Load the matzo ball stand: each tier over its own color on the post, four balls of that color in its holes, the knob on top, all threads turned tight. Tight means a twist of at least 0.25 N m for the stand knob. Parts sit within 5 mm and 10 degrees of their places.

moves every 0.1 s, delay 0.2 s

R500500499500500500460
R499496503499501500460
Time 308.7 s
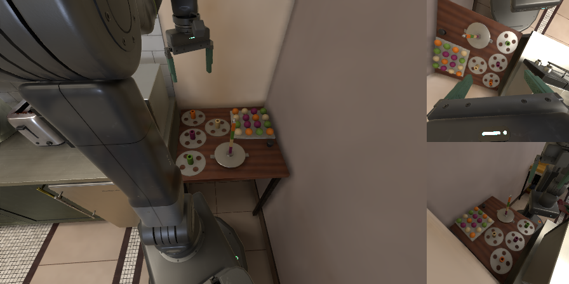C550 R487572377500600500412500452110e474509286

R499491509499501499460
R499496519496503498500
R498508527493505496500
R497525529490507495460
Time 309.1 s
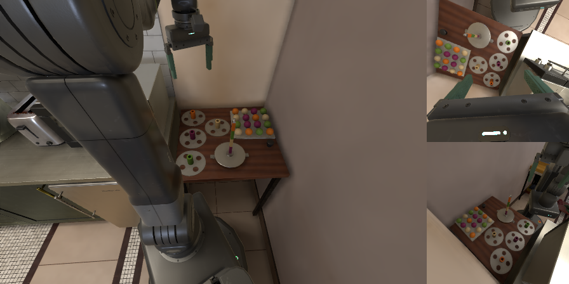C550 R487570380501600499411500453104e474509288

R497539523488508494480
R497548516487508495500
R497551511487507495500
R497552508488507495500
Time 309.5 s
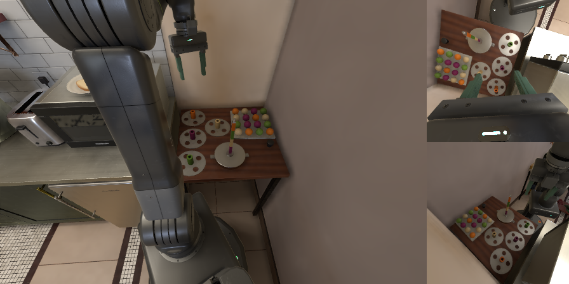C550 R486583391507598482407500463057e473512308

R496552506488507496500
R495552504488508497500
R495552504488508497500
R494552503488507497500
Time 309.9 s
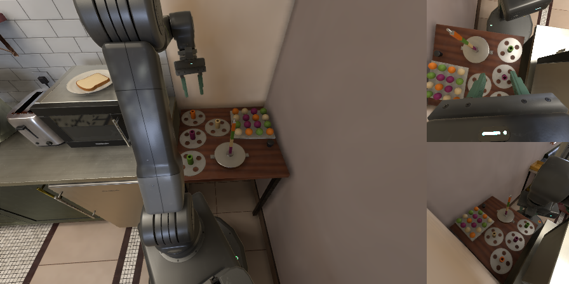C550 R484605395510592463404500474051e470519327

R493551503488508497500
R492551502487508498500
R492551502487508498500
R491550502488508499500
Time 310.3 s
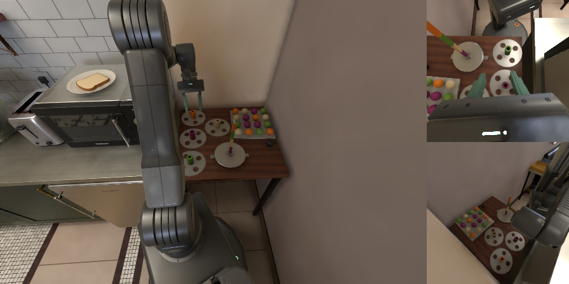C550 R482628397508583445401500485051e468531347

R490547502488508499500
R491541501490508499500
R492534501492506500500
R494524500495504500500
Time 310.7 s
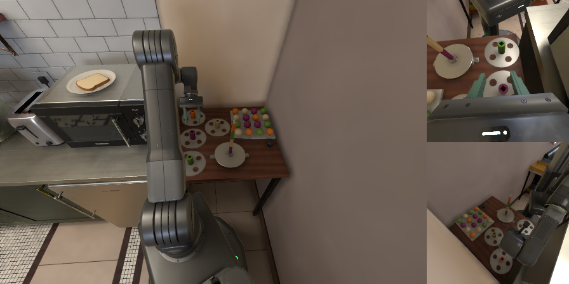C550 R478649398502571429400500497051e467549364

R496517499
R498509499499501500500
hold
hold
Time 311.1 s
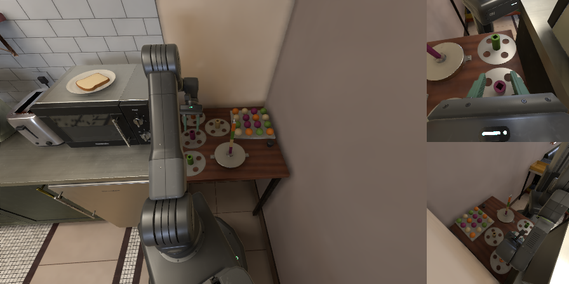C550 R476659398499566425400500502051e466560372

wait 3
R500498498
hold
hold
R499501499
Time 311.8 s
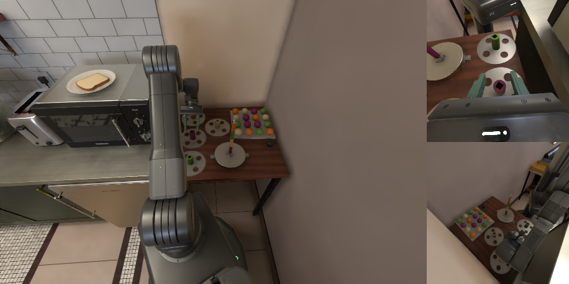C550 R476660398498565424400500503051e467561373

R499510500
R499519500
R500523500
R500522500501500500500
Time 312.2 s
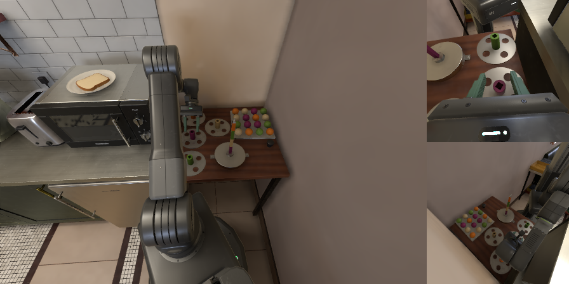C550 R476661398498565424400500503051e466562373

R500518499
R499512499501500500472
R499507499
R500503499
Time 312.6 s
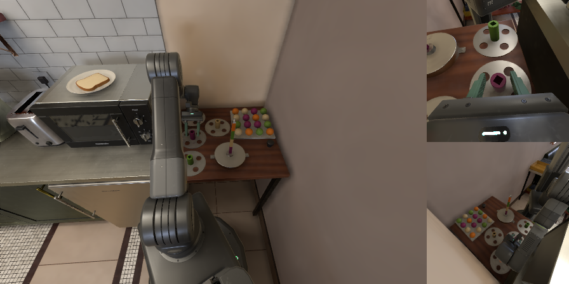C550 R476671398498566425400500503051e466568376

R500501499
hold
hold
R500500499500500500492
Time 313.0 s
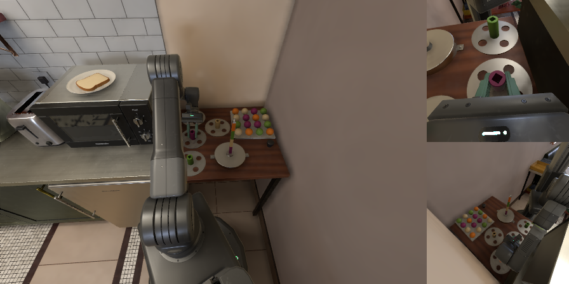C550 R476673398498566425400500503029e466569377

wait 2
R501493498
R503485497500498500500
R507472495500496500500
R510462494500494500500
R513455492500492500500
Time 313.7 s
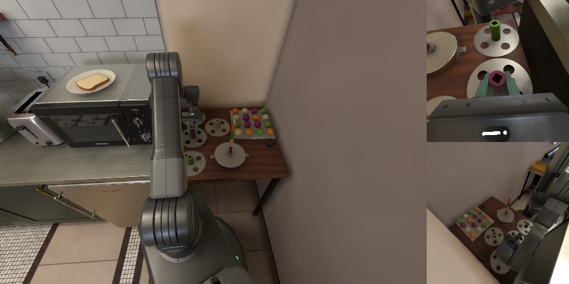C551 R477669398499566425400500501029e466567376

R516451491500490500500
R518450490500489500500
R519450489499489500500
R519450488499489500500
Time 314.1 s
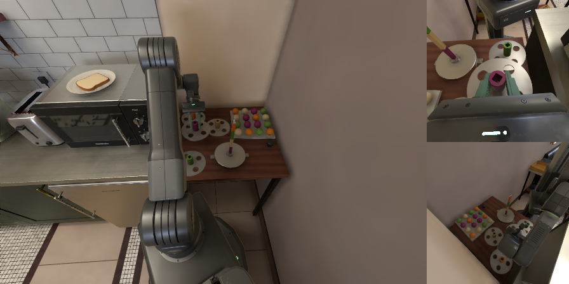C550 R483650395509566426401500488029e467554368

R519451488500489500500
R521452487500489500500
R523453486500489499500
R525455484500488499500
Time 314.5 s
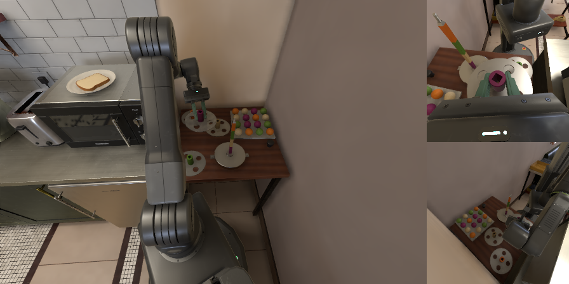C550 R491629390521566428404499472029e469541357

R528457481500487500500
R533464479499487500500
R537472477500487500500
R539483476500488500500
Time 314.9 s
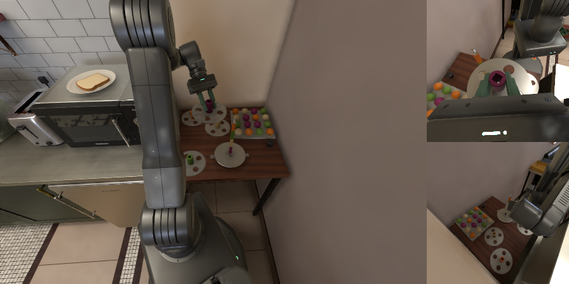C550 R503610383534566433411499455029e471529344

R539492476500489499500
R533499480500492499500
R526502484500495500500
R518503488500497500500
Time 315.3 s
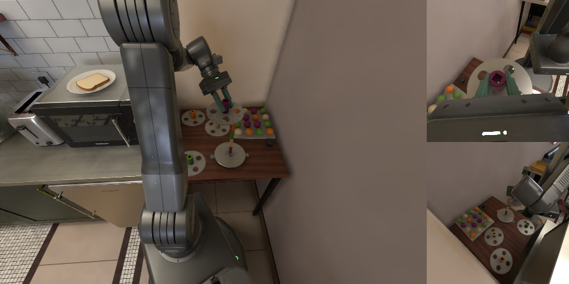C550 R519604373545566439420500440029e476521332

R512502492
R505500496
hold
hold
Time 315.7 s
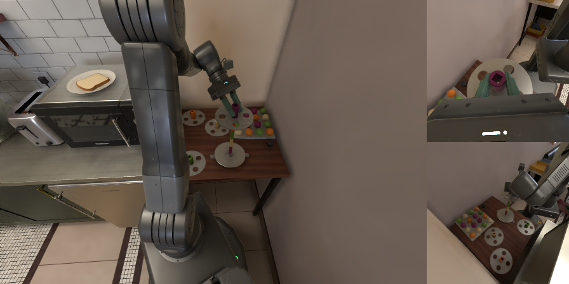C550 R527606369547566441422499438029e478520328

R500505498
R500511498500501499500
R500514498
R499516499
R499522499
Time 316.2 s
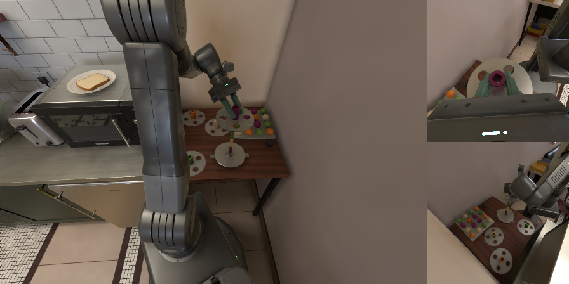C550 R527608368547565441422500438029e479520329

R499529499
R500538499
R500542499
R499544499
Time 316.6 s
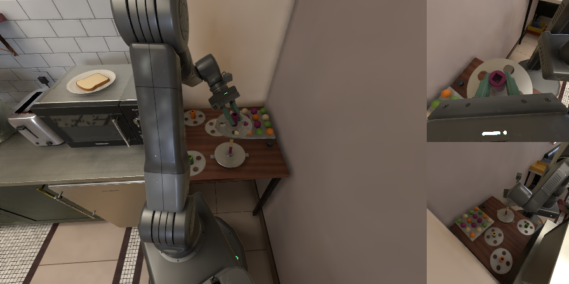C550 R527618368547565440421500438029e479523334

R499544499
R499544499
R499543499
R499541499
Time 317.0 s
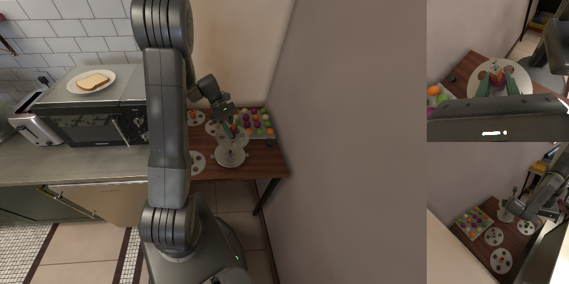C550 R527637368547565440421500438029e480531346

R500537498
R500530498
R499524499
R499517499
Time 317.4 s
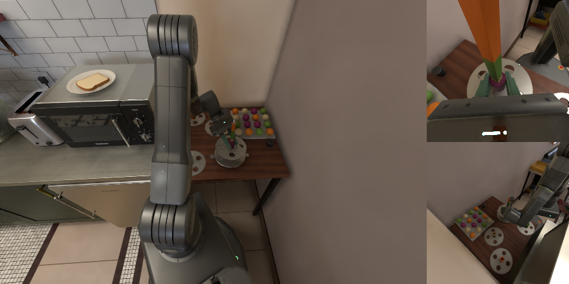C550 R527656368547565440421500438029e481541357

R500512499500500500521
hold
hold
R499499498
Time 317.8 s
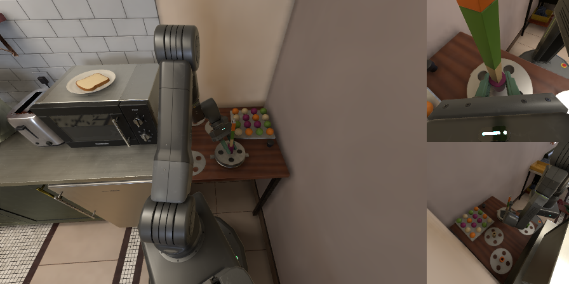C550 R527664368547565440421500438029e482546362

hold
hold
hold
R495491507501499501500
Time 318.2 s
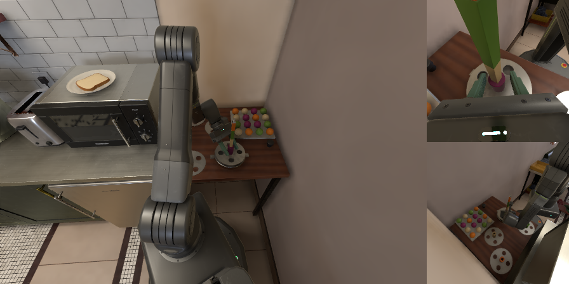C550 R527665368547565440421500438050e482546362

R489483515
R482475524
R479471532502500501500
R479471538504500502500
R482475542505500504500
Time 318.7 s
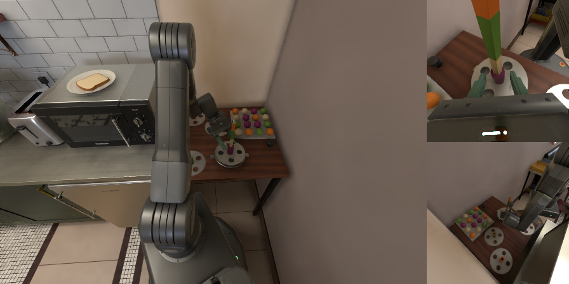C550 R524660373547566441422500437050e478544360

R492485547507499507500
R504495549510499509500
R518503548512499510500
R528507545513498510500
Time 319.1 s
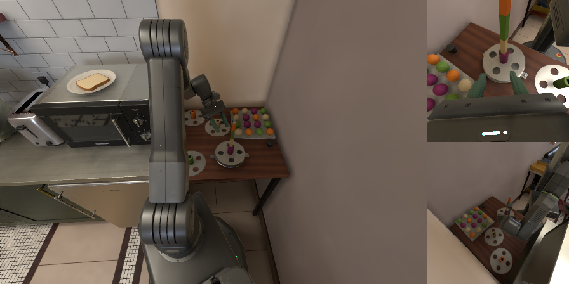C550 R516649390544572446422500437050e475543359

R534507542512497509500
R537505539511496509500
R540505537511497509500
R541506535511497509500
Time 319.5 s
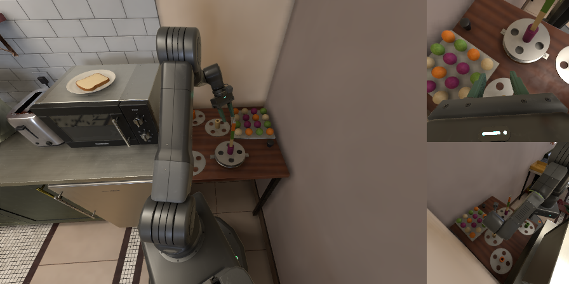C550 R526651413533586462424500435050e484548363

R539511532511498509500
R535515529511498509500
R529518522509499508500
R521519516507499506500
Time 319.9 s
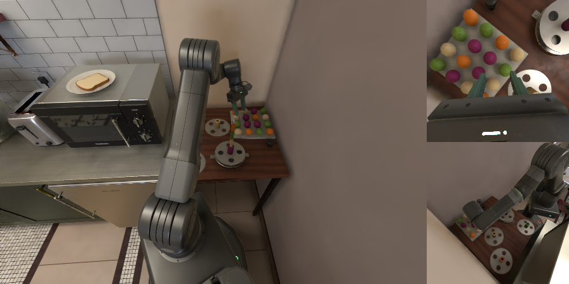C550 R541653427523594475427500432050e496556367

R512516509505499504500
R505512503
R501506500
hold
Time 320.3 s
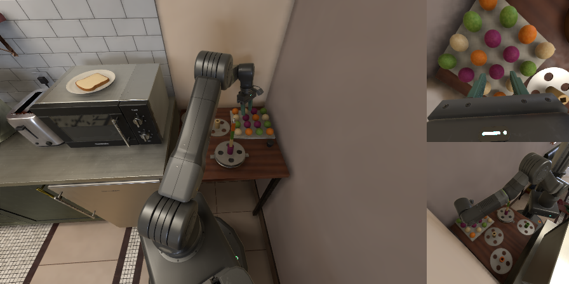C550 R553662436512598487428500431050e504565370

hold
hold
R500509499500501500500
R500519498500501500497
R500521498
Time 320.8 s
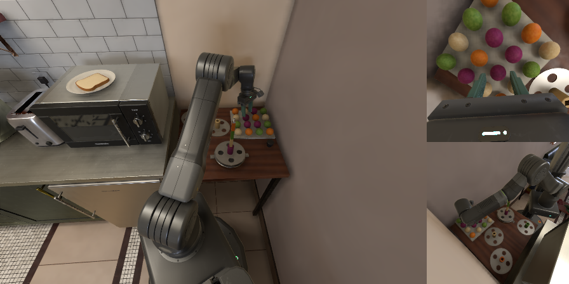C550 R553664436512599488428500431050e505566371

R499515499
R499509499
R499505499500500500497
hold
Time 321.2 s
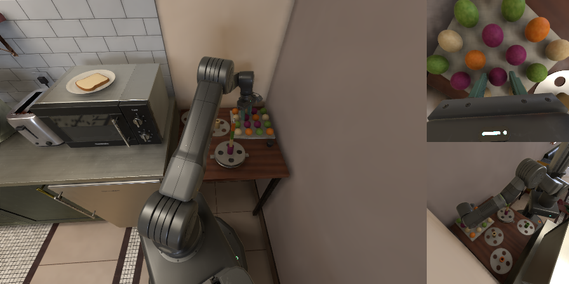C550 R553672436512599488427500431047e505570373

R500499499500500500497
hold
hold
hold
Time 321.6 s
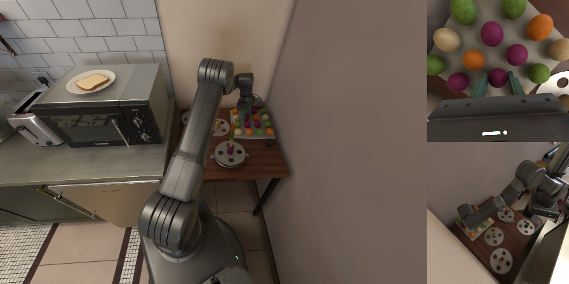C550 R553673436512598487427500431041e505571373

R500499499500500500497
R500499499500500500496
hold
R499498499
hold
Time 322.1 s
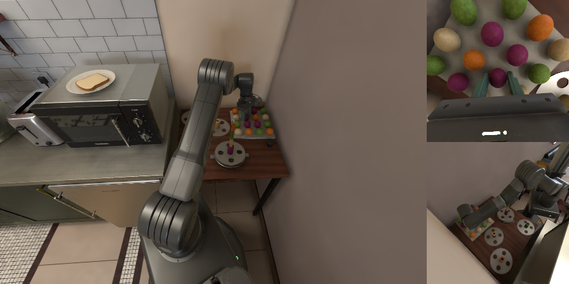C550 R553673436512598487427500431038e506571373

hold
R500499499501500500497
R500499499501500500509
R500499498500500500497
hold
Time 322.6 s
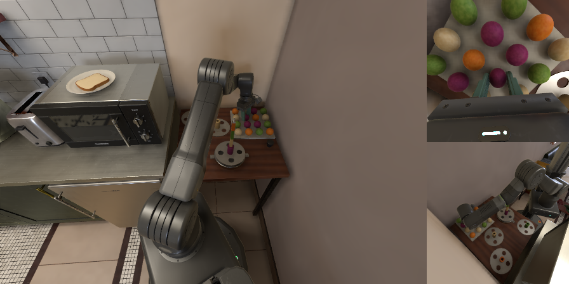C550 R553673436512599488427500431035e505571373

hold
R499498499500500500509
R499498499500500500497
hold
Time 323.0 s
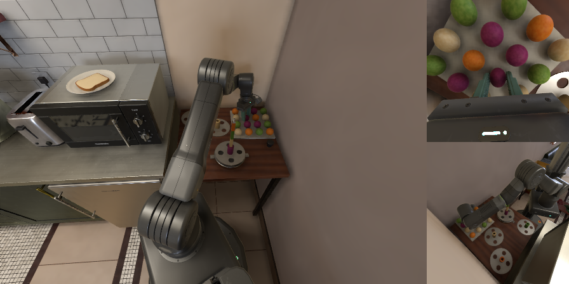C550 R553673436512599488427500431034e506571373

R500499499
hold
hold
hold
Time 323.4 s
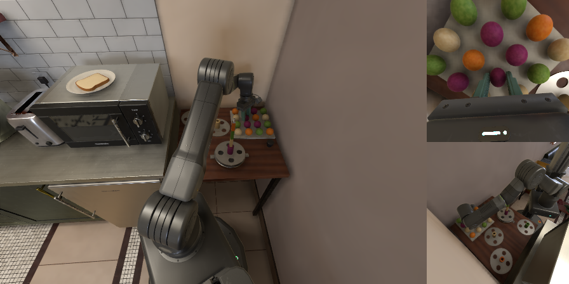C550 R553673436512599488427500431034e505571373

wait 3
R498492498
R495484495
R489476488
R482471482
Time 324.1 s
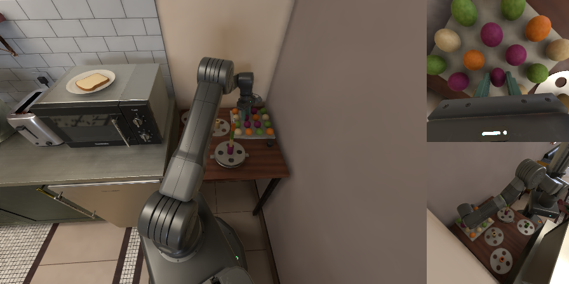C551 R553671436512599487427500431033e505570373

R475467474
R470466469500499500500
R467468465
R465471463500498500500
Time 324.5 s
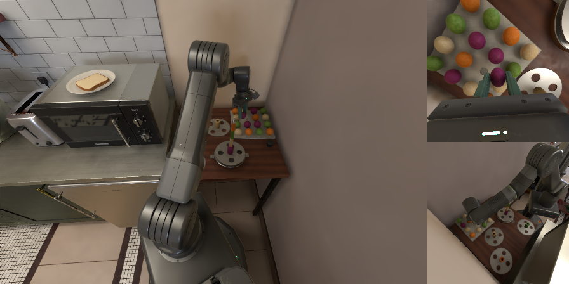C550 R544659427512599488427500431033e500556366

R465474462
R464477461500498500500
R463482459499498500500
R462487458499497500500
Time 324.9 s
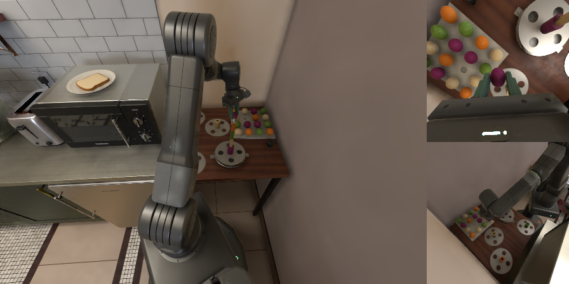C550 R529648412513599489429501429033e491538353

R463493457500497500500
R466498455500497500500
R472507453499496501500
R480516454499496501500
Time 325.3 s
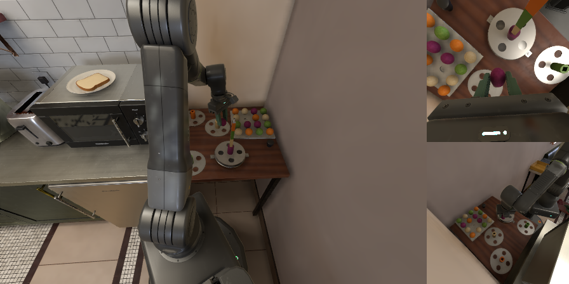C550 R513643395514598489432501426033e482525338

R493524460500497500500
R505529469500498500500
R512530478
R514528486
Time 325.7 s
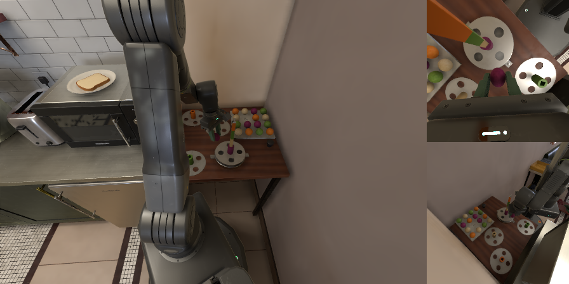C550 R507651377514598490436501423033e478521330

R511524491
R508520495
R504514497
R502510498500500500518
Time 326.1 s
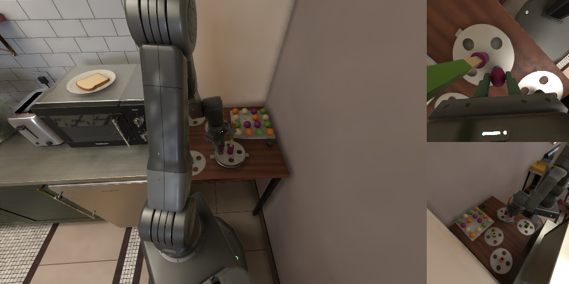C550 R512663371513599489436500423033e482525337

hold
R500501499
hold
hold
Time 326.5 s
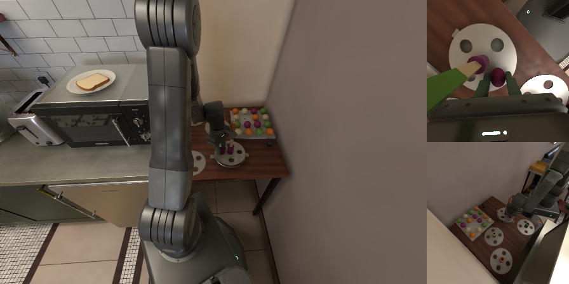C550 R513667371513599489437500423033e484527341

hold
hold
hold
R499490500
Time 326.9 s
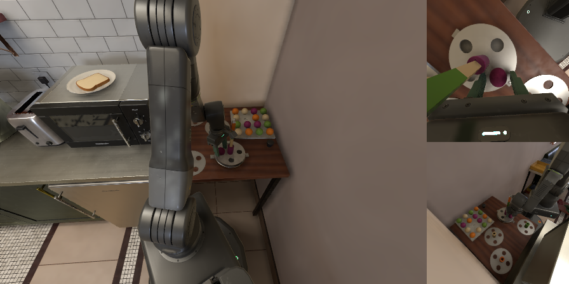C550 R513667371513599489437500423051e484527341

R498478500500499500500
R495464502500500500500
R493455507501502500500
R497457517501503501500
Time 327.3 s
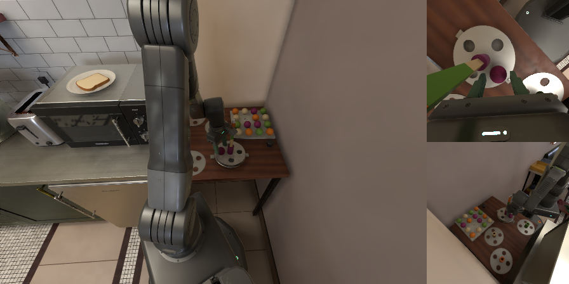C550 R513661371513599489437500422051e483525337

R504466527501503502500
R516480536502503503500
R527491541503503503500
R533500542503503503500
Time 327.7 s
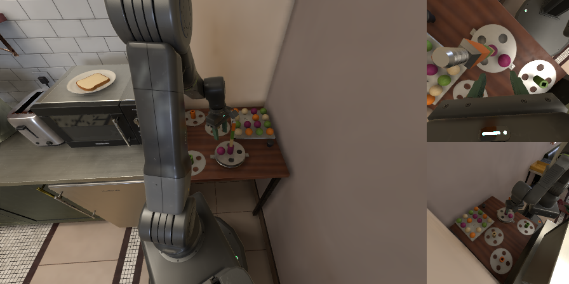C550 R513644380511599491434500425051e481519327

R535504541503502503500
R536506540503501503500
R537508539503502503500
R537511537503502502500
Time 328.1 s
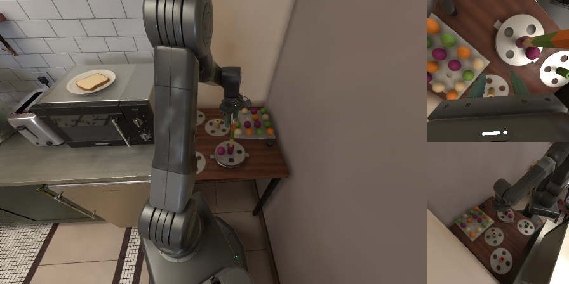C550 R528645398506600494431500427051e489526337

R537514535503502502500
R535518532503502502500
R531522528503502501500
R523525520
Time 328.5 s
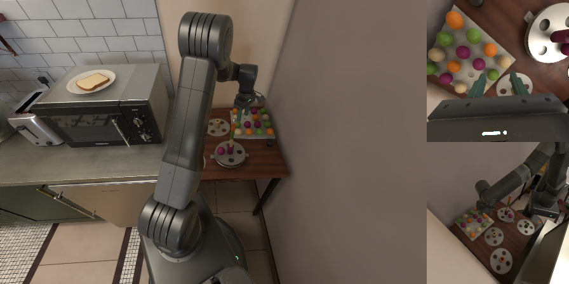C550 R544650414502600498429499430051e500538350

R514525513502501500500
R507521506
R502514501
R500507499500500500500
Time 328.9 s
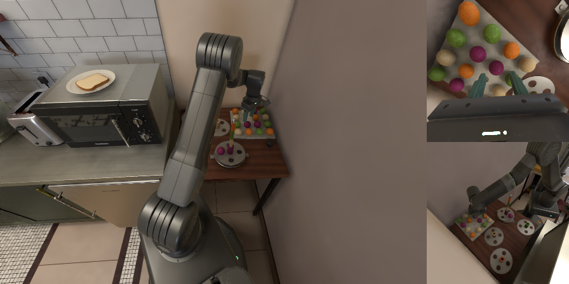C550 R552660422500600500428500431051e507550359

hold
hold
hold
R499509498
R499519498500500500497
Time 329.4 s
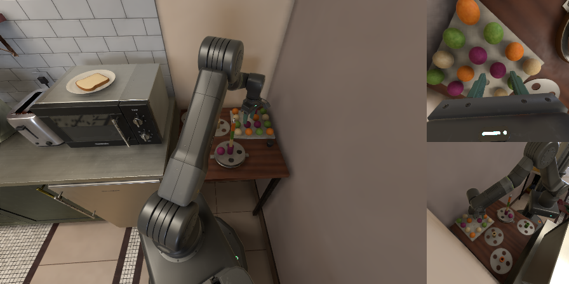C550 R553664422500600500428500431051e508552360

R499521498
R499515499
R500508499
R500504499500500501497
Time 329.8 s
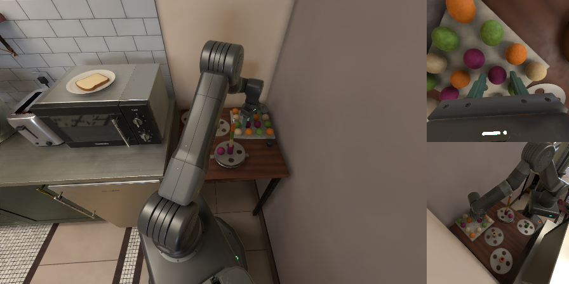C550 R553671422500600500428500431051e509555362

R500501499
R500500499500500500497
hold
R499499499501500500497
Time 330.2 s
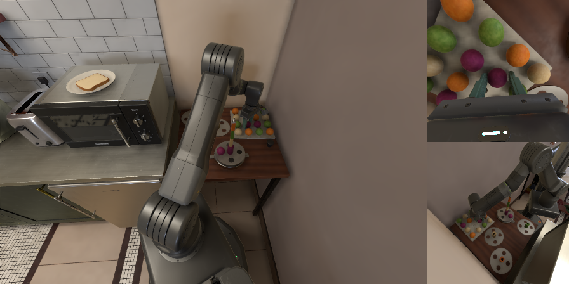C550 R553673422499600500428499431042e510557363

hold
hold
R500498499
R500498499500500500497
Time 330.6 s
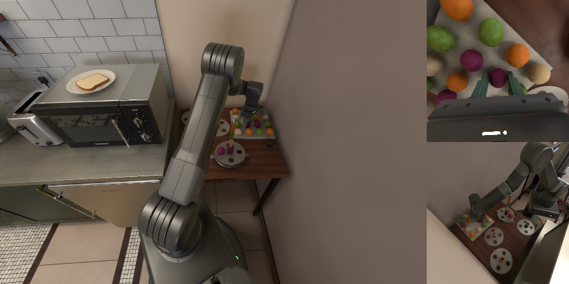C550 R553673422499600500428500431039e510557363

R500498499500500500496
R500499499
hold
hold
hold
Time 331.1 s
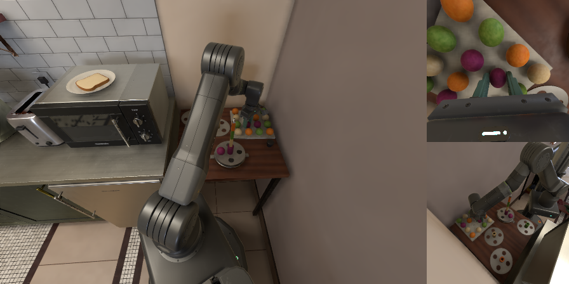C550 R553673422499600500428500431035e510557363

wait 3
R499492499500501499500
R499485497
R498476492501501501500
R498472483502502502500
R495473470504504504500
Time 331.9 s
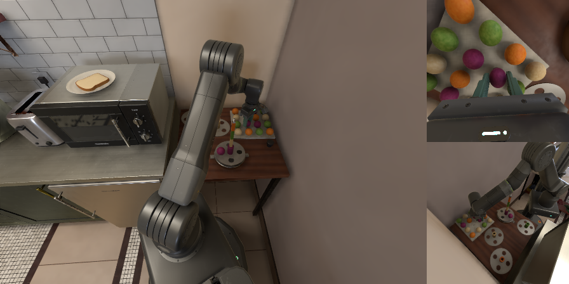C550 R553669421500600500427500432035e509555362

R492479459506505505500
R491486452507505506500
R490491450507505506500
R489493450507505506500
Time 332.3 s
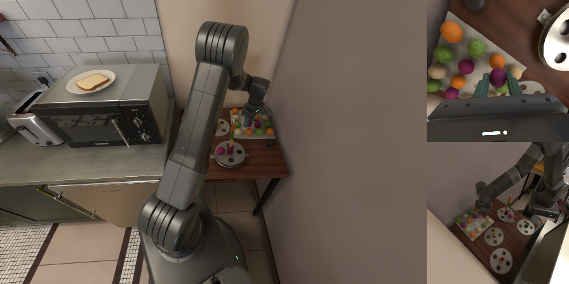C550 R550659408494600508423501436035e508542351

R488493450507504506500
R487494450506504506500
R485496451506505505500
R482499454507505505500
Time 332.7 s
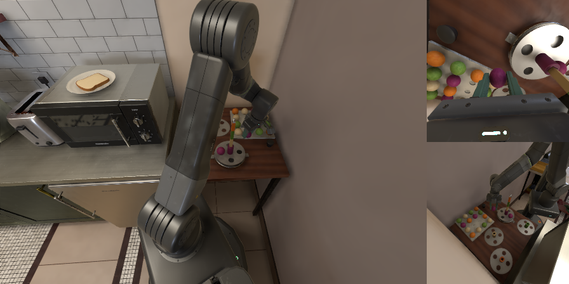C550 R545657387487597519419501442035e508530336

R479501457507506505500
R476505465505508504500
R475509473504509503500
R475512482504509502500
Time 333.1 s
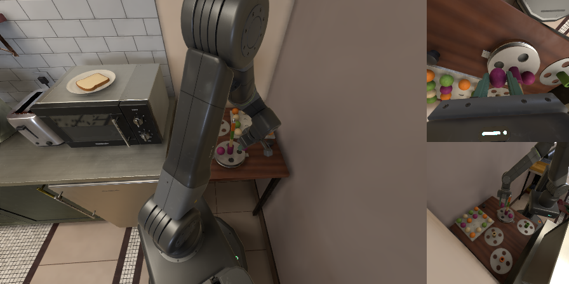C550 R537657368482594531414500449035e507523323

R478513489503508502500
R482514494502506501500
R487513497501505501500
R491511498
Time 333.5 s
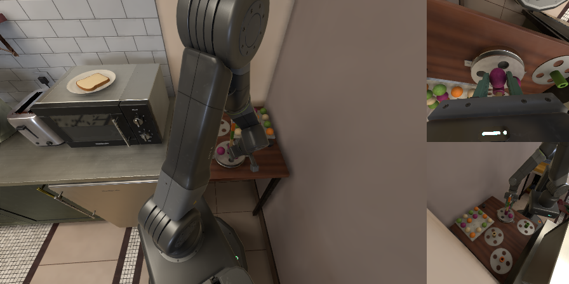C550 R527662361484591538408500461035e506521320

R495508499500502500515
R498504500
hold
hold
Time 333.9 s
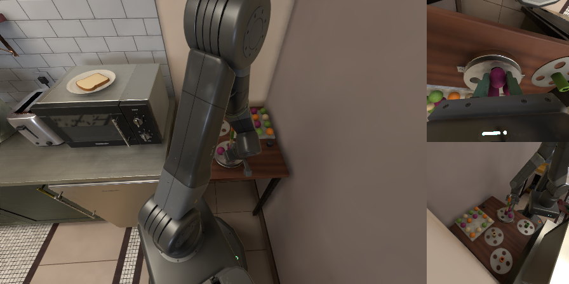C550 R524667361485591539406500465036e508523323

hold
hold
hold
hold
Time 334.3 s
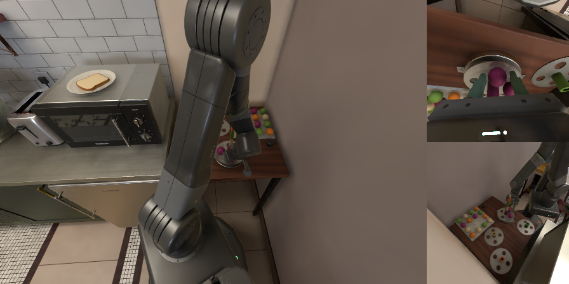C550 R524667361485591539406500465050e508524324

R499500500
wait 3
R500489500501500500500
R502476501
R509463504500502500500
R518458509499505500500
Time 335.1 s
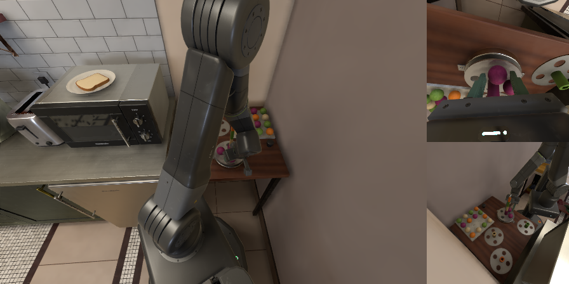C550 R524664361485591540406500465050e507523322

R531465517498510499500
R541478525497514499500
R543492534497516499500
R540500539497517499500
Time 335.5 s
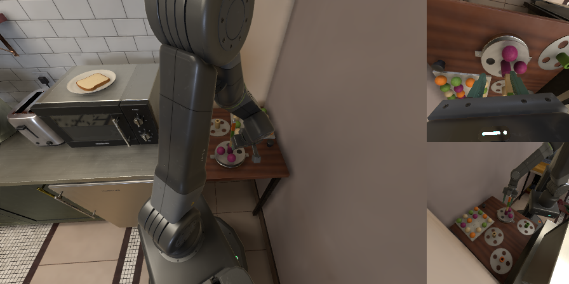C550 R535649367490592539403500475050e499517313

R534503544496517499500
R529503548496517500500
R523503552497516500500
R519502553497516500500
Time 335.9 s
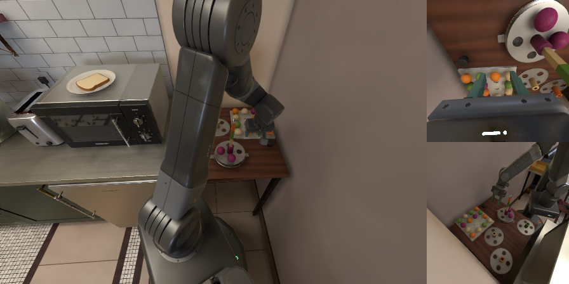C550 R551648384499594535400500499050e504522322

R515502553497516500500
R513503554497516500500
R512504554497516500500
R510505554497515501500
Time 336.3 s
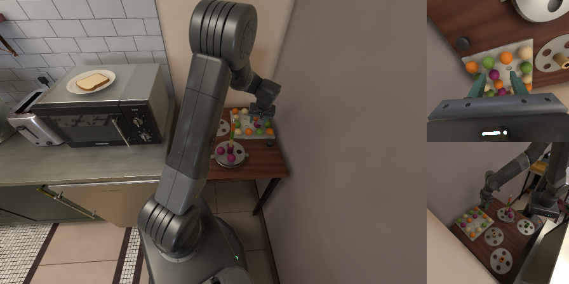C550 R560650406506596529403500523050e508531337

R509506554497515501500
R508508554497515501500
R507512551497515502500
R505515547497514502500
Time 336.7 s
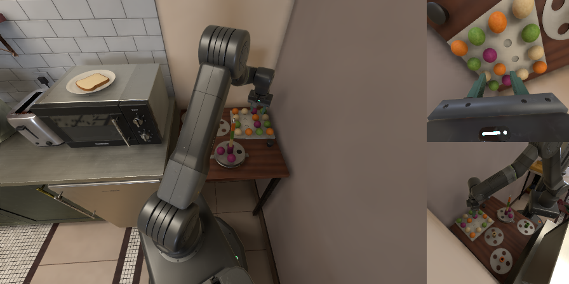C550 R565652430511597521410500544050e510544353

R504517538498511502500
R502518528499508501500
R502516516500505500500
R501512507
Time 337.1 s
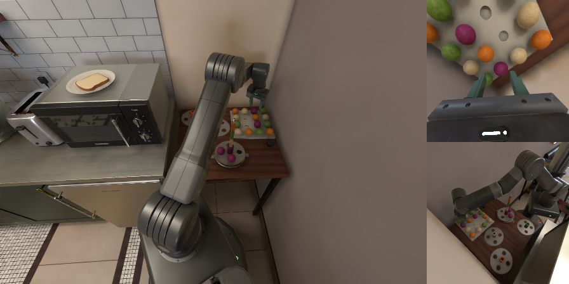C551 R567658447511598515419500559050e512565367

R500506501
hold
hold
hold
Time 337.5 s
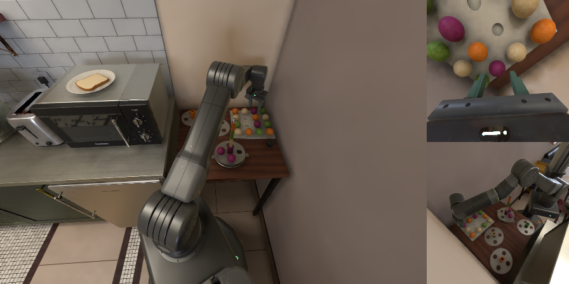C550 R567664452511598514422500563050e512573371

hold
R500498499
hold
R501498499
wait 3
R499509498500501501500
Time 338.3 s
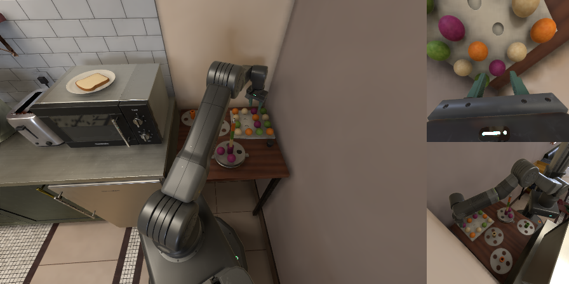C550 R568664452511598514422500562050e513573371

R499518497499501501497
R500520498
R500514499
R499508498
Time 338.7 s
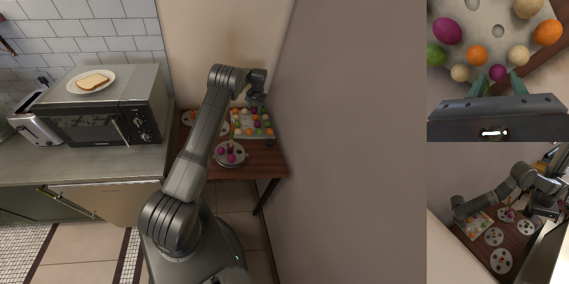C550 R568669451511599513422500563050e513575372

R499504498500500500497
R500501499
R500500499500500500497
hold
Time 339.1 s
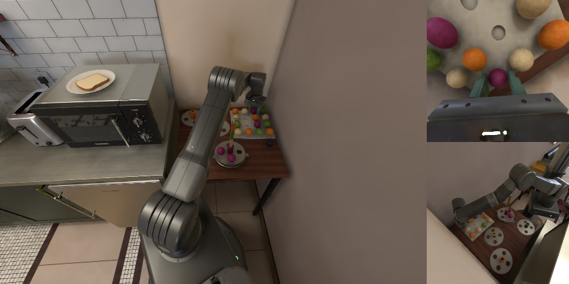C550 R568673451511599513422500563044e514577373

hold
R500498499501500500497
hold
hold
hold
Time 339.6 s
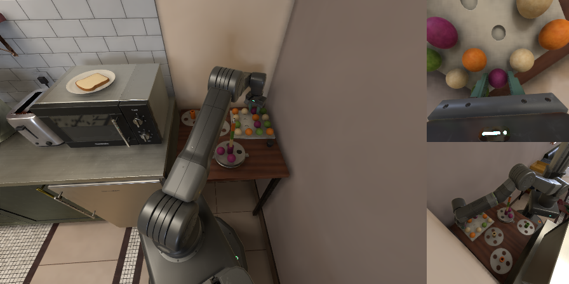C550 R568673451510599513422500563040e514578373

R499499499500500500497
R499499499500500500496
hold
R500498499
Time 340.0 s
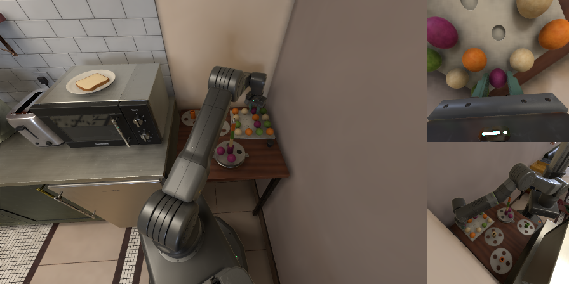C550 R568673451510599513422500563036e514577373

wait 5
R500492499
R499485497
R496476490499500500500
R491472481498500501500
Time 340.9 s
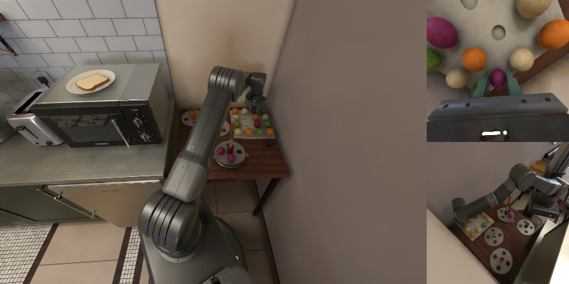C550 R568672451510599513422500563035e514577373

R485474468497500502500
R479481458496500503500
R475487452496500504500
R472492451495500504500
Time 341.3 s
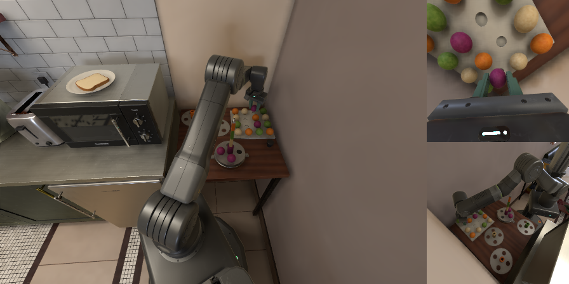C550 R564662444509599511422500563035e511565368

R469495452495500504500
R466495454495500504500
R464495456495500504500
R464496456494500504500
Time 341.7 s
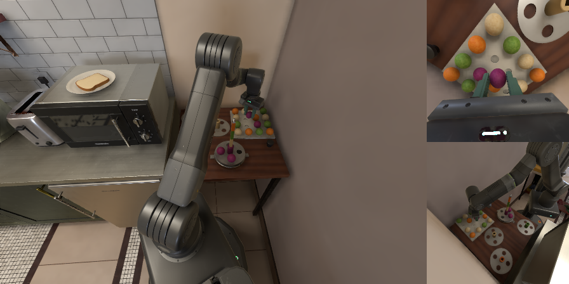C550 R552658424504600505422500563035e506548358

R466499456494500504500
R468502457494500505500
R472505459494500505500
R477507462495500504500
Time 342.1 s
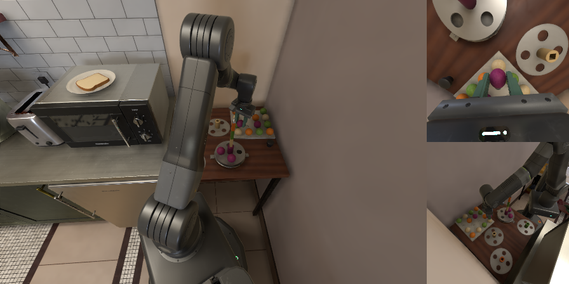C550 R537657405498600497422500563035e500537349

R481509467496500503500
R485511473496500503500
R490512479497500503500
R493512485498500502500
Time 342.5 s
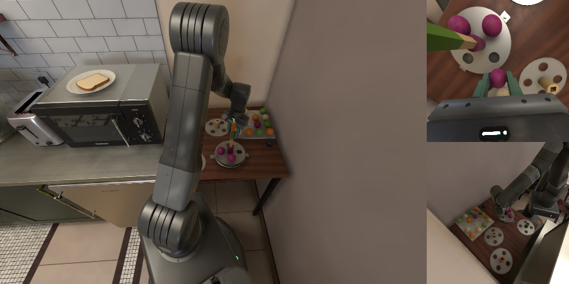C550 R527660390492599490422500563035e497533345

R495510491
R497508495499500500515
R499504498
R500501499
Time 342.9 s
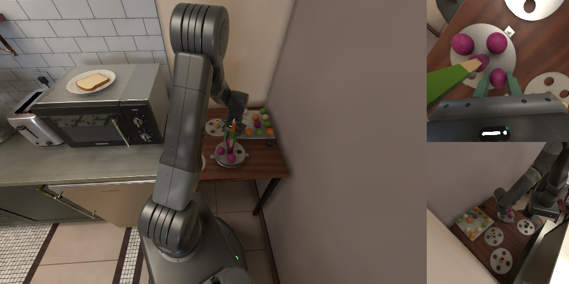C550 R524666383489599487422500563035e497533346

hold
hold
hold
R501492503
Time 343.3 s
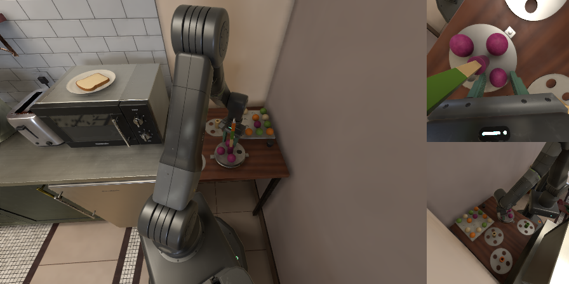C550 R523667383489599486422500563050e497534347

R505484508
R513479518500502501500
R521479528500503501500
R529482534500503500500
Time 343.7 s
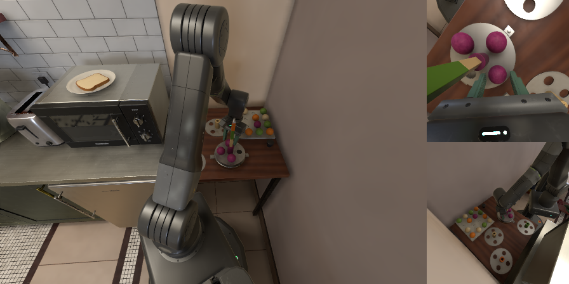C550 R524664384490599487422500563050e497533345

R533486535500503500500
R536491534
R539495533501502500500
R541498531501502499500
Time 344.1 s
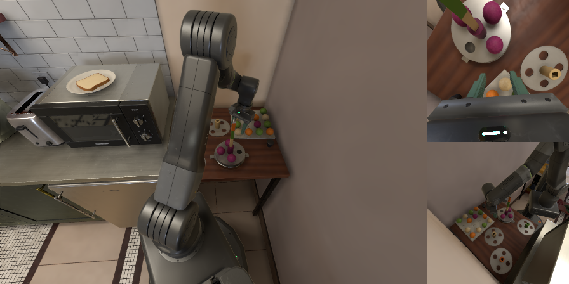C550 R536656398488598487425500567050e502538349

R541501529500502499500
R538506527500502500500
R534510525501503500500
R527513520501504499500
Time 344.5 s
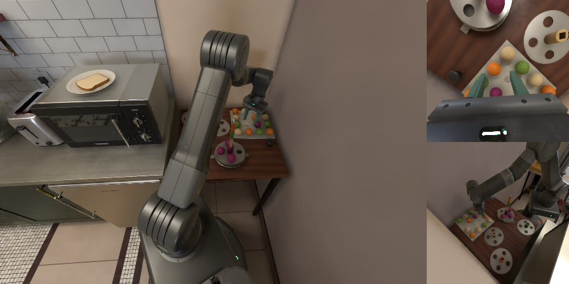C550 R554655412488598487427500569050e512550357

R519514515500503499500
R511513509
R505510503501501500500
R502505500
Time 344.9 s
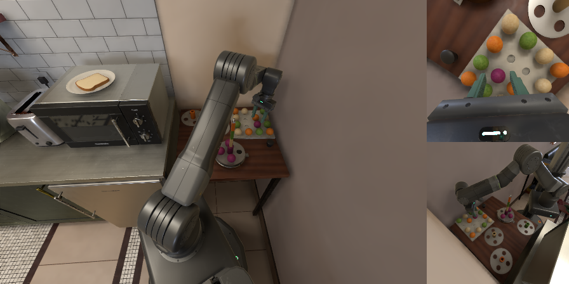C550 R566661421487598488431500572050e519564363

hold
hold
R499499499
hold
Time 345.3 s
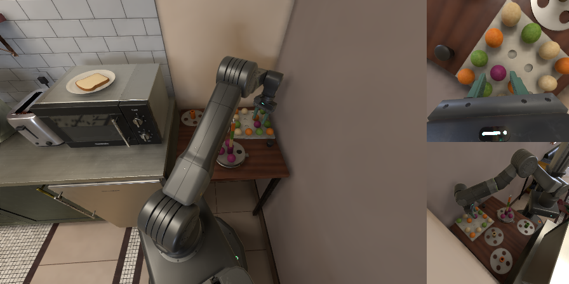C550 R567664422487598488431500573050e520566364

hold
R499499499
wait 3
R499510499
R500519499499500500497
R500521500
R500515500
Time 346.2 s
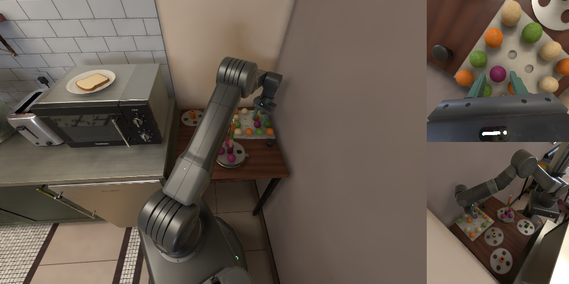C550 R567667422487598488431500573050e520567365

R499509499
R499504498501500500497
R500501499
R500499499500500500497
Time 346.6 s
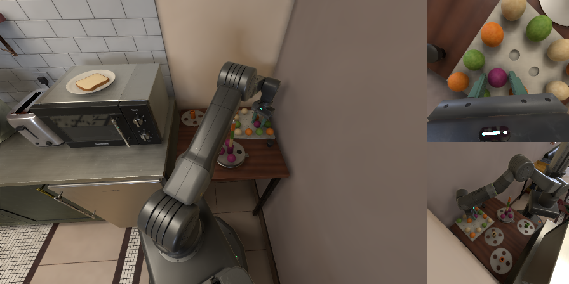C550 R567673422487598487431500573044e521572367

hold
hold
R500499499500500500497
hold
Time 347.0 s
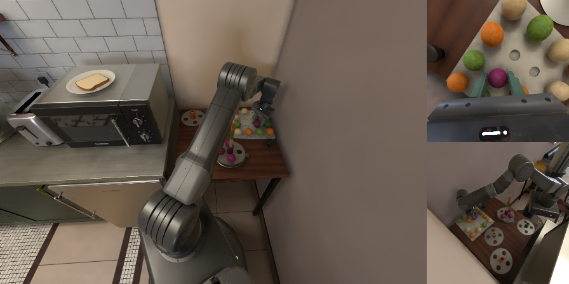C550 R567673422487598487431500573041e521572367

hold
hold
R500498499501500499497
R500498499501500499496
R499499499500500500500
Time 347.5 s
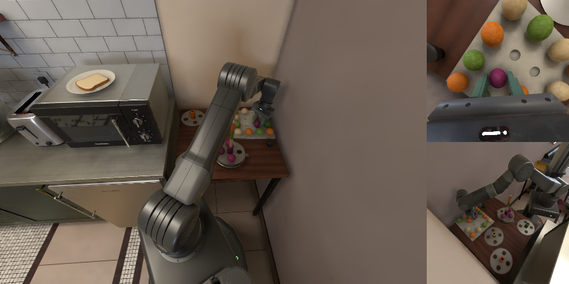C550 R567673422487598487431500573039e521572367

hold
hold
hold
hold
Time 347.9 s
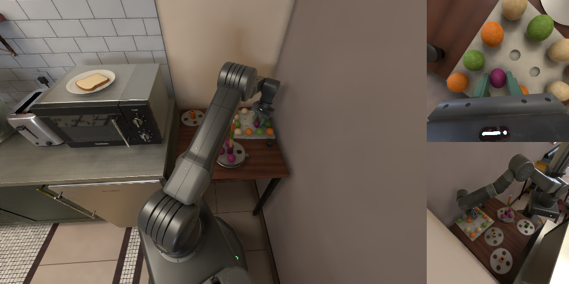C550 R567673422487598488431500573035e521572367

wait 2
R499491499
R498483499500502501500
R492476494499505502500
R484473485498509503500
R476473472497512504500
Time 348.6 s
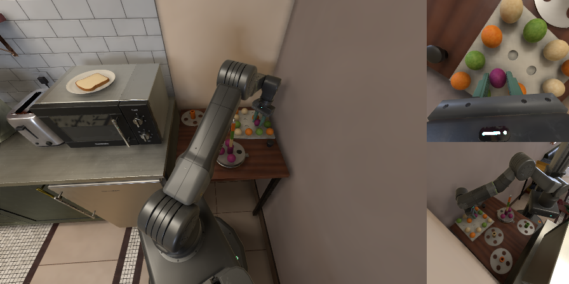C550 R566669422486598488433500574035e521570366

R472478460497513504500
R470485454497514505500
R470489451497513505500
R471494451496513506500
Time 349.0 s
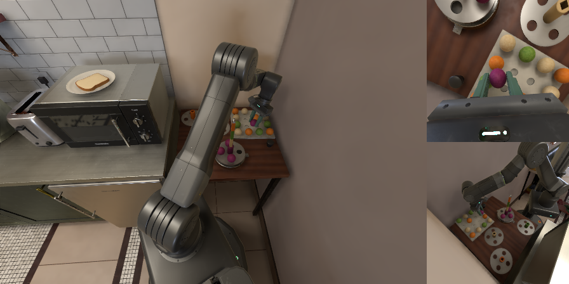C550 R556659409479597487447500585035e517555358

R472498452496512508500
R475503455496511509500
R479506459496509508500
R482509466497508508500
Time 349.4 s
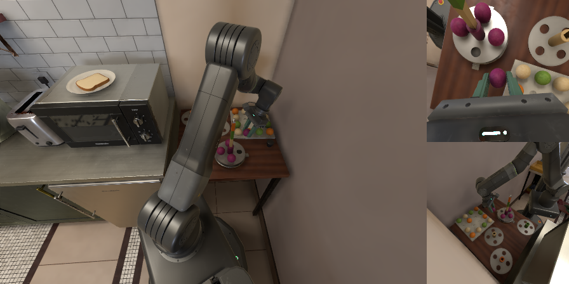C550 R544658389467594488463499593035e514542348

R485511471498506508500
R489512478498504506500
R492512484498503504500
R495511490499502503500
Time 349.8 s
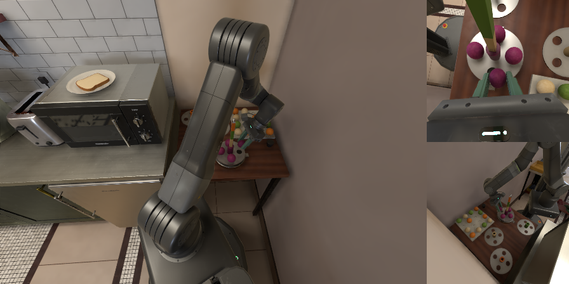C550 R536662375455589488474499597035e516539343

R497509495500501502515
hold
hold
R500499499
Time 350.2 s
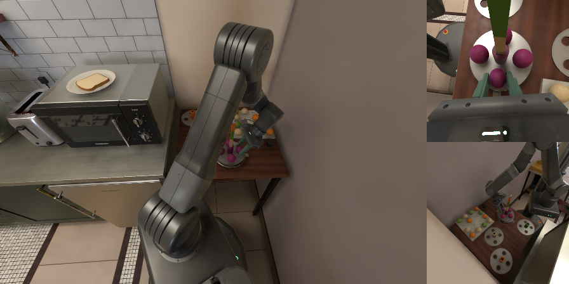C550 R534667372451587489476500597035e519541343

hold
hold
hold
hold
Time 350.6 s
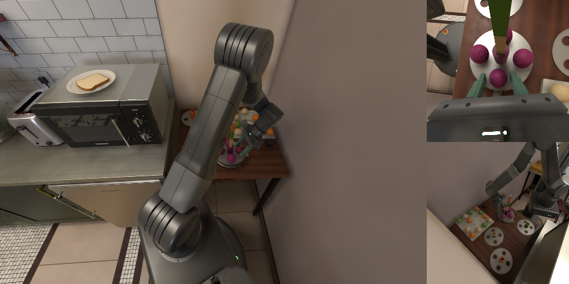C550 R535667372451587489476500597050e519541343

R499491500499502500500
R498481503499503501500
R494472512499504504500
R488468523499506506500
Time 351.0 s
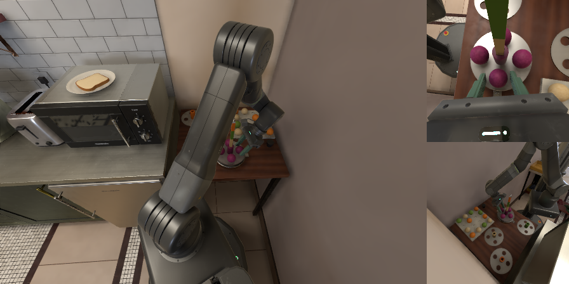C550 R534664372451586489478500598050e519540343

R481473535499506507500
R475482542499504508500
R471490546499502508500
R471494547499502507500
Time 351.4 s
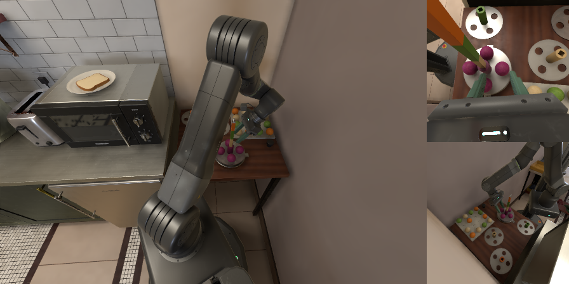C550 R529653384443582491485500599050e515538342

R471498547499503507500
R471502546500504508500
R473506544500506508500
R476510541500507508500
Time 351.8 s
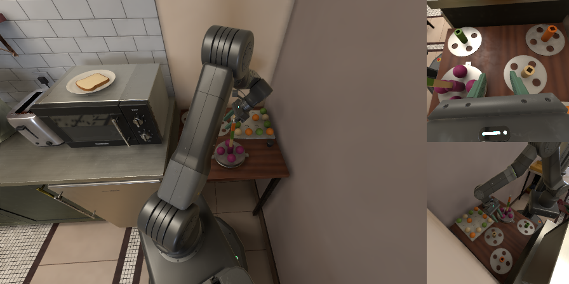C550 R517651404434575492489501599050e512544352

R481513533500508507500
R486516524500508505500
R492514514501505503500
R496512506501503502500
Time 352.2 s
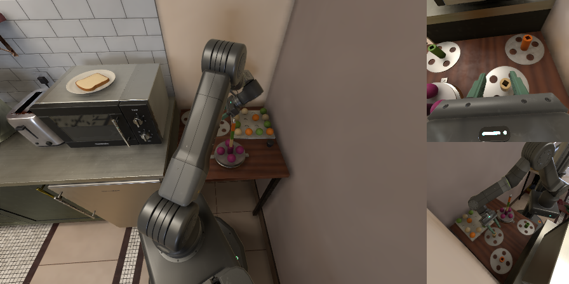C550 R508656420426568498499501600050e510554361

R499506502
hold
hold
hold
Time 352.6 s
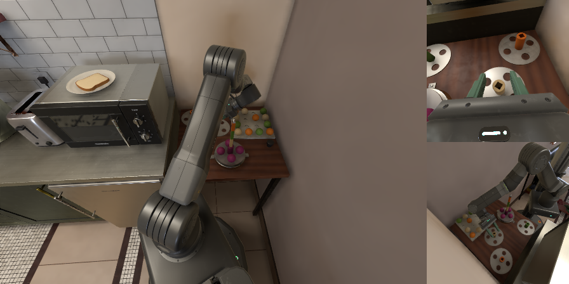C550 R506660424425566502503500600050e511559364

hold
R500509498
R500519498
R500524498
R500522499
R500517499
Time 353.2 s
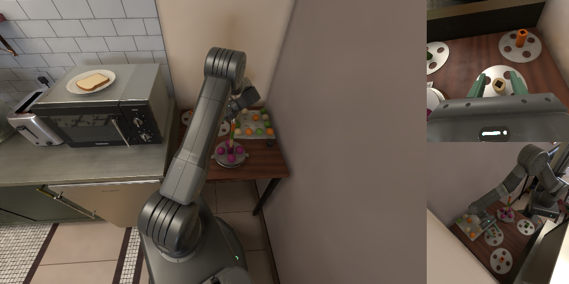C550 R506664423425566502503500600050e512561365

R500511499500500500473
R500506499
R500503499
hold
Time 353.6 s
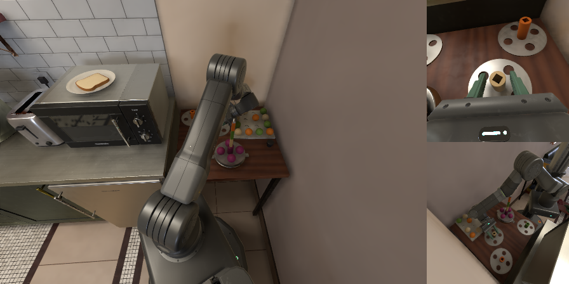C550 R506672423424566502503501600050e513566368

hold
hold
hold
R500492497501502500492
R501483495501504500500
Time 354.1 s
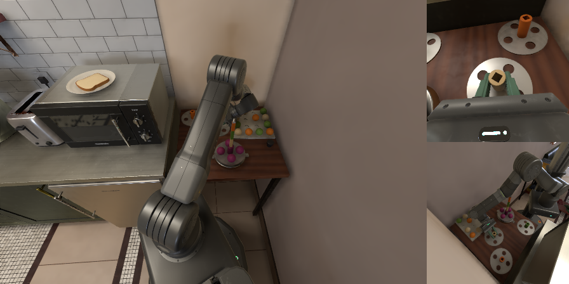C550 R506673423424566502503500600029e513567368

R503468492501507499500
R504457488500511500500
R505448484500514500500
R506446482500515500500
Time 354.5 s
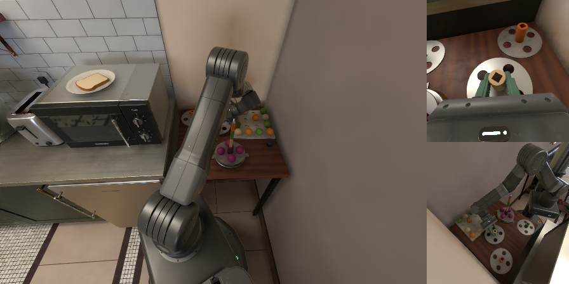C551 R507664421425566509511499599029e513560364

R506445481500516500500
R506446480500516500500
R506446479500515500500
R506446478500514500500
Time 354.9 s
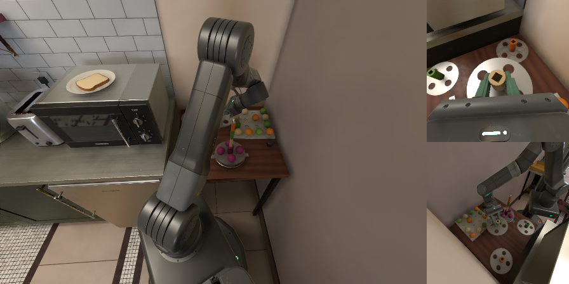C550 R509641414429566526534499594029e510540347

R505447477500514500500
R505449474500514501500
R507453469500514501500
R510460464500514500500
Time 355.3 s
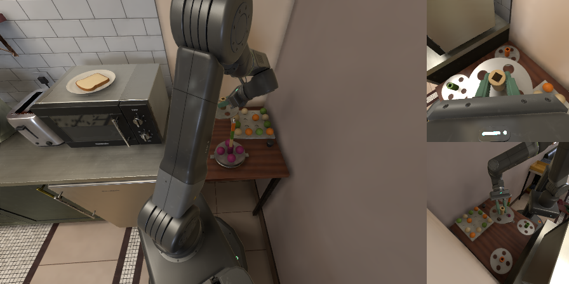C550 R512619404437566540553499584029e502523327

R513472458500515500500
R515485455500515500500
R514496460500512500500
R512502468500509500500
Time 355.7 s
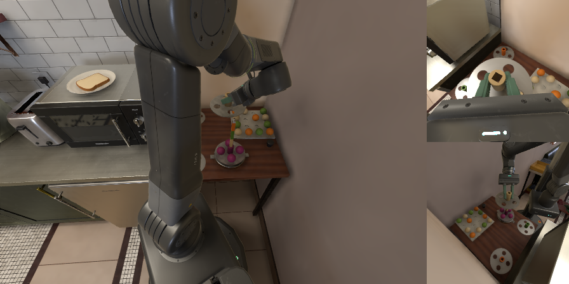C550 R517604388447566554571500570029e493513305

R508504477500505500500
R505503484500503500500
R502502492
hold
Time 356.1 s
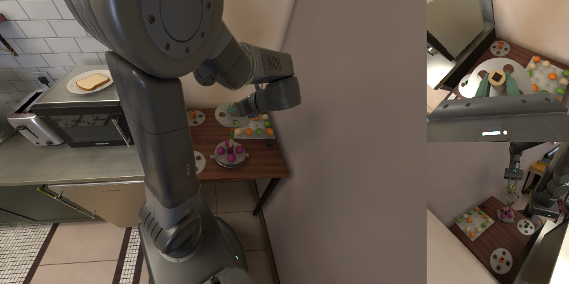C550 R522605376454565560579500561029e488511295

hold
hold
hold
hold
R499504500
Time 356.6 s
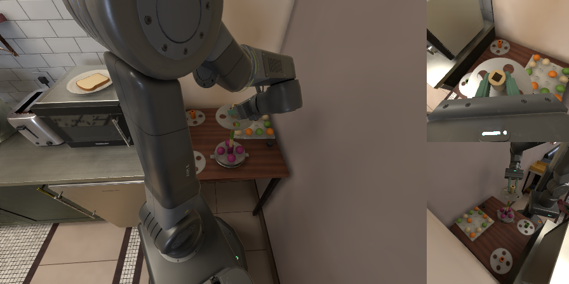C550 R522606375454566560579500561029e488511295

R498510500
R498514500
R499515500
R499519499499499500500
R500525499
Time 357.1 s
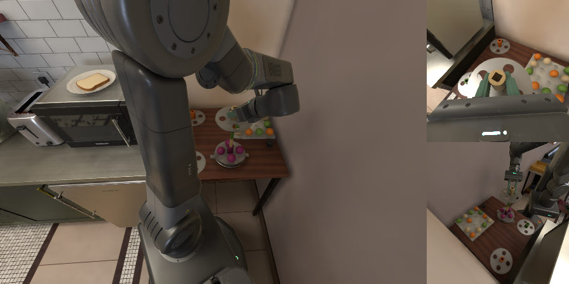C550 R522609375454565560579500561029e490511296

R500533499500500500500
R499540499
R499543499
R499543500
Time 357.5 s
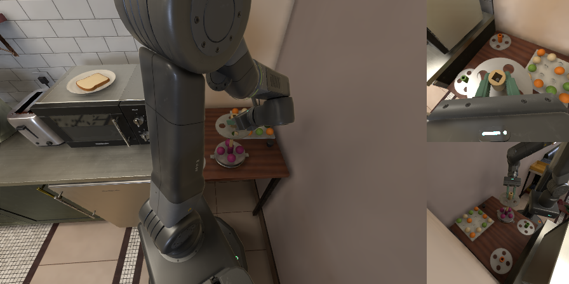C550 R522621375453566559579500562029e497513303

R499539499
R499535499
R499529499
R499523499
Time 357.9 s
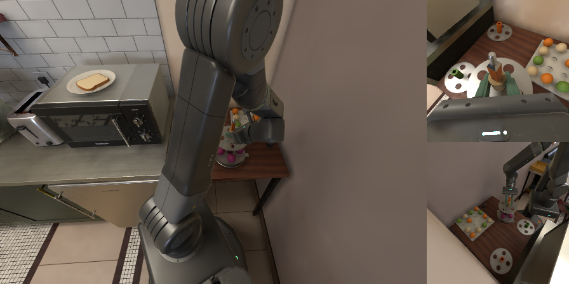C550 R522639375453566559579500561029e508520313

R499516499
R499511499500500500522
R499505499
hold
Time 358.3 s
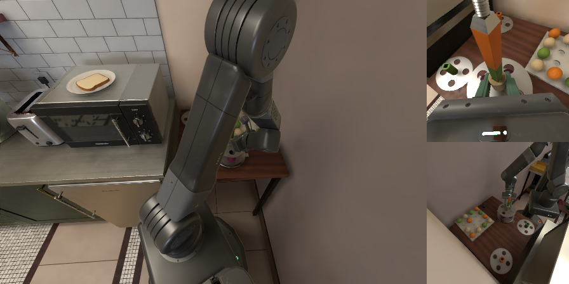C550 R522650375454566559579500561029e516525320

hold
hold
hold
hold
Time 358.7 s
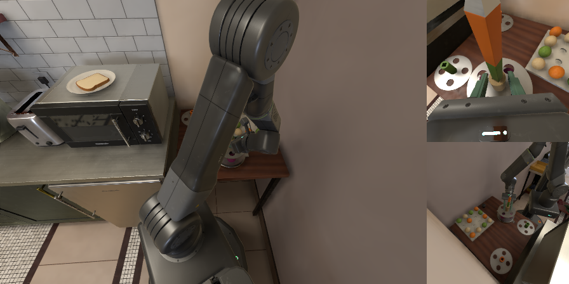C550 R522651375454566559579500561051e517526320

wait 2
R505493494
R512484487
R519474480
R524468477
R528467483498500499500
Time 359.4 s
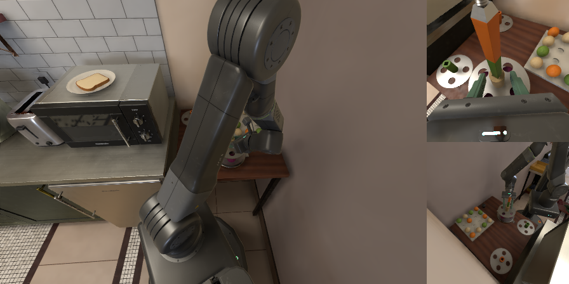C550 R524648372454566559579500561051e516524317

R528471494497499498500
R523482514497498497500
R518493531496497496500
R513504544495497496500
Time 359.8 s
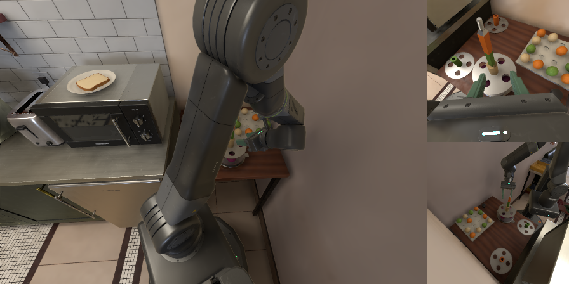C550 R536635365454568558579501562051e512519308

R510510549495498495500
R508513551495497495500
R508513551494497494500
R509514551494497494500
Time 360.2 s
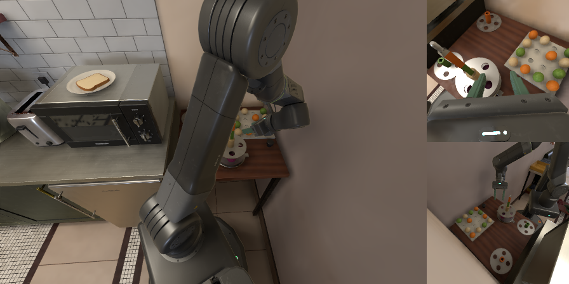C550 R543635382456574551576500565051e514523317

R508514550495497494500
R508514549495496494500
R508514549495496493500
R508514550495496493500
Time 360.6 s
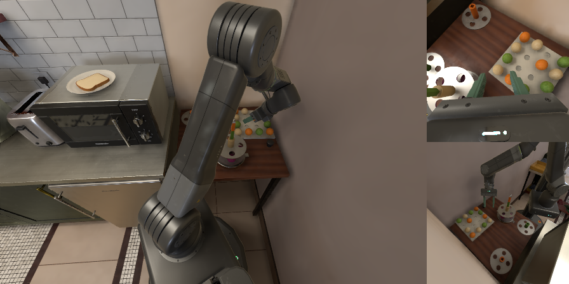C550 R547642404460582542572501569051e516532333

R507514550495496494500
R505515550495497494500
R504515549495497493500
R503516547496497494500
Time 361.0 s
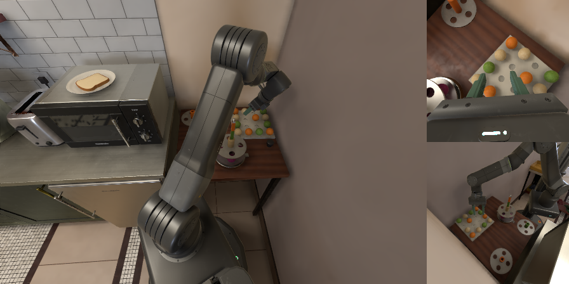C550 R551648425465588532568501574051e517545349

R502519542497497495500
R501521532498497496500
R500521522498498497500
R500517511
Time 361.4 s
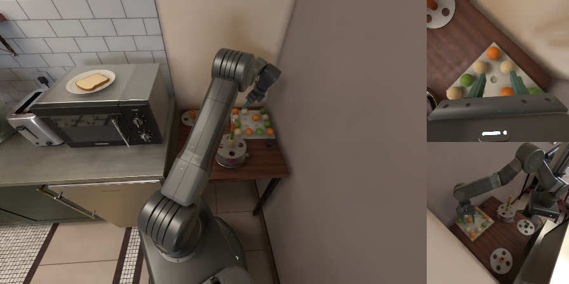C550 R552656445471593524564500577051e517563364

R500513504
R499506500
R499501499
hold
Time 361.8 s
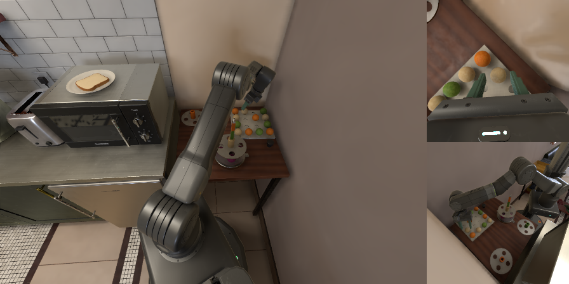C550 R553664452473594521563501578051e517573369

hold
R500509499
R500518498501500499497
R500520498
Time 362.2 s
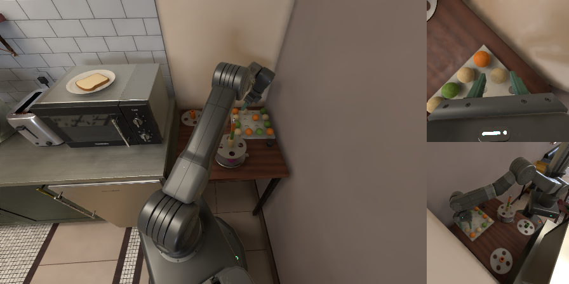C550 R552664452473594521563500578051e517573370

R499514498
R499508499
R500504499
R500501499500500500497
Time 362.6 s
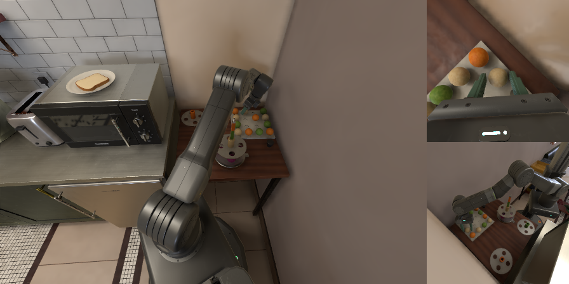C550 R552672452474594522563499578048e518576371

hold
R500499499500500500497
hold
R500499499500500500497
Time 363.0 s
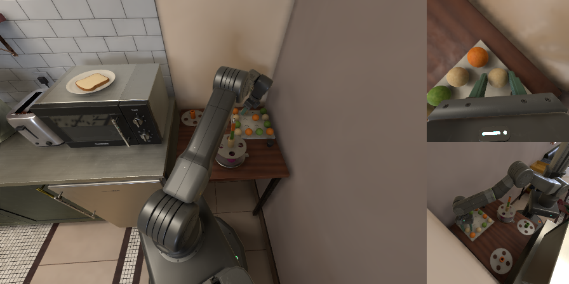C550 R552673452474594522563499578042e518577371

hold
R499498499
hold
R499498499500500500497
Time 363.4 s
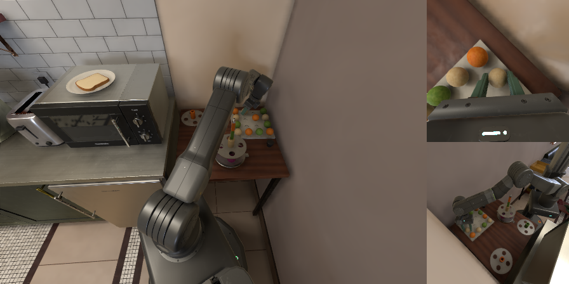C550 R553673452474594522563500578039e518577371

R500499499500500500496
hold
hold
hold
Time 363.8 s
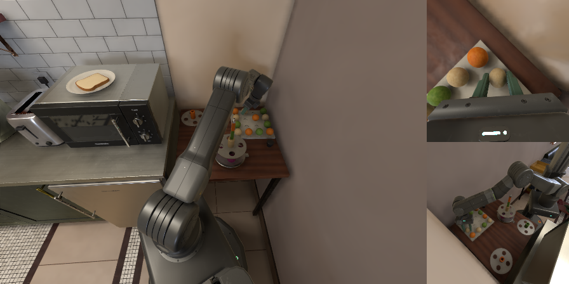C550 R552673452474594521563500578036e518577371

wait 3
R499492496
R498486492
R497480482499500499500
R496479471
R495477460499500498500
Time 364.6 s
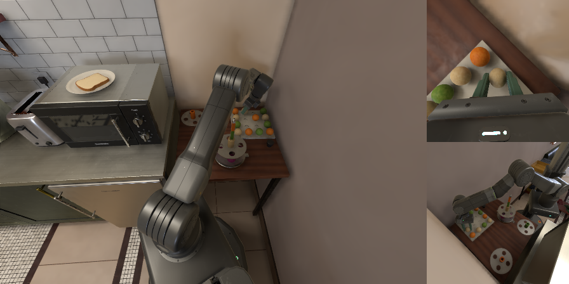C550 R552671450474594522563500578036e517574370

R494478452498500497500
R494478448497500497500
R495479447
R496479447498500498500
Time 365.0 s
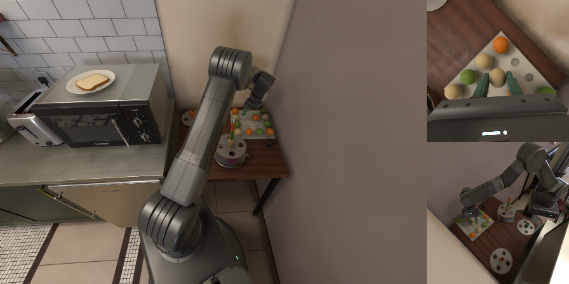C550 R550662435477595520563499578036e514556361

R496479448498500498500
R496480448498500498500
R495482447498500498500
R493484447498500498500
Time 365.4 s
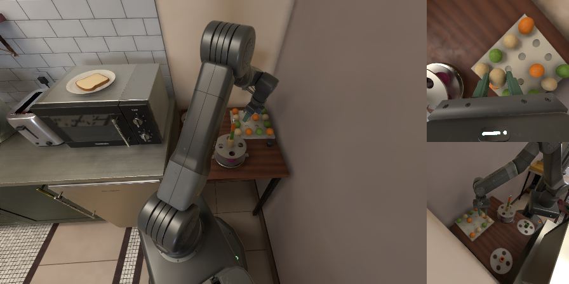C550 R548653413480596517563499578036e511540347

R491487449498500498500
R488493454498500498500
R486499459498500498500
R485505466498500498500
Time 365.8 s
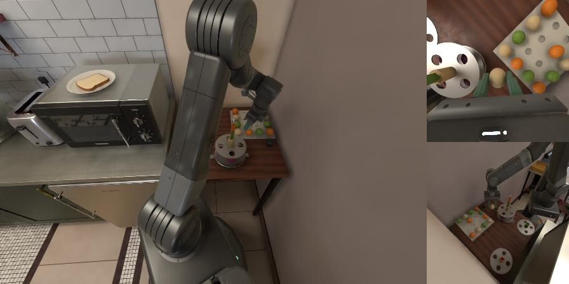C550 R545647391483597515563499577036e506527332

R485509473498500498500
R486511481498500499500
R489512487498500499500
R493511492
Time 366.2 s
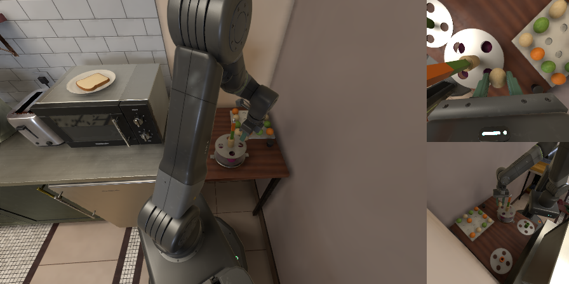C550 R539648376486598513563499577036e501522325

R496508496500499500515
R498504499
R499501499500500500500
hold
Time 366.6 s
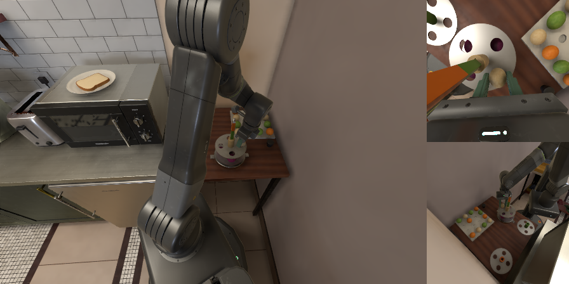C550 R535653372486598511563500578036e501522326

hold
hold
R501489501500500499500
R504480502499498499500
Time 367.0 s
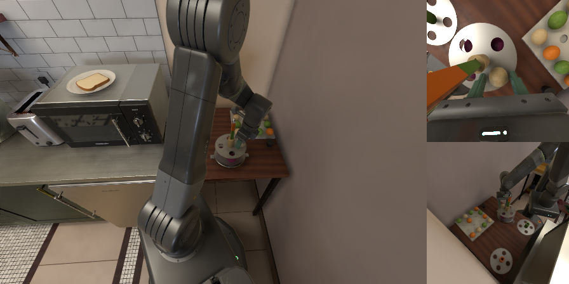C550 R535654372486598511563500578051e501523326

R514473506498495497500
R526473512496492494500
R533478524494489491500
R534487535493489489500
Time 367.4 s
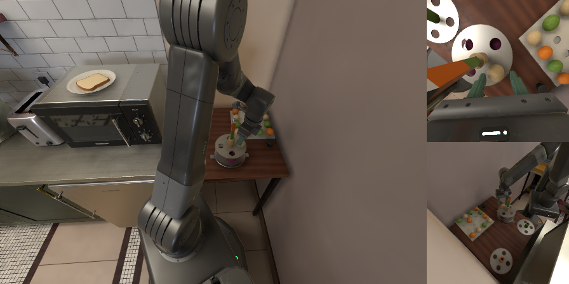C550 R538647374488599509560500580051e500521324

R533495543494490488500
R531499545494491488500
R529502547495491488500
R527505548495490488500
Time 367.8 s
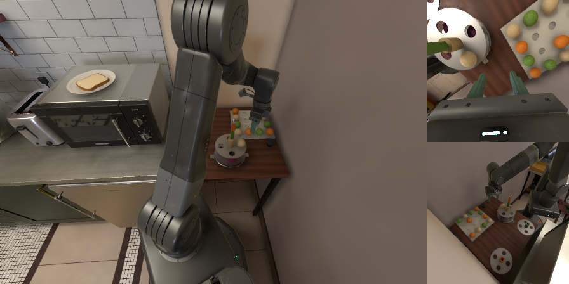C550 R553640387502600499547500588051e502526332

R526510547496490488500
R527514547497489487500
R526519545497488487500
R525522543497487487500
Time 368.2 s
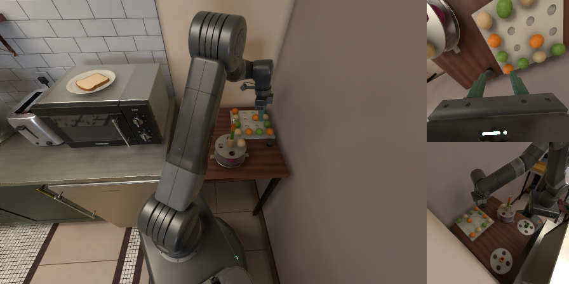C550 R565642407520598492534501594051e506539348

R524526540498487487500
R522527537500487488500
R518526529500489490500
R513523521500491493500
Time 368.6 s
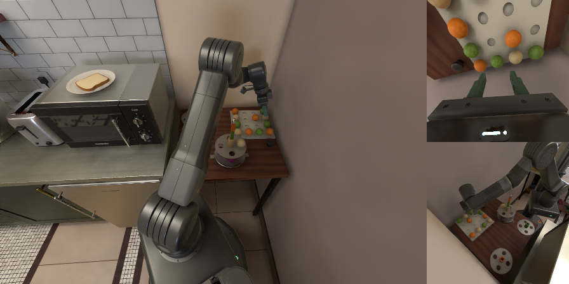C550 R577652426539592493517501599051e509555362

R508518513501494496500
R504512506501497497500
R502506501
hold
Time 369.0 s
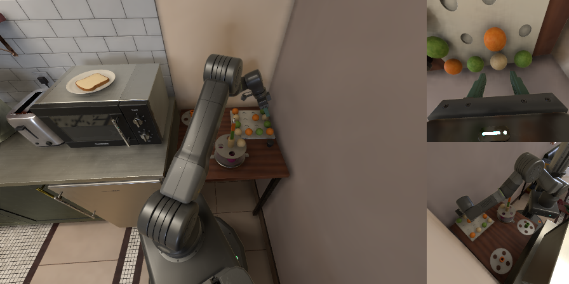C550 R583662436549587498504500600051e511567369

hold
hold
hold
R499509499
R499519498500499500497
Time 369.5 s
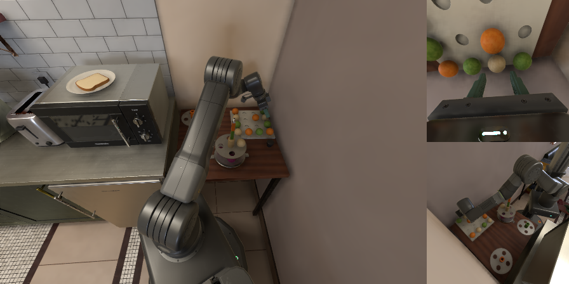C550 R583664437550586499503500600051e511568370

R499521498
R499515499
R499508499
R500504499
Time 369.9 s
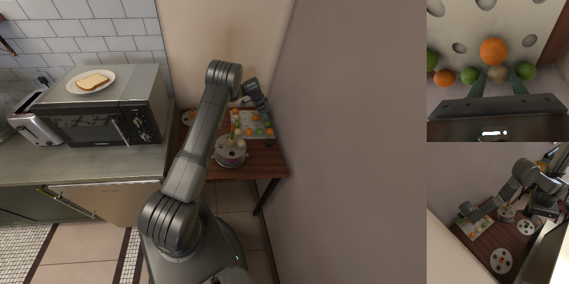C550 R583670437550587499502500600051e512572371

R500501499501500500497
hold
R499498499500500500497
hold
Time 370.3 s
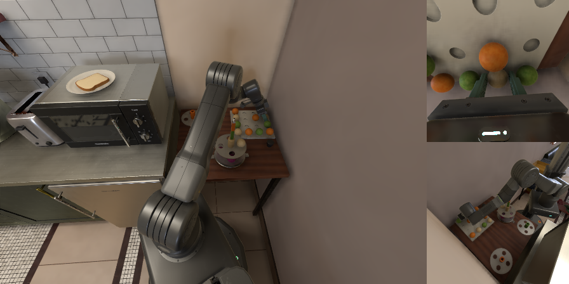C550 R583673437550586499502500600045e512573372

R500499499500500500497
hold
hold
hold
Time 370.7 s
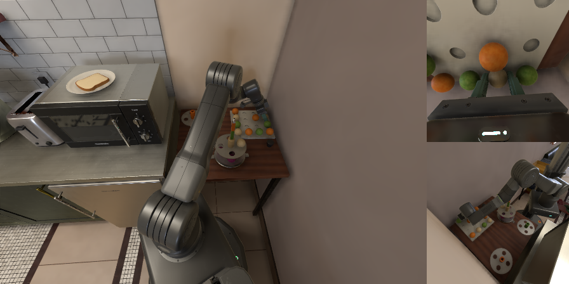C550 R583673437550587499502500600039e512573372

R499499499500500500497
R499499499500500500496
hold
R500498499
hold
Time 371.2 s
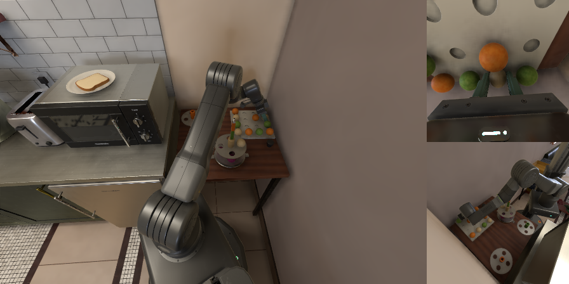C550 R583673437550587499502500600035e512573372

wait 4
R499492498501501500500
R496483496
R489474492500501501500
R480470487
R469471480500501501500
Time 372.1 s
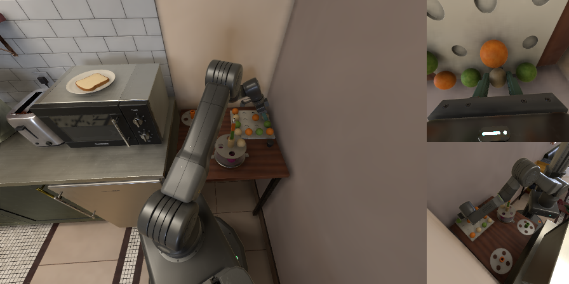C550 R583670436550587499503499600035e511571371

R460475473500502501500
R456480468500503502500
R455484467500503502500
R454486466500504502500
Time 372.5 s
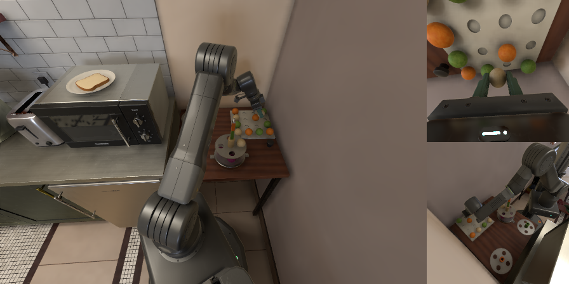C550 R570659429549587498505500600035e504555364

R454487465500505502500
R455487464500505503500
R455488463500505503500
R456489462500505503500
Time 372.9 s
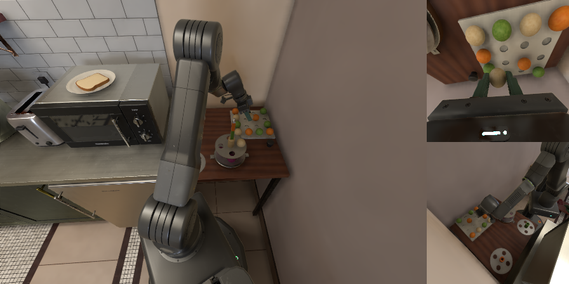C550 R551652415546589496510499600035e494541355

R457490461500506503500
R458491460500506504500
R460493459500506504500
R466497460501506504500
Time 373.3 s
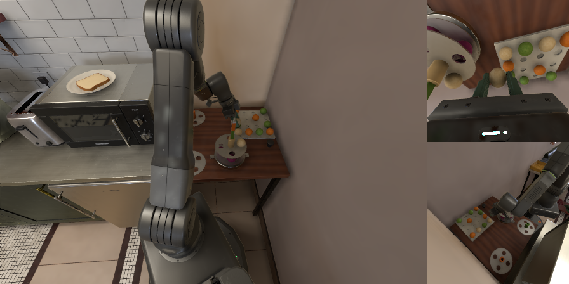C550 R532648399542590493517499598035e484529344

R472501462501505504500
R479505465500504503500
R486508469500503503500
R493511475500502503500
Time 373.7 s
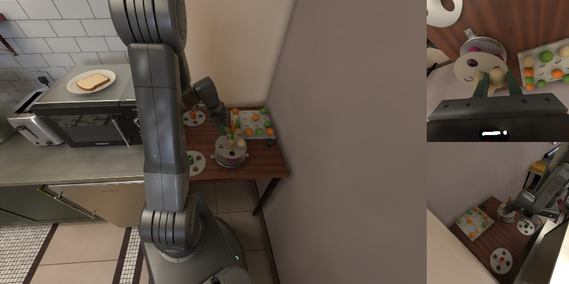C550 R517647383537593491525499597035e478522332

R497512481500502502500
R499511488500501501500
R499509493500500501515
hold
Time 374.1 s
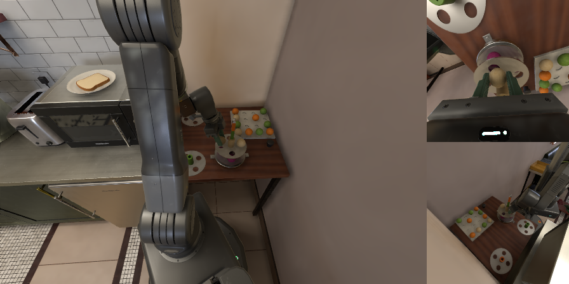C550 R513651372533594490528500596035e477520329

R500501499
hold
hold
hold
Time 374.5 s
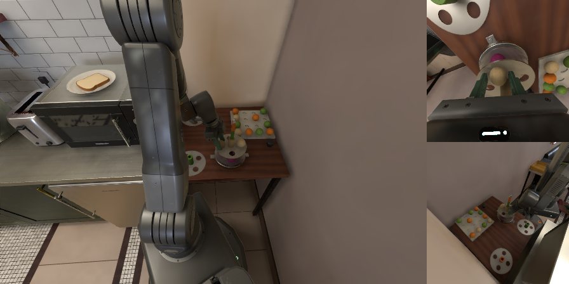C550 R513654371533594490528500596050e477521331

hold
hold
R500491500500502500500
R500483502500504500500
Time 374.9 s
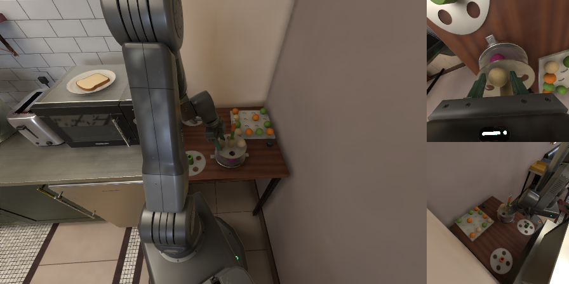C550 R513654371533594490528500596050e477521331

R501477509501509500500
R505476517501513500500
R513483528501514501500
R519494537501514502500
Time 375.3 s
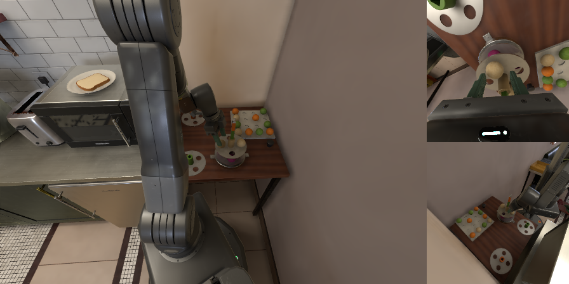C550 R514646374531594488538499593050e477519327

R523503542501512503500
R525509541501511503500
R527515538502510503500
R527520535504510504500
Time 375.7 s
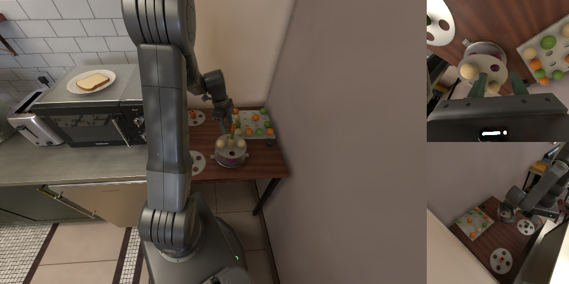C550 R522645390525595484555500584050e482524335

R526524529505510504500
R523526523504510504500
R518525515504508504500
R513522509504506503500
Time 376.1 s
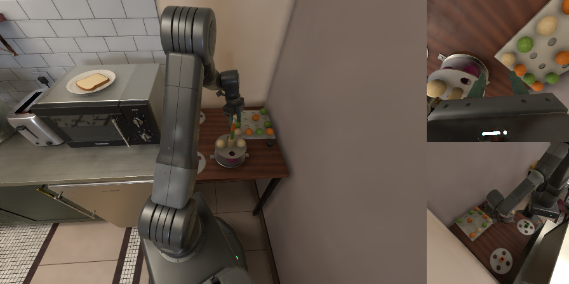C550 R534654404517597485567500574050e491535349

R507517504
R502512501501502500500
R500506499
hold
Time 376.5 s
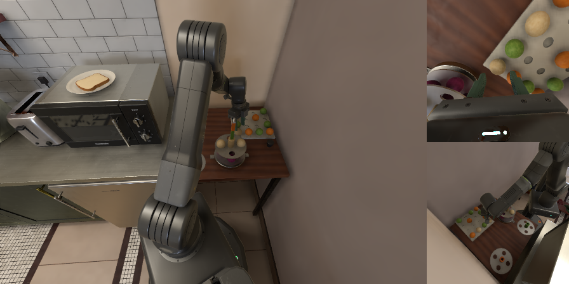C550 R539663407512598487572500569050e497542356

hold
hold
R499509499500499500500
R499518499500499501497
R499520499
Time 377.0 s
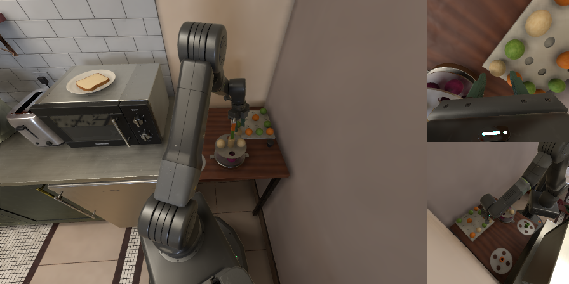C550 R539664407512598487573500568050e497543357

R500515499
R500509499500500500497
R500504499
R499501499501500500497
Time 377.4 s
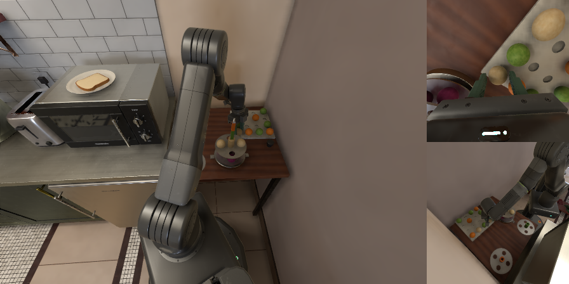C550 R539672407511599487573500569047e498547360

hold
hold
R500499499500500500497
hold
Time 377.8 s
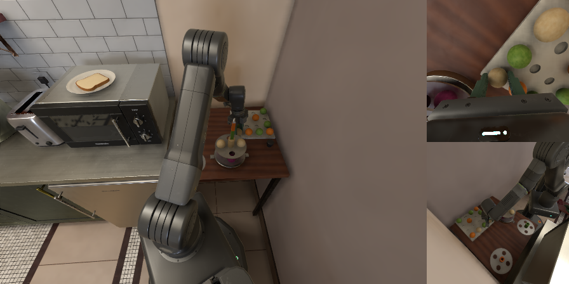C550 R539673407512599488573500569042e499548360

hold
hold
R499499499500500500497
R499499499500500500496
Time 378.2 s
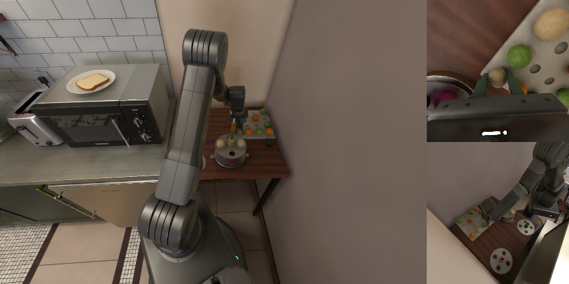C550 R539673407512599488573500569039e499548360

hold
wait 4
R500492499500500499500
R498485497499500498500
R494475493498502498500
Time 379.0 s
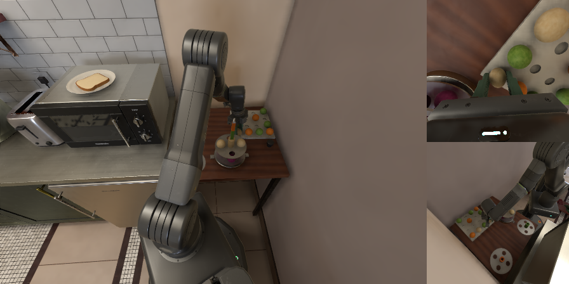C550 R539673407511599488573500569035e499548361

R490468488497504497500
R486461481495505496500
R483459475494507495500
R483465471495509496500
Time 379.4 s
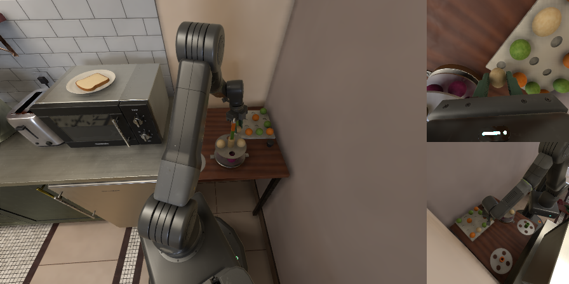C550 R536664405514598485574500567035e495542356

R484475469496510497500
R485488469497510498500
R486498471497508498500
R489505476497506499500
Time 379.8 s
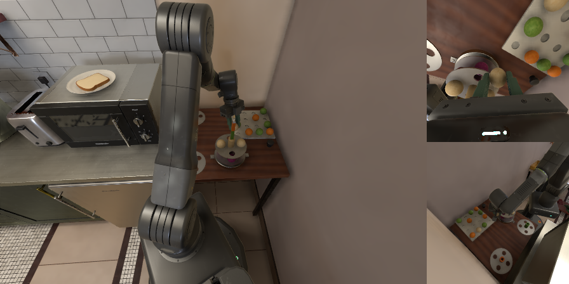C550 R529650394517595476582500557035e489532346

R492509483498504499500
R495510490
R497509495500501500516
R499504498500501500500
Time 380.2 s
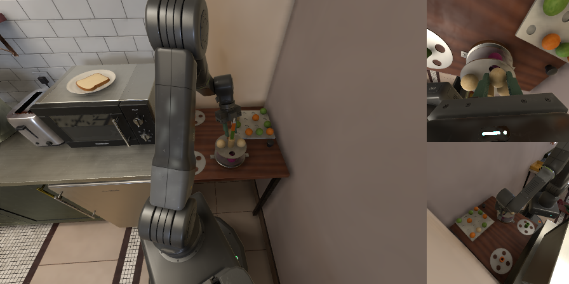C550 R525651384517594471587500549035e487530343

hold
hold
hold
hold
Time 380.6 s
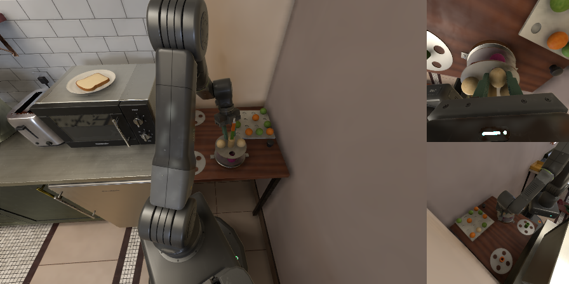C550 R524654383517594470588500548035e487530344

hold
hold
R498493502501500501500
R496486508503500502500
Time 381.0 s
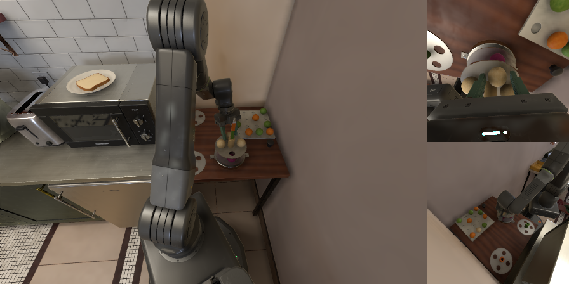C550 R524653383517594470588500548051e487530344

R497482522506500503500
R500483536508500504500
R506490545509500505500
R511498548509500505500
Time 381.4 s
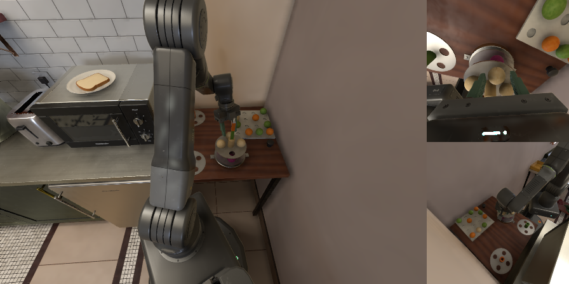C550 R523649388514596474588500548051e487529343

R515504548508500505500
R517509547508500504500
R517514546507500504500
R516517544507500503500
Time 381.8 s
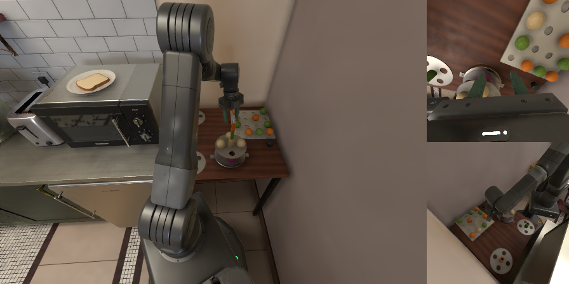C550 R527647405508599485588500548051e491534349

R515520540506500503500
R512521535505500502500
R510520527504500502500
R507517520504500501500
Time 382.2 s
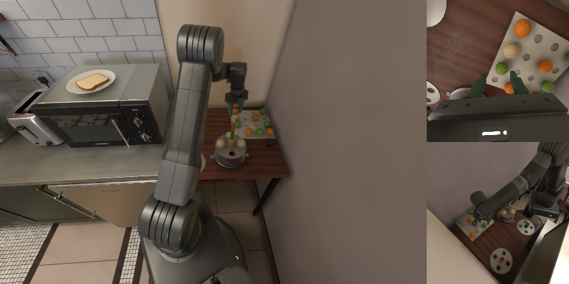C550 R534653425503600494588500548051e497547360

R504514511
R501510505
R500505501
hold
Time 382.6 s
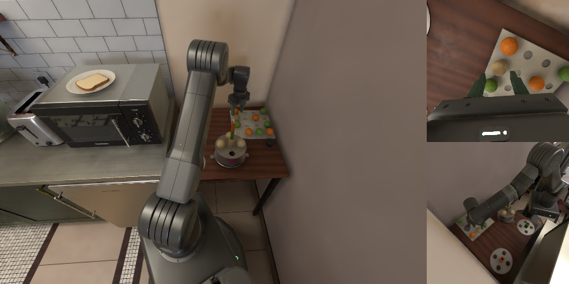C550 R538662436500600499588500548051e500556366

hold
hold
hold
R500509500
R500519500501500501497
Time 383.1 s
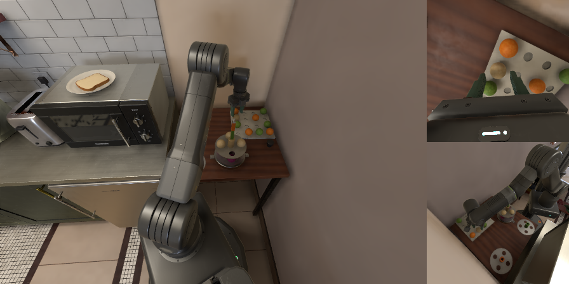C550 R538664437500600500588500548051e500557367

R500521499
R500515498
R500508499
R500504499500500500497
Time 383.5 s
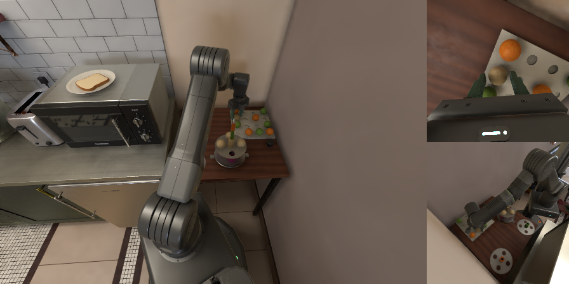C550 R539671437499600500588500548048e501561369

hold
R499499499500500500497
hold
R500499499500500500497
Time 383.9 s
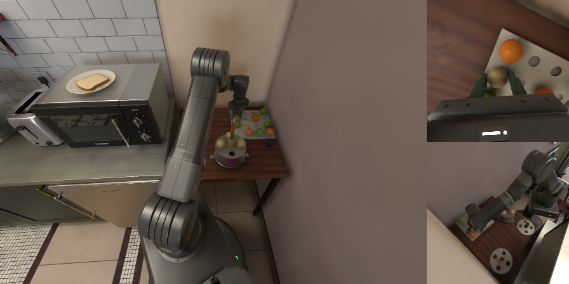C550 R539673437499600500588500548042e501562370

R500499499
hold
hold
R500499499500500500497
R500499499500500500496
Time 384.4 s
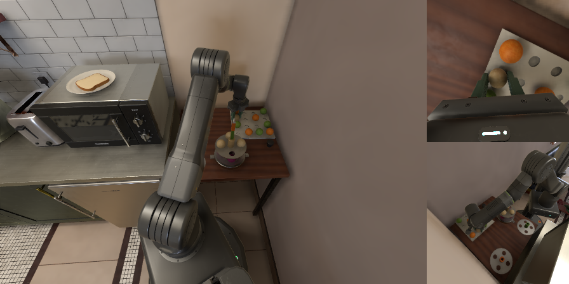C550 R539673437499600500588501548039e501562370

hold
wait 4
R499491497500500499500
R499483495
R500474487502500500500
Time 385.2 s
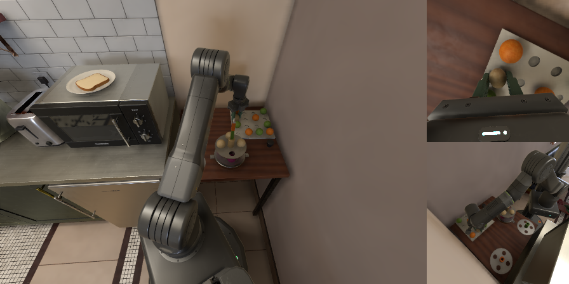C550 R539673437499600500588501548036e501562370

R503470477503500501500
R505468465504500502500
R506469457505500503500
R507471452506500504500
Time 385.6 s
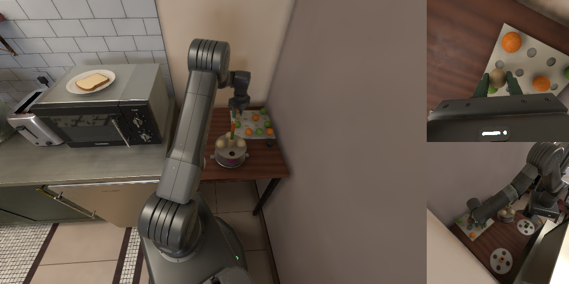C550 R539664432499600502588499548036e501553364

R509474450507500504500
R509476449507500504500
R508476449507500504500
R506475449507500504500
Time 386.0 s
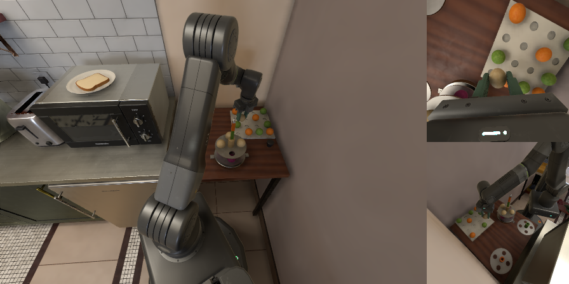C550 R542652412494599512588499548036e502536347

R504474450507500504500
R499474450508500505500
R493473451508500505500
R484472454508500505500
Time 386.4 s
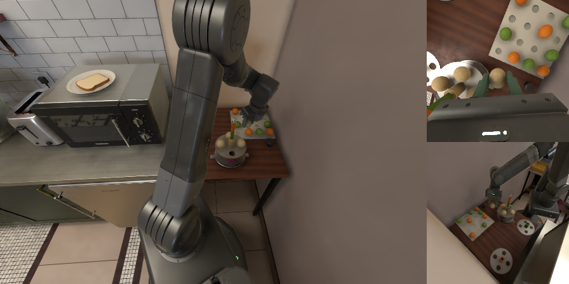C550 R544642391489597523588499548036e502523327

R476474458508500505500
R469485464508500505500
R466499471507500505500
R470517480505500504500
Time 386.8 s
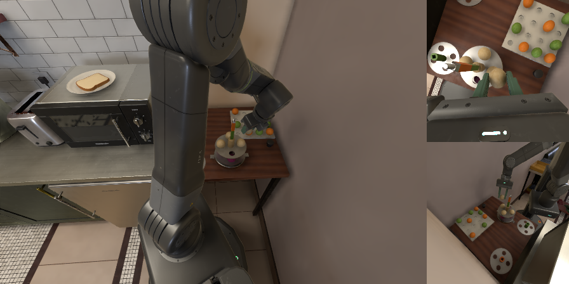C550 R538630371482592535588499547036e495514307

R478532487504500503500
R487537493
R493535496
R496529498
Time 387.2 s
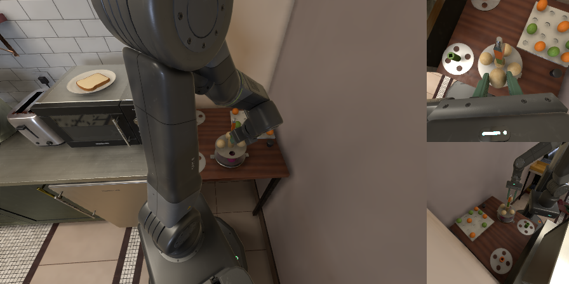C550 R526636362477587544588499547036e492512302

R497524499
R498517499
R499512499501500500515
R499506499
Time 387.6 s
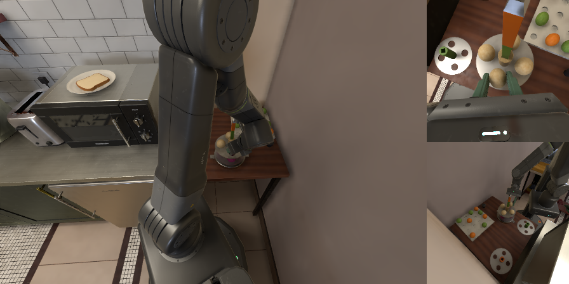C550 R524650361477587544588500547036e500516310

R499502500500500500500
hold
hold
hold
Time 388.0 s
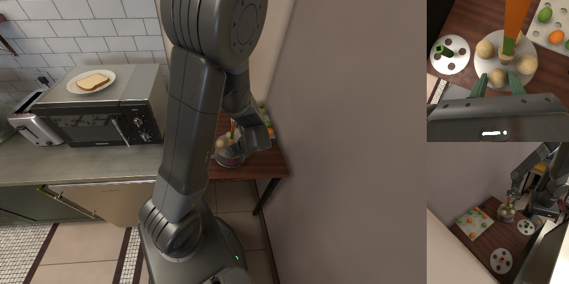C550 R524653361477587544588499547051e503518313

hold
hold
hold
hold
R499500500
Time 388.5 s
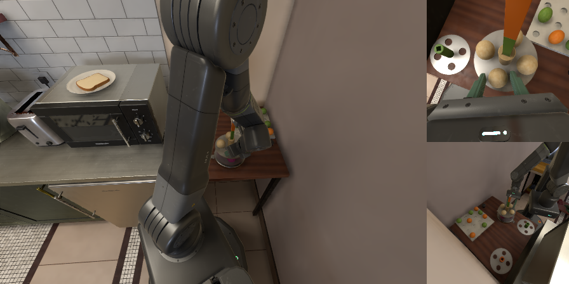C550 R524653361477587544588500547051e503518313

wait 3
R499491500500499500500
R497482500501498501500
R489473498503497502500
R479470497504496503500
R464477496506493504500
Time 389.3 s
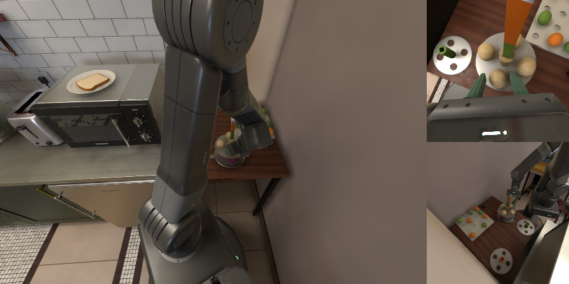C550 R524650361476586544588500548051e500516310

R452490496508490505500
R447501497508489506500
R446508499508490506500
R447514502507492506500
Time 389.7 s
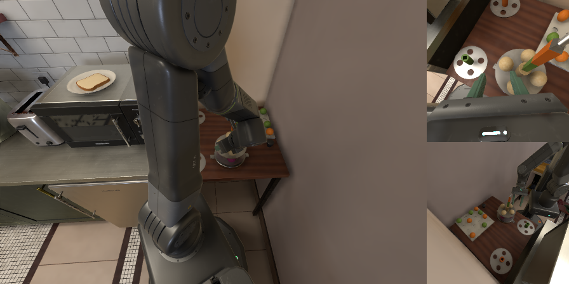C550 R510641360467581549582500557051e492512302

R450519505506493506500
R455523507506495506500
R461525509505497505500
R470525508504499504500
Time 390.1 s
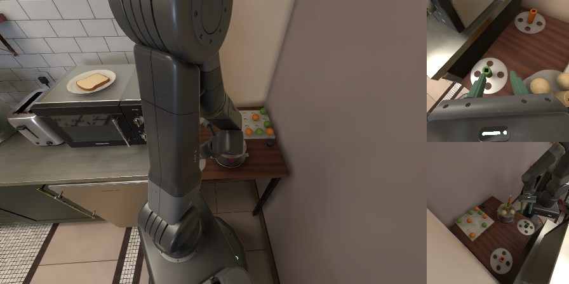C550 R488646361454572552574500567051e493514310

R478523506
R488519503502500501500
R494513501501499501500
R498507500
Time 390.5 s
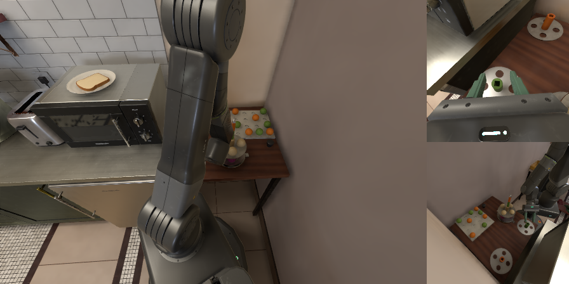C550 R474656365449567554573500569051e500523327

hold
hold
hold
R499510499
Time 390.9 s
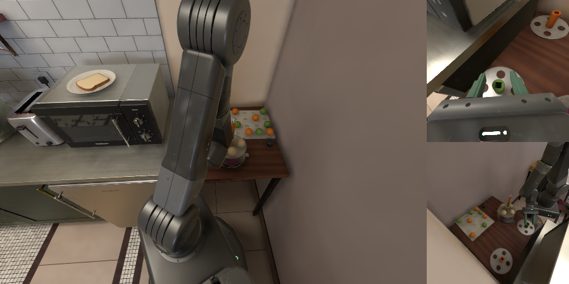C550 R473660365448566554572500569051e504527333

R499520499
R500524500500501500500
R500522500
R499518499
R499512499500500500472
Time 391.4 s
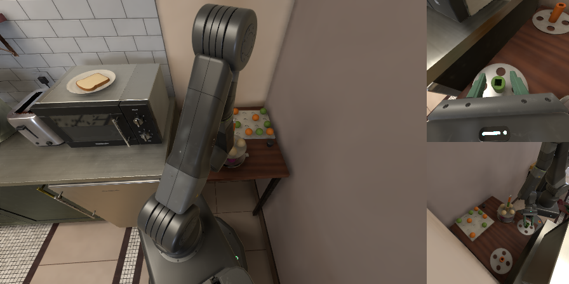C550 R473667365448566555572500569051e510534341

R499507499
R500504499
hold
hold
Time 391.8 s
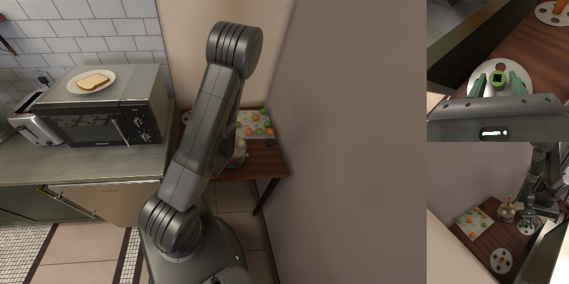C550 R472673365448566555573500569038e515542347

hold
R499500500500500500492
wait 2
R500493500
R502483500500501500500
R505469501500504499500
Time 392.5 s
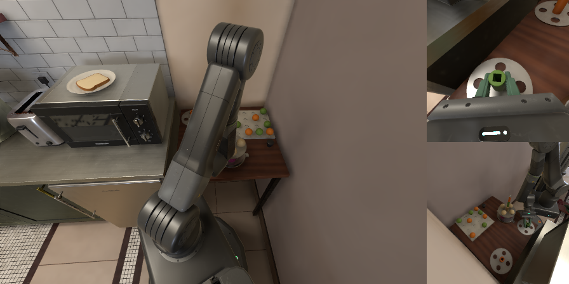C550 R473673365448566555573500569029e515542347

R508457501501506500500
R511449502501508500500
R514446502500510500500
R515444504500510500500
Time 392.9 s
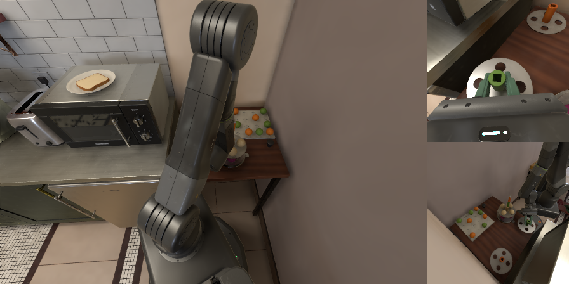C550 R475661365451566557576500565029e506528334

R517445505501511500500
R520446506501511500500
R521447506500511500500
R524448508500512500500
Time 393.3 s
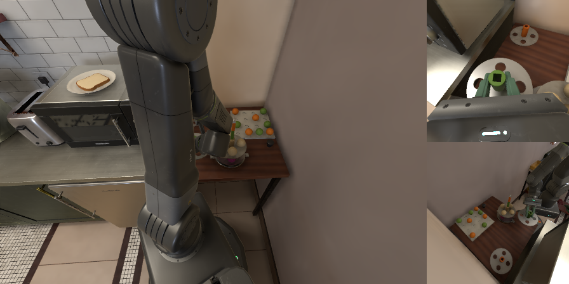C550 R482638367460566564585500553029e486511301

R528450509500512500500
R534454510500512500500
R540461510500512500500
R546474510500511500500
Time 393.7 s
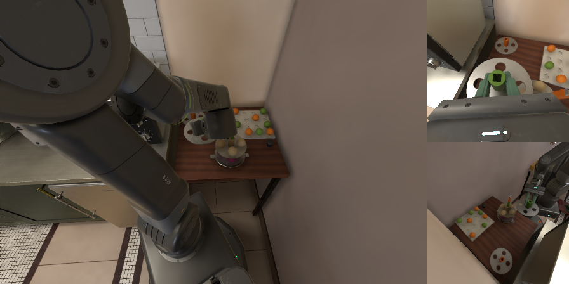C550 R492616370471566570592500538029e472509276

R549487509500509500500
R544497508501506500500
R535503506501503500500
R524504504
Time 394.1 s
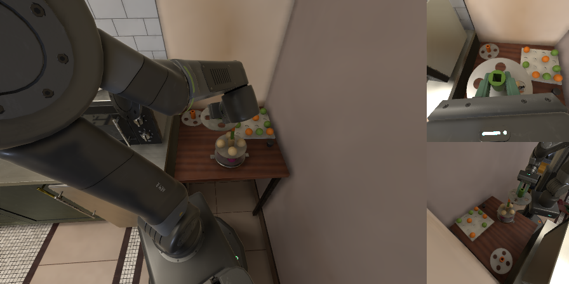C550 R511604374482566573597500524029e470509276

R515503503
R507501501
hold
hold
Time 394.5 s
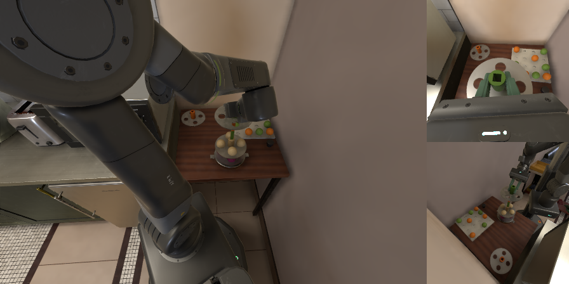C550 R523606376484565574598500521029e476509283

hold
hold
R498504499500501500500
R497509499
R498513499
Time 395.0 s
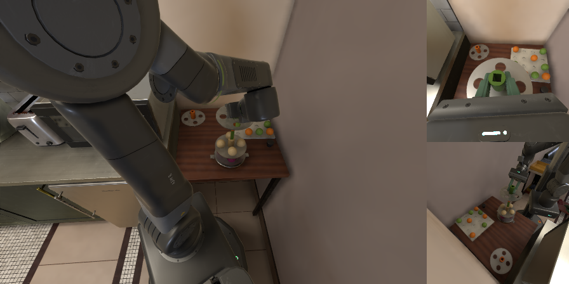C550 R524606376484565574598500521029e477509284

R499514500
R499517500
R499521499
R500529499
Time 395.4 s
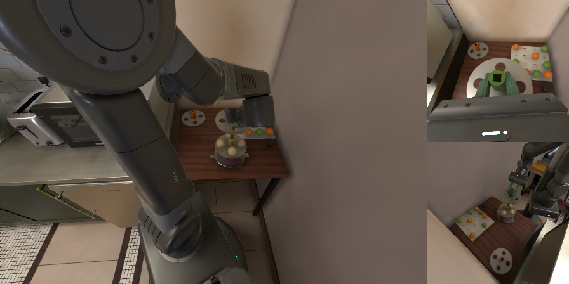C550 R523612376485565574598500520029e479509287

R499536499499500500500
R499536499
R499531499
R499525499
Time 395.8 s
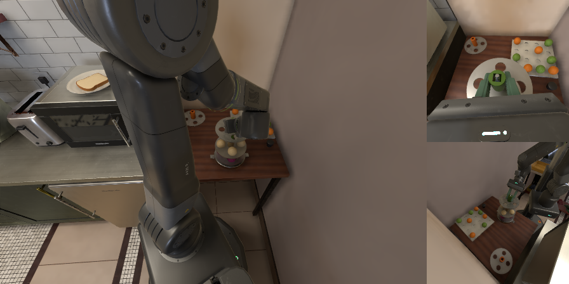C550 R523625376485566574598500520029e487510295

R499520499
R499514499
R499510499500500500522
hold
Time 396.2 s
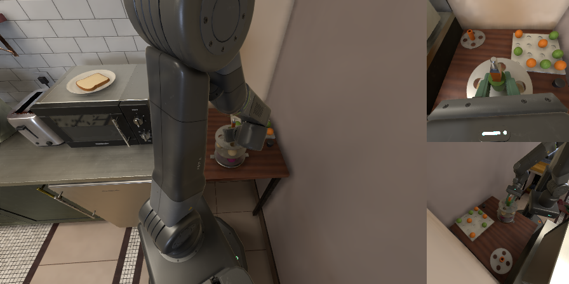C550 R523636376485566574598500520029e497514304

hold
hold
R499499500
hold
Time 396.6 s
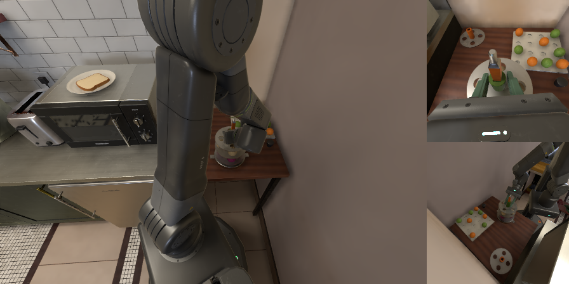C550 R523638375485566574598500520048e499515306

R499500500
hold
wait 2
R501492492
R504484483
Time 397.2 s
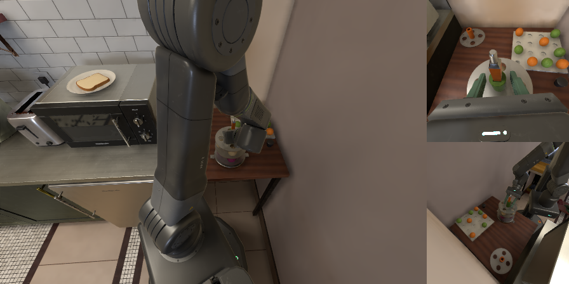C550 R523638376485566574598500520051e499515306

R508475473
R512470468499499500500
R517471470497499500500
R521477479495499499500
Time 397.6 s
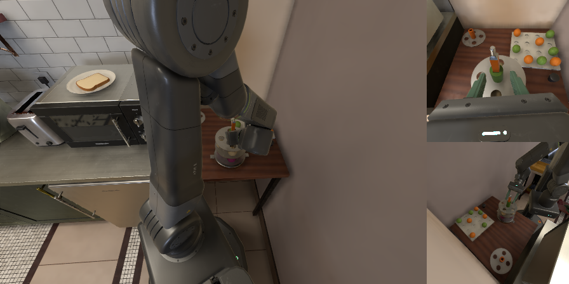C550 R525632369485566574598500520051e494512298

R524489497492498498500
R525502515490497498500
R524514531489497497500
R521520540489497497500
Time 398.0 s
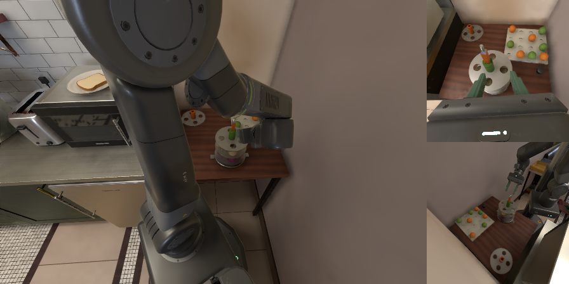C550 R535623362484572567597500523051e488510292

R515522544489497496500
R511521546489497496500
R505521547489497496500
R502522546489497496500
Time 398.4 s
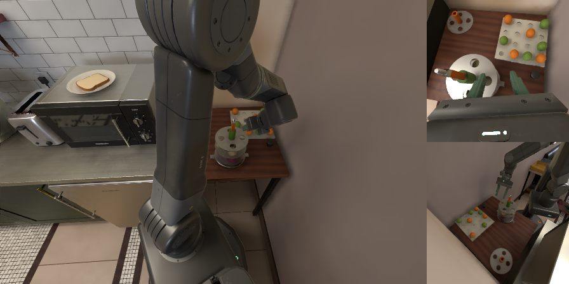C550 R544631378484583553596501527051e498515306

R498523545489497496500
R495524544490497496500
R491526543490497496500
R490528541490498495500
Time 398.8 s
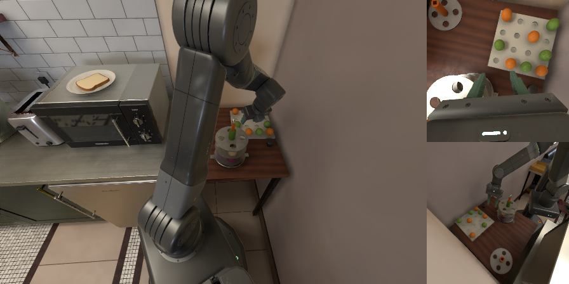C550 R545641398487592537595501532051e503523325

R489529537491499495500
R489529533492499496500
R491527525494499498500
R493523518496499498500
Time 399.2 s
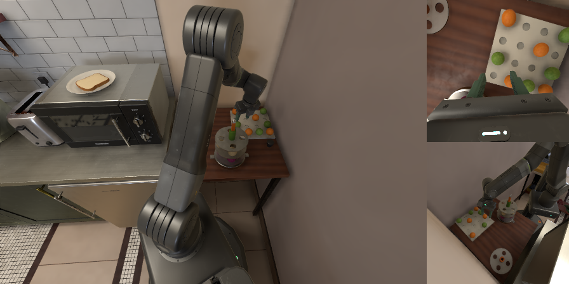C550 R541654415492597523594500535051e503534344

R496517510498499499500
R497512504499500499500
R499506500
R499501499500500500500
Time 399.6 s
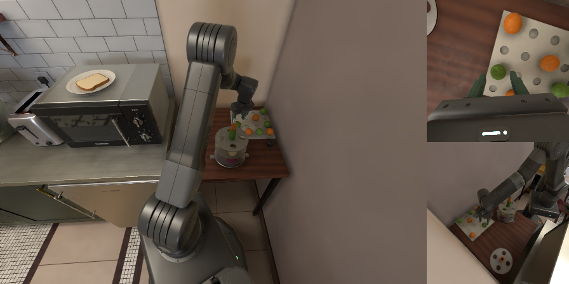C550 R538663422493598517593500536051e503543354

R500499499
hold
hold
hold
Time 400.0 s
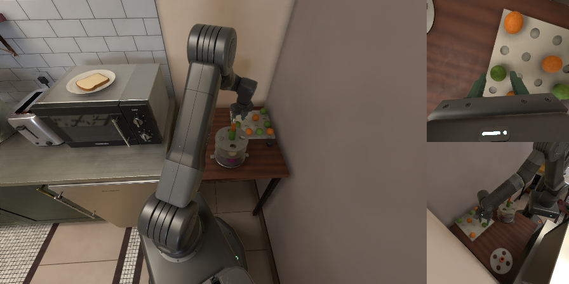C550 R538664423494598516593500536051e503544356

hold
R500498498
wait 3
R500510499
R500520499500500500497
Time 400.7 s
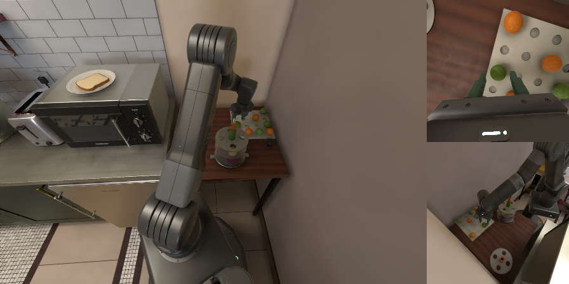C550 R538664422494598516593500536051e503544355

R500521500
R500514500
R499509499
R499504498500500499497
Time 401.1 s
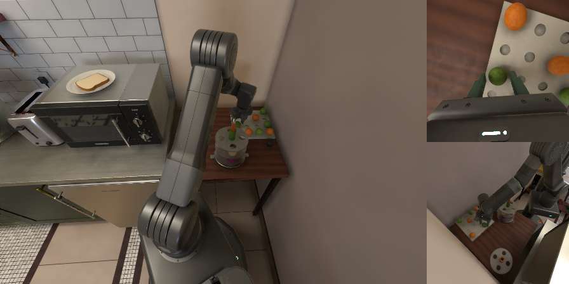C550 R538671423493598516593500536048e504548358

R500501499
R500499499500500500497
hold
R500499499501500500497
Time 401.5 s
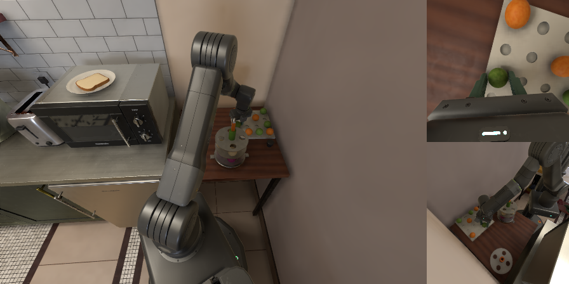C550 R538673423494599516593500536042e504549360

hold
R499499499500500500500
hold
R500499499500500500497
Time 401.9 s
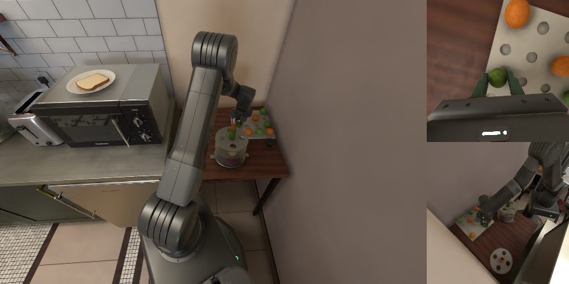C550 R538674422494598516593500536039e504549359

R500498499500500500496
hold
hold
hold
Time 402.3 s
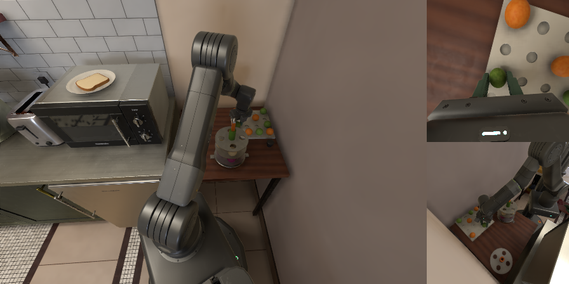C550 R538673423494599516593500536036e504549360

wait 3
R499494498
R499487496499500499500
R498477491496499498500
R496470486493499497500
R494464479490499496500
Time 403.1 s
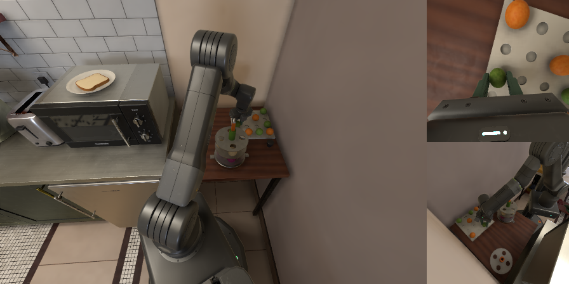C550 R538671422494599515593500536036e503548358

R492460474488498495500
R490458469488497495500
R489459467488496495500
R488463465488496495500
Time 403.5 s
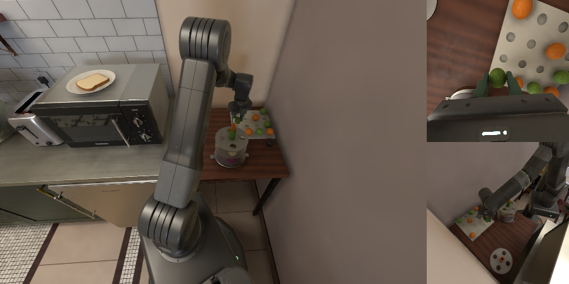C550 R536657414500600502593500538036e498539352

R487467464489497495500
R487474465490497495500
R487482466491497496500
R488491469492497496500
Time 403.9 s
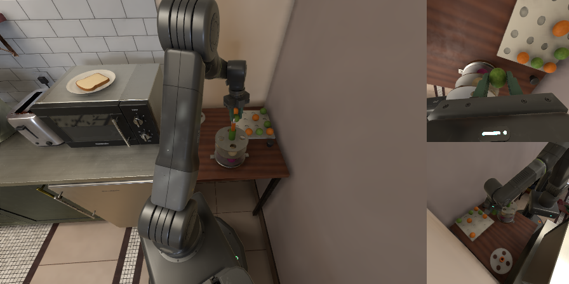C550 R531641400507599485590500543036e491529342

R490498472493497496500
R492505478494498497500
R494508485496499498500
R496509491
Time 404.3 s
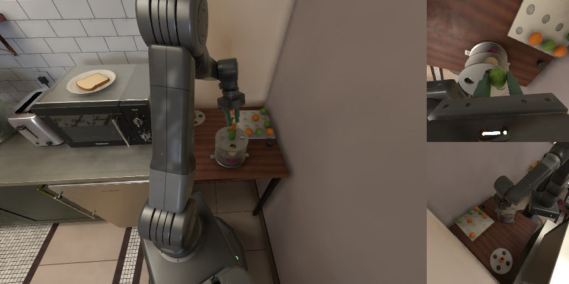C550 R526636387514596474588499547036e486524335

R497507495499500500515
hold
R499500499
hold
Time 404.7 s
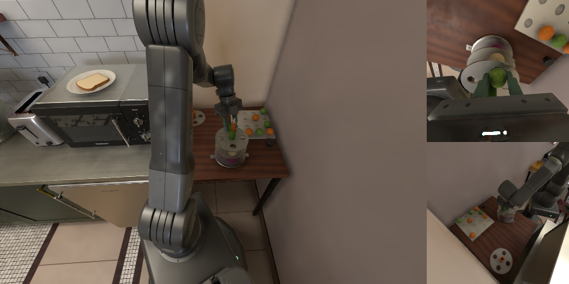C550 R524640383516594471588500548036e486525336

hold
hold
hold
hold
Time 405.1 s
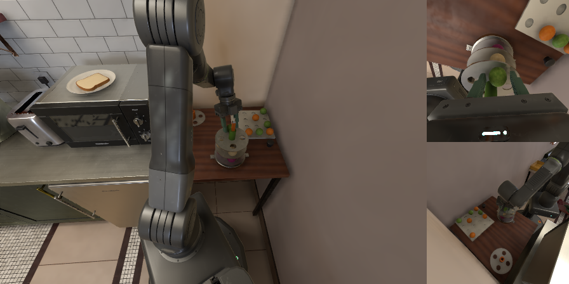C550 R524640383516594470588500547051e486525336

R499491502500499499500
R498482508499497499500
R496478523498491499500
R497481538497486498500
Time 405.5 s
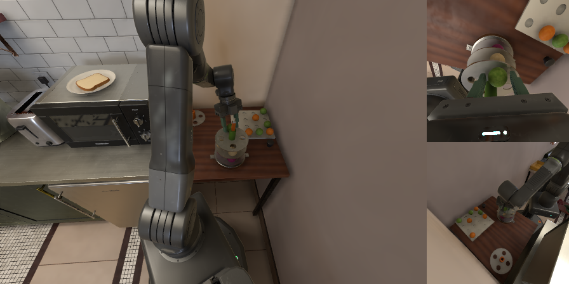C550 R524639383516594470588500548051e485525336

R502490547497483497500
R510499549497482497500
R520506547498481498500
R529510543498481498500
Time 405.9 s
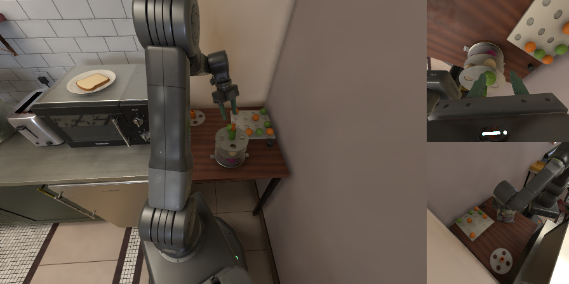C550 R524632398524592470578500563051e483528342

R536513539499481498500
R541515536500482498500
R543516534500482498500
R545517532500483498500
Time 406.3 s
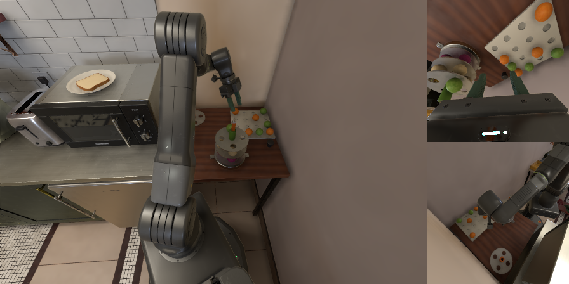C550 R535636417535591475557501582051e487539355

R545518530500483498500
R546519529500482498500
R545521529500482498500
R544522528501482497500
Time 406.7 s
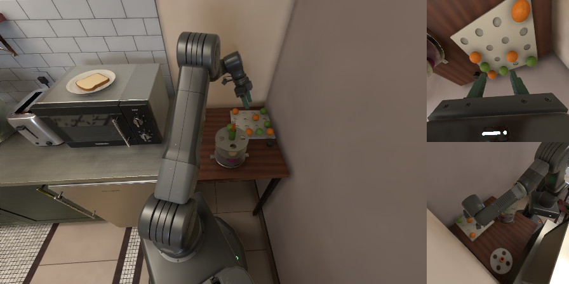C550 R554643431542589484535501594051e495552364

R541523527501482497500
R537523525501482497500
R530523521501485498500
R523521516501488498500
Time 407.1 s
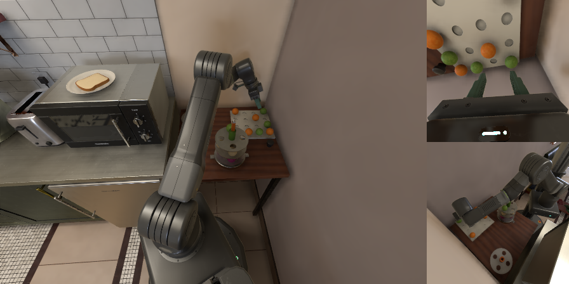C550 R573653444547588495509501600051e505566371

R514516510501492499500
R506512504501496499500
R502506500
hold
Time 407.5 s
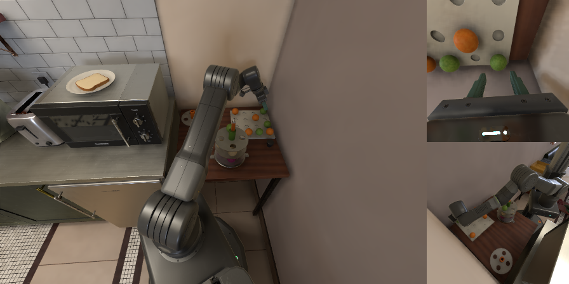C551 R583662451549587504491500600051e510578375

hold
hold
R500508499
R500518499500500500497
R500520499
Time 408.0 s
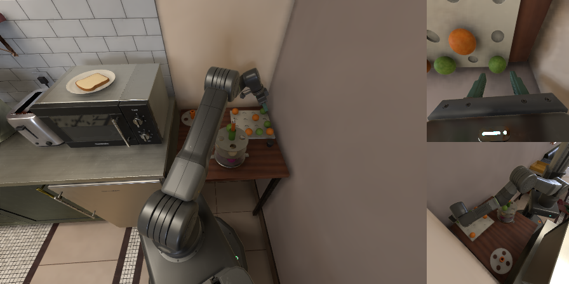C550 R583664451550587505490500599051e511579375

R500514499
R500508499501500500497
R499504499
R499501499500500500497
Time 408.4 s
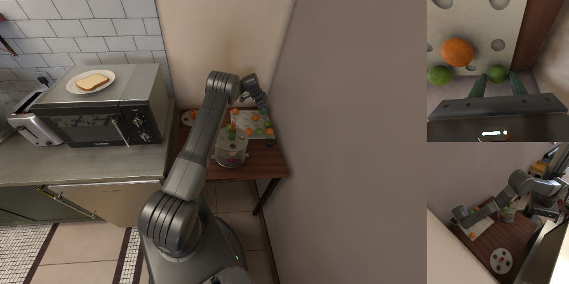C550 R583671451550586505490500599048e511583376

hold
R500499499500500500497
hold
hold
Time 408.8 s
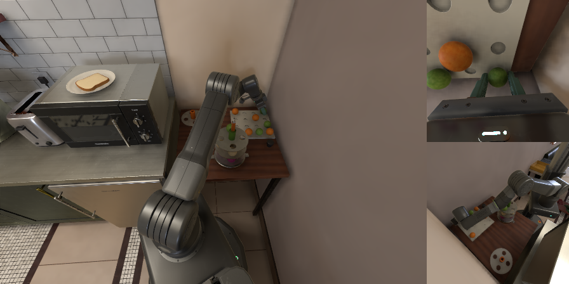C550 R583673452550586505490500599042e511584377

hold
R499498499500500500497
R499499499500500500496
hold
hold
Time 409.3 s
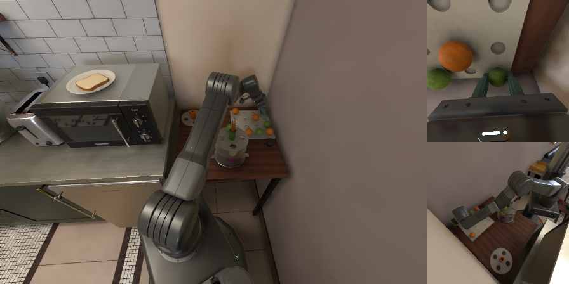C550 R583673451550587505490500599037e511584377

R500498498
hold
R500498499
hold
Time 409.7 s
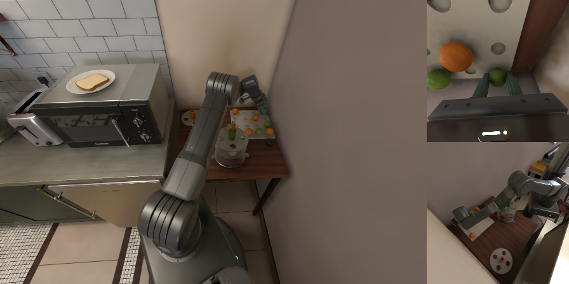C550 R583673451550587505490500599036e511584377

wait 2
R496493496
R492487492
R486480487
R481475482500500501500
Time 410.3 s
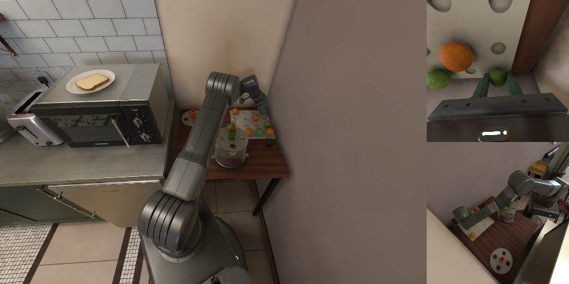C551 R583672451550587505490500599036e511583376

R474469476
R470465472
R467464470
R467466469500501501500
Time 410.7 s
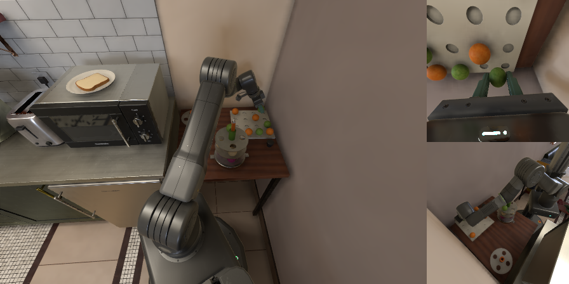C550 R575662444549587505489500599036e506567371

R466467469
R466467468500501501500
R465468468499501501500
R465470467499502501500
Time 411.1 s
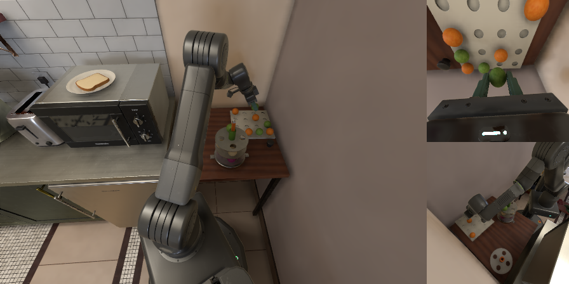C550 R561648432549587506490499599036e498547360

R464472467500502502500
R463473467500502502500
R462475466499502501500
R461479464499503502500
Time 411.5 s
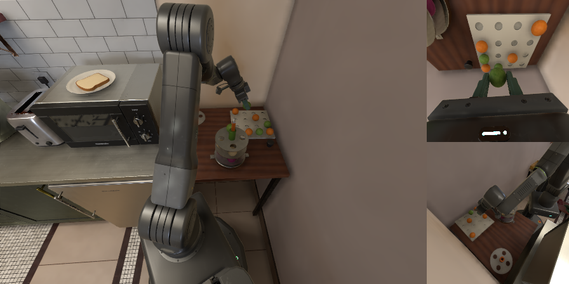C550 R546635418547588505492499600036e489532346

R461485462500504503500
R462490460500504503500
R465499457499504503500
R470506456499504504500
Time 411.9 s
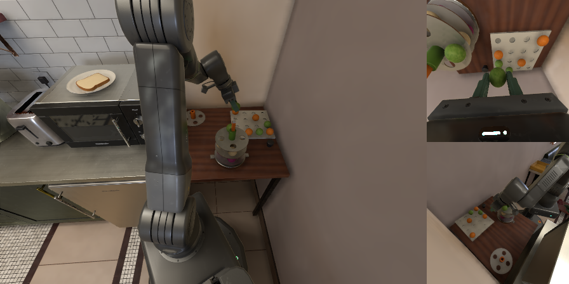C550 R529627403545589503496499600036e480521331

R478512458499503505500
R485515461500502505500
R490517467500502505500
R494517472500501504500
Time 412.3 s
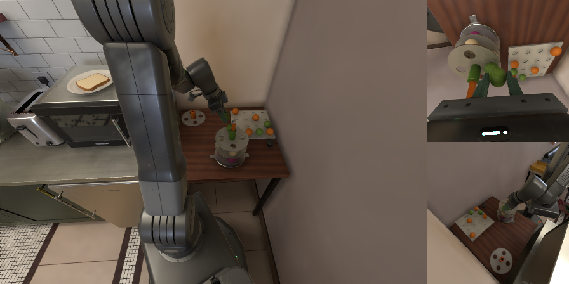C550 R517629386541591500501500600036e476515318

R497516478500501503500
R498514484500500502500
R499512491
R499509495499500501516
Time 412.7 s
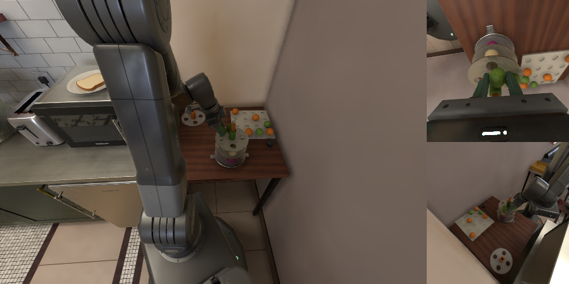C550 R514636374535594500503499600036e476514314

R499505498
R500501499
hold
hold
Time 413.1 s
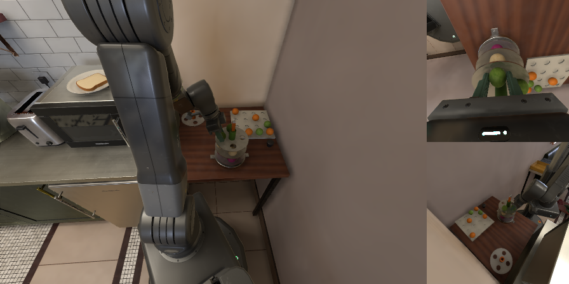C550 R513640371534594499502500600036e476515316

hold
hold
hold
hold
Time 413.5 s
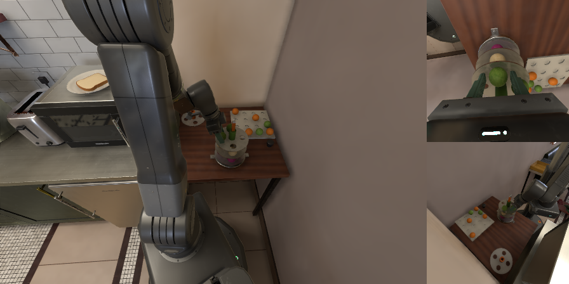C550 R513640371534594499502500600052e476515316

hold
R499500500
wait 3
R502490499
R505480499
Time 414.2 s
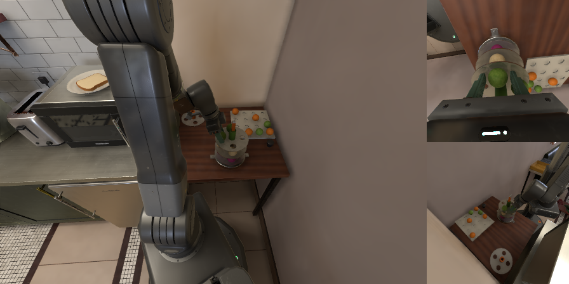C550 R513640371534594499502500600052e476515316

R516471500
R528468501
R540474503
R548484505
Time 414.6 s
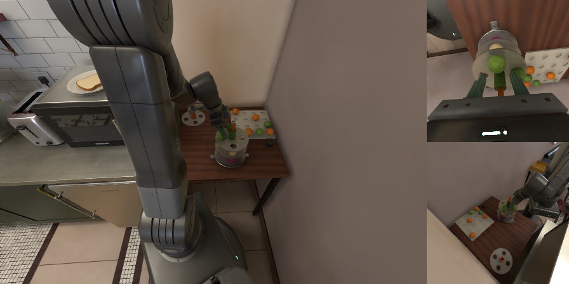C550 R517633371534594499502500600052e477513310

R552494508
R552500512
R549507517
R547511522
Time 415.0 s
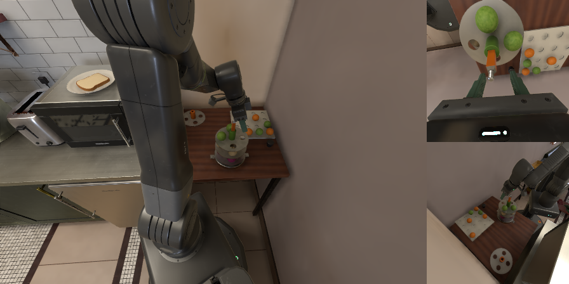C550 R539625374533594499502500600052e483513310

R544515527
R540517530
R535520534
R532521537
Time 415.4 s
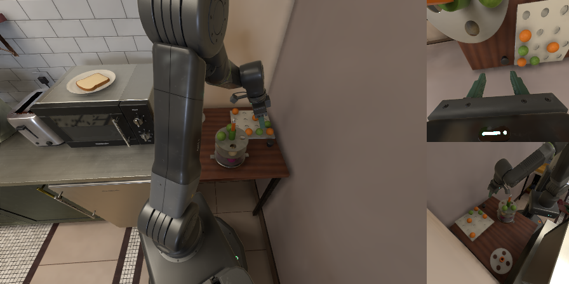C550 R559630384533594499502500600052e493519323

R528523539
R525524540
R522525541
R519527541
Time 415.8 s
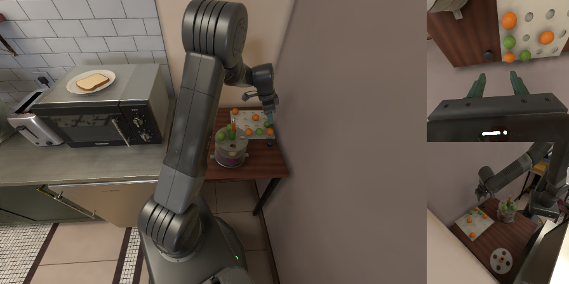C550 R572640399533594499503501600052e504531339

R516530537
R513531533
R509530524
R505527515
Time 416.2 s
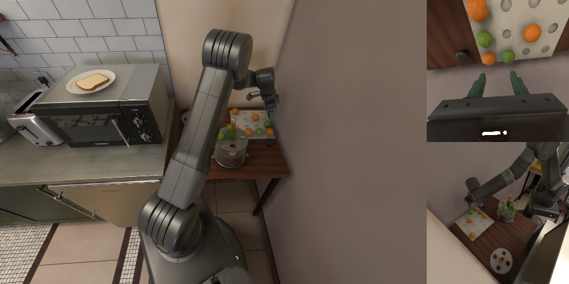C550 R581652416534594499503501600052e512547354

R502520507
R500514502
R500506500
hold
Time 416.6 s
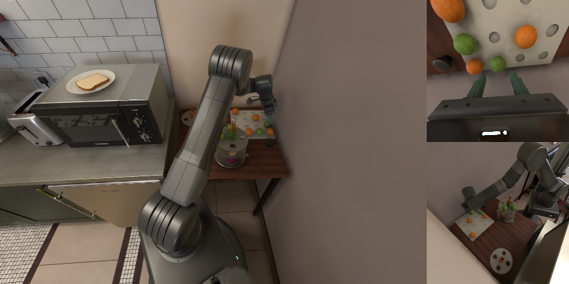C550 R583663422534594499503500600052e515558361

hold
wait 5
R499509499
R499518499501500500497
R499520499
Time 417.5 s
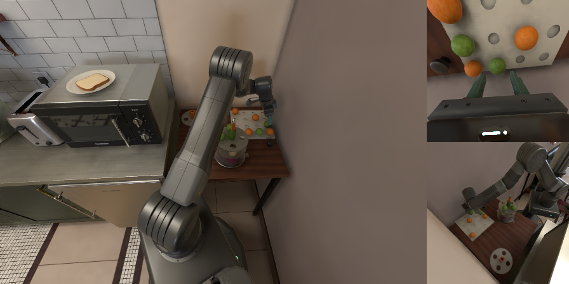C550 R583664422534594499502500600052e515559362

R500514499
R499509499
R499504499500500500497
R499501499
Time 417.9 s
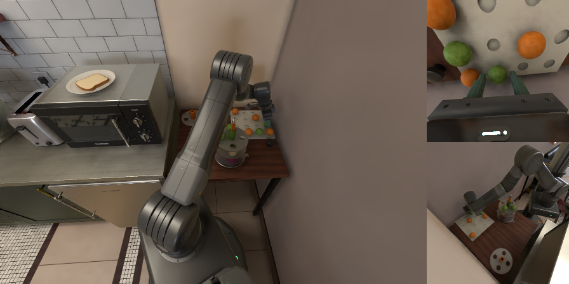C550 R583672422534594500502499600049e516563364

R500500499500501500497
hold
R500499499500500500497
hold
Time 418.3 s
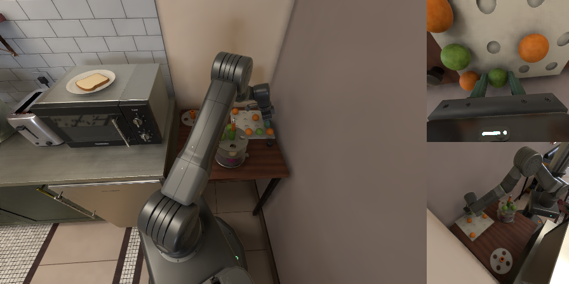C550 R583673422534594499503500600043e517563365

hold
hold
R499498499500500500497
R499498499500500500496
hold
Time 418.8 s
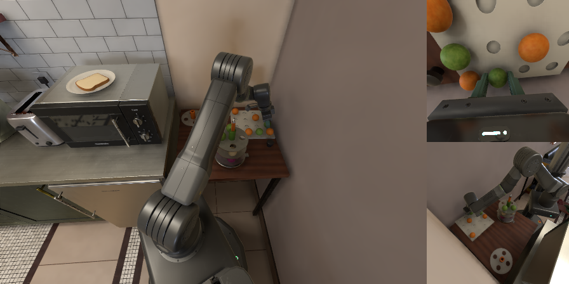C550 R583673422534594499503500600040e517564365

R500499499
hold
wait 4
R499492499
R497484498
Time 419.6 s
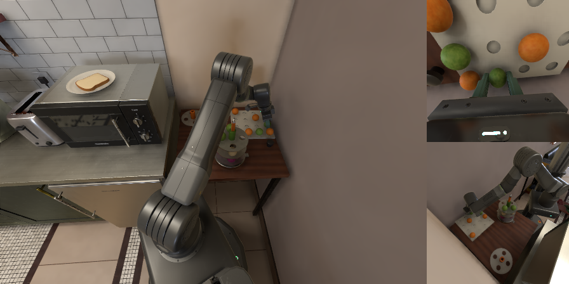C550 R583673422534594499503500600036e517564365

R490475493500501502500
R482470486500502505500
R474467477501503508500
R468467469501504510500
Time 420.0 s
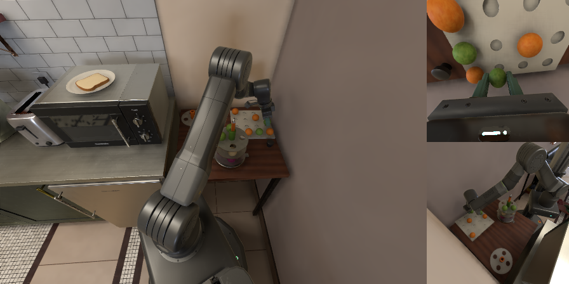C550 R581668421533594499504500600036e515559362

R466467465500504510500
R466468464500503510500
R466469462501504509500
R466469461501504509500
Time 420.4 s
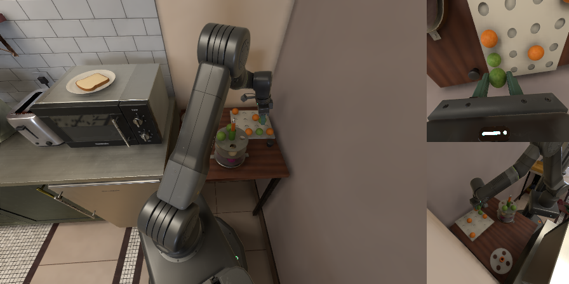C550 R568654410520598499509499600036e509543352

R466471460501504509500
R467475461500505509500
R469480462500506509500
R471486464501506508500
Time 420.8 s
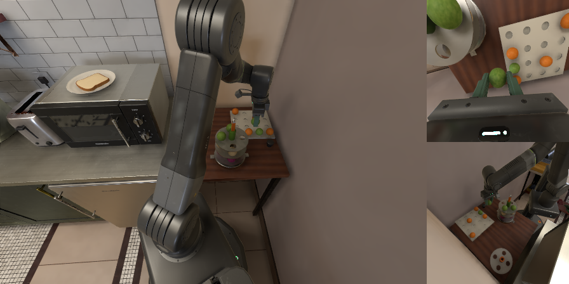C550 R552640392506600500515499599036e502528336

R474494468501505506500
R477501473501505505500
R482507479500505504500
R487510484500504503500
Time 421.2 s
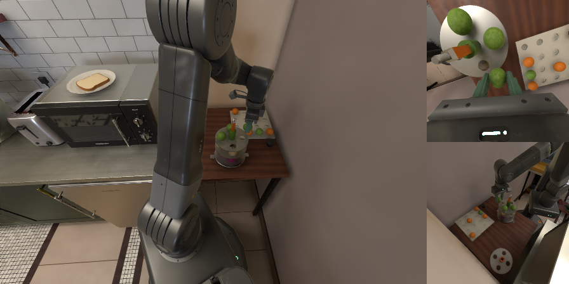C550 R542635379497600502522499598036e496520323

R492510491500503502500
R496508495500502501515
hold
R499501499
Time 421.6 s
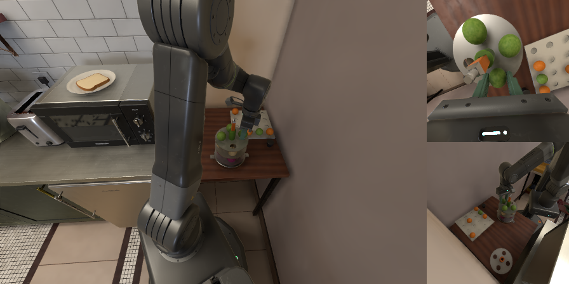C550 R536640373492600503528500596036e495518320

hold
hold
hold
hold
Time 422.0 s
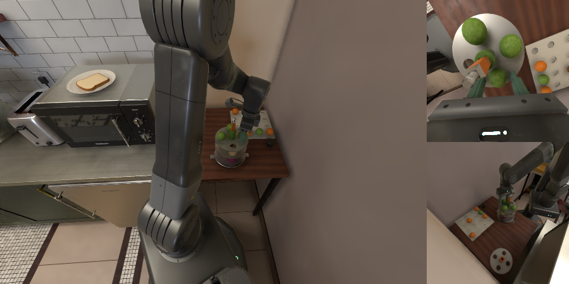C550 R535640372492600503529500596051e495518320

hold
R499500500
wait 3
R503491499
R509484499
R521482502500501499500
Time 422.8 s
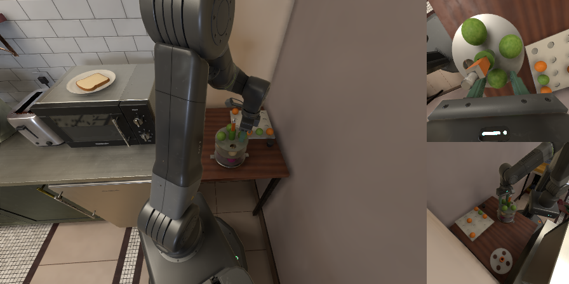C550 R535641372492600503529500596051e495518320

R531487507499502498500
R536500518499504497500
R536512527499504496500
R531521534499504496500
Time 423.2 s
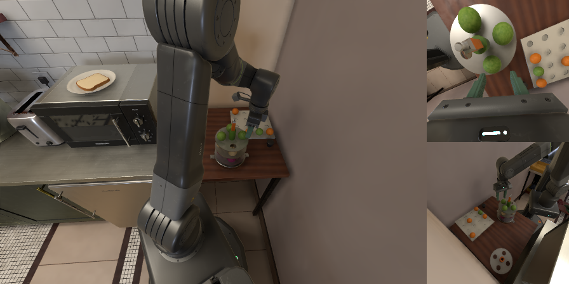C550 R544634374493600502530500595051e497519320

R527525536499504497500
R522528538500503498500
R520529538500503498500
R516529536500503498500
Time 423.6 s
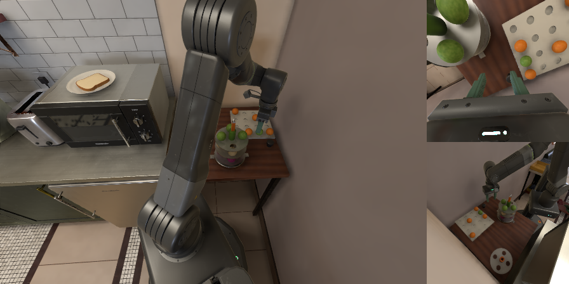C550 R556641385498600501535500594051e507528334

R513529532
R509528525501501499500
R506524517
R503518510
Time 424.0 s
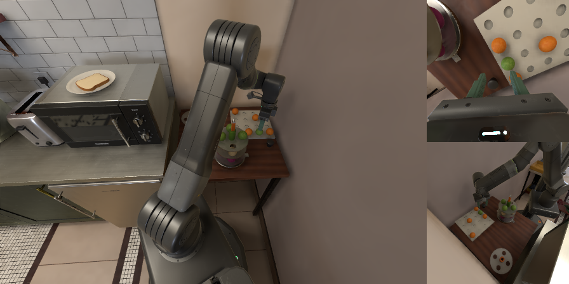C550 R566655402500600499539501592051e514542348

R501512504
R500506501500501500500
R500501499
hold
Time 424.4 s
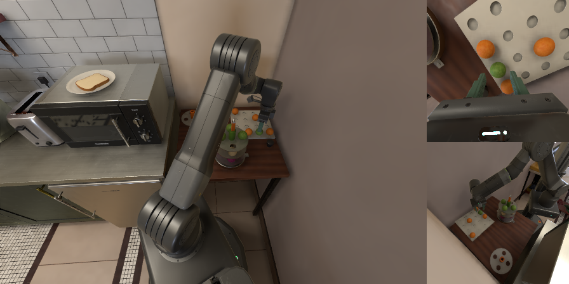C550 R567664408500600500540500592051e517549353

hold
hold
hold
R500509499
R500519500501500500497
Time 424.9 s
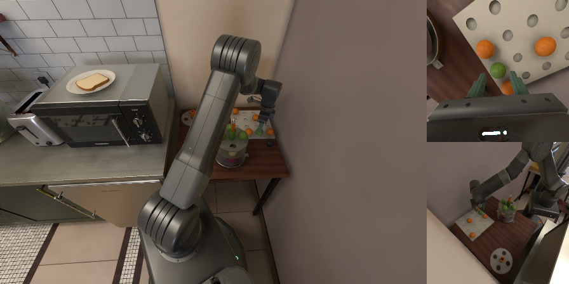C550 R568664408500600500541500591051e517549354

R499521500
R499515499
R499509499
R500505499
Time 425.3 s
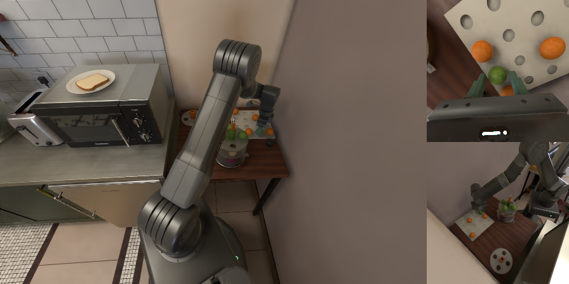C550 R568671408500600501541500591051e518553356

R500501499500499500497
R500499499
R500498500500500500497
hold
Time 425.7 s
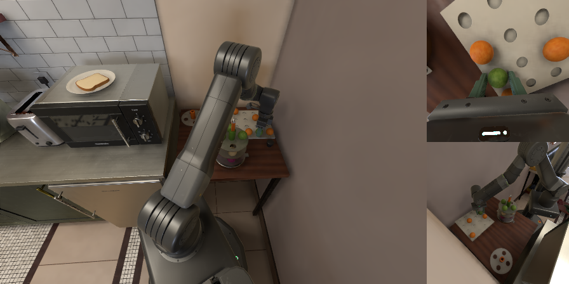C550 R568673408500600500540500592045e519554357

R499499499500500500497
hold
hold
hold
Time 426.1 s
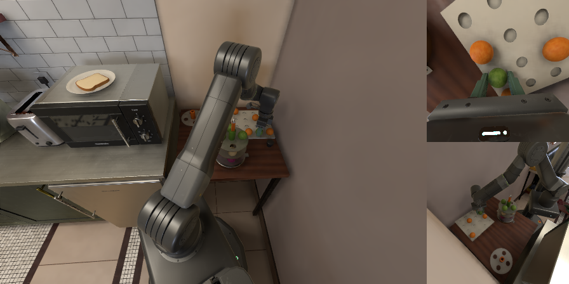C550 R568673408500600500540500592040e519554357

R500499500500500499497
R500499500500500499496
hold
hold
hold
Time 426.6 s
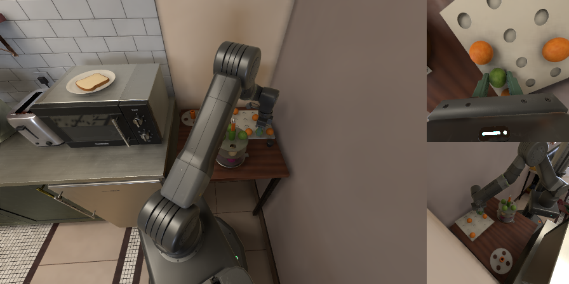C550 R568673408501600500540500592036e518554357

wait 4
R499492497500501501500
R498485494
R497476488501502502500
R494469482501502503500
R491462475502503503500
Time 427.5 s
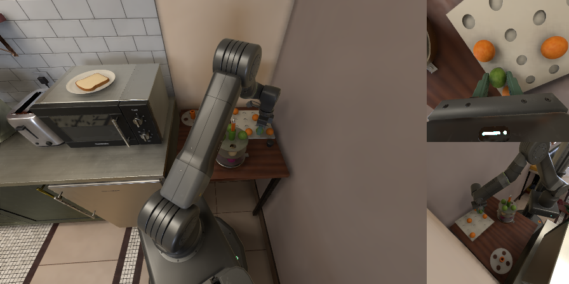C550 R567669406499600500541500591036e518552355

R487460469502504504500
R485460464502504504500
R484461462502505505500
R481463462502506505500
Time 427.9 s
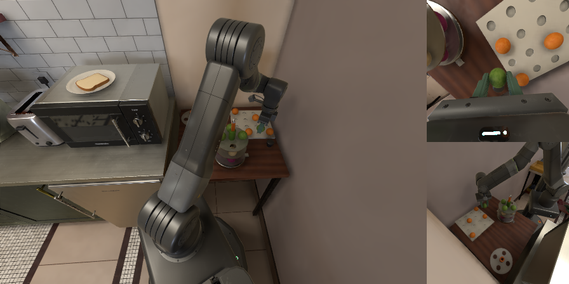C550 R563654395494600503546500589036e515539344

R479466462502506505500
R474469461503507505500
R471472461503508506500
R467478463503509506500
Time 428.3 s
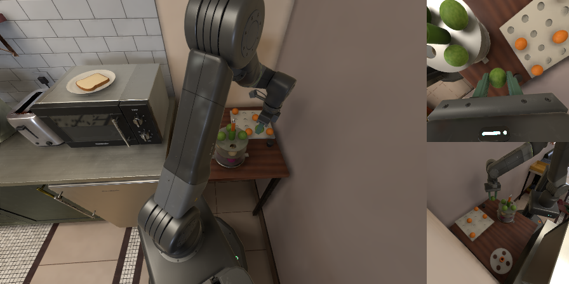C550 R554639379488599508553499585036e507525328

R464485467503509506500
R462493473504509505500
R463501479504509505500
R468509487504507505500
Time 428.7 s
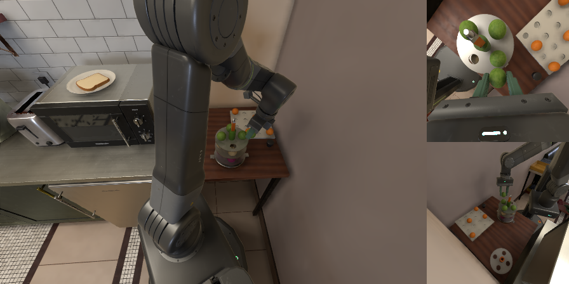C550 R542631366482597515563500578036e497515311

R473515494503506505500
R480516498502504503500
R486515500502502502500
R491512501
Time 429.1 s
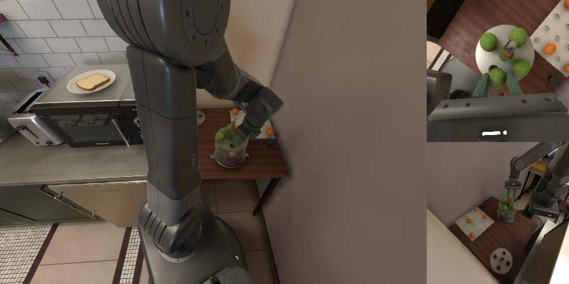C550 R527635360477595523572500570036e491513304

R496509501501501501515
R498505500
R499501499500500500500
hold
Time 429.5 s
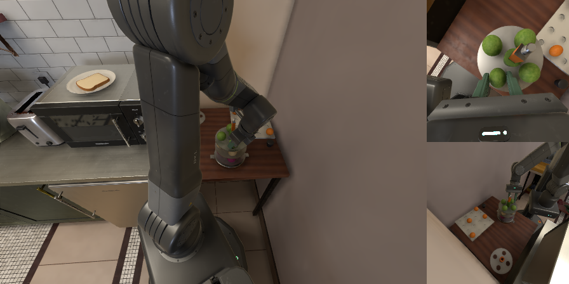C550 R524640361476594525573500568036e492513306

hold
hold
R500490500
R501478502500499500500
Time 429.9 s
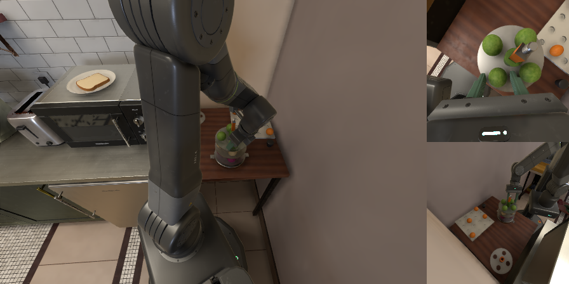C550 R524640361476594525573500568051e492513307

R508466505501499501500
R516462511503500503500
R524470521505499505500
R527484532507499507500
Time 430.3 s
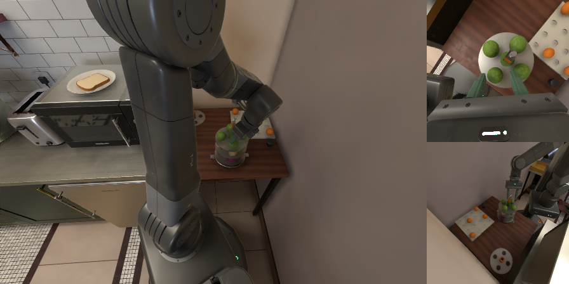C550 R527629362475593526572500569051e490512302

R521499542508499508500
R509508548508498507500
R492510550507498506500
R478508549505498505500
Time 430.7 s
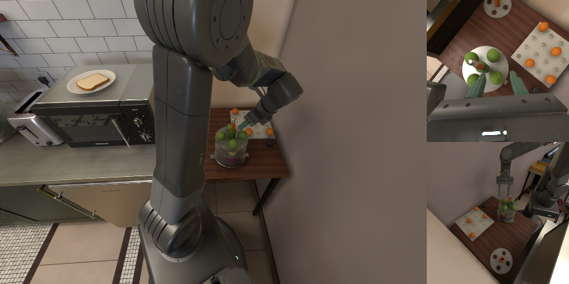C550 R537624377465587535571500570051e497515308

R469507546504499504500
R464507543503499503500
R461506540503499502500
R460507539503499502500
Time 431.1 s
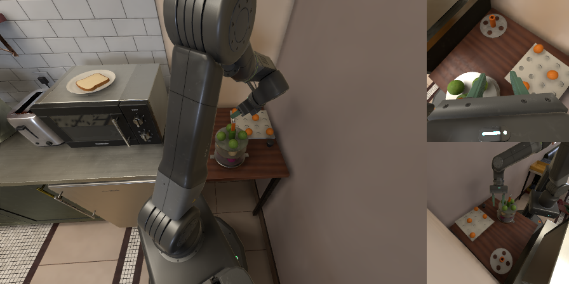C550 R530628395459582539569501572051e502520321

R459508537503499502500
R459510536503499503500
R459512534503498503500
R459514533503498503500
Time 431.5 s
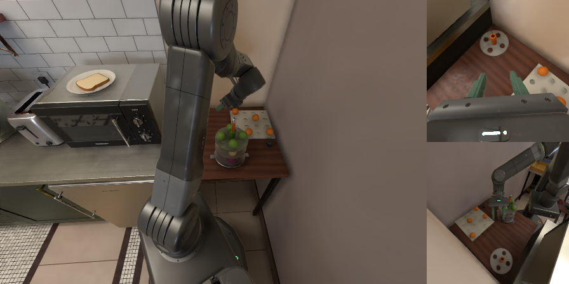C550 R511632415455579541568500574051e498523330

R458517532503499503500
R459519531504499504500
R461522529504498504500
R462525528504498504500
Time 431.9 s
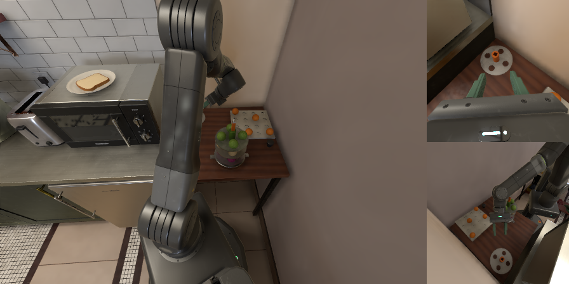C550 R494639429451575543566500575051e493529341

R464527525504499504500
R468528522504499504500
R475525517503499504500
R480522513503499504500
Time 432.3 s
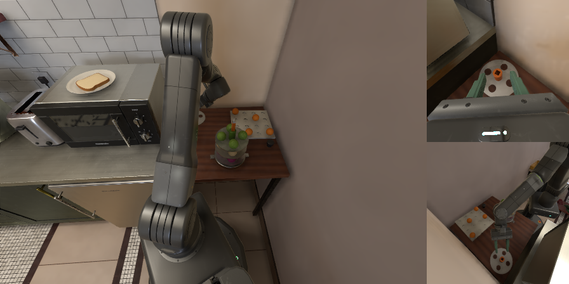C550 R478650441445570546564500577051e489538353

R488516507
R493511503
R497505501501500500500
hold
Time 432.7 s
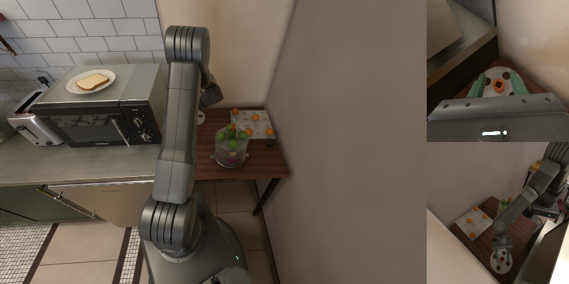C550 R471659447442566547563500578051e488546361

hold
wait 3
R500498498
hold
hold
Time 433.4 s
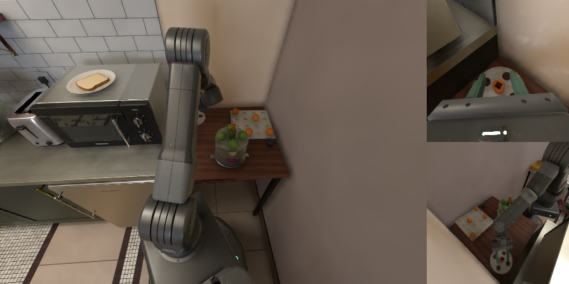C550 R470660447442566548563500578051e488547362

hold
R500509499
R500520499500499501500
R500524499
R500521499
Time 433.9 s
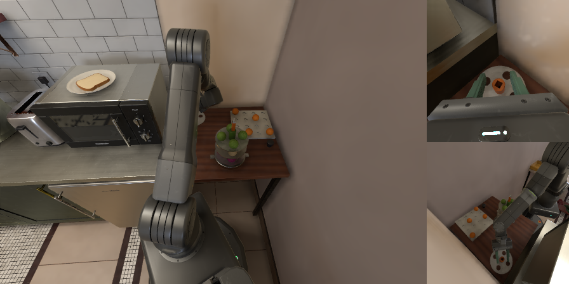C550 R470663447442566547563500578051e488548363

R500516498
R500512499500500500472
R499507499
R499503499
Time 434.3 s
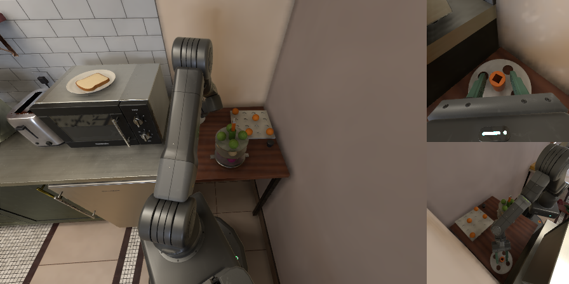C550 R470672447441565547562500578051e490554368

hold
R500499499
hold
hold
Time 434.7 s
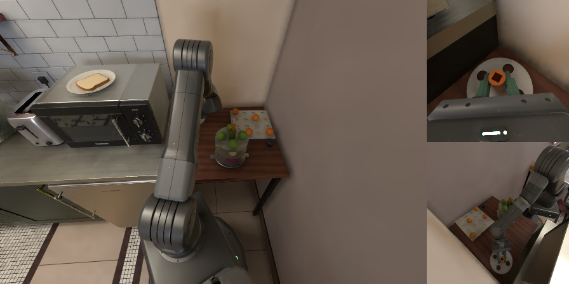C550 R470673447441565547562501578029e490556369

R500499499500500500492
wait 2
R502493496501501499500
R505485492
R510473485500502499500
R514466478500502500500
R518460473500502500500
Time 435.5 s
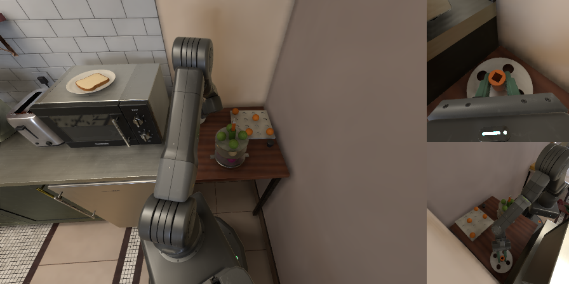C550 R471671445442566548563499578029e490553366

R520458470500502500500
R521457469500503500500
R521458469500503500500
R522459468500503500500
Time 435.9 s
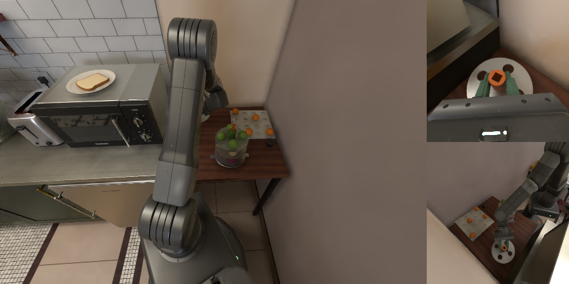C550 R479655435444566550566499575029e492539354

R522459468500503500500
R523459468500503500500
R523459468500504500500
R524460468500504501500
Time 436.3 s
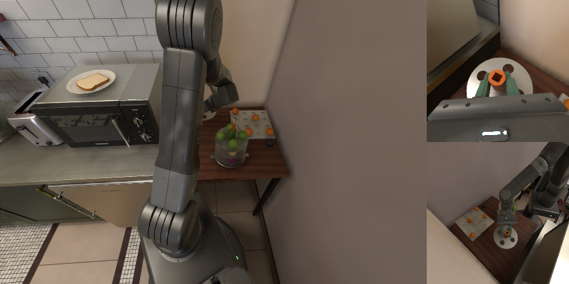C550 R488638422446566553570499572029e493526336

R524460467500504500500
R525461467500504500500
R525462466500505500500
R526465465500505500500
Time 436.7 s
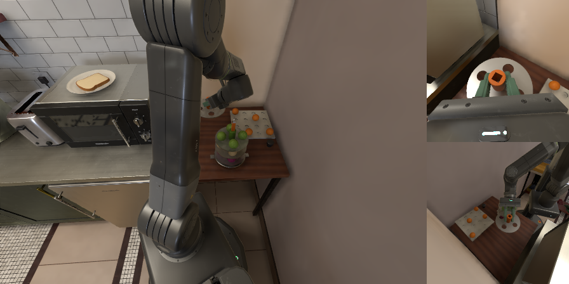C550 R498621408449566555574500568029e491517318

R527470463500505500500
R528479462500505500500
R528489461500504500500
R524497465
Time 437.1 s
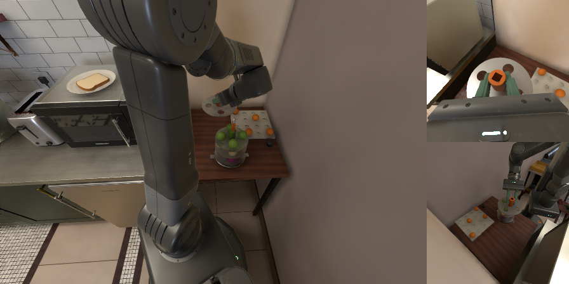C550 R509607393454566559578500562029e487511301

R520502472500501500500
R514504480
R509502486
R504500493
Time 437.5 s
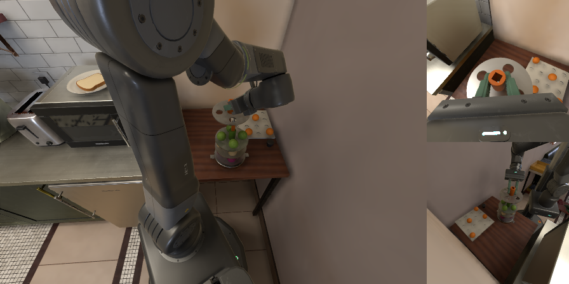C550 R520605378456566561581500559029e487510294

hold
hold
hold
hold
R499500500
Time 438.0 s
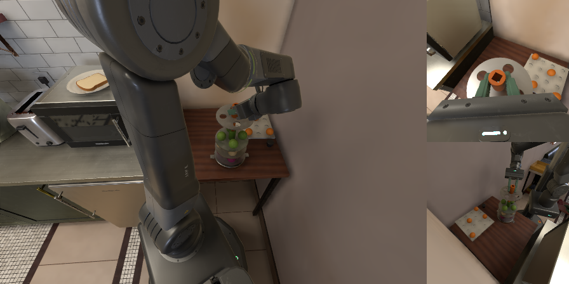C550 R522605375456566561581500559029e487510294

hold
hold
R498499500
hold
hold
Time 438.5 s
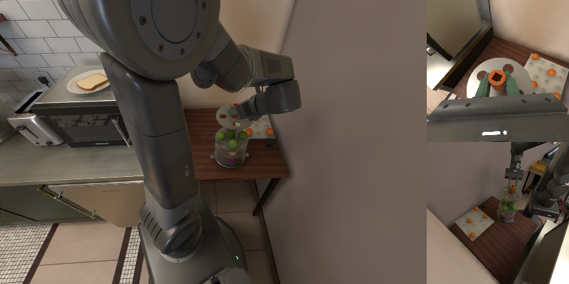C550 R522606375456566561581500559029e487510294

R499504499
R498510499500500501500
R498514500
R499516500
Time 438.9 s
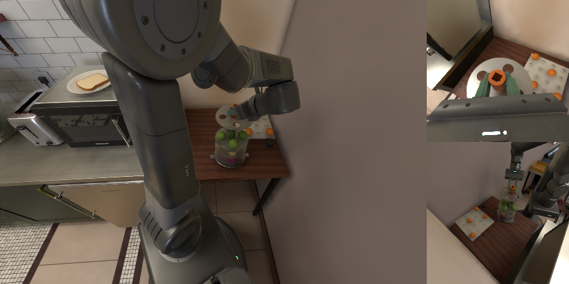C550 R522607375456566561581500559029e488510294

R499519499
R499522499
R499524499
R499523499
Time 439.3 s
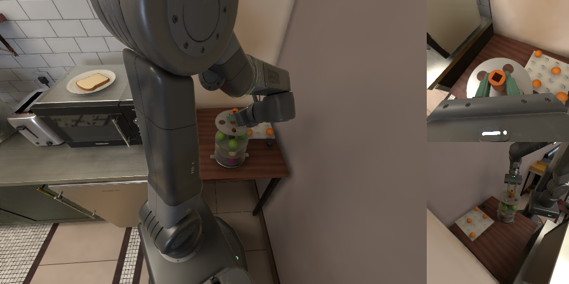C550 R522615375455565561581500559029e492512298

R499517500
R499511500500500500522
R499505499
hold
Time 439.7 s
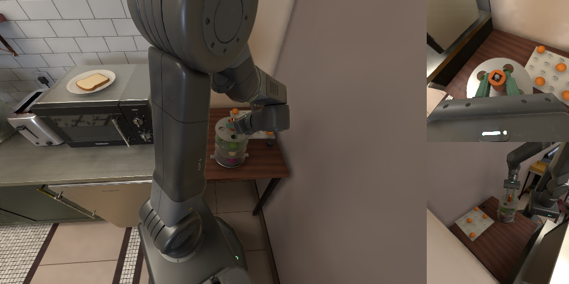C550 R522624375455565561581501559029e497514303

hold
hold
hold
R501493498499499499500
R501485498497499497500
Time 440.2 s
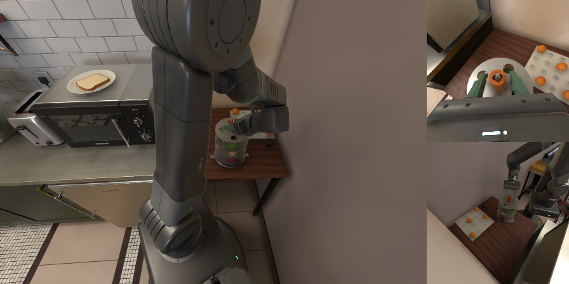C550 R522625375455565561581501559051e498514304

R494481509493498494500
R485483524490498492500
R480490539489497491500
R481499547489497491500
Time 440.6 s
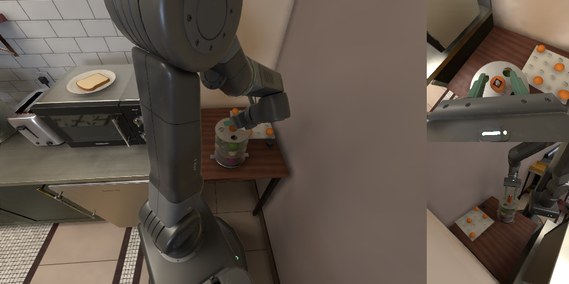C550 R520619378458572555580500561051e493512302

R486510551490497492500
R492517551492497493500
R499524550495497494500
R505527548496497496500
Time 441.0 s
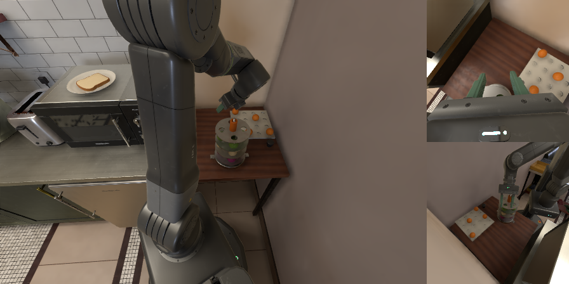C550 R514620398465585541577501564051e490514310

R511529546497498497500
R515530544497498497500
R518530542497499497500
R521530542498499497500
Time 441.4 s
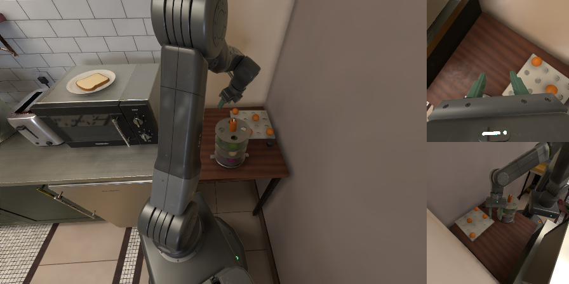C550 R517632418469589533574501567051e494524332

R524530541498499497500
R525531540498499496500
R525531537498500497500
R524531533498500497500
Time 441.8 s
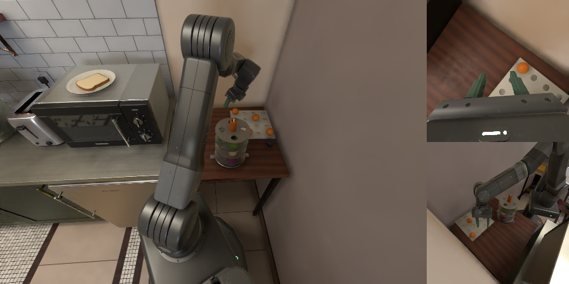C550 R527645437472592528573501569051e501539351

R521529526
R515525519500500498500
R509519510
R504514504500500499500
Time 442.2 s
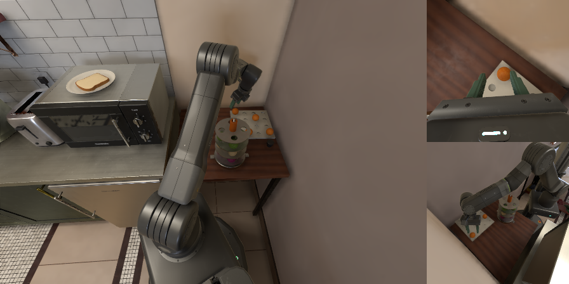C550 R536659450476594525572500569051e506557364

R502507500
hold
hold
hold
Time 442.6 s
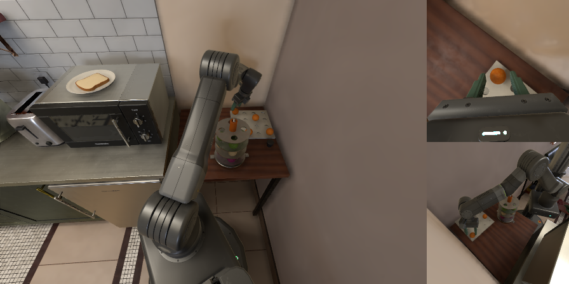C550 R538664452477594525572500569051e508563368

hold
hold
hold
R500498498
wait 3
R500509499
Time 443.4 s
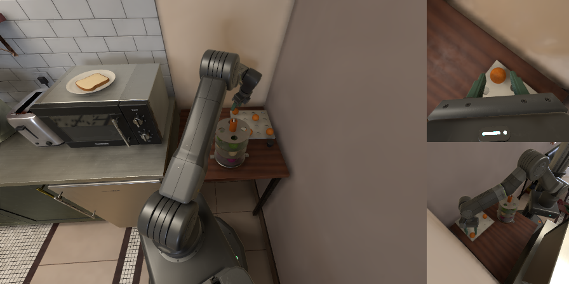C550 R538664452477594525572500569051e508563368

R500519499500500501497
R500521499
R500515499
R499508498
R499504498500501500497
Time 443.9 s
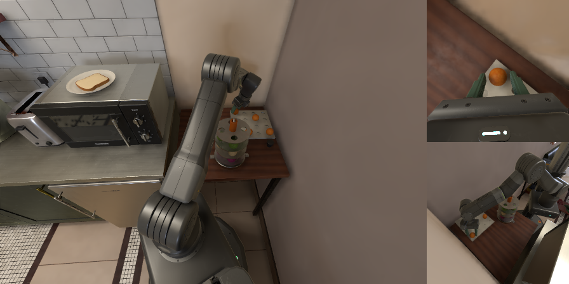C550 R538671452476594525572501569051e509567370

R500501499
R500500499500500500497
hold
R500499499500500500497
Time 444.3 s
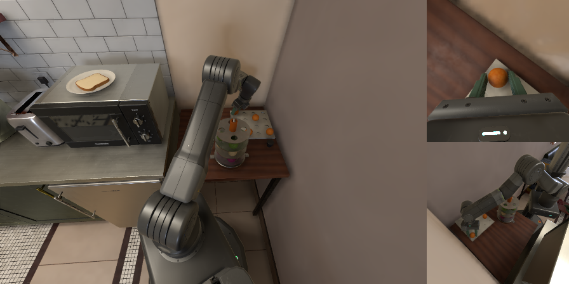C550 R538673452476594525573501568045e509568370

hold
hold
hold
R499498499500500500497
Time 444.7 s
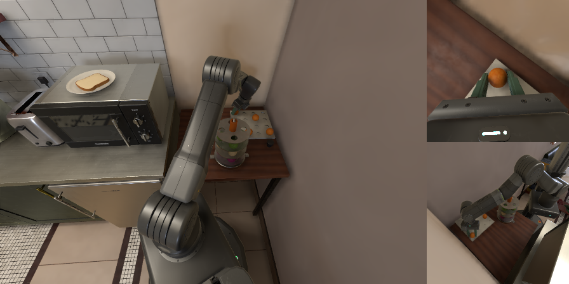C550 R538674452476594525573501569039e510568370

R499498499500500500496
hold
hold
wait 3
R499493496500500499500
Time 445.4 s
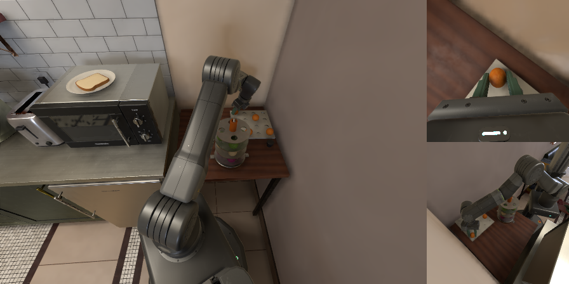C550 R538673452476594524573501569036e509568370

R497486491501499499500
R494478484501499499500
R491473477
R488467469499500499500
R486463464
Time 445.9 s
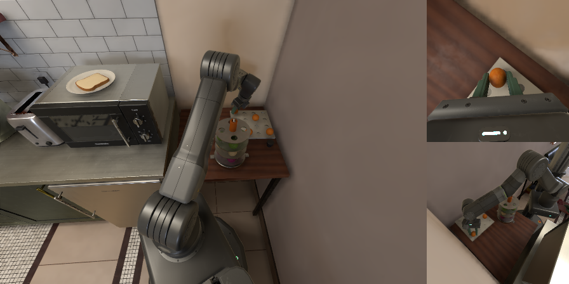C550 R537668448477594525572499569036e508562367

R485461461498499499500
R485462460
R484463459498499499500
R484463459
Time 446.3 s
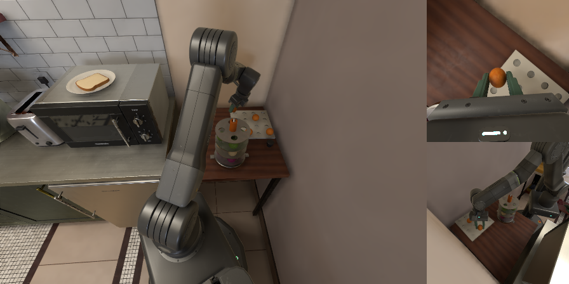C550 R531654434478595524572499570036e503544356

R484464458498499499500
R484465458498498498500
R483466457497497497500
R482468455496497497500
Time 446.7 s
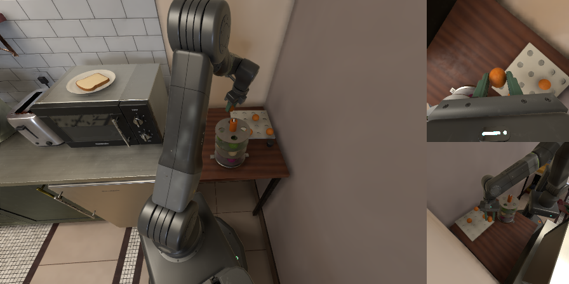C550 R525638417479595522571500570036e496529339

R483473453495497496500
R485478452494496494500
R488485454493495493500
R491492456493496492500
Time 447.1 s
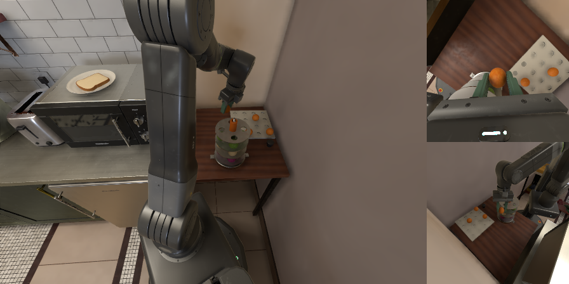C550 R517625398483597516568499573036e488518321

R494499461493497492500
R496503466494498493500
R498507474495499495500
R499510481496499496500
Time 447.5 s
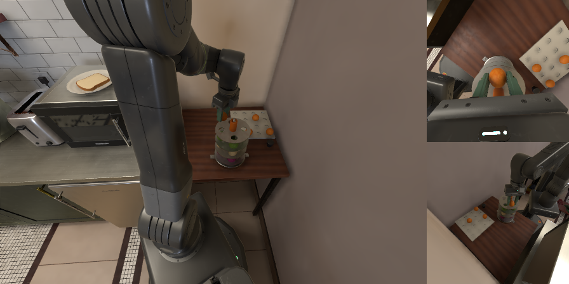C550 R513622380494600506564499577036e481512307

R500511489
R500509495499500499516
R499505498
hold
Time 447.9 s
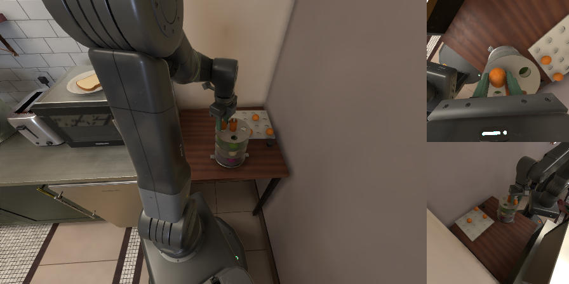C550 R513625372499600501563500578036e480512305

hold
hold
hold
hold
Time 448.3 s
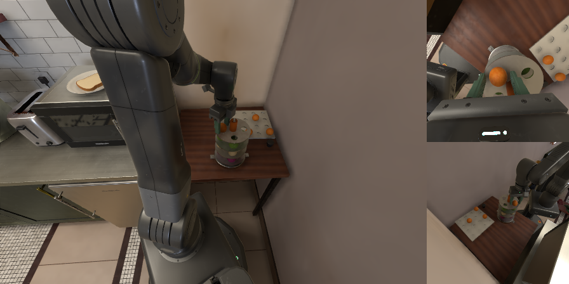C550 R513627371500600500563500578052e480512305

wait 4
R499500500
hold
hold
hold
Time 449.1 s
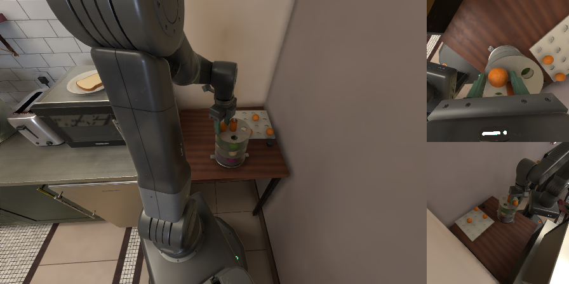C550 R513627371500600500563500578052e480512305

R500490500
R500480504500501499500
R504474514500502499500
R509476525500503500500
R517490536499504500500
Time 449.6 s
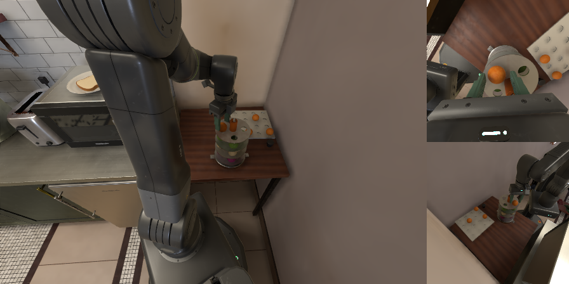C550 R513622373501600500564499577052e480511304

R524505542500503500500
R528517545500502500500
R529522543500502500500
R528526541500502500500
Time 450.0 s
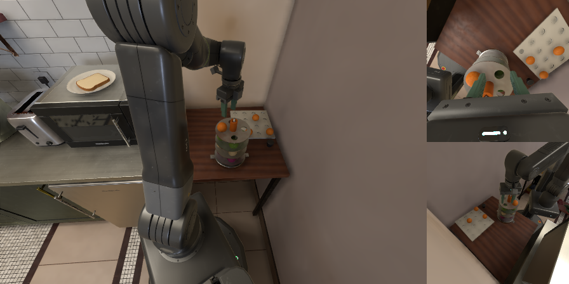C550 R521619389500600500567500574052e483514314

R529528540501502499500
R529528539501502499500
R530529538
R531529536501501500500
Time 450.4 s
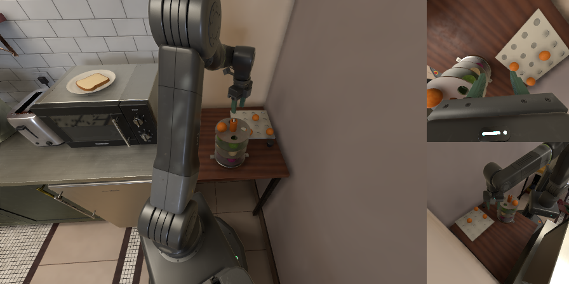C550 R534631407500600499569500572052e492525335

R532529535501502500500
R533529534
R534530532501501499500
R535529529501501499500
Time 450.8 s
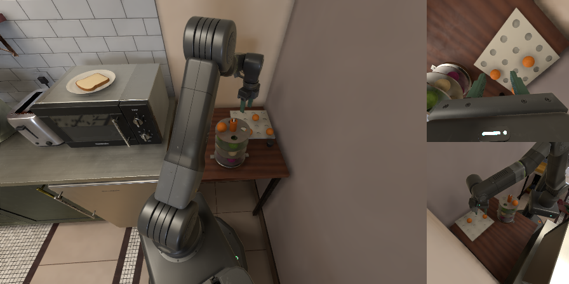C550 R548643422500600499571501571052e502540352

R534528525
R529527518501501500500
R522524512
R513518506
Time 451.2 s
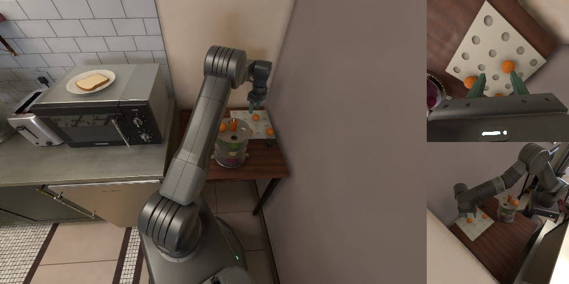C550 R563656434500600499572500570052e511559364

R506513502
R501507500
hold
hold
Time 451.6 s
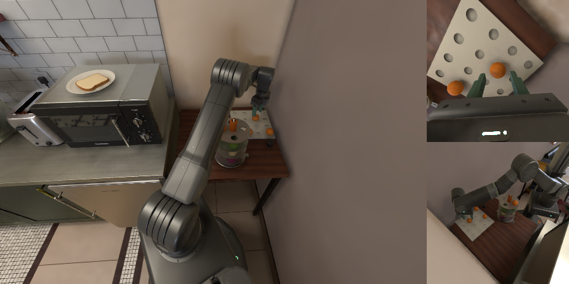C550 R568664437500600500572500569052e516569368

hold
hold
hold
R500498498
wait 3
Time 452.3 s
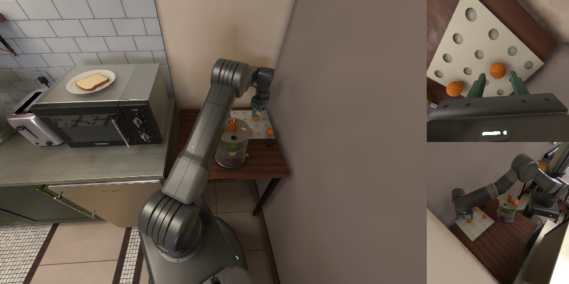C550 R568664437500600500572500569052e516569368

R499509500500501500500
R499518500500501500497
R499520499
R500515499
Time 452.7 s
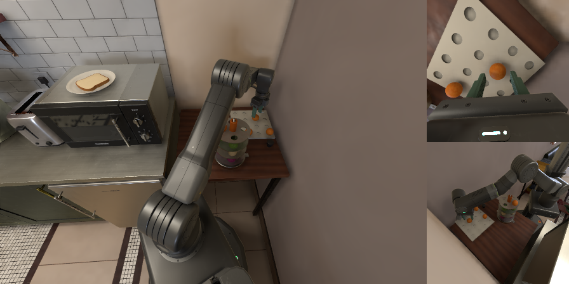C550 R568667437500600500573500569052e516570369

R500509499
R500504499
R499501499500500500497
hold
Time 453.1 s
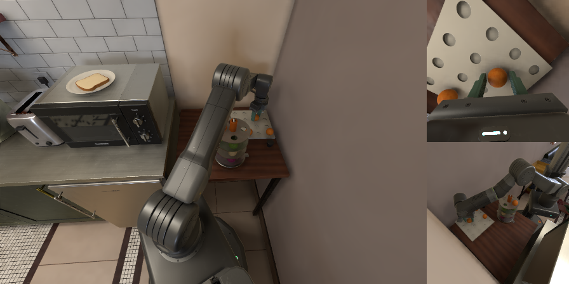C550 R568673437500600500573500569049e517574370

R500499499500500500497
hold
R500498498500500500497
hold
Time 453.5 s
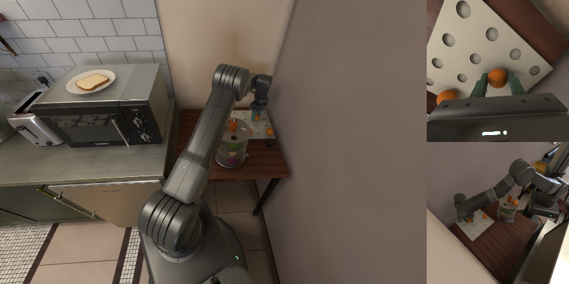C550 R568673437500600500573500569043e517574370

hold
hold
R499499499500500500497
R499499499500500500496
hold
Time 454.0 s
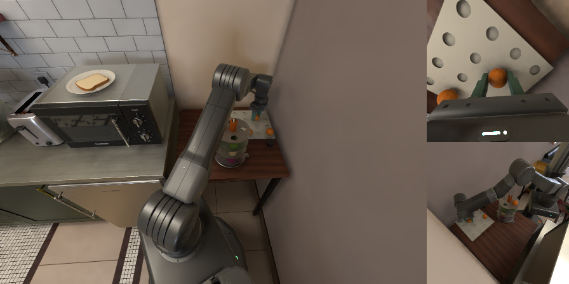C550 R568673437500600499573500569039e517574370

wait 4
R499493497501500500500
R496485494
R491477489
R485471483
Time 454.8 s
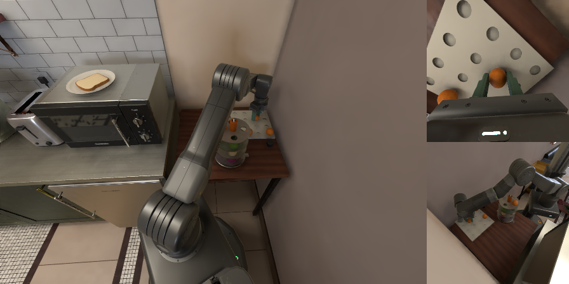C551 R567673436500600500573500569036e517573370

R480465477
R477461473
R475460470
R474460469
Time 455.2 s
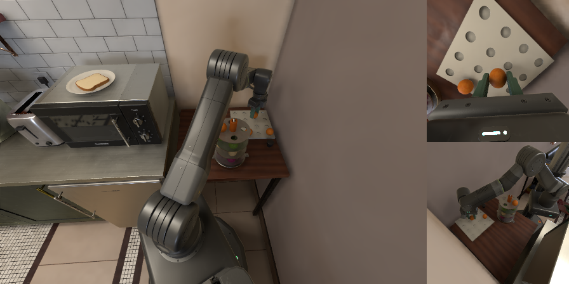C550 R562661430500600500573500569036e512559363

R474461468
R474462467
R473463467
R473464466
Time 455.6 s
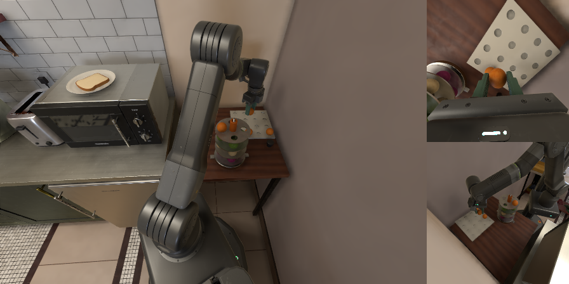C550 R551645418500600501573499569036e504540351

R473466465
R473469465
R474476466
R476483468
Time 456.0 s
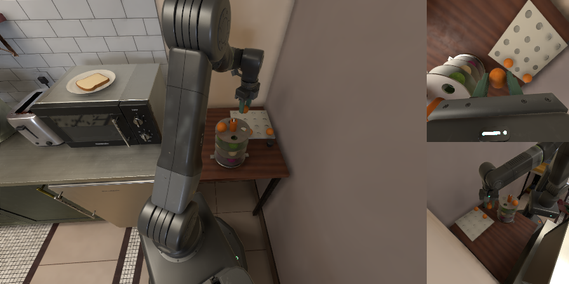C550 R539630404500600501573499569036e495526335

R479491471
R481499474
R485505480
R489509485
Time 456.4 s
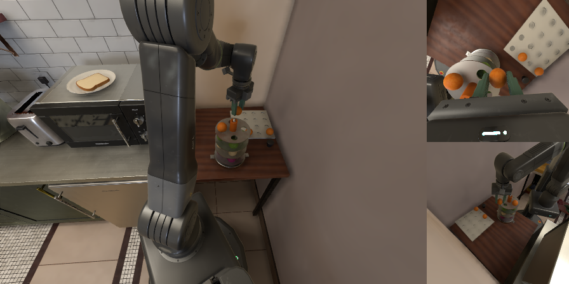C550 R529622390500600500573499569036e488517321

R493510491
R496508495500500500515
hold
R499501499
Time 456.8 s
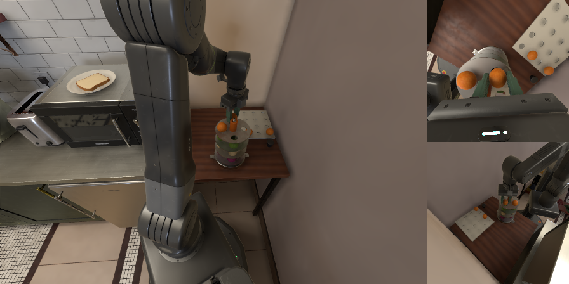C550 R524626384500600500573500569036e486516317

hold
hold
hold
hold
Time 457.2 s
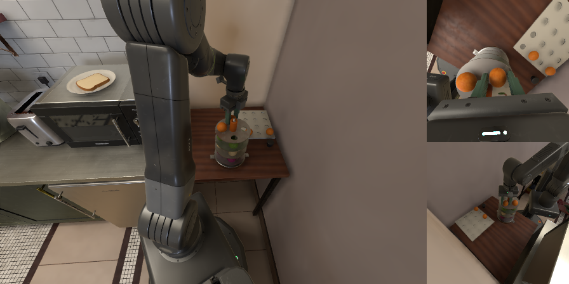C550 R524627384500600500573500569040e486516317

hold
R500491500
R502481501
R508475506
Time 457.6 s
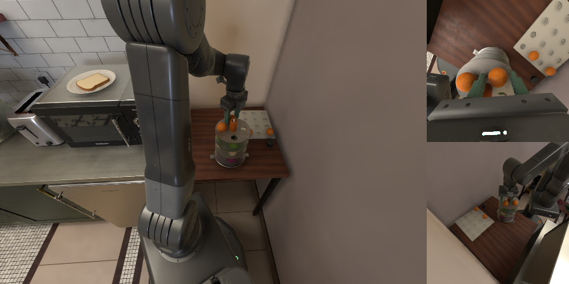C550 R524627384500600500573500569051e486516317

R516475511
R525488519
R531504525
R531521526
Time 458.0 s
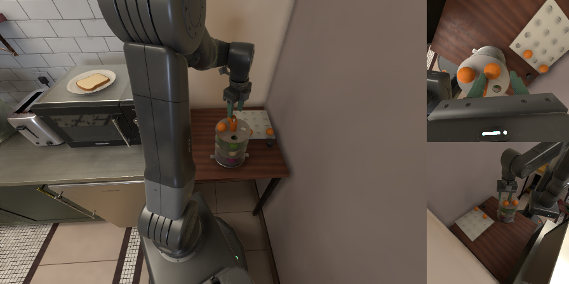C550 R528618386500600500573500569051e486515316

R527532524500500500500
R523540520
R520543518
R518544516
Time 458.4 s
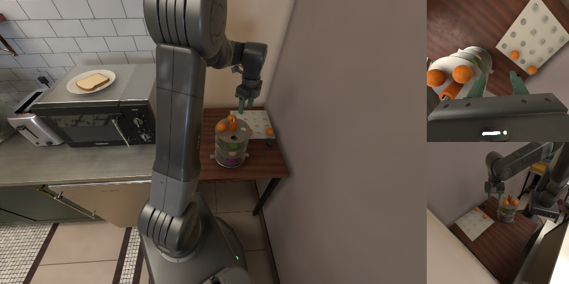C550 R540625397500600500573500569051e494522329

R517545515
R514544512
R512541510
R508535506
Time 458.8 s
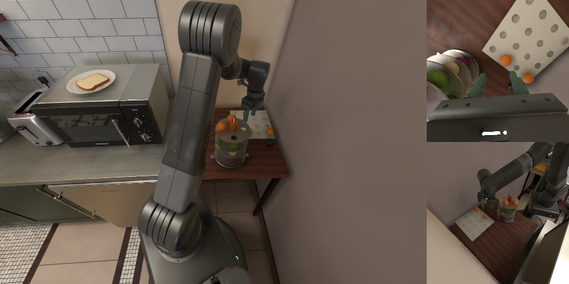C550 R549644404500600500573501569051e503533343

R505529503
R502520501
R501513501
R500506500
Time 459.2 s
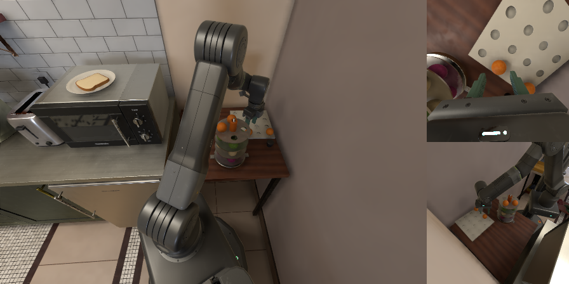C550 R553660407500600500573500569051e508543352

hold
hold
hold
R499509499
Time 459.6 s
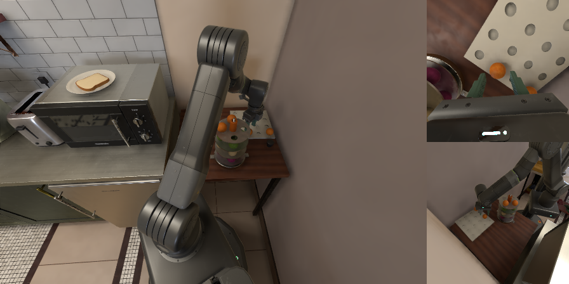C550 R553664408500600500573500569051e509545353

R499519498500500500497
R499521498
R500515499
R500509499
R500504500
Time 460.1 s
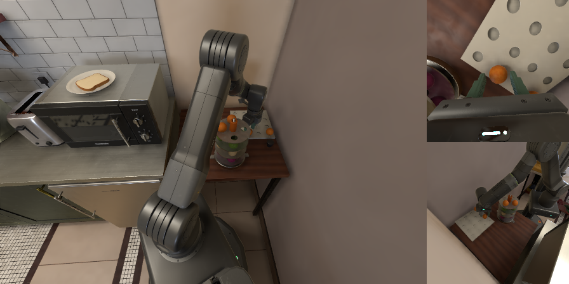C550 R553670408500600500573500569051e510548356

R500501500501500500497
hold
R499499499500500500497
hold
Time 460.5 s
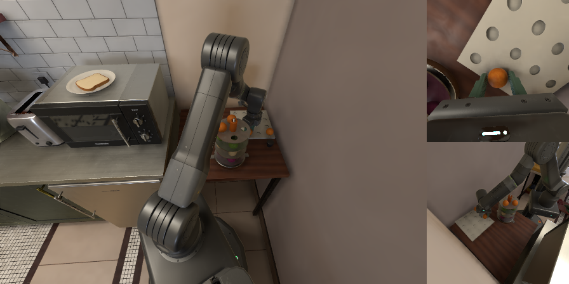C550 R553673408500600500573500569045e511549357

R500499499500500500497
hold
hold
hold
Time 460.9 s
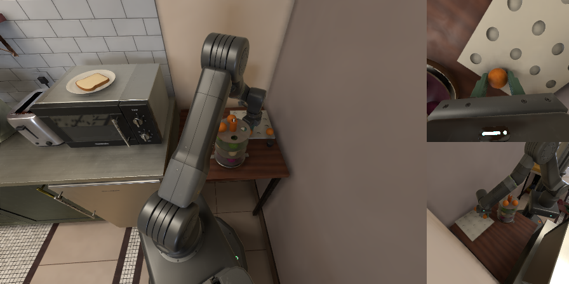C550 R553673408500600500573500569040e511549357

R499499499500500500497
R499499499500500500496
hold
hold
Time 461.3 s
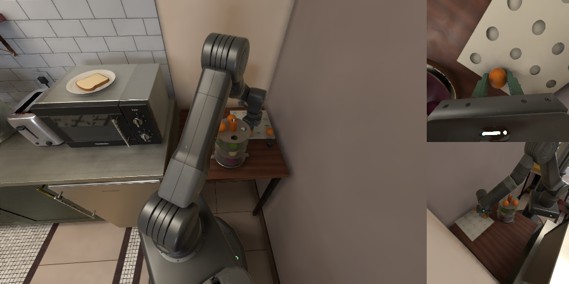C550 R553673408500600500573500569037e511549357

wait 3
R501491497
R502483495
R504474488
R506468481
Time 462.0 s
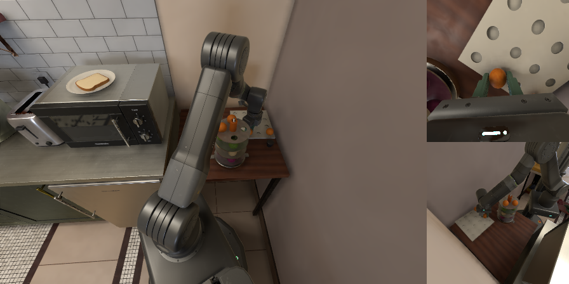C550 R553671407500600500573500569036e511549356

R508461473
R509457467
R507456463
R504456462
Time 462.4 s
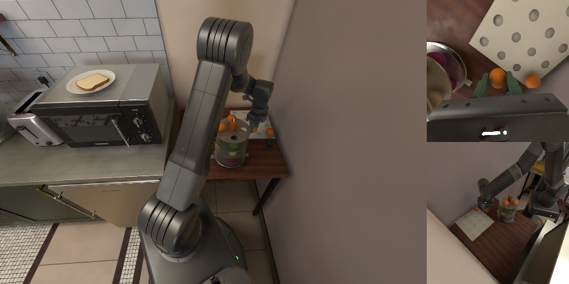C550 R556657398500600500573500569036e509540347

R499457463
R494457463
R487458464
R481460465
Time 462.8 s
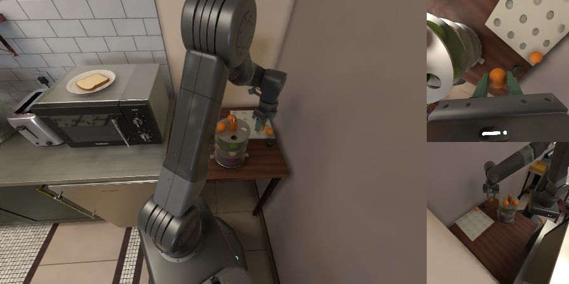C550 R557639383500600501573500569036e505526331

R472464467
R465471470
R461482476
R460493482
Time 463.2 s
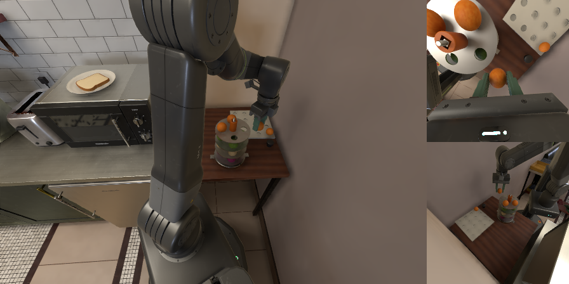C550 R547622368500600501573500569036e495516313

R463503487
R468510491
R476513495
R482512497500500500500
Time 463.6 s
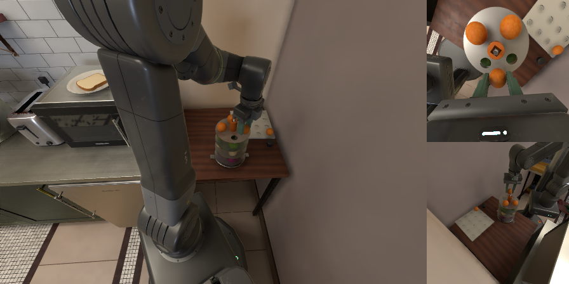C550 R532621361500600500573500569036e484511301

R489510498
R493509499500500500515
hold
hold
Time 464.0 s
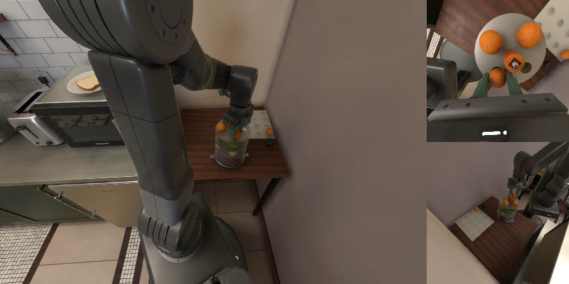C550 R525626360500600500573500569036e482511300

hold
hold
hold
hold
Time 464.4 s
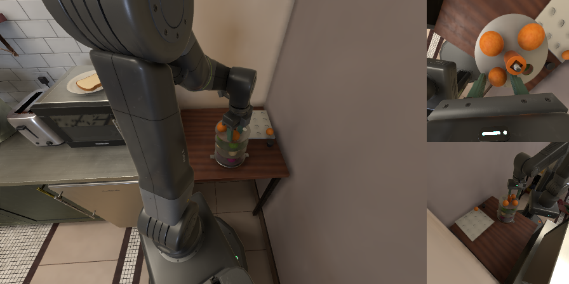C550 R525627360500600500573500569051e482511301

hold
R499501500
hold
hold
hold
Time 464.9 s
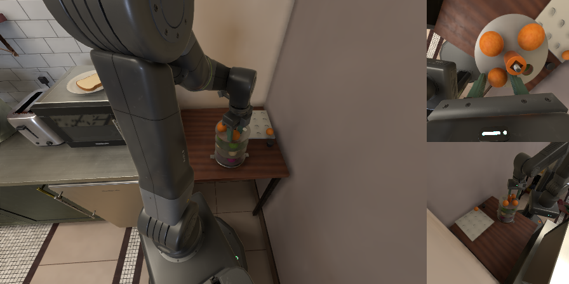C550 R525627360500600500573500569051e482511301

R501490499500499500500
R504481499499498500500
R513478499499496498500
R524481500498492497500
R536492506496488496500
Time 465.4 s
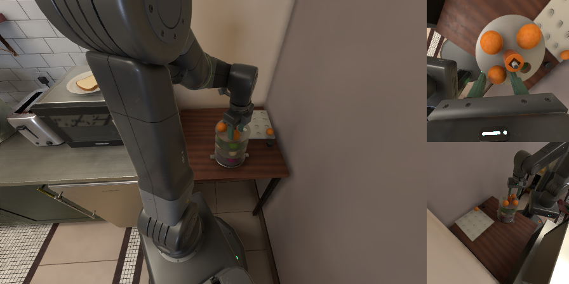C550 R526623360500600500572500570051e482511299

R542506513496486495500
R542517522496486495500
R538522527497487494500
R534526532497488494500
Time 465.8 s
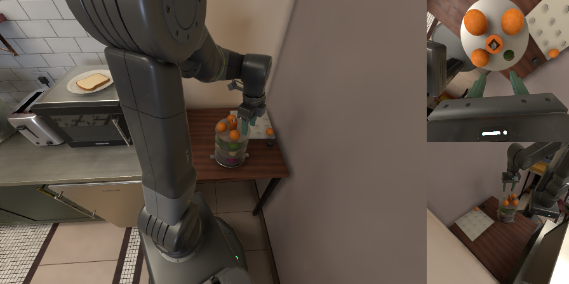C550 R540620363506600496560500580051e487512305

R531526533498488495500
R529527535498489495500
R528527535499489494500
R527528536499488494500
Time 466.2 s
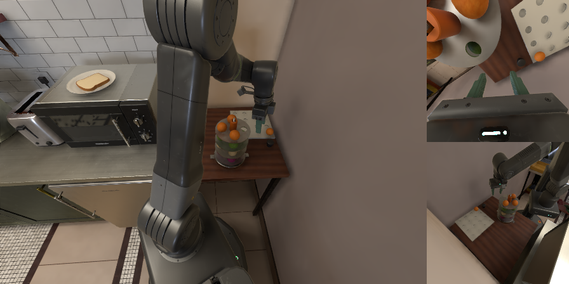C550 R555630375514599493544501590051e497520323

R527527535499488494500
R528527535499487494500
R528528535500487494500
R527529532500487494500
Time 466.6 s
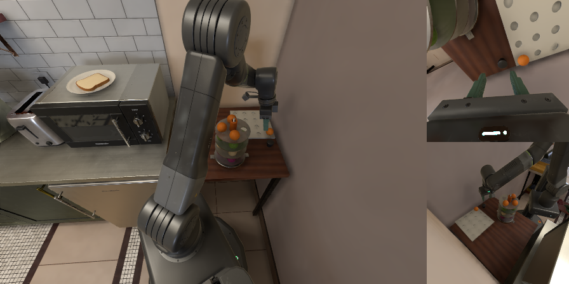C550 R568642390523597493528501596051e506531338

R524528527500488494500
R518527520500490496500
R511524513501493497500
R506519506501496498500
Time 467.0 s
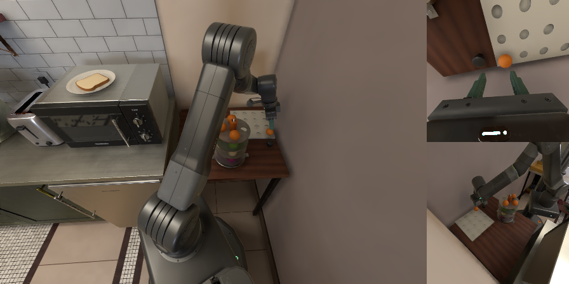C550 R578653403530595496511501599051e513544350

R502513502
R500506501
hold
R499499499
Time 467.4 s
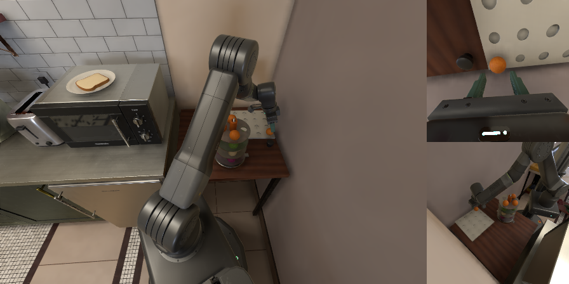C550 R583663408534594499503500600051e516550355

hold
hold
hold
R500509499
R500519499500500500497
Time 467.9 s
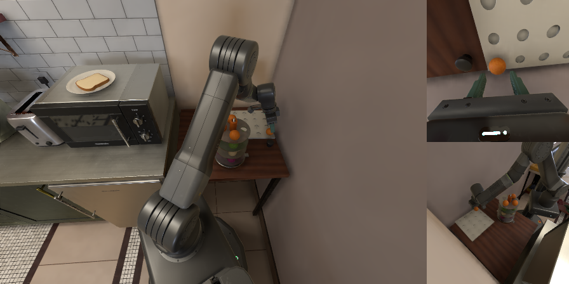C550 R583664408534594499503500600051e516550355

R499521499
R499515499
R499509499500500500497
R500504499
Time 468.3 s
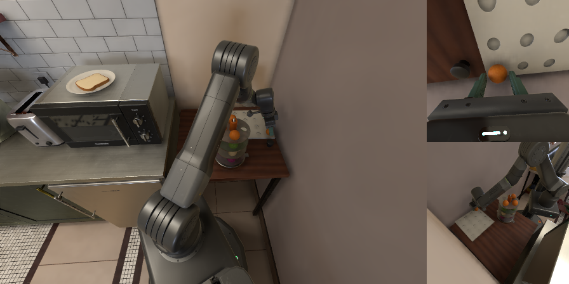C550 R583671408534594499503500600048e517554357

R500501500500500500497
hold
R499499499500500500497
hold
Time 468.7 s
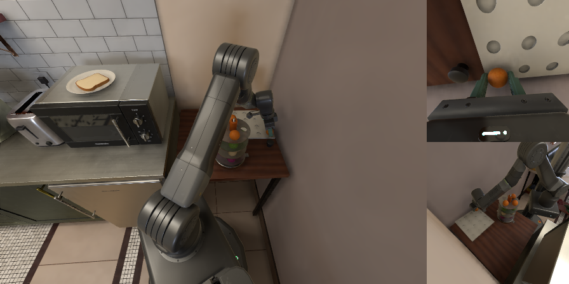C550 R583673408534594499503501600042e518556358

hold
hold
R500498499501500500497
R500498499501500500496
hold
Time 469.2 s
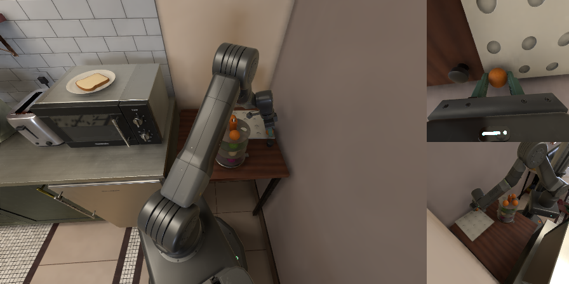C550 R583673408534594499503501600038e518556358

hold
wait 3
R498493498
R496485497
R491475494500499501500
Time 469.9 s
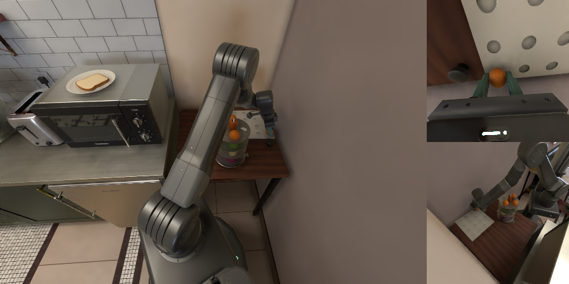C550 R583673408534594499503500600036e518555358

R484468489500498503500
R477462484500498505500
R471459480499498506500
R469458477499498507500
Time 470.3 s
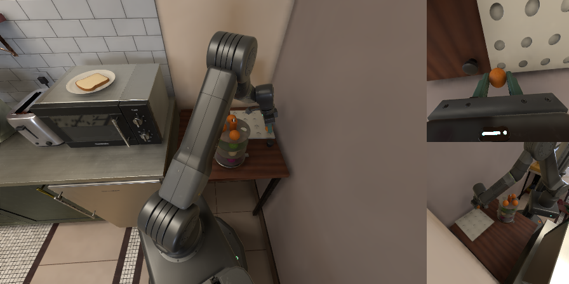C550 R578662404531595500501500600036e514548353

R468458476500498507500
R468458475500498507500
R468458474499497507500
R468460474499497508500
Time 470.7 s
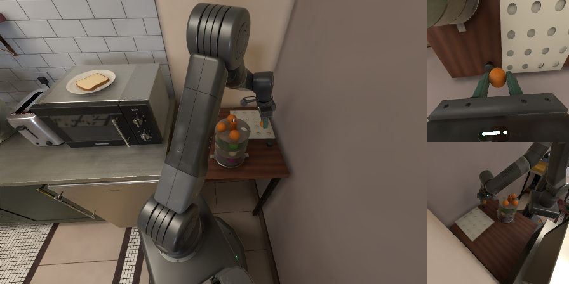C550 R565644395522598501498500600036e506533341

R467463474499497508500
R468469474499498507500
R469476474499498507500
R471486476499498506500
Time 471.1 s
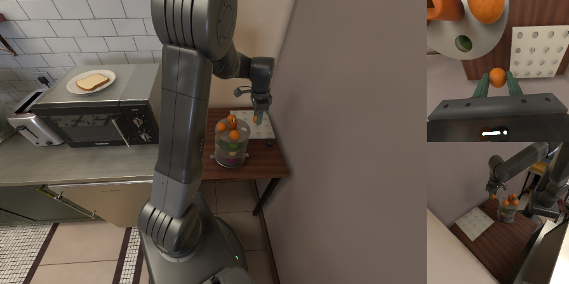C550 R551628385512599501493500600036e497521325

R474494478499498506500
R478502483499498505500
R484507487500499503500
R490509492500499502500
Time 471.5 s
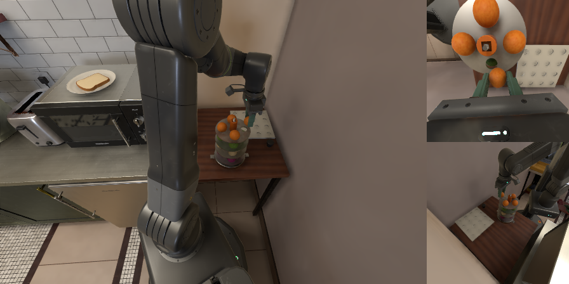C550 R539623375503600500490500600036e490515314

R495508495500500501516
hold
R499501499500500500500
hold
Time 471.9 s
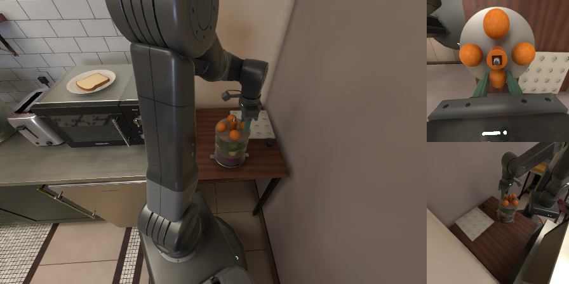C550 R536627372500600500489500599036e489515313

hold
hold
hold
hold
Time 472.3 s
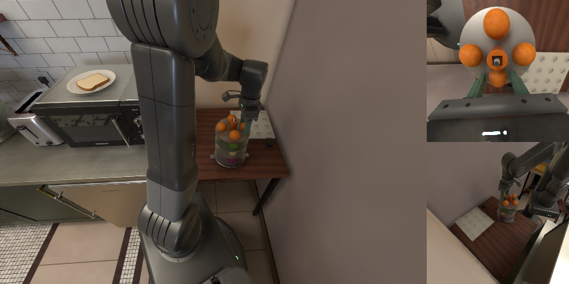C550 R536627372500600500489500599052e489515313

R504493501
R511489502
R526494505
R538505509
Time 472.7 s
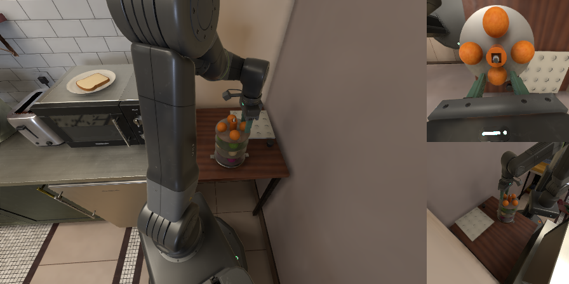C550 R537625373500600500489500599052e489515313

R542518512
R539528513500500500500
R535534513
R533537514
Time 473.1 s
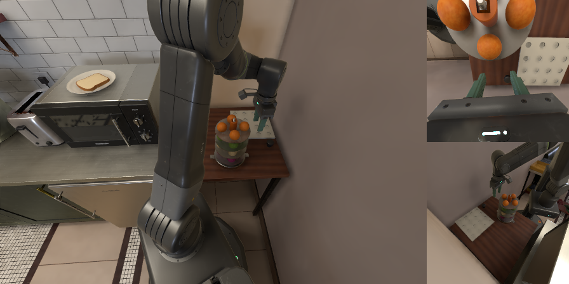C550 R551628376500600500489500599052e497519320

R531538515
R530538515
R528537514
R525535512
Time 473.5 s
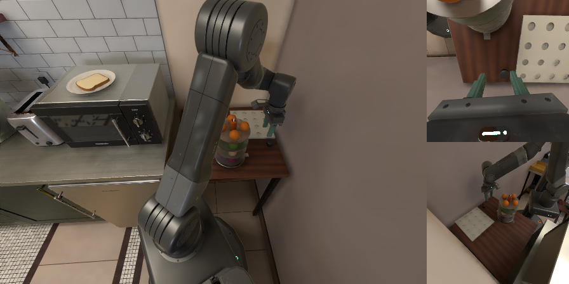C550 R567646383500600500489500599052e511529333

R518531510
R512526507
R507520503
R503513501
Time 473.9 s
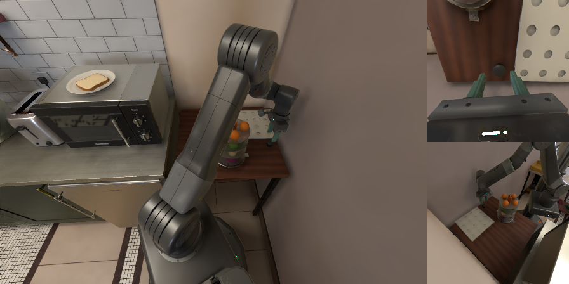C550 R577660388500600500489500599052e521541342

R500506500
hold
hold
hold
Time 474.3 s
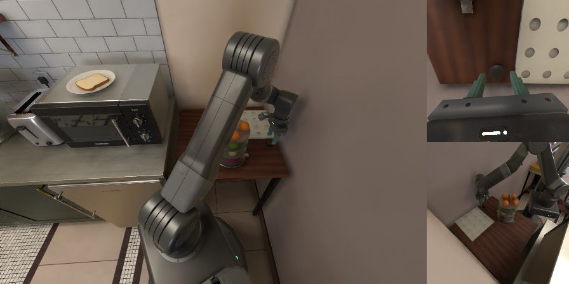C550 R578666389500600500489500599052e524546345

R500508499
R500516499
R500518499
R499514499
R499510499
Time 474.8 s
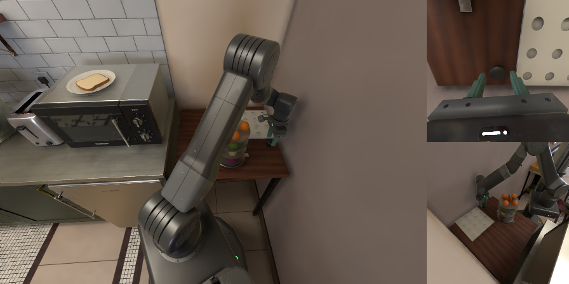C550 R579669389500600500489500599052e525547346

R500506500
hold
R499500499
R499499499500500500480
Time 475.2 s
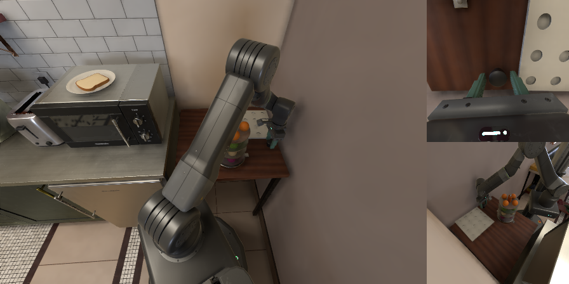C550 R578674389500600500489500599052e526550348

hold
hold
R499500499
hold
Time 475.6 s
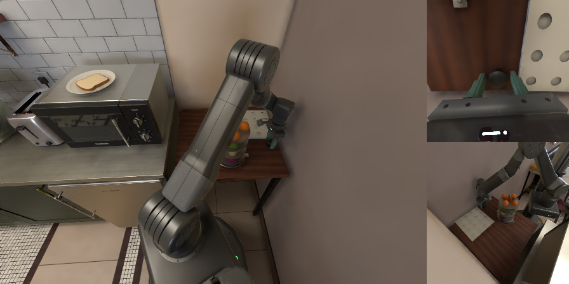C550 R578674389500600500489500599045e526550348

hold
R500500500500500500494
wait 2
R499500499
hold
R499499499
R498493499500499500500
R495485499501497500500
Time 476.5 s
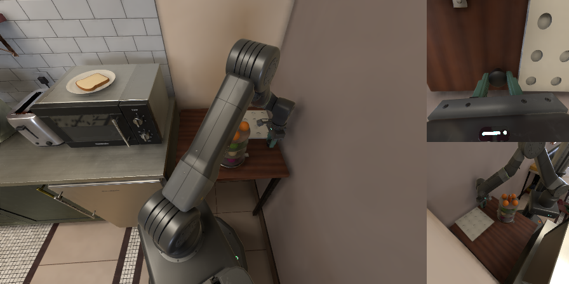C550 R578674389500600500489500599036e526550348

R490472498501492500500
R484461496500488500500
R479455494500484500500
R475453494500482500500
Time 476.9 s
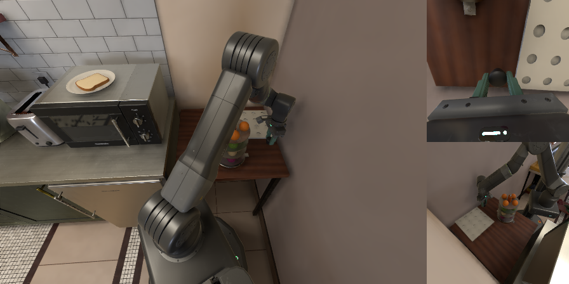C550 R575666388500600501481499598036e523546346

R473452493499481500500
R473452491499481500500
R472452490500481501500
R471453490500482501500
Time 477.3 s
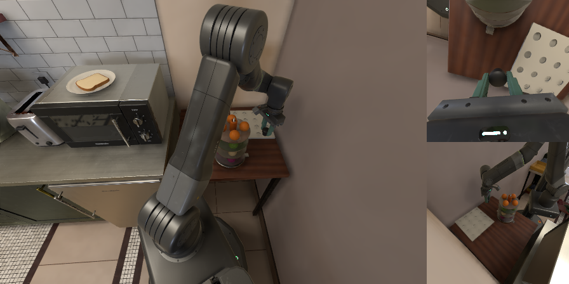C550 R565646386500600500456500590036e512532336

R470454489500482500500
R469455489500481500500
R466457487500481500500
R463461486499482500500
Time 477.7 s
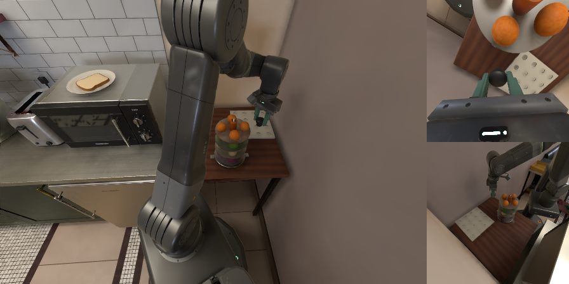C550 R553626381500600501433500574036e500521324

R461467485499482501500
R461474486500483501500
R464484487500486500500
R468493489500490500500
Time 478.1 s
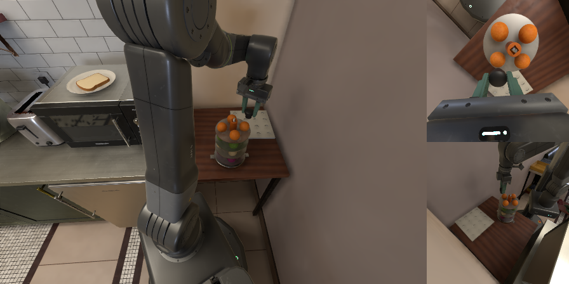C550 R537610376500600500415500553036e488514310

R477500492500494501500
R486503495500497501500
R493502498
hold
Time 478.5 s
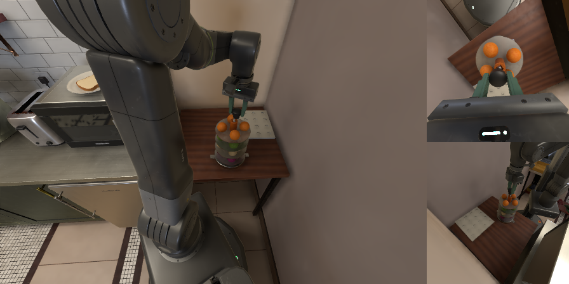C550 R525608372500600500409500541036e482511301

hold
R500500499
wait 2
R499500500
hold
R499500500
hold
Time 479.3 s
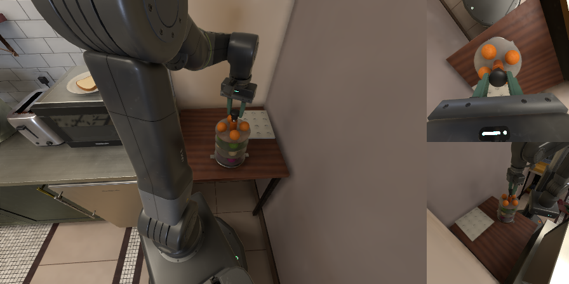C550 R524609372499600500409499541036e481511300

hold
R499501499
R500503499500500499500
R500504499
R499504500
R499504500
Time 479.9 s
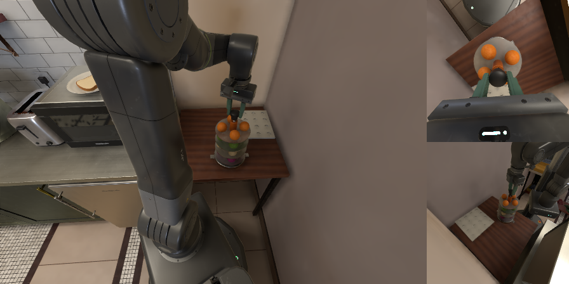C550 R524610372500600500409500541036e481511300

R499503499
R500502499
R500501500
hold
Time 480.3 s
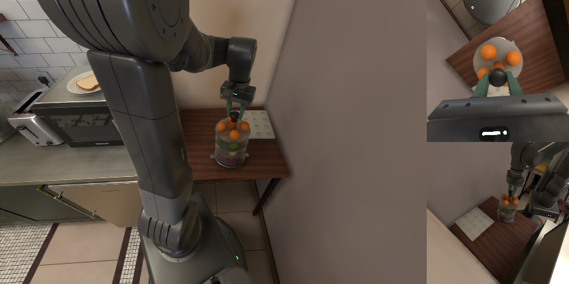C550 R524611372500600500409500541036e481511301

hold
R500502500500523500500
R500502500500546500500
R500502500500555500500
R500502500500556500500
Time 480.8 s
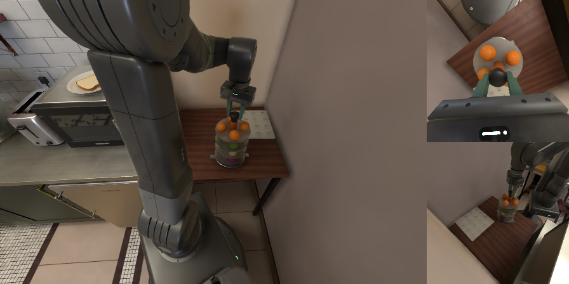C550 R524611372500600500415500552036e482511301

R500502500500556500500
R500502500500556500500
R500502500500556500500
R500502499500557500500
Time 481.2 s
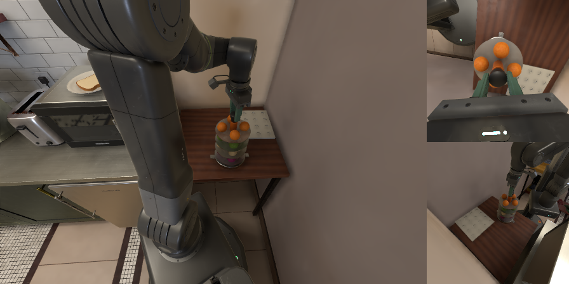C550 R524611372500600500469500595036e482511301

R500502499500557500500
R500502499500556500500
R500502499500556500500
R500502499500557500510
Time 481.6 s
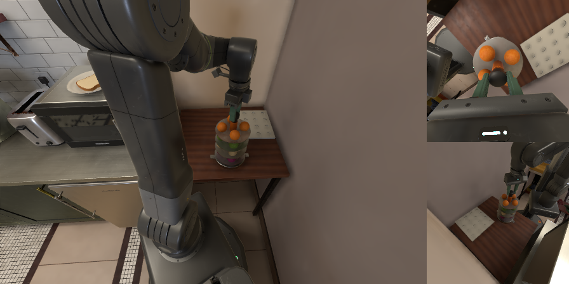C550 R524612372500600500558500582036e482511301

R500502499500557500500
R500502499500552500500
R499502499500533500500
R499502499500513500500
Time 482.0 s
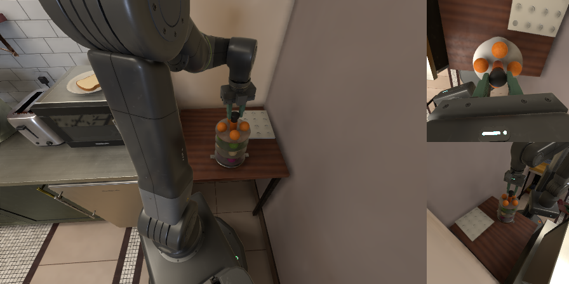C550 R524612372500600500599500513036e482511301

hold
hold
hold
hold
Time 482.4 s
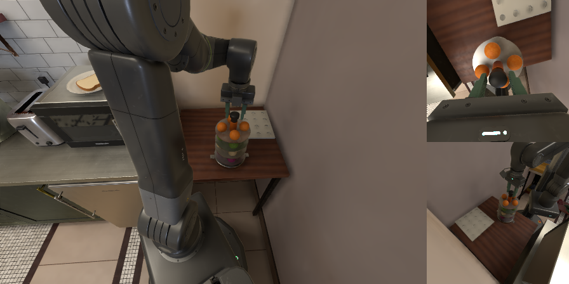C550 R524612372500600500599500483046e482511301

R500499499500477500500
R500499499500455500500
R499499500500446500500
R499500500500445500500
R499500500500444500500
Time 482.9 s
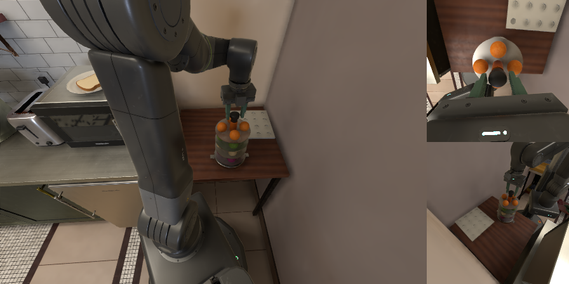C550 R524612372500600500597500525046e482511301

R500499499500445500500
R499499499500445500500
R499500499500445500500
R499500500500445500500
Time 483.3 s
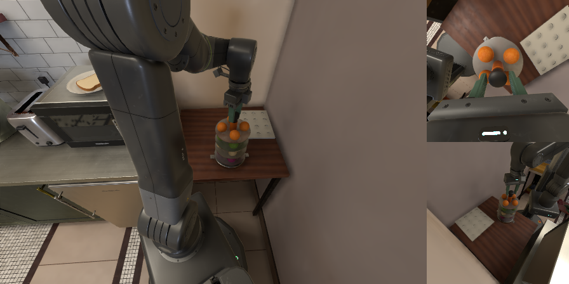C550 R524612372500600500547500588046e482511302

R500499500500445500500
R500499499500444500500
R499500499500444500500
R499500499500445500500
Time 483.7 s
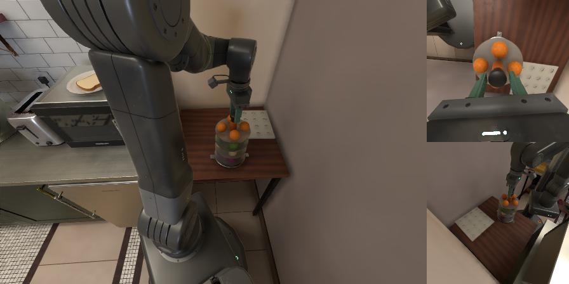C550 R524612372500600500468500595046e482511302

R499500499500445500500
R500499499500445500500
R499499500500445500500
R499499500500445500500
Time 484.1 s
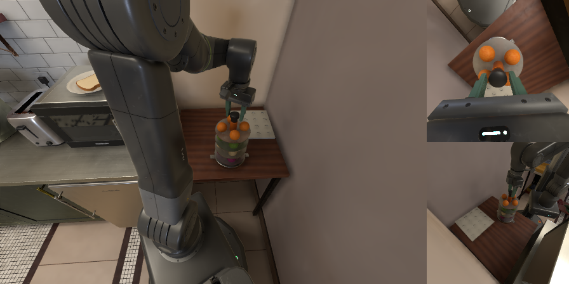C550 R524612372500600500409500541046e482511301

R499500499500445500500
R500500499500445500500
R500500499500444500500
R499499500500444500500
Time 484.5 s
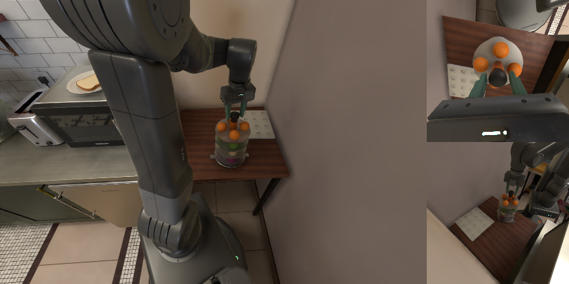C550 R524612372500600500408500461046e482511301

R499499500500445500500
R499500500500445500500
R499500499501445500500
R499499499501445500500
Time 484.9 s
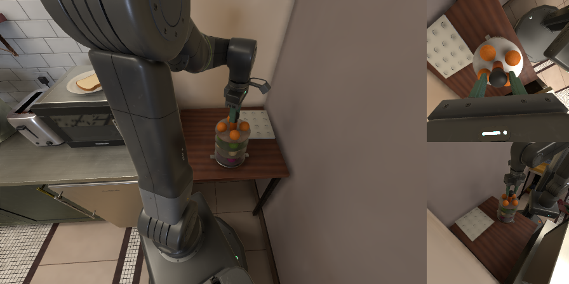C550 R524612372500600500456500410046e482511302

R500499499500445500500
R500500499500445500500
R499500500500447500485
R499499500500461500500
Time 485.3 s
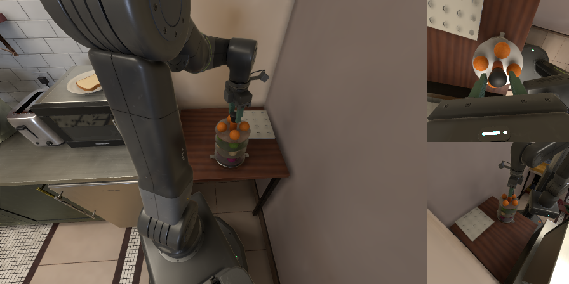C550 R524612372500600500545500411046e482511302

R499499499500478500500
R500500499501491500500
hold
hold
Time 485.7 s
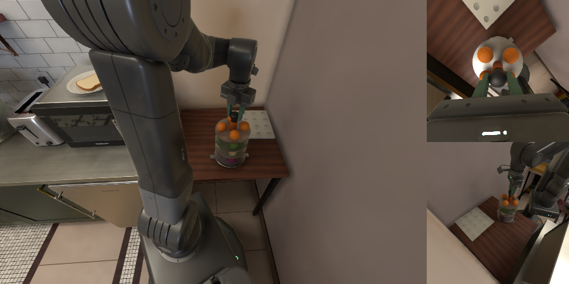C550 R524612372500600500582500443036e482511302

R499500499500500500495
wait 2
R499500499500523500500
R499500499500546500500
R499500499500556500500
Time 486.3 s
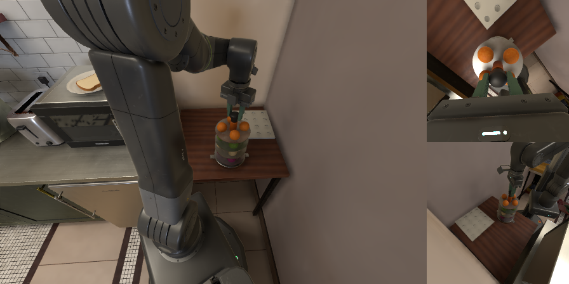C550 R524612372500600500580500440036e482511302

R499500499500556499500
R499500499500556499500
R499500499500556499500
R499500499499557499500
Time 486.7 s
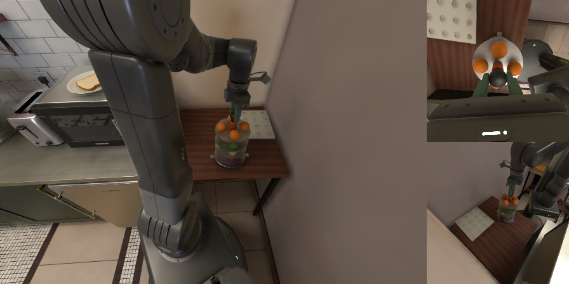C550 R524612372500600500512500401036e482511301

R499500499499557500500
R499500499499556500500
R499500499499556500500
R499500500499556500500
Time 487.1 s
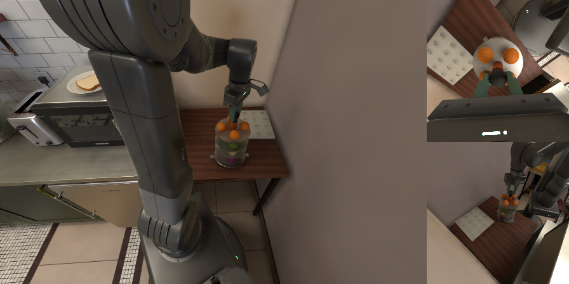C550 R524612372500600500434500425036e482511301

R499500500499556500500
R499500500499557500500
R499500500499557500500
R499500500499556500500
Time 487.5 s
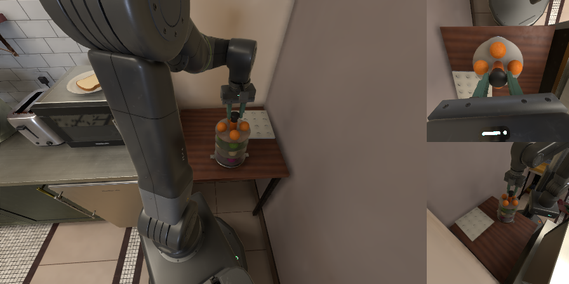C550 R524612372500600500400500498036e482511302

R499500500499556501500
R499500500499557501500
R499500500499557501500
R499500500499556501500
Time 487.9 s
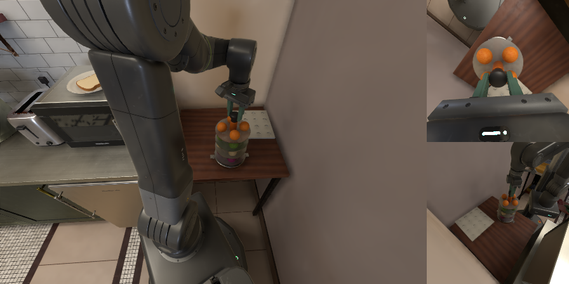C550 R524612372500600500432500573036e482511302

R500500500499556501500
R500500499499556500500
R500500499499556500500
R500500499499557500500
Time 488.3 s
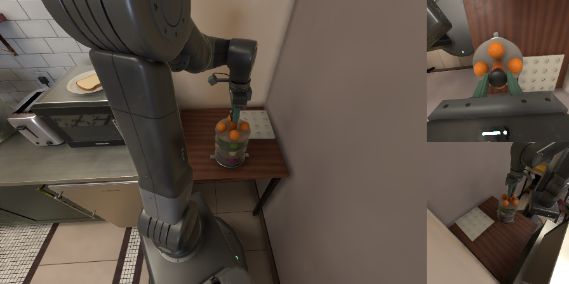C550 R524612372499600500508500600036e482511302

R499500499499557500500
R499500499499556500500
R499500499499556500510
R500500499499556500500
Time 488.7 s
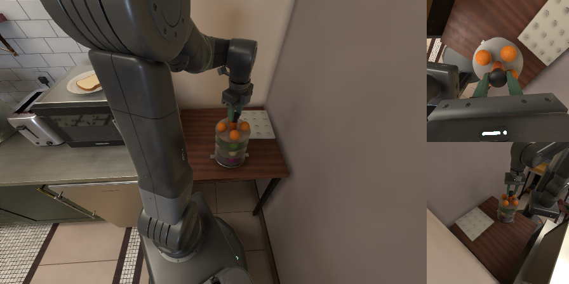C550 R524612372500600500573500568036e482511302

R499500499500553500500
R499500499500533500500
R500499499499512501500
R500499500
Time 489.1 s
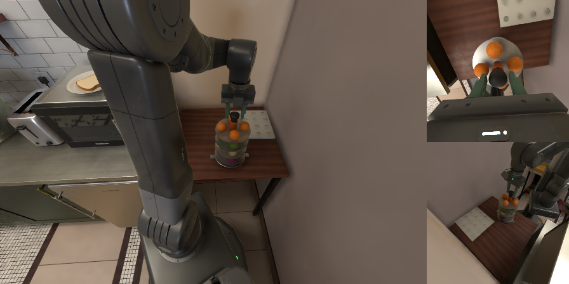C550 R524612372500600501599500488046e482511301

R499500500500500500500
hold
hold
hold
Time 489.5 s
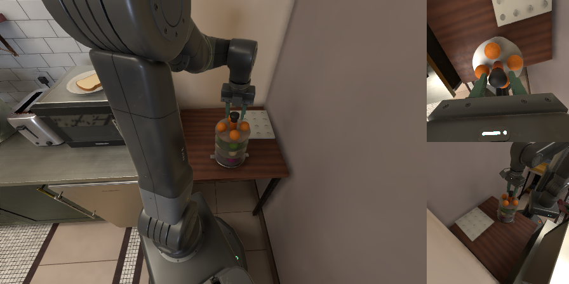C550 R524612372499600500599501483046e482511302

R500499499500477500500
R500499499500454500500
R499500499501446500500
R499500500501445500500
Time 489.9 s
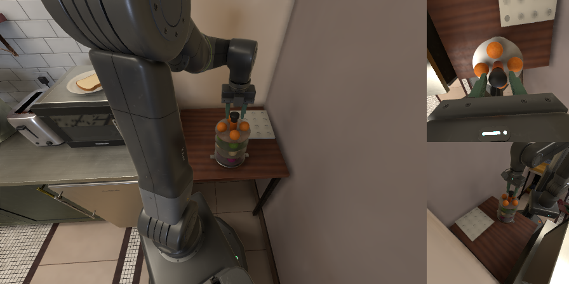C550 R524612372499600500600501506046e482511302

R499499500500445500500
R499499499500445500500
R499500499501445500500
R500500499501444500500
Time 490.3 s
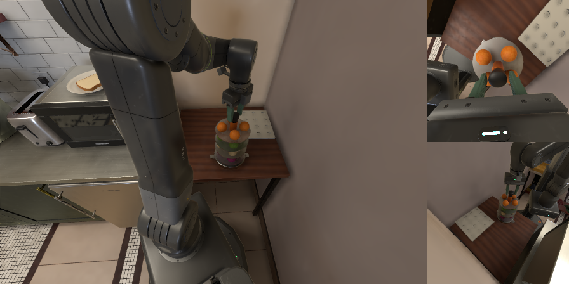C550 R524612372499600500564501577046e482511302

R500499500500444500500
R499499500500445500500
R499500499501445500500
R499500499501445500500
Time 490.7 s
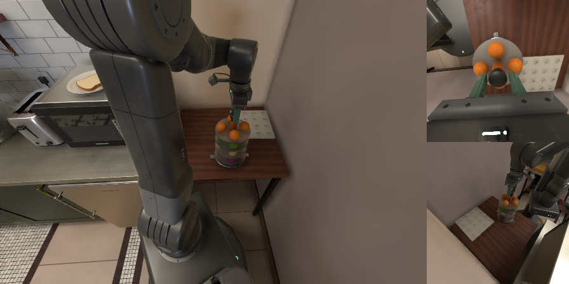C550 R524612372499600500487500599046e482511302

R500499499500445500500
R499499500500445499500
R499500500501445500500
R499500499501445500500
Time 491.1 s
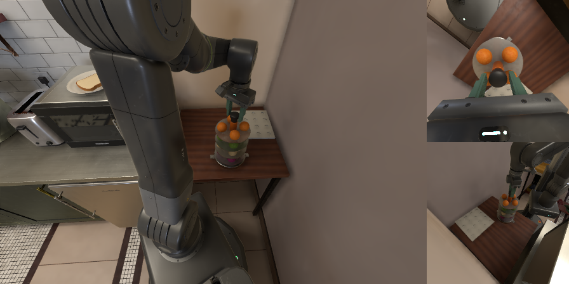C550 R524612372499600500419499559046e482511302

R500499499500445500500
R499499499500444500500
R499500500501444500500
R500500500501445500500
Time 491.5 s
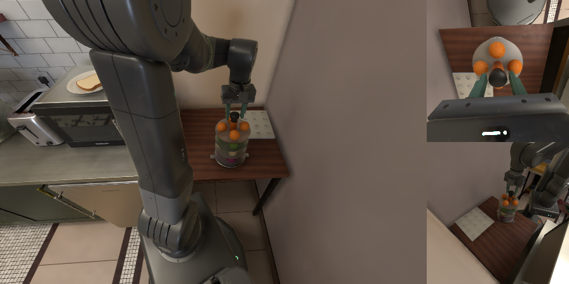C550 R524612372499600500400499491046e482511302

R500499499501445499500
R499499499500445499500
R499499499500445500500
R499500500500445500500
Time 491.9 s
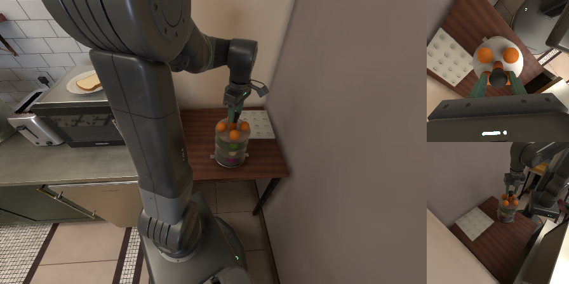C550 R524612372499600500447500415046e482511302

R500500500501445500500
R499500499501445500500
R499499499501445500500
R499499499500447500486
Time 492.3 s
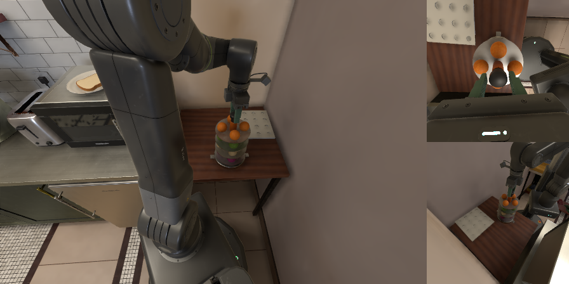C550 R524612372499600500526500403046e482511302

R500499499500461500500
R500500500500478500500
R499500500501491500500
R499500499500497500500
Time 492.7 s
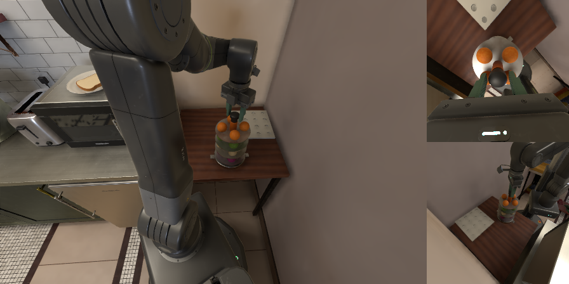C550 R524612372499600500579500439038e482511302

hold
R499500499500500500494
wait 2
R499500499500523500500
R499500499500547500500
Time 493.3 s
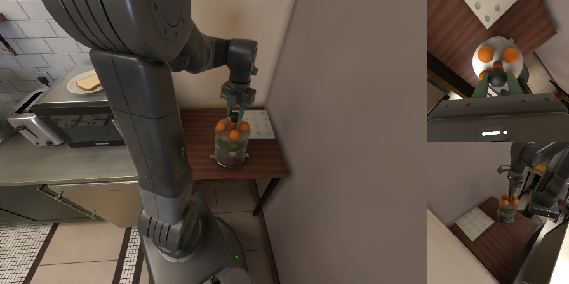C550 R524612372499600500582501443036e482511302

R499500499500556500500
R499500499499556500500
R499500499499556500500
R499500499499556500500
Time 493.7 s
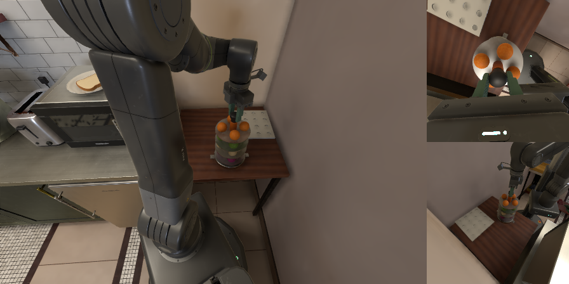C550 R524612372499600500551501414036e482511302

R499500499499556500500
R499500499498557500500
R499500499498557500500
R499500499498556501500
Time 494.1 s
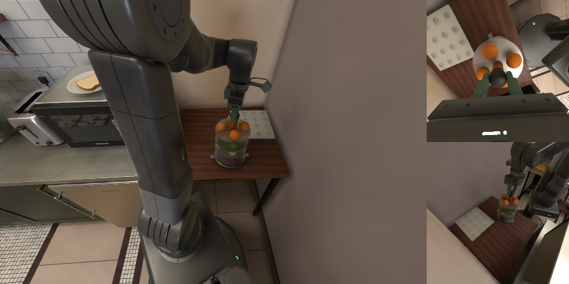C550 R524612372500600501461500408036e482511301

R499500499498556501500
R499500500498556501500
R499500500498556501500
R499500500499557502500
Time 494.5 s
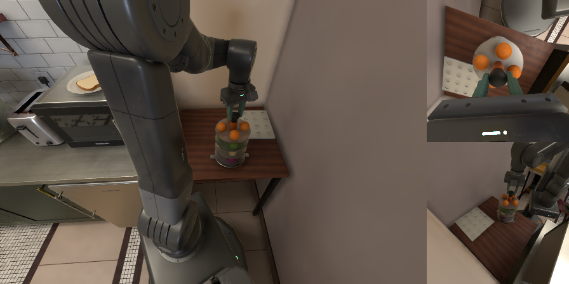C550 R524612372500600501405500468036e482511301

R499500500499557502500
R499500500500556502500
R499500500500556501500
R499500500500557501500
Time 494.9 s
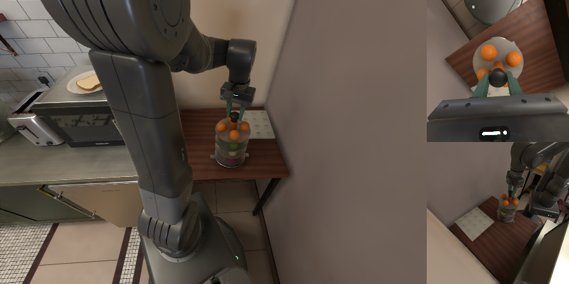C550 R524612372500600499413500548036e482511302

R499500500500557501500
R499500500500556501500
R499500500500556501500
R499500500500556500500
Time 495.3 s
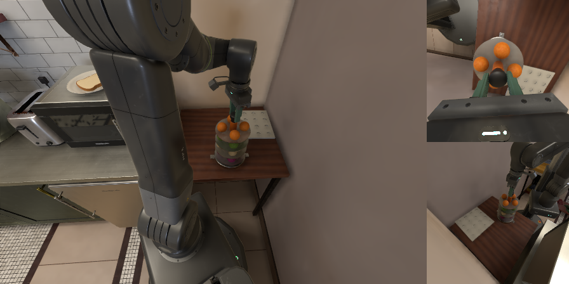C550 R524612372500600499477501597036e482511302

R500500500500557500500
R500500500500557500500
R500500499500556500500
R499500499500556500510
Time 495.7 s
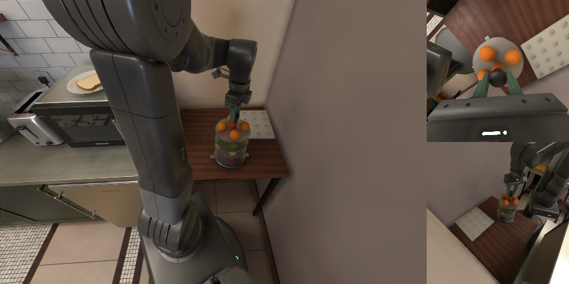C550 R524613372499600500557501582036e482511302

R499500499500556500500
R499500499499553500500
R499500499499533500500
R500499500500512500500
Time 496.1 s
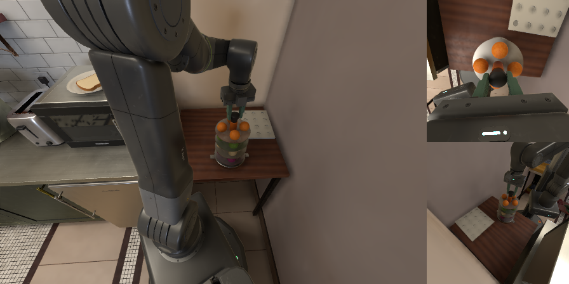C550 R524613372499600500599501513036e482511302

hold
hold
hold
hold
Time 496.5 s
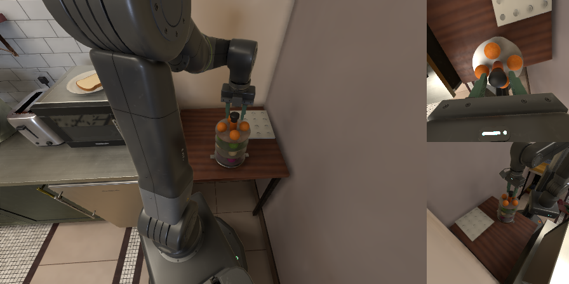C550 R524613372499600500599501483046e482511302

R499500499500477500500
R499500499501454500500
R499500499501446500500
R499499499500445500500
R499499500500445500500
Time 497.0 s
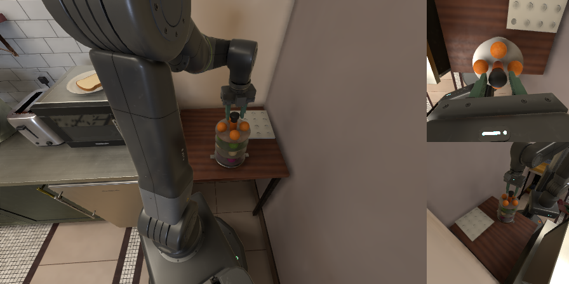C550 R524613372499600500597501526046e482511302

R499500500501445500500
R500500499501445500500
R500499499500444500500
R499499500500444500500
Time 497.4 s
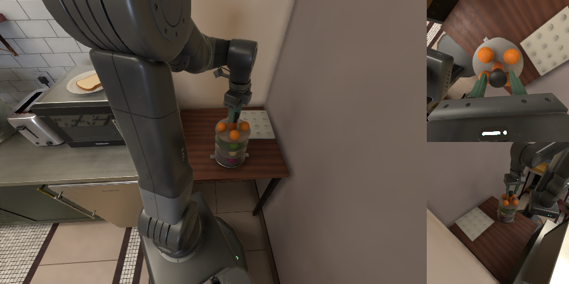C550 R524613372499600500547500588046e482511302

R499500500501445500500
R499500499501445500500
R499499499500445500500
R499499499500445500500
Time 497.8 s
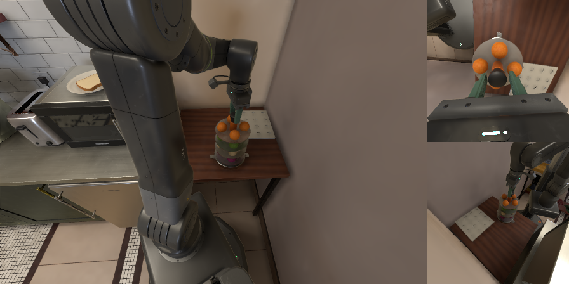C550 R524613372499600500468499595046e482511302

R500500499500445500500
R500500499501445500500
R499499500501445500500
R499499500500445500500
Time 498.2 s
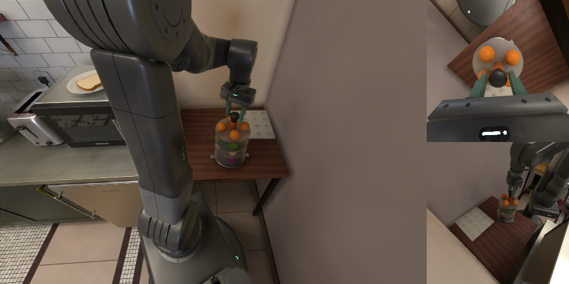C550 R524613372499600499409499541046e482511302

R499500499500444500500
R500500499501444500500
R500499499501445500500
R499499500500445500500
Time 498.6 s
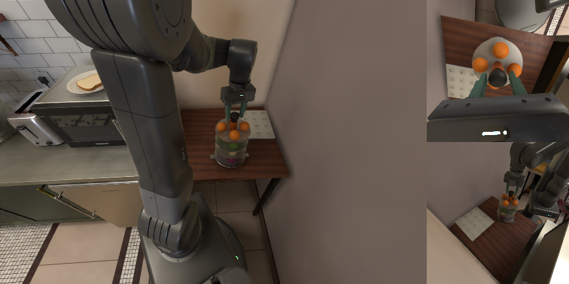C550 R524613372499600499408499461046e482511302

R499500500500445500500
R499500500501445500500
R499499499501445500500
R499499499501445500500
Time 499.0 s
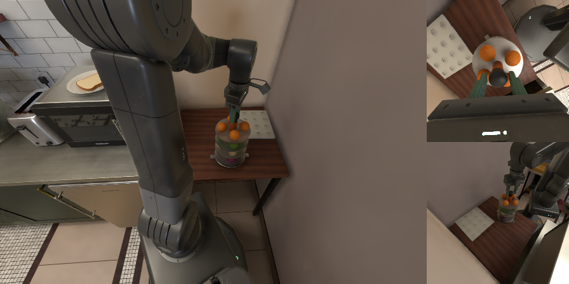C550 R524613372499600499456499410046e482511302

R500500499501445500500
R500500499501445500500
R499499499500447500486
R499499500500461500500
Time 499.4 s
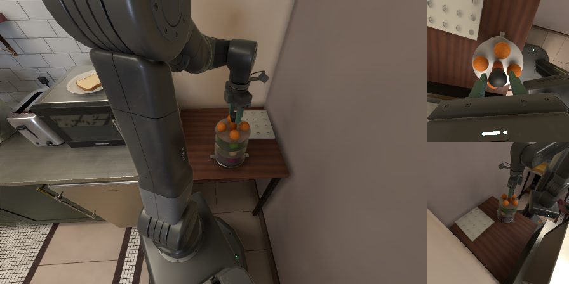C550 R524613372499600500545500411046e482511302

R499500500500478500500
R499500499501491500500
hold
hold
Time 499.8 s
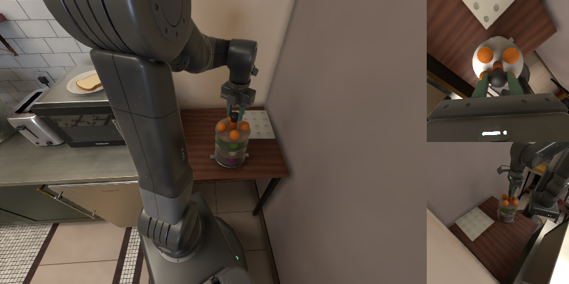C550 R524613372499600500582500443036e482511302

R499499499500500500500
R499499499500500500494
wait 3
R499499499500523500500
R499499499500546500500
R499499499500556500500
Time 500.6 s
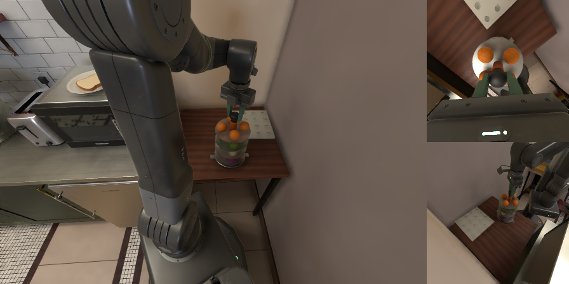C550 R524613372500600500580500440036e482511302

R499499499500556500500
R499499499500556500500
R499499499499556500500
R499499499499556500500
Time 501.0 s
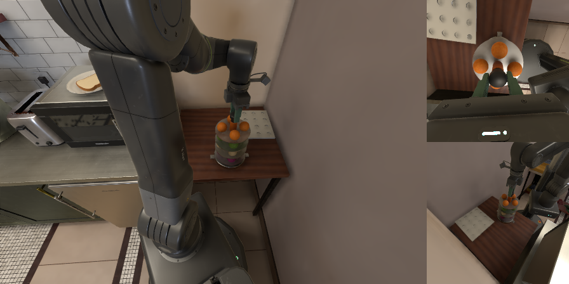C550 R524613372500600500512500401036e482511302

R499499500499557500500
R499499500499557500500
R499499500499556500500
R499499500499556500500
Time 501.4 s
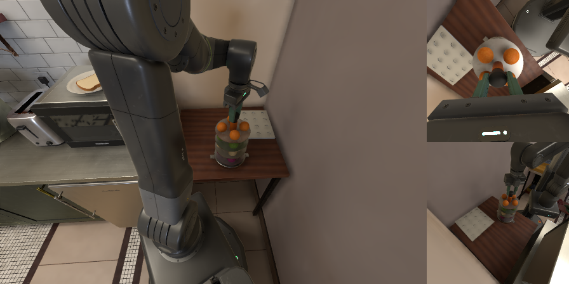C550 R524613372500600500434500425036e482511302

R499499500499556500500
R499499500499556501500
R499499500499557501500
R499499500499557501500
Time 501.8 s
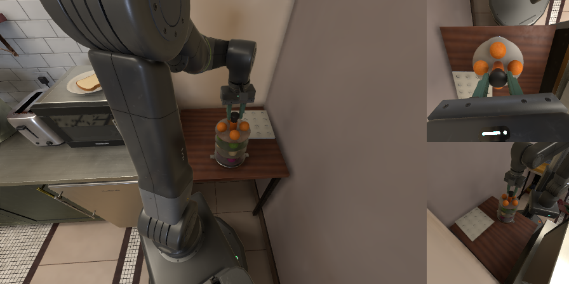C550 R524613372500600500400500498036e482511302

R499499500499556501500
R499499500500556501500
R500499500500557501500
R500499500500557501500
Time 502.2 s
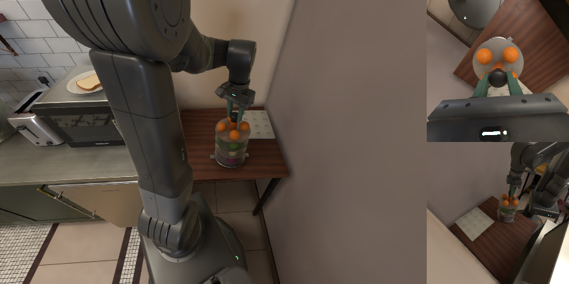C550 R524613372500600500431500573036e482511302

R500499500500556500500
R500499500500556500500
R500499500500556500500
R500499499500556500500
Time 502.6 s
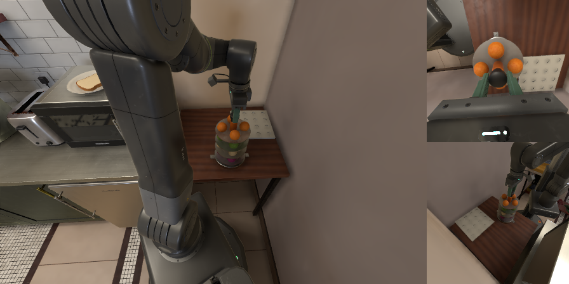C550 R524613372500600500508500600036e482511302

R500499499500557500500
R500499499500557500500
R499499499500556500510
R499499499500556500500
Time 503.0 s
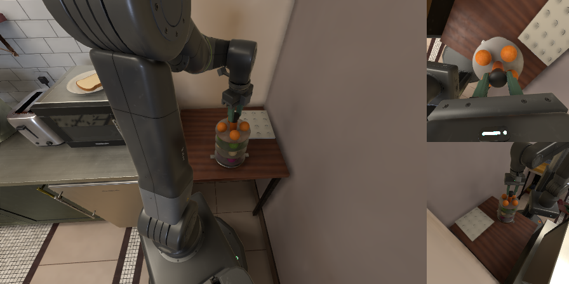C550 R524613372500600500580500561036e482511302

R499499499500553500500
R499499499500533500500
R500500499500512500500
R500500500
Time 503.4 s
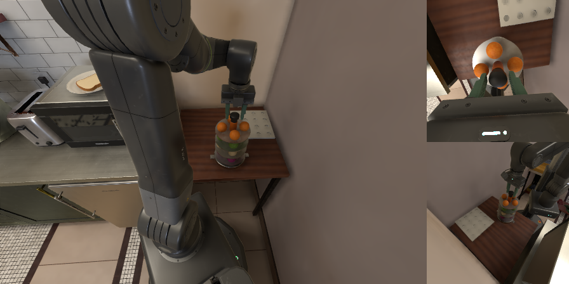C550 R524613372500600500599500488046e482511302

hold
hold
hold
R499500499500478500500
R499500499500457500500
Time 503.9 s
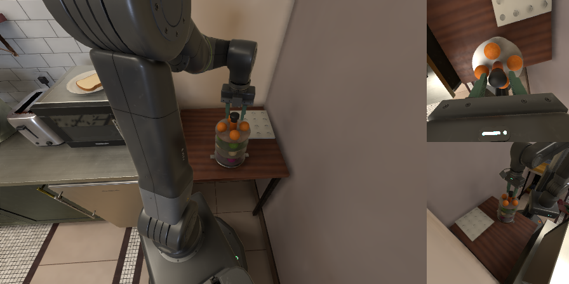C550 R524613372500600500599500483046e482511302

R499499499500448500500
R499499499500447500500
R499499499500447500500
R500500500501448500500
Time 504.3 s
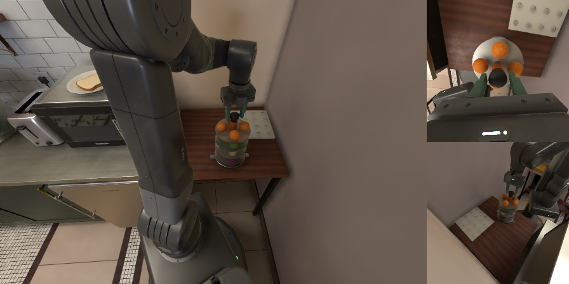C550 R524613372499600500597501524046e482511302

R500500500501448500500
R499499499500447500500
R499499499500447499500
R499499500500447500500
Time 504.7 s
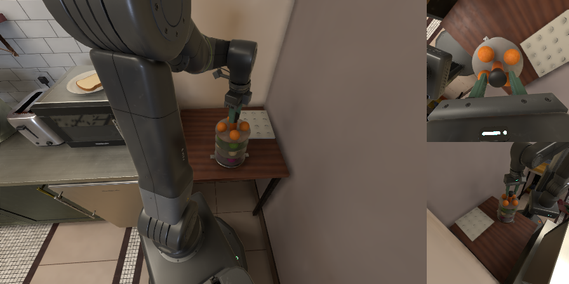C550 R524613372500600500544500590046e482511302

R499500499500447500500
R500500499501448500500
R500499499501448500500
R499499500500447500500
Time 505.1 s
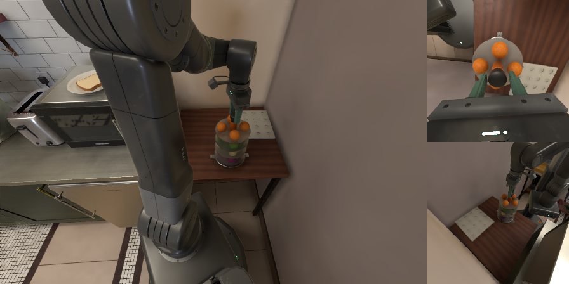C550 R524613372500600500476500597046e482511302

R499500500500447499500
R499500500500447499500
R499499499500448500500
R499499499500448500500
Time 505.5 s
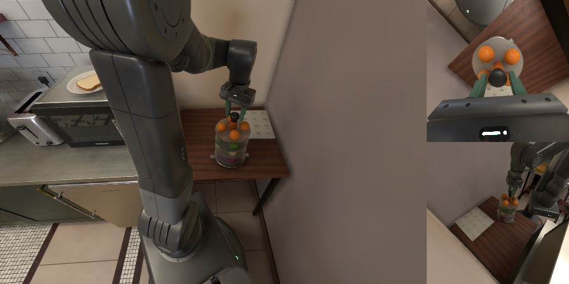C550 R524613372500600501410500544046e482511302

R500500499501447500500
R500500499501447500500
R499499499500447500500
R499499500500447499500
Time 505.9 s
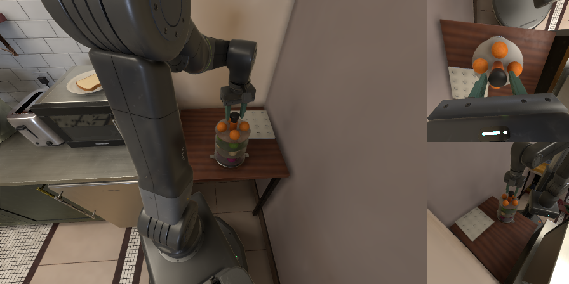C550 R524613372499600501405500468046e482511302

R499500500500448499500
R499500499500448500500
R499499499500447500500
R500499499501447500500
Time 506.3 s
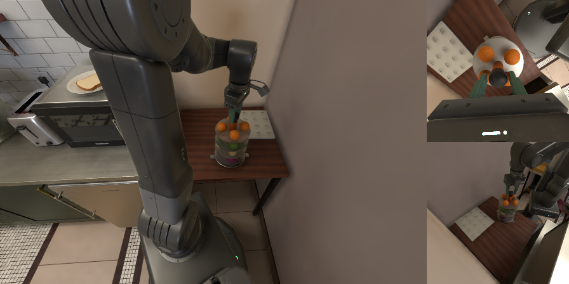C550 R524613372500600500455500410046e482511302

R500499500501447500500
R499500500500450500485
R499500499500463500500
R499500499500479500500
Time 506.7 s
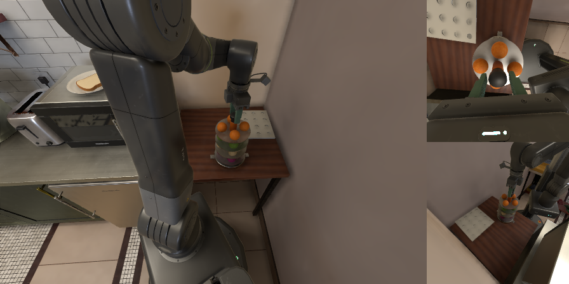C550 R524613372499600500532501405046e482511302

R500499499501491500500
hold
hold
R499499500500500500494
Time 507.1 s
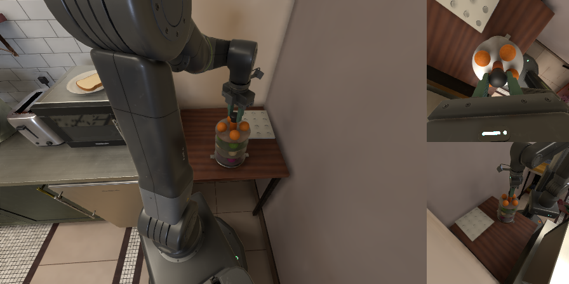C550 R524613372499600500564501424036e482511302

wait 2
R499499500500520500500
R499499500500539500500
R499499500500547499500
R499499499500547499500
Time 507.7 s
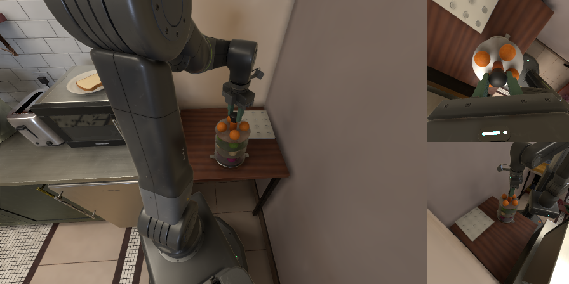C550 R524613372499600500562500422036e482511302

R499499499499547500500
R500499499499547500500
R499499499499547500500
R499499499499548500500
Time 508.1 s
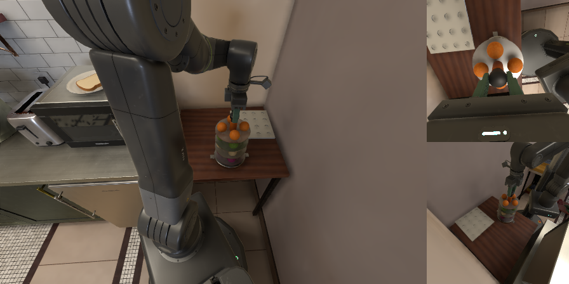C550 R524613372499600500499500400036e482511302

R499499499499548500500
R499499499498546500500
R499499499498539500500
R499499499499531500500
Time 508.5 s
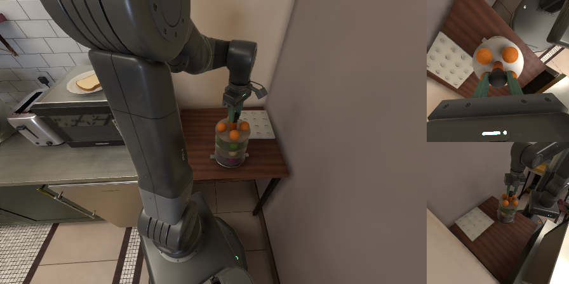C550 R524613372500600501428500431036e482511301

R499499499499528501500
R499499499499527501500
R499499499499527501500
R499499499499527501500
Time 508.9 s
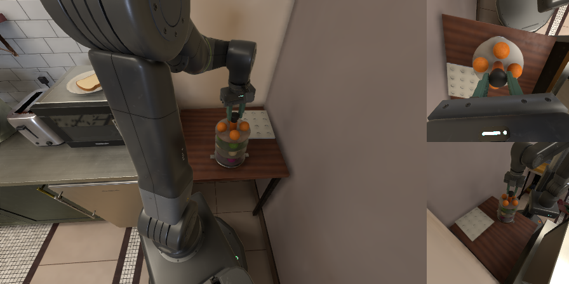C550 R524613372500600500403500475036e482511302

R499499499499527501500
R499499499499527501500
R499499499499527501500
R499499499499527501500
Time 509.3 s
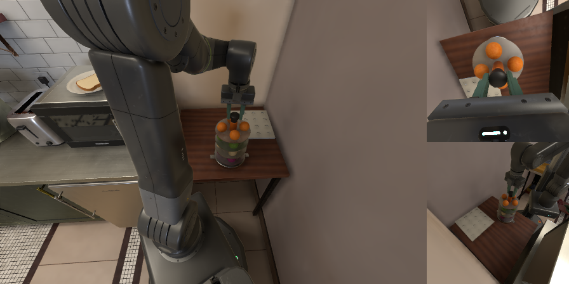C550 R524613372500600500401500514036e482511302

R499499499499527501500
R499499499499528501500
R499499499500528501500
R499499499500528501500
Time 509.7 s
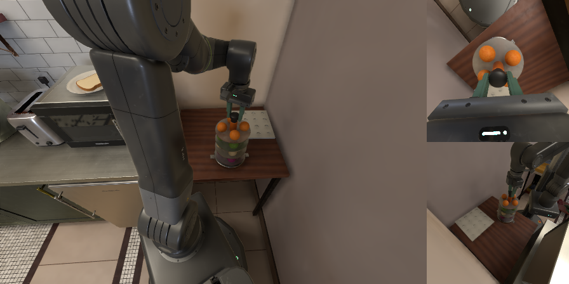C550 R524613372500600500414500552036e482511302

R499499499500528501500
R499499499500527501500
R499499499500521501500
R499499499500515501500
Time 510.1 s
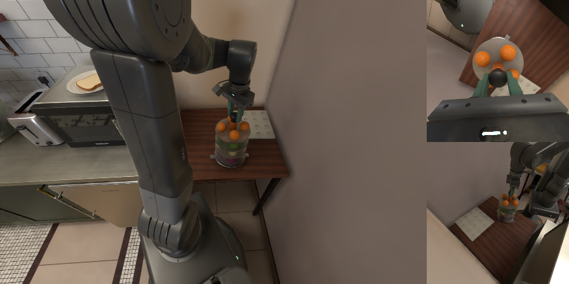C550 R524613372500600500441500581036e482511302

R499499499500497500500
hold
hold
hold
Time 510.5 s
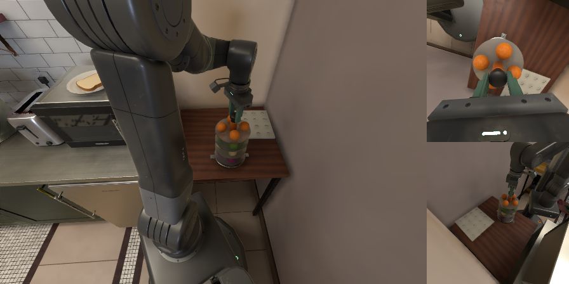C550 R524613372499600500455500589036e482511302

hold
R499499499500508500500
R499499499500516500500
R499499499500515500500
hold
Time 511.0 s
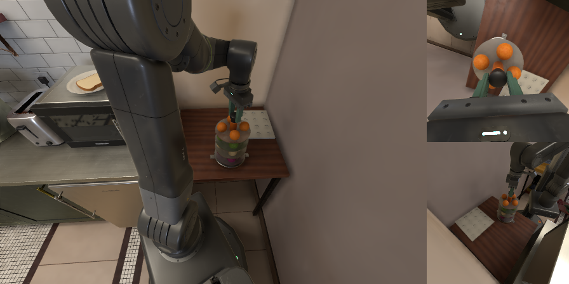C550 R524613372499600500455500589036e482511302

hold
R499499499500504500517
hold
hold
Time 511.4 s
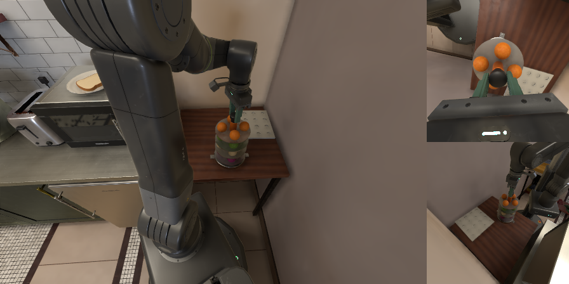C550 R524613372499600500464500593036e482511302

hold
hold
hold
R500493500
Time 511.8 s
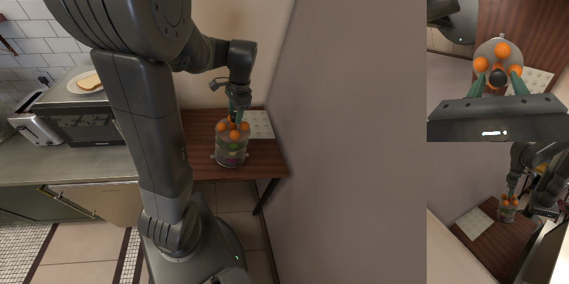C550 R524613372499600500466500594053e482511302

R500484500
R499474499
R499468499
R499469499
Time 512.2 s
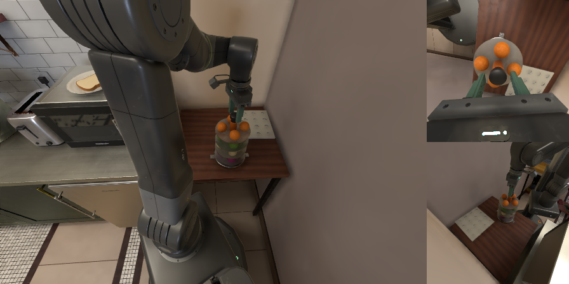C550 R524610372499600500467500594053e481511301

R499474499
R499482500
R500488500
R500494499
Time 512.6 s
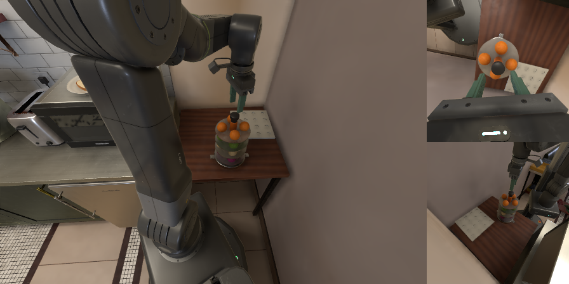C550 R524597372499600500467500594053e480510296

hold
hold
R499500500
hold
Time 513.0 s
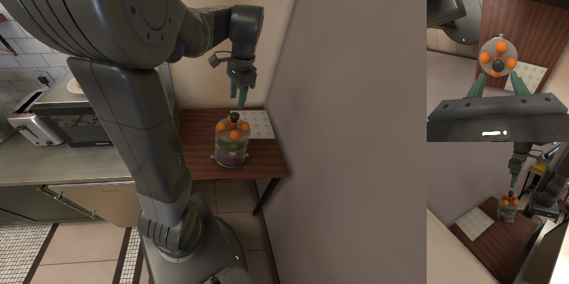C550 R524594372499600500467500594053e480510295

hold
hold
hold
hold
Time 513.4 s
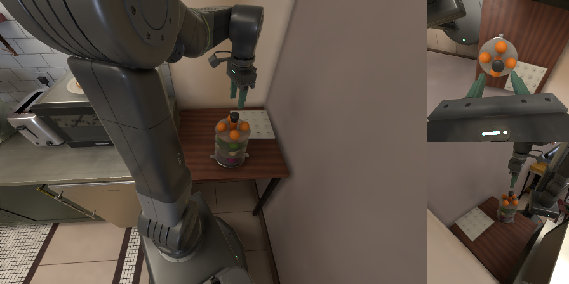C550 R524594372499600500467500594053e480510295

hold
hold
hold
hold
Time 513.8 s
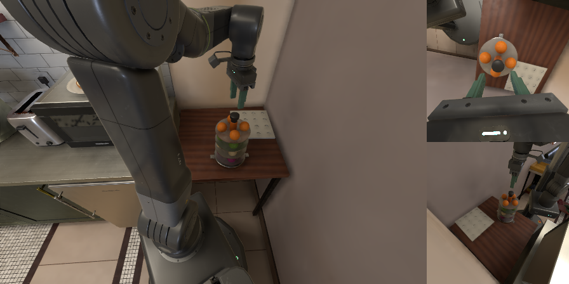C550 R524594372499600500467500594053e480510295

done
